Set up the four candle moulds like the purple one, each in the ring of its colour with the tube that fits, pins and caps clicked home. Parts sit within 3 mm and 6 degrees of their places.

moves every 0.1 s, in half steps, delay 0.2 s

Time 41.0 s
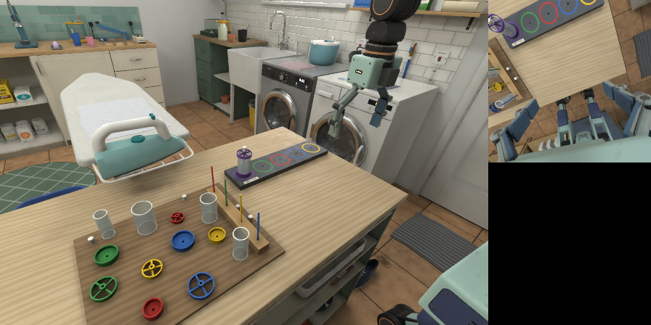C533 R575568394500600500589500546138e604453325

hold
B500502501
B500507504
B500513507
B500519510
B499525513
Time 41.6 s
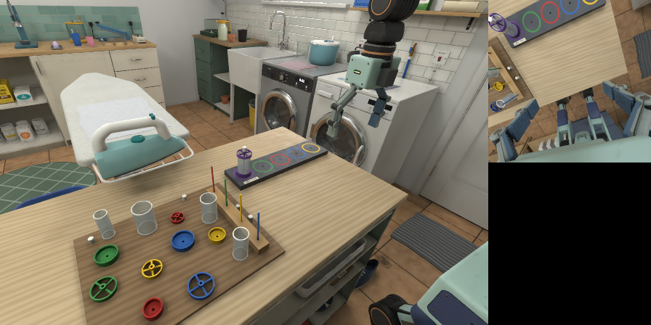C533 R572568393500600500589500546138e603453324

B499530516
B499533517
B499534518
B499534519
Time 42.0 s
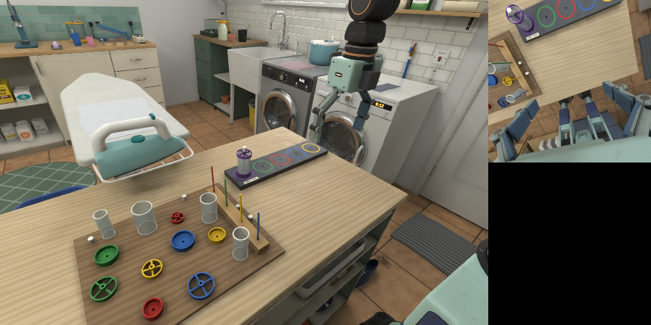C533 R558568385500600500587500550138e593453319

B500534519
B500532517
B499528515
B499523512
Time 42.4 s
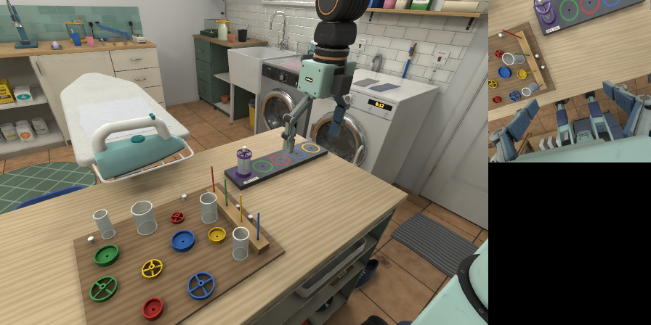C533 R540568374500600500584500555138e579453310

B500518509
B500512507
B500505503
hold
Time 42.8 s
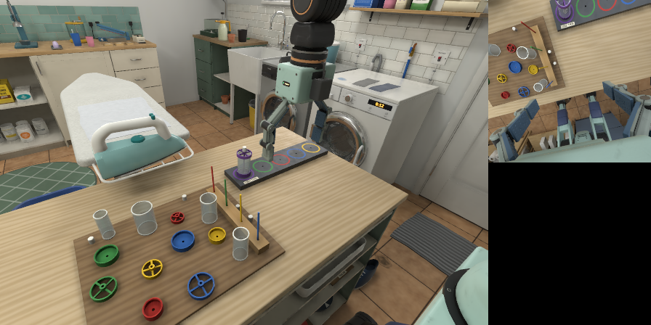C533 R529568367501600500582499558138e568453303

hold
hold
hold
R477510494
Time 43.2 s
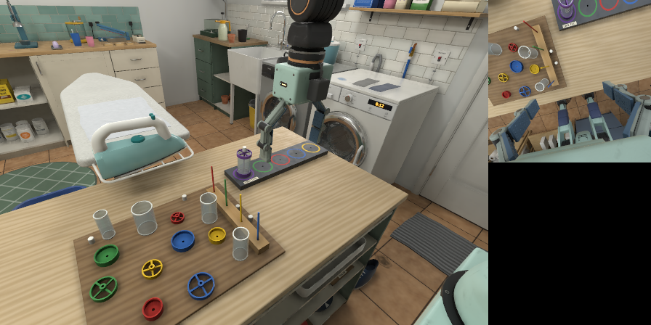C533 R529568367500600500582500558138e568453303

R450522489500500500460
R427532483500500500460
R413538479500500500460
R408540477500500500460
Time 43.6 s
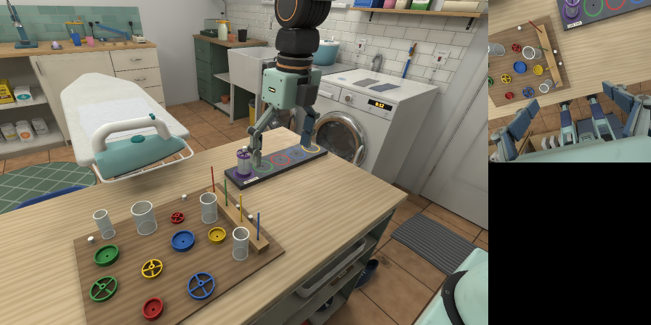C533 R522571365500600500582500558133e565454304

R408540477500500500460
R409540479501500502472
R409540479
R408540477
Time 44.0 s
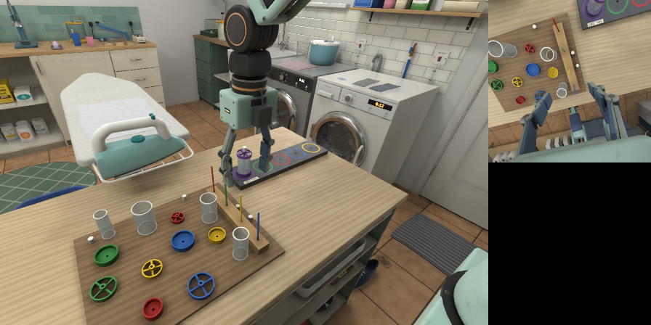C533 R502580360501600500582499558079e554458310

R408538477
R409538479
R409540479
R409540479
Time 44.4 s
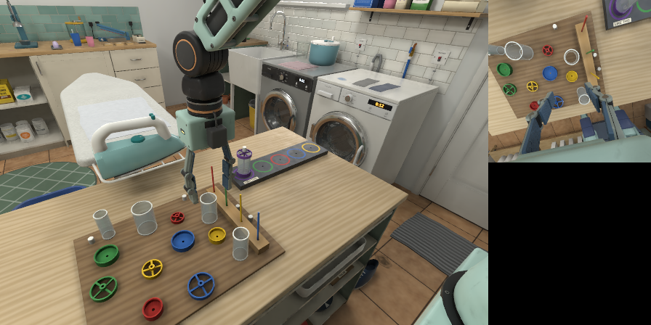C533 R482589355501600500582499558073e541466314

R408540477
R406540478
R409540479501502502500
R409540479
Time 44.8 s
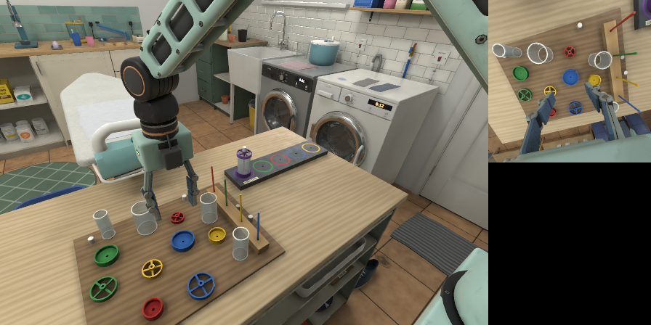C533 R462598350501600500582499558073e527477316

R409540479
R407540480
R406542478
R409542479
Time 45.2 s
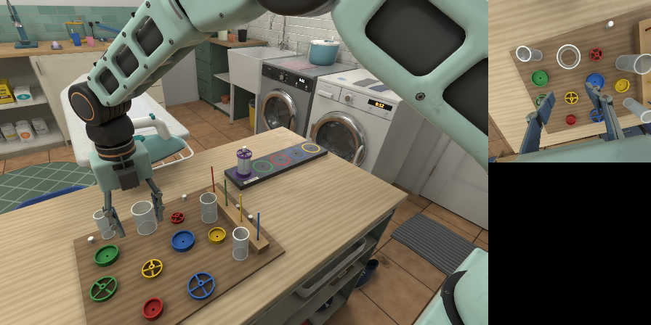C533 R439607345501600500582499557073e510496315

R414540480
R439538486
R470532493
R489516501
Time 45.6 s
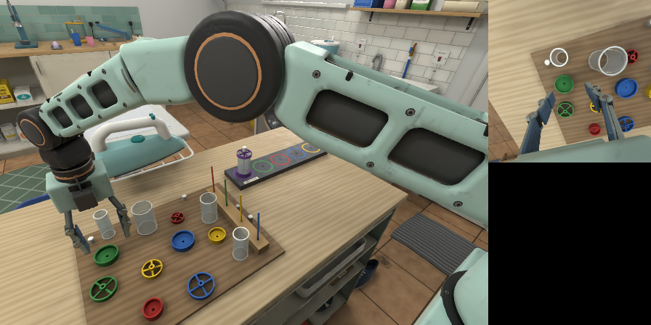C533 R422616341501600500582499557073e499518312

R496504502
hold
R500500500
hold
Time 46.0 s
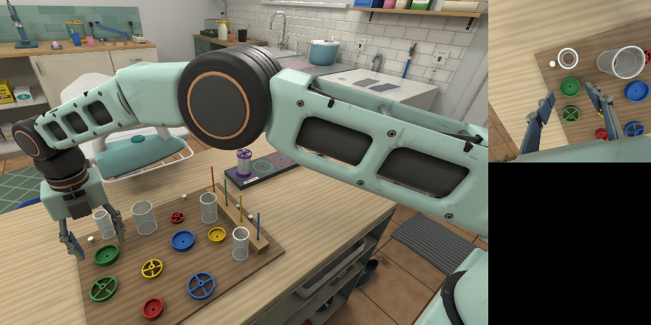C533 R421618341500600500582499557073e499520312

hold
hold
R499518503
R500538504
R500542504
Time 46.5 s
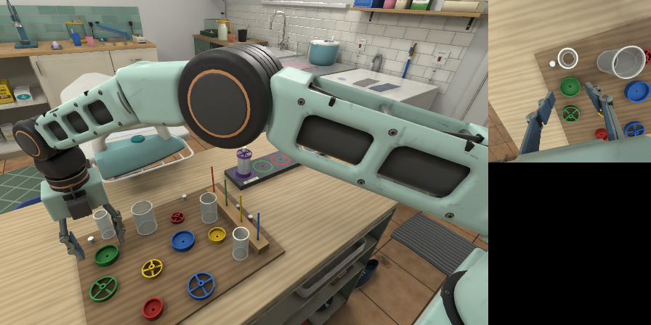C533 R421619341500600500582500557073e499521312

R499530503
R501518502
R500508500
R500502500
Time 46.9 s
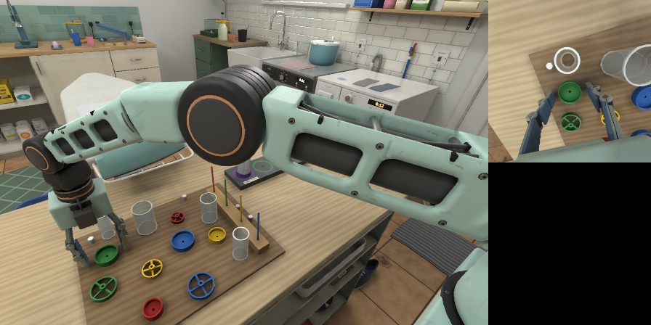C533 R421626341500600500582500557073e498526313

R500502500500500500476
hold
R500500500
hold
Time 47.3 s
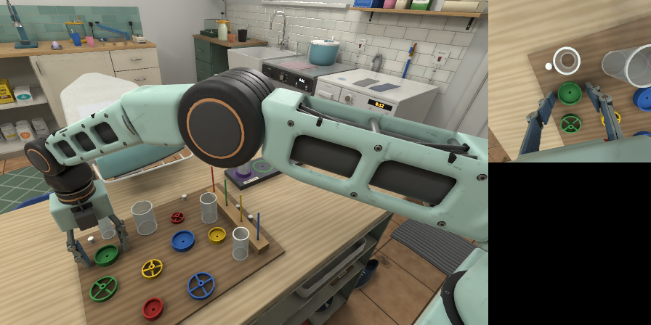C533 R421627341500600500582500557068e498526313

hold
hold
R500500500500500500496
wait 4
R500480500
R503456501
R511428513
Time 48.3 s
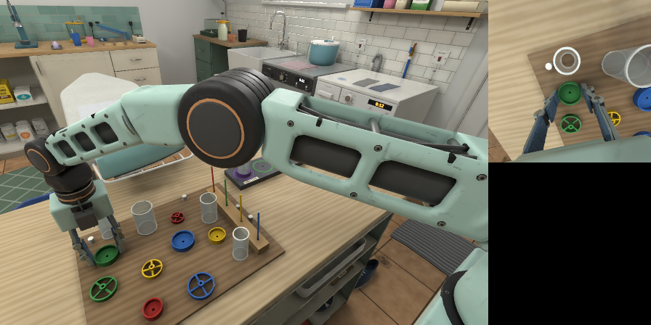C533 R421627341500600500582500557052e498527313

R521412525
R532408538
R540416545
R550436560
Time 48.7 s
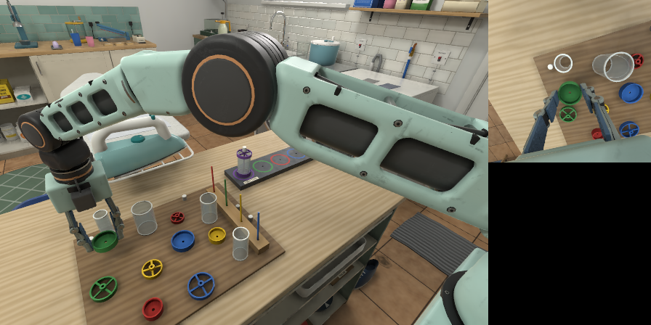C533 R423613344500600501582500557052e501515314

R560456571
R566464579
R565466577
R564466575
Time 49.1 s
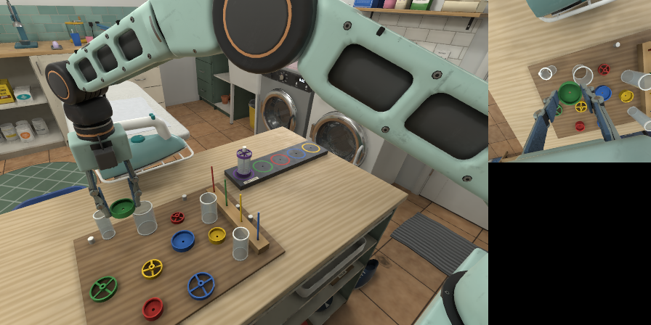C533 R435598359500600500582500557052e511500321

R560470571
R539480546
hold
R500500500
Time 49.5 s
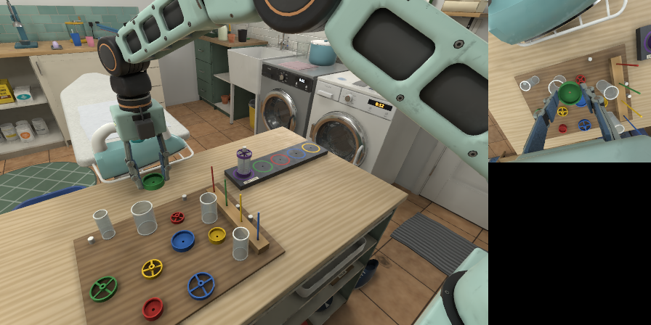C533 R447591373500600500582500557052e517495326

R499500498500500500500
R500500500
hold
B500497500
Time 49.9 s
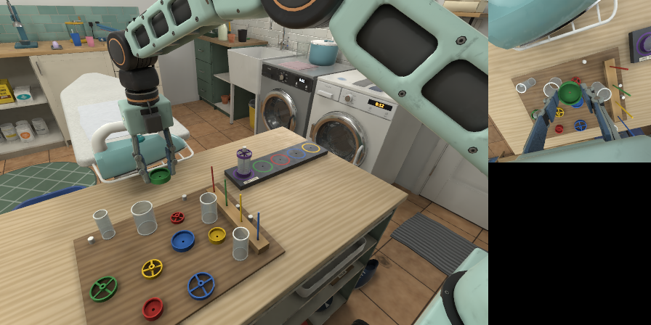C533 R449591375500600500582500557052e518494327

B500492500
B500487500
B500482500
B500478500
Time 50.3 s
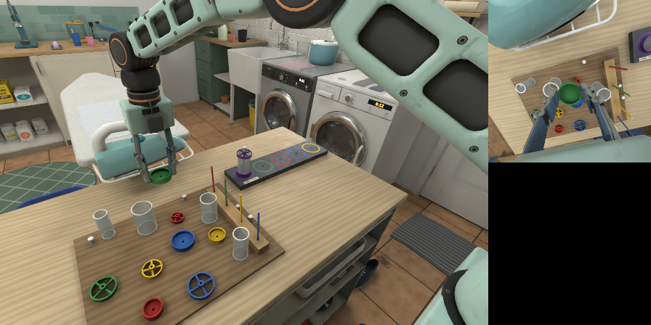C533 R450591375500600500582500557052e519494328

B500474500
B500470500
B500467500
B500465500
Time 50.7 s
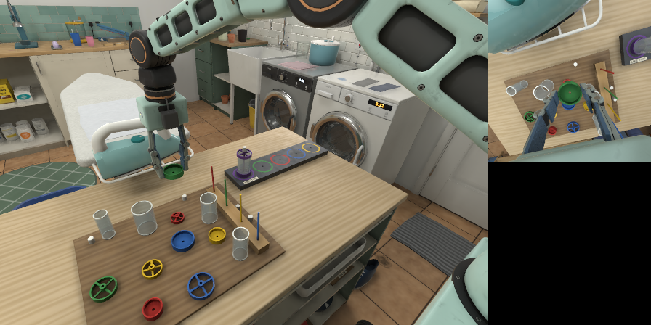C533 R458591381500600500582500557052e527494333

B500464500
B500463500
B500464500
B500465500
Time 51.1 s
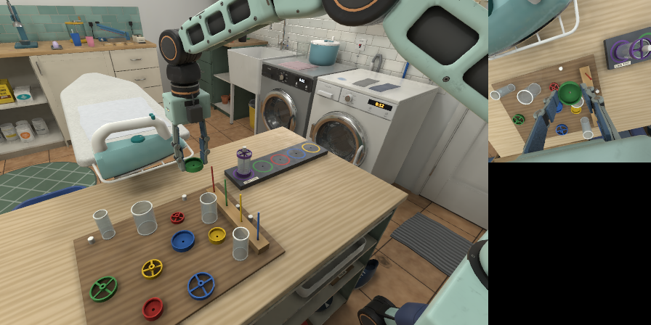C533 R470591390500600500582500557052e539494342

B500466500
B500468500
B500472500
B500476500
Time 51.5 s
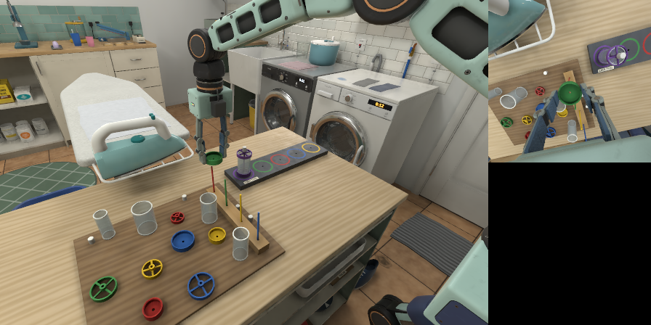C533 R484591400500600500582500557052e554494353

B500480500
B500485500
B500490500
hold
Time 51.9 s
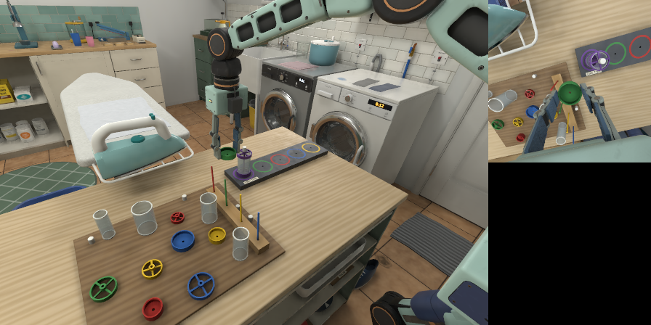C533 R491591405500600500582500557052e560494357

hold
hold
hold
hold
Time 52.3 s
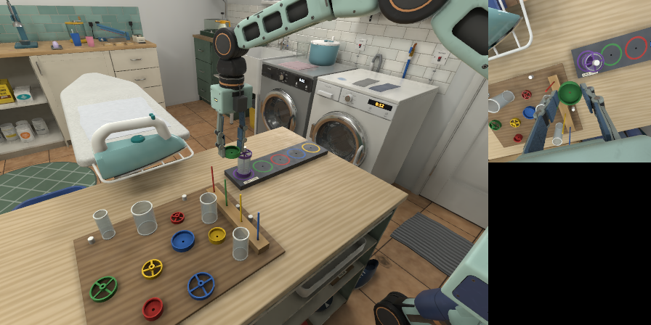C533 R493591406500600500582500557052e562494359

R518500522
R538502544
R553502561
R559502569
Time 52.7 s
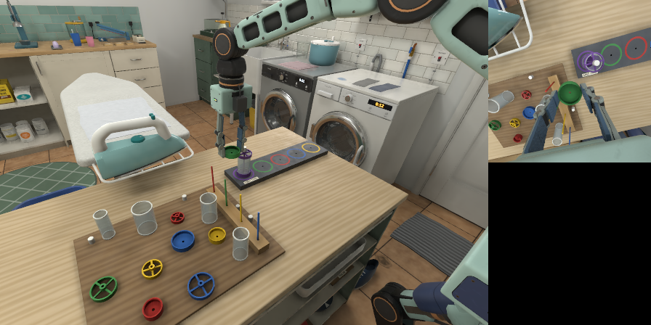C533 R496591409500600500582500557052e564494361

R561502572
R561506572
R559514569
R556528566
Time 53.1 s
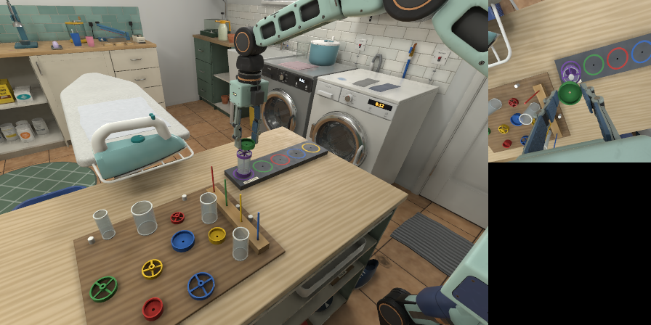C533 R508591424500600500582500557052e570495368

R547548557
R536568545
R520582526
R510588511
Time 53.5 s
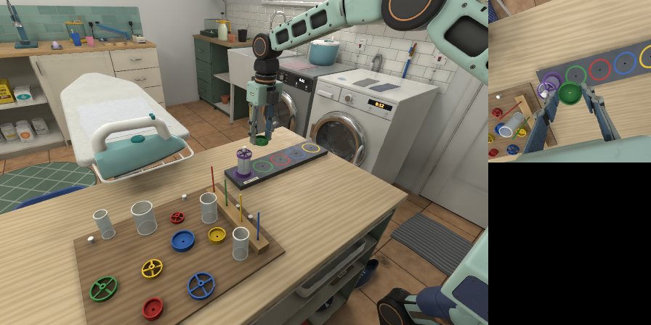C533 R519597436500600499582500557052e573499374

R504570503
R503550501
R500528500
R500514500
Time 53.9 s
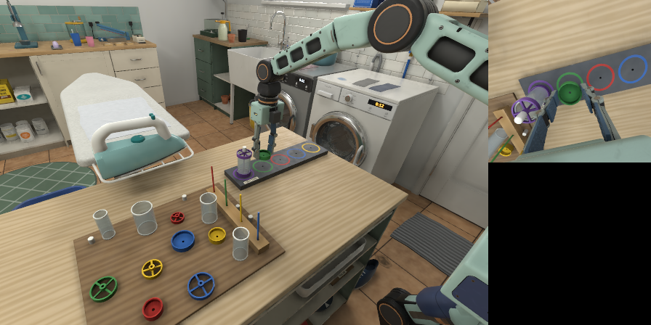C533 R521614440500600499582500557052e573508379

R500506500
hold
hold
hold
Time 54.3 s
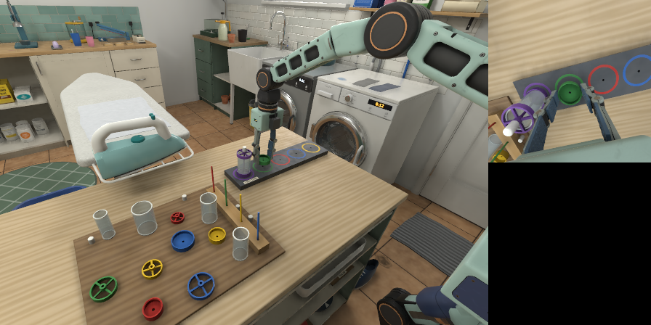C533 R522619440500600500582500557052e572510379

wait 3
R499510498
R499520498
R500524500
R500516500
R500512500
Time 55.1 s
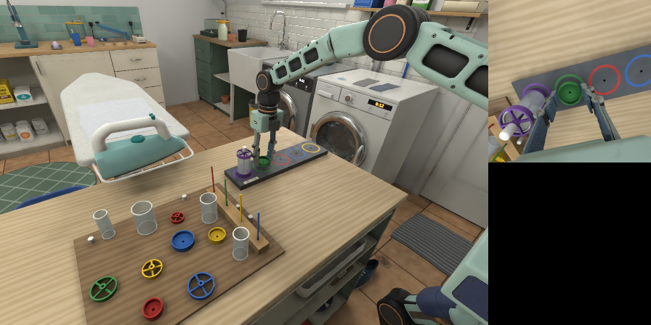C533 R521621440500600500582500557052e572512380

R500510500
hold
hold
R500500500500500500513
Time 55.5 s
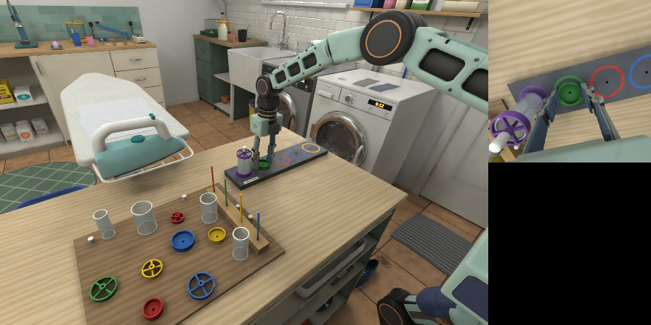C533 R521624440500600500582500557052e571513380

hold
hold
hold
hold
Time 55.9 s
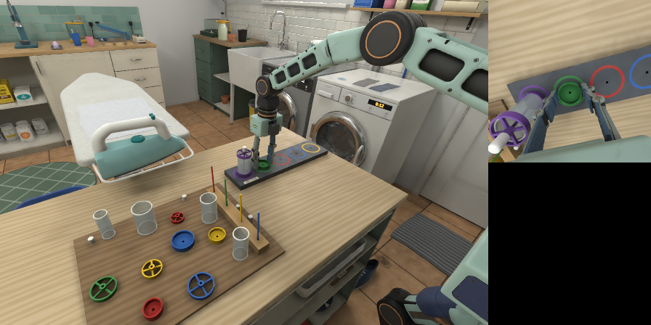C533 R521624440500600500582500557059e571513380

hold
R500474500
R500442500
R499414498
R498402496
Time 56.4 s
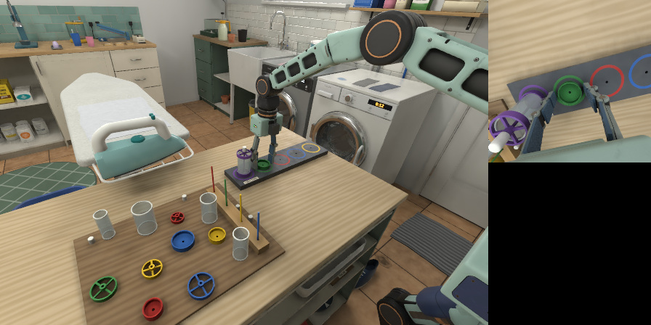C533 R521622440500600500582500557065e572512380

R496394491
R493396481500500500495
R479418454
R469444428
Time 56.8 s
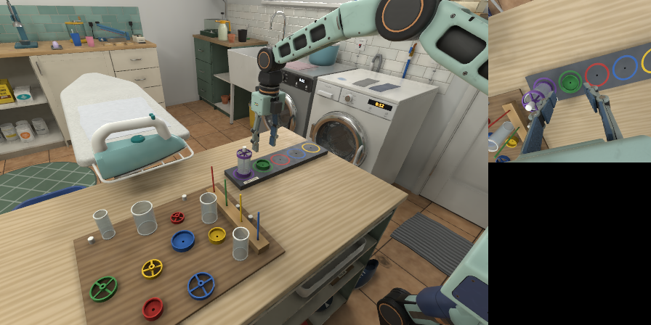C533 R521599438500600500582500557065e575497374

R462476411
R459496404
R456506399
R457506401
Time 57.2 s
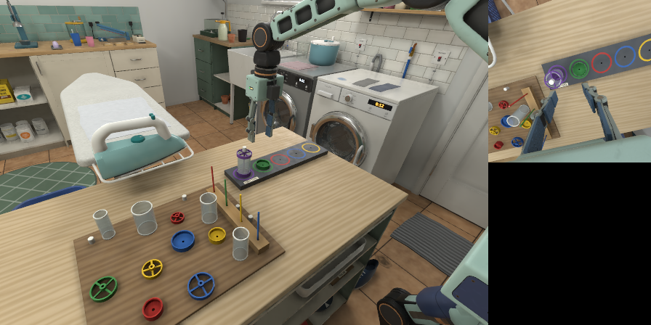C533 R514589423500600501582500557060e573487364

R458506403
R455506402
R457508401
R458508403
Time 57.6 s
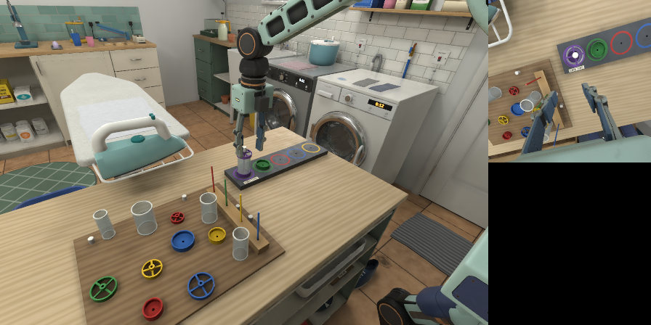C533 R506590404500600501582500557060e570483356

R457506401
R457506401
R457508401
R459514404
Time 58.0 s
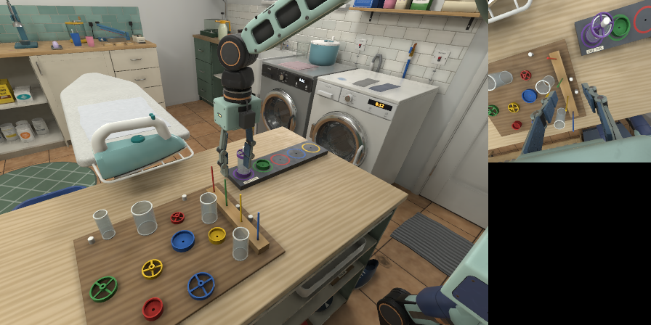C533 R497592382500600501582500557060e566481346

R467540425
R475572445
R485594470
R494600483
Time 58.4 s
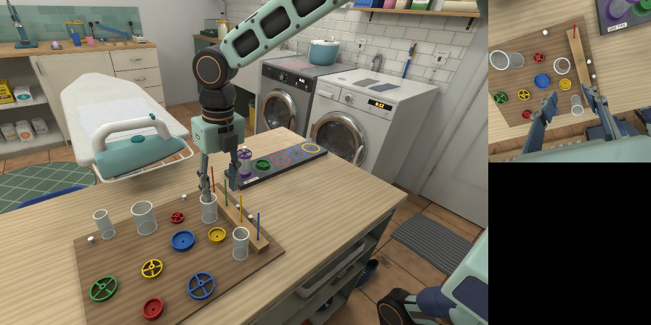C533 R488596362500600501582500557060e560482338

R498576496
R500546500
R500520500
hold
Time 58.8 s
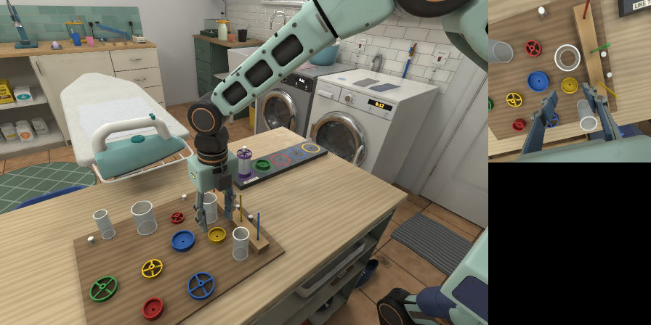C533 R486615358500600500582500557060e553492338

hold
hold
hold
hold
hold
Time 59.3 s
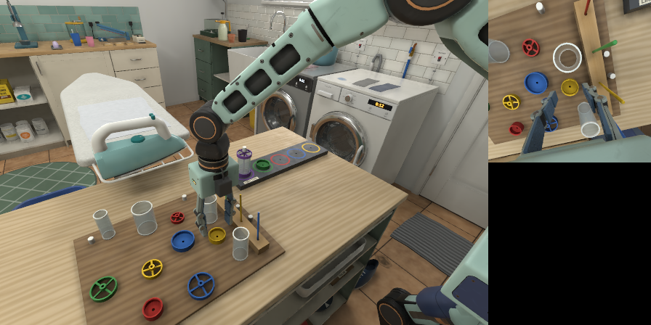C533 R486618358500600500582500557060e552493338

R499522503
R499540503
R501542502
R500530500
R500518500
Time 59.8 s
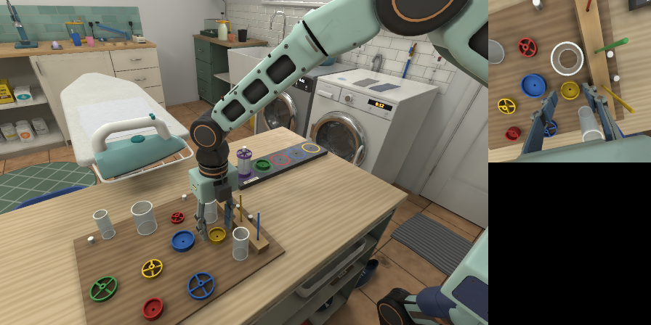C533 R486623358500600500582500557060e551496339

R500510500
hold
hold
R500500500500500500482
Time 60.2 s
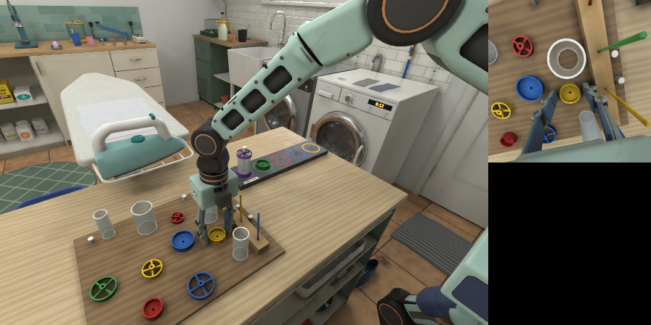C533 R486627358500600500582500557060e549499339

hold
hold
hold
hold
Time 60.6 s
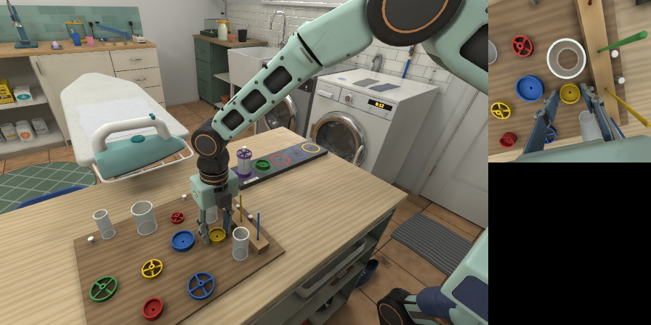C533 R486627358500600500582500557046e549499339

hold
R500478500500500500496
R501452502
R504420504
R507402510
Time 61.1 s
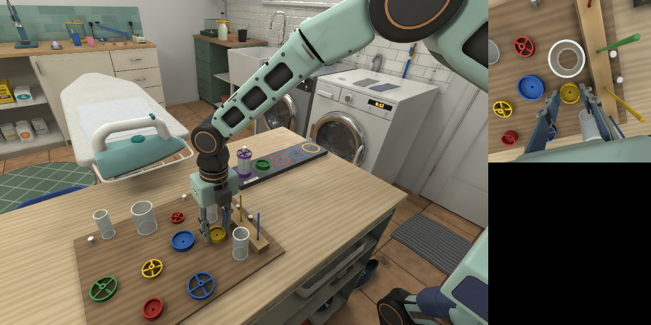C533 R486624358499600500582500557045e550498339

R509388513499500498500
R514392520
R528410538
R544432556
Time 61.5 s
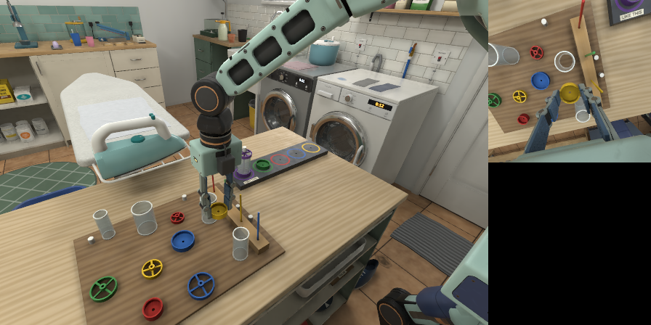C533 R488599361499600500582500557045e559483338

R557466574
R564492587
R567514589
R568520591
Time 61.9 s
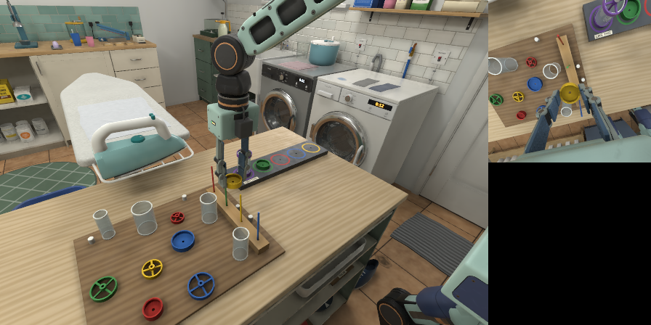C533 R498590374500600500582500557045e566477341

R567522589
R567522589
R566524588
R566522588
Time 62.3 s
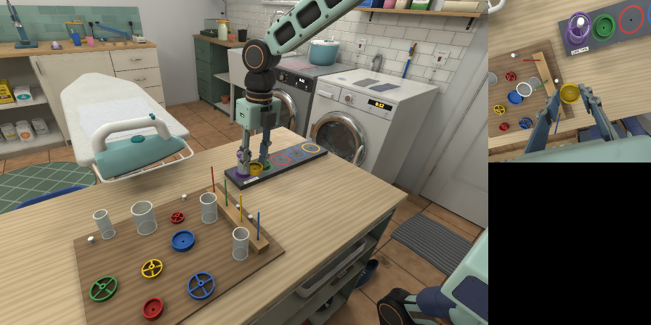C533 R512594393500600500582500557045e572477350

R566520588
R569522588
R567522589
R566522588
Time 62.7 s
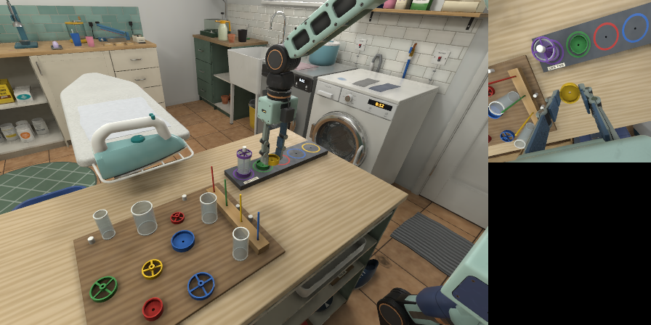C533 R529600415500600500582500557045e579481363

R567522589
R567522589
R566522588
R566522588
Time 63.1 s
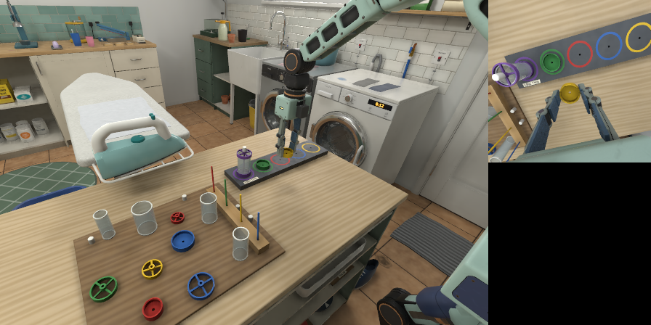C533 R541604432500600499582500557045e583485371

R567522589
R567522589
R566522588
R566522588
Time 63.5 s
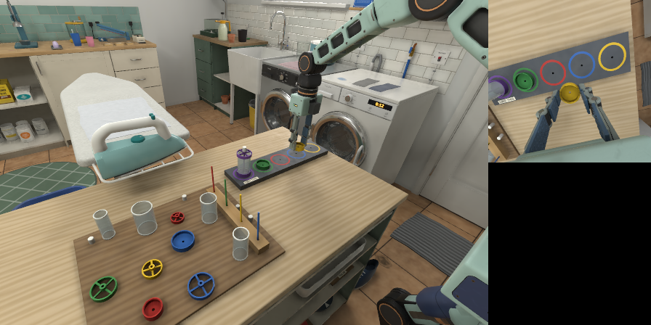C533 R556609451500600499582500557045e590494382

R567522589
R565522584
R546524560
R527522536
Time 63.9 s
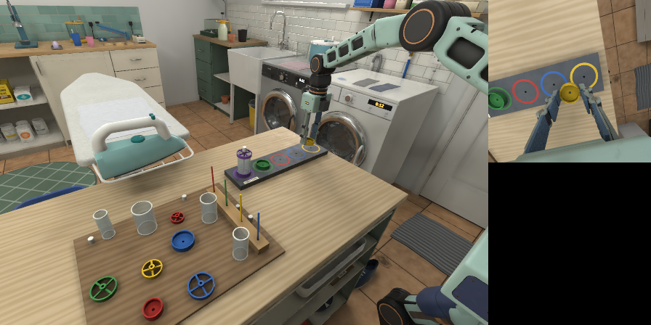C533 R570614470500600499582501557045e597509393

R511518517
R504512507
hold
hold
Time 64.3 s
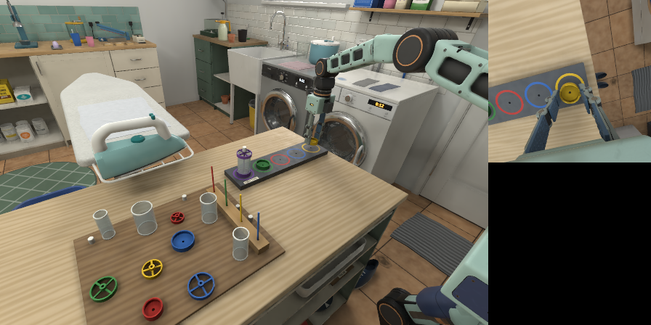C533 R576618477500600500582500557045e600520397

R500500500
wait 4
R500512500
R499522498
R500524500
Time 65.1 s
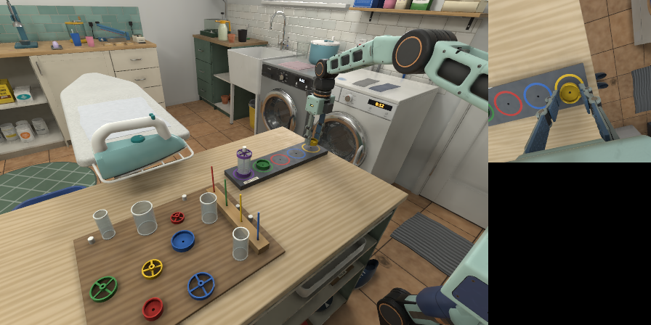C533 R576618477500600500582500557045e600521397

R498516501
R500512500
R500510500
hold
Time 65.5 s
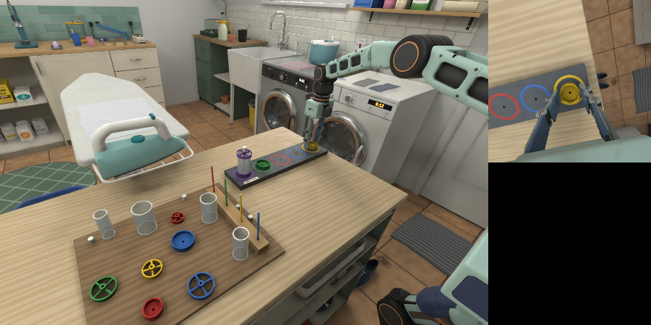C533 R576623477500600500582500557045e600524398

hold
hold
R500502500500500500513
hold
hold
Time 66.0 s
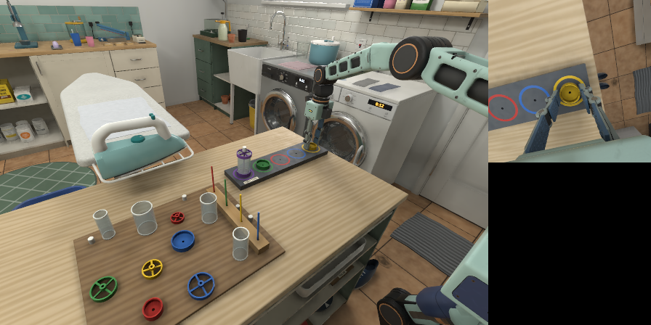C533 R576624477500600500582500557045e600525398

hold
hold
hold
R499472498
R494446492
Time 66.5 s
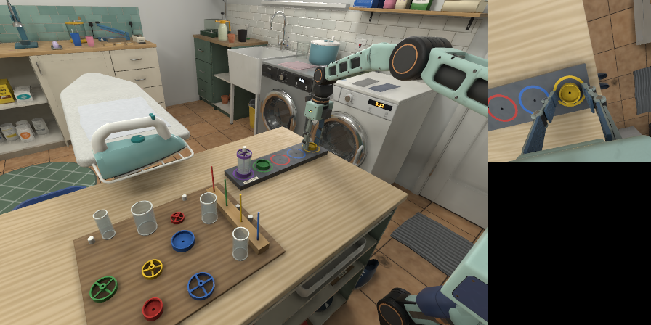C533 R576624477500600500582500557058e600525398

R470442468
R445458440500500500521
R431468425
R429474421
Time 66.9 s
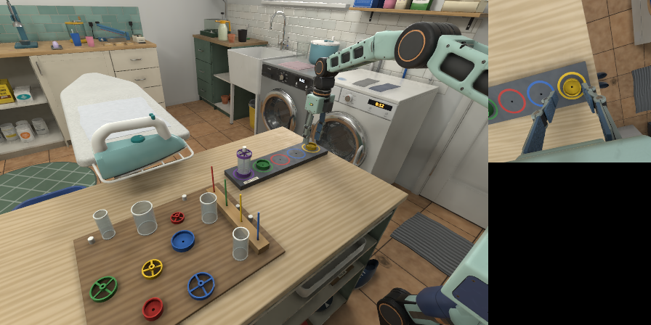C533 R573616474500600500582500557058e599516396

R429480421
R428480420
R429480421
R429480421
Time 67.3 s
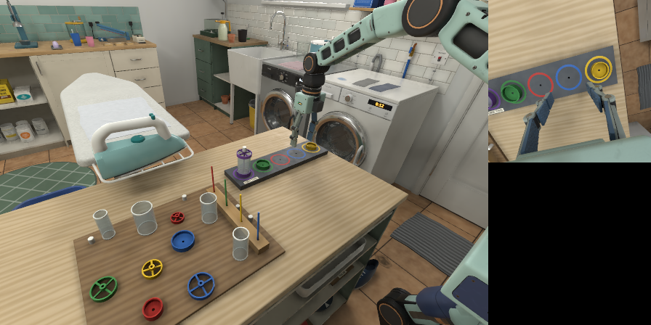C533 R558610458500600501582500557079e591500386

R428480420
R428478420
R429478421
R429480421
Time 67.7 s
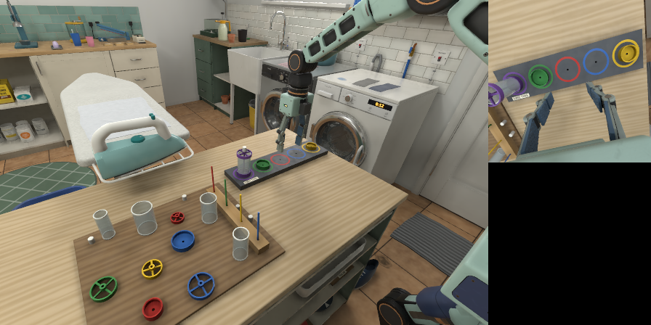C533 R541605438500600501582500557079e583489374

R427480422
R427480422
R429480421
R431480420
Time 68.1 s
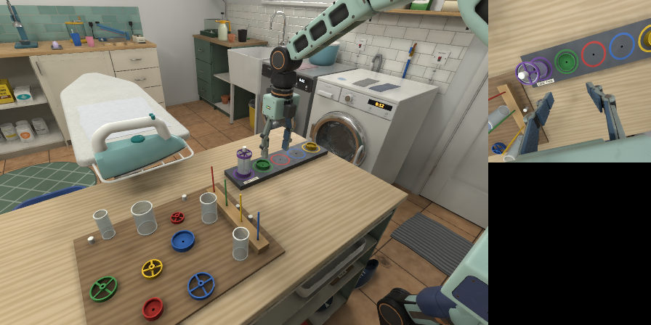C533 R525600421500600501582500557079e576485365

R429480421
R427480422
R428484420
R428486420
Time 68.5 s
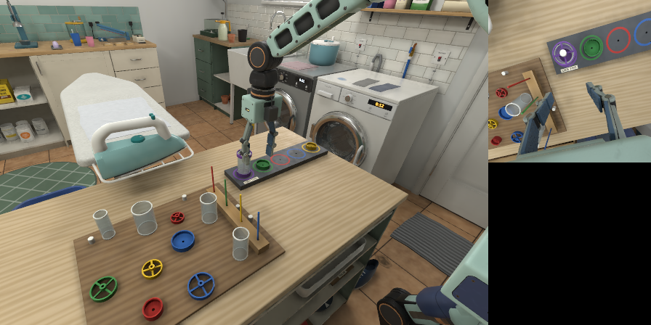C533 R512596406500600501582500557079e571483358

R428492420
R427498420
R426502419
R428506420
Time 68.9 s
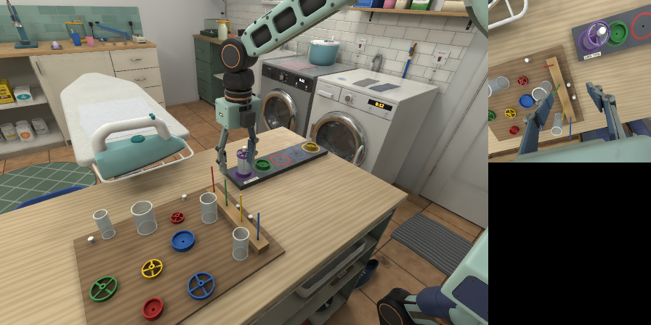C533 R496593389500600501582500557079e564484349

R429518421
R432534427
R436546429
R439556432
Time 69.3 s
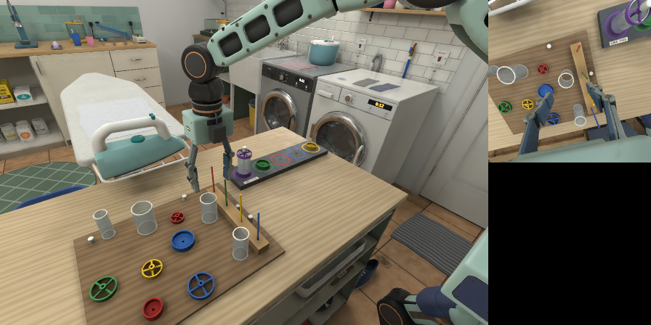C533 R480595371500600501582499557079e555490341

R449570443
R461580457
R477566476
R490544489
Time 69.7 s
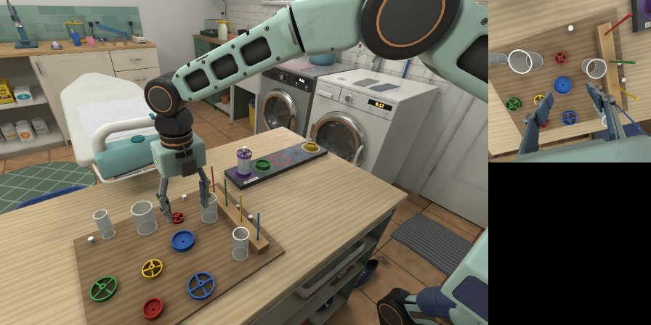C533 R468607357501600500582499557079e546504335

R496520497
R500506500
hold
hold
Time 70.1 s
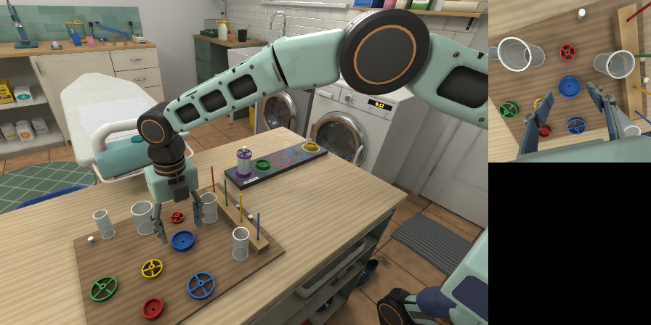C533 R464618353500600500582500557079e542512334

hold
hold
hold
R499522503
R497542504
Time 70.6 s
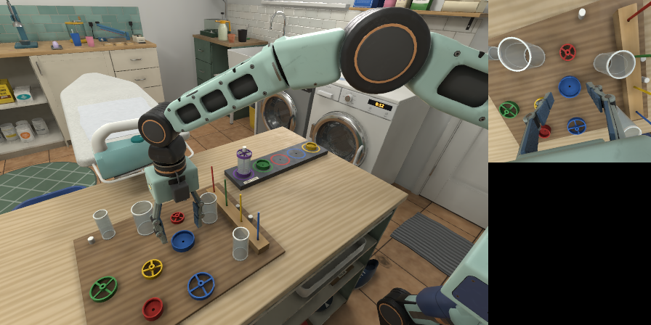C533 R464618353500600500582500557079e542512334

R499544503
R498530501
R500518500
R500510500
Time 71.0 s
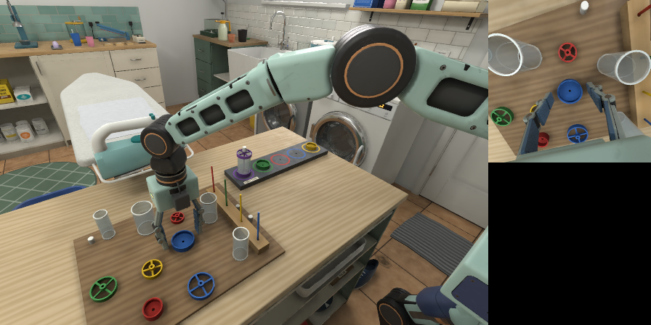C533 R464625354500600500582500557079e541516334

hold
hold
R500500500500500500476
hold
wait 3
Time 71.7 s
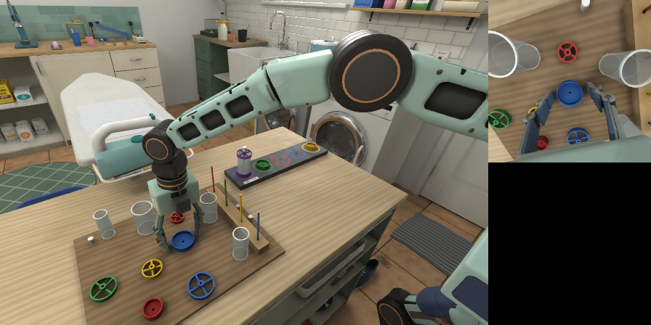C533 R464627354500600500582500557079e541518334

hold
hold
hold
hold
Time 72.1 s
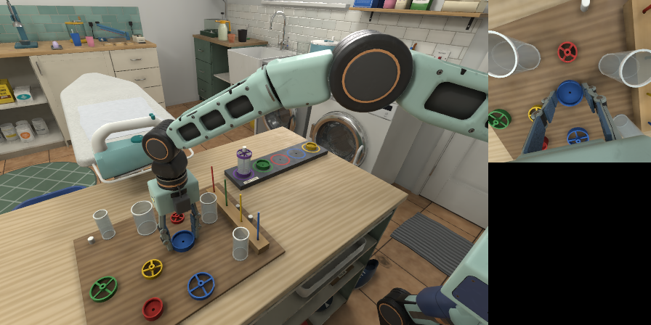C533 R464627354500600500582500557058e541518334

R500500500500500500496
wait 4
R501478502
R502454504
R511422513
R521408525
R534404541
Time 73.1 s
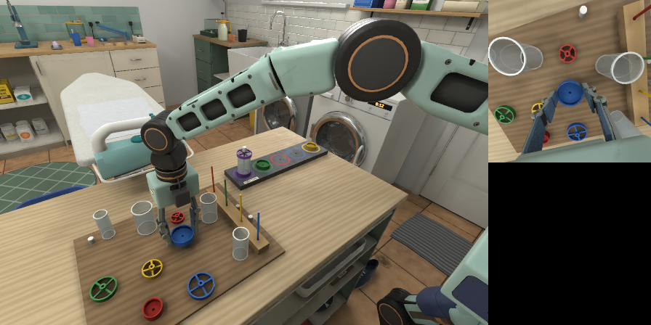C533 R465620354500600500582500557058e542514334

R545416554
R555430564
R560442571499500498500
R565458577
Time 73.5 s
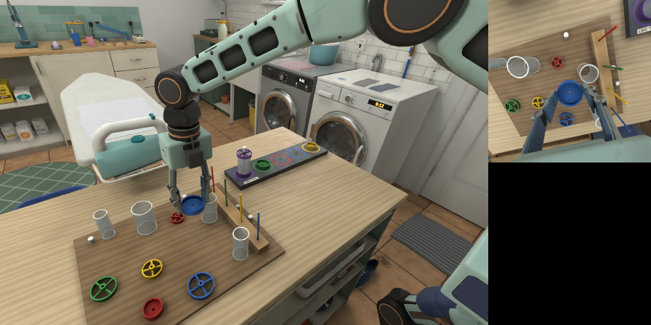C533 R473601364499600500582501557058e549499338

R570470581
R572486585
R573496587
R572506585
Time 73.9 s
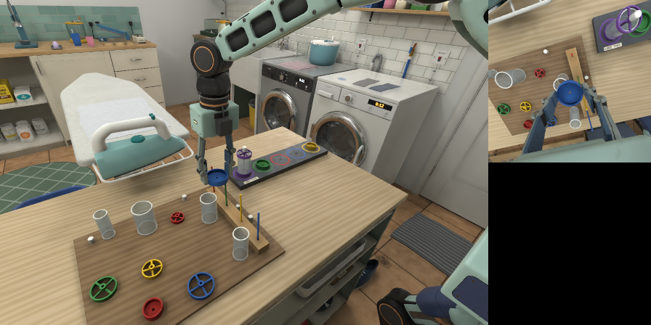C533 R487593381499600500582501557058e559488345

R571510583
R572516585
R571516588
R573516587
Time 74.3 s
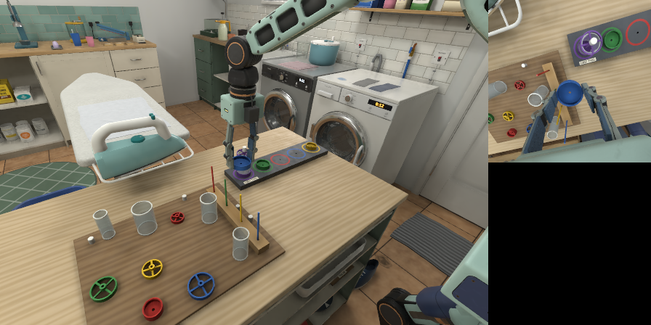C533 R503594399500600500582500557058e566485353

R571518583
R571522583
R569524584
R569528584
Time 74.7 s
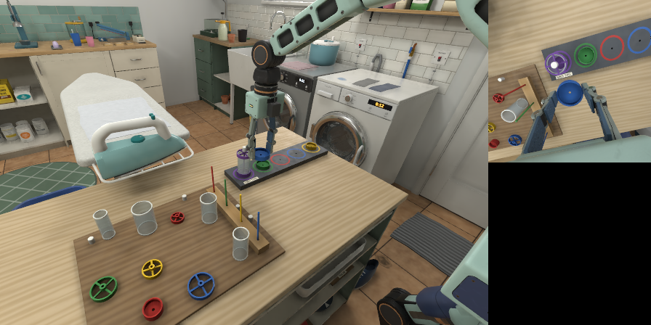C533 R518598418500600500582500557058e573486363

R570530581
R567532580
R570532581
R570534581
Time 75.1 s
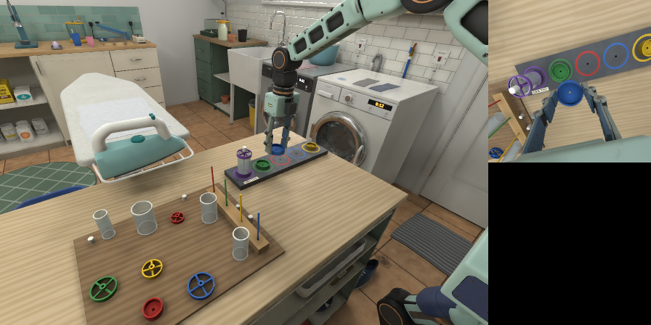C533 R533604436500600499582500557058e579491373

R568532582
R568532582
R565532577
R549530558
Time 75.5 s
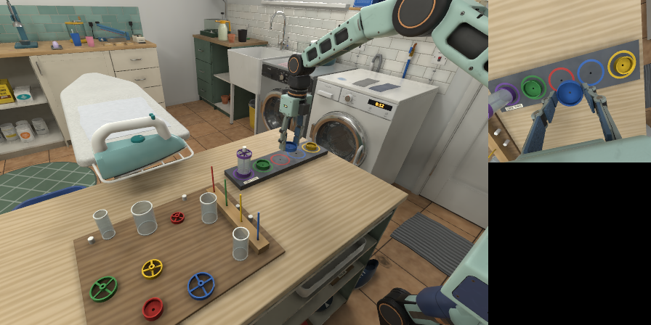C533 R548611454500600499582501557058e585501384

R529526535
R512520514
R504514504
hold
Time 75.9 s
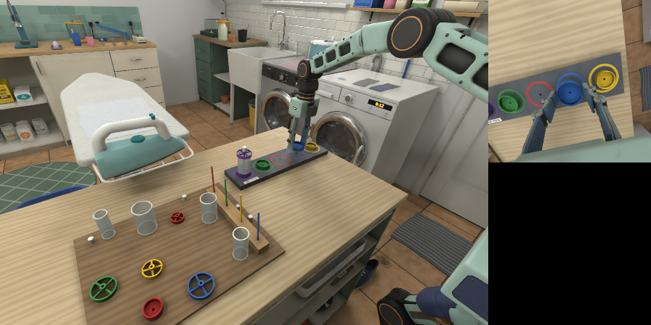C533 R557617464500600499582500557058e590512391

hold
hold
hold
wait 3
R498512501
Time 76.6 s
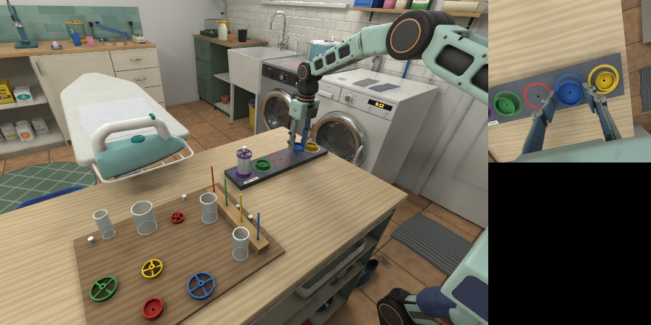C533 R558619465500600500582500557058e590513392

R498522501
R500524500
R500516500
R500512500
R500510500
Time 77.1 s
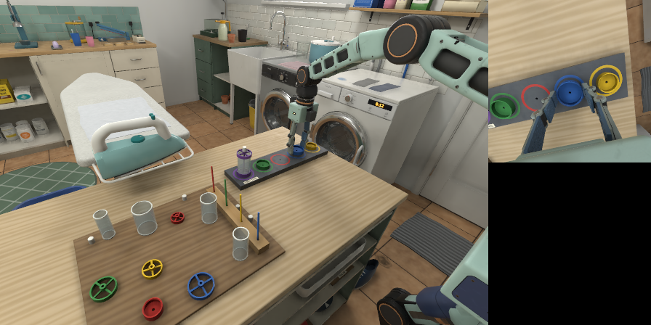C533 R557622465500600500582500557058e590515392

R500506500
hold
hold
R500502500500500500513
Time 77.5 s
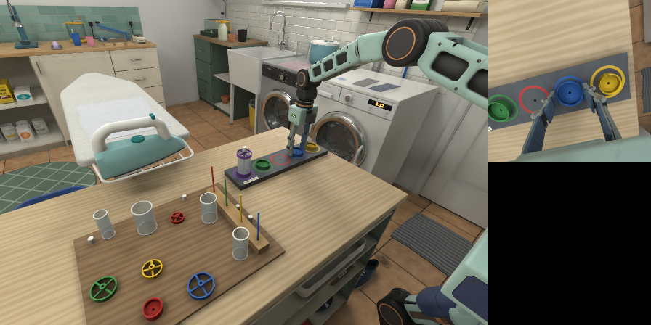C533 R557624465500600500582500557058e590516392

hold
hold
hold
hold
hold
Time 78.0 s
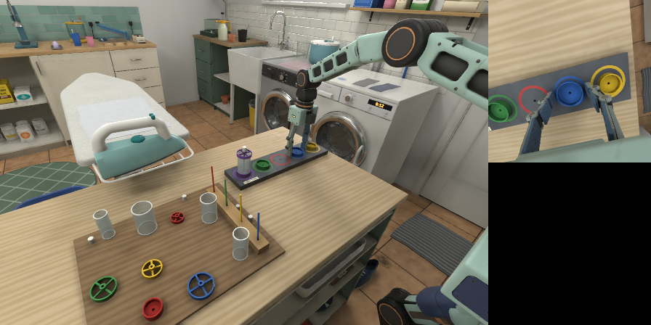C533 R558624465500600500582500557071e590516393

R499472498
R494446492
R475444463
R455462433500500500488
R444472416
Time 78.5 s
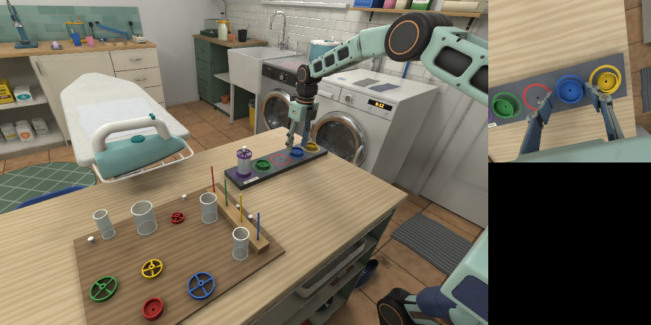C533 R557619464500600500582500557071e590512391

R444476412e478440457
R444478412
R443478412
R440478412
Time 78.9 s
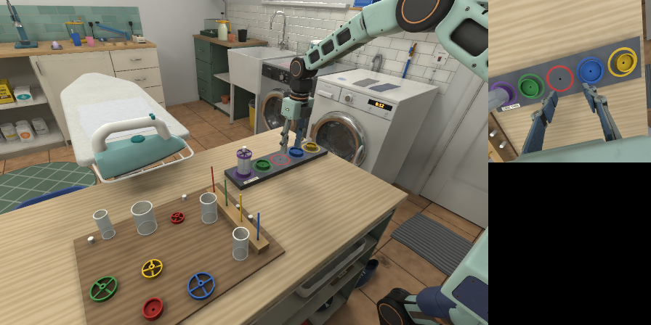C533 R546612447500600501582500557059e586497382

R443480412
R443480412
R442478411
R442478411
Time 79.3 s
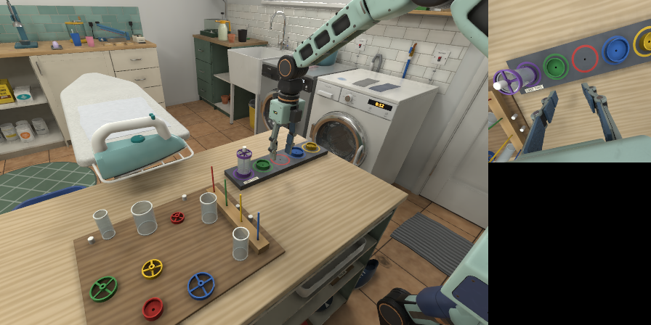C533 R534607428500600501582500557059e580488372

R443478412
R443478412
R443480412
R443480412
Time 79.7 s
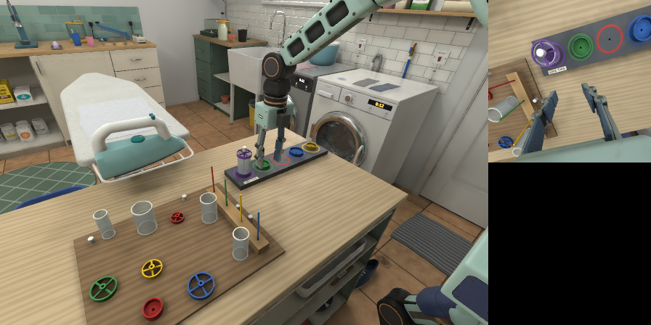C533 R521602409500600501582500557059e575482361

R443480412
R443478412
R442480411
R442482411
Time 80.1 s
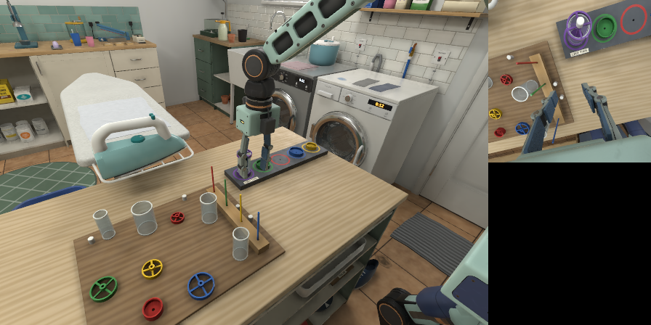C533 R507597388500600501582500557059e569478348

R442486411
R442494411
R443506412
R444520414
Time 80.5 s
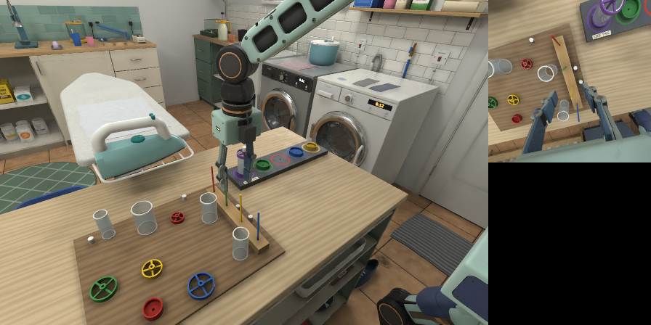C533 R496594371500600501582500557059e565478341

R444530416
R446536415
R446536415498500501500
R444536416
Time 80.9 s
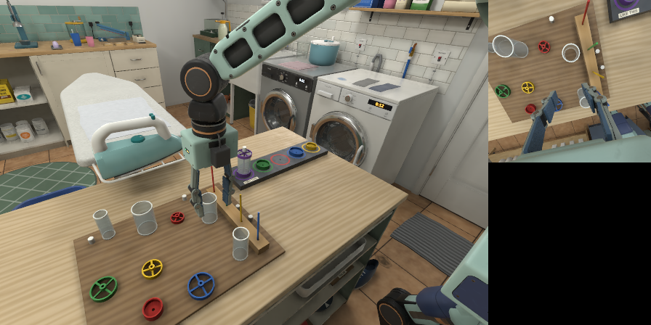C533 R484597352500600501582499557059e557483333

R444536416
R444536416
R444536416
R444538414
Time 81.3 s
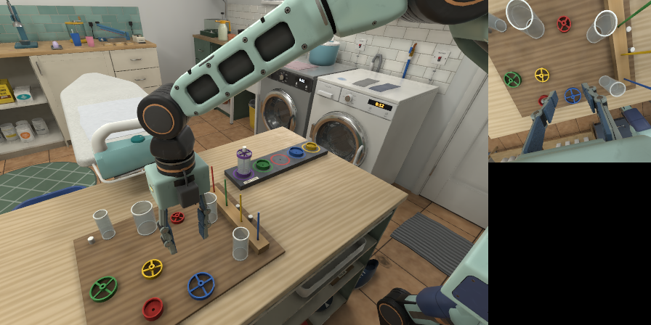C533 R472605333500600500582500557059e549494324

R449538420
R466536445
R482530473
R494516492
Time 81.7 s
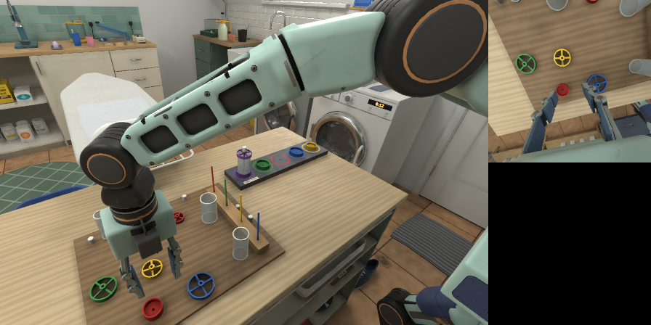C533 R460613315501600500582499557059e541509315

R499506498
hold
hold
hold
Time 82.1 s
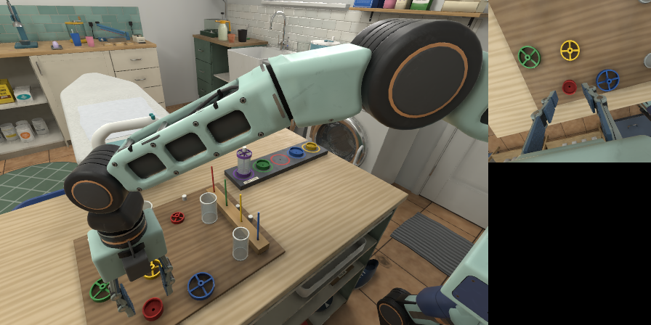C533 R458617312500600500582500557059e539513313

hold
hold
R497522499
R497544499
R499548498
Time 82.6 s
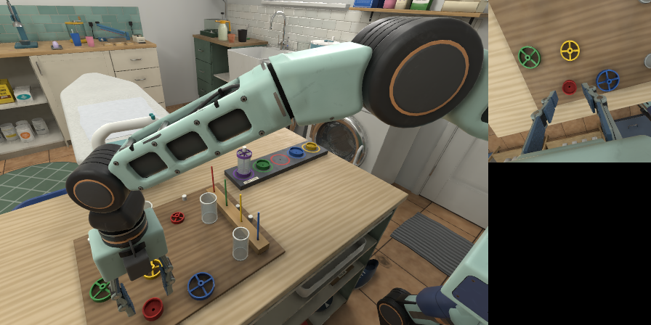C533 R458618312500600500582500557059e539513313

R498532501
R500516500
R500508500
R500502500
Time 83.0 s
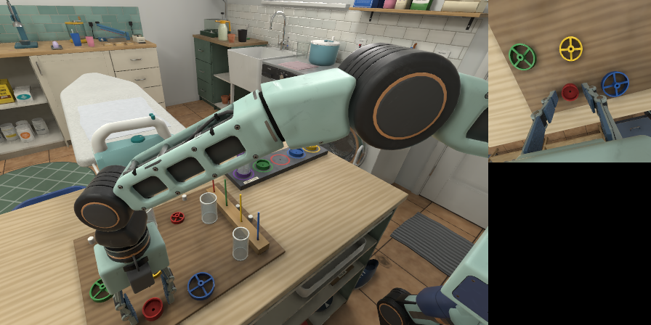C533 R458626312500600500582500557059e538519313

hold
R500500500500500500475
hold
hold
hold
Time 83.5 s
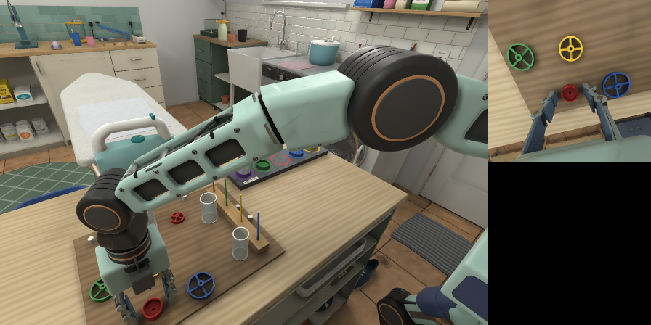C533 R458627312500600500582500557059e537520313

hold
hold
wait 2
R500480500
R502458504
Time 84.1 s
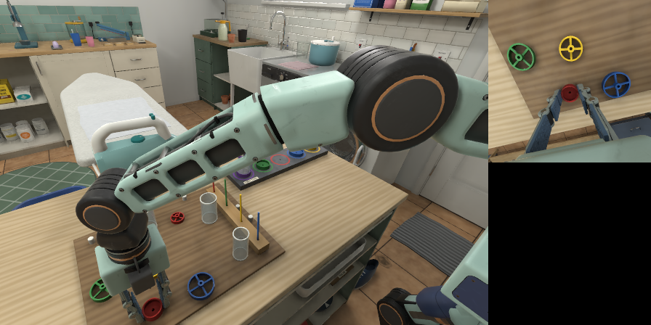C533 R458627312500600500582500557038e537520313

R512436519
R522428538
R535436561
R546454578
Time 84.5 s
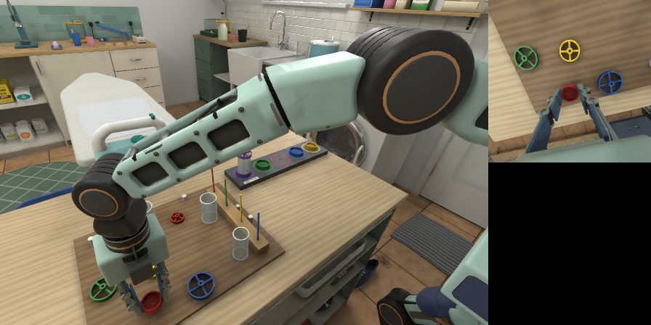C533 R459619313499600500582500557038e539513314

R550462587
R550460587
R549460585
R549460585
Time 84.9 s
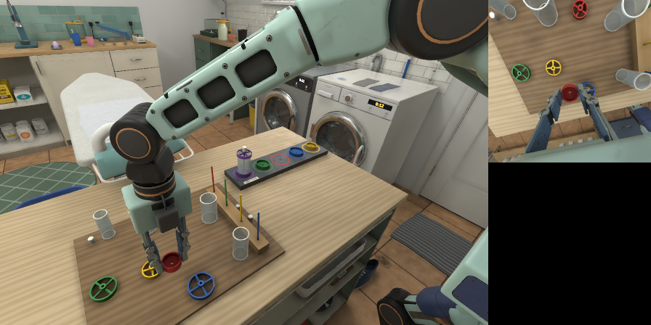C533 R468608329499600500582501557038e546498322

R550462587
R550462587
R549462585
R550462587
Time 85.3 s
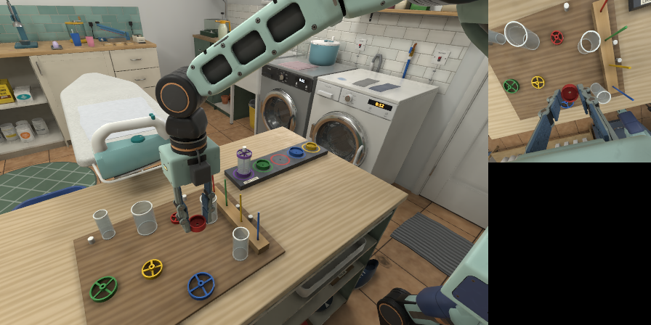C533 R478599347499600500582501557038e554487331

R550468587
R551478588
R552492590
R553504592
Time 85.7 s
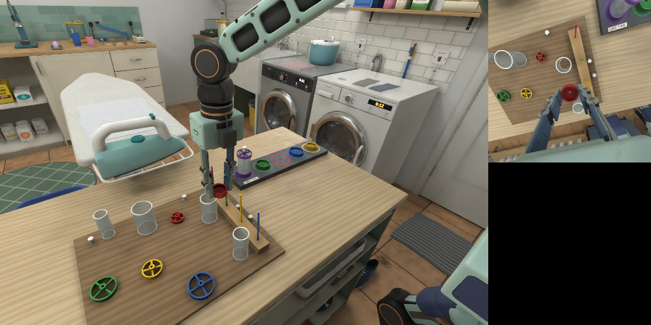C533 R489591366499600500582501557038e562480339

R552516590
R551524588502500499500
R551530588
R551532588
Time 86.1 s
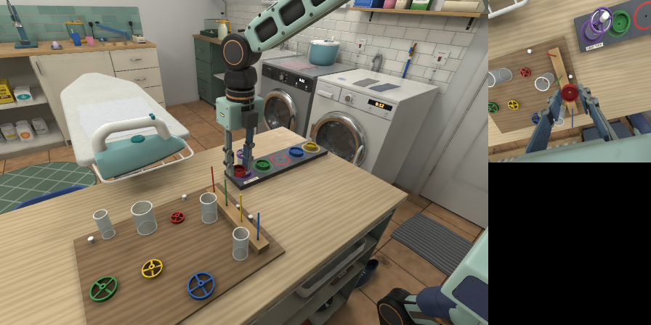C533 R501591386500600499582501557038e568480348

R551532588
R551530588
R552532586
R552532586
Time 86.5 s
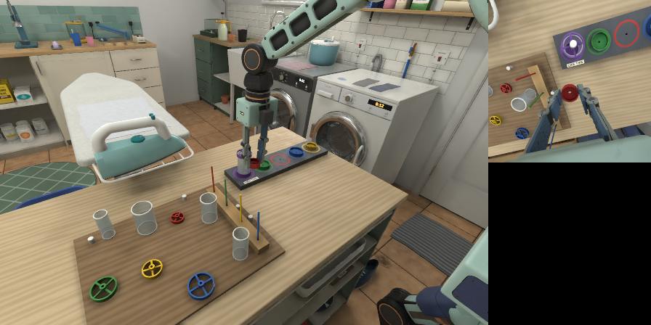C533 R512598405500600500582500557038e571484358

R551532588
R550532587
R550532587
R551532588
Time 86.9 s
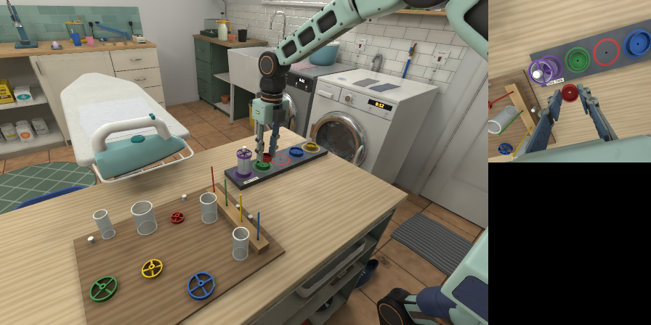C533 R523605424500600500582500557038e575490369

R551532588
R548532583
R535530561
R522528536
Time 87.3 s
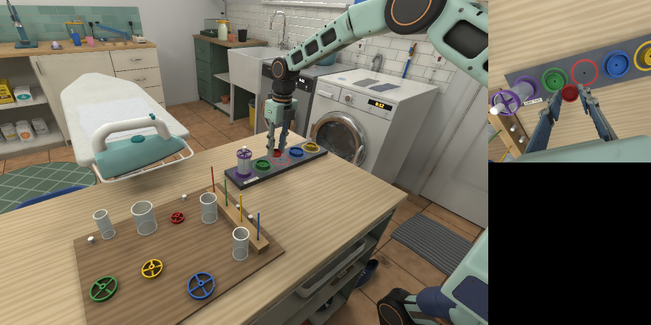C533 R534612443500600499582500557038e579501380

R508520516
R503512505
R499504503
R500502500
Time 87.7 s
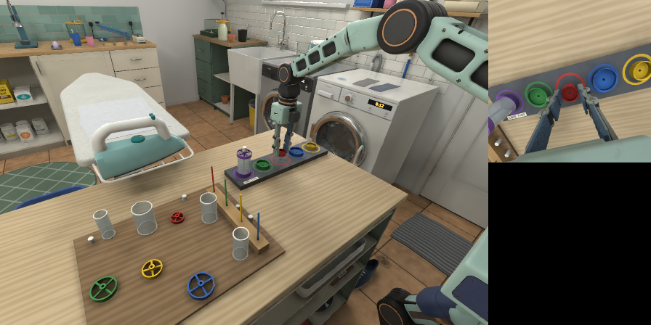C533 R539618452500600500582500557038e581509385

hold
hold
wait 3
R500510500
R500520500
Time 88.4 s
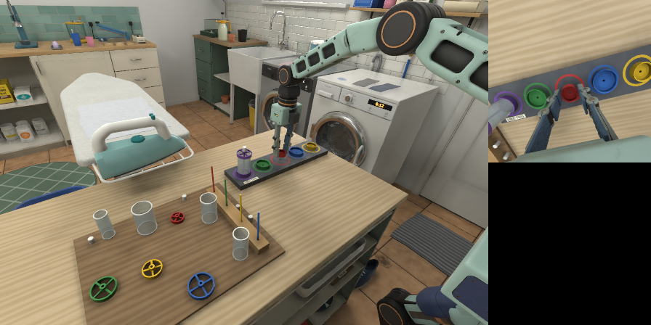C533 R539619452500600500582500557038e581510385

R500524500
R500518500
R500512500
R500510500
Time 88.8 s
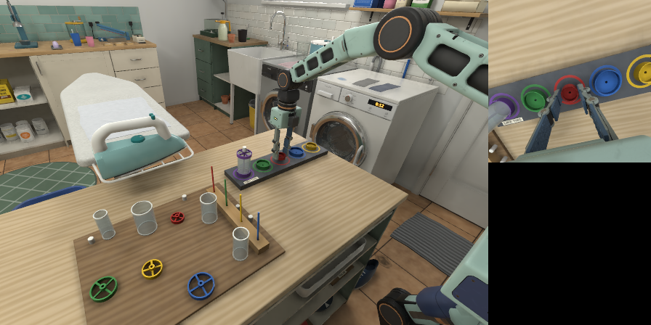C533 R539622452500600500582500557038e581512386

hold
hold
hold
R499500498500500500513
hold
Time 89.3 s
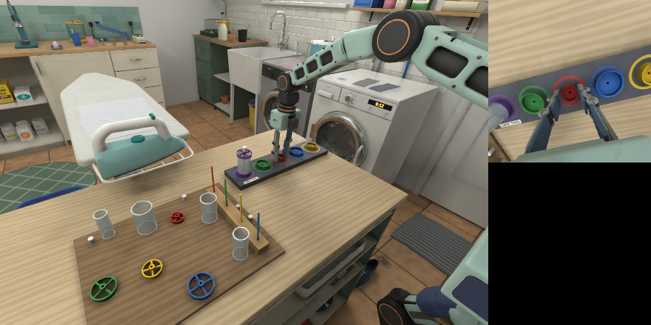C533 R539624452500600500582500557038e580513386

R500500500
hold
hold
hold
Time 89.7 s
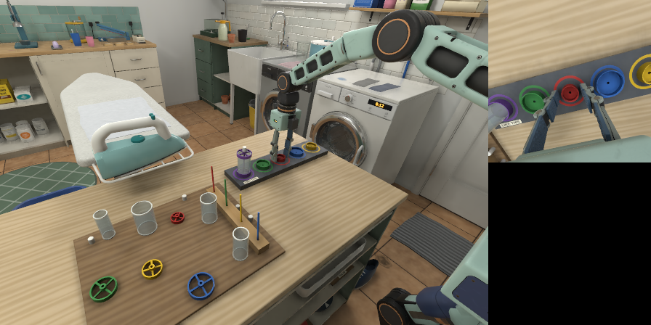C533 R539624452500600500582500557051e580513386

R499472498
R496446493
R484438463
R470452430500500500480
R457462410
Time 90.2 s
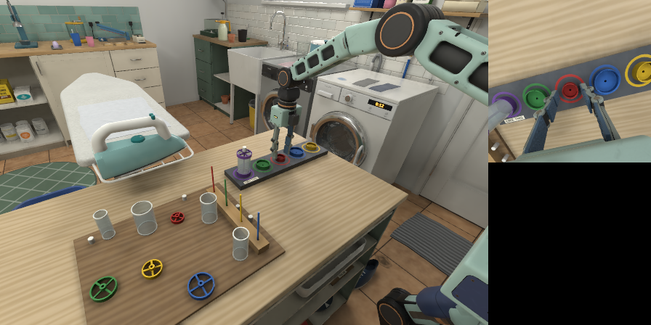C533 R539617451500600500582500557051e581505383

R457468405
R457472405
R456472403
R456472403497500499500
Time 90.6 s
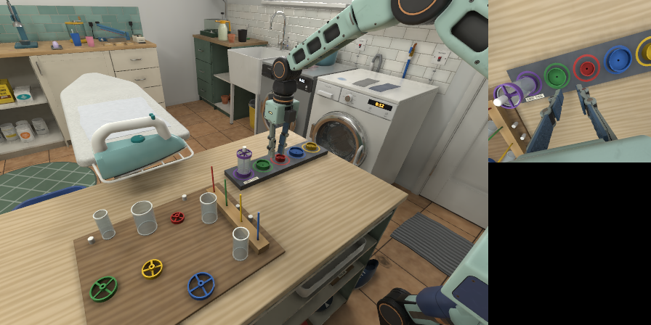C533 R531609434500600501582500557031e578494375

R457472405
R457472405
R456472403
R456472403
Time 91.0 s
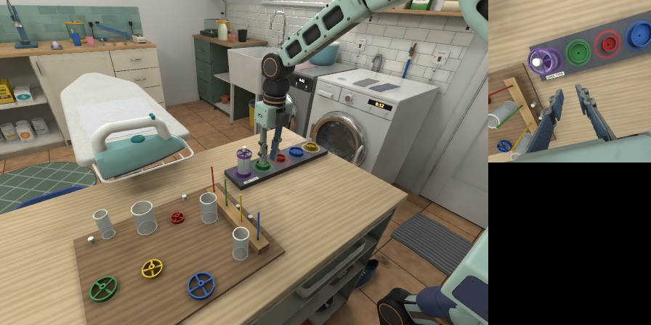C533 R522603413500600501582500557031e574484363

R456472403
R457472405
R458474407
R456476403
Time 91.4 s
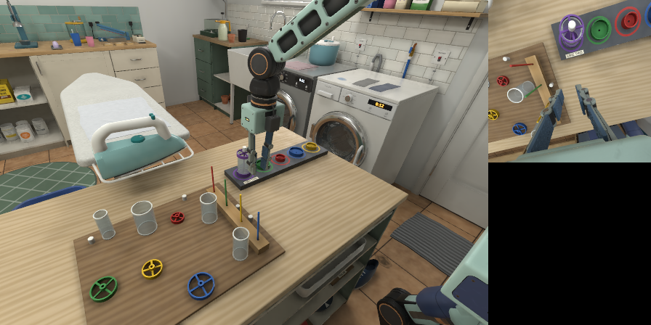C533 R512597392500600500582500557031e572477351

R459482409
R472502440
R487520473
R496518493
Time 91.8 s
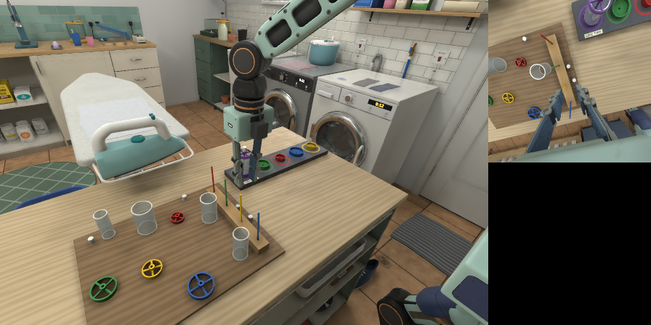C533 R502592370500600500582500557031e569474339

R499506498
hold
R501500502
hold
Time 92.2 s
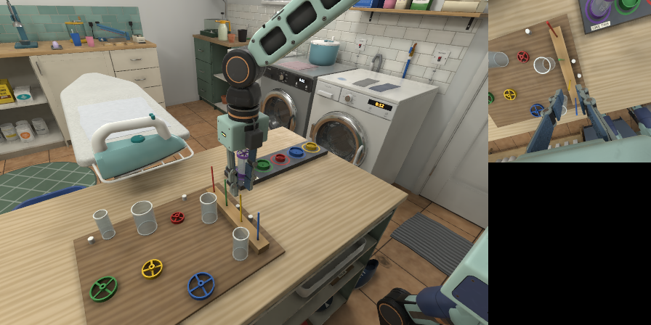C533 R502595368500600500582500557031e568475339

hold
hold
R501536502
R503572501
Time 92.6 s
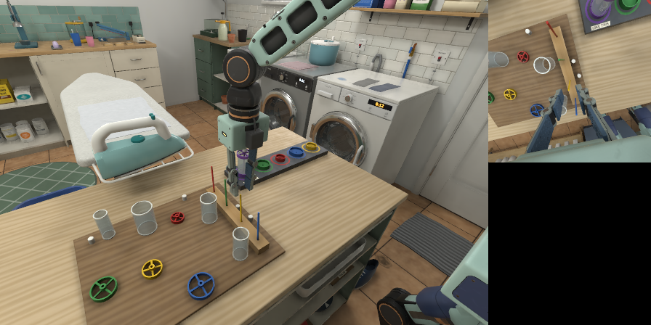C533 R502595368500600500582500557031e568475340

R503588501
R500580500
R500560500
R500536500
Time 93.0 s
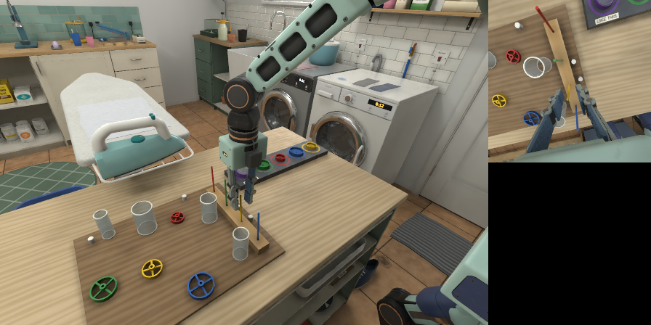C533 R502609369500600500582500557031e563481342

R500516500
R500508500
hold
R500500500
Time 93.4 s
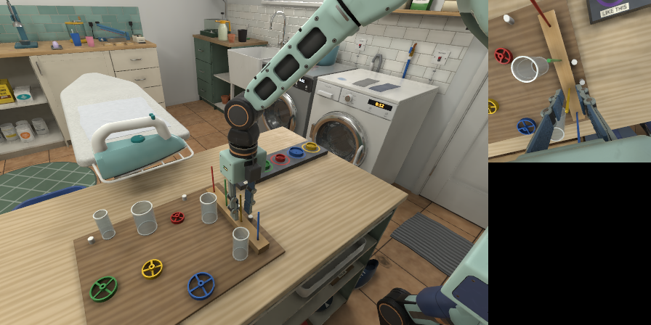C533 R502617368500600500582500557031e560486343

R500498500500500500469
hold
R500500500
hold
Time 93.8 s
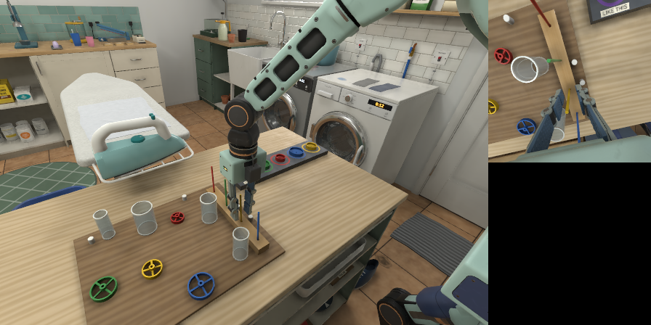C533 R502617368500600500582500557021e560486343

hold
hold
hold
hold
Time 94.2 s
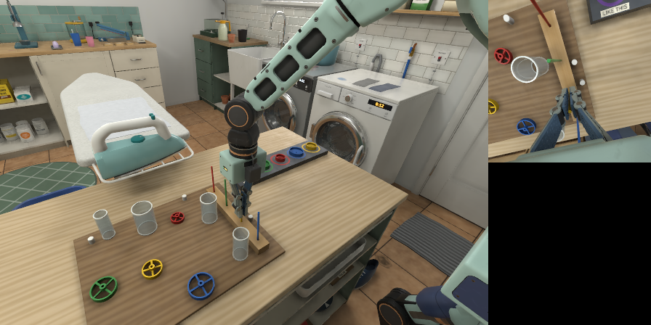C533 R502617368500600500582500557004e560486343

R500480500
R500456500
R504428504
R510418515
R530442543
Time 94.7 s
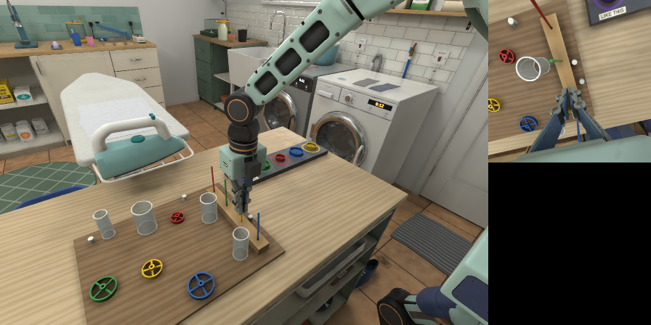C533 R502612368500600500582500557003e561483343

R549478571500500500500
R559498587
R559502587
R559502587502500499500
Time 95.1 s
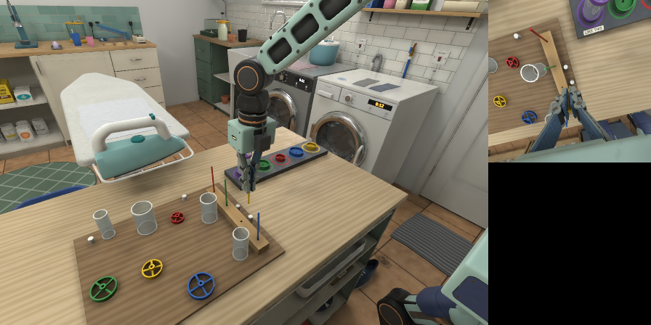C533 R508600377500600500582500557003e569476345

R560502588
R560500588
R560500588
R560500588
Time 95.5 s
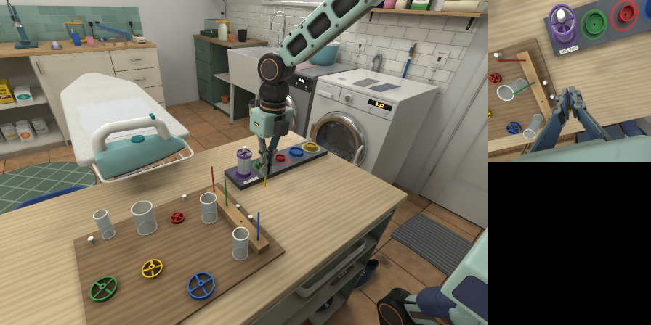C533 R521600396500600500582500557003e575476353

R559502587503500501500
R559502587
R559500587
R560500588
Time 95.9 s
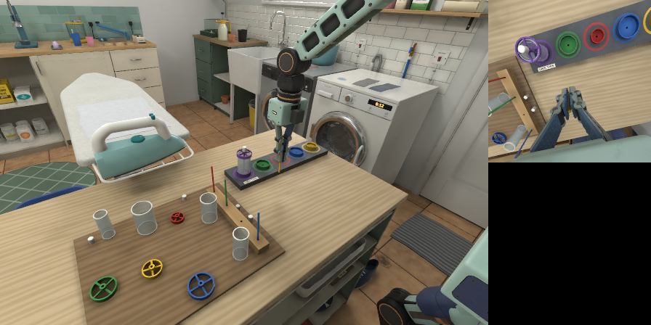C533 R534601415499600501582500557003e582478363

R560500588
R559502587
R558502585
R559500587
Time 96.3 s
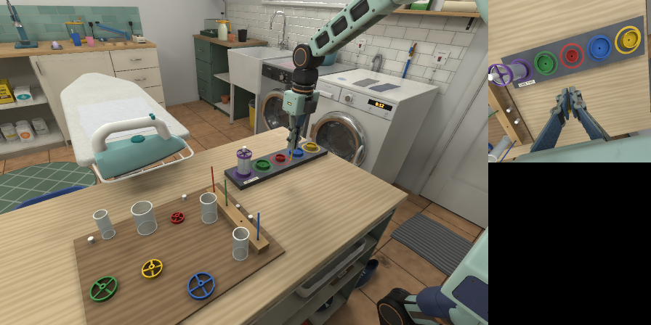C533 R547601434499600501582500557003e588483372

R559500587503500501500
R559502587
R559502587
R560502588502500499500
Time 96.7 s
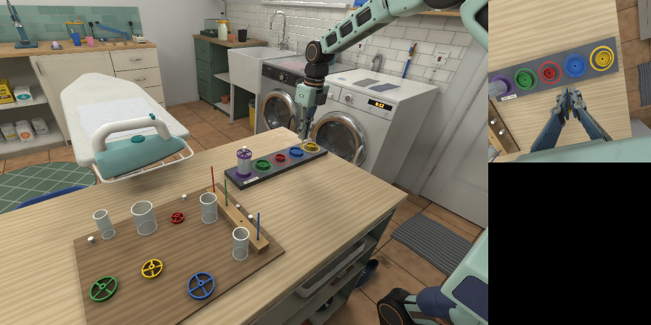C533 R559601453499600501582500557003e594490382

R555502582
R542508562
R526514538
R512514519
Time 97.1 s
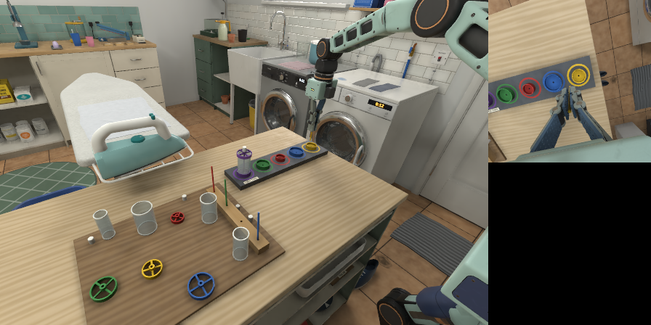C533 R572601472499600501582500557003e599504391

R504510507
hold
R500502500
hold
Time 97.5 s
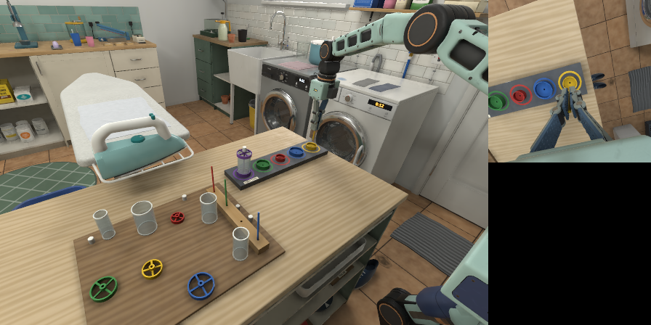C533 R576604477499600502582500557003e601510395

hold
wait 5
R500518500501500502500
R500534500504500503500
R500538500
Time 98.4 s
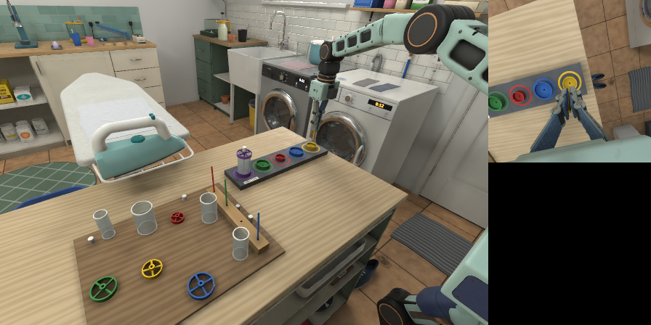C533 R576604477499600502582499557003e601510395

R500526500
R500518500
R500512500
R500510500
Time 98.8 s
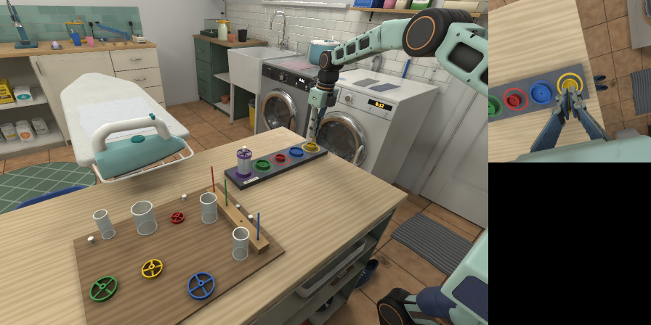C533 R576611477498600504582500557003e601512395

R500508500
R500506500
hold
hold
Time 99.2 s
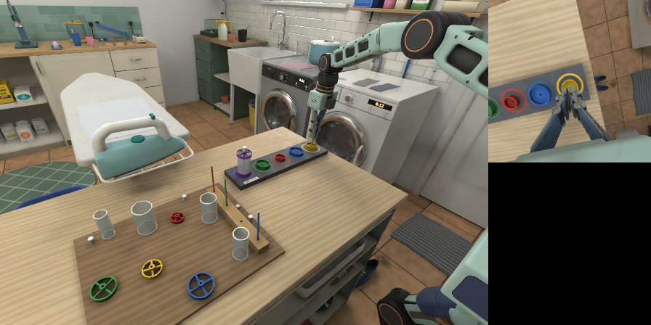C533 R576613477498600504582500557003e601513396

hold
R500502500
R502504499
R502508499
R500510500
hold
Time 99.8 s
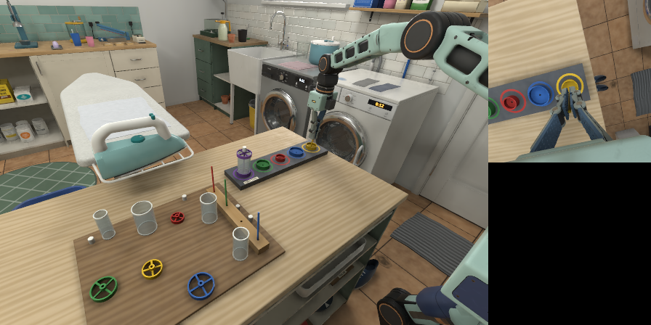C533 R576614477498600504582500557003e601513396

hold
hold
hold
R499514498
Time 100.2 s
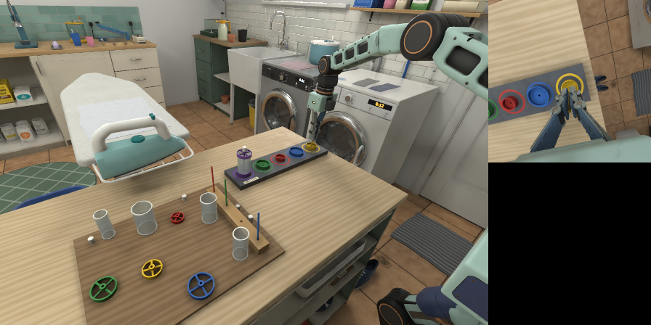C533 R576615477498600504582499557003e601514396

R501522497
R501524497
R501526497
hold
hold
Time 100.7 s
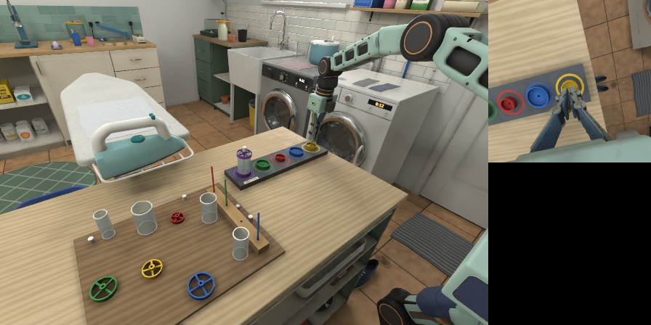C533 R576616477498600504582499557003e601514396

R501510497
R499504498498500501517
R499502498
hold
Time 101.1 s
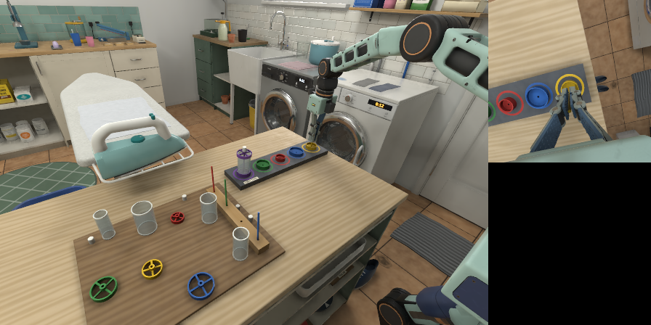C533 R576617477498600504582500557004e601514396

hold
hold
hold
R501472502
R501440502
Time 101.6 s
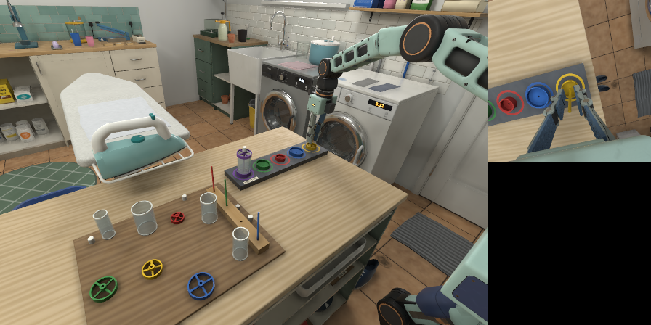C533 R576617477497600504582500557023e601515396

R500408500
R499396498
R496390493
R490400480499504498508
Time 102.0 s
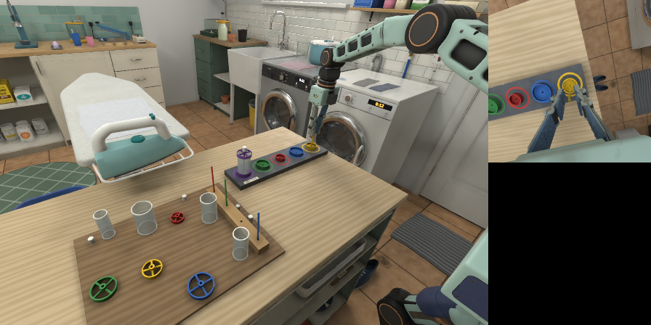C533 R576606477497600504582500557023e602508394

R474440448497512499500
R456478417497518499500
R448500401497522499500
R448504401498522501500
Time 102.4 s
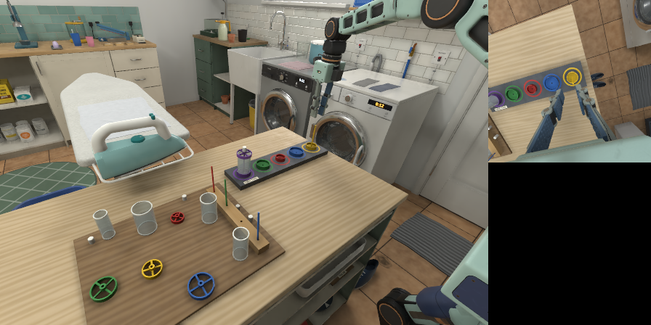C533 R573586472498600504585500553031e601495388

R450506400498522501500
R450506400497522499500
R448504401497522499500
R449504403497522499500
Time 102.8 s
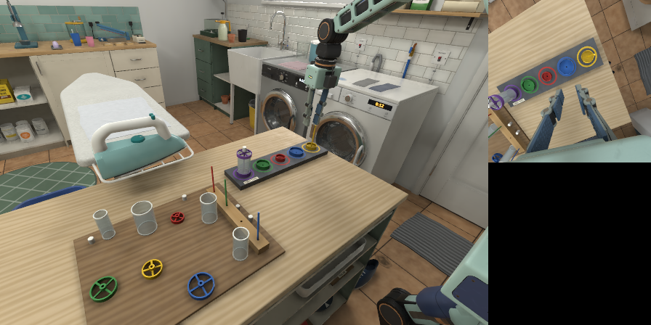C533 R562587450498600503592501539031e596480375

R449506398497522499500
R449506398497522499500
R449506398497522499500
R449504403498522501500
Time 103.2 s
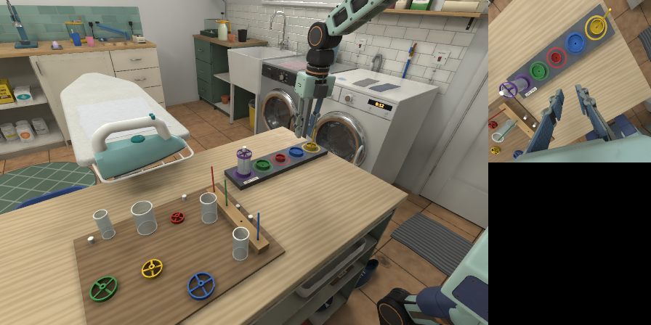C533 R551588428499600503597500523031e591472362

R448506401498522501500e487482455
R449506398497522499500
R449506398497522499500
R448506401497522499500
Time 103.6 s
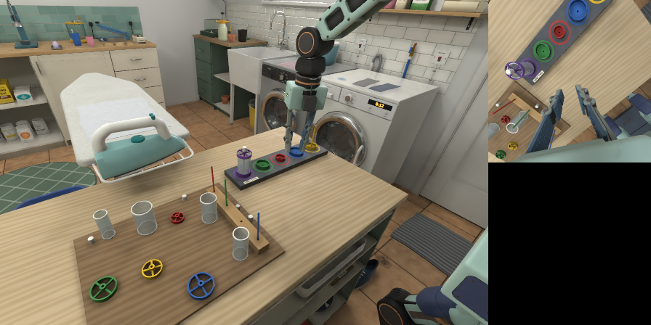C533 R540589407499600502600501506031e587467351

R449504403498520501500
R448504401498522501500
R449506398498522501500
R450506400498522501500
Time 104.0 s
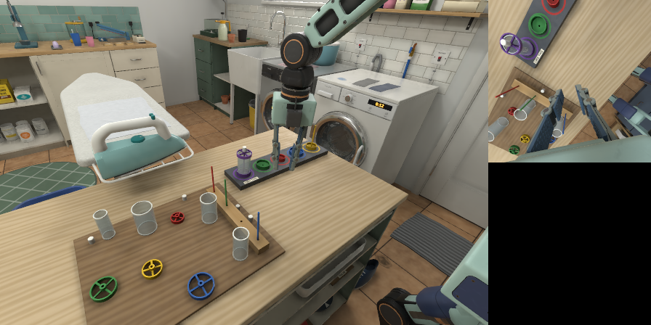C533 R528590382500600502599500488031e581465338

R450506400497522499500
R452508405497520499500
R464516433498514501500
R483522466498508501500
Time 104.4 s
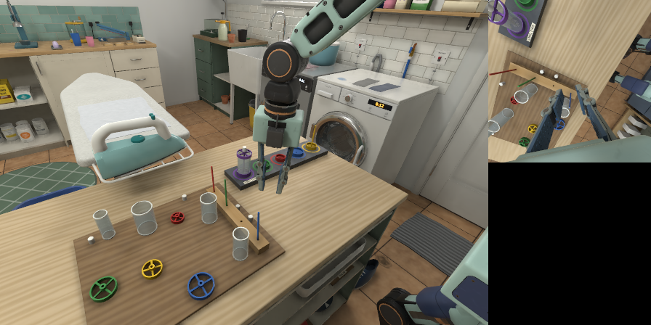C533 R518591363500600501597500474031e577465331

R495516489
hold
hold
hold
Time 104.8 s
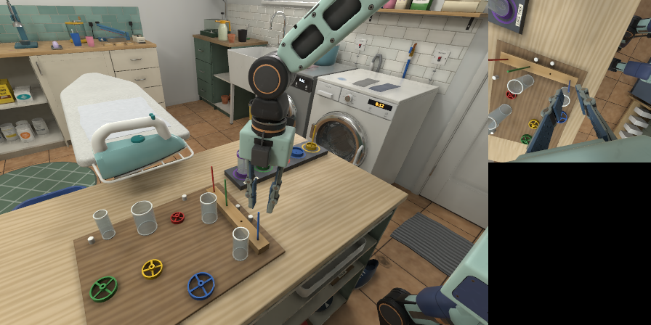C533 R513595353500600500594500467031e574467327

hold
hold
hold
R500534500
R500570500
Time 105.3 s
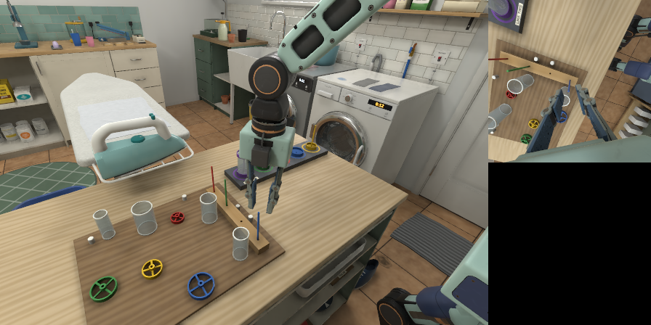C533 R513595353500600500594500467031e574467327

R500588500
R500582500
R500558500
R500536500
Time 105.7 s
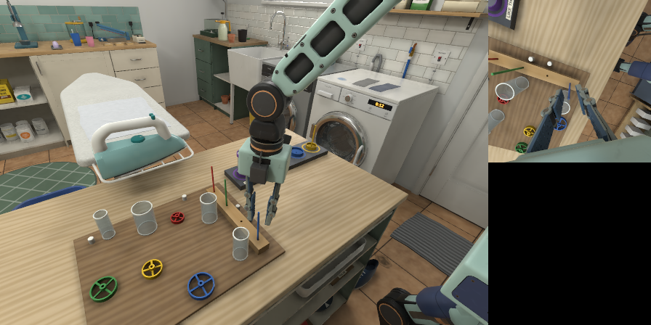C533 R513607353501600500594499467031e567472330

R500516500
R500508500
hold
hold
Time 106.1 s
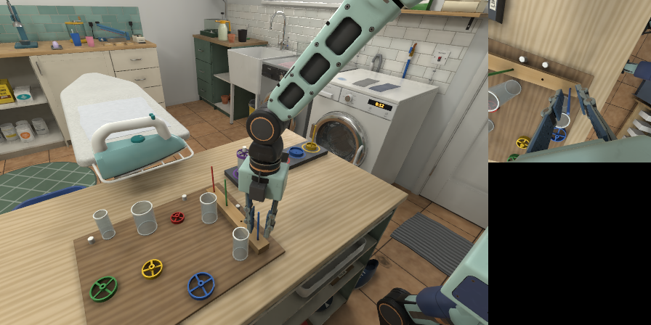C533 R513616353500600500594500467031e563477331

R500500500500500500469
hold
hold
hold
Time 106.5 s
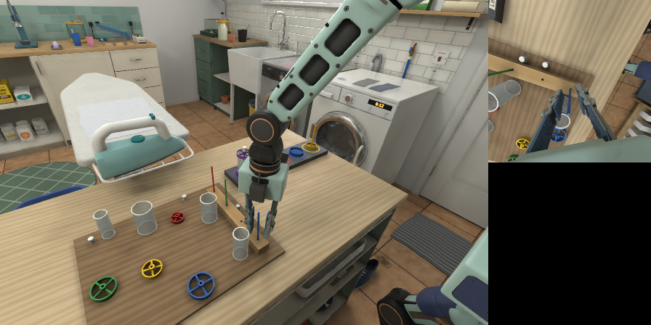C533 R513617353500600500594500467029e562478331

hold
hold
hold
hold
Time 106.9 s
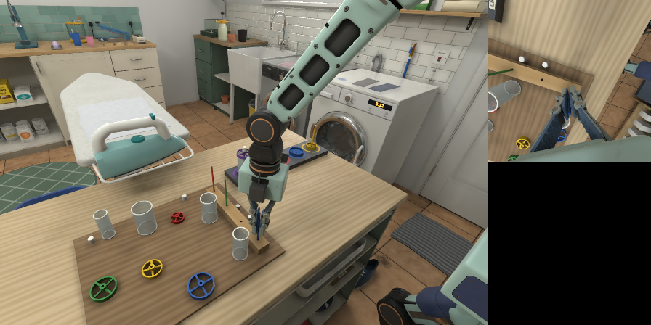C533 R513617353500600500594500467004e562478331

R500480500
R500456500
R501426502
R504410512500498500500
R518434545500490500500
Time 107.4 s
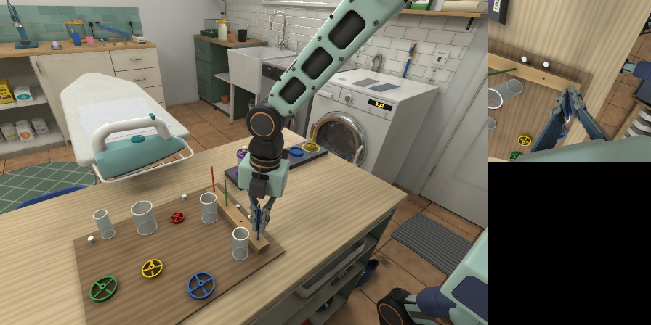C533 R513612353500600500594500467004e565475330

R531474580500480500500
R539498599497476499500
R541502600497476499500
R540502598500476500500
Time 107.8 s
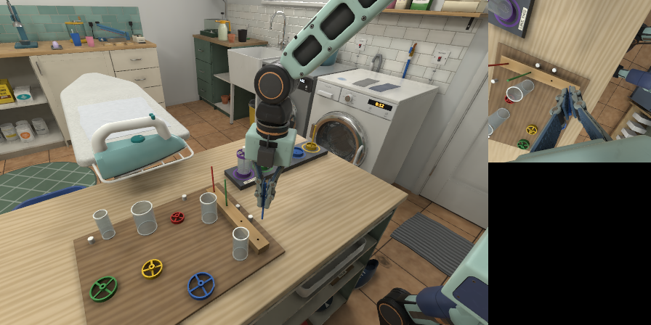C533 R517599362500600500597500474004e573469333

R540502598503476501500
R539502599503476501500
R539502599500476500500
R540504598500478500500
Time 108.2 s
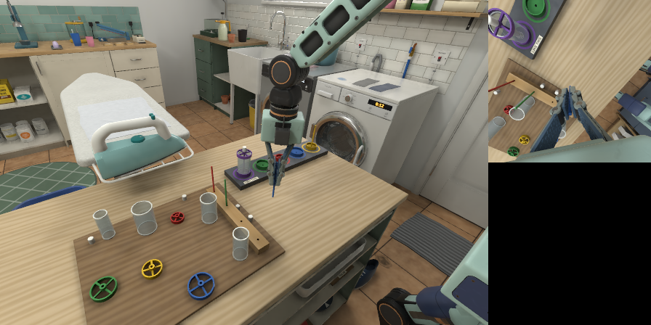C533 R525599384500600499600500492004e577470345

R539502599500476500500
R538502597500476500500
R539502599503476501500
R541502600503476501500
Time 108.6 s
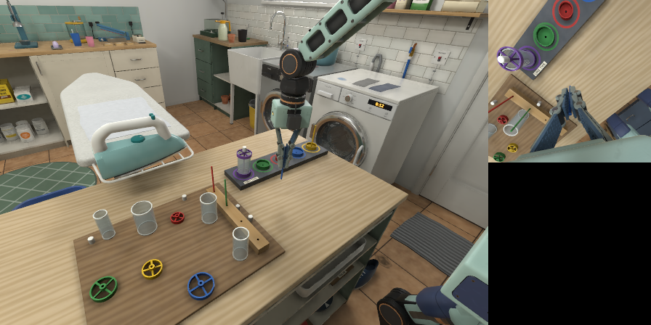C533 R535600408500600498599500513004e582476360

R540502598500476500500
R539502599500476500500
R539502599501476502500
R539502599501476502500
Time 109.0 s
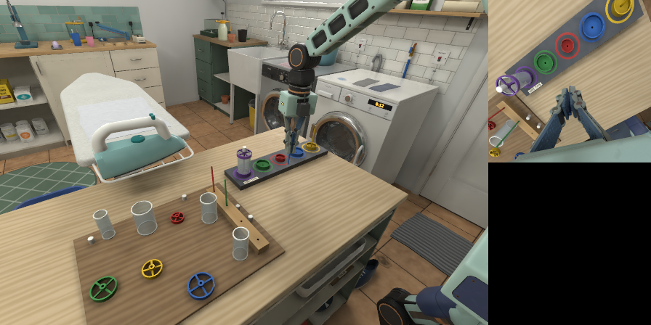C533 R542600427500600498596500528004e586482369

R539504599500476500500
R539502599502476499500
R538504593503478501500
R528508569503484501500
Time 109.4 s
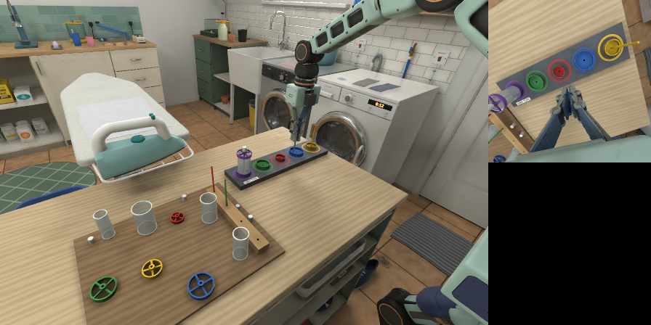C533 R552601452500600497588501547004e591497385

R517514543501490502500
R506514521
R502512508502498499500
hold
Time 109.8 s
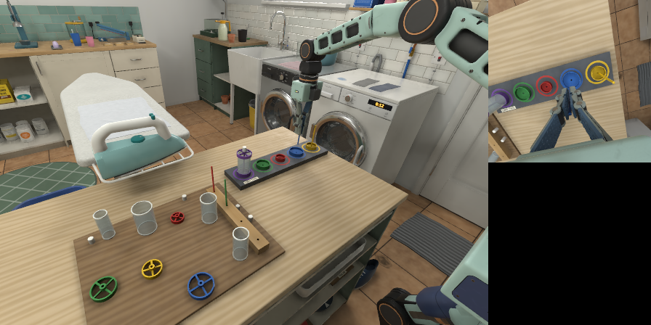C533 R557602464500600498583502556004e593506390

R500502500
hold
hold
hold
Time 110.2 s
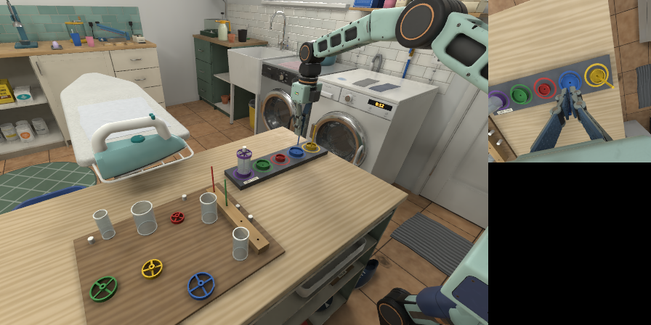C533 R557604465500600498582501557004e593507391

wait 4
R500518500
R500536500
R498540501
R498528501
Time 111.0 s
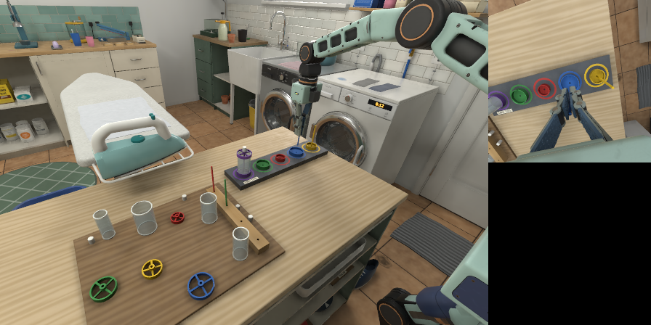C533 R558605465500600498582501557004e593508391

R499518498
R500512500
R500508500
R500508500
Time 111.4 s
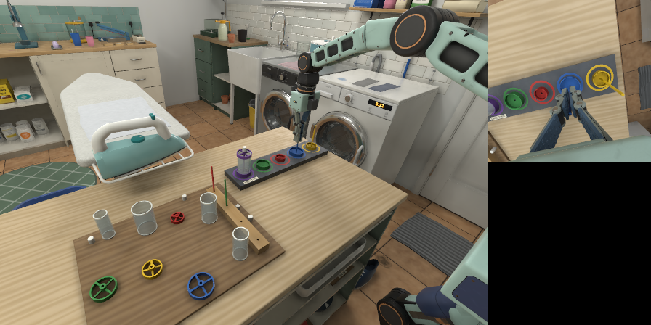C533 R557612465500600498582501557004e592511392

hold
hold
hold
R502500499
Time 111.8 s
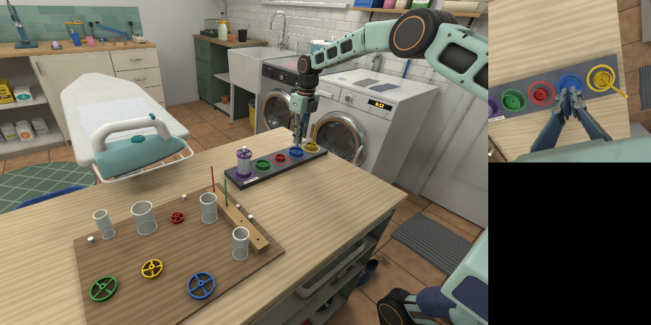C533 R557613465500600498582501557004e592512392

hold
R503502501
R501506502
R500510500
R500512500
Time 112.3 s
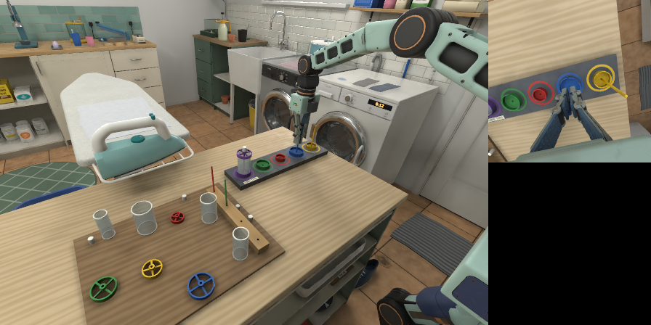C533 R558614465500600498582501557004e592512392

hold
hold
hold
hold
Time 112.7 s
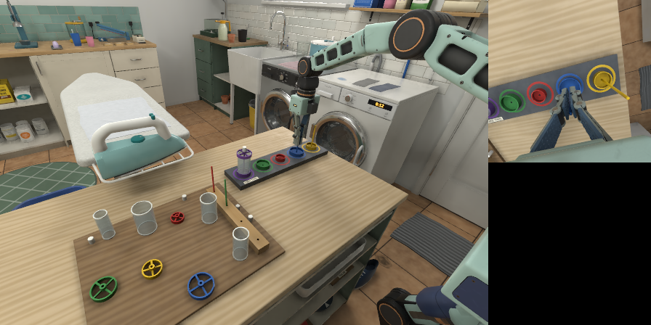C533 R558615465500600498582501557004e592513392

R501514497
R501522497
R501526497
R501526497497500499500
R501520497
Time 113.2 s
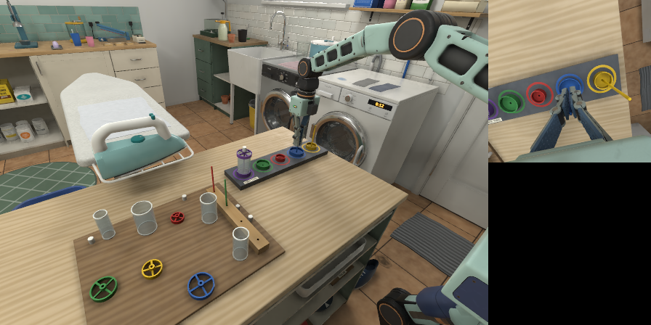C533 R558616465500600499582501557004e592513393

hold
hold
R501510497
R502502499500500500517
hold
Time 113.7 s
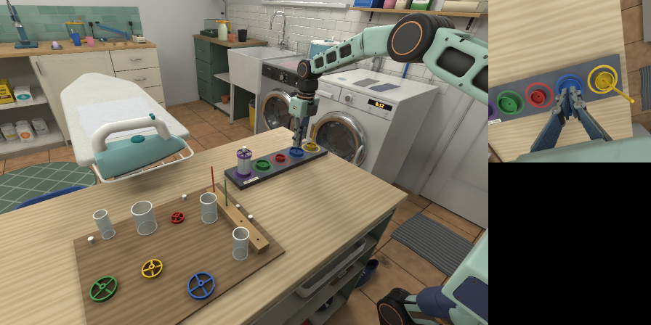C533 R558617465500600498582501557004e592515393

R500500500
hold
hold
hold
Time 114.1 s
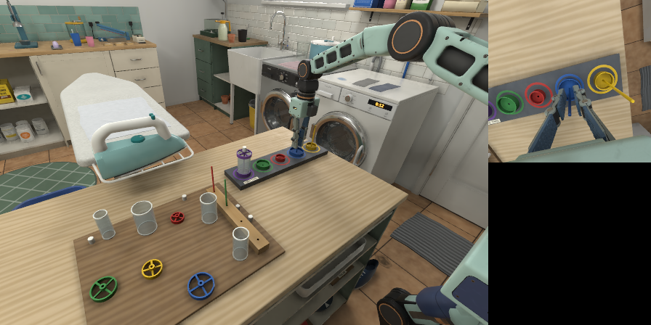C533 R558617465500600498582501557023e592514393

R500472500
R500440500
R500410500
R499396498
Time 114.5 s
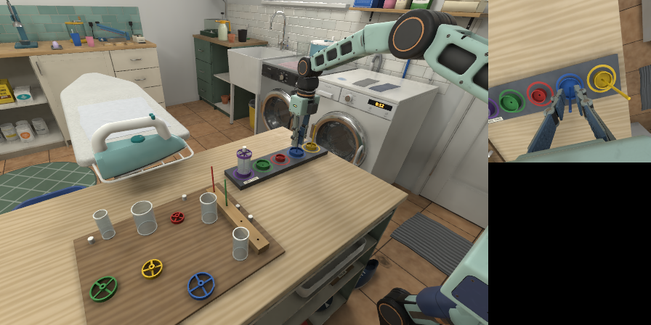C533 R558611465500600499582501557023e593510392

R493390495
R483400484497500499508
R453440461
R427482438500500500500
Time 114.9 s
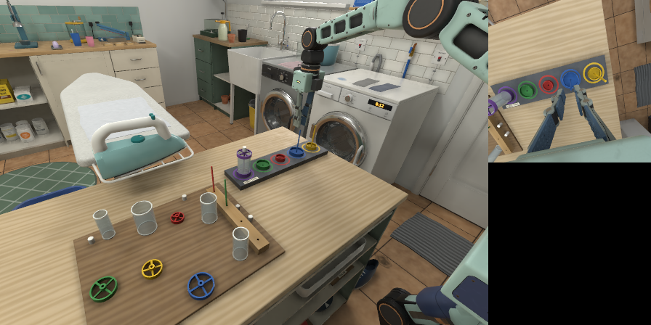C533 R557591464500600499582501557023e594502389

R414504427
R414506427
R417508428
R413508425
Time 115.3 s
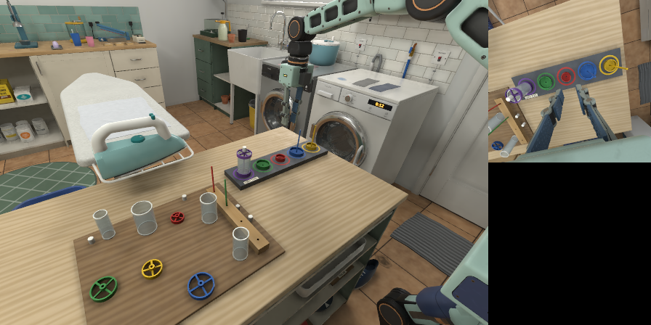C533 R541586451500600499582501557031e588495382

R414506427
R414508427500500500500
R417508428
R414508427
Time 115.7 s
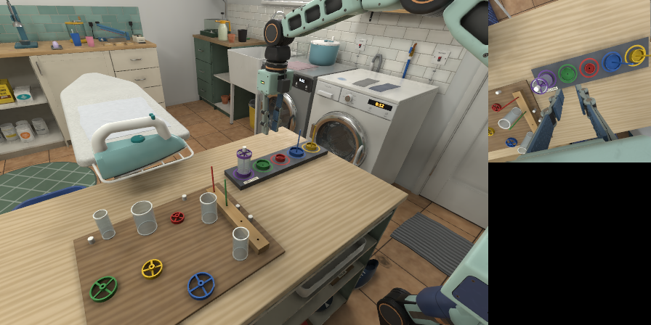C533 R520588433500600499582500557031e577492372

R414508427
R414510427501500502500
R414508427
R416508426
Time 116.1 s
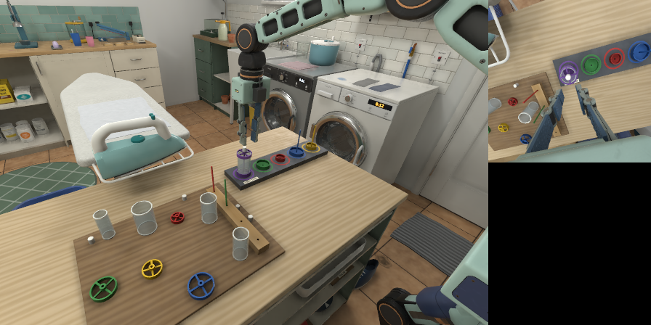C533 R504590419500600499582500557031e570494367

R414510427500500500500
R419512431
R445518454
R473520478
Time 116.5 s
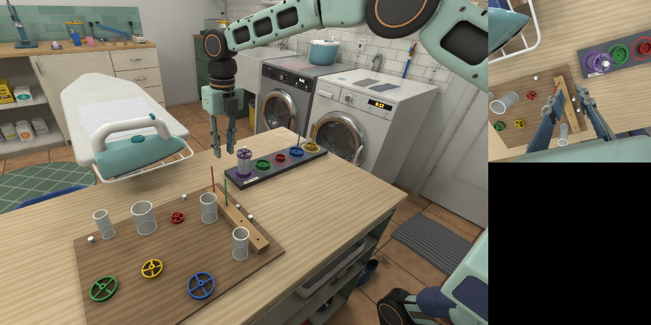C533 R486592403500600500582500557031e559500359

R490514494
R497506499
hold
hold
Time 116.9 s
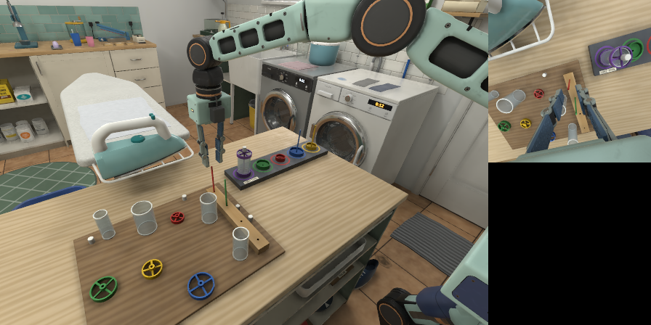C533 R480595399500600500582500557031e554505356

hold
R500500500
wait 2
R499536503
R497570504
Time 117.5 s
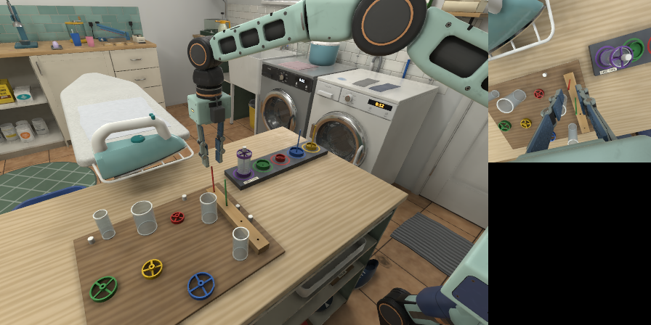C533 R480595399500600500582500557031e554505357

R499588503
R500582500
R500560500
R500536500
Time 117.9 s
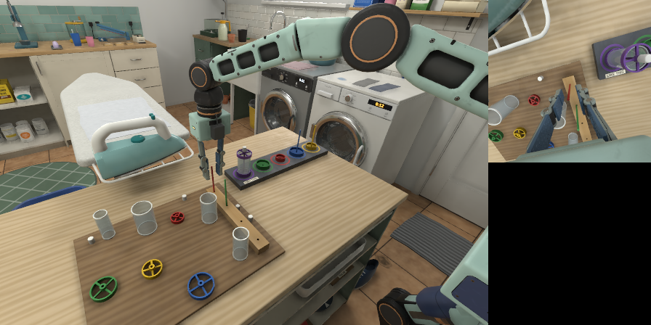C533 R480609399500600499582500557031e553511358

R500516500
R500508500
hold
R500502500
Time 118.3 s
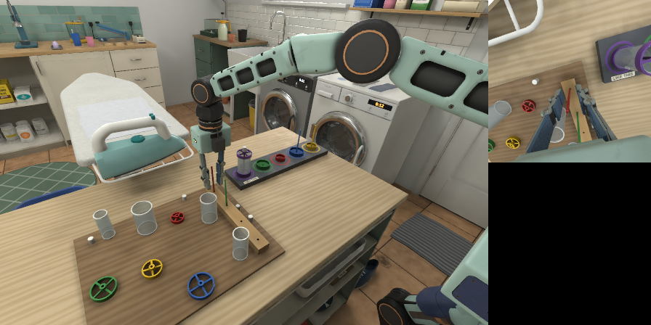C533 R480616399500600500582500557031e551516358

R500500500500500500469
hold
hold
hold
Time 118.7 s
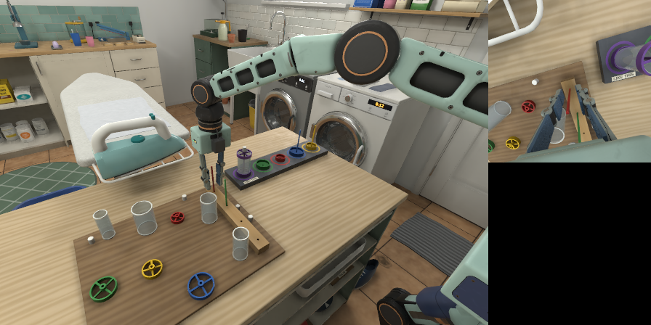C533 R480617399500600500582500557026e551516358

hold
hold
hold
hold
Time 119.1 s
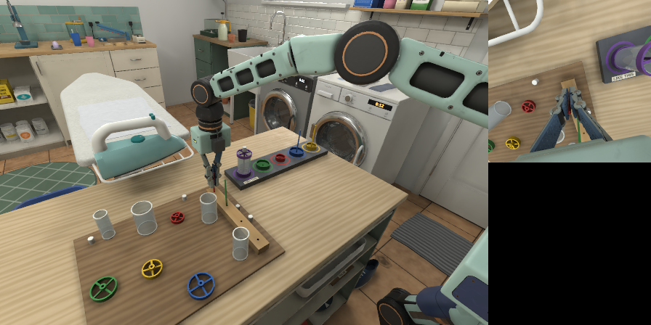C533 R480617399500600500582500557004e551516359

R500480500
R500458500
R504430503
R511414508
R531416527e535446512
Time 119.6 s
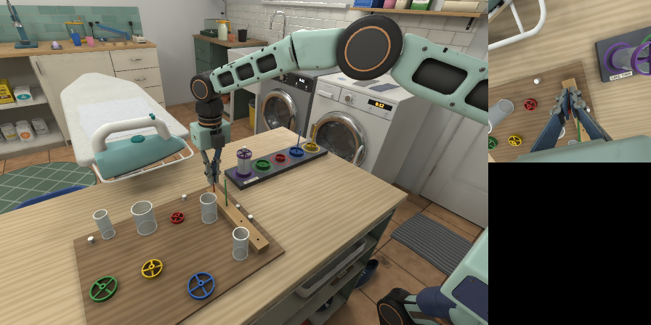C533 R480612399500600500582500557003e552514358

R551430544500500500500
R561438554
R561438554
R561440554
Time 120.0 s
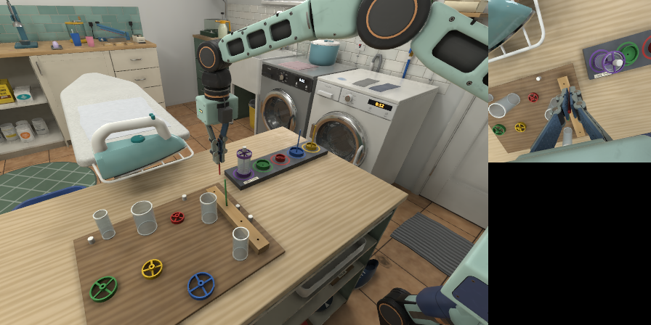C533 R486595405499600500582500557003e558502360

R561444554502500499500
R566456556
R569472562
R570504563
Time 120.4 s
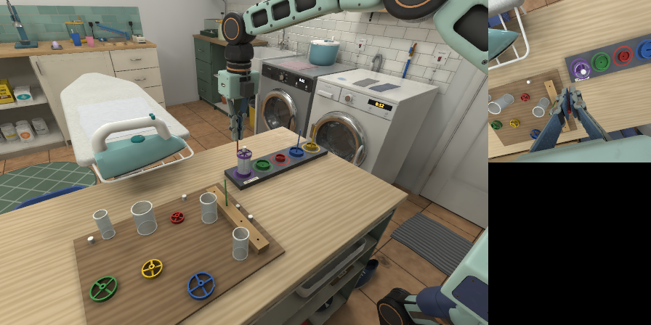C533 R499582416499600500582500557003e568493364

R569530562500500500500
R568548560
R568550560
R566550561503500501500
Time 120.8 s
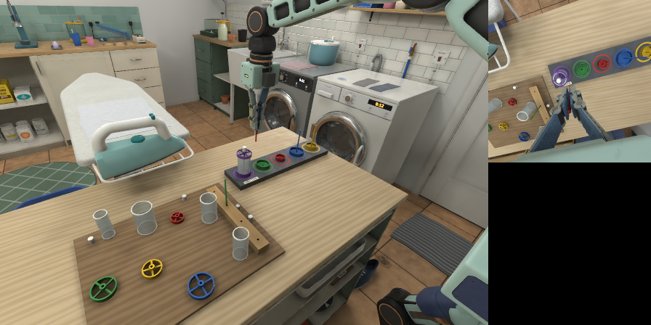C533 R516583431499600500582500557003e577491371

R565548559
R567550558
R564548555
R546542542
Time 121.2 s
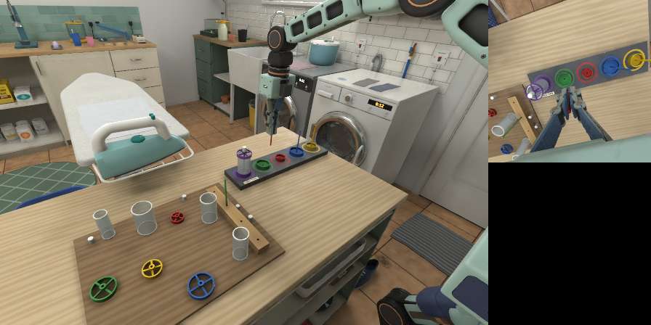C533 R529593443499600501582500557003e581494377

R526532525
R512522510
R504514504
hold
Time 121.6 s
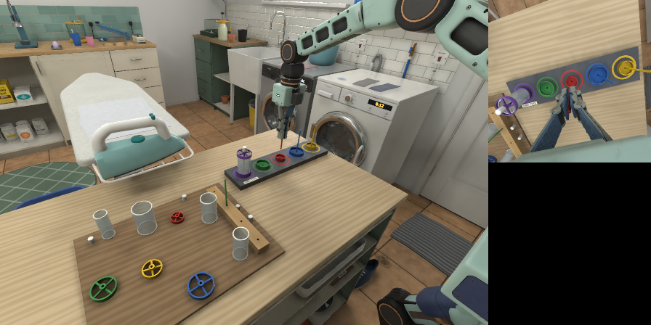C533 R539602452498600501582501557003e585499383

R500502500
hold
hold
hold
hold
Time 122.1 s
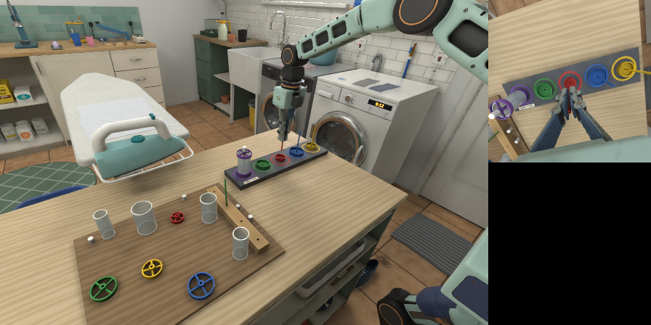C533 R539604452499600501582500557003e585500383

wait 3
R500520500503500501500
R502538499
R502540499503500501500
R500528500
R500518500
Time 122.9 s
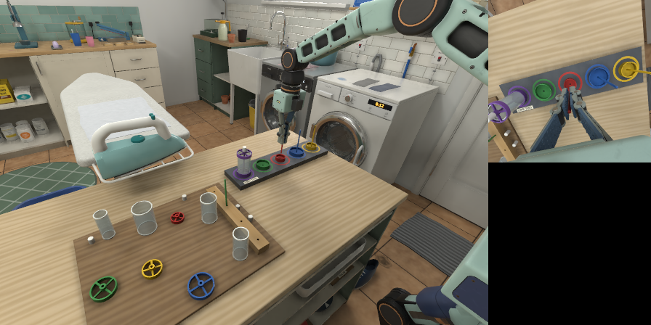C533 R540608452498600502582500557003e585501384

R500512500
R500510500
R500508500
hold
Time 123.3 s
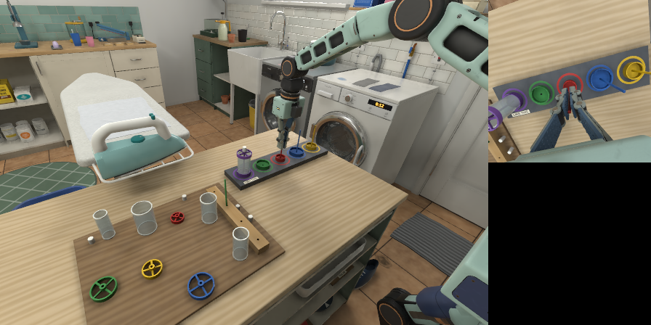C533 R540612452498600503582500557003e584503384

hold
hold
R500502500
R500506500
R500510500
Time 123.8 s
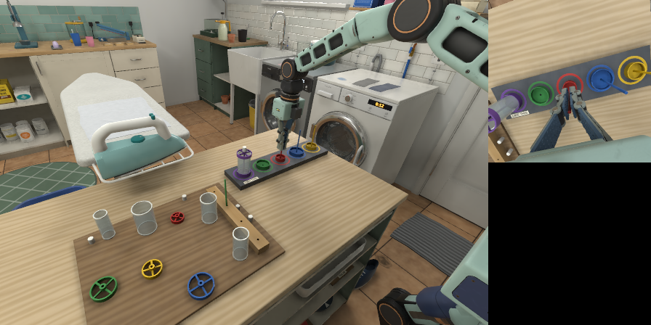C533 R540613452498600503582500557003e584504385

R500510500
R500508500
hold
hold
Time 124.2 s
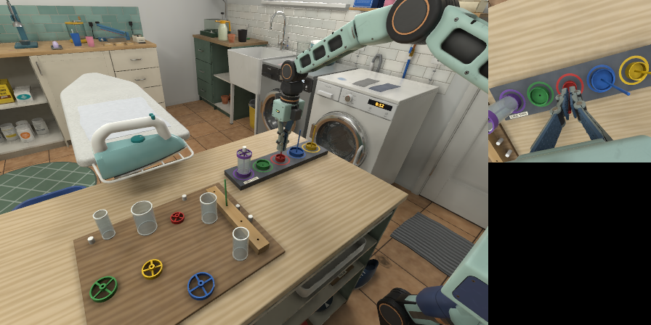C533 R540615452498600503582500557003e584504385

R502516499
R501524497
R501524497
R503526496
hold
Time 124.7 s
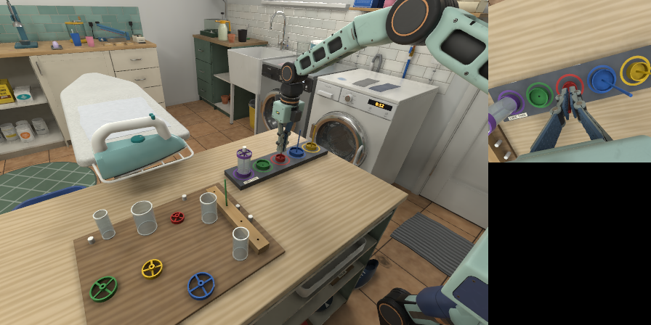C533 R540616452498600504582500557003e584505385

hold
R501510497
R499504498497500499517
R500502500
hold
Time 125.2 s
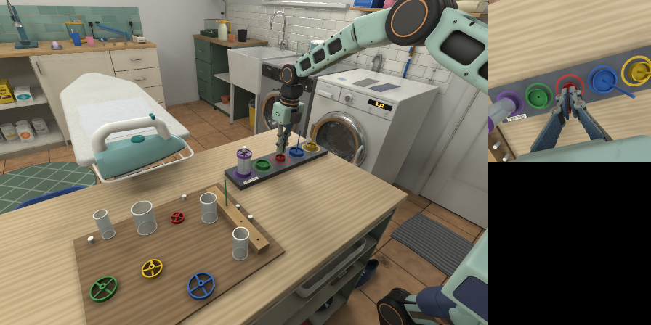C533 R540617452498600504582500557003e584505385

hold
hold
hold
R500472500
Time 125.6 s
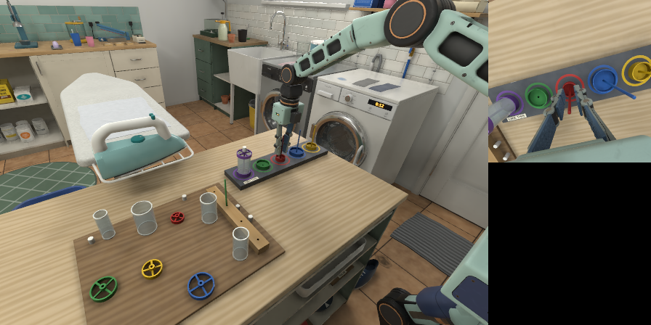C533 R540617452498600503582500557023e584506385

R500442500
R500414500
R501404497
R497396495
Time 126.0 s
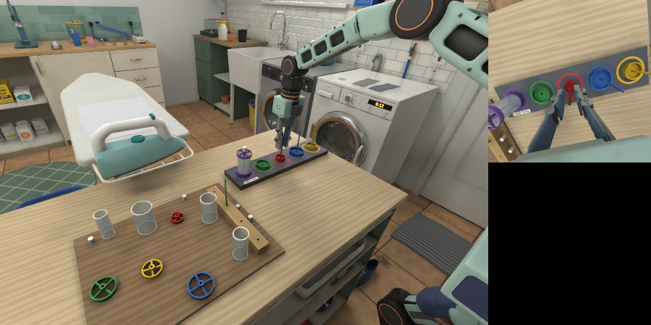C533 R540609452498600503582500557023e584502384

R490404485499504498508
R468440458499514498500
R447478430497522499500
R439502414497528499500
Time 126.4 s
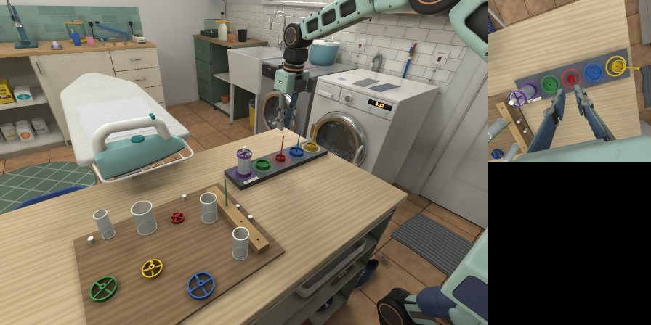C533 R538588450498600503584500555027e586492379

R439506414499528498500
R438508412497528499500
R436508413498528501500
R439508414498528501500
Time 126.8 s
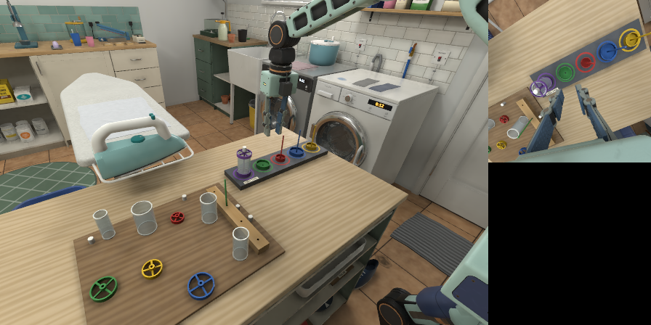C533 R525588432499600503593500537031e580486370

R437506415498528501500
R439506414497526499500
R439508414497526499500
R439508414498528501500
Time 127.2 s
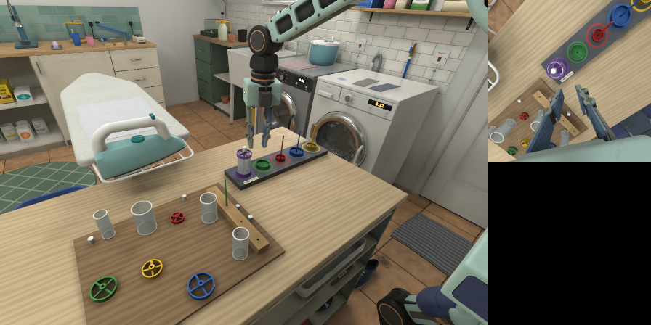C533 R512589413499600502599500516031e573483360

R439508414498528501500
R439508414497528499500
R442510420497526499500
R458516443500518500500
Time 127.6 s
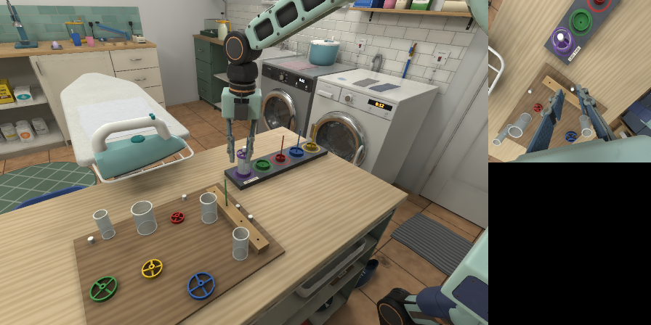C533 R498591394500600501600500496031e566483351

R478522471500510500500
R493516490
hold
hold
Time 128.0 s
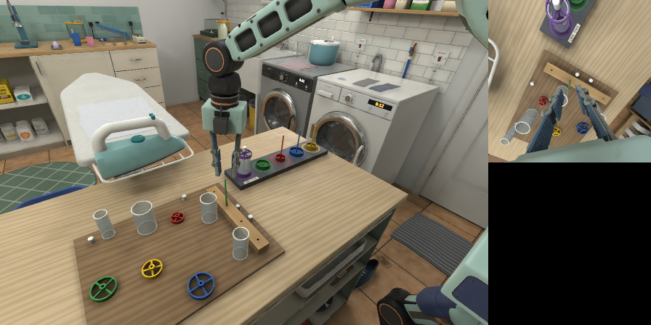C533 R491595384501600500599499484031e559487344

hold
hold
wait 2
R503536501
R504572503
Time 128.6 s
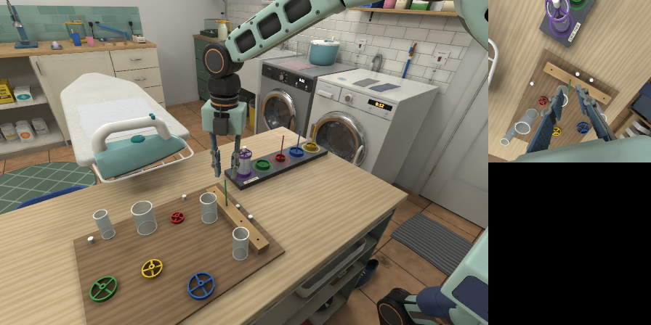C533 R491595384500600500599500484031e559487344

R501588502
R498580501
R500560500501500502500
R500536500
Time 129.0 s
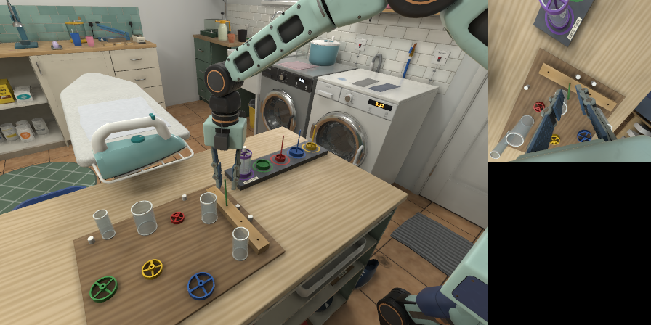C533 R491607384501600500599499484031e556492346

R500516500
R500508500
hold
hold
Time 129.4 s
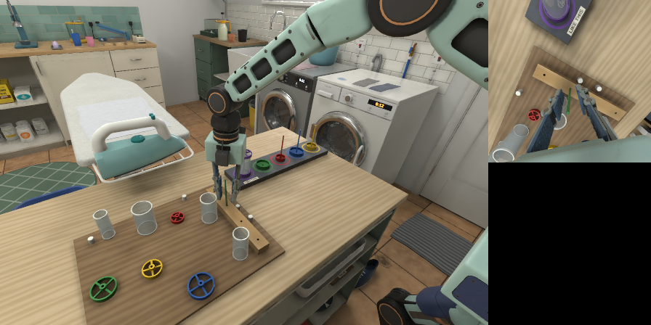C533 R491616384500600500599500484031e554497348

R500500500500500500469
hold
hold
hold
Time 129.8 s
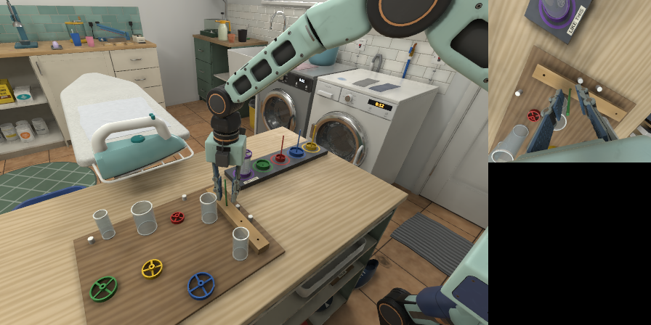C533 R491617384500600500599500484029e554497348

hold
hold
hold
hold
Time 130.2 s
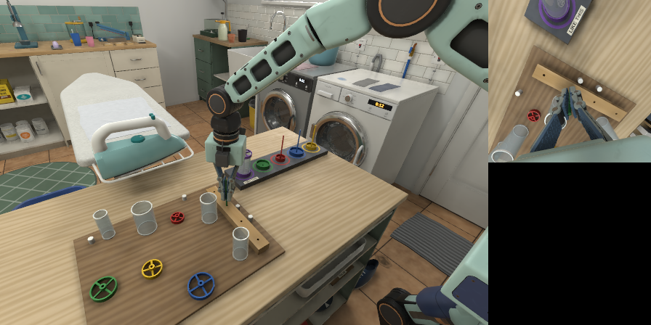C533 R491617384500600500599500484004e554497348

R500478500
R500454500e516474501
R502426504500498500500
R507410514500494500500
R524420544500484500500
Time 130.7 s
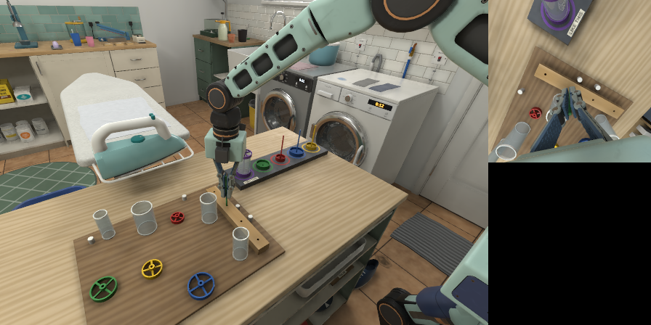C533 R491612384500600500599500484003e555494347

R540442572497472499500
R547456588497466499500
R547458588500466500500
R548456586500466500500
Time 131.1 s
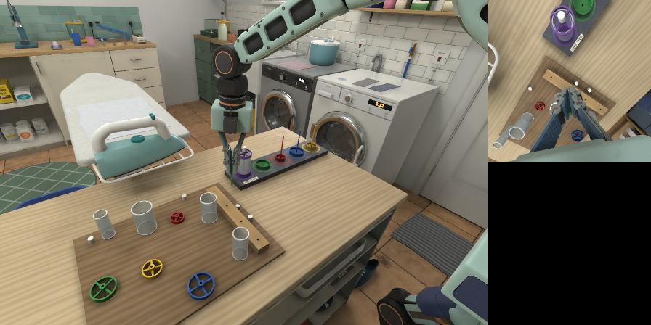C533 R497594395500600499600500499003e565486353

R547458588500466500500
R548470592500464500500
R548484592500464500500
R548510590500464500500
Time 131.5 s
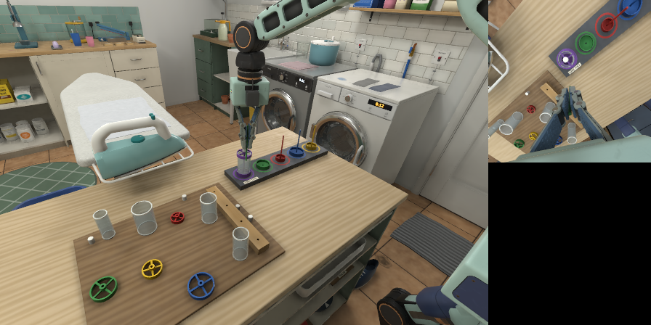C533 R506586412500600499598500521003e570486360

R547538584500466500500
R538566571500472500500
R529578557500478500500
R518568536502486499500
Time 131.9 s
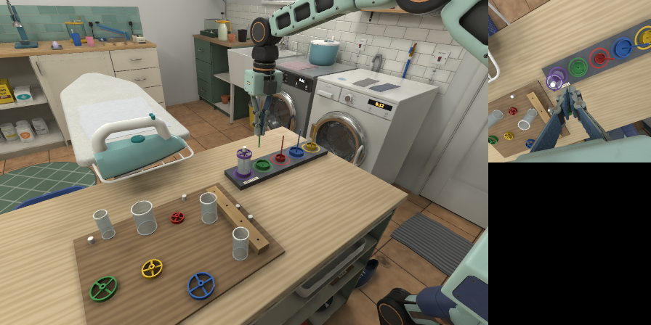C533 R517588431500600498588501547003e575493372

R510548520503492501500
R504526507
R503516501
R500506500
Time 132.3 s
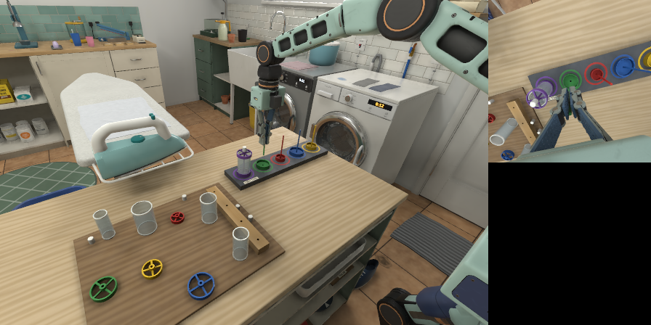C533 R521602440500600498582501557003e575503378

hold
hold
hold
hold
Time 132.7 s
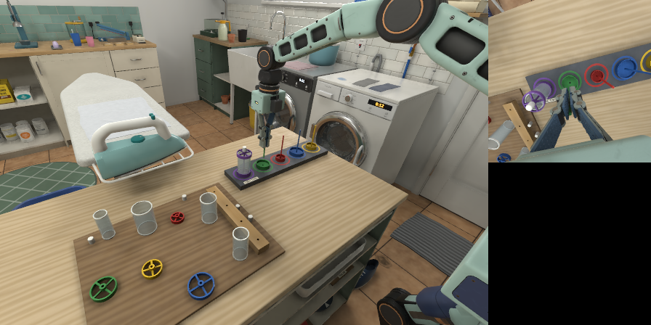C533 R521604440500600499582501557003e575504379

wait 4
R500518500
R500536500502500499500
R500538500
R500528500
R500518500
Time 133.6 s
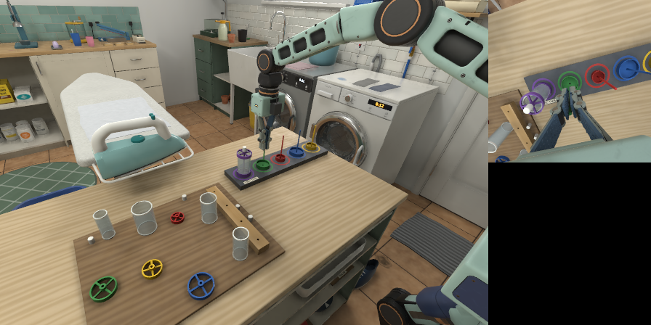C533 R521609440500600499582500557003e574506379

R500514500
R500510500
R500508500
hold
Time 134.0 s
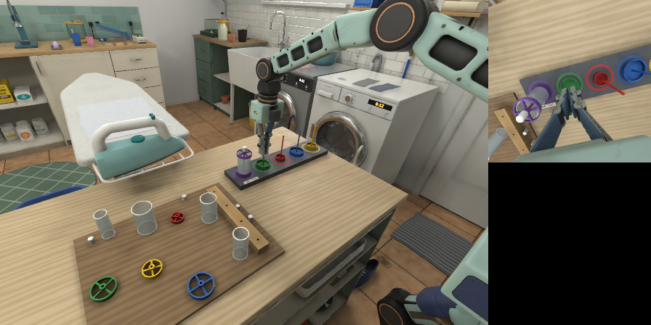C533 R521612440500600500582500557003e574507380

R500502500
hold
hold
R500502500
R500506500
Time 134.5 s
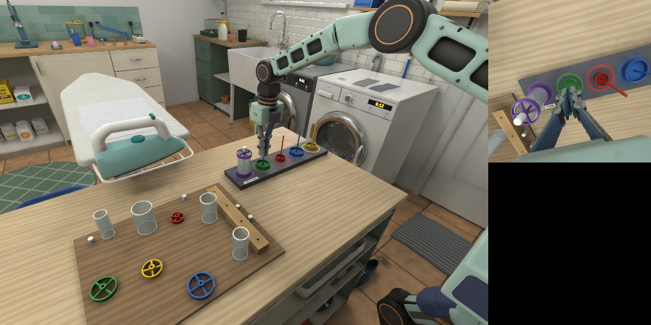C533 R521613440500600500582500557003e574508380

R500508500
R500510500
hold
R500506500
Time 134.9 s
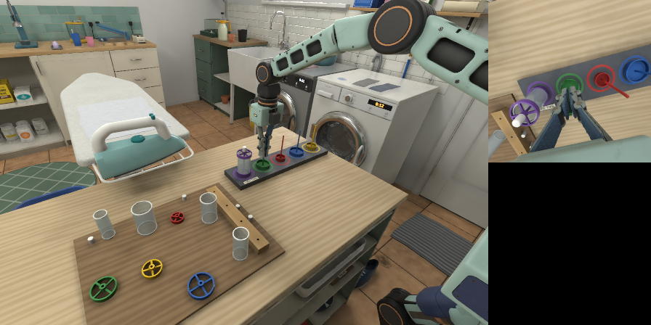C533 R521614440500600500582500557003e574509380

hold
hold
R500512500
R502522499
R502524499
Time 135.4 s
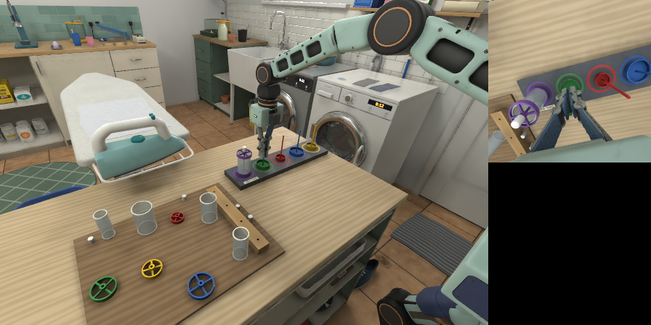C533 R521615440500600500582500557003e574509380

R503526496
hold
hold
R502510499
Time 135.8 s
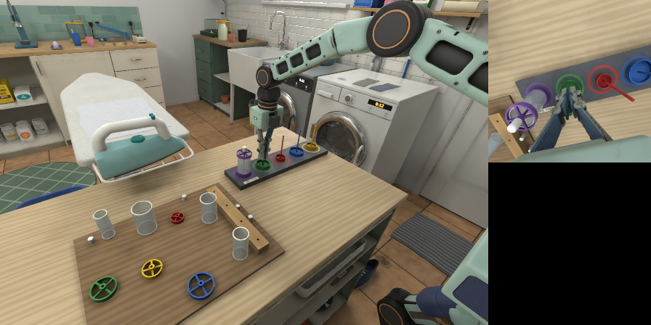C533 R521617440500600500582500557004e573510380

R500502500499500498517
hold
hold
hold
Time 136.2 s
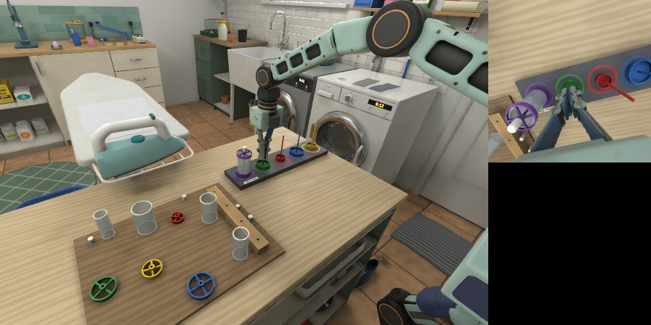C533 R521617440500600500582500557007e573510380

hold
hold
R500472500
R500440500
R500412500
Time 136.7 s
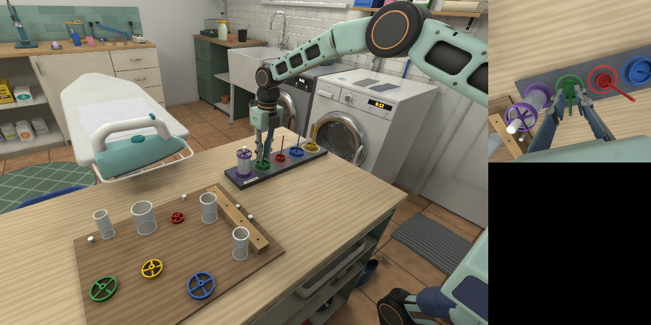C533 R521617440501600500582500557023e573510380

R501402497
R498398492
R495406478500500500536
R488444445
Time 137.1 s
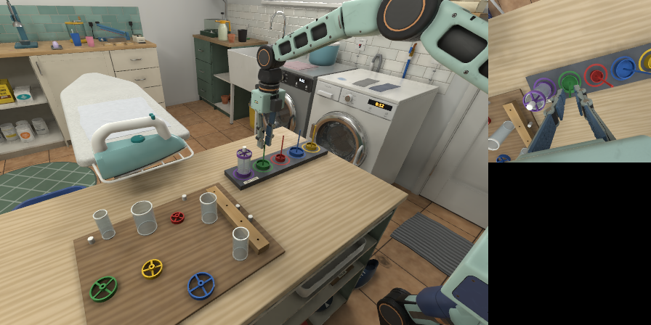C533 R521600440500600500582500557023e575501377

R483486412
R478510397
R478516394
R478518394
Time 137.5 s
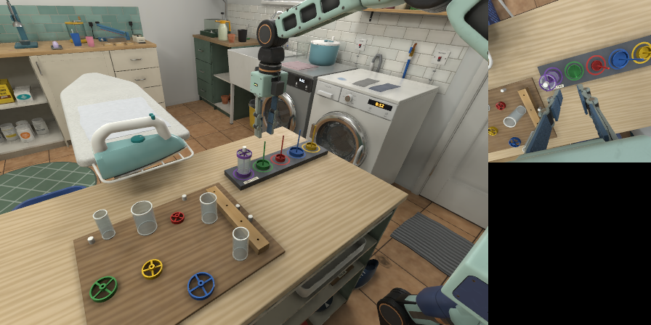C533 R519588429500600500582500557044e577489369

R479518396
R479518396
R479518396
R478516397
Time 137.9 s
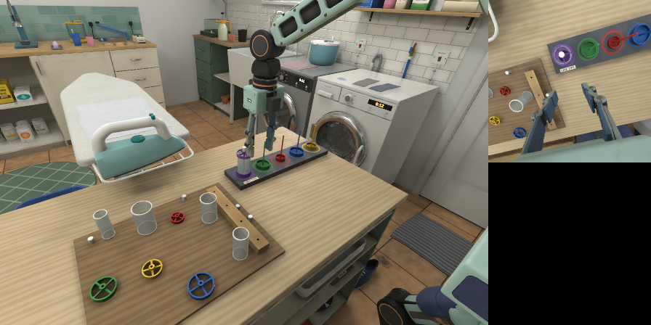C533 R514592403500600501582499557059e575478356

R477516395
R479518396
R478518394
R479518396
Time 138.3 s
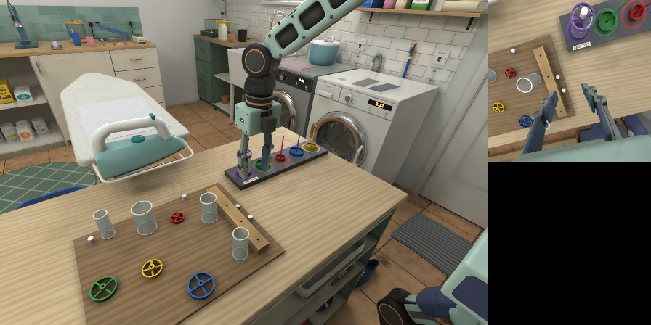C533 R509596381500600501582499557059e572475346

R479518396498500501500
R479518396
R480520403
R485524434
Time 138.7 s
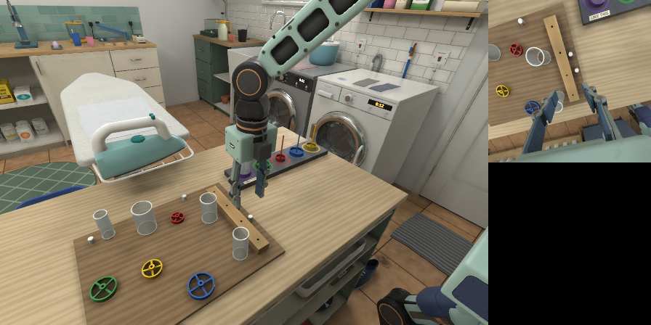C533 R505599361500600501582500557059e569474339

R492526466
R499516489
R501506497
hold
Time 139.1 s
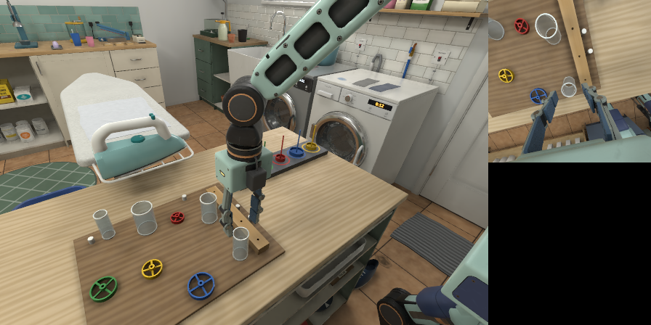C533 R502604346500600501582500557059e565475333

hold
hold
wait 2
R497542499
R496580500
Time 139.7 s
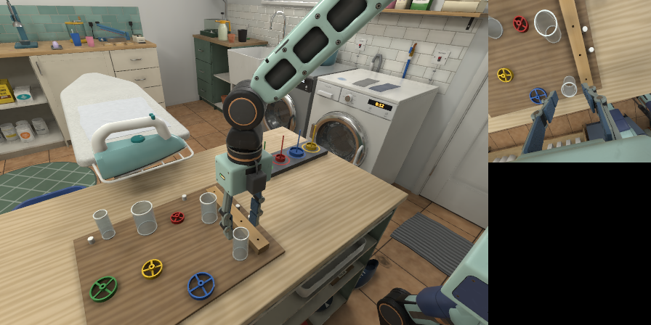C533 R502605346500600500582500557059e565475333

R498574501
R500540500
R500516500
R500508500
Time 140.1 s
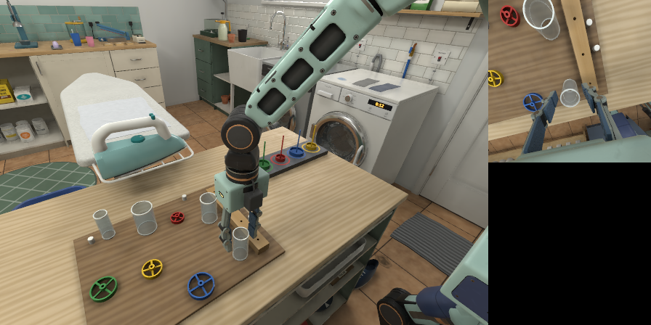C533 R502618346500600500582500557059e559482334

hold
hold
R500500500500500500476
hold
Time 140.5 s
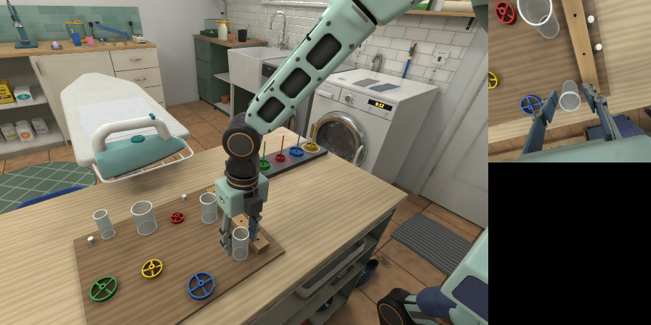C533 R502619346500600500582500557059e558483334

hold
hold
hold
hold
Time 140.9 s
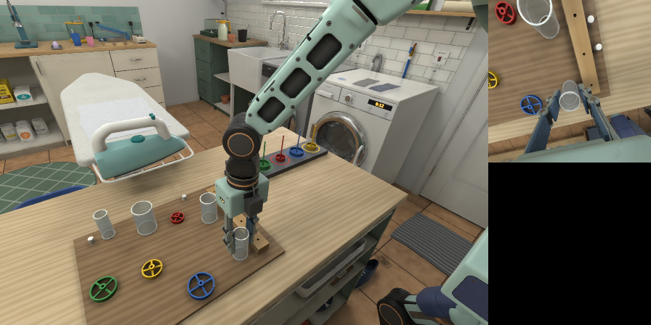C533 R502619346500600500582500557038e558483334

hold
R500500500500500500496
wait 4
R500480500
R502456504
R511430517e540462509
R521422537
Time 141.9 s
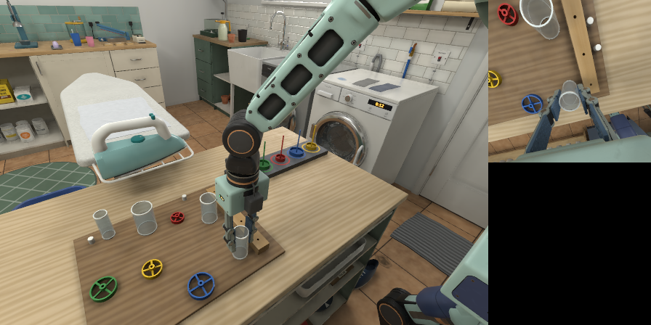C533 R502616346500600500582500557038e559482334

R535440565
R548468586
R555482596
R556482597
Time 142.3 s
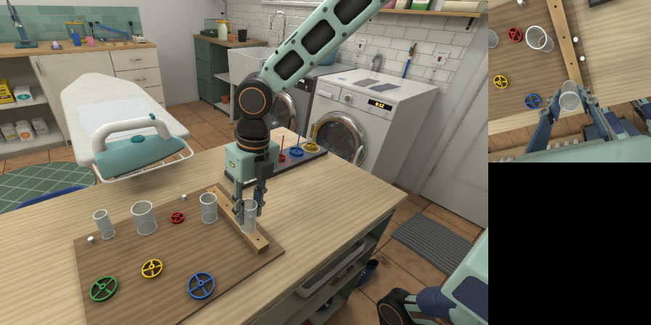C533 R507603356499600500582500557038e569474337

R555482596
R553484597
R554484598
R556482597
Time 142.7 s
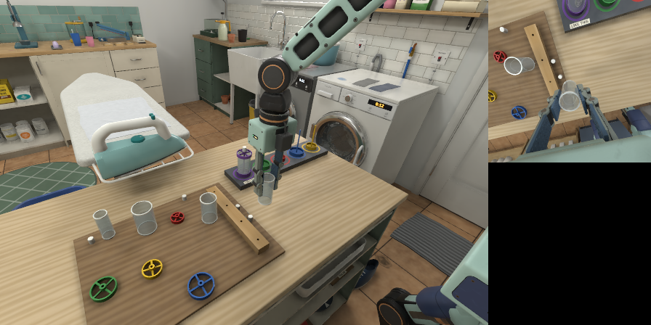C533 R519599377500600500582500557038e577471346

R556482597
R554482594
R553484597
R556484597
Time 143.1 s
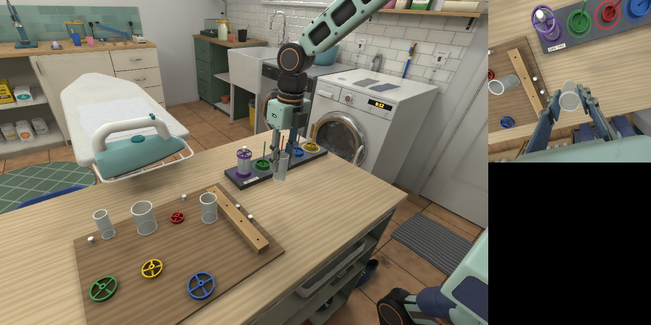C533 R531595398500600500582501557038e584471354

R556482597
R555482596
R555484596
R554484598
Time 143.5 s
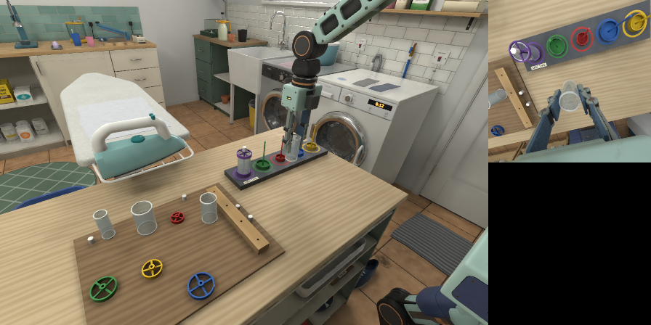C533 R543591419500600499582500557038e590473362

R553482597
R554482594
R555482596
R556484597
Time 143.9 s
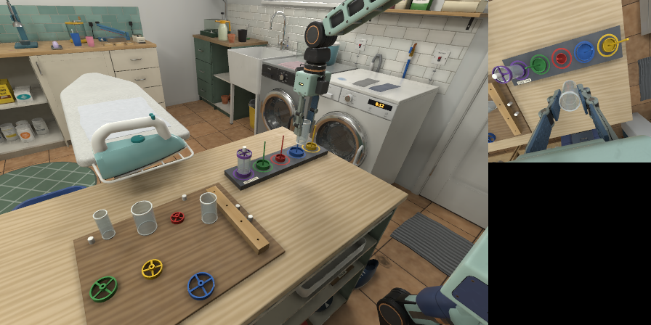C533 R555587440500600499582500557038e595478372

R553484597
R553484597
R553486597
R551488593
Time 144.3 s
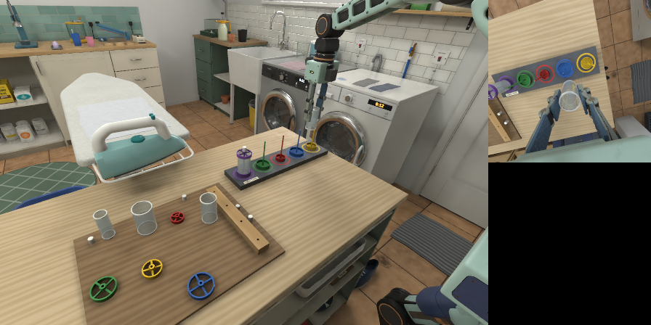C533 R568583463500600499582501557038e600492385

R536502563
R513514527
R502510508
hold
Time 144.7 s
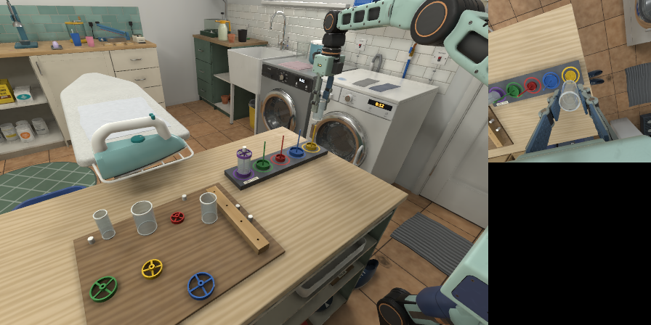C533 R576583477500600499582501557038e602506393

hold
hold
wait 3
R499528498
R499558498
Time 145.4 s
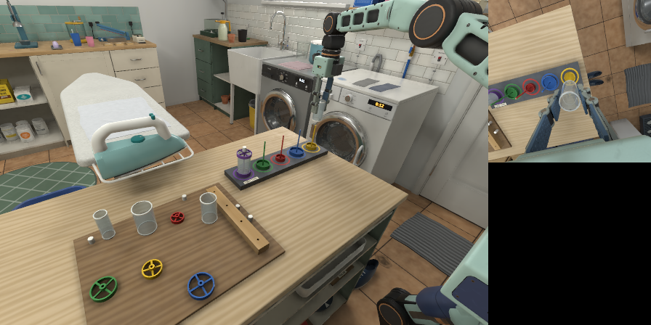C533 R576584477500600500582500557038e602507394

R500578500
R500578500
R500580500
R500576500
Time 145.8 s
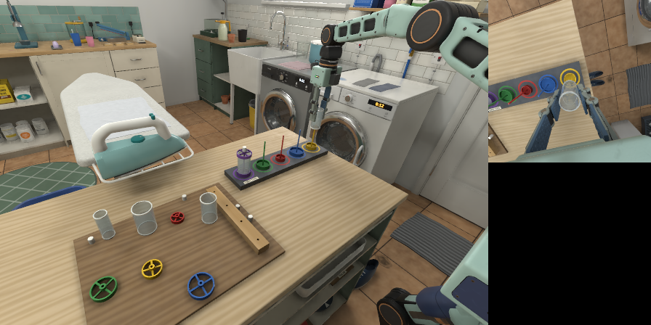C533 R576596477500600499582500557038e602511395

R500558500
R500538500
R500524500
R500520500
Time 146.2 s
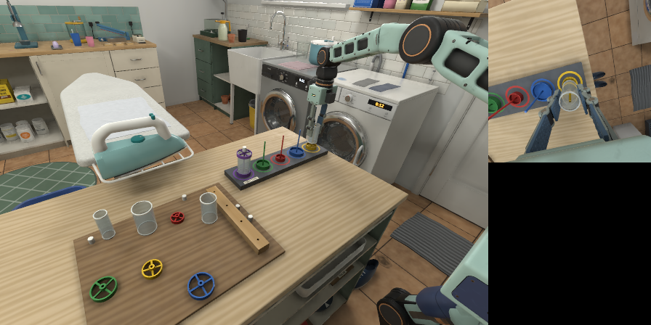C533 R576610477500600499582500557038e601516397

R500516500
R500512500
R500506500
hold
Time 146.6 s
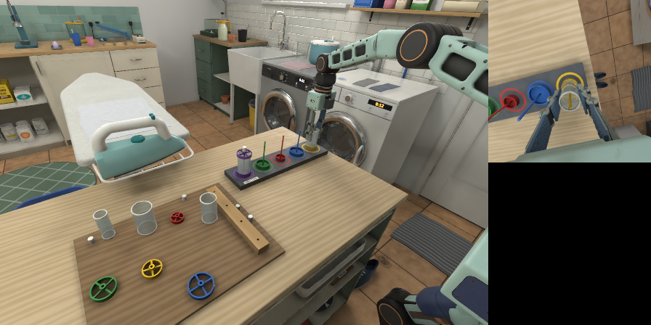C533 R576614477500600500582500557038e601519397

hold
R500502500500500500513
hold
R500502500
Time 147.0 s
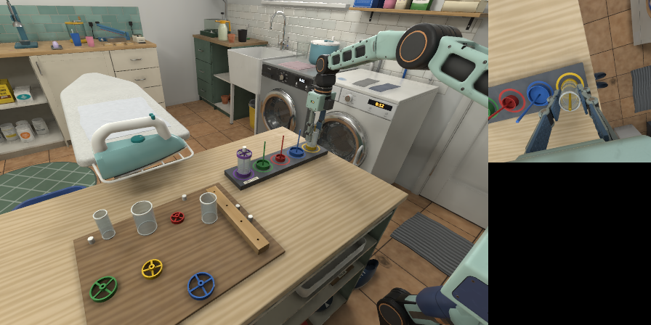C533 R576615477500600500582500557038e601519397

hold
hold
hold
R500472500
R500444500
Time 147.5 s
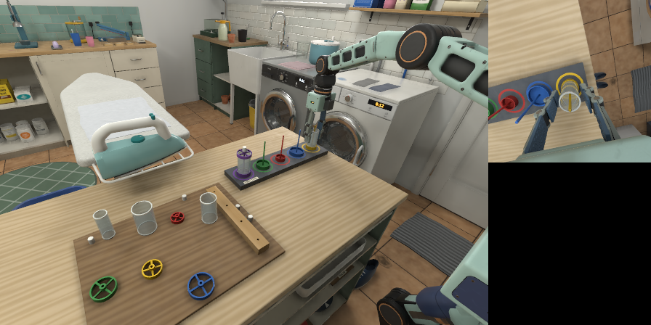C533 R576615477500600500582500557051e601519397

R500416500
R499406498
R491400496
R479410486
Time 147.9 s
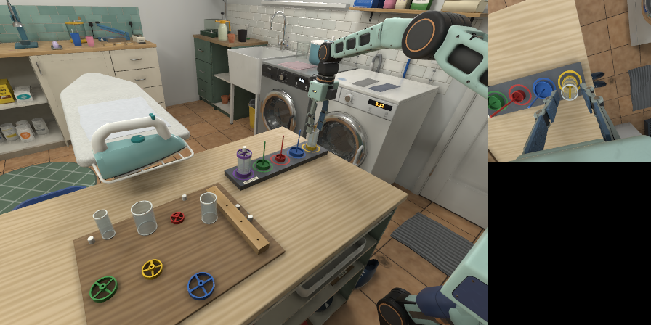C533 R576602477500600500582500557051e602513396

R454444467
R432480449
R419504440
R418508438
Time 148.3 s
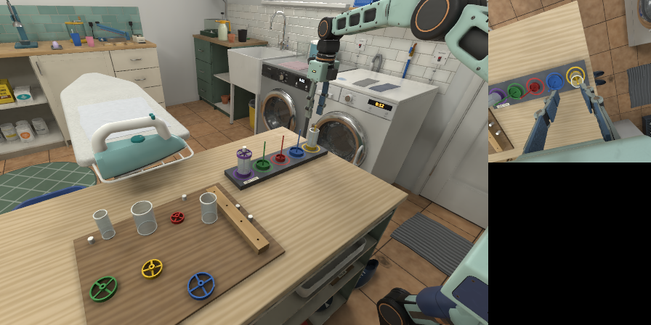C533 R567586470500600500582500557051e598501390

R418508438
R418508438
R418510438
R418508438
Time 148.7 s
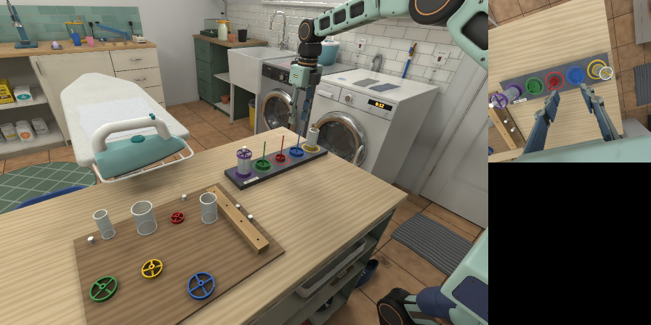C533 R551588459500600500582500557051e592496384

R418508438
R425508444
R452504466
R483502488
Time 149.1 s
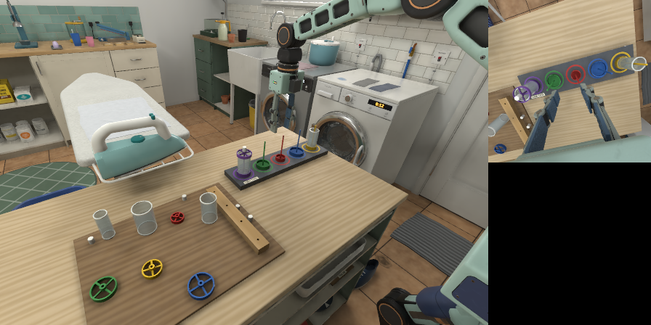C533 R533590445500600500582500557051e583494378

hold
hold
hold
B500502500
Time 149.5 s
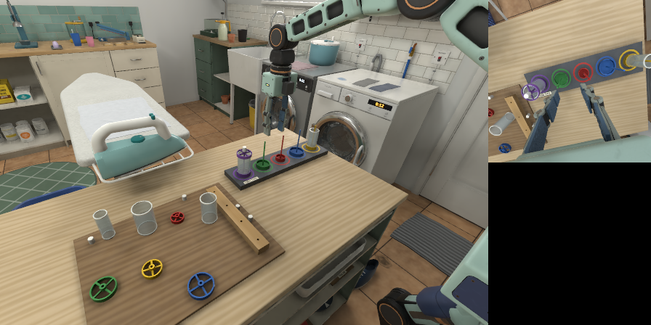C533 R529590442500600500582500557051e580494376

B500506500
B500510500
B500513500
B500516500
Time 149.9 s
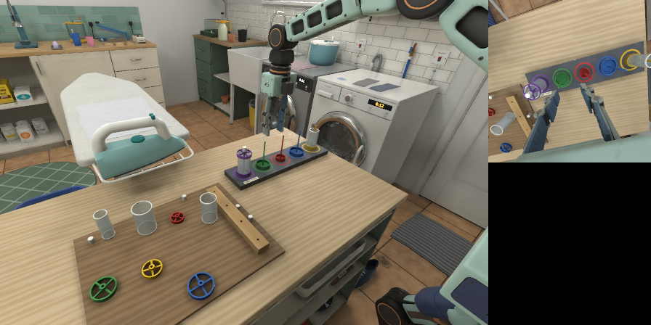C533 R528590442500600500582500557051e580494376

B500520500
B500524500
B500526500
B500529500
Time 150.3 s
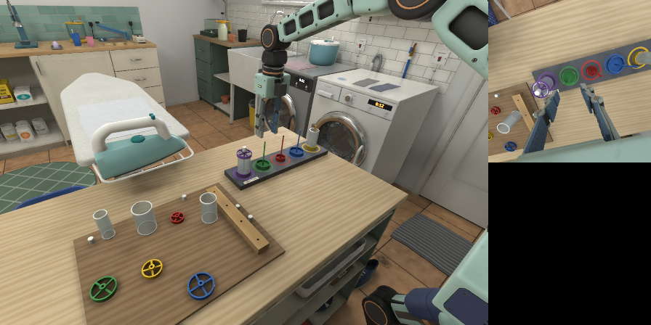C533 R522590437500600500582500557051e574494372

B500531500
R499500498 B500533500
B500535500
B500537500
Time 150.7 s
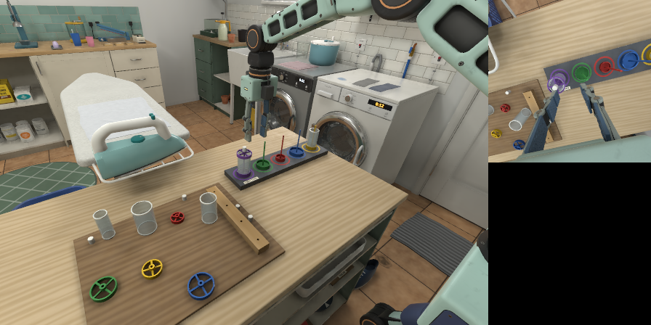C533 R511590430500600500582500557051e564494365

B500539500
B500538499
B500538499
B500539500
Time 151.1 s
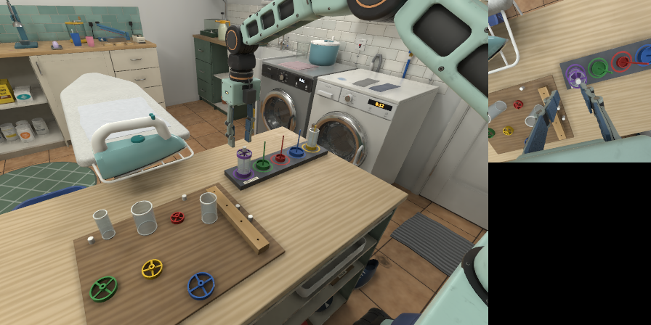C533 R498590420500600500582500557051e551494355

B500539500
B500538500
B500536500
B500534500
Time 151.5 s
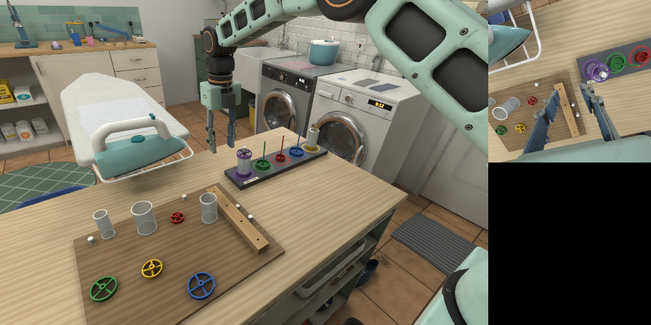C533 R484590410500600500582500557051e537494345

B500532500
B500530500
B500528500
B500525500
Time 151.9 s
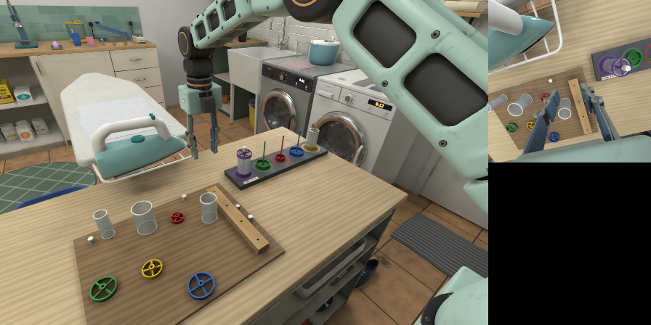C533 R473590402500600500582500557051e525494337

B500522500
B500519500
B500515500
B500511500
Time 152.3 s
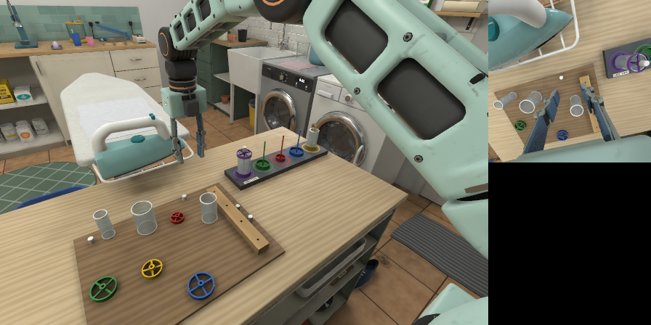C533 R464590396500600500582500557051e516494330

B500507500
hold
hold
hold
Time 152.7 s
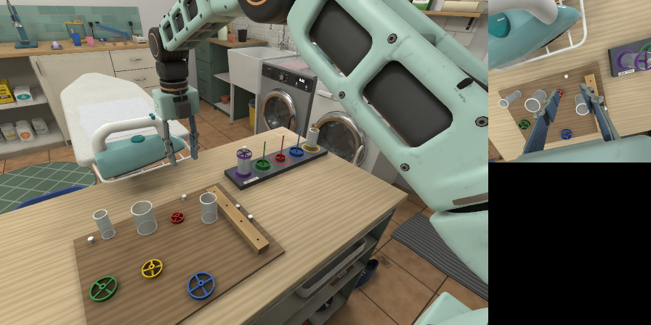C533 R461590393500600500582500557051e512494327

hold
hold
R479506484
R454512467
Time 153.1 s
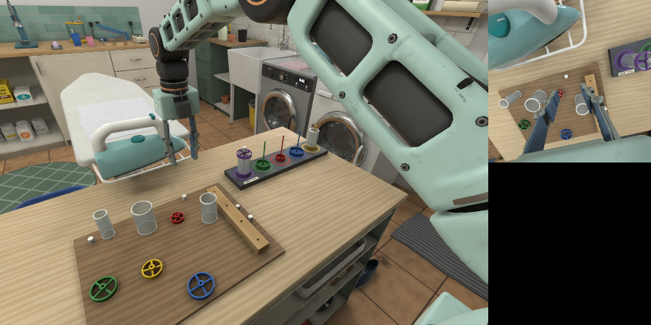C533 R461590393500600500582500557051e512494327

R436516452
R431516447
R427518445
R425518444
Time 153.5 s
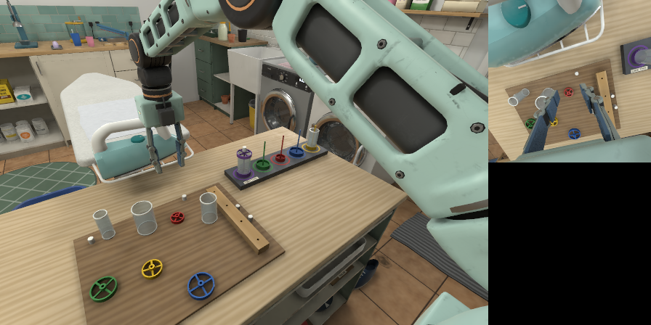C533 R451593386500600500582500557051e508495325

R425518444
R427518445
R426518446
R427518447
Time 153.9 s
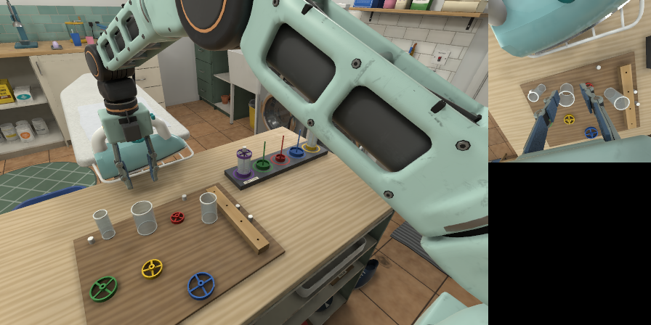C533 R435597374500600500582500557051e499499320

R427520447
R431520447
R451524464
R475526481
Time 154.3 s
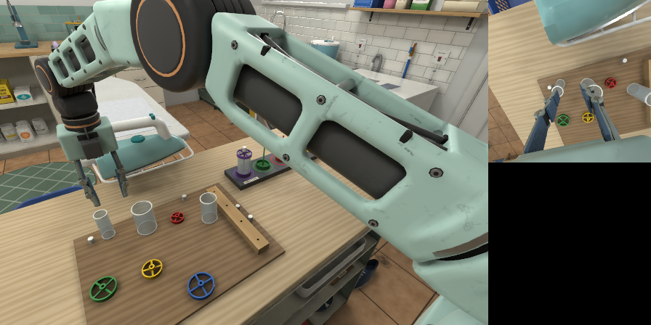C533 R417601361500600500582500557051e487510313

R490518494
hold
hold
hold
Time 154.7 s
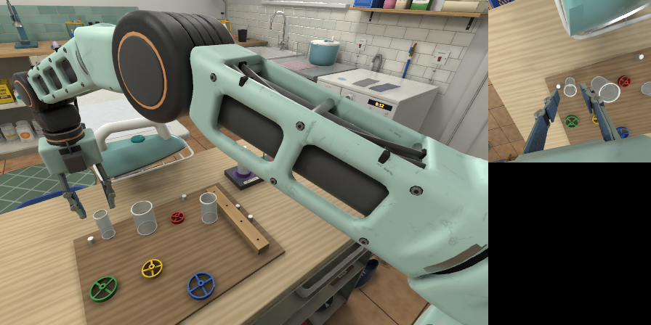C533 R413605358500600500582500557051e485514312

hold
hold
hold
R503540501
R504578500
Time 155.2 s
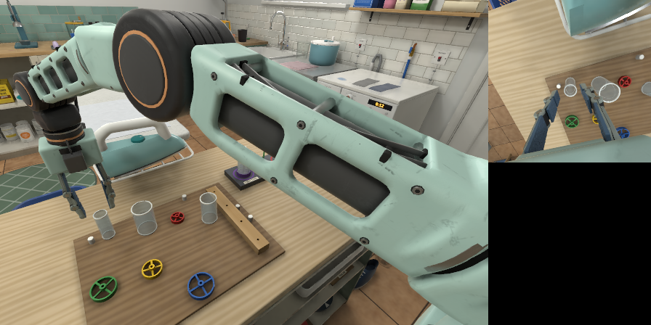C533 R413605358500600500582500557051e485514312

R504576500
R500542500
R500516500
R500508500
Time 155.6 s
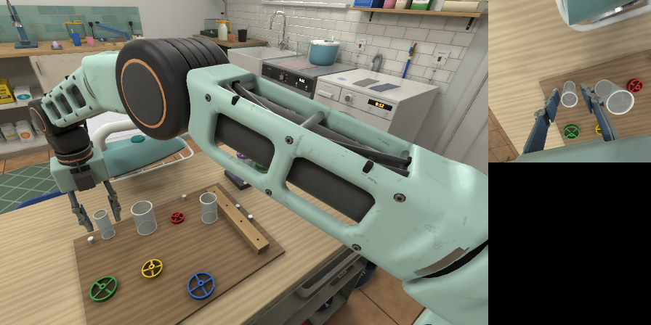C533 R414618358500600500582500557051e484520313

R500502500
hold
R500498500500500500477
R500500500
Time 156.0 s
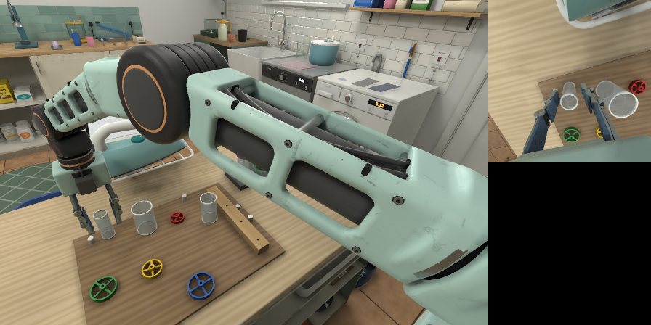C533 R414619358500600500582500557051e484520313

hold
hold
hold
hold
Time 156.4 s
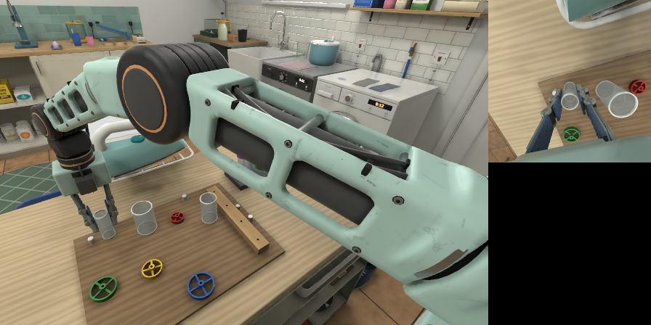C533 R414619358500600500582500557031e484520313

R500500500500500500496
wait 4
R500480500
R504454503
R515424513
R531410522
R542406530
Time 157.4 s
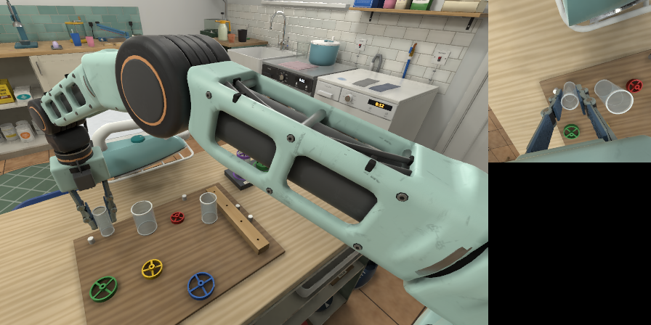C533 R415613358500600500582500557031e486514313

R550412538
R564434548
R577452560
R584462565
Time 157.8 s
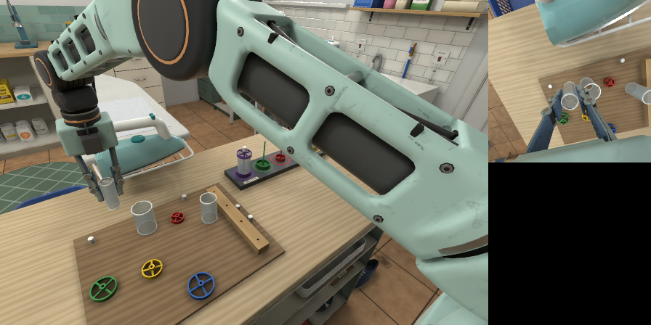C533 R423595364499600500582500557031e492503314

R583464563
R583466563
R583466563
R583464563
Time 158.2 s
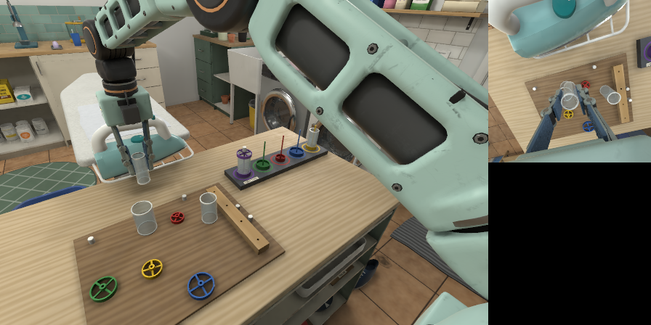C533 R440586378500600500582500557031e502494319

R579466559
R547478537
R515494513
hold
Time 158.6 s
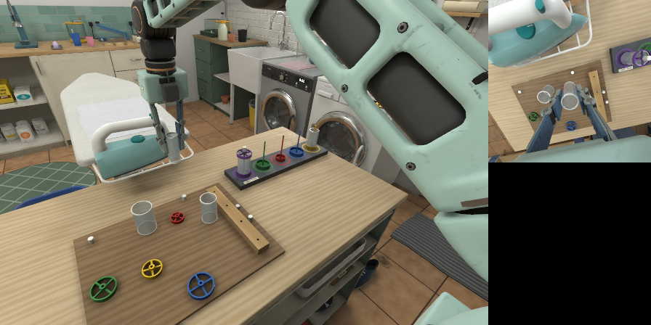C533 R458578391500600500582500557031e512490324

hold
hold
B500497500
B500491500
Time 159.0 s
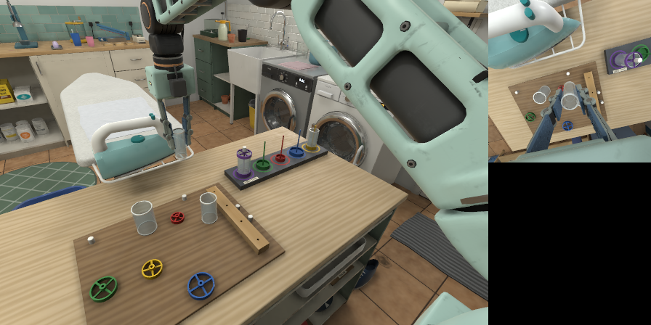C533 R460577393500600500582500557031e512490325

B500484500
B500479500
B500474500
B500470500
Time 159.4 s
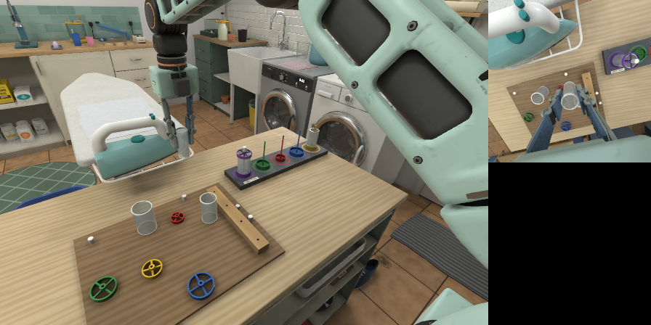C533 R462577395500600500582500557031e515490327

B500467500
B500466500
B500465500
B500466500
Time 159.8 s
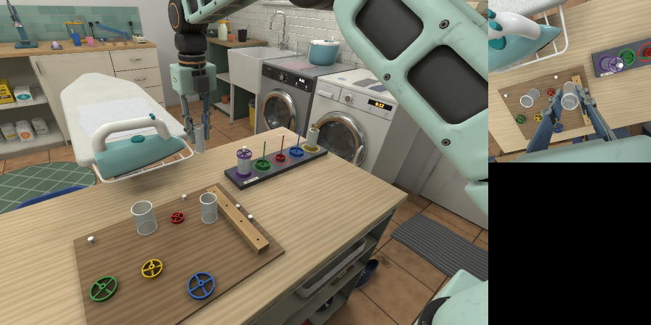C533 R474577403500600500582500557031e529490336

B500467500
B500470500
B500473500
B500478500
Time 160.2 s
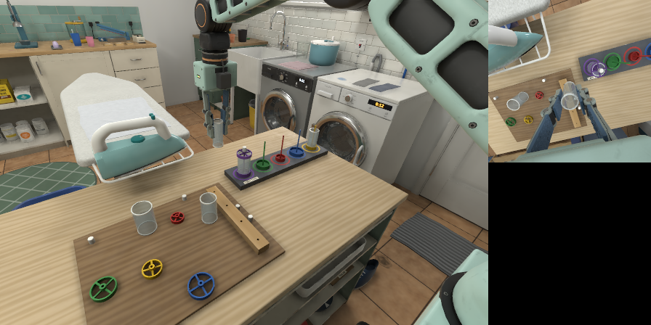C533 R485577411500600500582500557031e537490343

B500484500
B500490500
hold
hold
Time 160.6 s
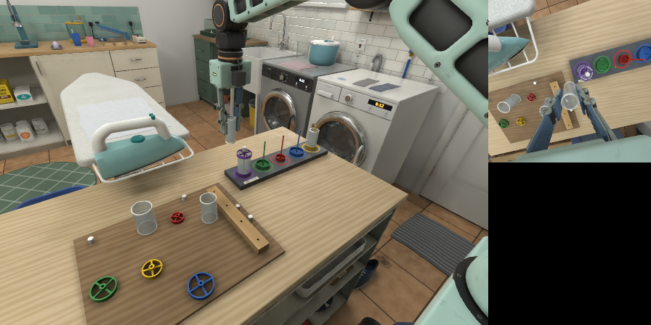C533 R493577417500600500582500557031e546490349

hold
R526502521 B500499500
R555504542
R578506557
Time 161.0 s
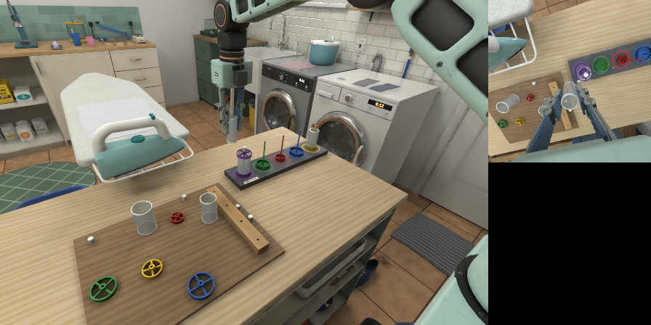C533 R493577417500600500582500557031e546490349

R585506563
R587504566
R588506568
R588508568
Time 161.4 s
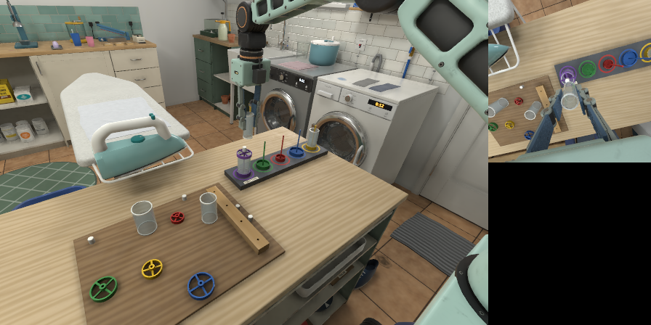C533 R508579428500600500582500557031e553492355

R587506566
R586508564
R581512563502500499500
R555518542
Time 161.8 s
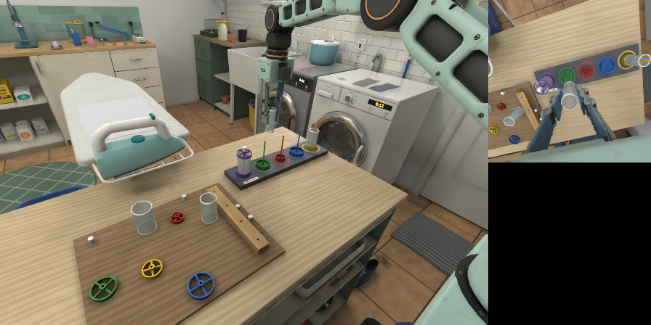C533 R527580443500600499582500557031e561498363

R525520519
R504512504
hold
hold
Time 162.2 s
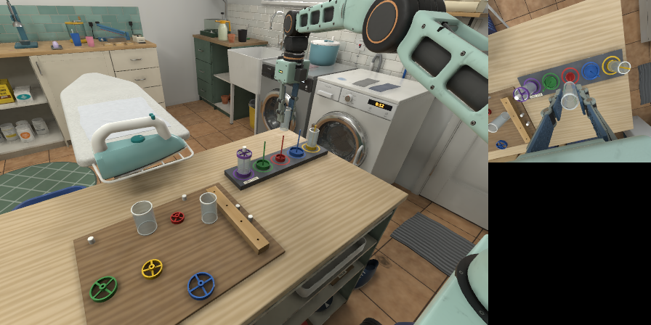C533 R540583452500600500582500557031e566507368

hold
hold
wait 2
R500530500
R500560500
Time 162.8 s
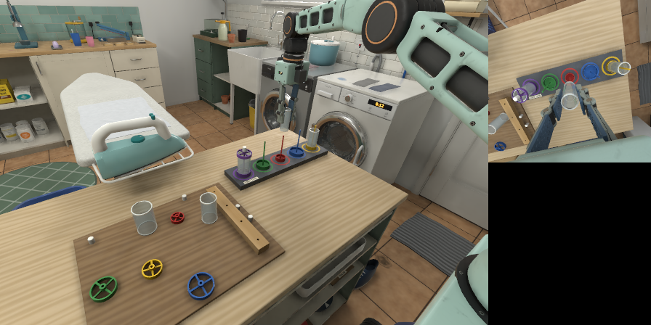C533 R540584452500600500582500557031e566506368

R500576500
R500576500
R502580499
R500578500
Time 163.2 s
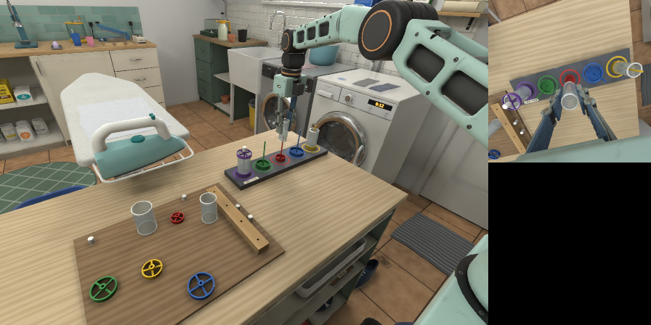C533 R540598452500600500582500557031e566511370

R501560502
R500538500
R500524500
R500518500
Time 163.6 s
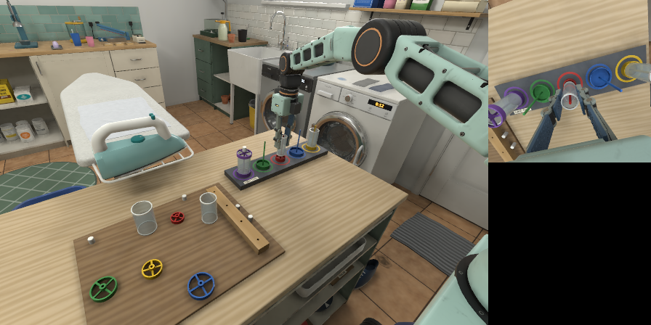C533 R540611452500600500582500557031e565517372

R500514500
R500512500
R500508500
hold
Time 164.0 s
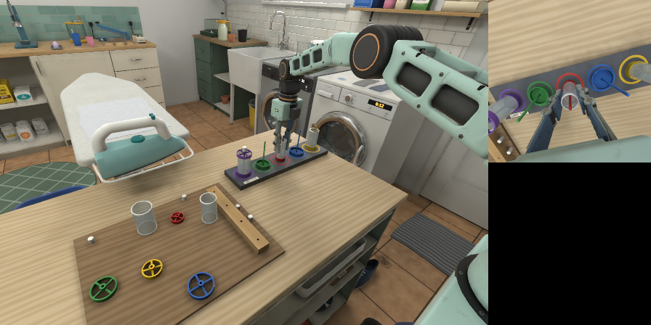C533 R540615452500600500582500557031e565519372

hold
R500502500500500500513
hold
hold
hold
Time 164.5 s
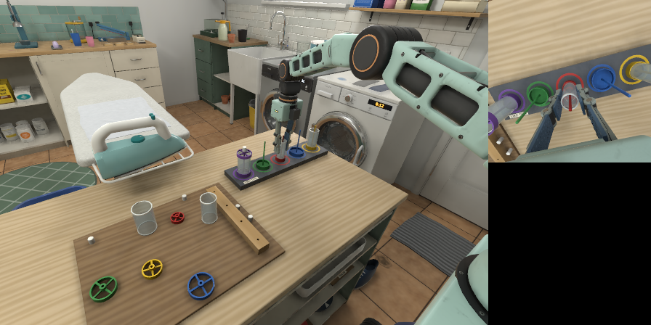C533 R540615452500600500582500557033e565519372

hold
hold
R500472500
R500442500
R500412500
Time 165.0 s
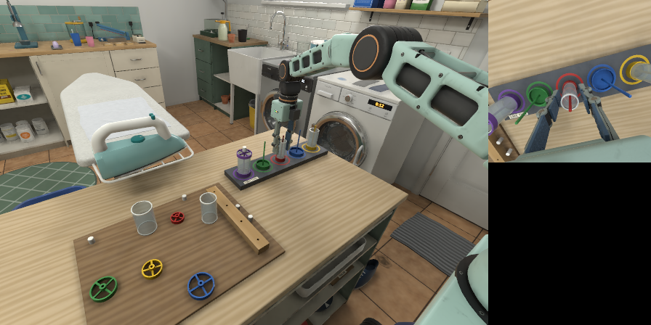C533 R540615452500600500582500557044e565519372

R499400498
R489396492
R476408479498500501528
R449444456
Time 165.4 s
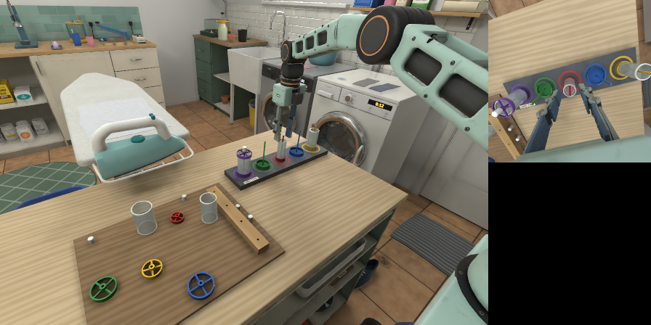C533 R539596452500600501582500557044e566508369

R427480438
R418500429
R418504429
R418504429
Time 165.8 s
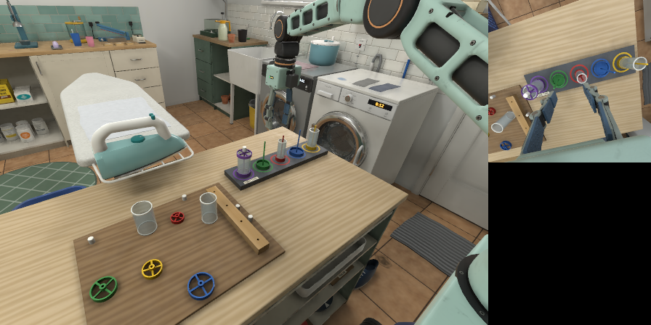C533 R529586443500600500582500557070e562499363

R418506429
R417506428
R417508428
R416508430
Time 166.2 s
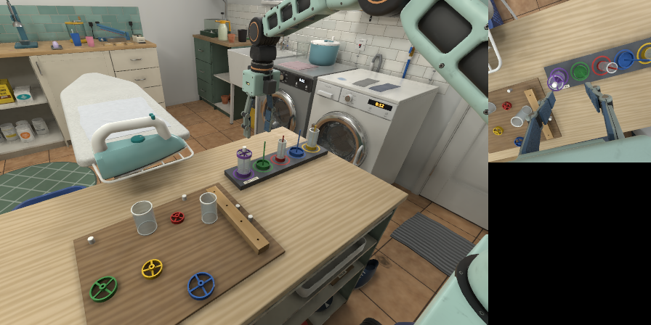C533 R510587426500600500582500557072e552491353

R418514429
R419518431
R419518431
R419520431
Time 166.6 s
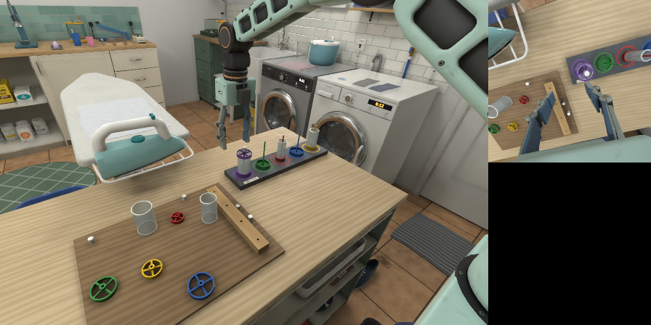C533 R492589411500600500582500557072e543490346

R418520429
R419518431
R420518430
R420520430
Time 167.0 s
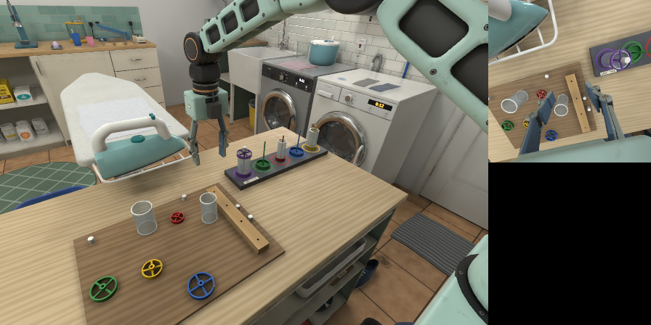C533 R476593397500600500582500557072e536492342

R419520431
R419522431
R419520431
R418520429
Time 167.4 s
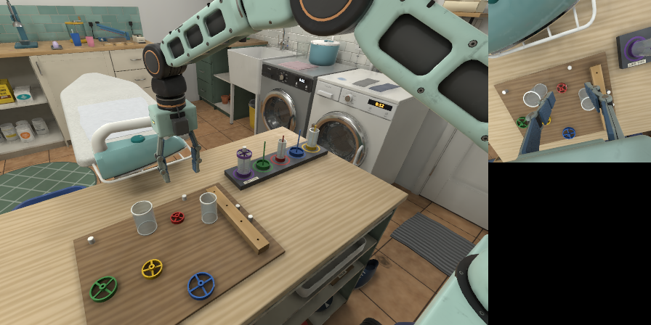C533 R456598380500600500582500557072e524500334

R424522433
R446526455
R471526479
R492516493
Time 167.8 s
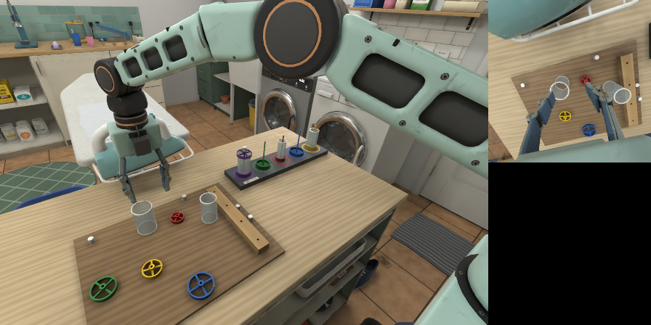C533 R439602366500600500582500557072e515512327

R499506498
hold
hold
hold
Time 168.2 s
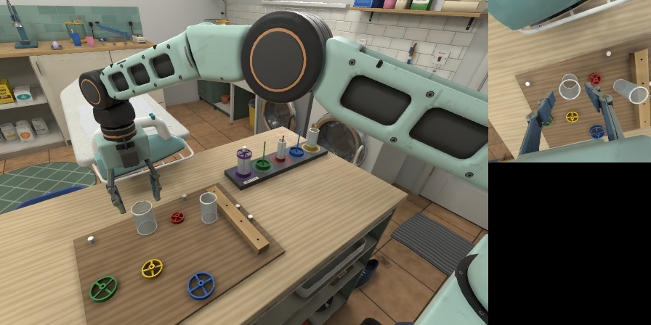C533 R437605364500600500582500557072e514513327

hold
hold
R498540501
R496576502
R499572503
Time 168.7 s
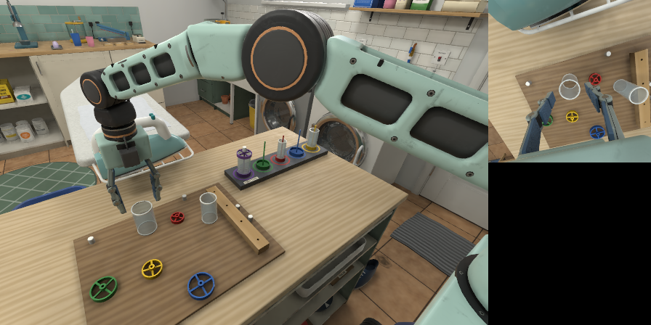C533 R437606364499600500582500557072e514513327

R499540503
R500516500
hold
R500504500
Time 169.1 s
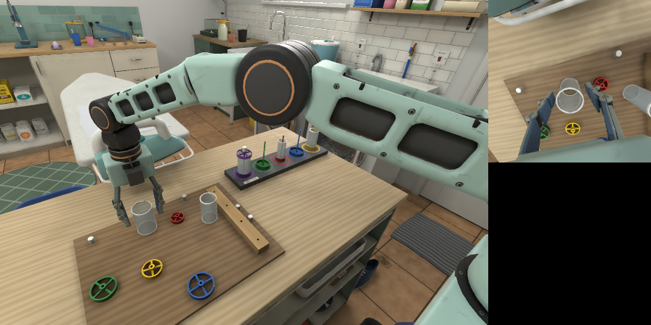C533 R437618365500600500582500557072e512521328

hold
R500500500500500500475
hold
hold
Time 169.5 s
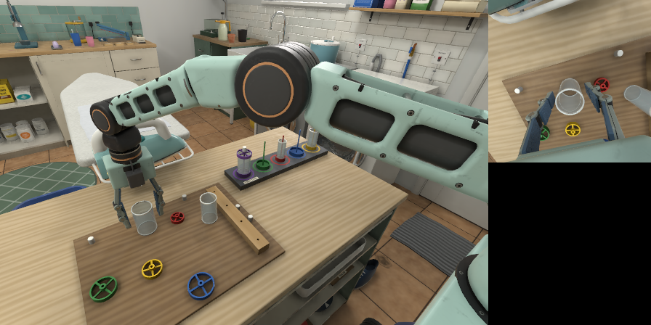C533 R437619365500600500582500557072e512521328

hold
hold
hold
hold
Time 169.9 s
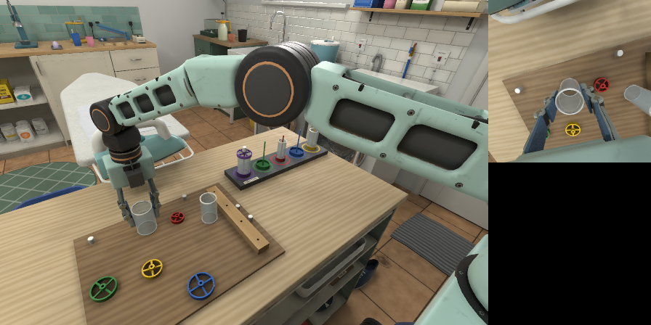C533 R437619365500600500582500557051e512521328

hold
R500480500
R504456503
R515430513
R530418525
R551426544
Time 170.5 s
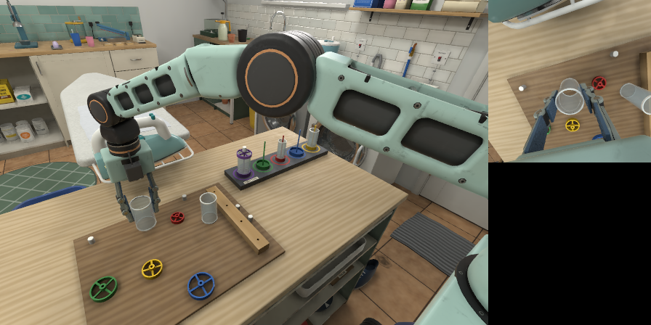C533 R438611366499600500582500557051e514515328

R567442558499500498500
R576450567
R578452566
R577452564
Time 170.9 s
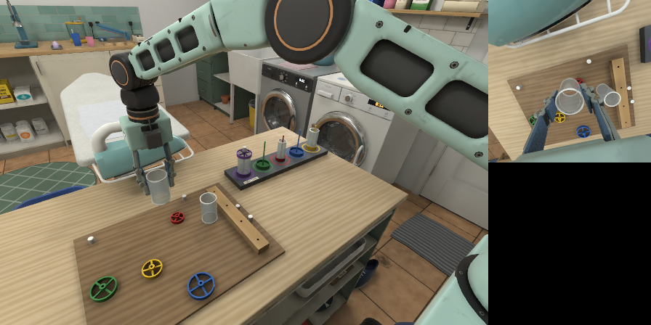C533 R452597377499600500582500557051e523500333

R575452565
R576450567
R575452565
R577452564
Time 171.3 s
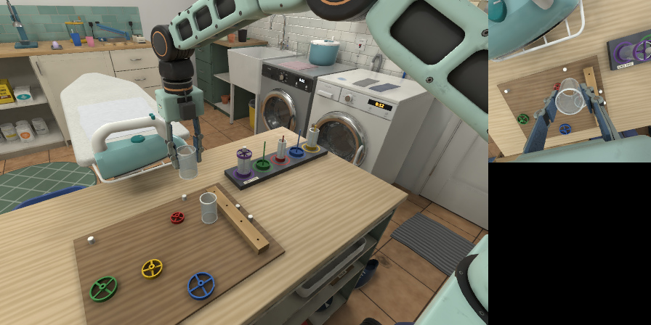C533 R466587390500600500582500557051e531493337

R571454561
R544472538
hold
R497500499
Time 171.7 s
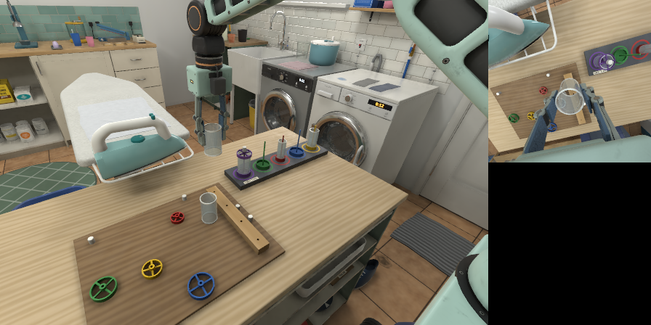C533 R482577403500600500582500557051e540487341

hold
hold
hold
B500499500
R500500500 B500494500
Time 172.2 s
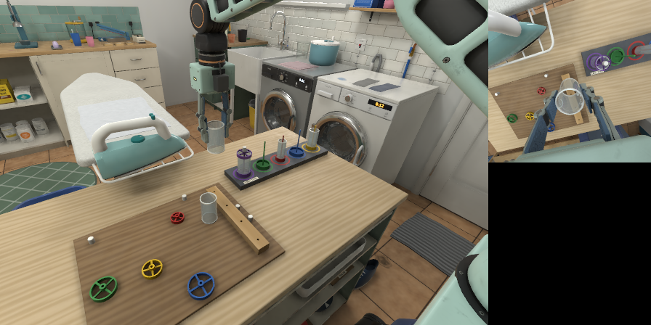C533 R482577404500600500582500557051e541487342

B500488500
B500481500
B500475500
B500471500
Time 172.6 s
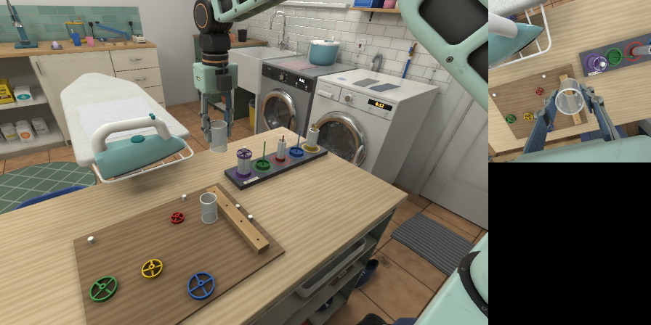C533 R486577406500600500582500557051e545487345

B500468501
B500466501
B500466500
B500467500
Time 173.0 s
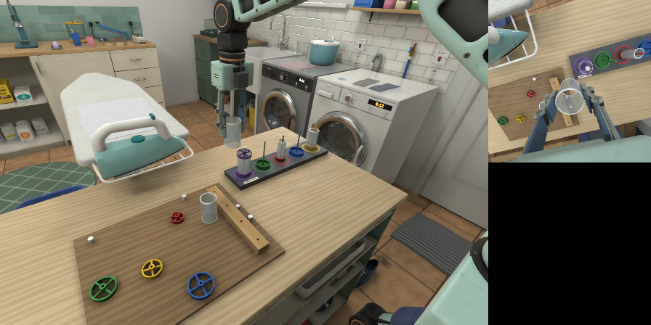C533 R495577413500600500582500557051e553487350

B501468500
B501472500
B500477500
B500483500
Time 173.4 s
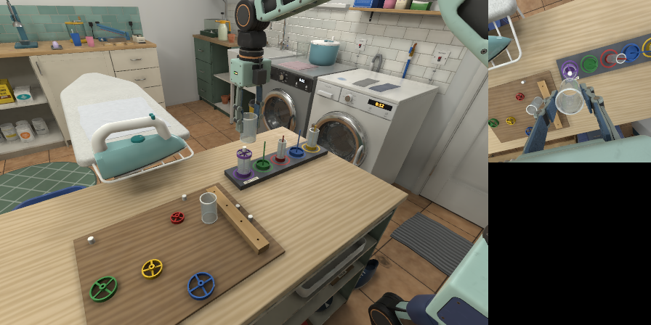C533 R507577421500600500582500557051e565487359

B500489500
B500495500
hold
hold
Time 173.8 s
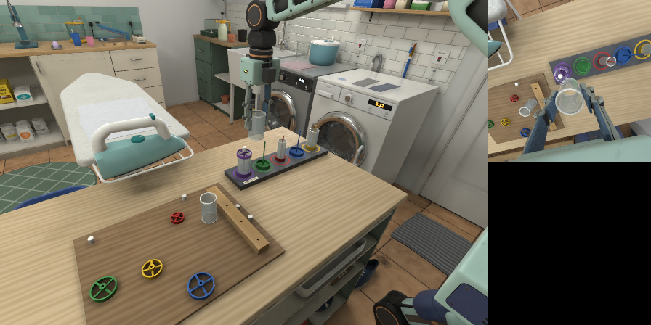C533 R512577425500600500582500557051e571487364

hold
hold
R522502518
R544502538
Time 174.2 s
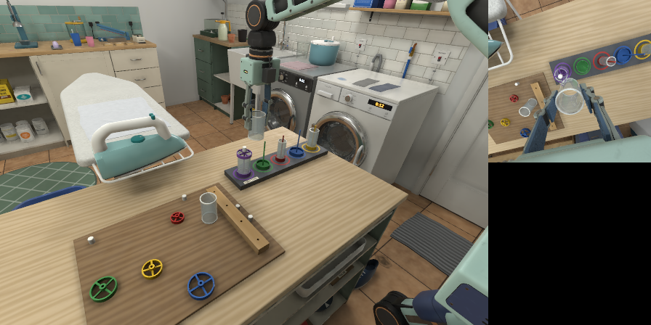C533 R512577425500600500582500557051e571487364

R563504554
R568504560
R572506563
R574506563
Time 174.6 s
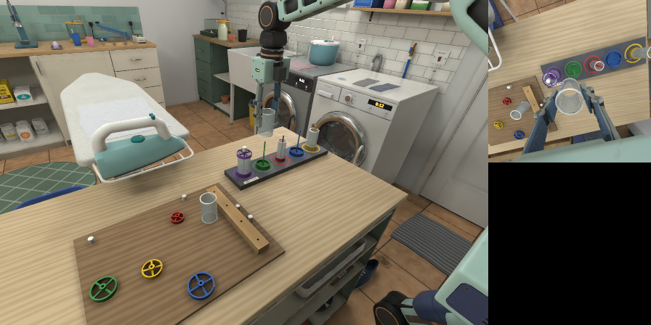C533 R522578434500600500582500557051e575487367

R573506562
R572504563
R572504563502500499500
R571506561
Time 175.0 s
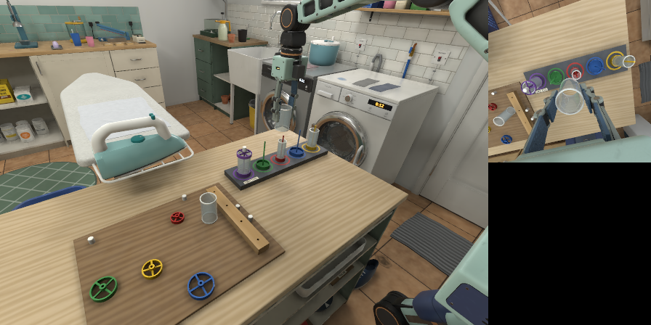C533 R540579449500600500582500557051e584490376

R572508563
R569510557
R546516538
R521518519
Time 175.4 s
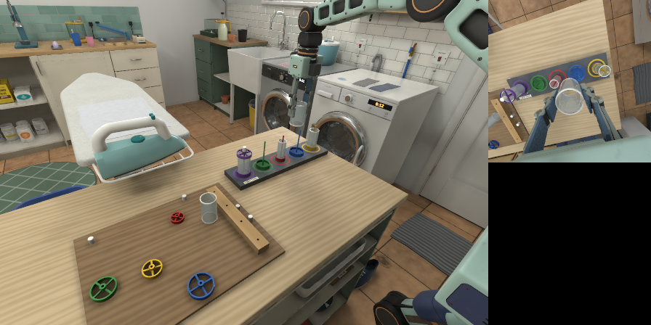C533 R553581461500600500582500557051e588495381

R504514504
R501504502
hold
hold
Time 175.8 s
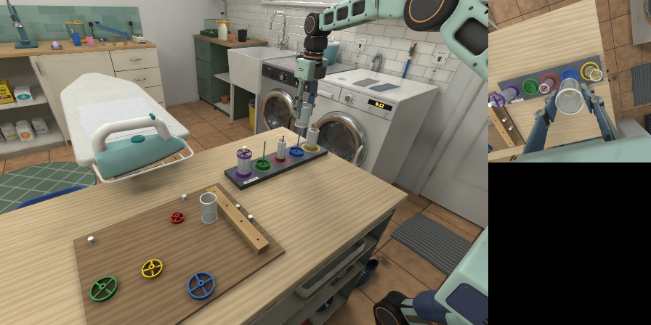C533 R558584464500600500582500557051e591499384

hold
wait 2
R498528501
R496558502
R497578499
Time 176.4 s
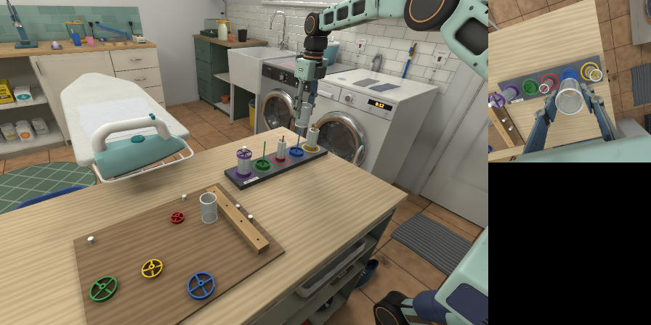C533 R558584465500600500582500557051e591499384

R499580498
R500580500
R500578500
R500558500
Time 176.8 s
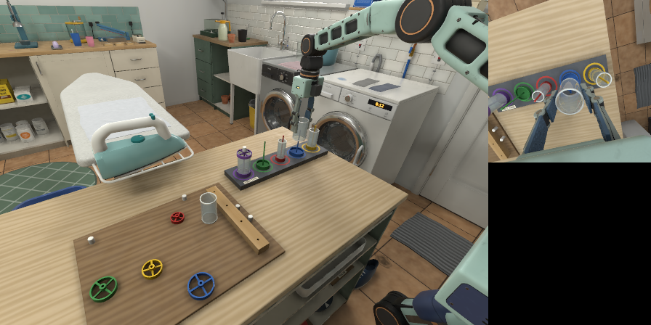C533 R557600464500600500582500557051e590504387

R500538500
R500522500
R500520500
R500516500
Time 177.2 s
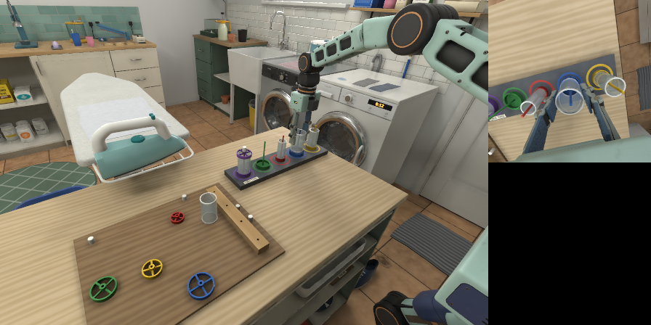C533 R557612465500600500582500557051e589510389

R500512500
R500506500
hold
hold
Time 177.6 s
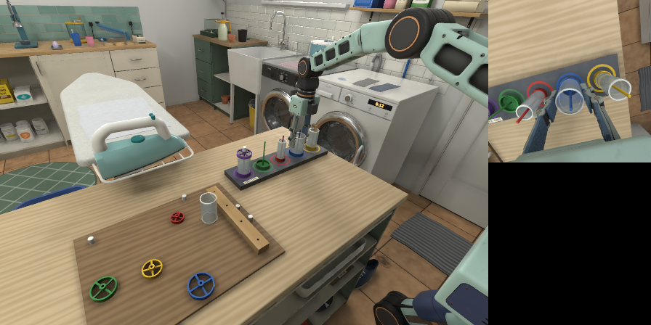C533 R557615465500600500582500557051e589512389

R500502500500500500513
hold
hold
hold
hold
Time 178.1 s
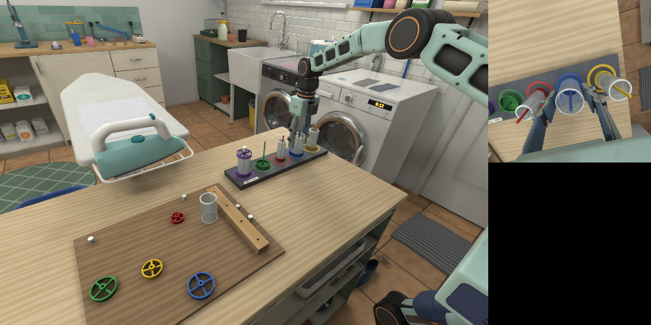C533 R557615465500600500582500557063e589512389

hold
R500472500
R500442500
R500414500
R499406498
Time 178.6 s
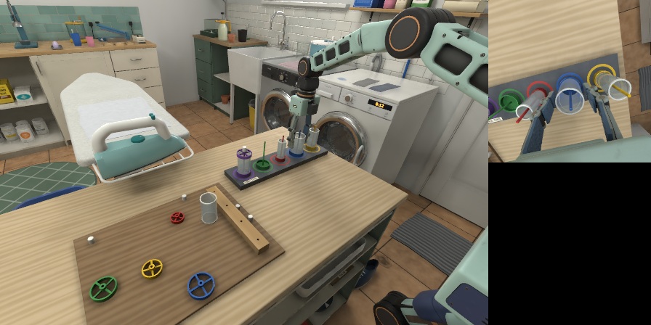C533 R557613465500600500582500557064e589511389

R491402491
R479410477
R459446454
R439482432
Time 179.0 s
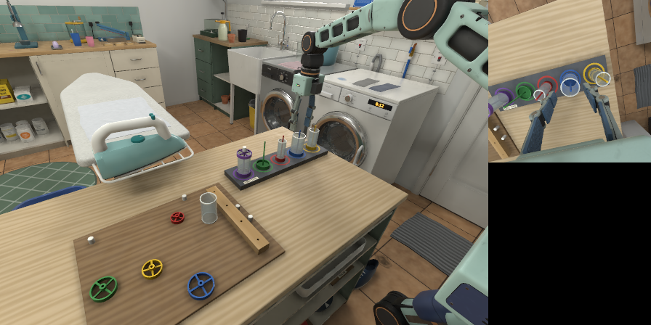C533 R556591463500600501582500557064e590498384

R431504420
R432512422
R431516420
R431516420
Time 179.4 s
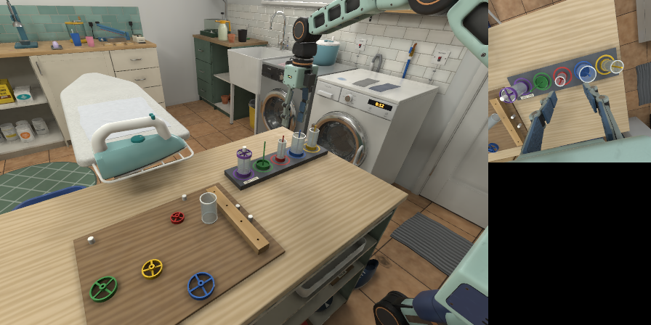C533 R545587451500600501582500557064e585491377

R431516420
R431516420
R429516421
R430516423
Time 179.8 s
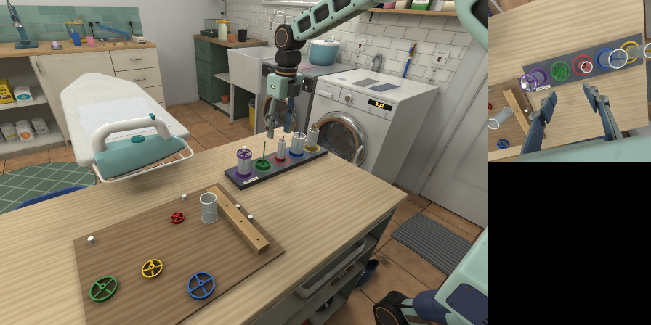C533 R531590434500600501582499557064e579486369

R432516422
R431516420
R432514422
R432516422
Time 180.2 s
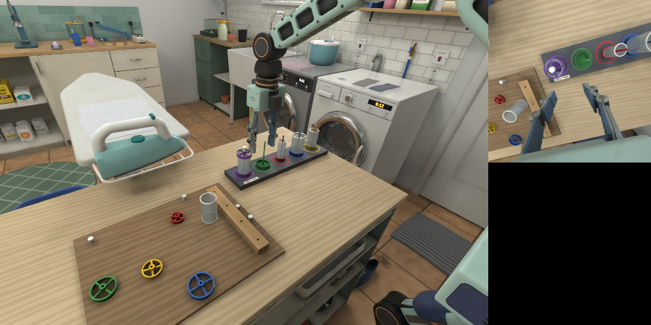C533 R515594417500600501582499557064e571485361

R432516422
R429516421
R430514423
R431516420
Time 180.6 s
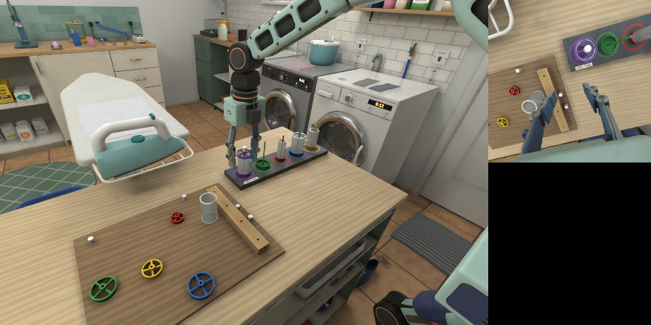C533 R501597400500600500582499557064e563486354

R431518420
R436518427
R456522448
R477524476
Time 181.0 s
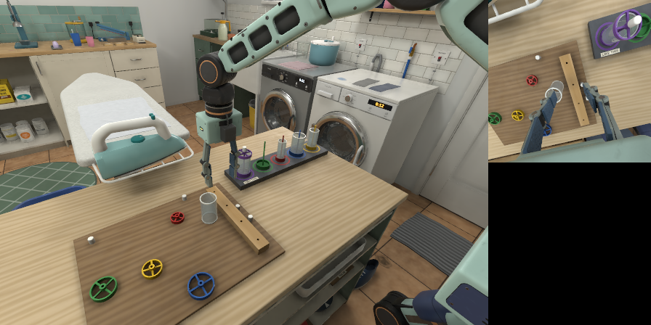C533 R485601383500600501582499557064e555491346

R492516493
hold
hold
R500500500
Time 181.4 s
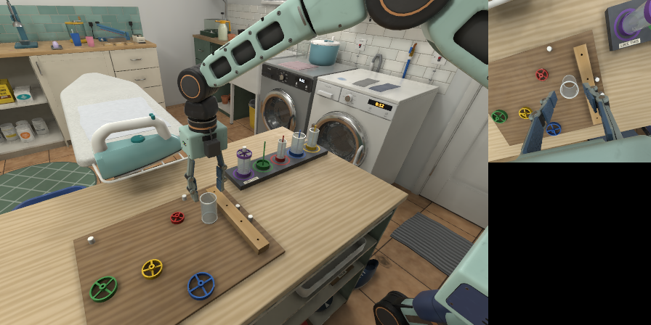C533 R479605375500600501582499557064e550495343

hold
hold
hold
R500542500
R498578501
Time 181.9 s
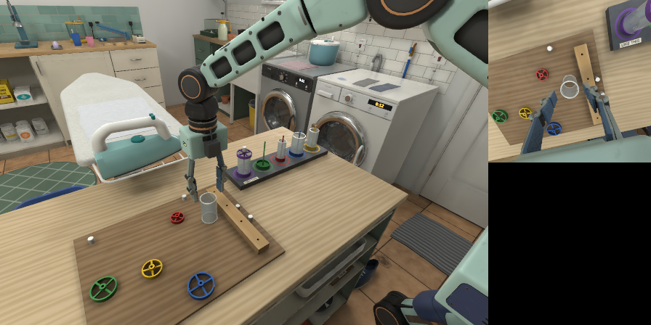C533 R479605375500600500582500557064e550495343

R498572501
R498540501
R500516500501500502503
R500508500
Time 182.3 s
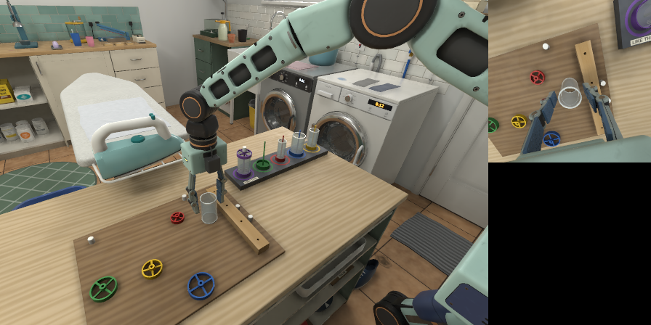C533 R479617375500600500582500557064e547501344

hold
hold
R501500502500500500475
hold
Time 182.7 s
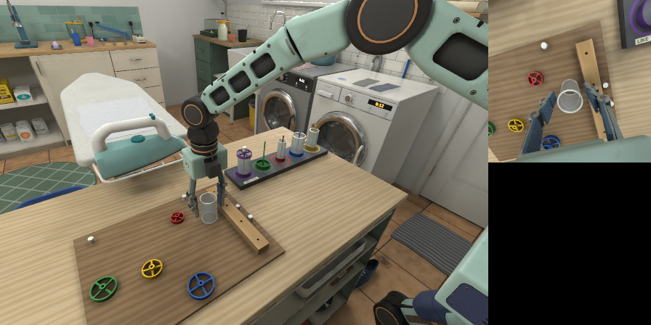C533 R479619375500600500582500557067e547502345

hold
hold
hold
hold
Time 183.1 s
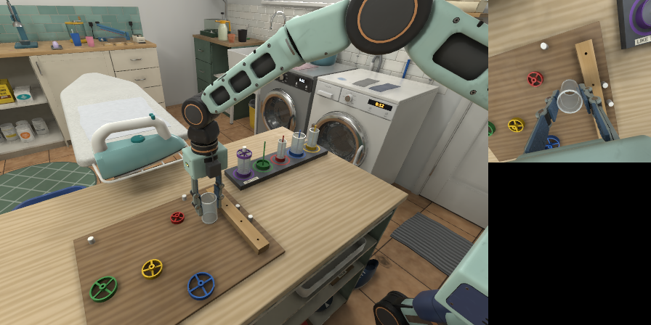C533 R479619375500600500582500557045e547502345

R500500500500500500496
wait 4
R500482500
R501460502
R509434513
R520422530
R534430550
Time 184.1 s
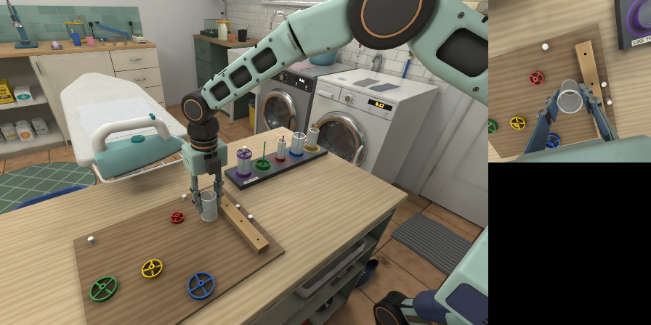C533 R479613376500600501582500557045e549498344

R545444567
R549452576
R549454576499500498500
R549454576
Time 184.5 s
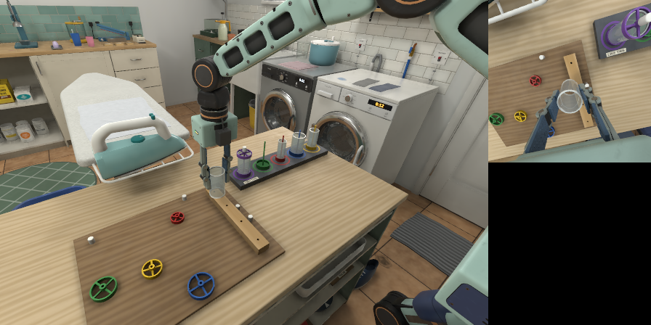C533 R486601386499600501582500557045e555491348

R551454575
R550454573
R548456574
R550460578
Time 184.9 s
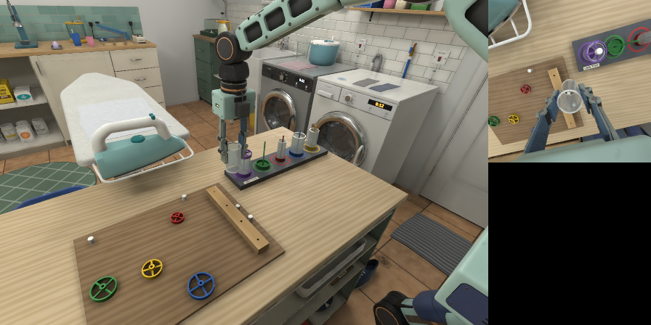C533 R496590402500600500582500557045e562487354

R553468579
R555480582
R554494585
R556502586
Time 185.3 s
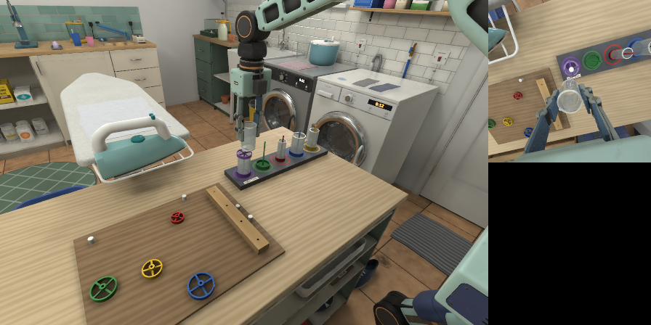C533 R509581421500600500582500557045e570488363

R554504580
R536510554
R515518526
hold
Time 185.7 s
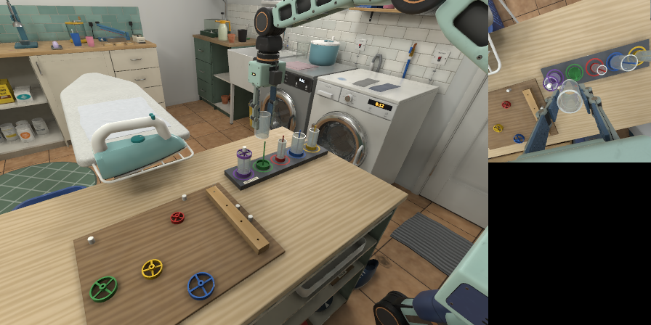C533 R519581436500600500582500557045e573492370

R500504500
hold
hold
hold
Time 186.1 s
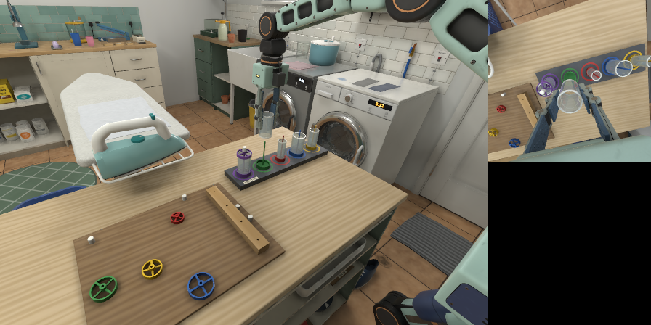C533 R521584440500600500582500557045e574494372

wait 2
R500528500
R500558500
R500578500
R500578500
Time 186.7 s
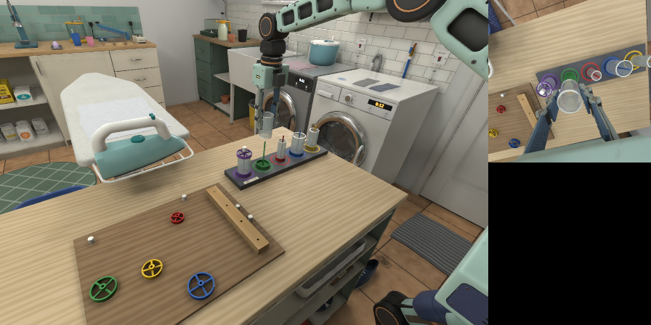C533 R521585440500600500582500557045e573495372

R500580500
R500578500
R500560500
R500538500
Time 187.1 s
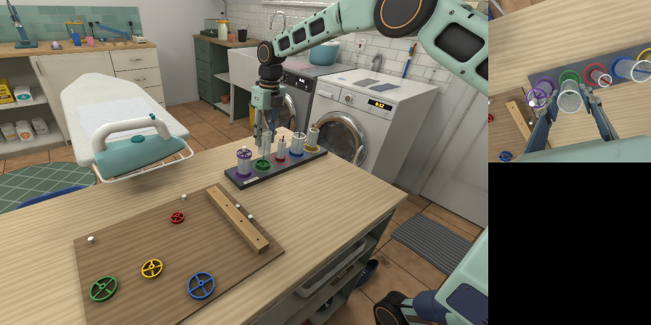C533 R521603440500600500582500557045e571502375

R500524500
R500518500
R500514500
R500512500
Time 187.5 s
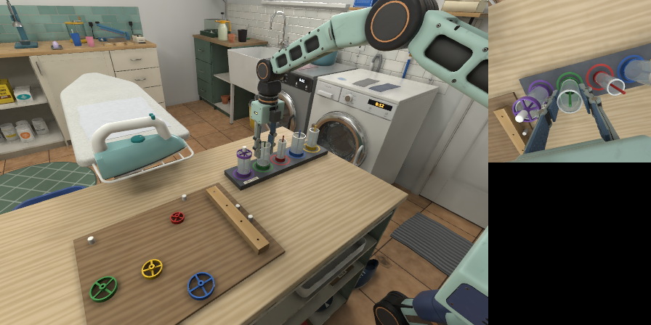C533 R521613440500600500582500557045e570506376

hold
R500502500
hold
hold
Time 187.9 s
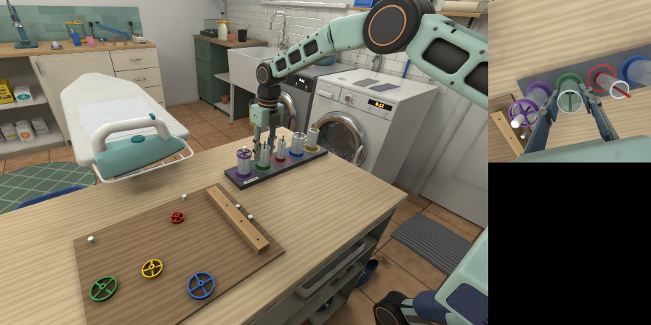C533 R521615440500600500582500557045e570508377

R500502500500500500513
hold
hold
hold
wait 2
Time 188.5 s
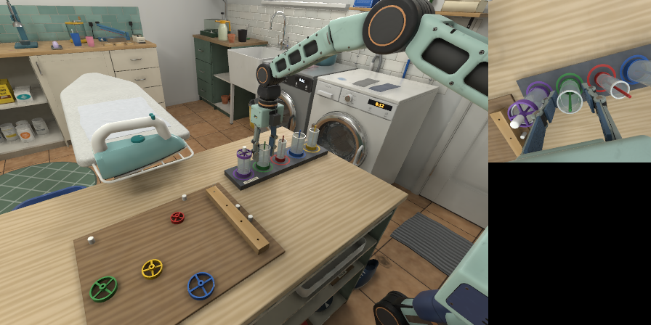C533 R521615440500600500582500557058e570508377

R500472500
R500442500
R500414500
R499404498
R493400490
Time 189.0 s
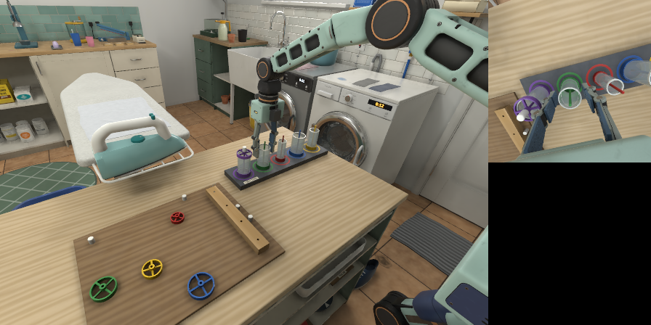C533 R521607440500600500582500557058e571502375

R484408477500502500508
R467440452
R452474426497504499500
R443502412497504499500
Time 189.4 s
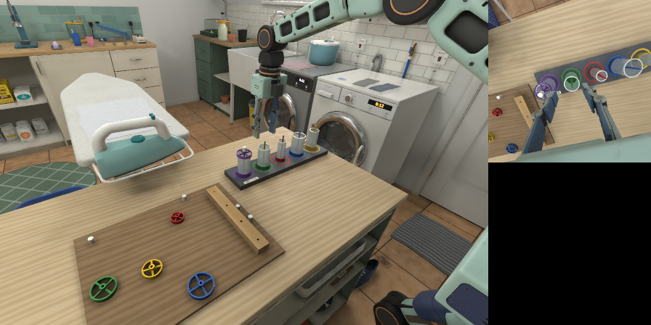C533 R520589437500600501583500556059e573494371

R441516413500506500500
R442524415500506500500
R442526415500504500500
R444528414500504500500
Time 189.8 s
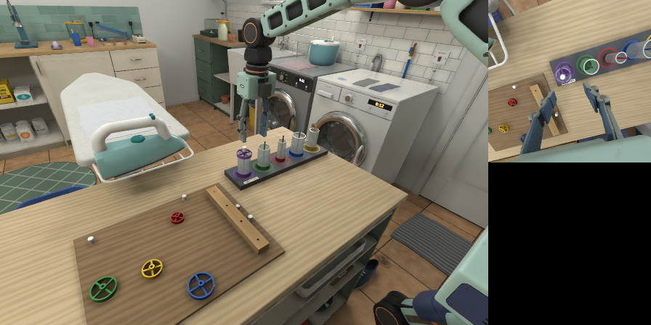C533 R509587420500600500584500554066e568489362

R444528414498504501500
R444528416498504501500
R444528414500506500500
R443526412500506500500
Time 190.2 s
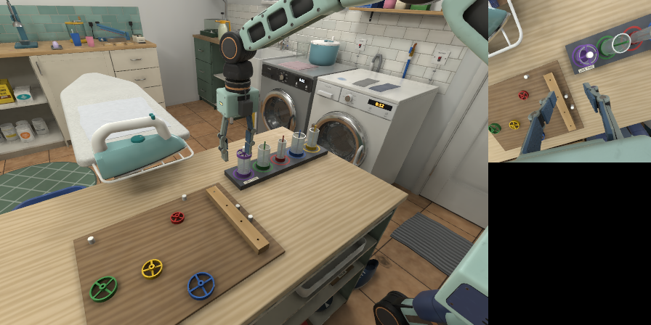C533 R496593402500600500586500551066e561488354

R444526416
R444528416498504501500
R442528415498506501500
R443528417
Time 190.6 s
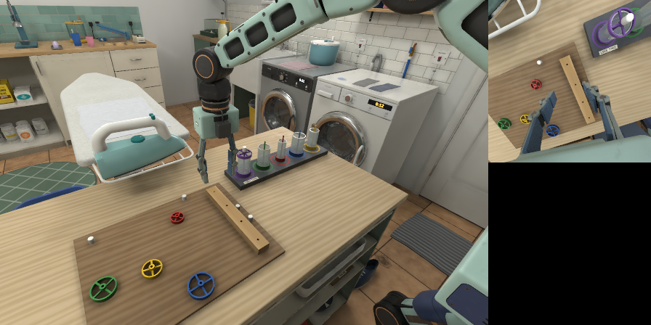C533 R484599383500600500588500548066e554491345

R444528416500504500500
R444528414501506502500
R441526413
R443526417500504500500
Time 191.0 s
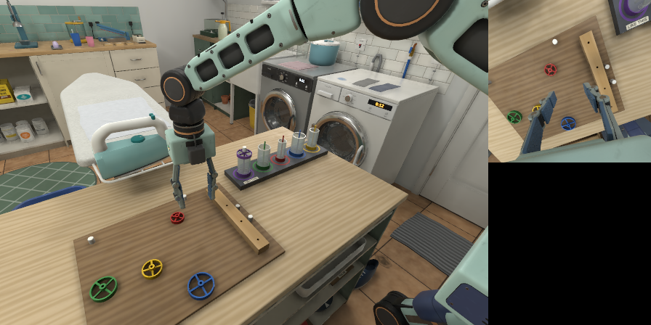C533 R472605365501600500590500544066e546498337

R444528416500506500500
R444530416
R446528420499504503500
R463530445
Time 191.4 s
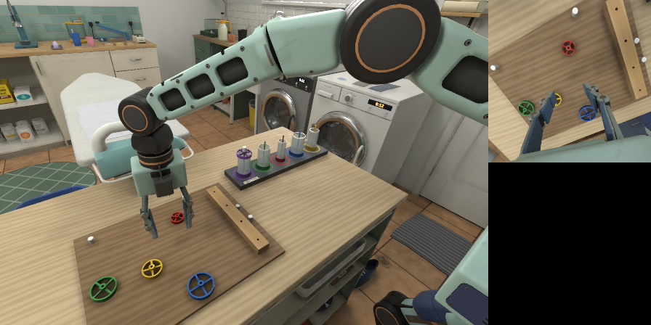C533 R459611346501600500591499541066e538509327

R482528473
R494516492
hold
R498500501
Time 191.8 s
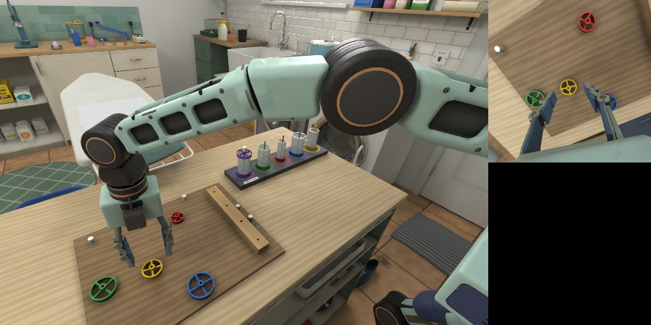C533 R451617334500600500592500539066e534520321

hold
hold
hold
hold
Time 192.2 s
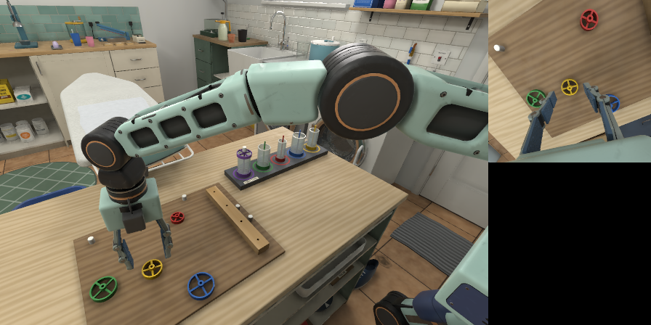C533 R451618334500600500592500539066e534521321

R500524500
R500544500
R500548500
R498530501
R500518500
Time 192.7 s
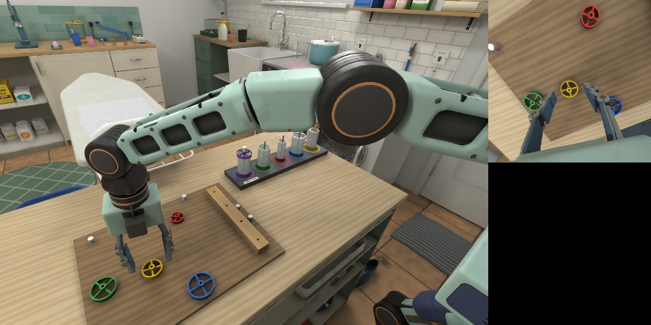C533 R451623334500600500592500539066e533524321

R498508501
hold
R500500500
R502500499500500500474
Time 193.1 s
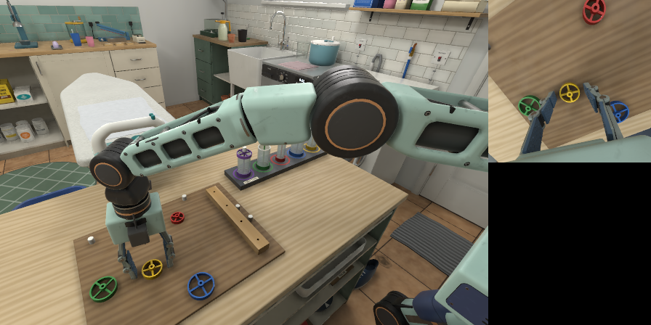C533 R451627334500600500592500539066e533527321

hold
hold
hold
hold
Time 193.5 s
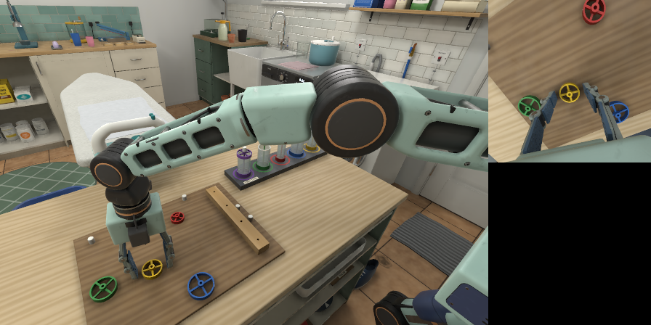C533 R451627334500600500592500539060e533527321

hold
hold
R500500500500500500495
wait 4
R500480500
R502456504
R513432516
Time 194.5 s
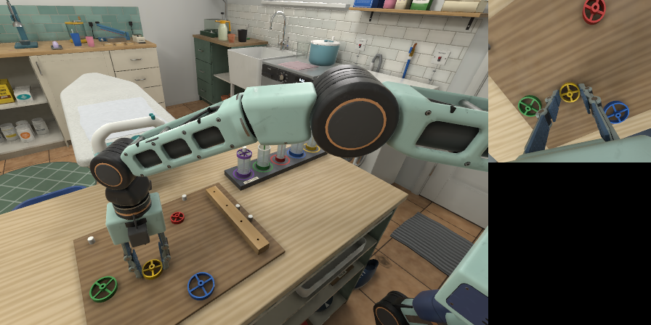C533 R451627334500600500592500539045e533527321

R530426532
R547438555499498498500
R564458573499496498500
R573474582499496498500
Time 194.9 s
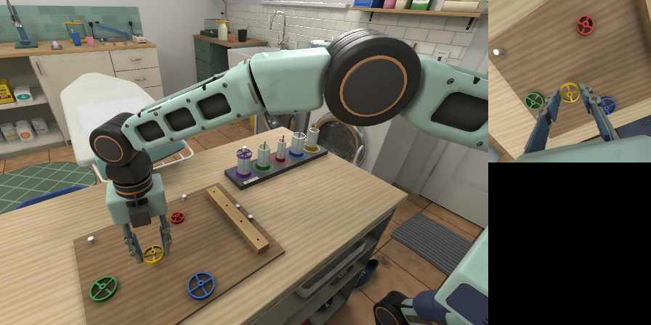C533 R454615337499600500592501539045e536514323

R573480584
R573484584501496497500
R573486584
R573486584500496500500
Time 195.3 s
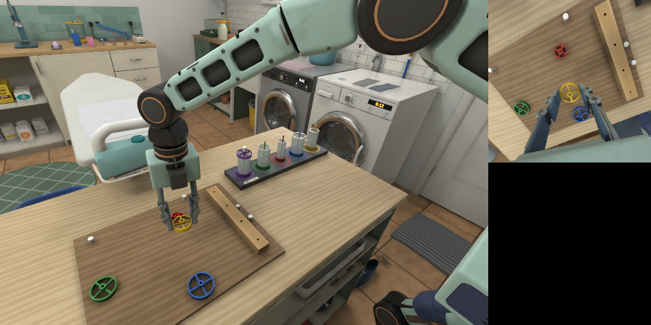C533 R470607356499600500591501542045e546496334

R573486584500496500500
R573486584
R571486583501496497500
R573486584
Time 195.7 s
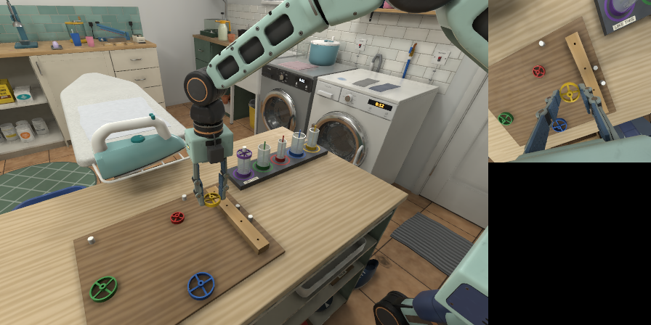C533 R484604372499600500590501544045e553489341

R573486582500496500500
R573486584500496500500
R573486584502496499500
R573488584
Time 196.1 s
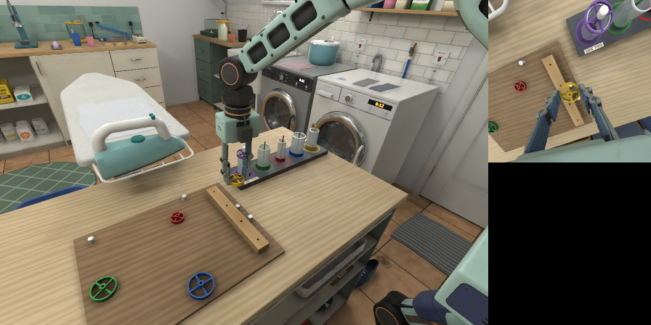C533 R500602390499600500588501547045e562484349

R573488582499496498500
R573486584499496498500
R572486585500496500500
R573486584
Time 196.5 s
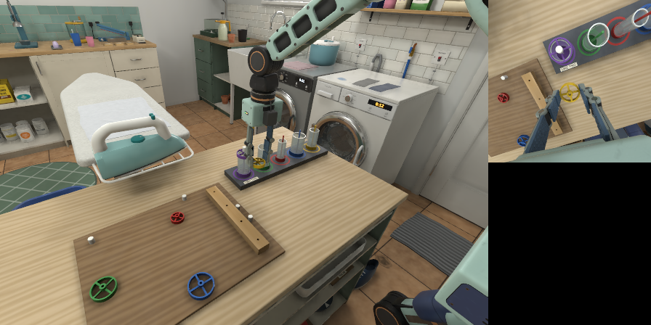C533 R516599408500600500587500549045e570482358

R573488582502496499500
R571486583502496499500
R573486582
R573488584500496500500
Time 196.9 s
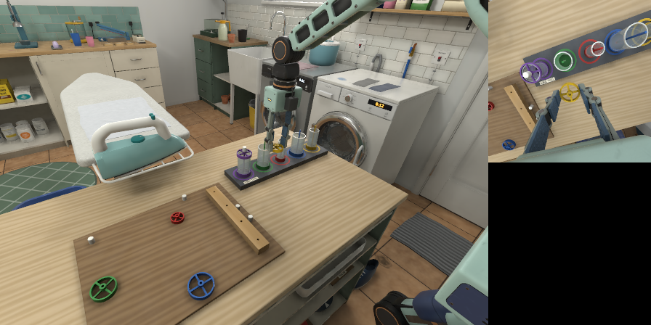C533 R532596427500600500586500552045e578483366

R574490586
R574492586502496499500
R573492582502496499500
R573494584502496499500
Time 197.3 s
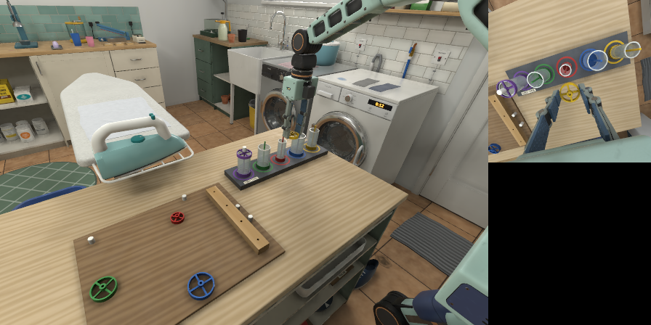C533 R550593447500600499584500554045e588489377

R573496584
R572496585500496500500
R567498580
R553506561503498501500
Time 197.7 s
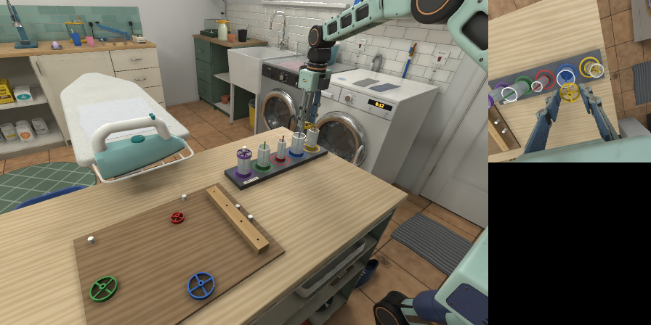C533 R566591465500600499583500556045e595501387

R531512536503498501500
R513510518
R504512509
hold
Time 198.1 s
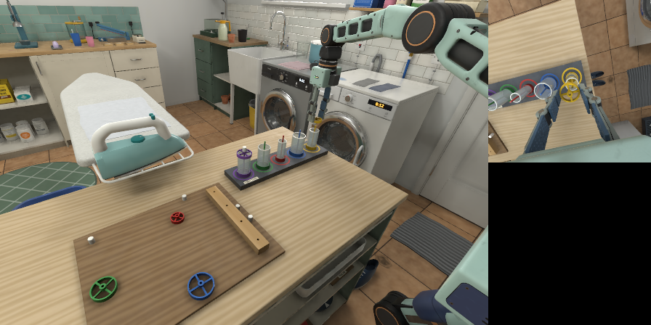C533 R575592476499600500582501558045e598510392

hold
hold
hold
hold
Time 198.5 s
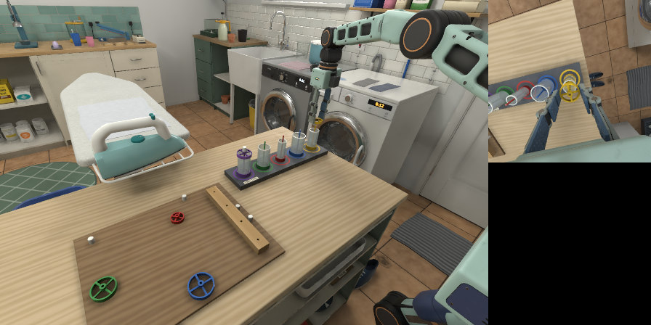C533 R576594477500600500581500558045e599512393

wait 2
R499510498
R501520497
R501524497
R502520499
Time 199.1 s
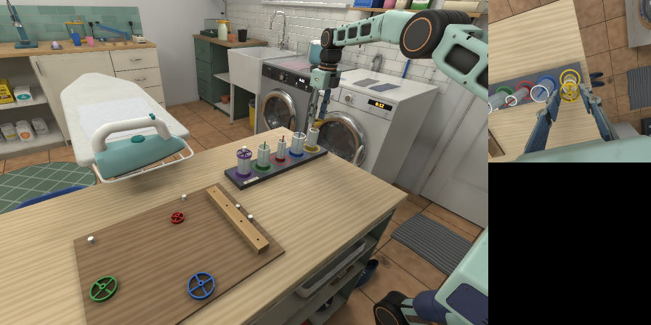C533 R576595477500600500581500558045e599512393

R500516500
R500514500
R500508500
hold
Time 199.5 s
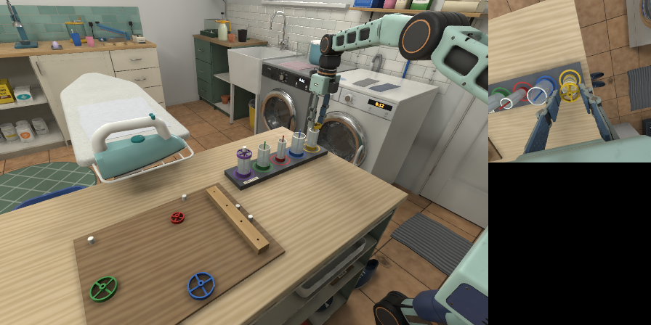C533 R576599477500600500581500558045e599513393

R500500500
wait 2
R500506500
R500512500
R500516500
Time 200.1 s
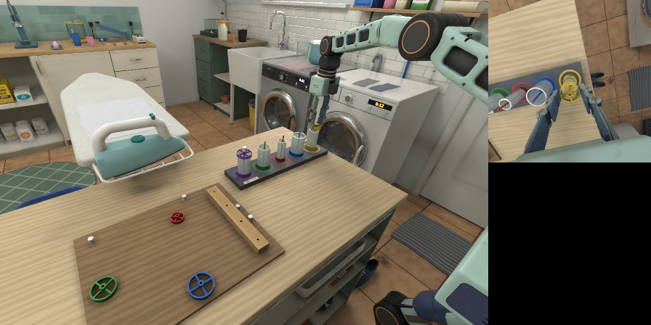C533 R576600477500600500581500558045e598513393

R498514501
R498514501
R500512500
R500508500
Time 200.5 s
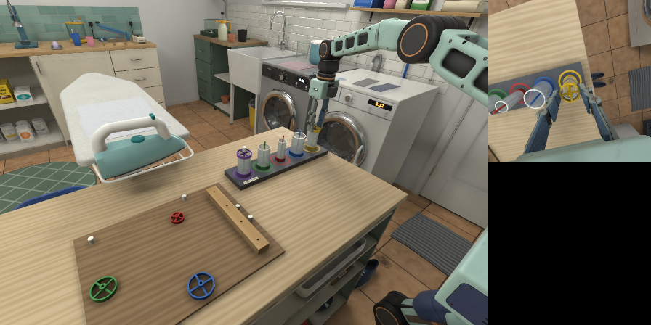C533 R576603477500600500581500558045e598515394

hold
hold
R500502500500500500513
hold
hold
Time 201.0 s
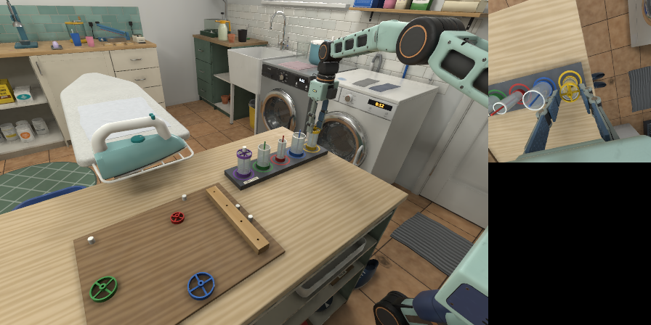C533 R576604477500600500581500558045e598516394

hold
R500500500
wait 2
R500472500
R499442498
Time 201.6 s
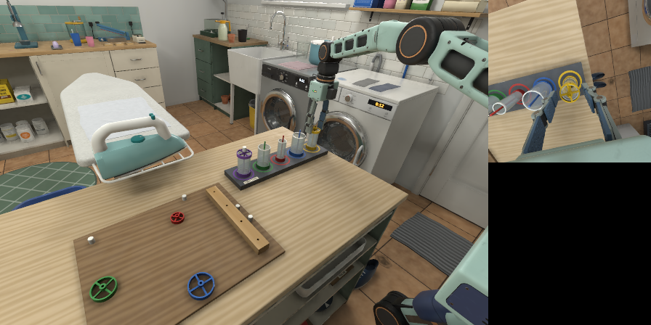C533 R576605477500600500581500558058e598516394

R496416491
R487412478500500500521
R468442449
R450478422
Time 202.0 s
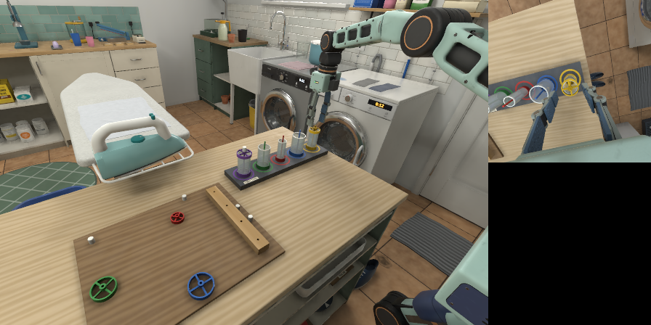C533 R575594476500600500582500558058e599510392

R444504410
R444514410
R445520409
R443520408497500499500
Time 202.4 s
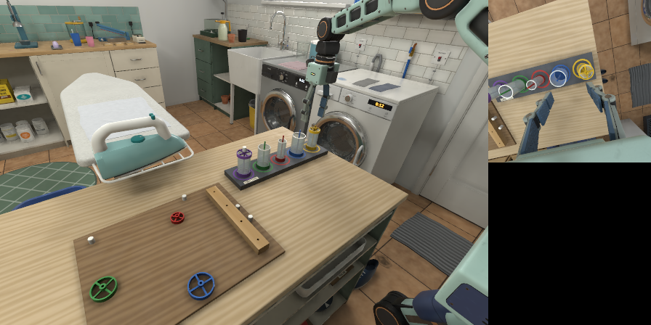C533 R566587461500600501581500558079e595492382

R444518410
R444518410
R443518408
R443518408
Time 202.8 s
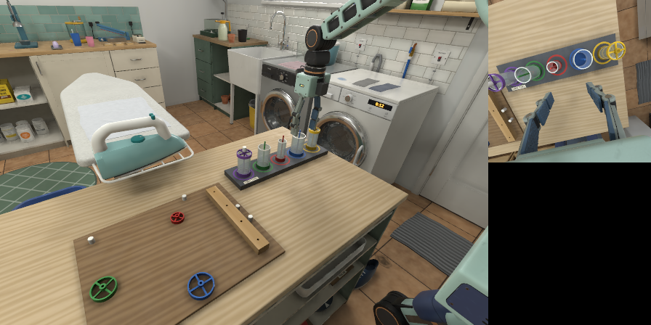C533 R554591442500600501581500558079e590482372

R444518410
R444518410
R444518410
R443518408
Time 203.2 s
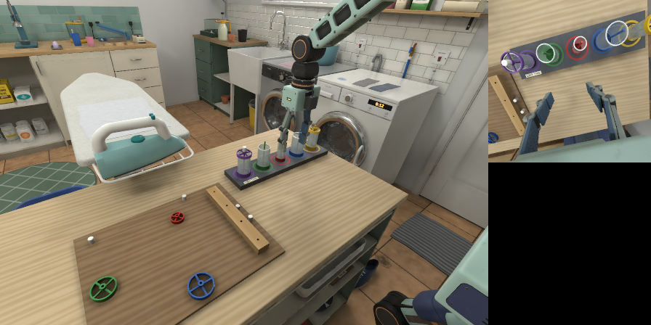C533 R541595422500600500581500558079e584476362

R443518408
R444518410
R442518411498502501500
R444518410
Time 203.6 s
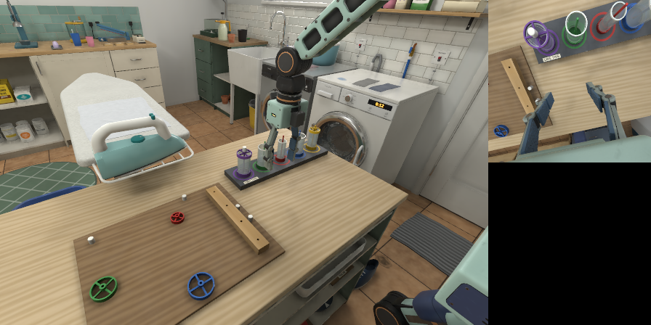C533 R529599402500600500581500558079e578474354

R444518410
R444518410
R444518410
R444518410
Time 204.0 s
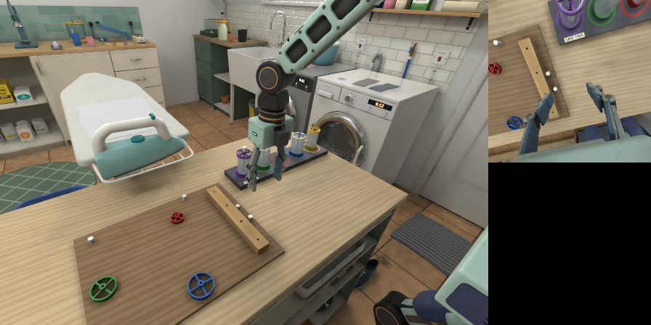C533 R517603382500600500582500557079e570474346

R444518410500500500500
R443518408
R443520408
R444518410
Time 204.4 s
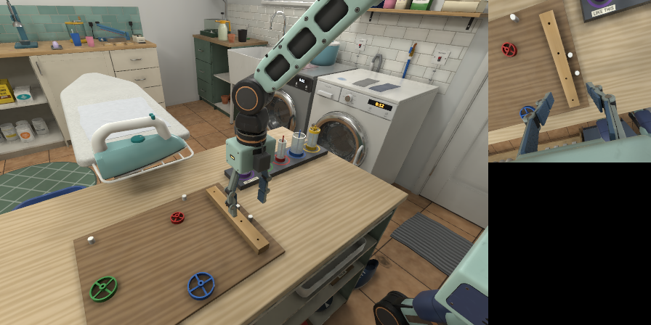C533 R504607363500600500582500557079e562477337

R444518410
R443518408
R444520410
R446522415
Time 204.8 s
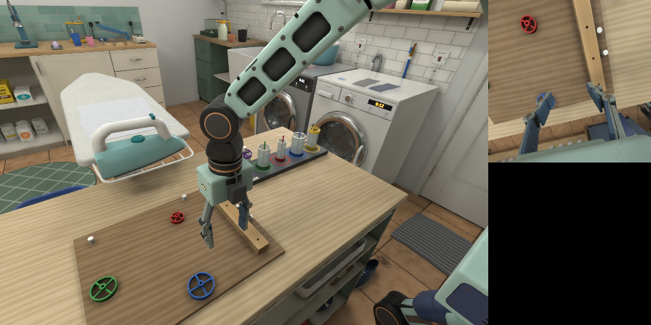C533 R492611342500600500582500557079e554482327

R463524440
R481524471
R494516492
hold
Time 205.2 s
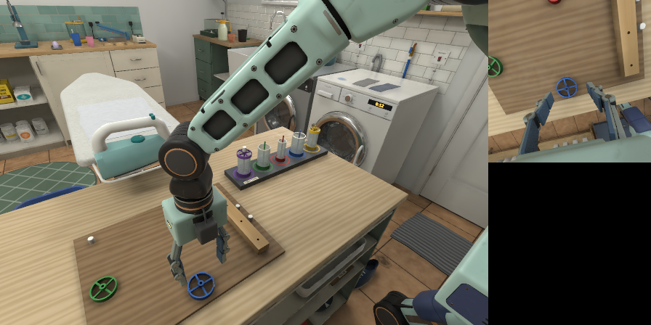C533 R481616325501600500582499557079e547489318

hold
hold
R500500500
hold
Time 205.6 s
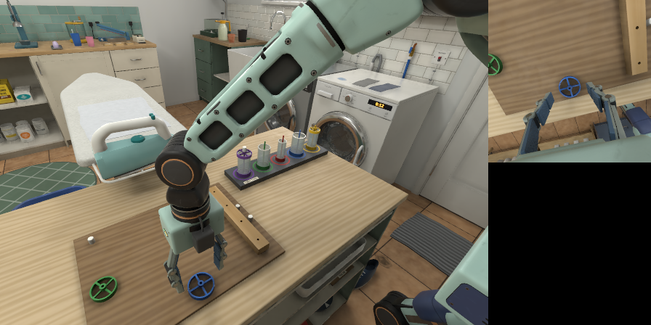C533 R481618324500600500582500557079e546490318

hold
R500522500
R499544503
R499546503
R498532501
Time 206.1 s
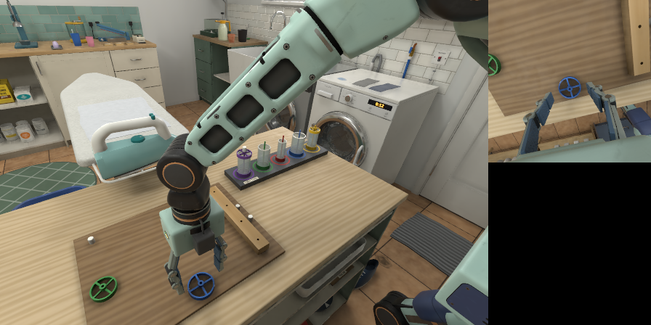C533 R480623324500600500582500557079e544493318

R500516500
R500508500
hold
hold
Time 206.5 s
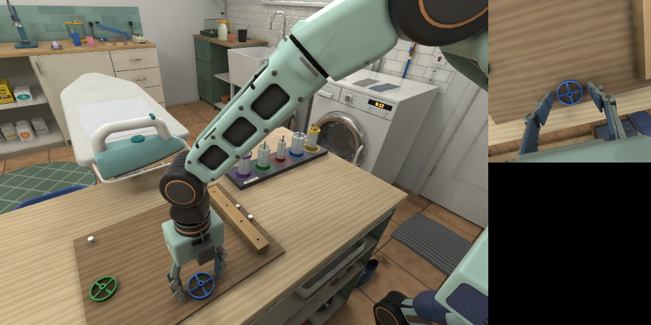C533 R480627324500600500582500557079e543496318

R500500500500500500475
hold
hold
hold
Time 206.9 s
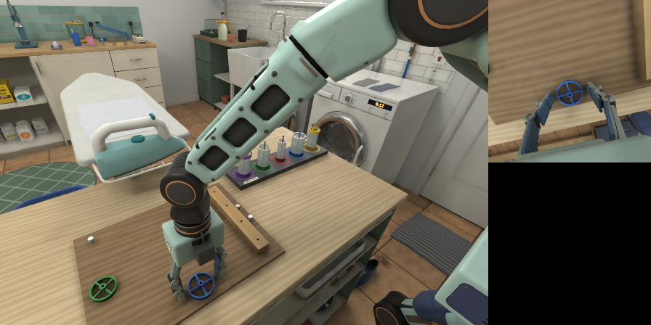C533 R480627324500600500582500557070e543496318

hold
hold
R500500500500500500495
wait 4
R500478500
R501456502
R510434515
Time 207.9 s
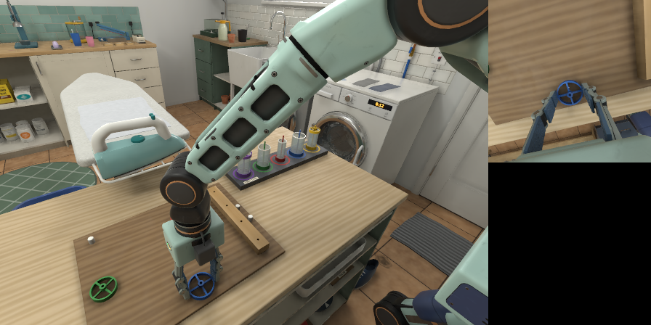C533 R480627324500600500582500557058e543496318

R520428535
R533440562e539454538
R546460582
R551474593
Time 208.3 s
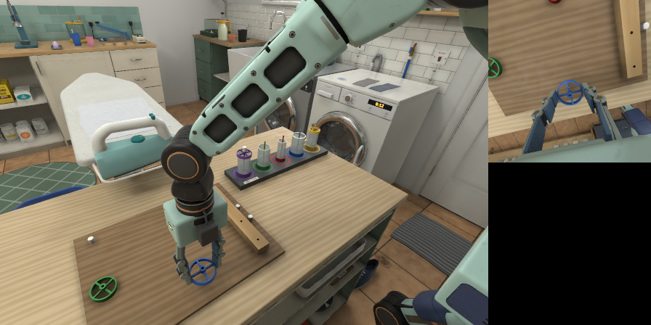C533 R482615328499600500582500557058e548487320

R550480591
R551484593
R552484595500502500500
R552484595
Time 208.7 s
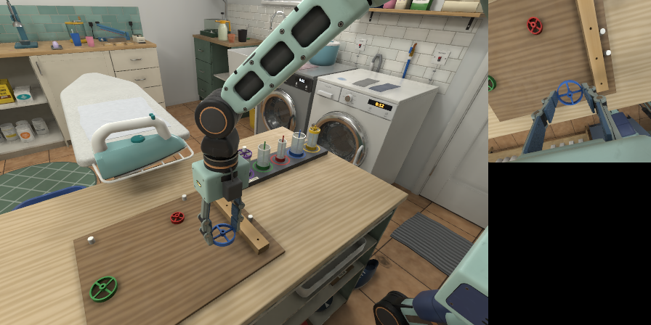C533 R493608347500600500582501557058e557480330

R553486592
R551486593
R552486595
R552484595
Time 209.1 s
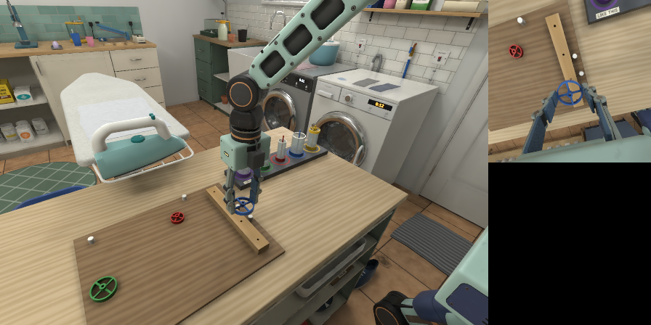C533 R504604367499600499582501557058e564476340

R551484593502500499500
R551484593
R551486593
R551486593
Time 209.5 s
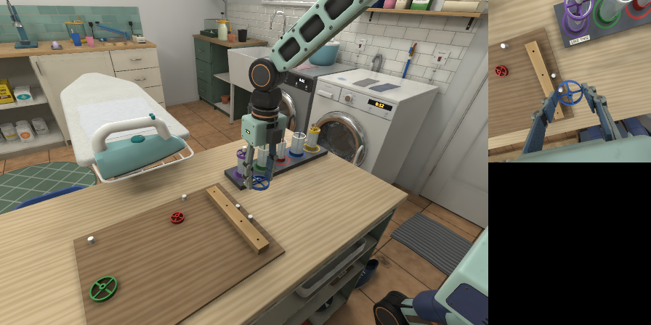C533 R517601390500600500582500557058e573476351

R552486595
R552486595
R551486593
R552484595502502499500
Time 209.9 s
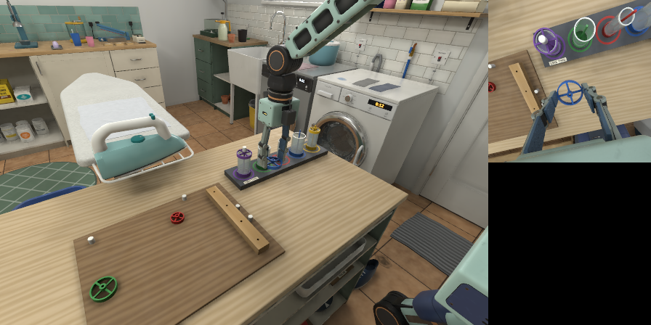C533 R526598408500600500582500557058e577477358

R552484595
R551486593
R551486593
R552488595
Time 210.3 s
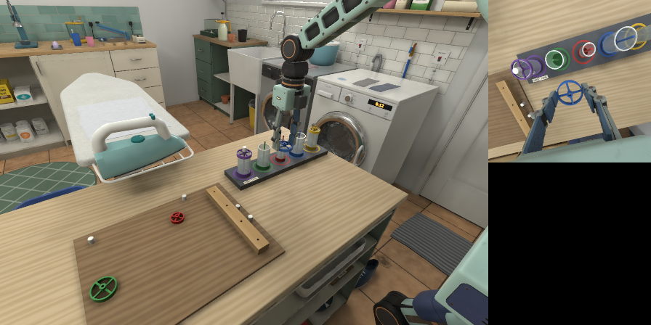C533 R538595428500600500583500556058e582481367

R553490597
R553494597
R549496589
R536504567
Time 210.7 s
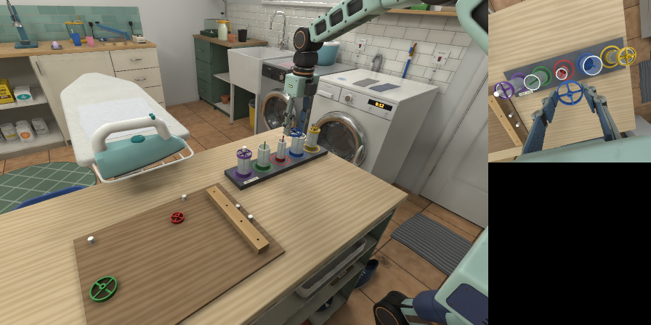C533 R550592451500600500583500556058e588493380

R522510540
R509512518
R504510507
hold
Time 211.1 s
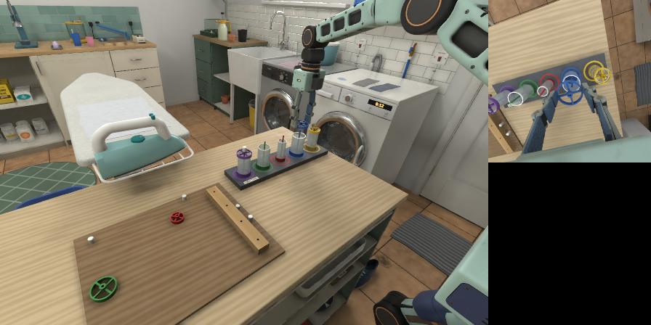C533 R557592464500600500583500556058e590501385

R500502500
hold
hold
hold
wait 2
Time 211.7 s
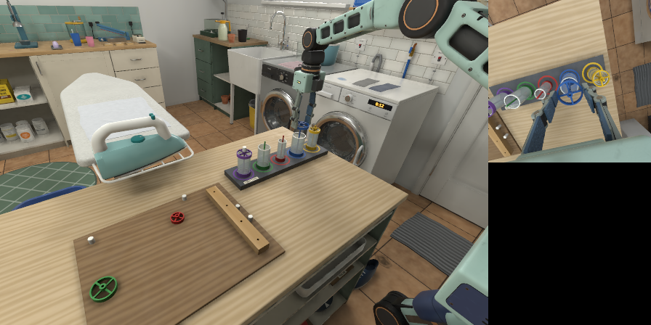C533 R558594465500600500583500556058e590502386

R500512500
R500522500
R500524500
R500520500
R500516500
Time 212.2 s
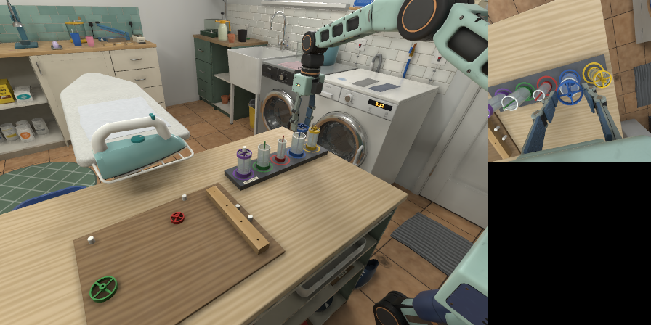C533 R558597465500600500583500556058e590503386

R500514500
hold
hold
hold
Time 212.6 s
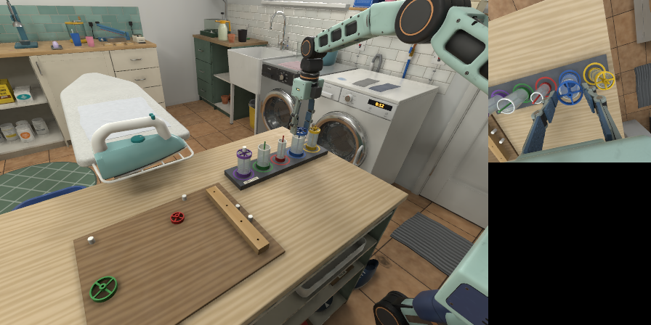C533 R558600464500600500583500556058e590504387

hold
R498506501
R498514501
R498516501
R500514500
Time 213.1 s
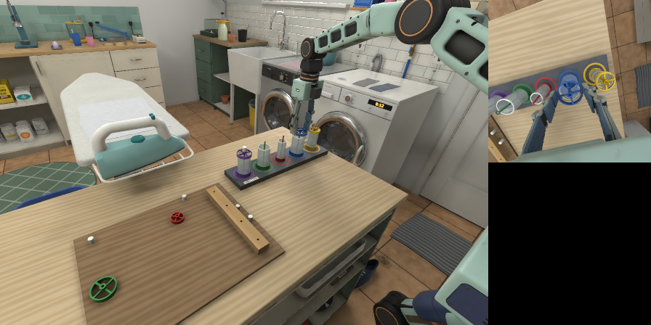C533 R558601465500600500583500556058e590505387

R500514500
R500514500
R500508500
hold
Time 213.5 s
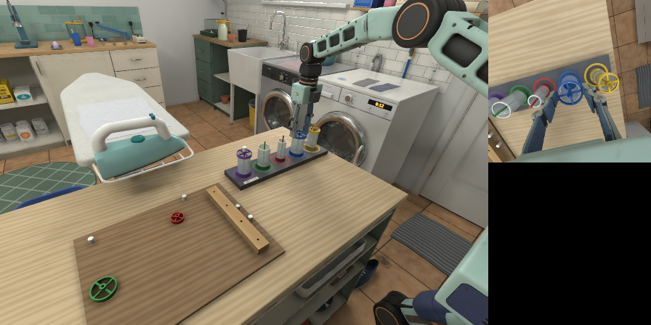C533 R557604465500600500583500556058e589506388

hold
R500502500500500500513
hold
hold
hold
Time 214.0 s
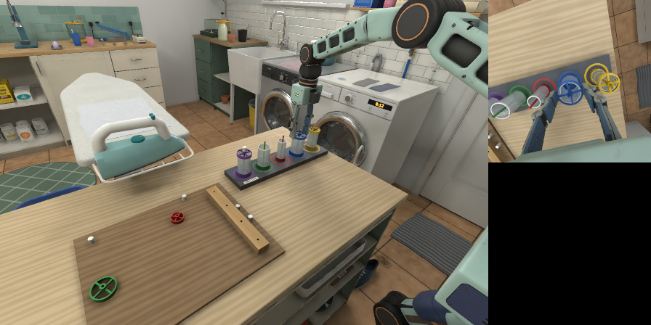C533 R557605465500600500583500556066e589507388

R500500500
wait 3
R500472500
R499442498
R490420489500498500500
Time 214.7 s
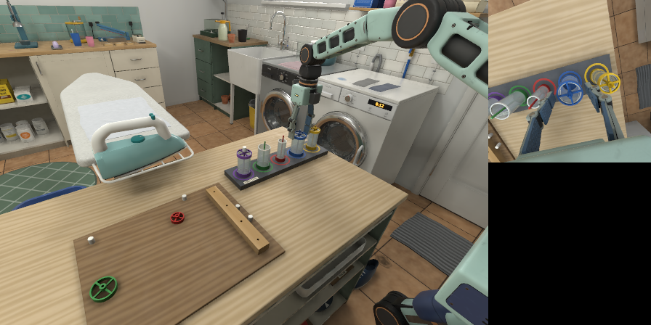C533 R557605465500600500583500556071e589507388

R478422478498494501488
R453448456498486501500
R435484437500480500500
R423504427499478498500
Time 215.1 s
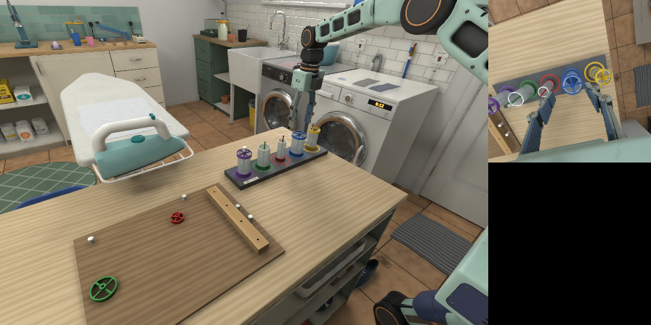C533 R555590462500600500582500558069e590499384

R422506425499476498500
R423508427500476500500
R425508426500476500500
R423506427498478501500
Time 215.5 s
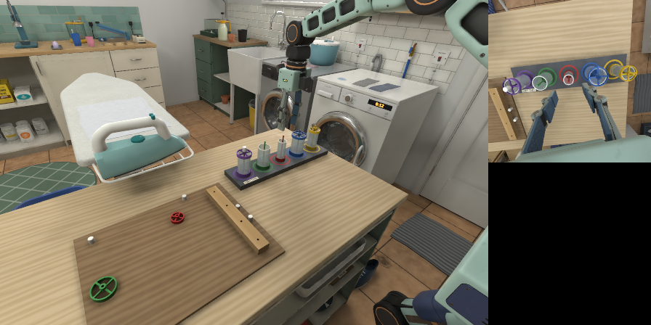C533 R540589448500600500571500570059e584491376

R427506429498480501500
R456504457500488500500
R487502487
hold
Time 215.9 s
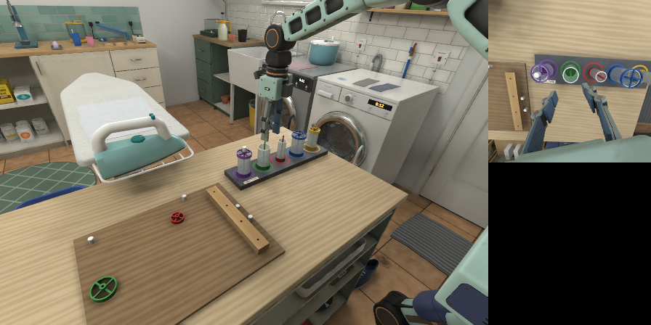C533 R522590430500600500558500582059e576488369

hold
hold
B500504500
B500510500
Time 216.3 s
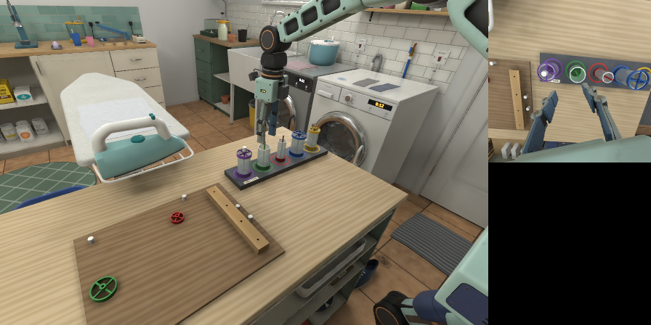C533 R522590430500600500557500582059e576488369

B500516500
R499500498500498500500 B500522500
B500527500
B500530500
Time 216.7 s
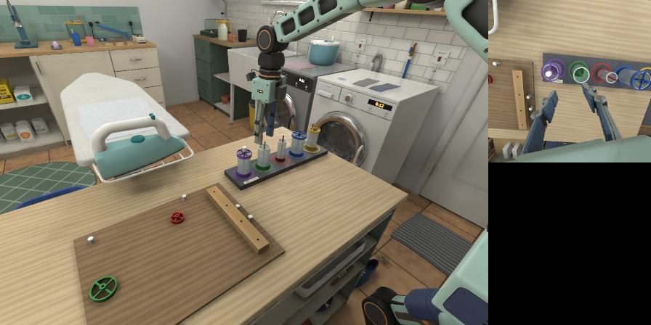C533 R519590428500600500557500582059e573488367

B500533500
B500535500
B500534500
B500533500
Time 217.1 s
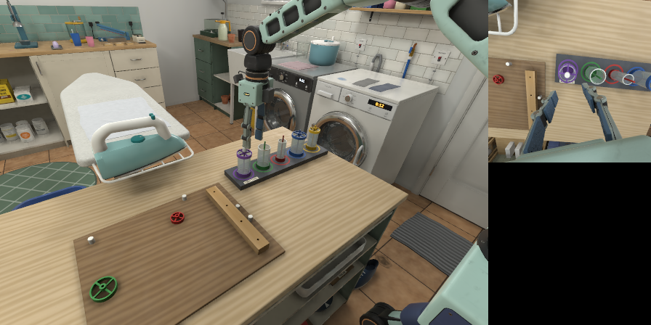C533 R507590419500600500557500582059e560488357

B499530500
B499526500
B500521500
R501500502 B500515500
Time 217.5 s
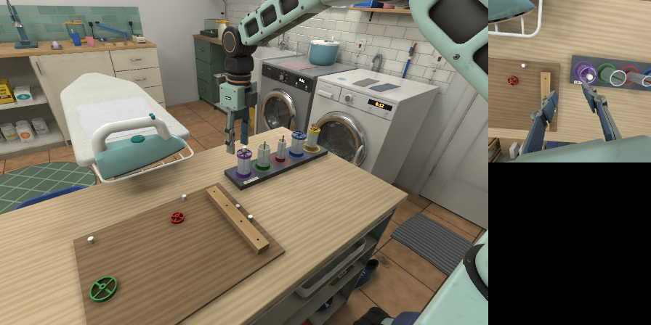C533 R497590412500600500557500582059e551488351

B500509500
hold
hold
hold
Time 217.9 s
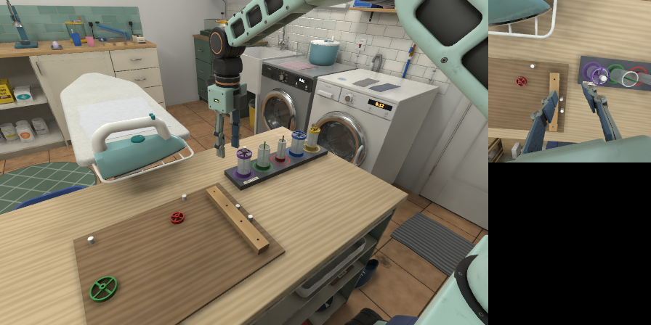C533 R491590408500600500557500582059e545488347

hold
hold
R479514481500494500500
R458528461500488500500
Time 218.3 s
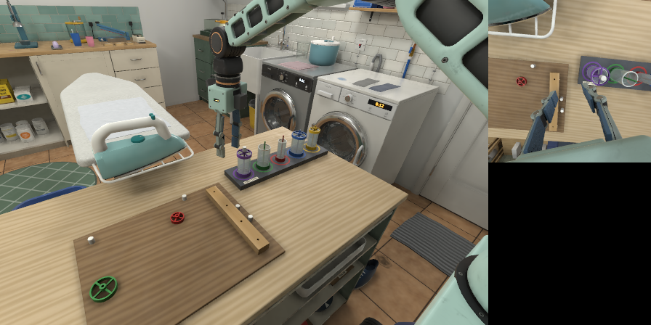C533 R491590408500600500557500582059e546488347

R440540443500482500500
R436544438500480500500
R435546437500480500500
R432546436500480500500
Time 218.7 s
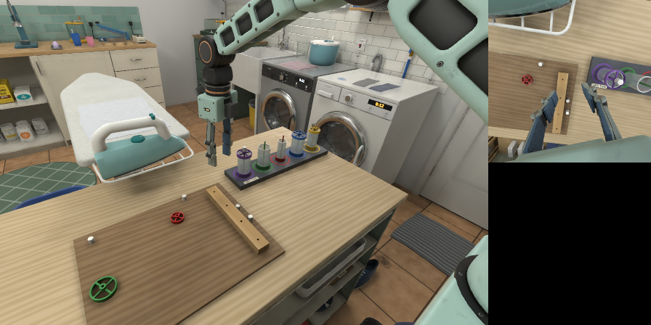C533 R483595401500600500550500587059e541490345

R434544435500480500500
R434544435501480502500
R434548435501480502500
R438548439500482500500
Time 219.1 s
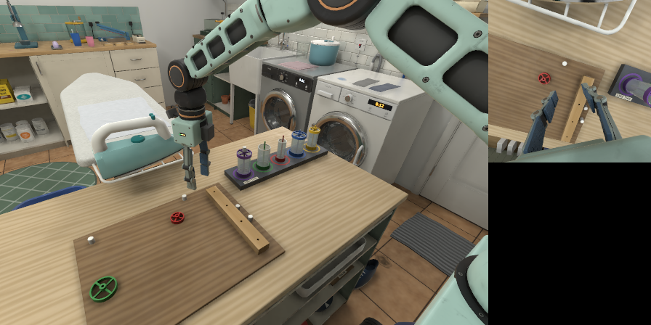C533 R469605387500600500536500593059e532496341

R454542458500488500500
R479532479500494500500
R495518494
hold
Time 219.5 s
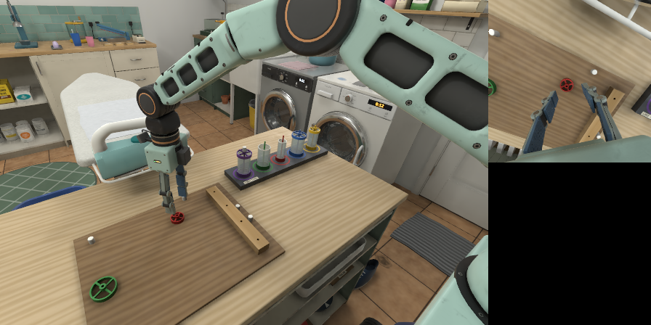C533 R456615374501600500524500597059e524504337

hold
hold
hold
hold
hold
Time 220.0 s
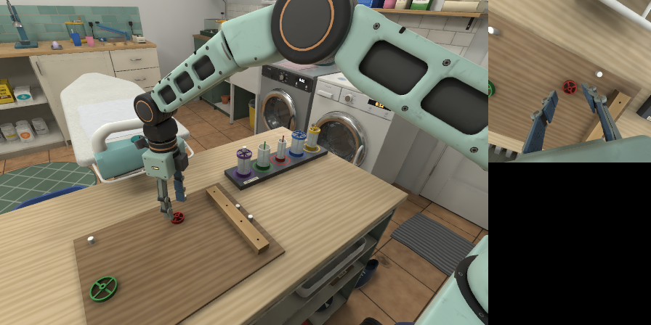C533 R456618374500600500523500597059e523506337

R500522500
R500544500
R500546500
R500532500
R500518500
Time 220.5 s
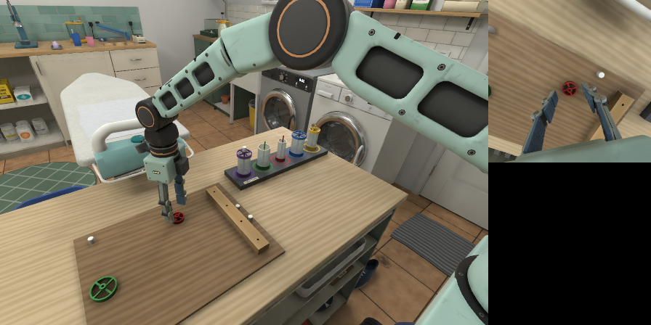C533 R456624373501600500523500597059e522510338

R502510499
hold
hold
hold
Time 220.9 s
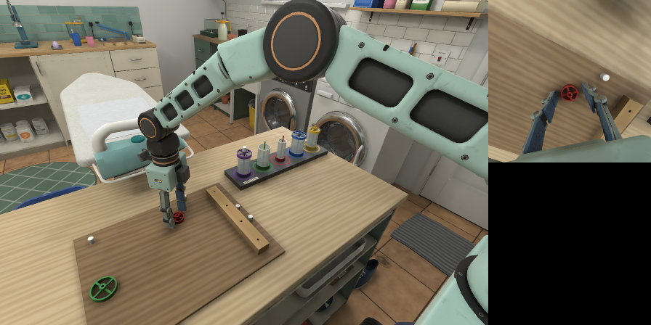C533 R456627373501600500523500597059e521511338

R500500500501500502475
hold
hold
hold
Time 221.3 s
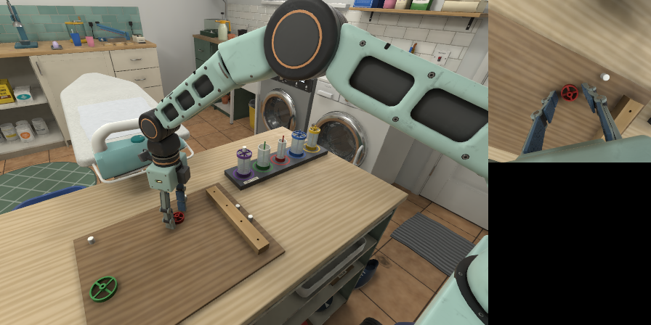C533 R456627373500600500523500597058e521511338

hold
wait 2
R500500500499500498495
hold
hold
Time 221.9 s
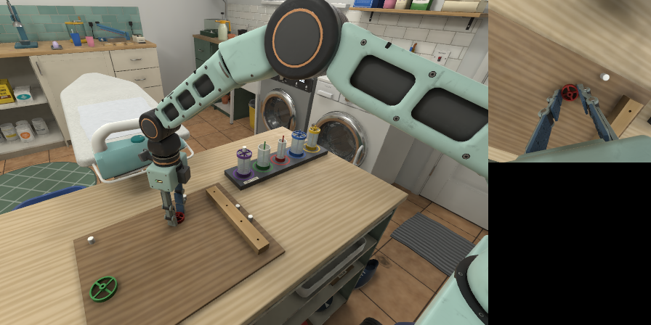C533 R456627373500600500523500597038e521510338

hold
hold
R500480500
R502456504
R514430515500502500500
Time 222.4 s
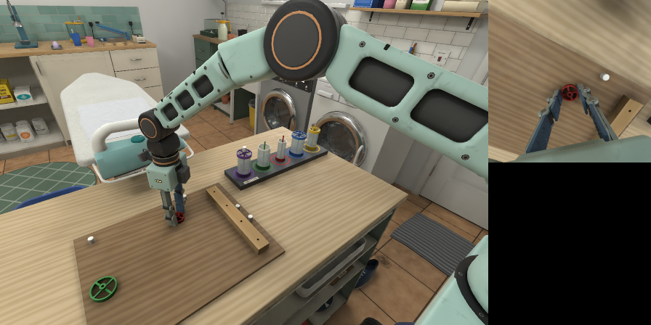C533 R456627373500600500523500597038e521511338

R530420529500508500500
R551432548498514501500
R568448564498518501500
R576458571499518498500
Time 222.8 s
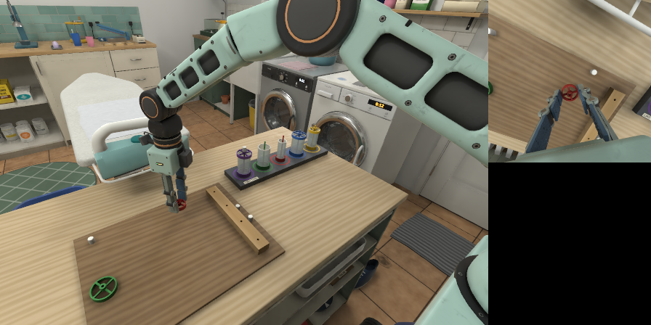C533 R460612378500600501527500596038e528499339

R579458572499520498500
R576458571500520500500
R576458571500520500500
R576458571501520497500
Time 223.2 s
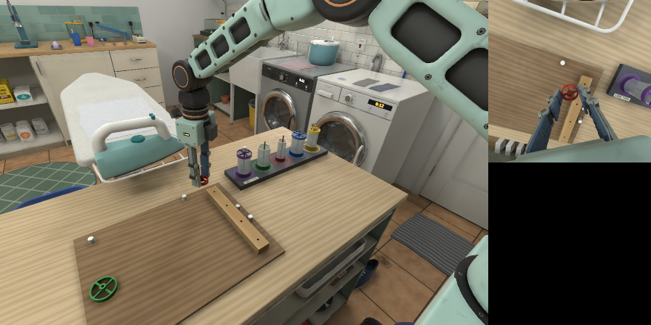C533 R475603391500600500539500592038e536493343

R577458573501520497500
R576460571500518500500
R576462571500518500500
R578474575500520500500
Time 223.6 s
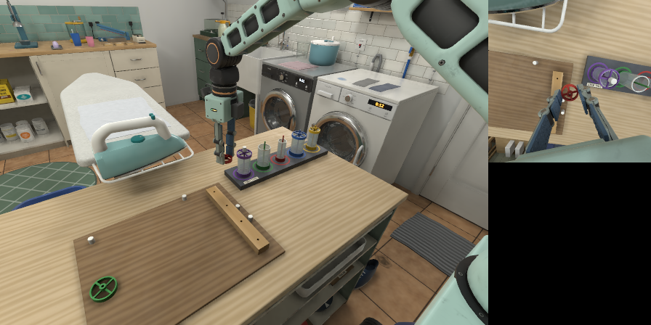C533 R491594407500600500552500585038e545489347

R579490577500522500500
R581502576500522500500
R583504577502520499500
R581506578502520499500
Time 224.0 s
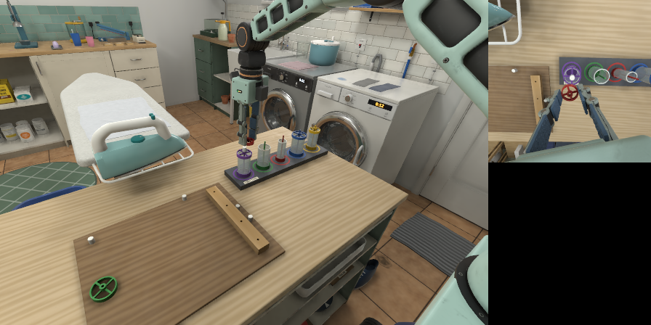C533 R510589425500600500566501575038e555492355

R581506578500522500500
R581508578500522500500
R579508572502520499500
R558512554502514499500
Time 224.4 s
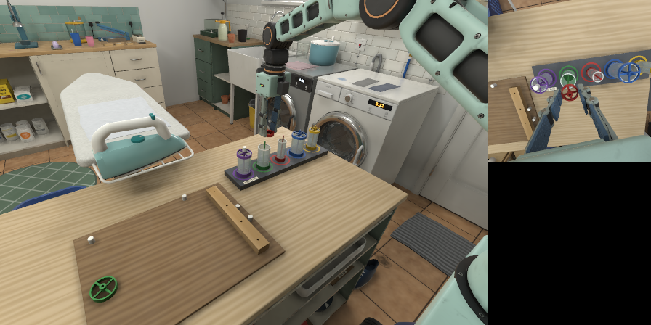C533 R526590440500600499576501565038e560498362

R534514532502508499500
R514514515502504499500
R505512506
hold
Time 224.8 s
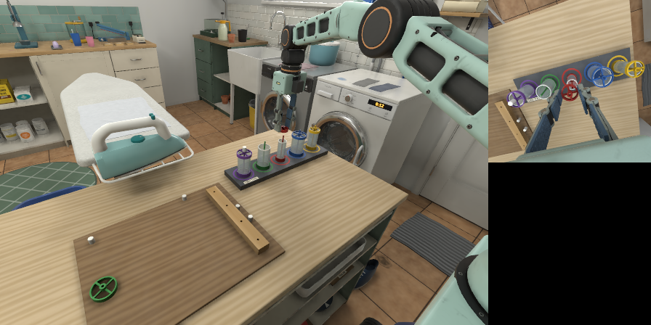C533 R539592452500600500583500556038e565509369

hold
hold
hold
hold
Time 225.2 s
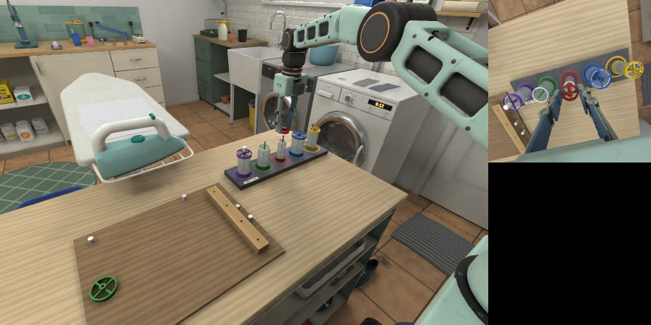C533 R540593452500600500583500556038e565510369

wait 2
R501512497
R501522497
R501526497
R500520500
R500516500
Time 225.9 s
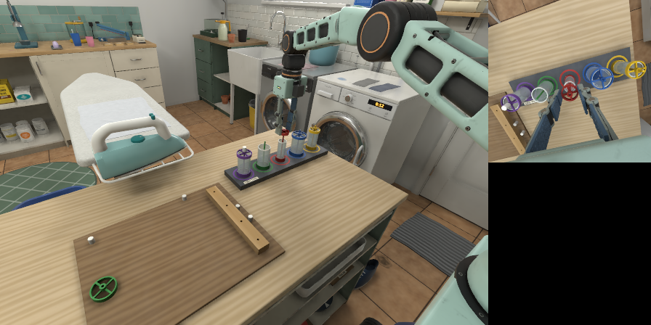C533 R540596452500600500583500556038e565510369

R500514500
R500508500
hold
hold
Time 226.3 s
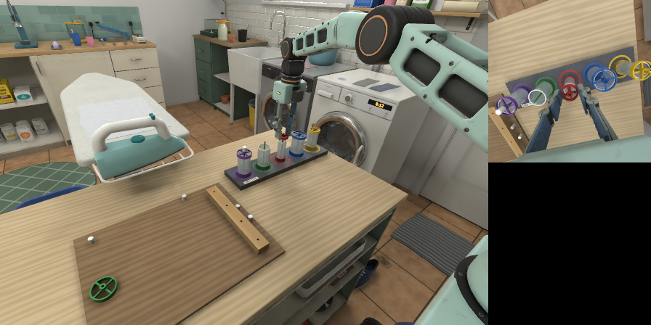C533 R540600452500600500583500556038e565511370

R500506500
R500514500
R500516500
R500514500
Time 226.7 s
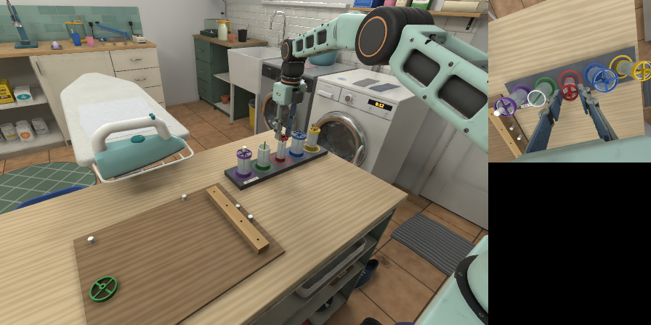C533 R540601452500600500583500556038e565512370

R500514500
R500514500
hold
hold
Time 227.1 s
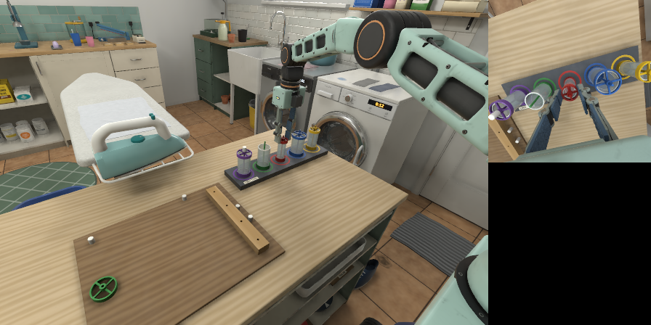C533 R540604452500600500583500556038e565513370

hold
R500504500
R500504500500500500513
hold
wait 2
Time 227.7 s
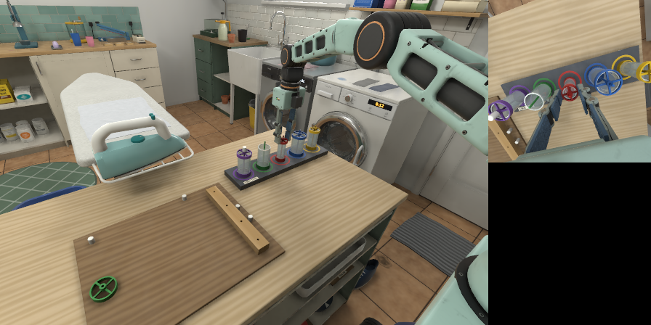C533 R540605452500600500583500556040e565513370

hold
hold
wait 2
R500470500
R499440498
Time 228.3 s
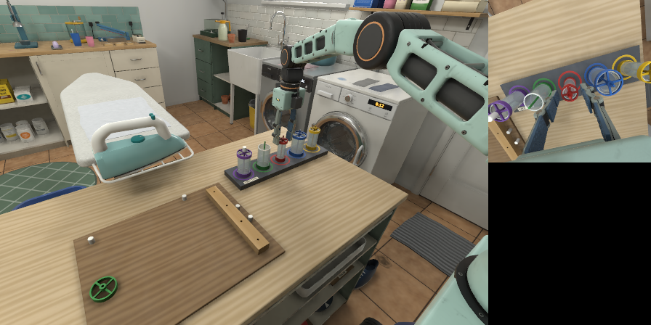C533 R540605452500600500583500556051e565513370

R492414493
R483412479498498501522
R459438454498494501500
R439476428499492498500
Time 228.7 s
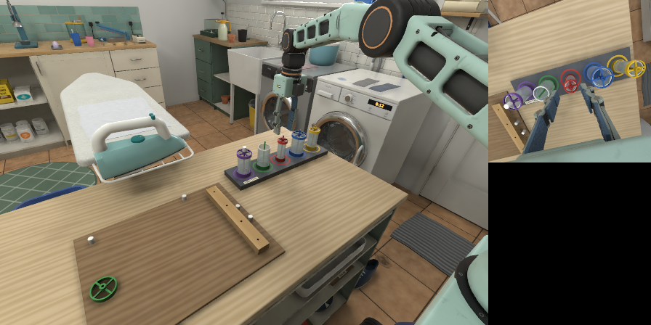C533 R539591451500600501583500556051e565508368

R428500415499492498500
R428508415500492500500
R432514418500490500500
R429516417500490500500
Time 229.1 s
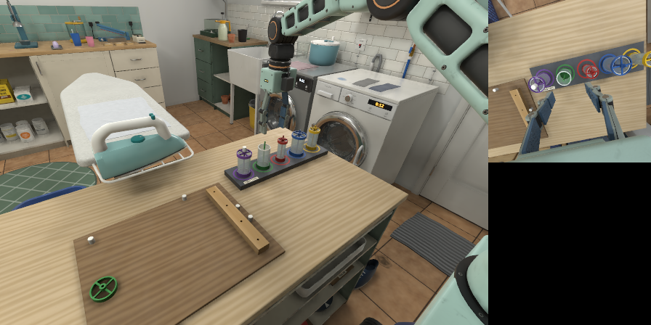C533 R525586435500600500580500561073e561493359

R427518418498490501500
R430520419497490499500
R429522417497492499500
R427522416500492500500
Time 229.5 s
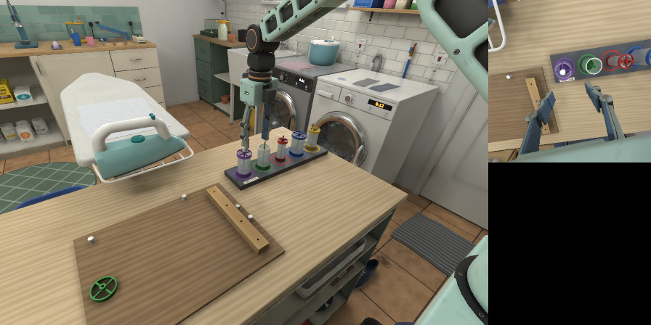C533 R510590417500600500575500566073e555485350

R428520415500490500500
R431520416500490500500
R429522417498490501500
R429522417498492501500
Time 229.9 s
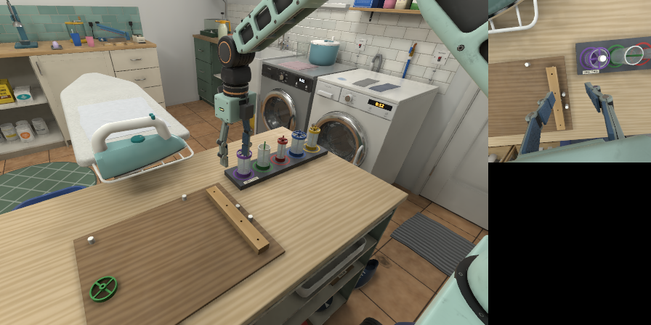C533 R493595397500600501569499572073e545482341

R427522418500492500500
R428522415500490500500
R429522417498490501500
R429522417498490501500
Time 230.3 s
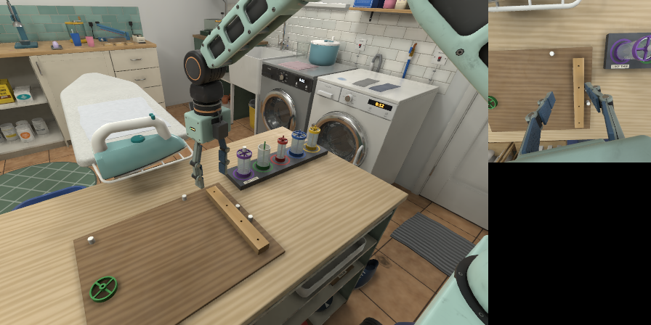C533 R479599381500600500565499576073e539483336

R429520417500490500500
R428520415501490502500
R429520417501492502500
R429522417500492500500
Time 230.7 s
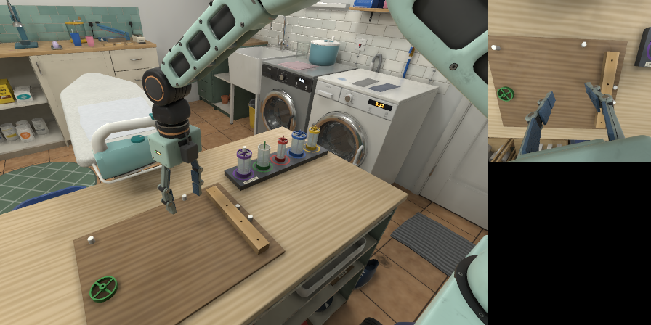C533 R462605361500600500559500581073e528488327

R429522417498490501500
R428522415498490501500
R429522417500490500500
R427522418501490502500
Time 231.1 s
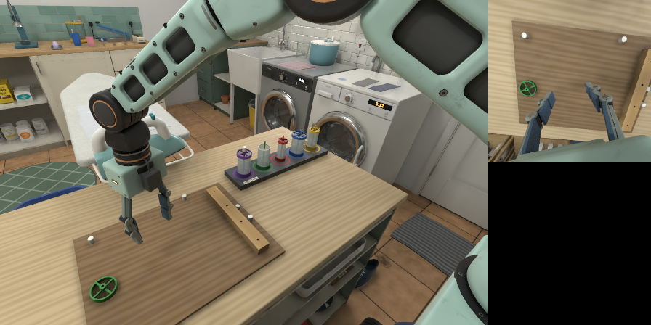C533 R449609345500600500554500584073e521493321

R429522417501492502500
R434522421499492503500
R453526445498494501500
R476526474500496500500
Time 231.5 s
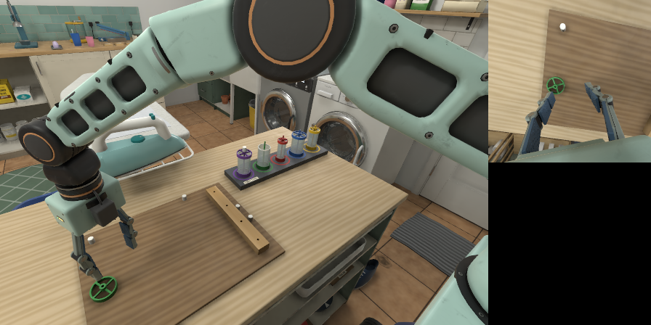C533 R433613327500600500548499588073e511504312

R492518493
hold
hold
hold
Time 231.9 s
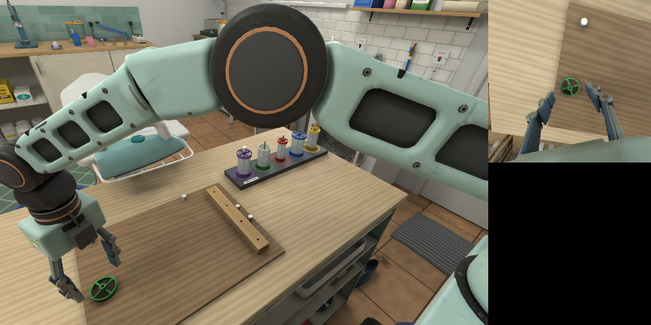C533 R428618321501600500546499589073e507512308

hold
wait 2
R500522500
R498542501
R498546501
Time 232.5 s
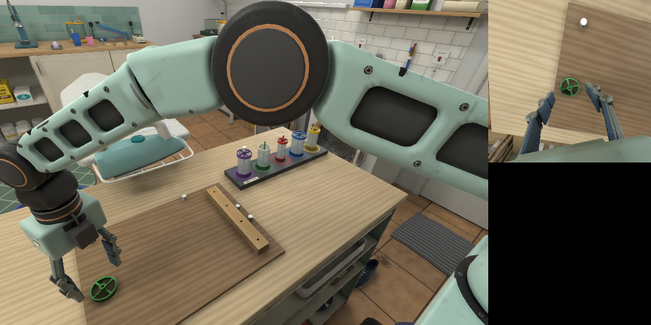C533 R428618321500600500546500589073e507513308

R500532500
R502518499
R500508500
hold
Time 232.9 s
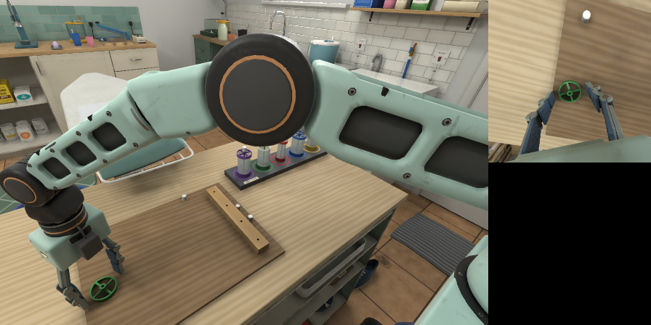C533 R428626321501600500546500589073e506518308

hold
R500500500500500500474
hold
hold
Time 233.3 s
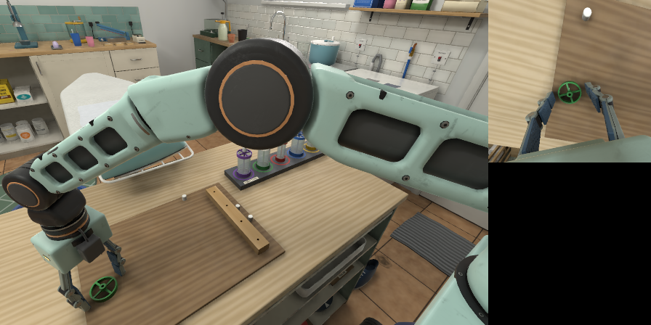C533 R428627321500600500546500589073e505518308

hold
hold
hold
hold
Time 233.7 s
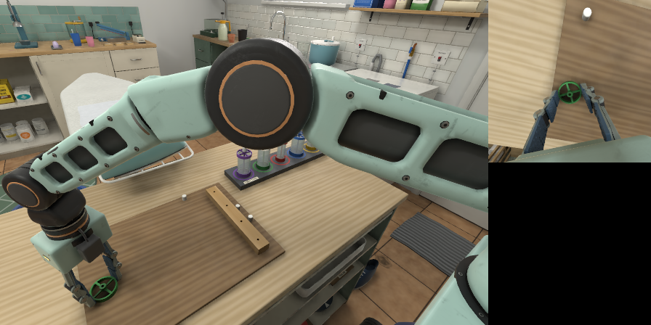C533 R428627321500600500546500589052e505518308

hold
R500480500
R502456504
R513432516500502500500
R527426531500504500500
R544438556500508500500
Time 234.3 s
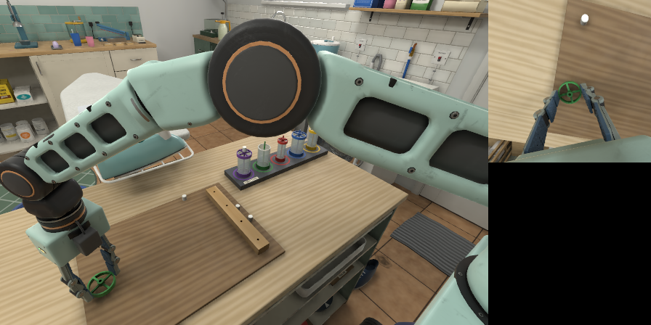C533 R429621322500600500546500589052e506515308

R558458576499510498500
R566474583497510499500
R567478585499510498500
R566478583500510500500
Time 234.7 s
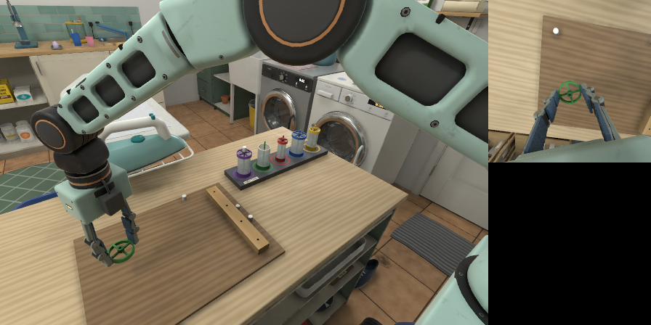C533 R439609335500600500551500586052e514501314

R567480585502510499500
R567480585501510497500
R567480585499510498500
R568482587500512500500
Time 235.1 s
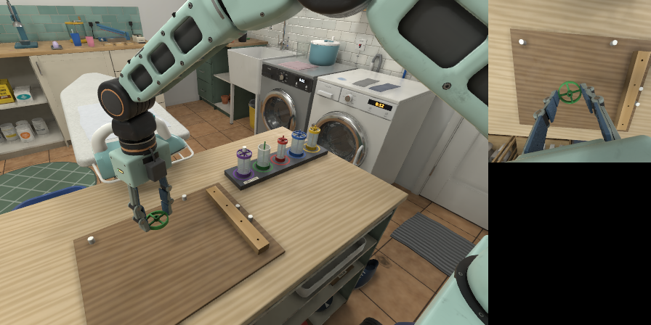C533 R454605353499600500557500582052e523491322

R568480587500512500500
R567480585501510497500
R567480585501510497500
R567480585500510500500
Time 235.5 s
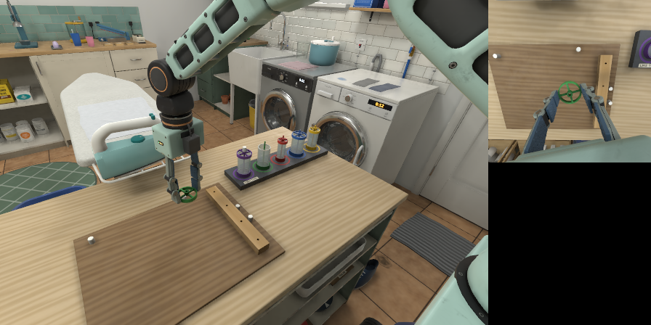C533 R468600372500600500564501577052e531487330

R567480585500510500500
R568480587500510500500
R568480587502510499500
R567480585502510499500
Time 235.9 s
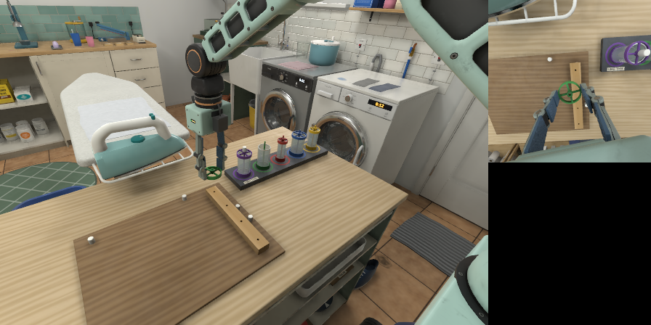C533 R483596390500600500570500572052e539485337

R566482583500510500500
R565482586500512500500
R567486585500512500500
R568490587502510499500
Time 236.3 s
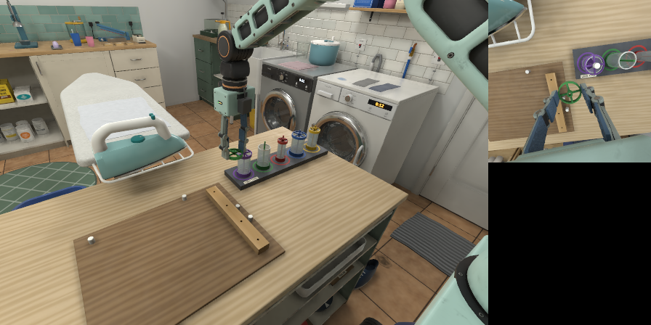C533 R499591411500600500576500565052e548487347

R571498588502510499500
R569502588502510499500
R564506582500510500500
R546510560500508500500
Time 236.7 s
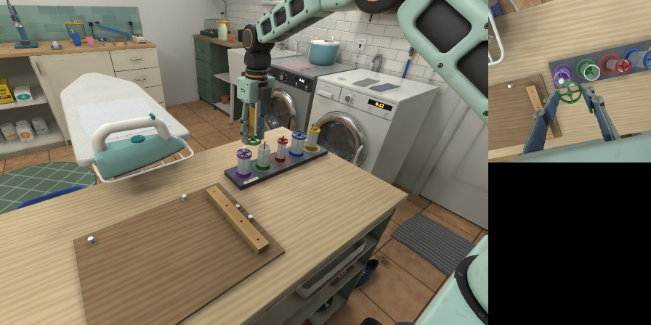C533 R512590428500600500580500560052e552491354

R530514537
R513514516502502499500
R505512506
hold
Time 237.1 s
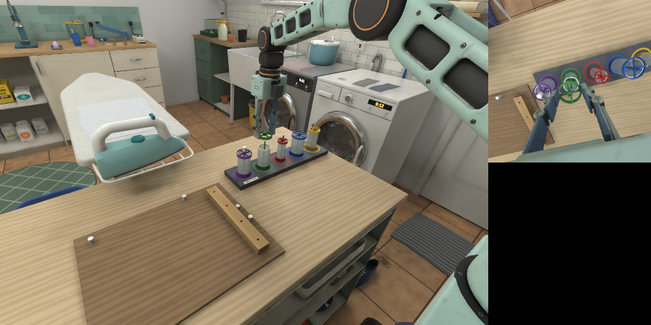C533 R521592439500600499583500556052e556501362

hold
hold
hold
hold
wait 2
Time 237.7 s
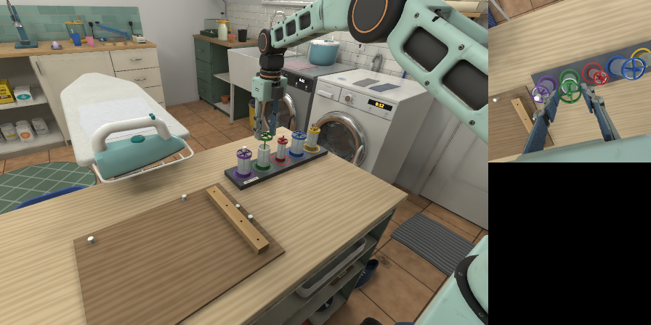C533 R522593439500600500583500556052e556501362

R500512500
R500524500
R500526500
R500520500501500502500
R500516500
R500512500
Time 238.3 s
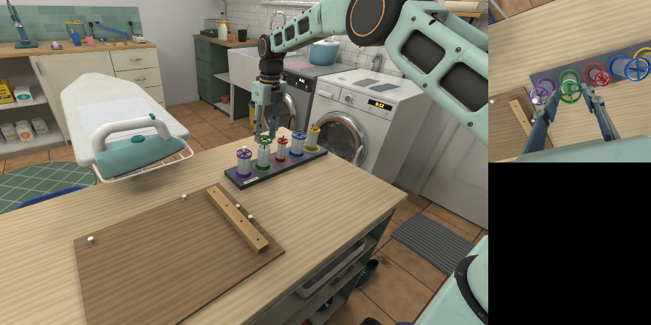C533 R522597439501600500583500556052e556503363

R500508500
hold
hold
hold
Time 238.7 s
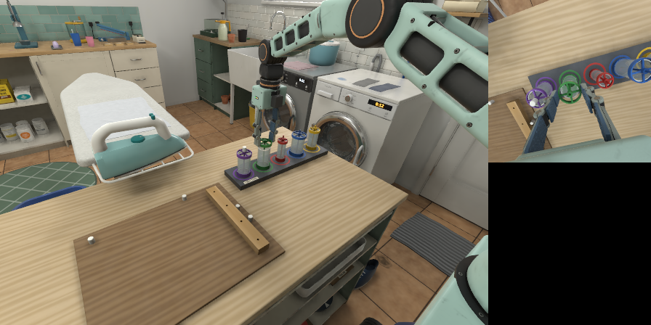C533 R522600439500600500583500556052e556503363

R500506500
R499512498
R499516498
R500514500
R500514500
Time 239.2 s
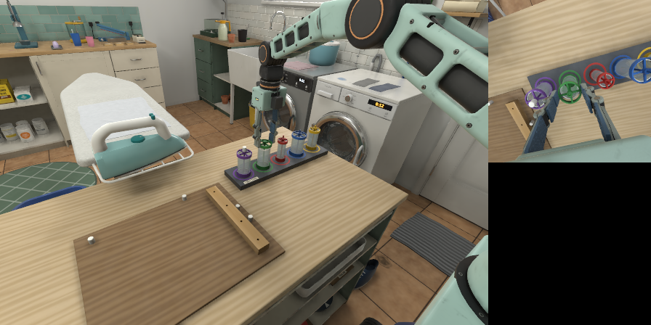C533 R522602439500600500583500556052e556504363

R500514500
hold
hold
R500502500500500500513
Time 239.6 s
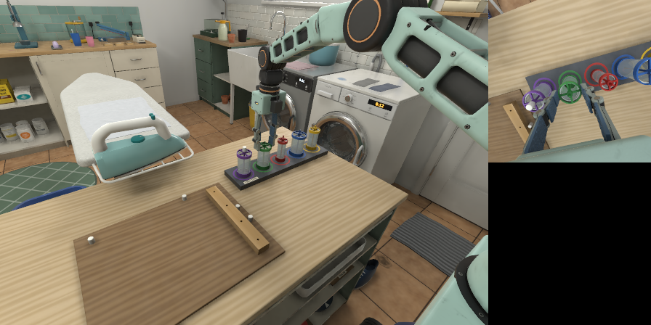C533 R522604439500600500583500556052e556505364

hold
hold
hold
R500500500
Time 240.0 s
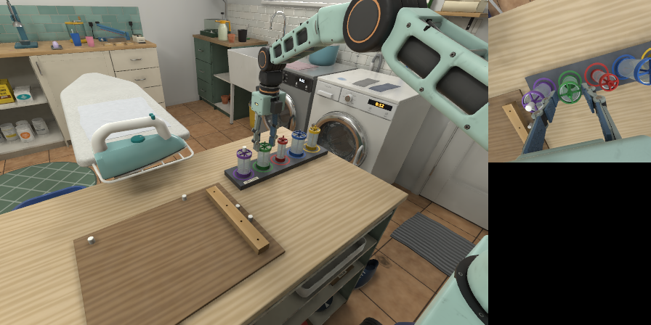C533 R522605439500600500583500556062e556505364

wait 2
R500472500
R500442500
R490418494
R477416485499500498469
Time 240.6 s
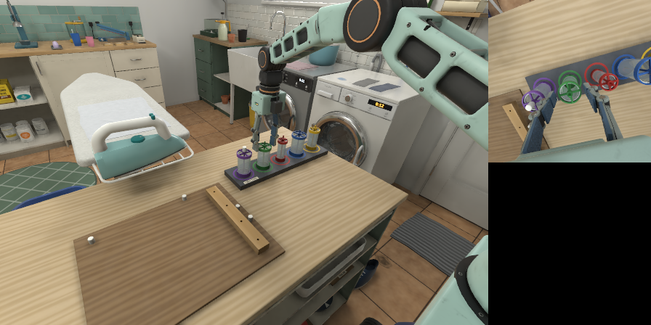C533 R522603439500600500583500556065e556504363

R450444467
R427478449
R411502439
R411510439
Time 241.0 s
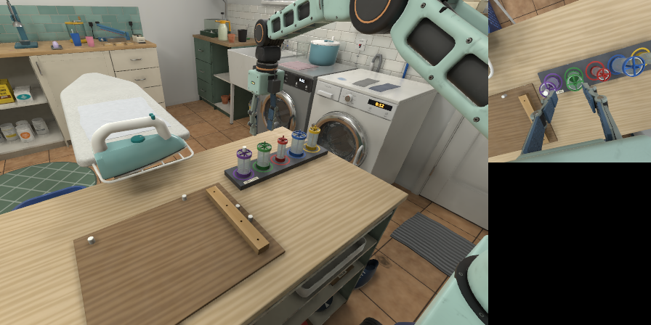C533 R516587436500600500583500556055e554497359

R414518440
R417528441
R419540445499498503500
R420548448
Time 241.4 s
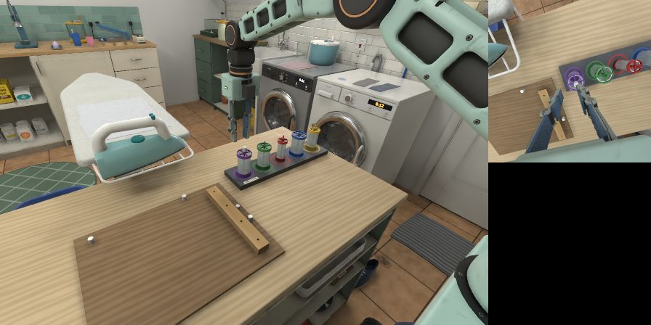C533 R497589422501600500583499556034e545496352

R424552446
R424552446500500500500
R423554445
R422554447
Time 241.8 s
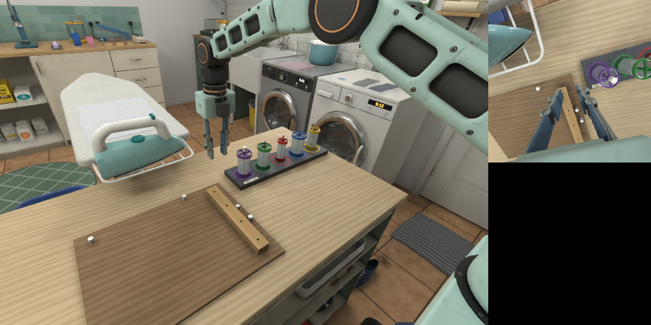C533 R480598411500600500583500556034e536501348

R423552449
R428552451
R452546466
R477534485501498502500
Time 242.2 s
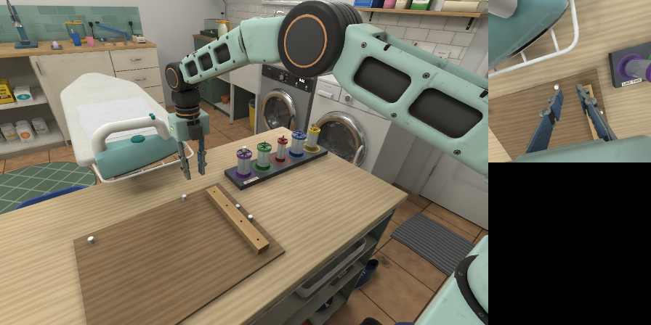C533 R461611398501600500583500556034e523516343

R492518497
hold
hold
hold
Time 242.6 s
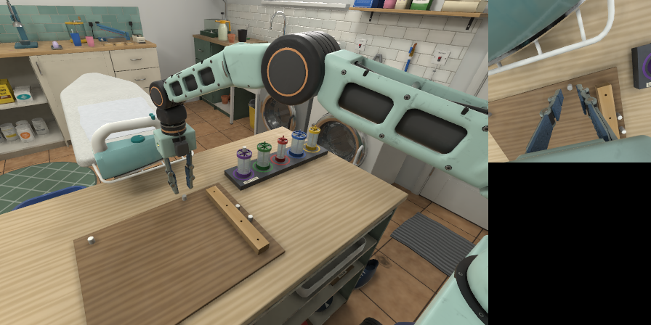C533 R457618394500600500582500557034e521520342

hold
hold
hold
R502522499
R502544499
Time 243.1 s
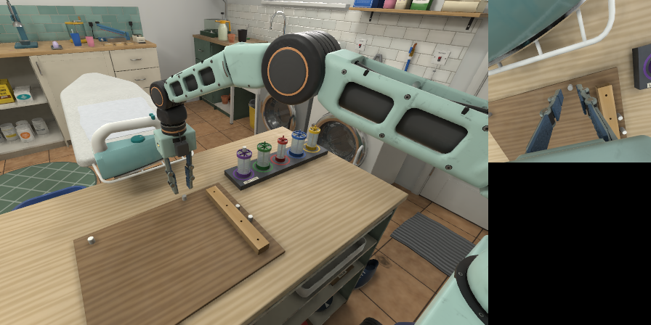C533 R456617394500600500582500557034e522519342

R502546499
R500532500
R500516500
R500508500
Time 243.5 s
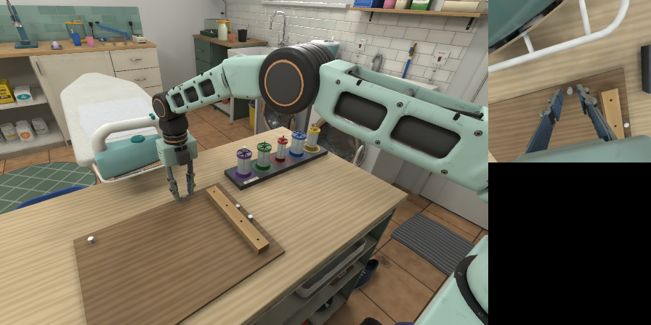C533 R457625394500600500582500557034e521523343

R500504500
R500502500
hold
R500498500500500500466
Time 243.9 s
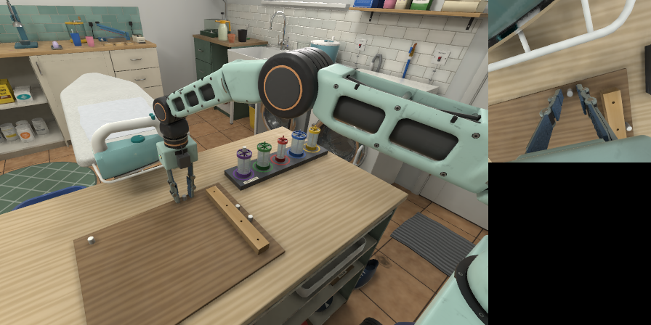C533 R457627394500600500582500557034e521525343

hold
R500500500
hold
hold
hold
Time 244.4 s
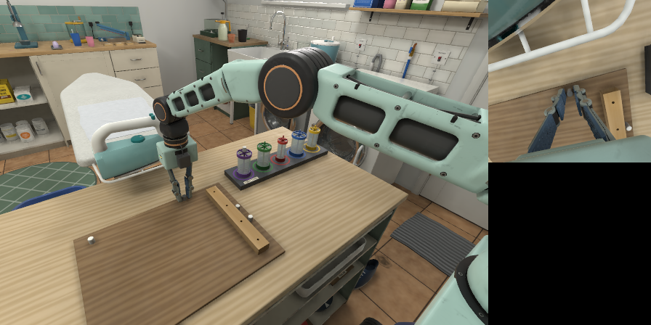C533 R457627394500600500582500557014e521525343

hold
hold
R500482500
R503460501
R513436509
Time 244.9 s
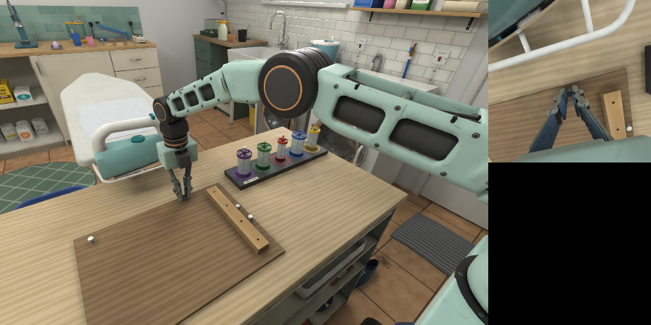C533 R457627394500600500582500557013e521524343

R529426521
R549432536
R567446545
R574454550
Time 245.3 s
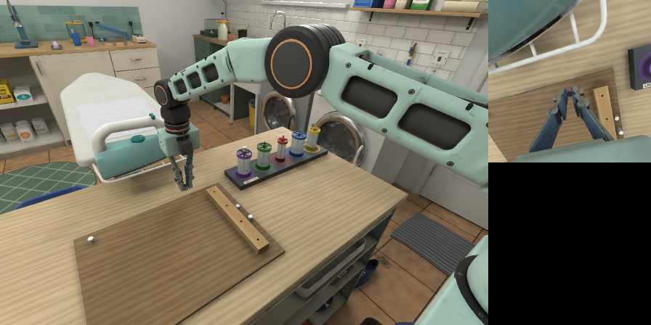C533 R461613397499600501582500557013e525512344

R573456551
R573456551
R574456550
R575454552
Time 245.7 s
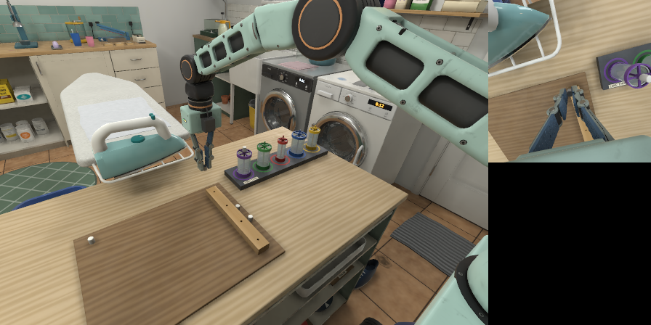C533 R475604407499600500582500557013e533504347

R573456553
R573460553
R576464554
R579480554
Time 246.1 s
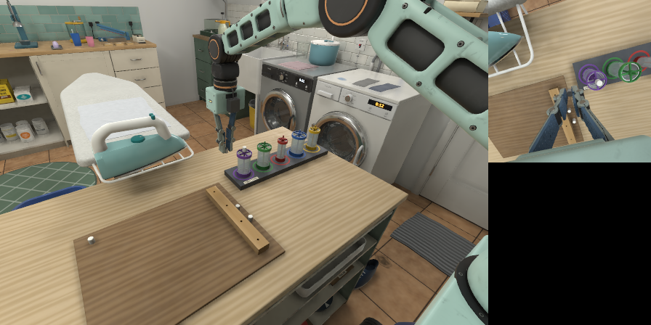C533 R493593419500600500582500557013e544497352

R581496554
R582504557
R579506554
R559512542
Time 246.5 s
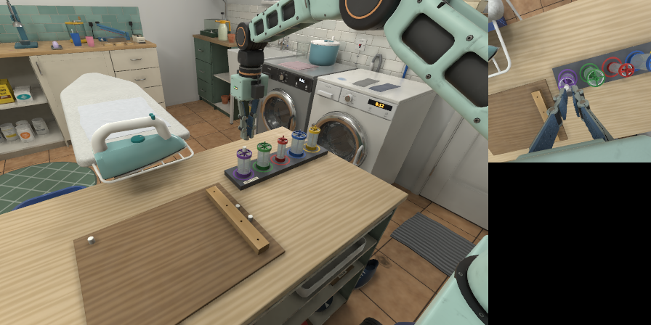C533 R508589430500600500582500557013e551497356

R535516525
R517516512
R507512505
R503506501
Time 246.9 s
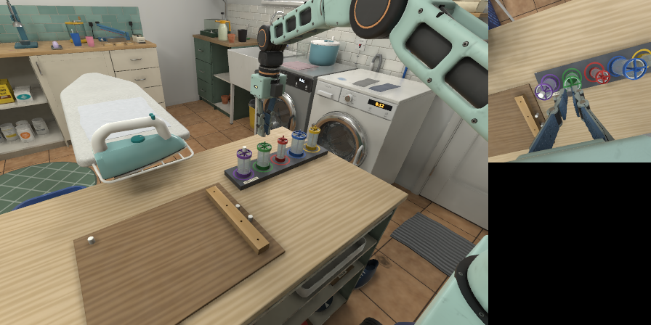C533 R521592439500600500582500557013e556500362

R500502500
hold
hold
hold
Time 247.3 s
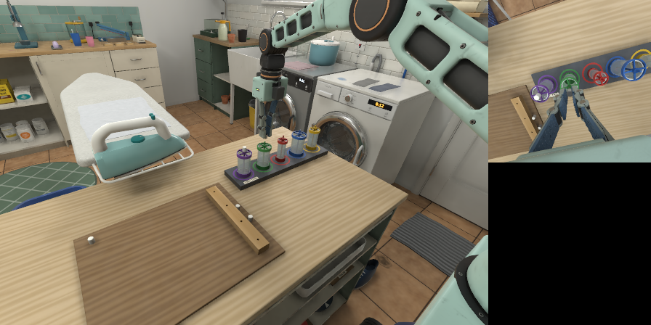C533 R522593439500600500582500557013e557501362

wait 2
R498508501
R497516499
R499518498
R500514500
R500512500
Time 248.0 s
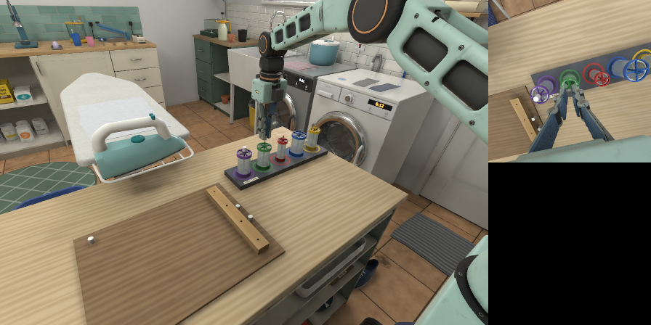C533 R521596439500600500582500557013e556502362

R500512500
hold
hold
hold
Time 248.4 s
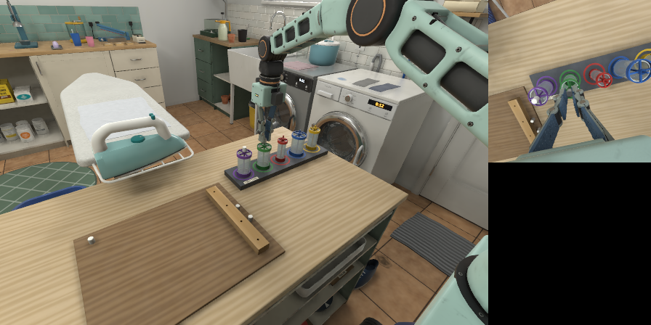C533 R521598439500600500582500557013e556503363

R501504502
R503508501
R503510501
R500506500
R500504500
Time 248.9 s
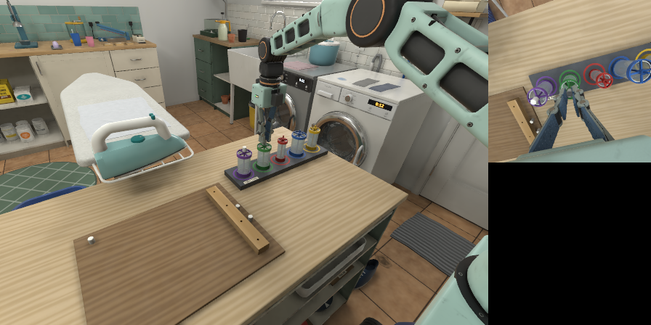C533 R522599439500600500582500557013e556503363

hold
hold
R500504500500500500513
hold
hold
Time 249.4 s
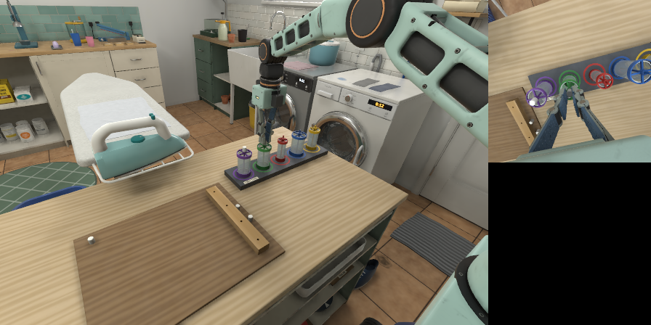C533 R522599440500600500582500557013e556503363

hold
hold
hold
R496470497
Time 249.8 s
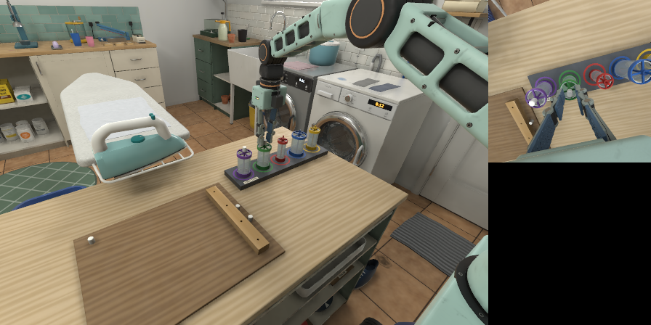C533 R522600440500600500582500557026e556504363

R489446492
R463450471
R434472448499500498508
R417488437
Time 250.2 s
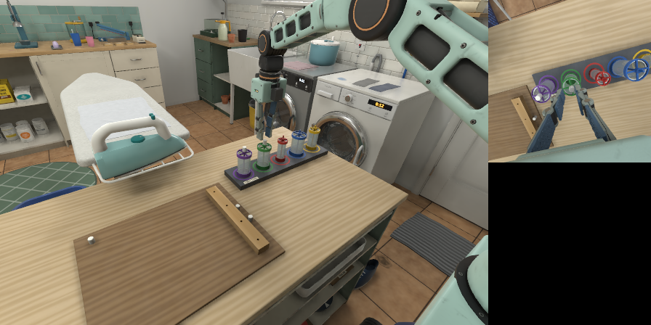C533 R520593438500600501582500557026e556501362

R412496432
R412500432
R412500432
R412500432
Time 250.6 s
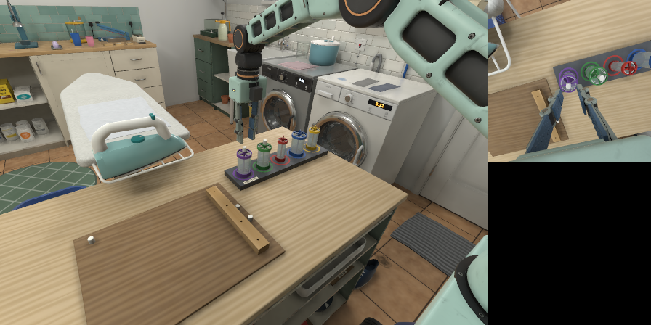C533 R502590424501600500582499557034e549496354

R419502437
R449502461
hold
R503500501
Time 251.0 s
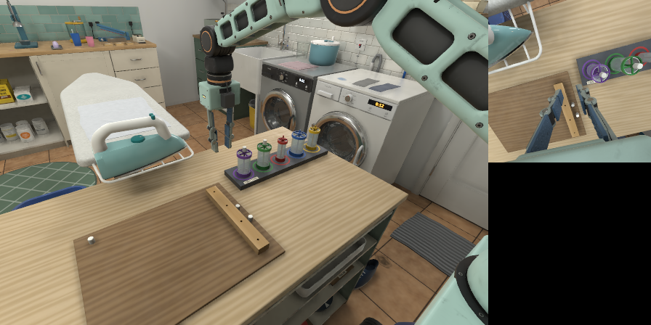C533 R484590410501600501582499557034e540495347

R503500501499500503500
hold
hold
hold
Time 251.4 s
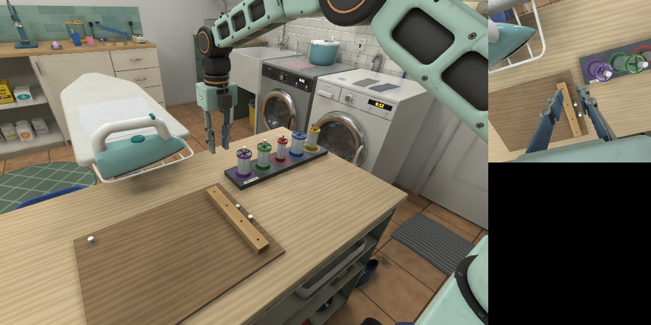C533 R484590410500600500582500557034e539495347

B500503500
B500508500
B500513500
R497500499 B500519500
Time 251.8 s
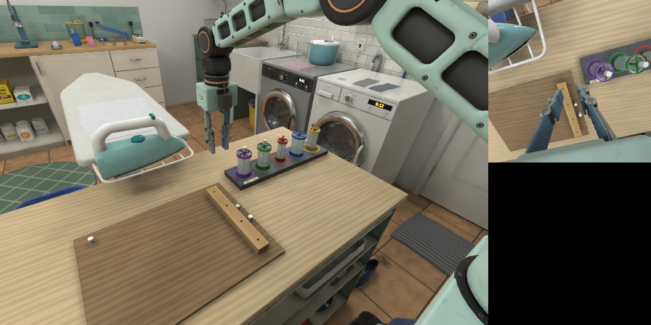C533 R483590410500600500582500557034e539495346

B500524500
B500528500
B500531500
B500534500
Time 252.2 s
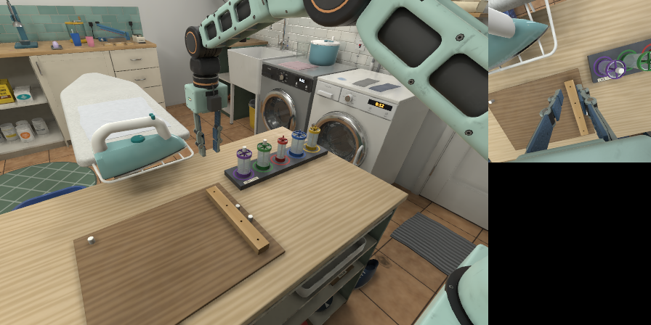C533 R475590404500600500582500557034e530495340

B500536500
B500536500
B500536501
B500535501
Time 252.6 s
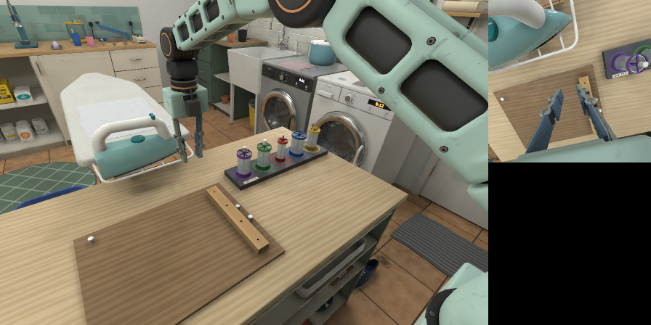C533 R464590396500600500582500557034e521495334

B500533500
B500530500
B500527500
B500522500
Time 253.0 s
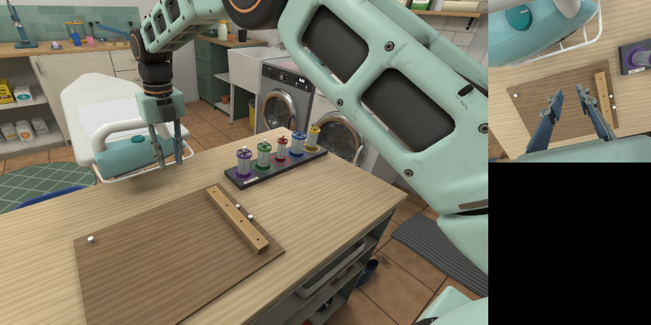C533 R452590387500600500582500557034e508495325

B500518500
B500513500
B500507500
hold
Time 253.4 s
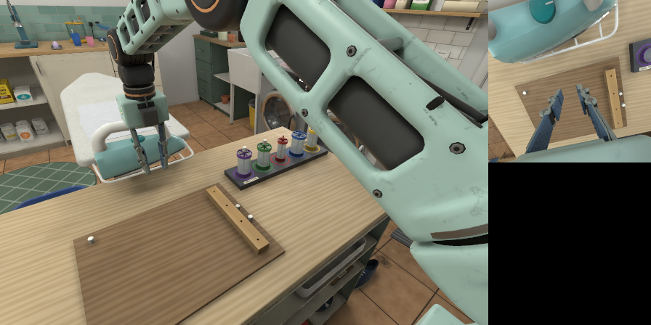C533 R444590382500600500582500557034e500495319

hold
hold
hold
hold
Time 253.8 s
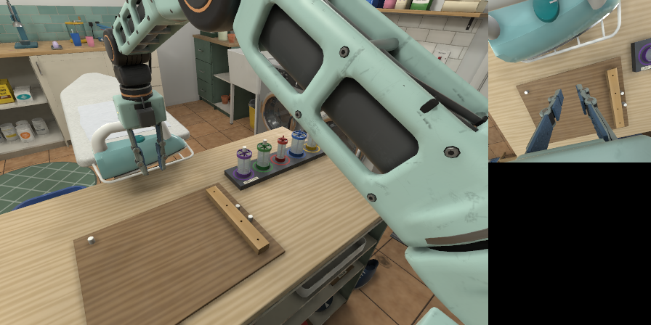C533 R443590381500600500582500557034e499495318

R479514484
R456528466
R438540453
R431542447
R429544444
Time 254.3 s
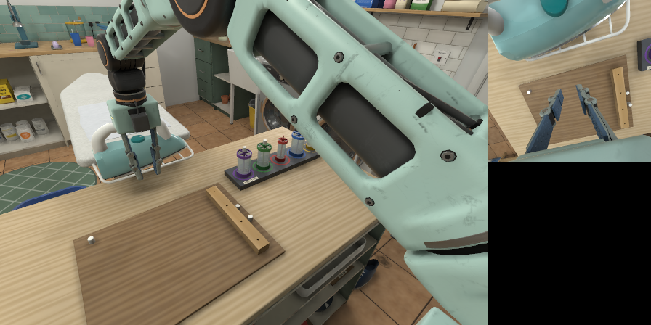C533 R437594376500600500582500557034e494498316

R427544445
R428546446
R429546444
R429546444
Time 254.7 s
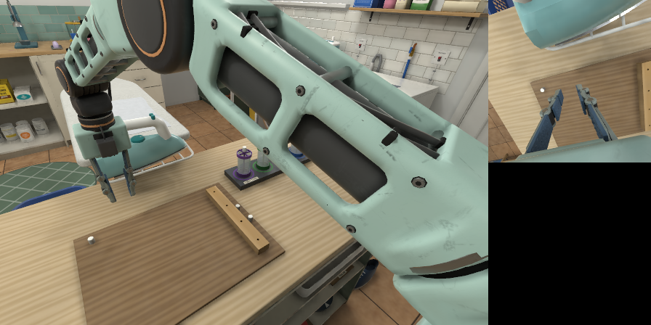C533 R424603366500600500582500557034e487504312

R432546449
R453542465
R478534482
R494516496
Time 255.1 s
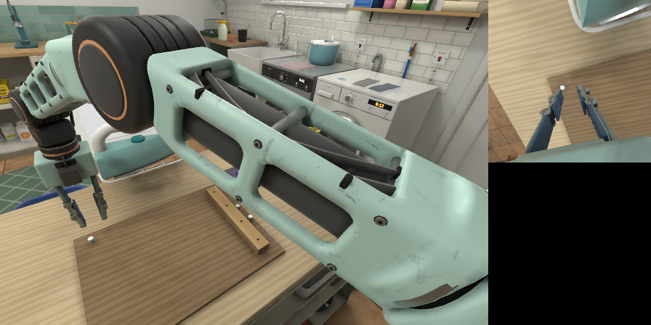C533 R409613354500600500582500557034e478516307

hold
R500500500
hold
hold
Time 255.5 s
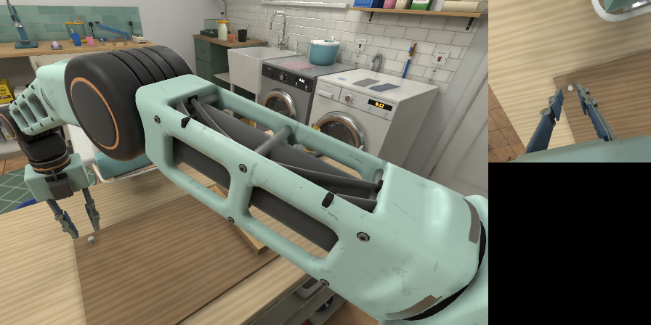C533 R406617352500600500582500557034e476521306

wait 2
R501522502
R503542501
R502546499
R500530500
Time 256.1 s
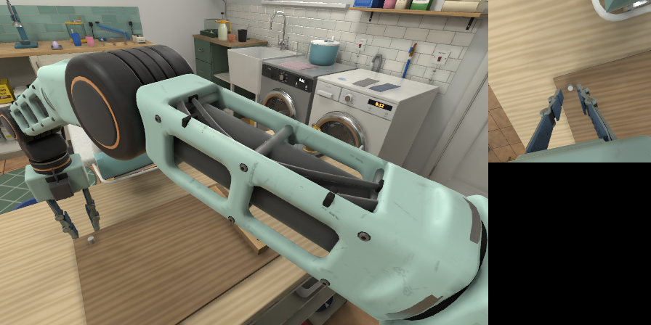C533 R406620352500600500582500557034e476523307

R500518500
hold
R500502500
R500502500500500500466
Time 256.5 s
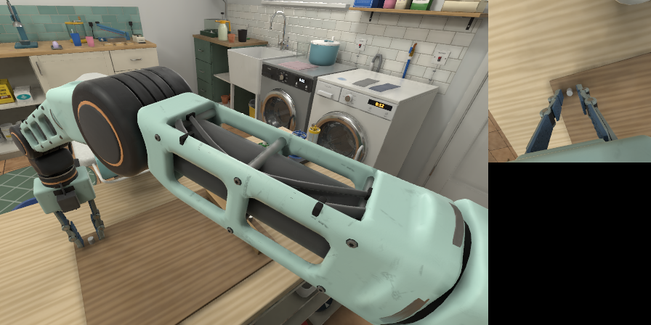C533 R406626352500600500582500557034e475526307

hold
R500500500
hold
hold
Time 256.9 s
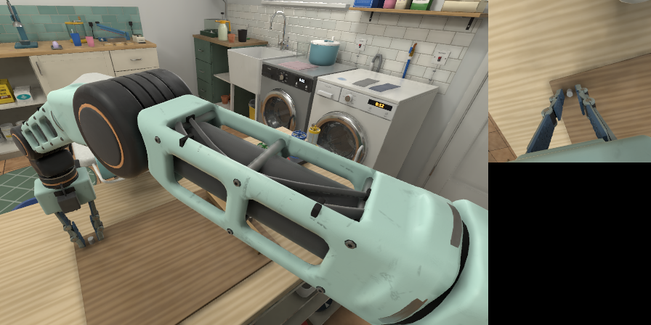C533 R406627352500600500582500557018e475526307

hold
hold
hold
R500482500
R501460502
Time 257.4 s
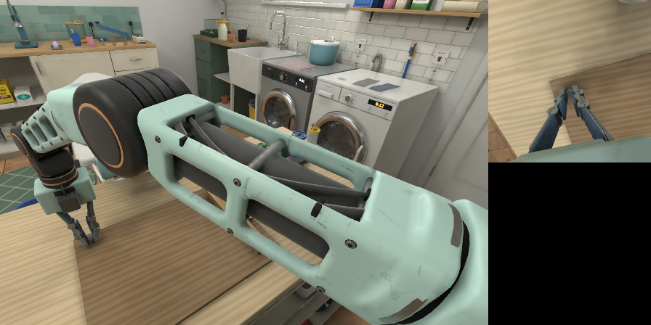C533 R406627352500600500582500557013e475526307

R515438513
R532430524
R550434538
R564444546
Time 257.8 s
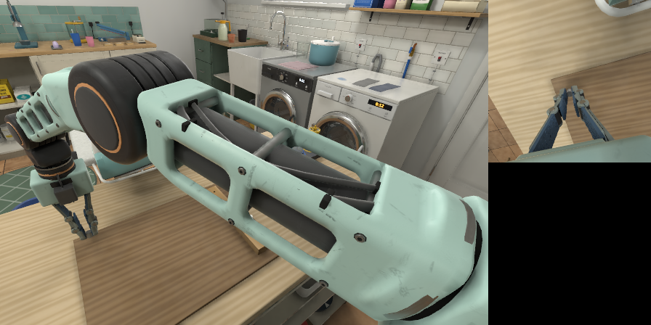C533 R408617354499600501582500557013e478516308

R571450552
R571452552
R571452552
R568452551
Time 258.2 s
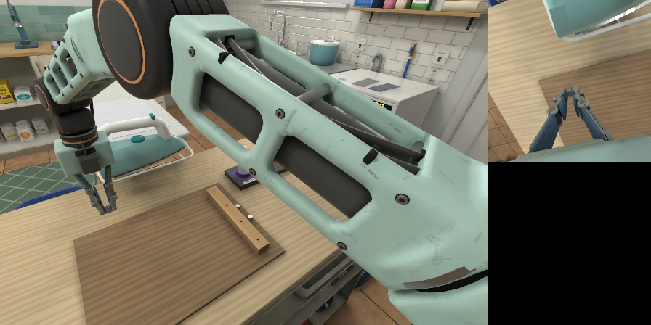C533 R420606362499600500582501557013e485506311

R569450553499502498500
R569452553
R571452552
R564454548
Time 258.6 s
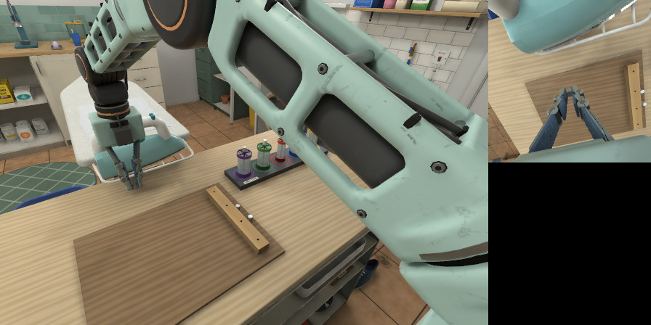C533 R435596374499600500582500557013e494497315

R539470529
R512490510
R500502500
hold
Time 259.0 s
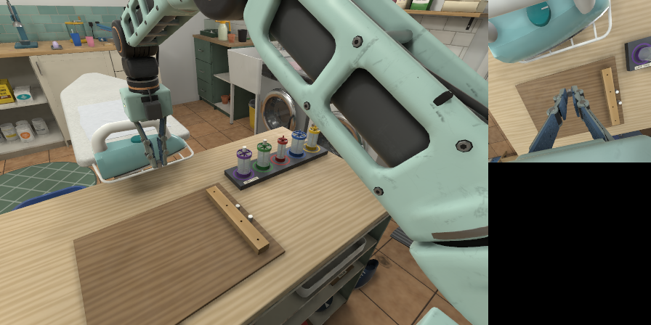C533 R447587383499600500582501557013e501492318

hold
hold
B500499500
B500497500
B500494500
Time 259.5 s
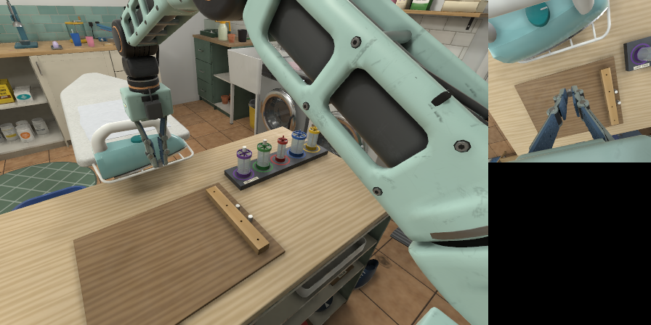C533 R447587383500600500582500557013e501493318

B500491500
B500488500
B500485500
B500481500
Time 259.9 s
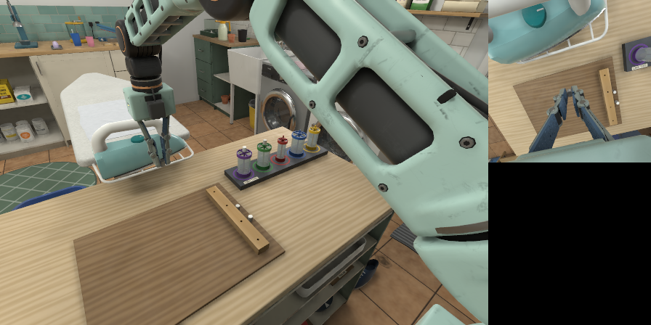C533 R449587384500600500582500557013e503493319

B500478500
B500476500
B500475500
B500472500
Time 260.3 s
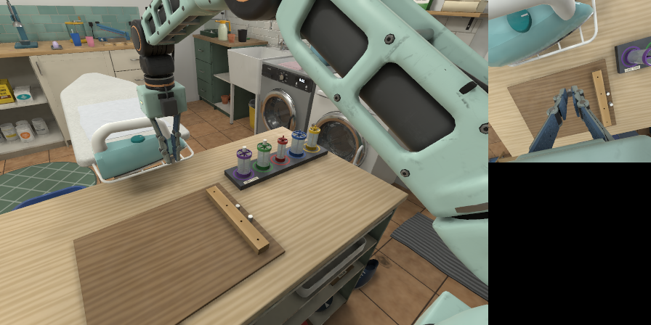C533 R456587389500600500582500557013e509493324

B500469500
B500467500
B500466500
B500465500
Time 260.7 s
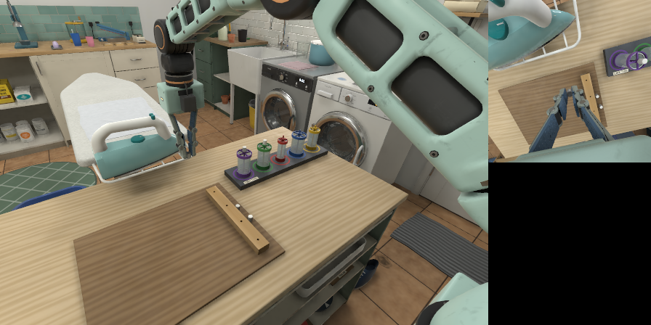C533 R467587397500600500582500557013e522493333

B500464500
B500462500
B500461500
B500460500
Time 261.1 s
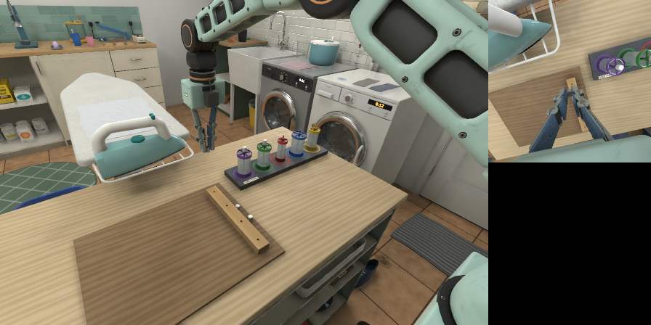C533 R478587405500600500582500557013e531493340

B500460500
B500460499
B500461499
B500461500
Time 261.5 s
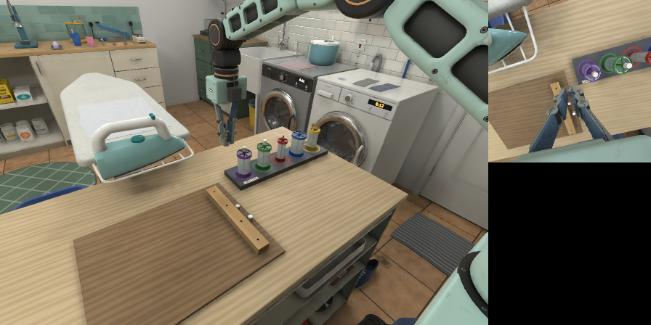C533 R492587415500600500582500557013e545493350

B500462500
B500462500
B500464500
B500465500
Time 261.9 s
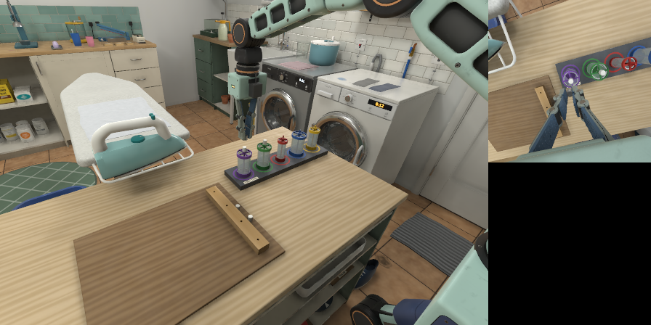C533 R507587426500600500582500557013e563493362

B500467500
B500469500
B500471500
B500474500
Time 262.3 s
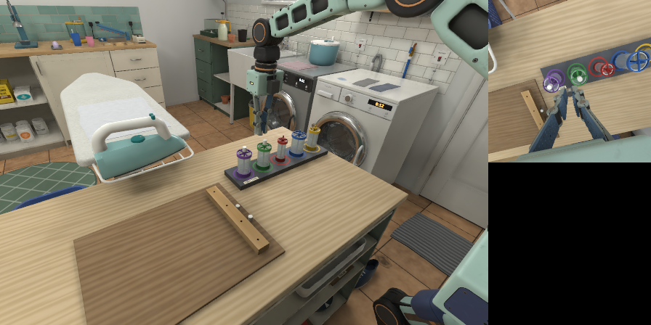C533 R518587434500600500582500557013e572493369

B500476500
B500478500
B500481500
B500484500
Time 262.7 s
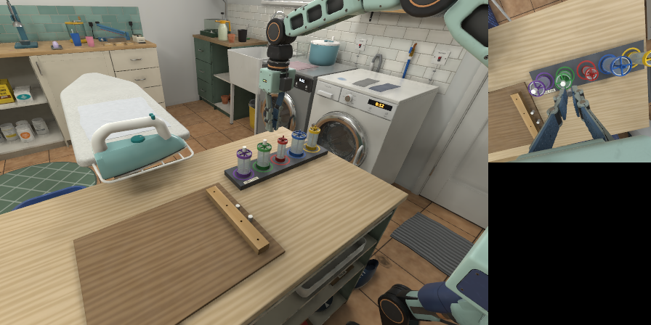C533 R528587441500600500582500557013e581493376

B500487500
B500490500
B500493500
B500496500
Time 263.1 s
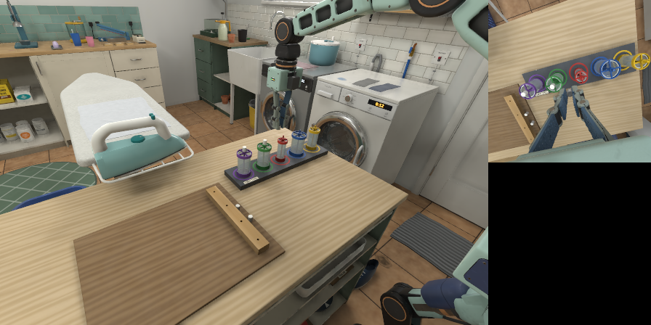C533 R534587445500600500582500557013e587493380

hold
hold
R521502516
R547504535
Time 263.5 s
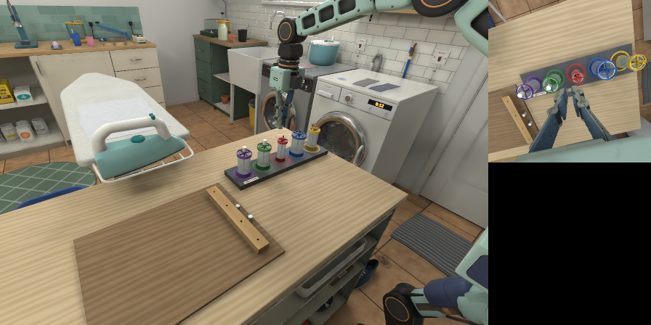C533 R535587446500600500582500557013e589493381

R564504548
R572506554
R572506554
R574506554
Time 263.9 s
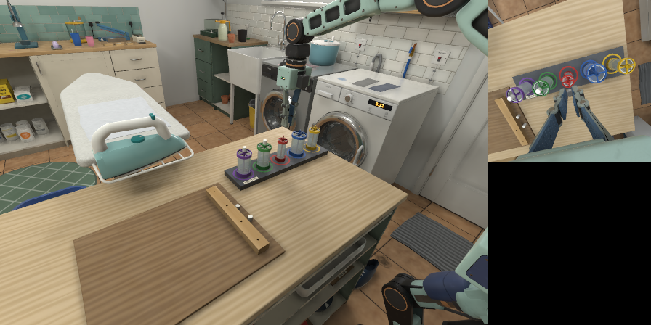C533 R543587452500600500583500557013e593493384

R574506554
R573506555
R573506557502500499500
R572508554
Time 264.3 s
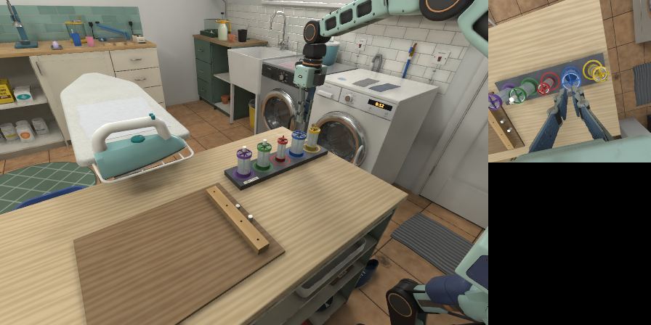C533 R559589464500600499582500557013e600495390

R556512539
R535516525
R515514513
R505512506
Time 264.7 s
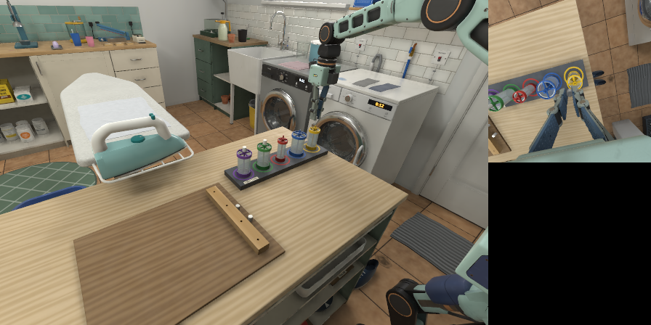C533 R574591475500600500582500557013e606499396

hold
hold
hold
hold
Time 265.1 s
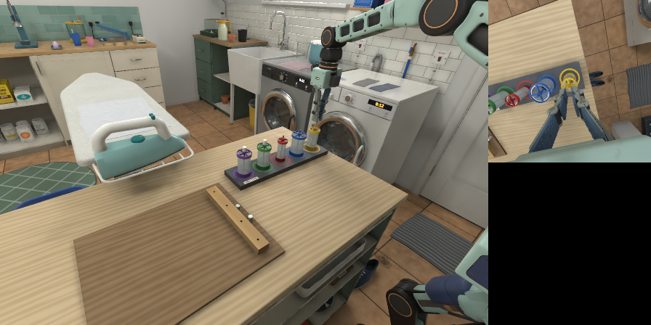C533 R576593477500600500582500557013e607501397

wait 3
R498510501
R498518501
R498520501
R498516501
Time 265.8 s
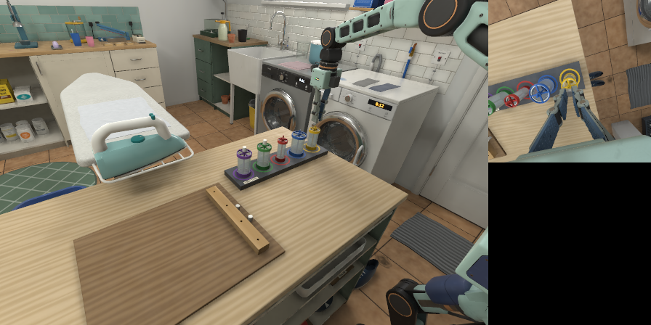C533 R576595477500600500583500557013e607502398

R500512500
R500510500
hold
hold
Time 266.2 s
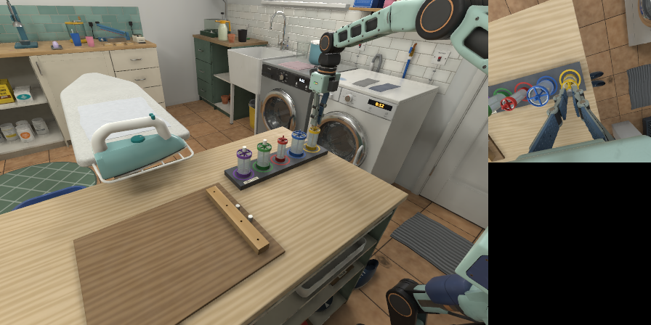C533 R576598477500600500582500557013e607503398

hold
R501504502
R501508502
R503510501
R503508501
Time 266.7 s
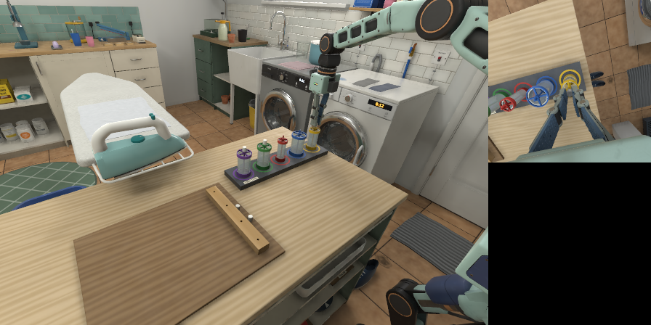C533 R576599477500600500582500557013e607504399

hold
hold
hold
R500504500500500500513
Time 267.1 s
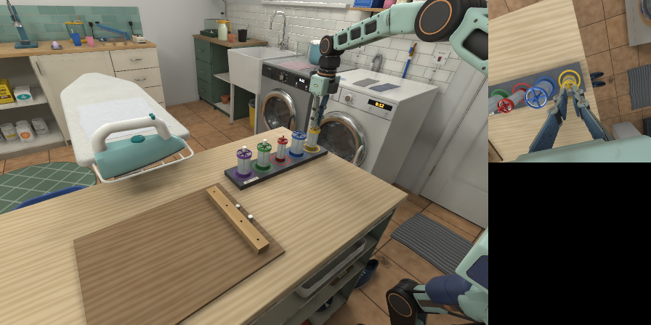C533 R576600477500600500582500557013e607504399

hold
hold
hold
hold
hold
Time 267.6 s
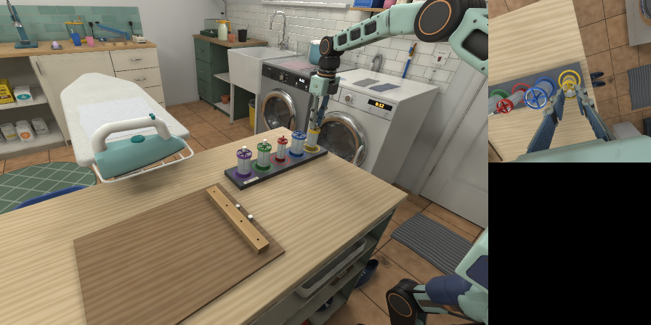C533 R576600477500600500582500557026e607505399

R497472499
R495448494500502500500
R479444468500512500500
R461464441498524501508
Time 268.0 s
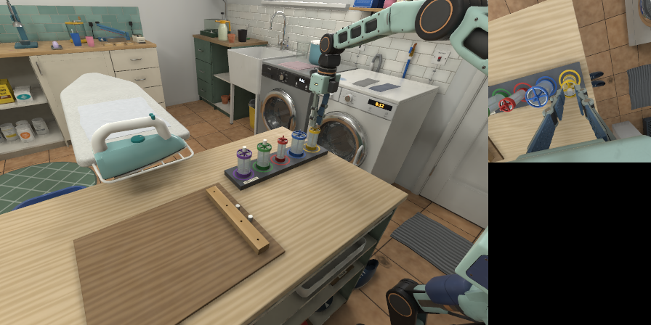C533 R576596477500600500583500556026e607504398

R448488423500530500500
R446510415499534498500
R443520412499536498500
R442522415500536500500
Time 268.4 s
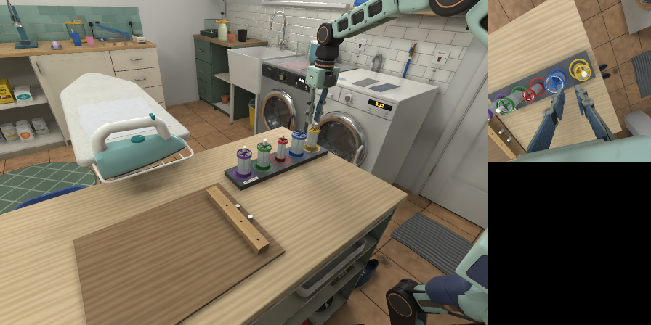C533 R567591464500600501591500541026e604492391

R444522414498534501500
R445522413498534501500
R444522414500536500500
R444522414500536500500
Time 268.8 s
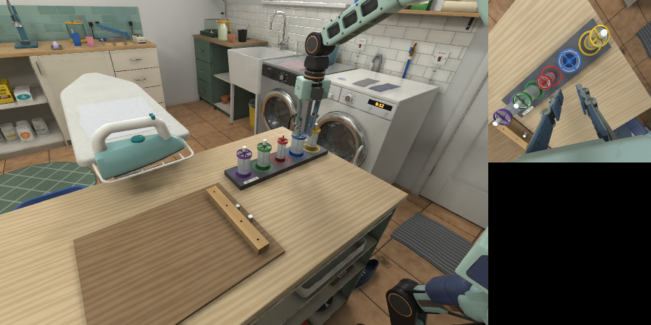C533 R553596443500600500599500512034e594484378

R444524414498536501500
R444522414498534501500
R444522414500534500500
R444522414499534498500
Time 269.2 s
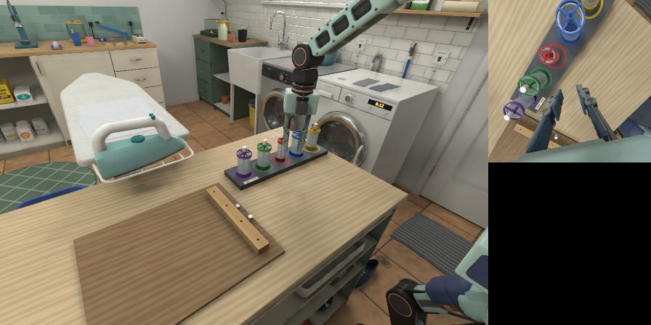C533 R543601427500600500599500488034e588482370

R444522414497536499500
R444524416498536501500
R444522416500534500500
R444522414500534500500
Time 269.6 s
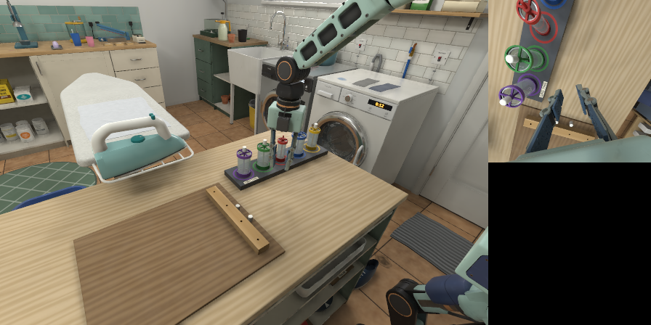C533 R531605408500600500593500463034e580482360

R444522414500536500500
R446524415500536500500
R444524414500534500500
R446524420500532500500
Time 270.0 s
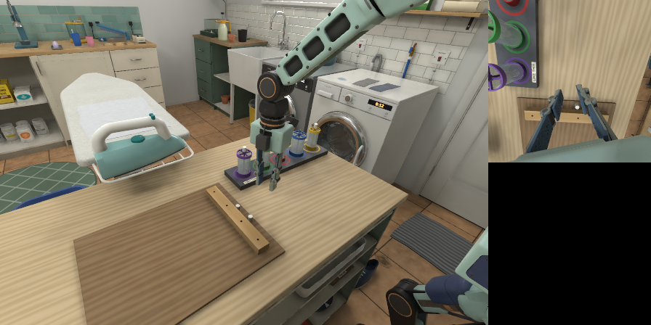C533 R518610389500600500580500440034e572484348

R462526443501524502500
R481528471501512502500
R494516492498504501500
hold
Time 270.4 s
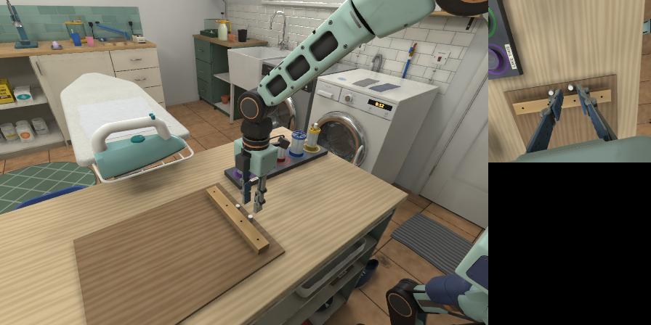C533 R509616375500600501566500425034e565489338

R500500500
hold
hold
R501500502
hold
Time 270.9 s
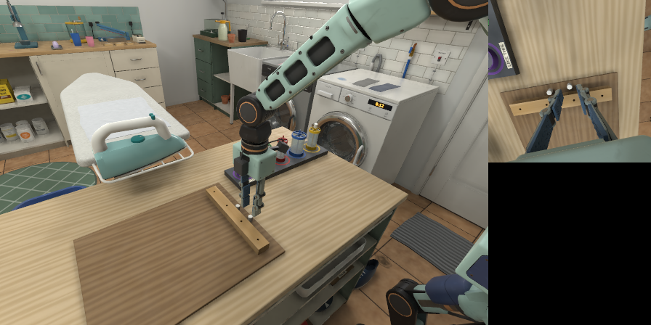C533 R509617374500600500565500424034e564490338

hold
hold
R501522502
R503544501
R503546501
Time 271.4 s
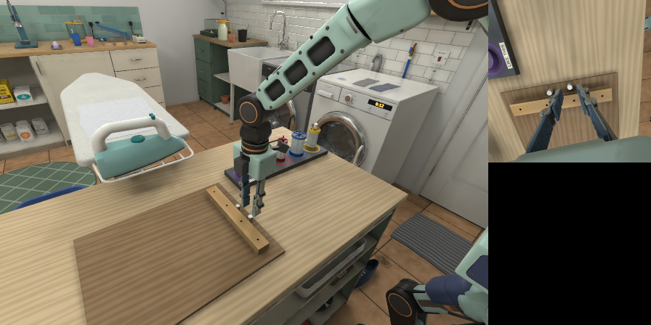C533 R509619374500600500565500424034e564491338

R500532500
R500516500
R502510499
hold
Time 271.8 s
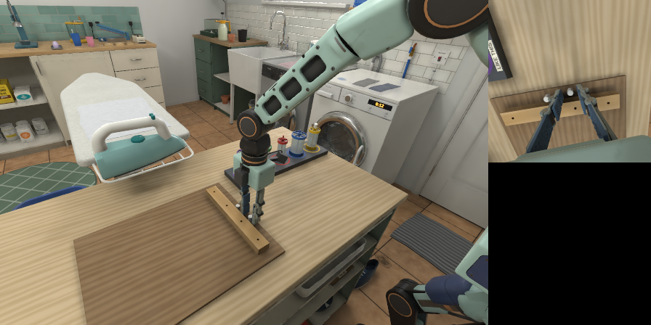C533 R509626375500600500565500424034e561495339

hold
R498498501500500500466
hold
R500500500
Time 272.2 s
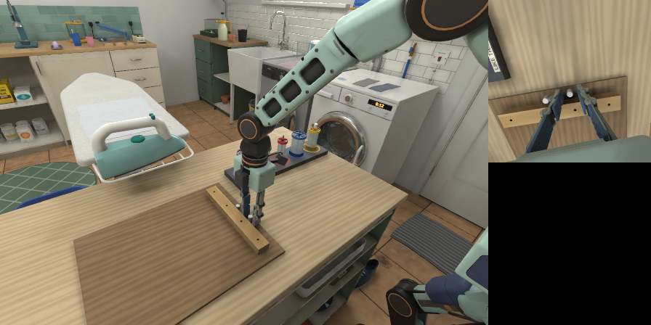C533 R509627375500600500565500424034e561496340

hold
hold
hold
hold
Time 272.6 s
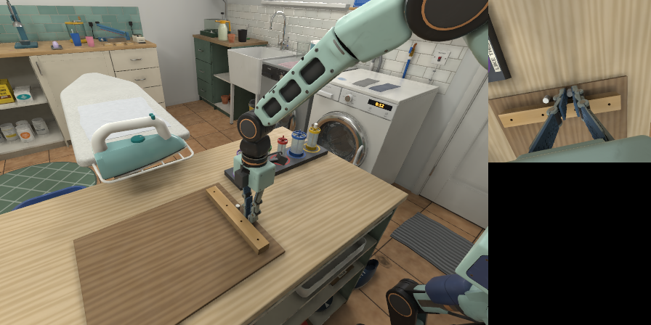C533 R509627375500600500565500424013e561496340

hold
R500480500
R501458502
R506436513500494500500
R514430529500486500500
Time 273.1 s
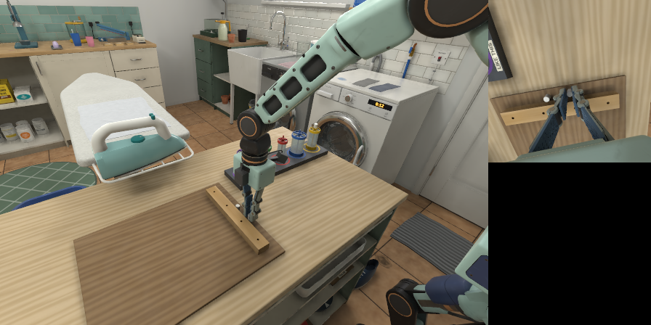C533 R509622375500600500565500424013e563493339

R528444551500476500500
R539466568500470500500
R543478577499466498500
R541478578499464498500
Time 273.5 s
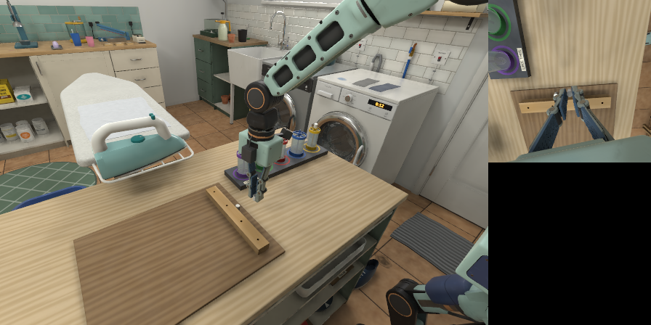C533 R513611382500600500575500434013e568486341

R541480578500464500500
R540480576500464500500
R540480576502464499500
R540480576502464499500
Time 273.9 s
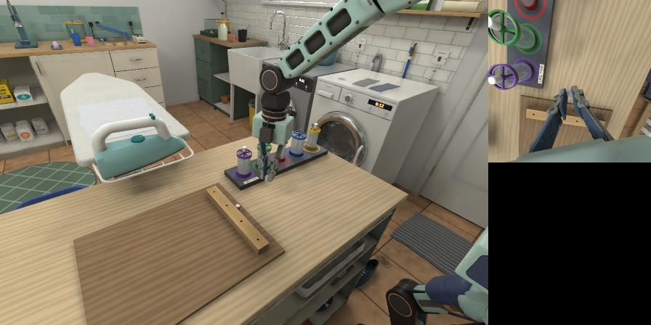C533 R522607399500600500590500456013e574484352

R542482575500466500500
R542482575500466500500
R540482576500464500500
R540482576500464500500
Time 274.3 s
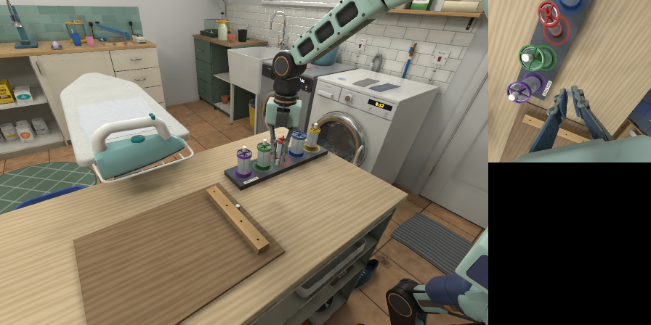C533 R531602416500600500598500481013e580483362

R542482575500466500500
R543480577501464502500
R540480576501464502500
R540480576502464499500
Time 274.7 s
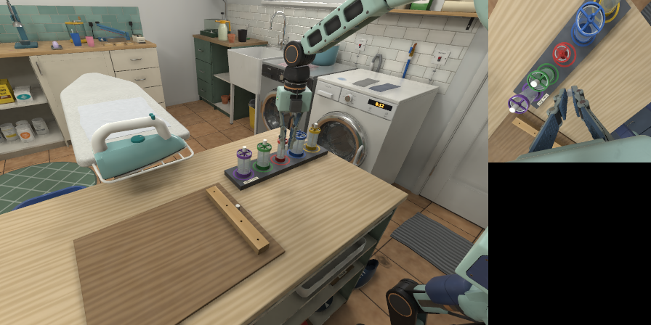C533 R540598432500600500600500508013e587484371

R540482576502464499500
R540482576500466500500
R542482575500466500500
R539484574500466500500
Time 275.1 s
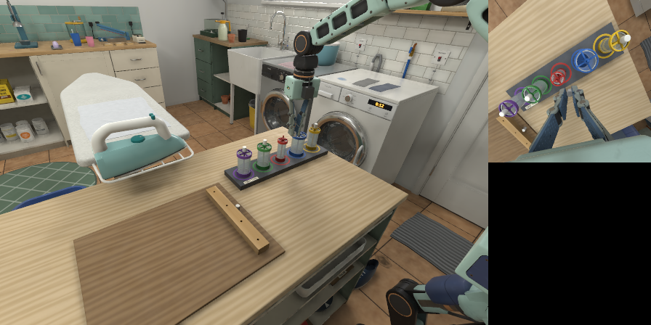C533 R549594449500600500594500534013e593488381

R531494558500472500500
R522504538502482499500
R510510520503490501500
R502508508
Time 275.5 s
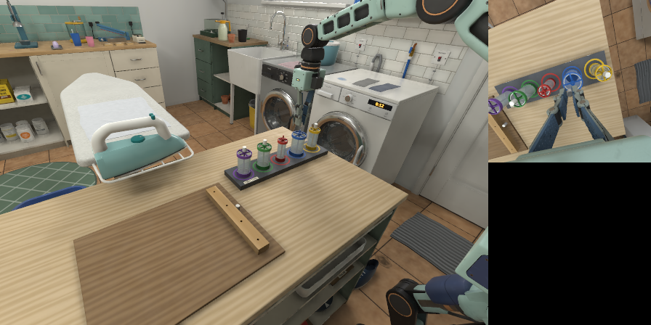C533 R557592463500600499584500554013e598496390

R501508502
hold
hold
hold
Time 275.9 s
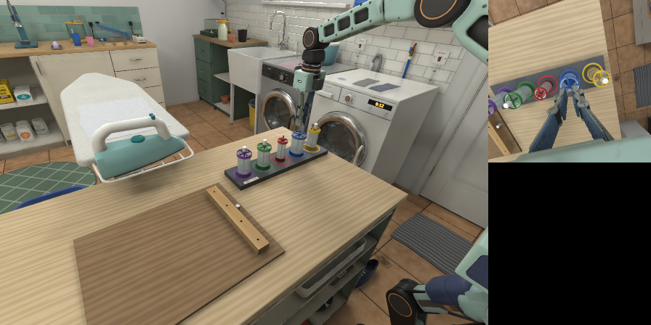C533 R558593465500600500582500557013e599497391

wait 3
R500508500
R498516501
R498518501
R498514501
R500512500
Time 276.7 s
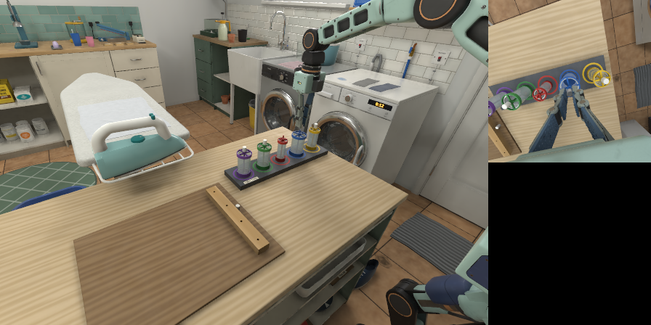C533 R558595465500600500582500557013e599498392

R500510500
R500506500
hold
hold
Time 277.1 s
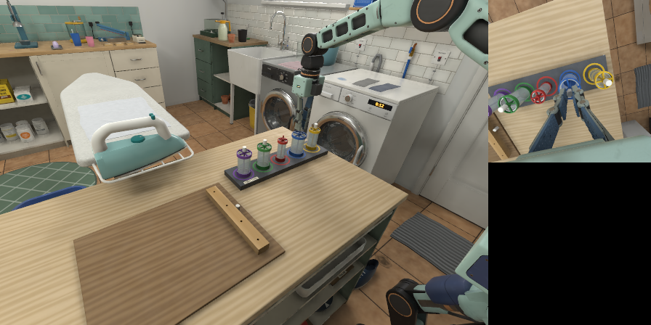C533 R557598465500600500582500557013e598499392

hold
R502504499
R502506499
R500508500
R500508500
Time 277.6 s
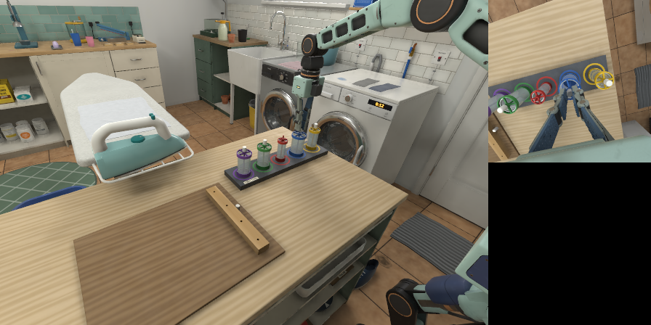C533 R558598465500600500582500557013e598499392

R500506500
hold
hold
R500504500499500498513
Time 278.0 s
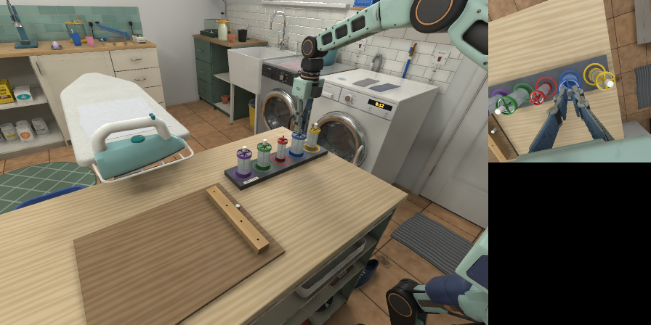C533 R558599465500600500582500557013e598500392

hold
hold
hold
hold
hold
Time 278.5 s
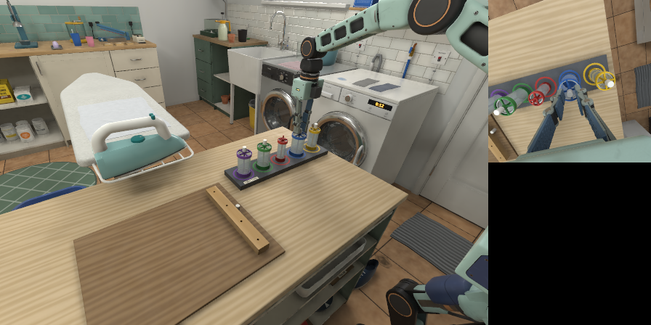C533 R558600465500600500582500557026e598501393

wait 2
R499470498
R494446492500504500500
R477450467500518500500
R458476443500532500508
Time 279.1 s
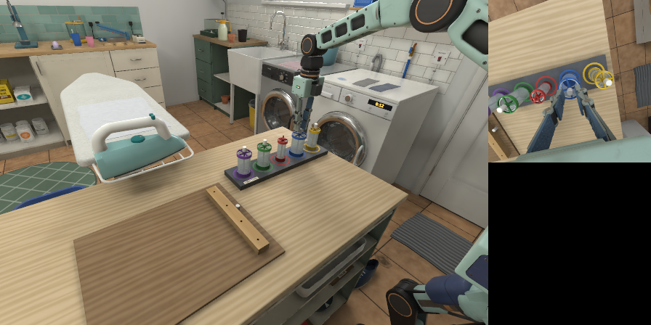C533 R557596465500600500583500556026e598499392

R448496432500536500500
R449506429500538500500
R449512429500540500500
R449514429500538500500
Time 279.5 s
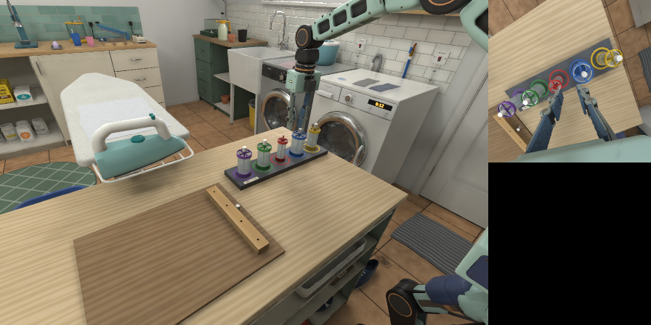C533 R549591452500600500593500536034e595491385

R449514429498538501500
R449514429498538501500
R449516429499538498500
R448518428500540500500
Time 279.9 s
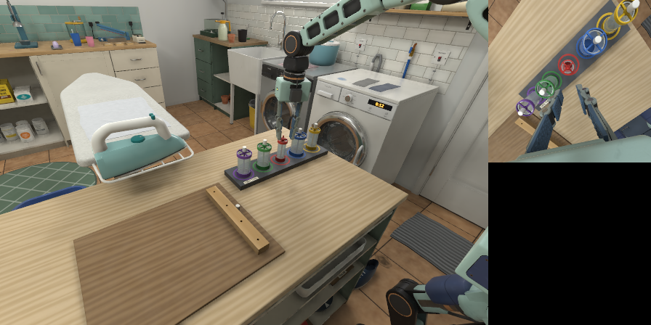C533 R538594437500600500600500508034e588487376

R446524429500540500500
R450528431500538500500
R449532429498538501500
R450530431498538501500
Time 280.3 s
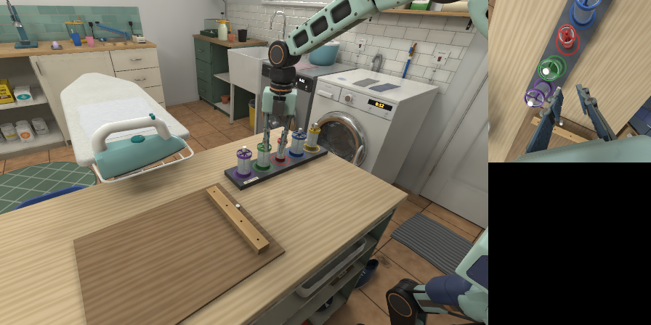C533 R525600419500600500597500475034e578487364

R448530428500540500500
R449530429500538500500
R448530428500538500500
R447532430500540500500
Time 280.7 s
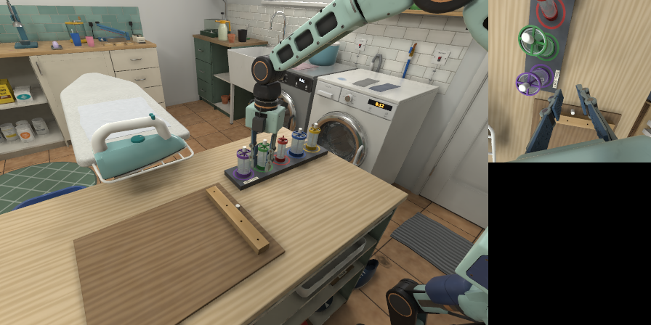C533 R515606406500600500587500451034e573489358

R446532429500540500500
R452532435500536500500
R468532454501526502500
R483530475501514502500
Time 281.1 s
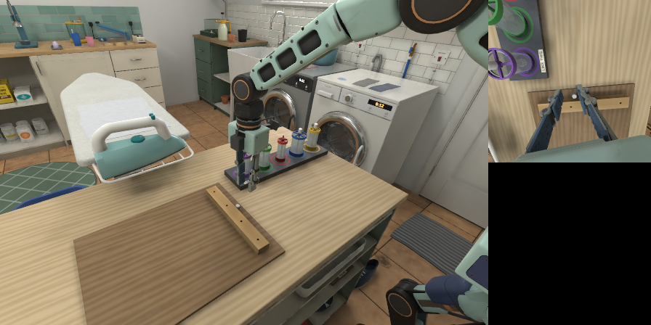C533 R504612391501600500570499428034e565494349

R496518493
R497506499
hold
hold
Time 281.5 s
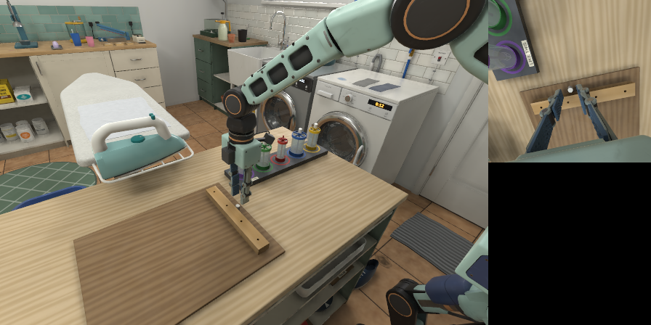C533 R501617386500600501562500422034e561499344

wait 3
R500522500
R499542498
R499544498
R500530500
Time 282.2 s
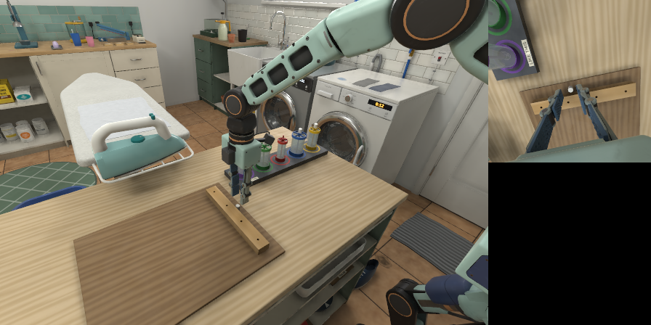C533 R500619386500600500563500422034e560500345

R500518500
R500508500
hold
R500500500500500500466
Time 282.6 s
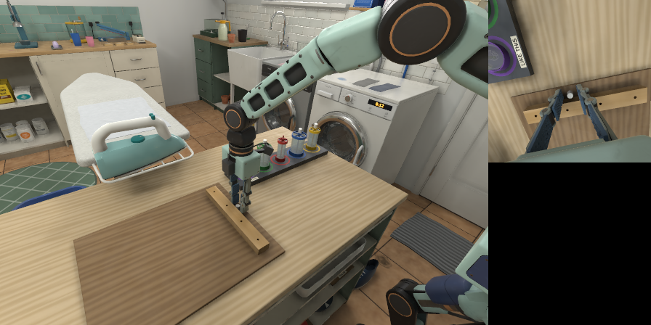C533 R501626386500600500563500422034e559504346

hold
hold
hold
hold
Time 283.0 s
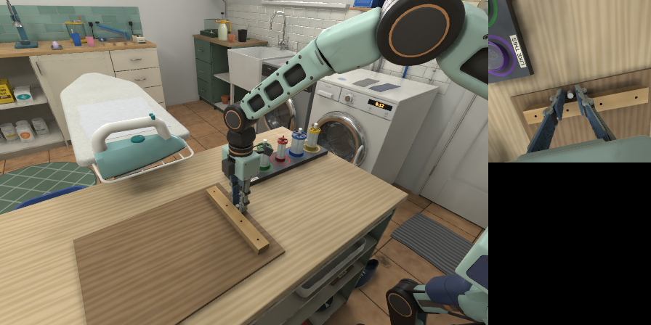C533 R500627386500600500563500422021e559504346

hold
hold
hold
R500480500
R502456504500498500500
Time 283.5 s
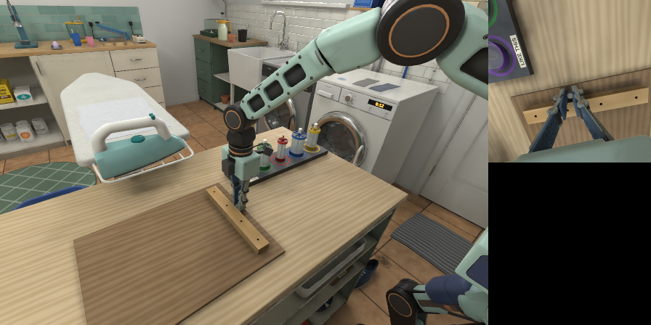C533 R500627386500600500563500422013e559504346

R512440519500488500500
R522438536499478498500
R530448550497468499500
R533462557500464500500
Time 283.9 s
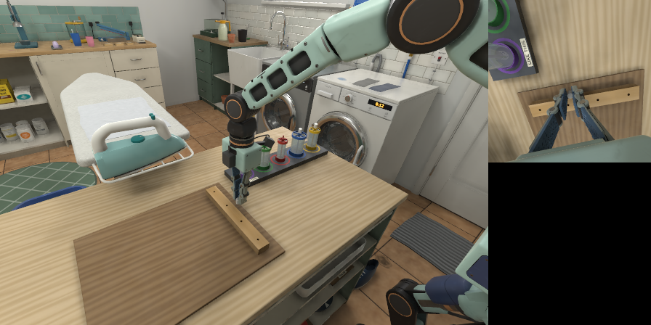C533 R501619387500600501565501424013e561499346

R535470561500462500500
R535470561500462500500
R533470562500462500500
R533470562500462500500
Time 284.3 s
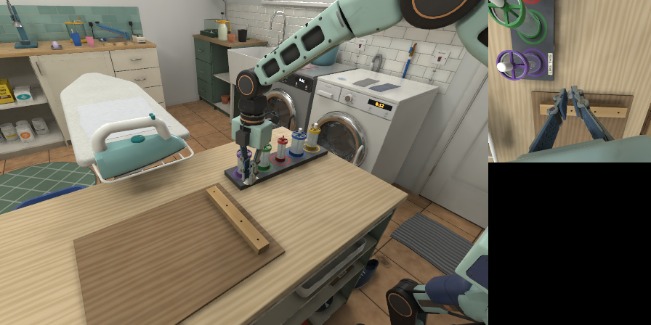C533 R509609401500600500585500447013e569492355

R534470559499462498500
R534470559500462500500
R534470559500460500500
R535470561500460500500
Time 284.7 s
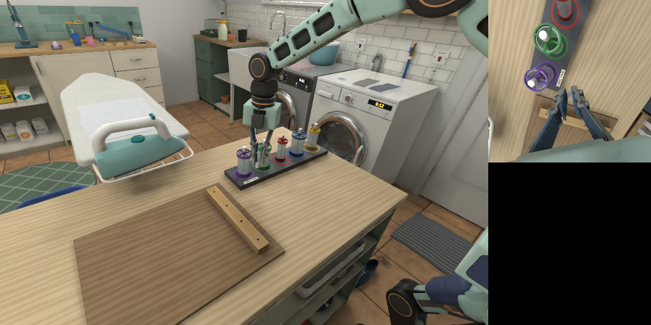C533 R516603412500600500595500469013e573491361

R534472559500462500500
R534472559502462499500
R535474561502462499500
R535480561500462500500
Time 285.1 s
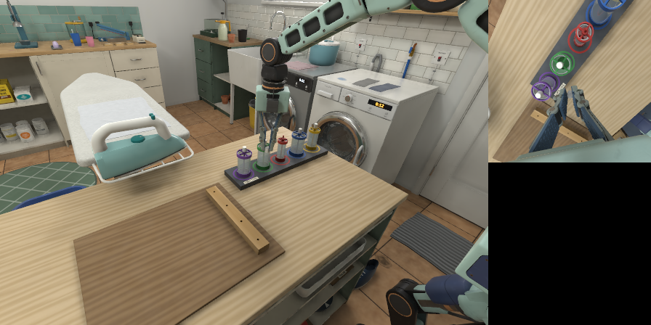C533 R523596425500600500600500499013e579490369

R535488561500462500500
R534492559500462500500
R533492562500462500500
R533496557500464500500
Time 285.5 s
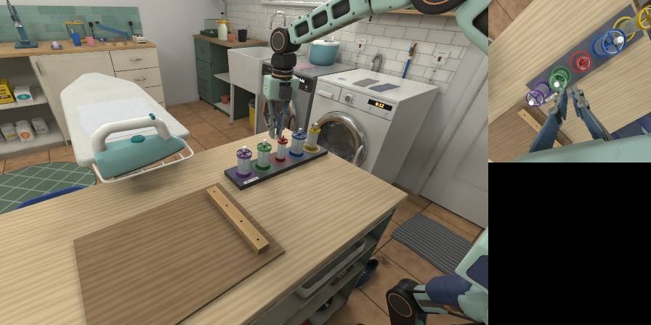C533 R531592438500600500596500527013e585491376

R529502548500468500500
R520510535502476499500
R510512520502488499500
R504512507501496502500
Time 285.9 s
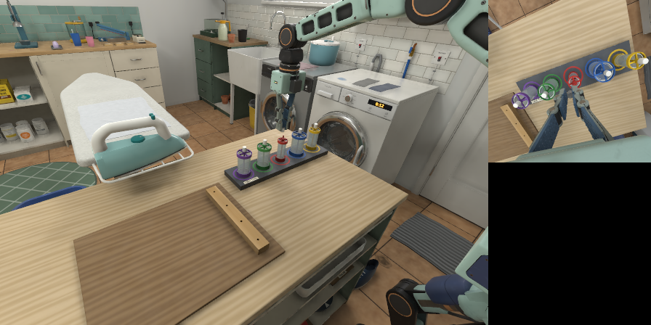C533 R538591451500600500584500554013e589498385

hold
hold
hold
hold
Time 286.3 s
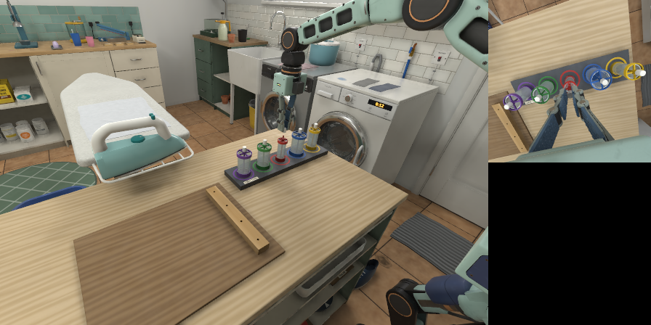C533 R539593453500600500582500557013e590498386

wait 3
R500510500
R500518500
R498520501
R498514501
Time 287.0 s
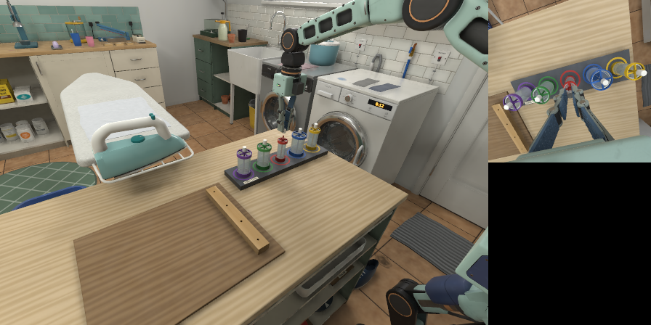C533 R539594453500600500582500557013e590498386

R500512500
R502510499
hold
R500502500
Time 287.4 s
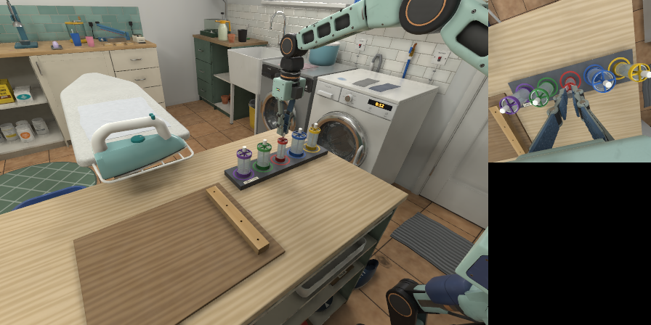C533 R539597453500600500582500557013e589500386

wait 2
R501504502
R501506502
R501508502
R500508500
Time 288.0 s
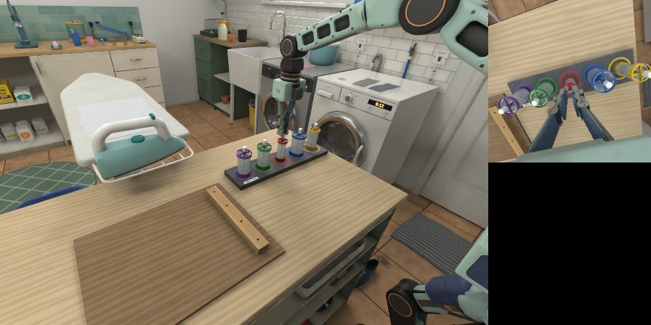C533 R539598453500600500582500557013e589500387

R500506500
hold
hold
R500504500499498498513
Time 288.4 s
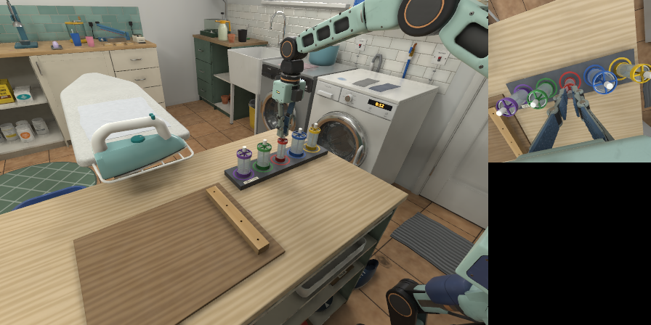C533 R539599453500600500582500557013e589501387

hold
R500504500500500500500
hold
hold
hold
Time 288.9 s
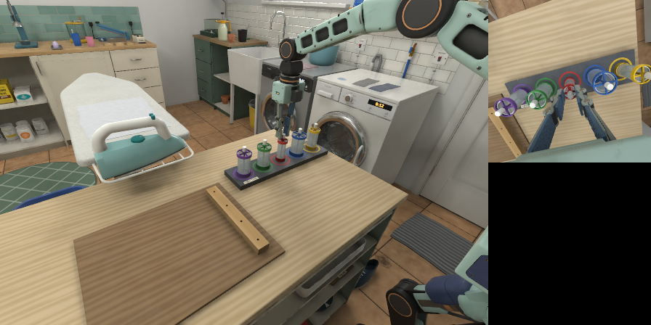C533 R539600453500600500582500557026e589502387

hold
hold
R499468498
R493442495
R464454473
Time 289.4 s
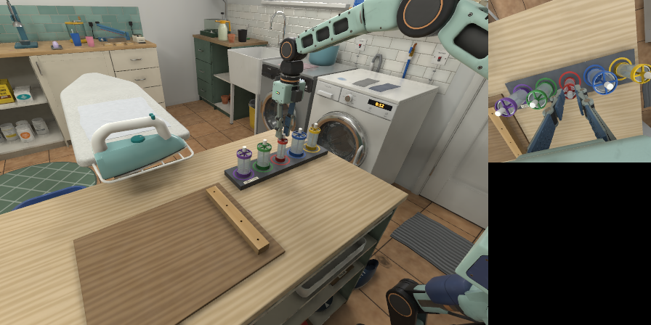C533 R539599453500600500582500557026e589501387

R435490450500500500494
R419512437
R423516440
R453512463
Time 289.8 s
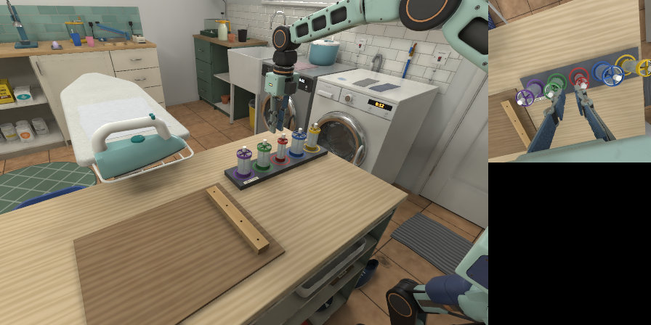C533 R529592446500600500582500557020e586498383

hold
hold
R503500501498500501480
hold
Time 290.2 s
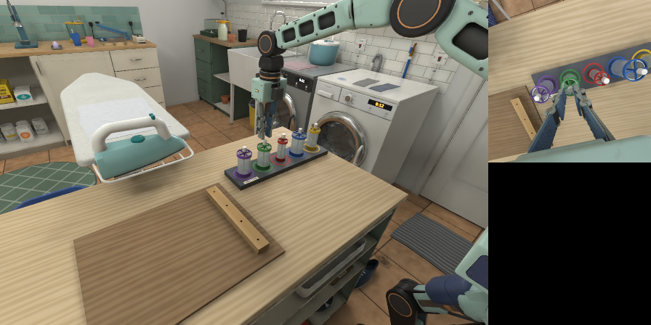C533 R521594440500600500582500557020e581500379

R500502500500500500500
hold
hold
R500506500
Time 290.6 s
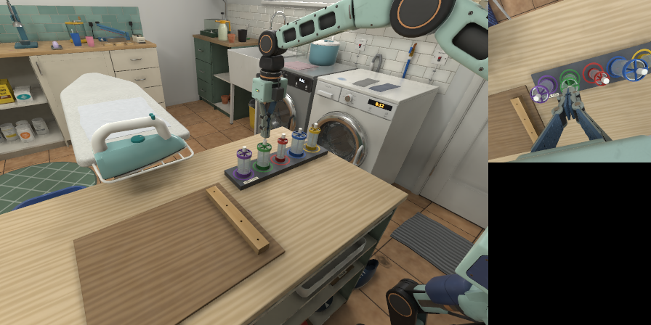C533 R521594440500600500582500557000e581501380

R500514500
R500518500
R500518500
R502520499
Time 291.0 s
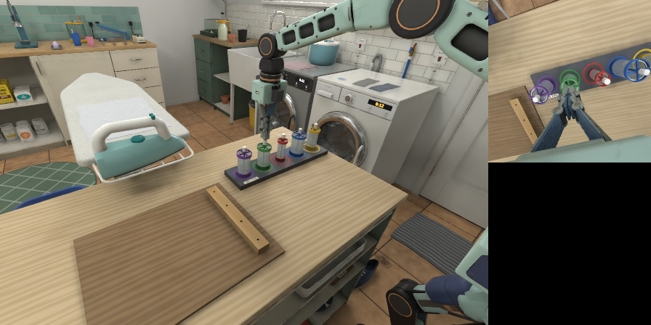C533 R521597440500600500582500557000e580502380

R503524496
R503532496
R503536496
R503536496
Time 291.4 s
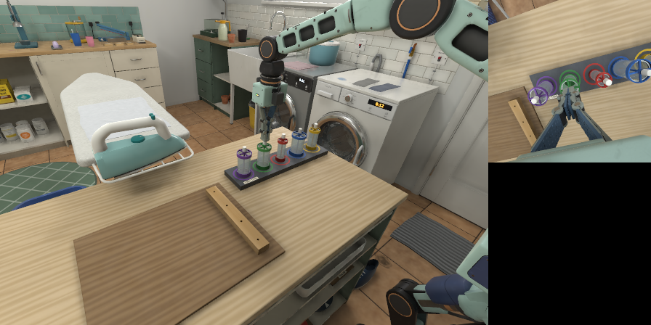C533 R521598440499600501582500557000e580501380

hold
hold
R502514499
R500496500
R499484503
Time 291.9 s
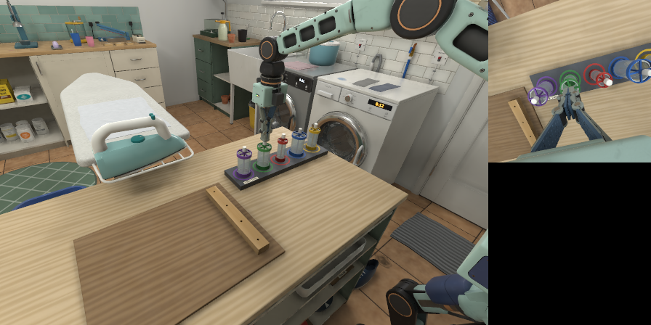C533 R522598440499600501582500557000e580501380

R502474504
R518480513
R537494524
R552502537
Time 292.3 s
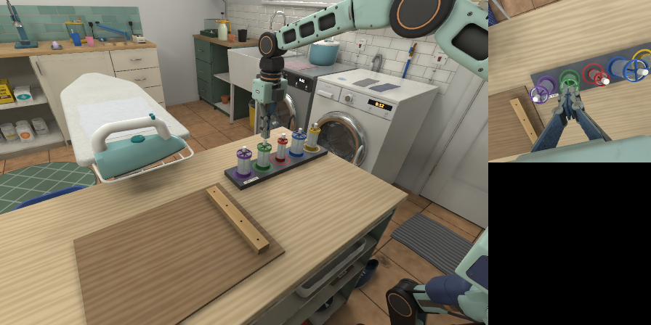C533 R522594440500600500582500557000e581501380

R559500542
R562500543
R558500540
R537508524
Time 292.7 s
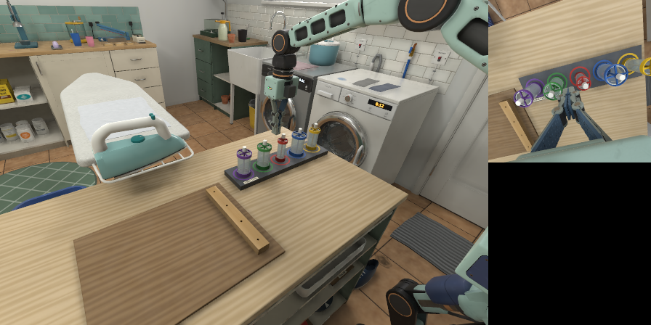C533 R533594448500600500582500557000e586499383

R513516507
R499518498
R500518500
R500518500
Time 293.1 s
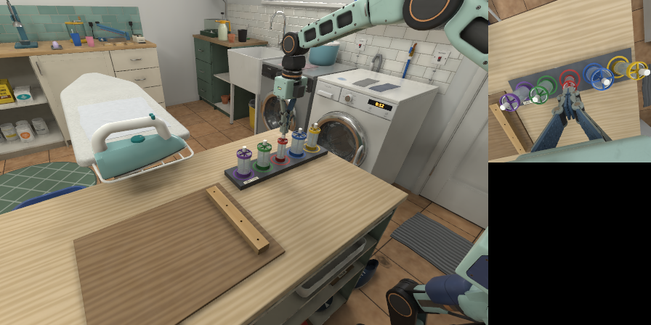C533 R540597452500600500582500557000e590499386

R500524496
R501532493
R502536495
R503536496
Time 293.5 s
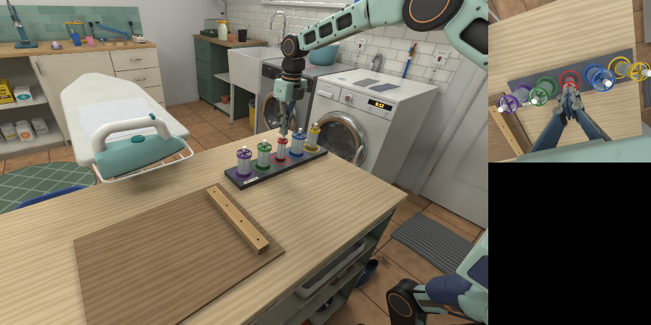C533 R540598452499600501582500557000e589499386

hold
hold
R501514497
R500496500
R498482501
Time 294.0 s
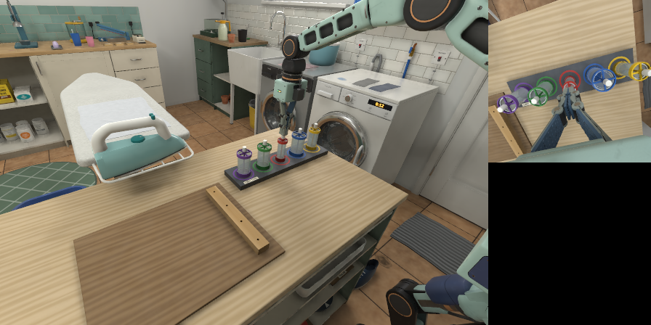C533 R540598452499600501582500557000e589499386

R501474502
R517482512
R537496524
R552500537
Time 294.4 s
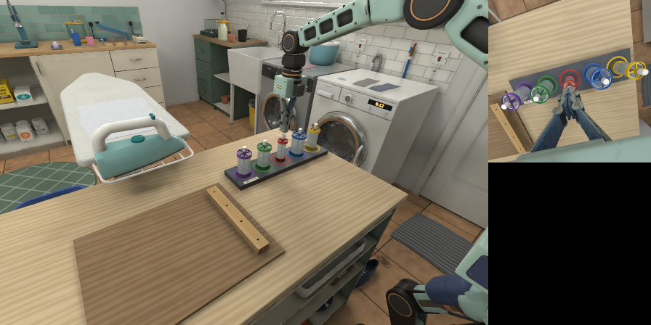C533 R541594453500600500582500557000e591497386

R559500542
R562500543
R557502538
R537508524
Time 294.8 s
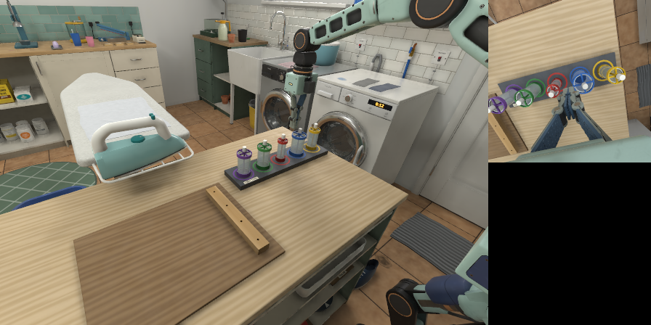C533 R551594460500600500582500557000e595497389

R513516507
R500518500
R499518498
R502520499
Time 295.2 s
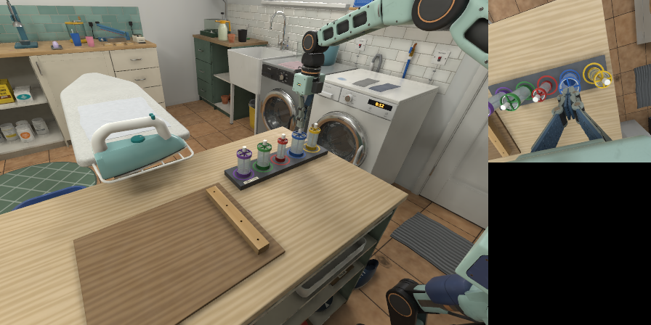C533 R558596465500600500582500557000e599499392

R501524497
R501530497
R502534495
R502536495
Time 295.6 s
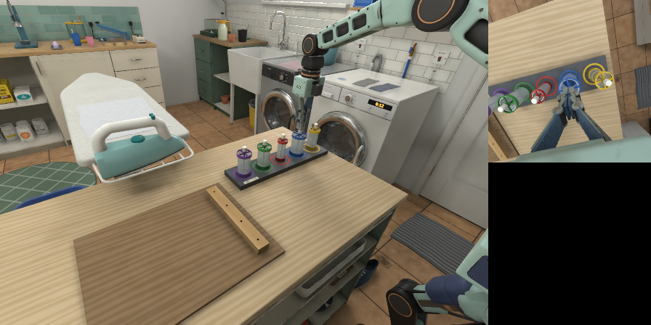C533 R558598465499600501582500557000e598499392

hold
hold
R499514498
R500496500
R499482503
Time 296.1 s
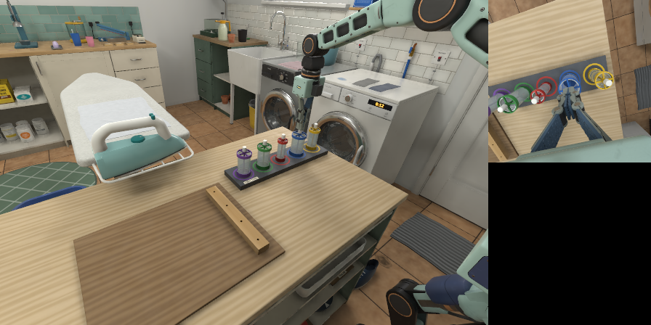C533 R558598465499600501582500557000e598499392

R502474504
R517482512
R537496524
R554500536
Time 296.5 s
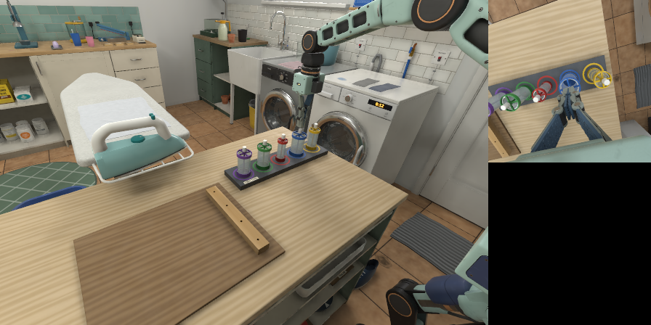C533 R558595465500600500582500557000e599499392

R558500540
R562500543
R558502540
R537508524
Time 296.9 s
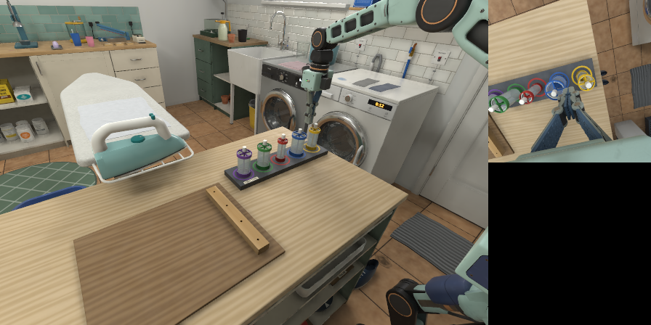C533 R568594472500600500582500557000e604500395

R513516507
R500518500
R499518498
R499520498
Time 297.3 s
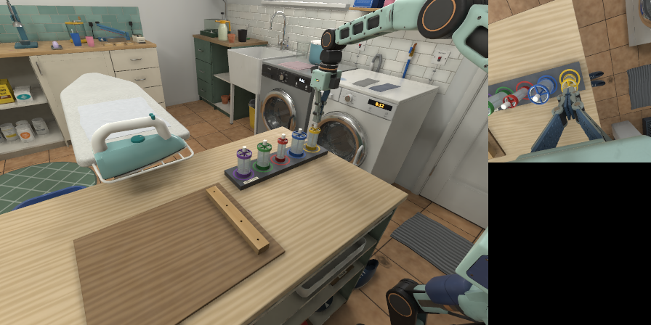C533 R576596477500600500582501557000e607503398

R498524496
R500532496
R502536495
R502536495
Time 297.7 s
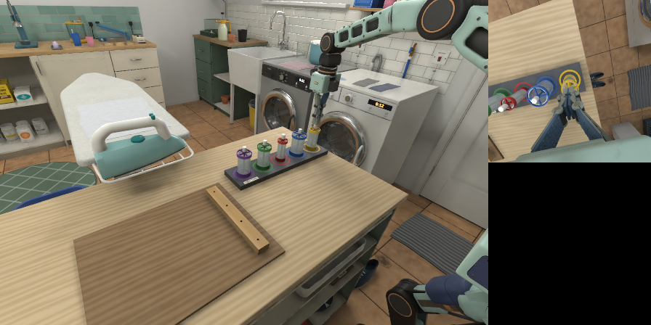C533 R576598477499600501582500557000e607504399

hold
hold
R500514500
R499496503
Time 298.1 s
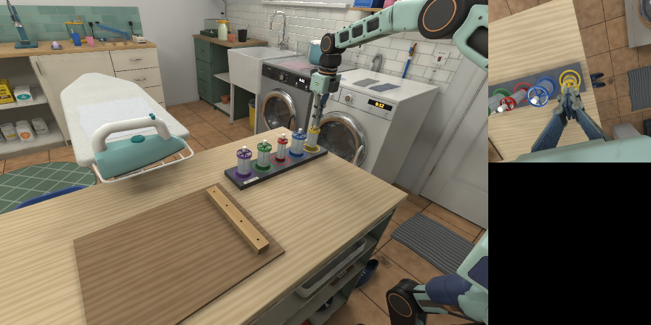C533 R576598477499600501582500557000e607503398

R499482503
R499470498
R495450494
R488436486500500500540
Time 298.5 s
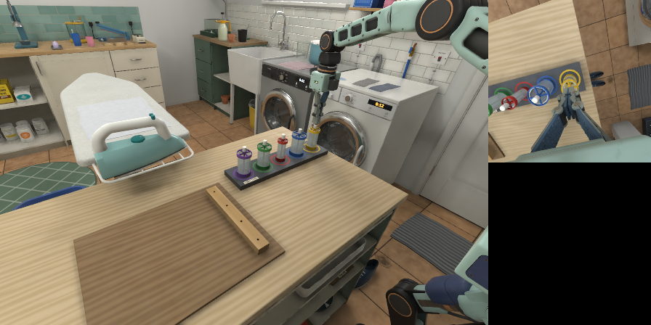C533 R576596477500600500582500557000e607504398

R475430468500500500540
R462434452500500500540
R454438445500500500540
R458440447499500498540
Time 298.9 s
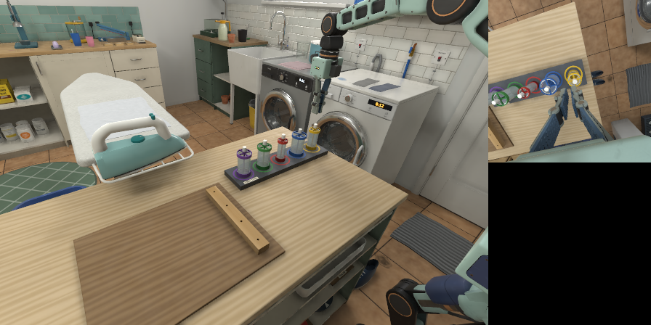C533 R572582472500600500582500557015e607496394

R475464468499500498540
R490488489498500501540
R502502499498500501535
hold
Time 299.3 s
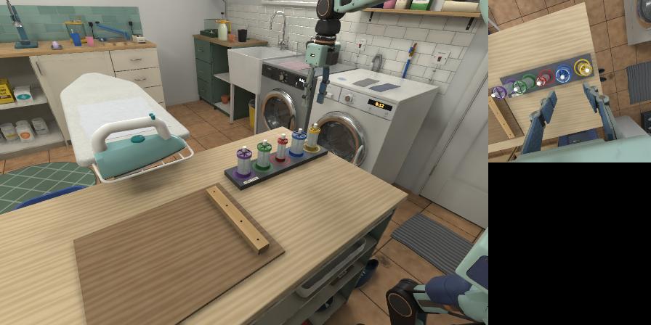C533 R565572463500600501582499557072e604486386

R500500500
hold
hold
hold
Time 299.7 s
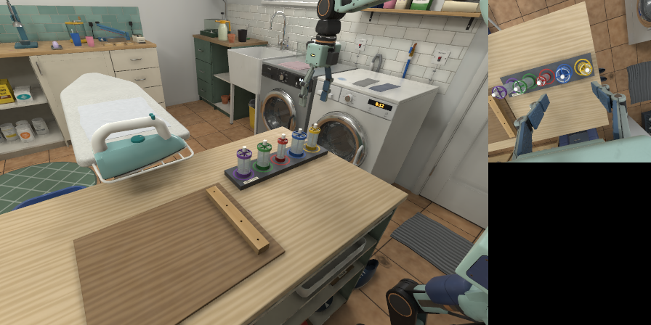C533 R565572463500600500582500557100e604486386

hold
hold
hold
hold
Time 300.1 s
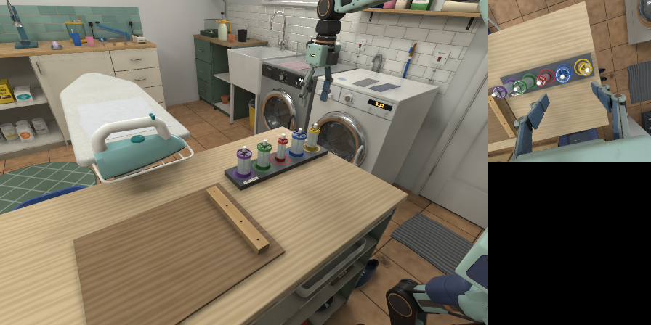C533 R565572463500600500582500557100e604486387

hold
hold
hold
hold
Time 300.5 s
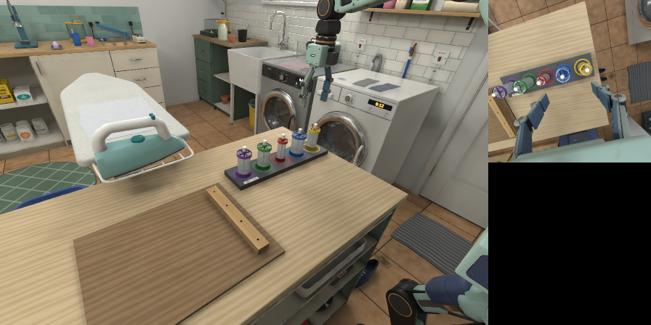C533 R565572463500600500582500557100e604486387

done
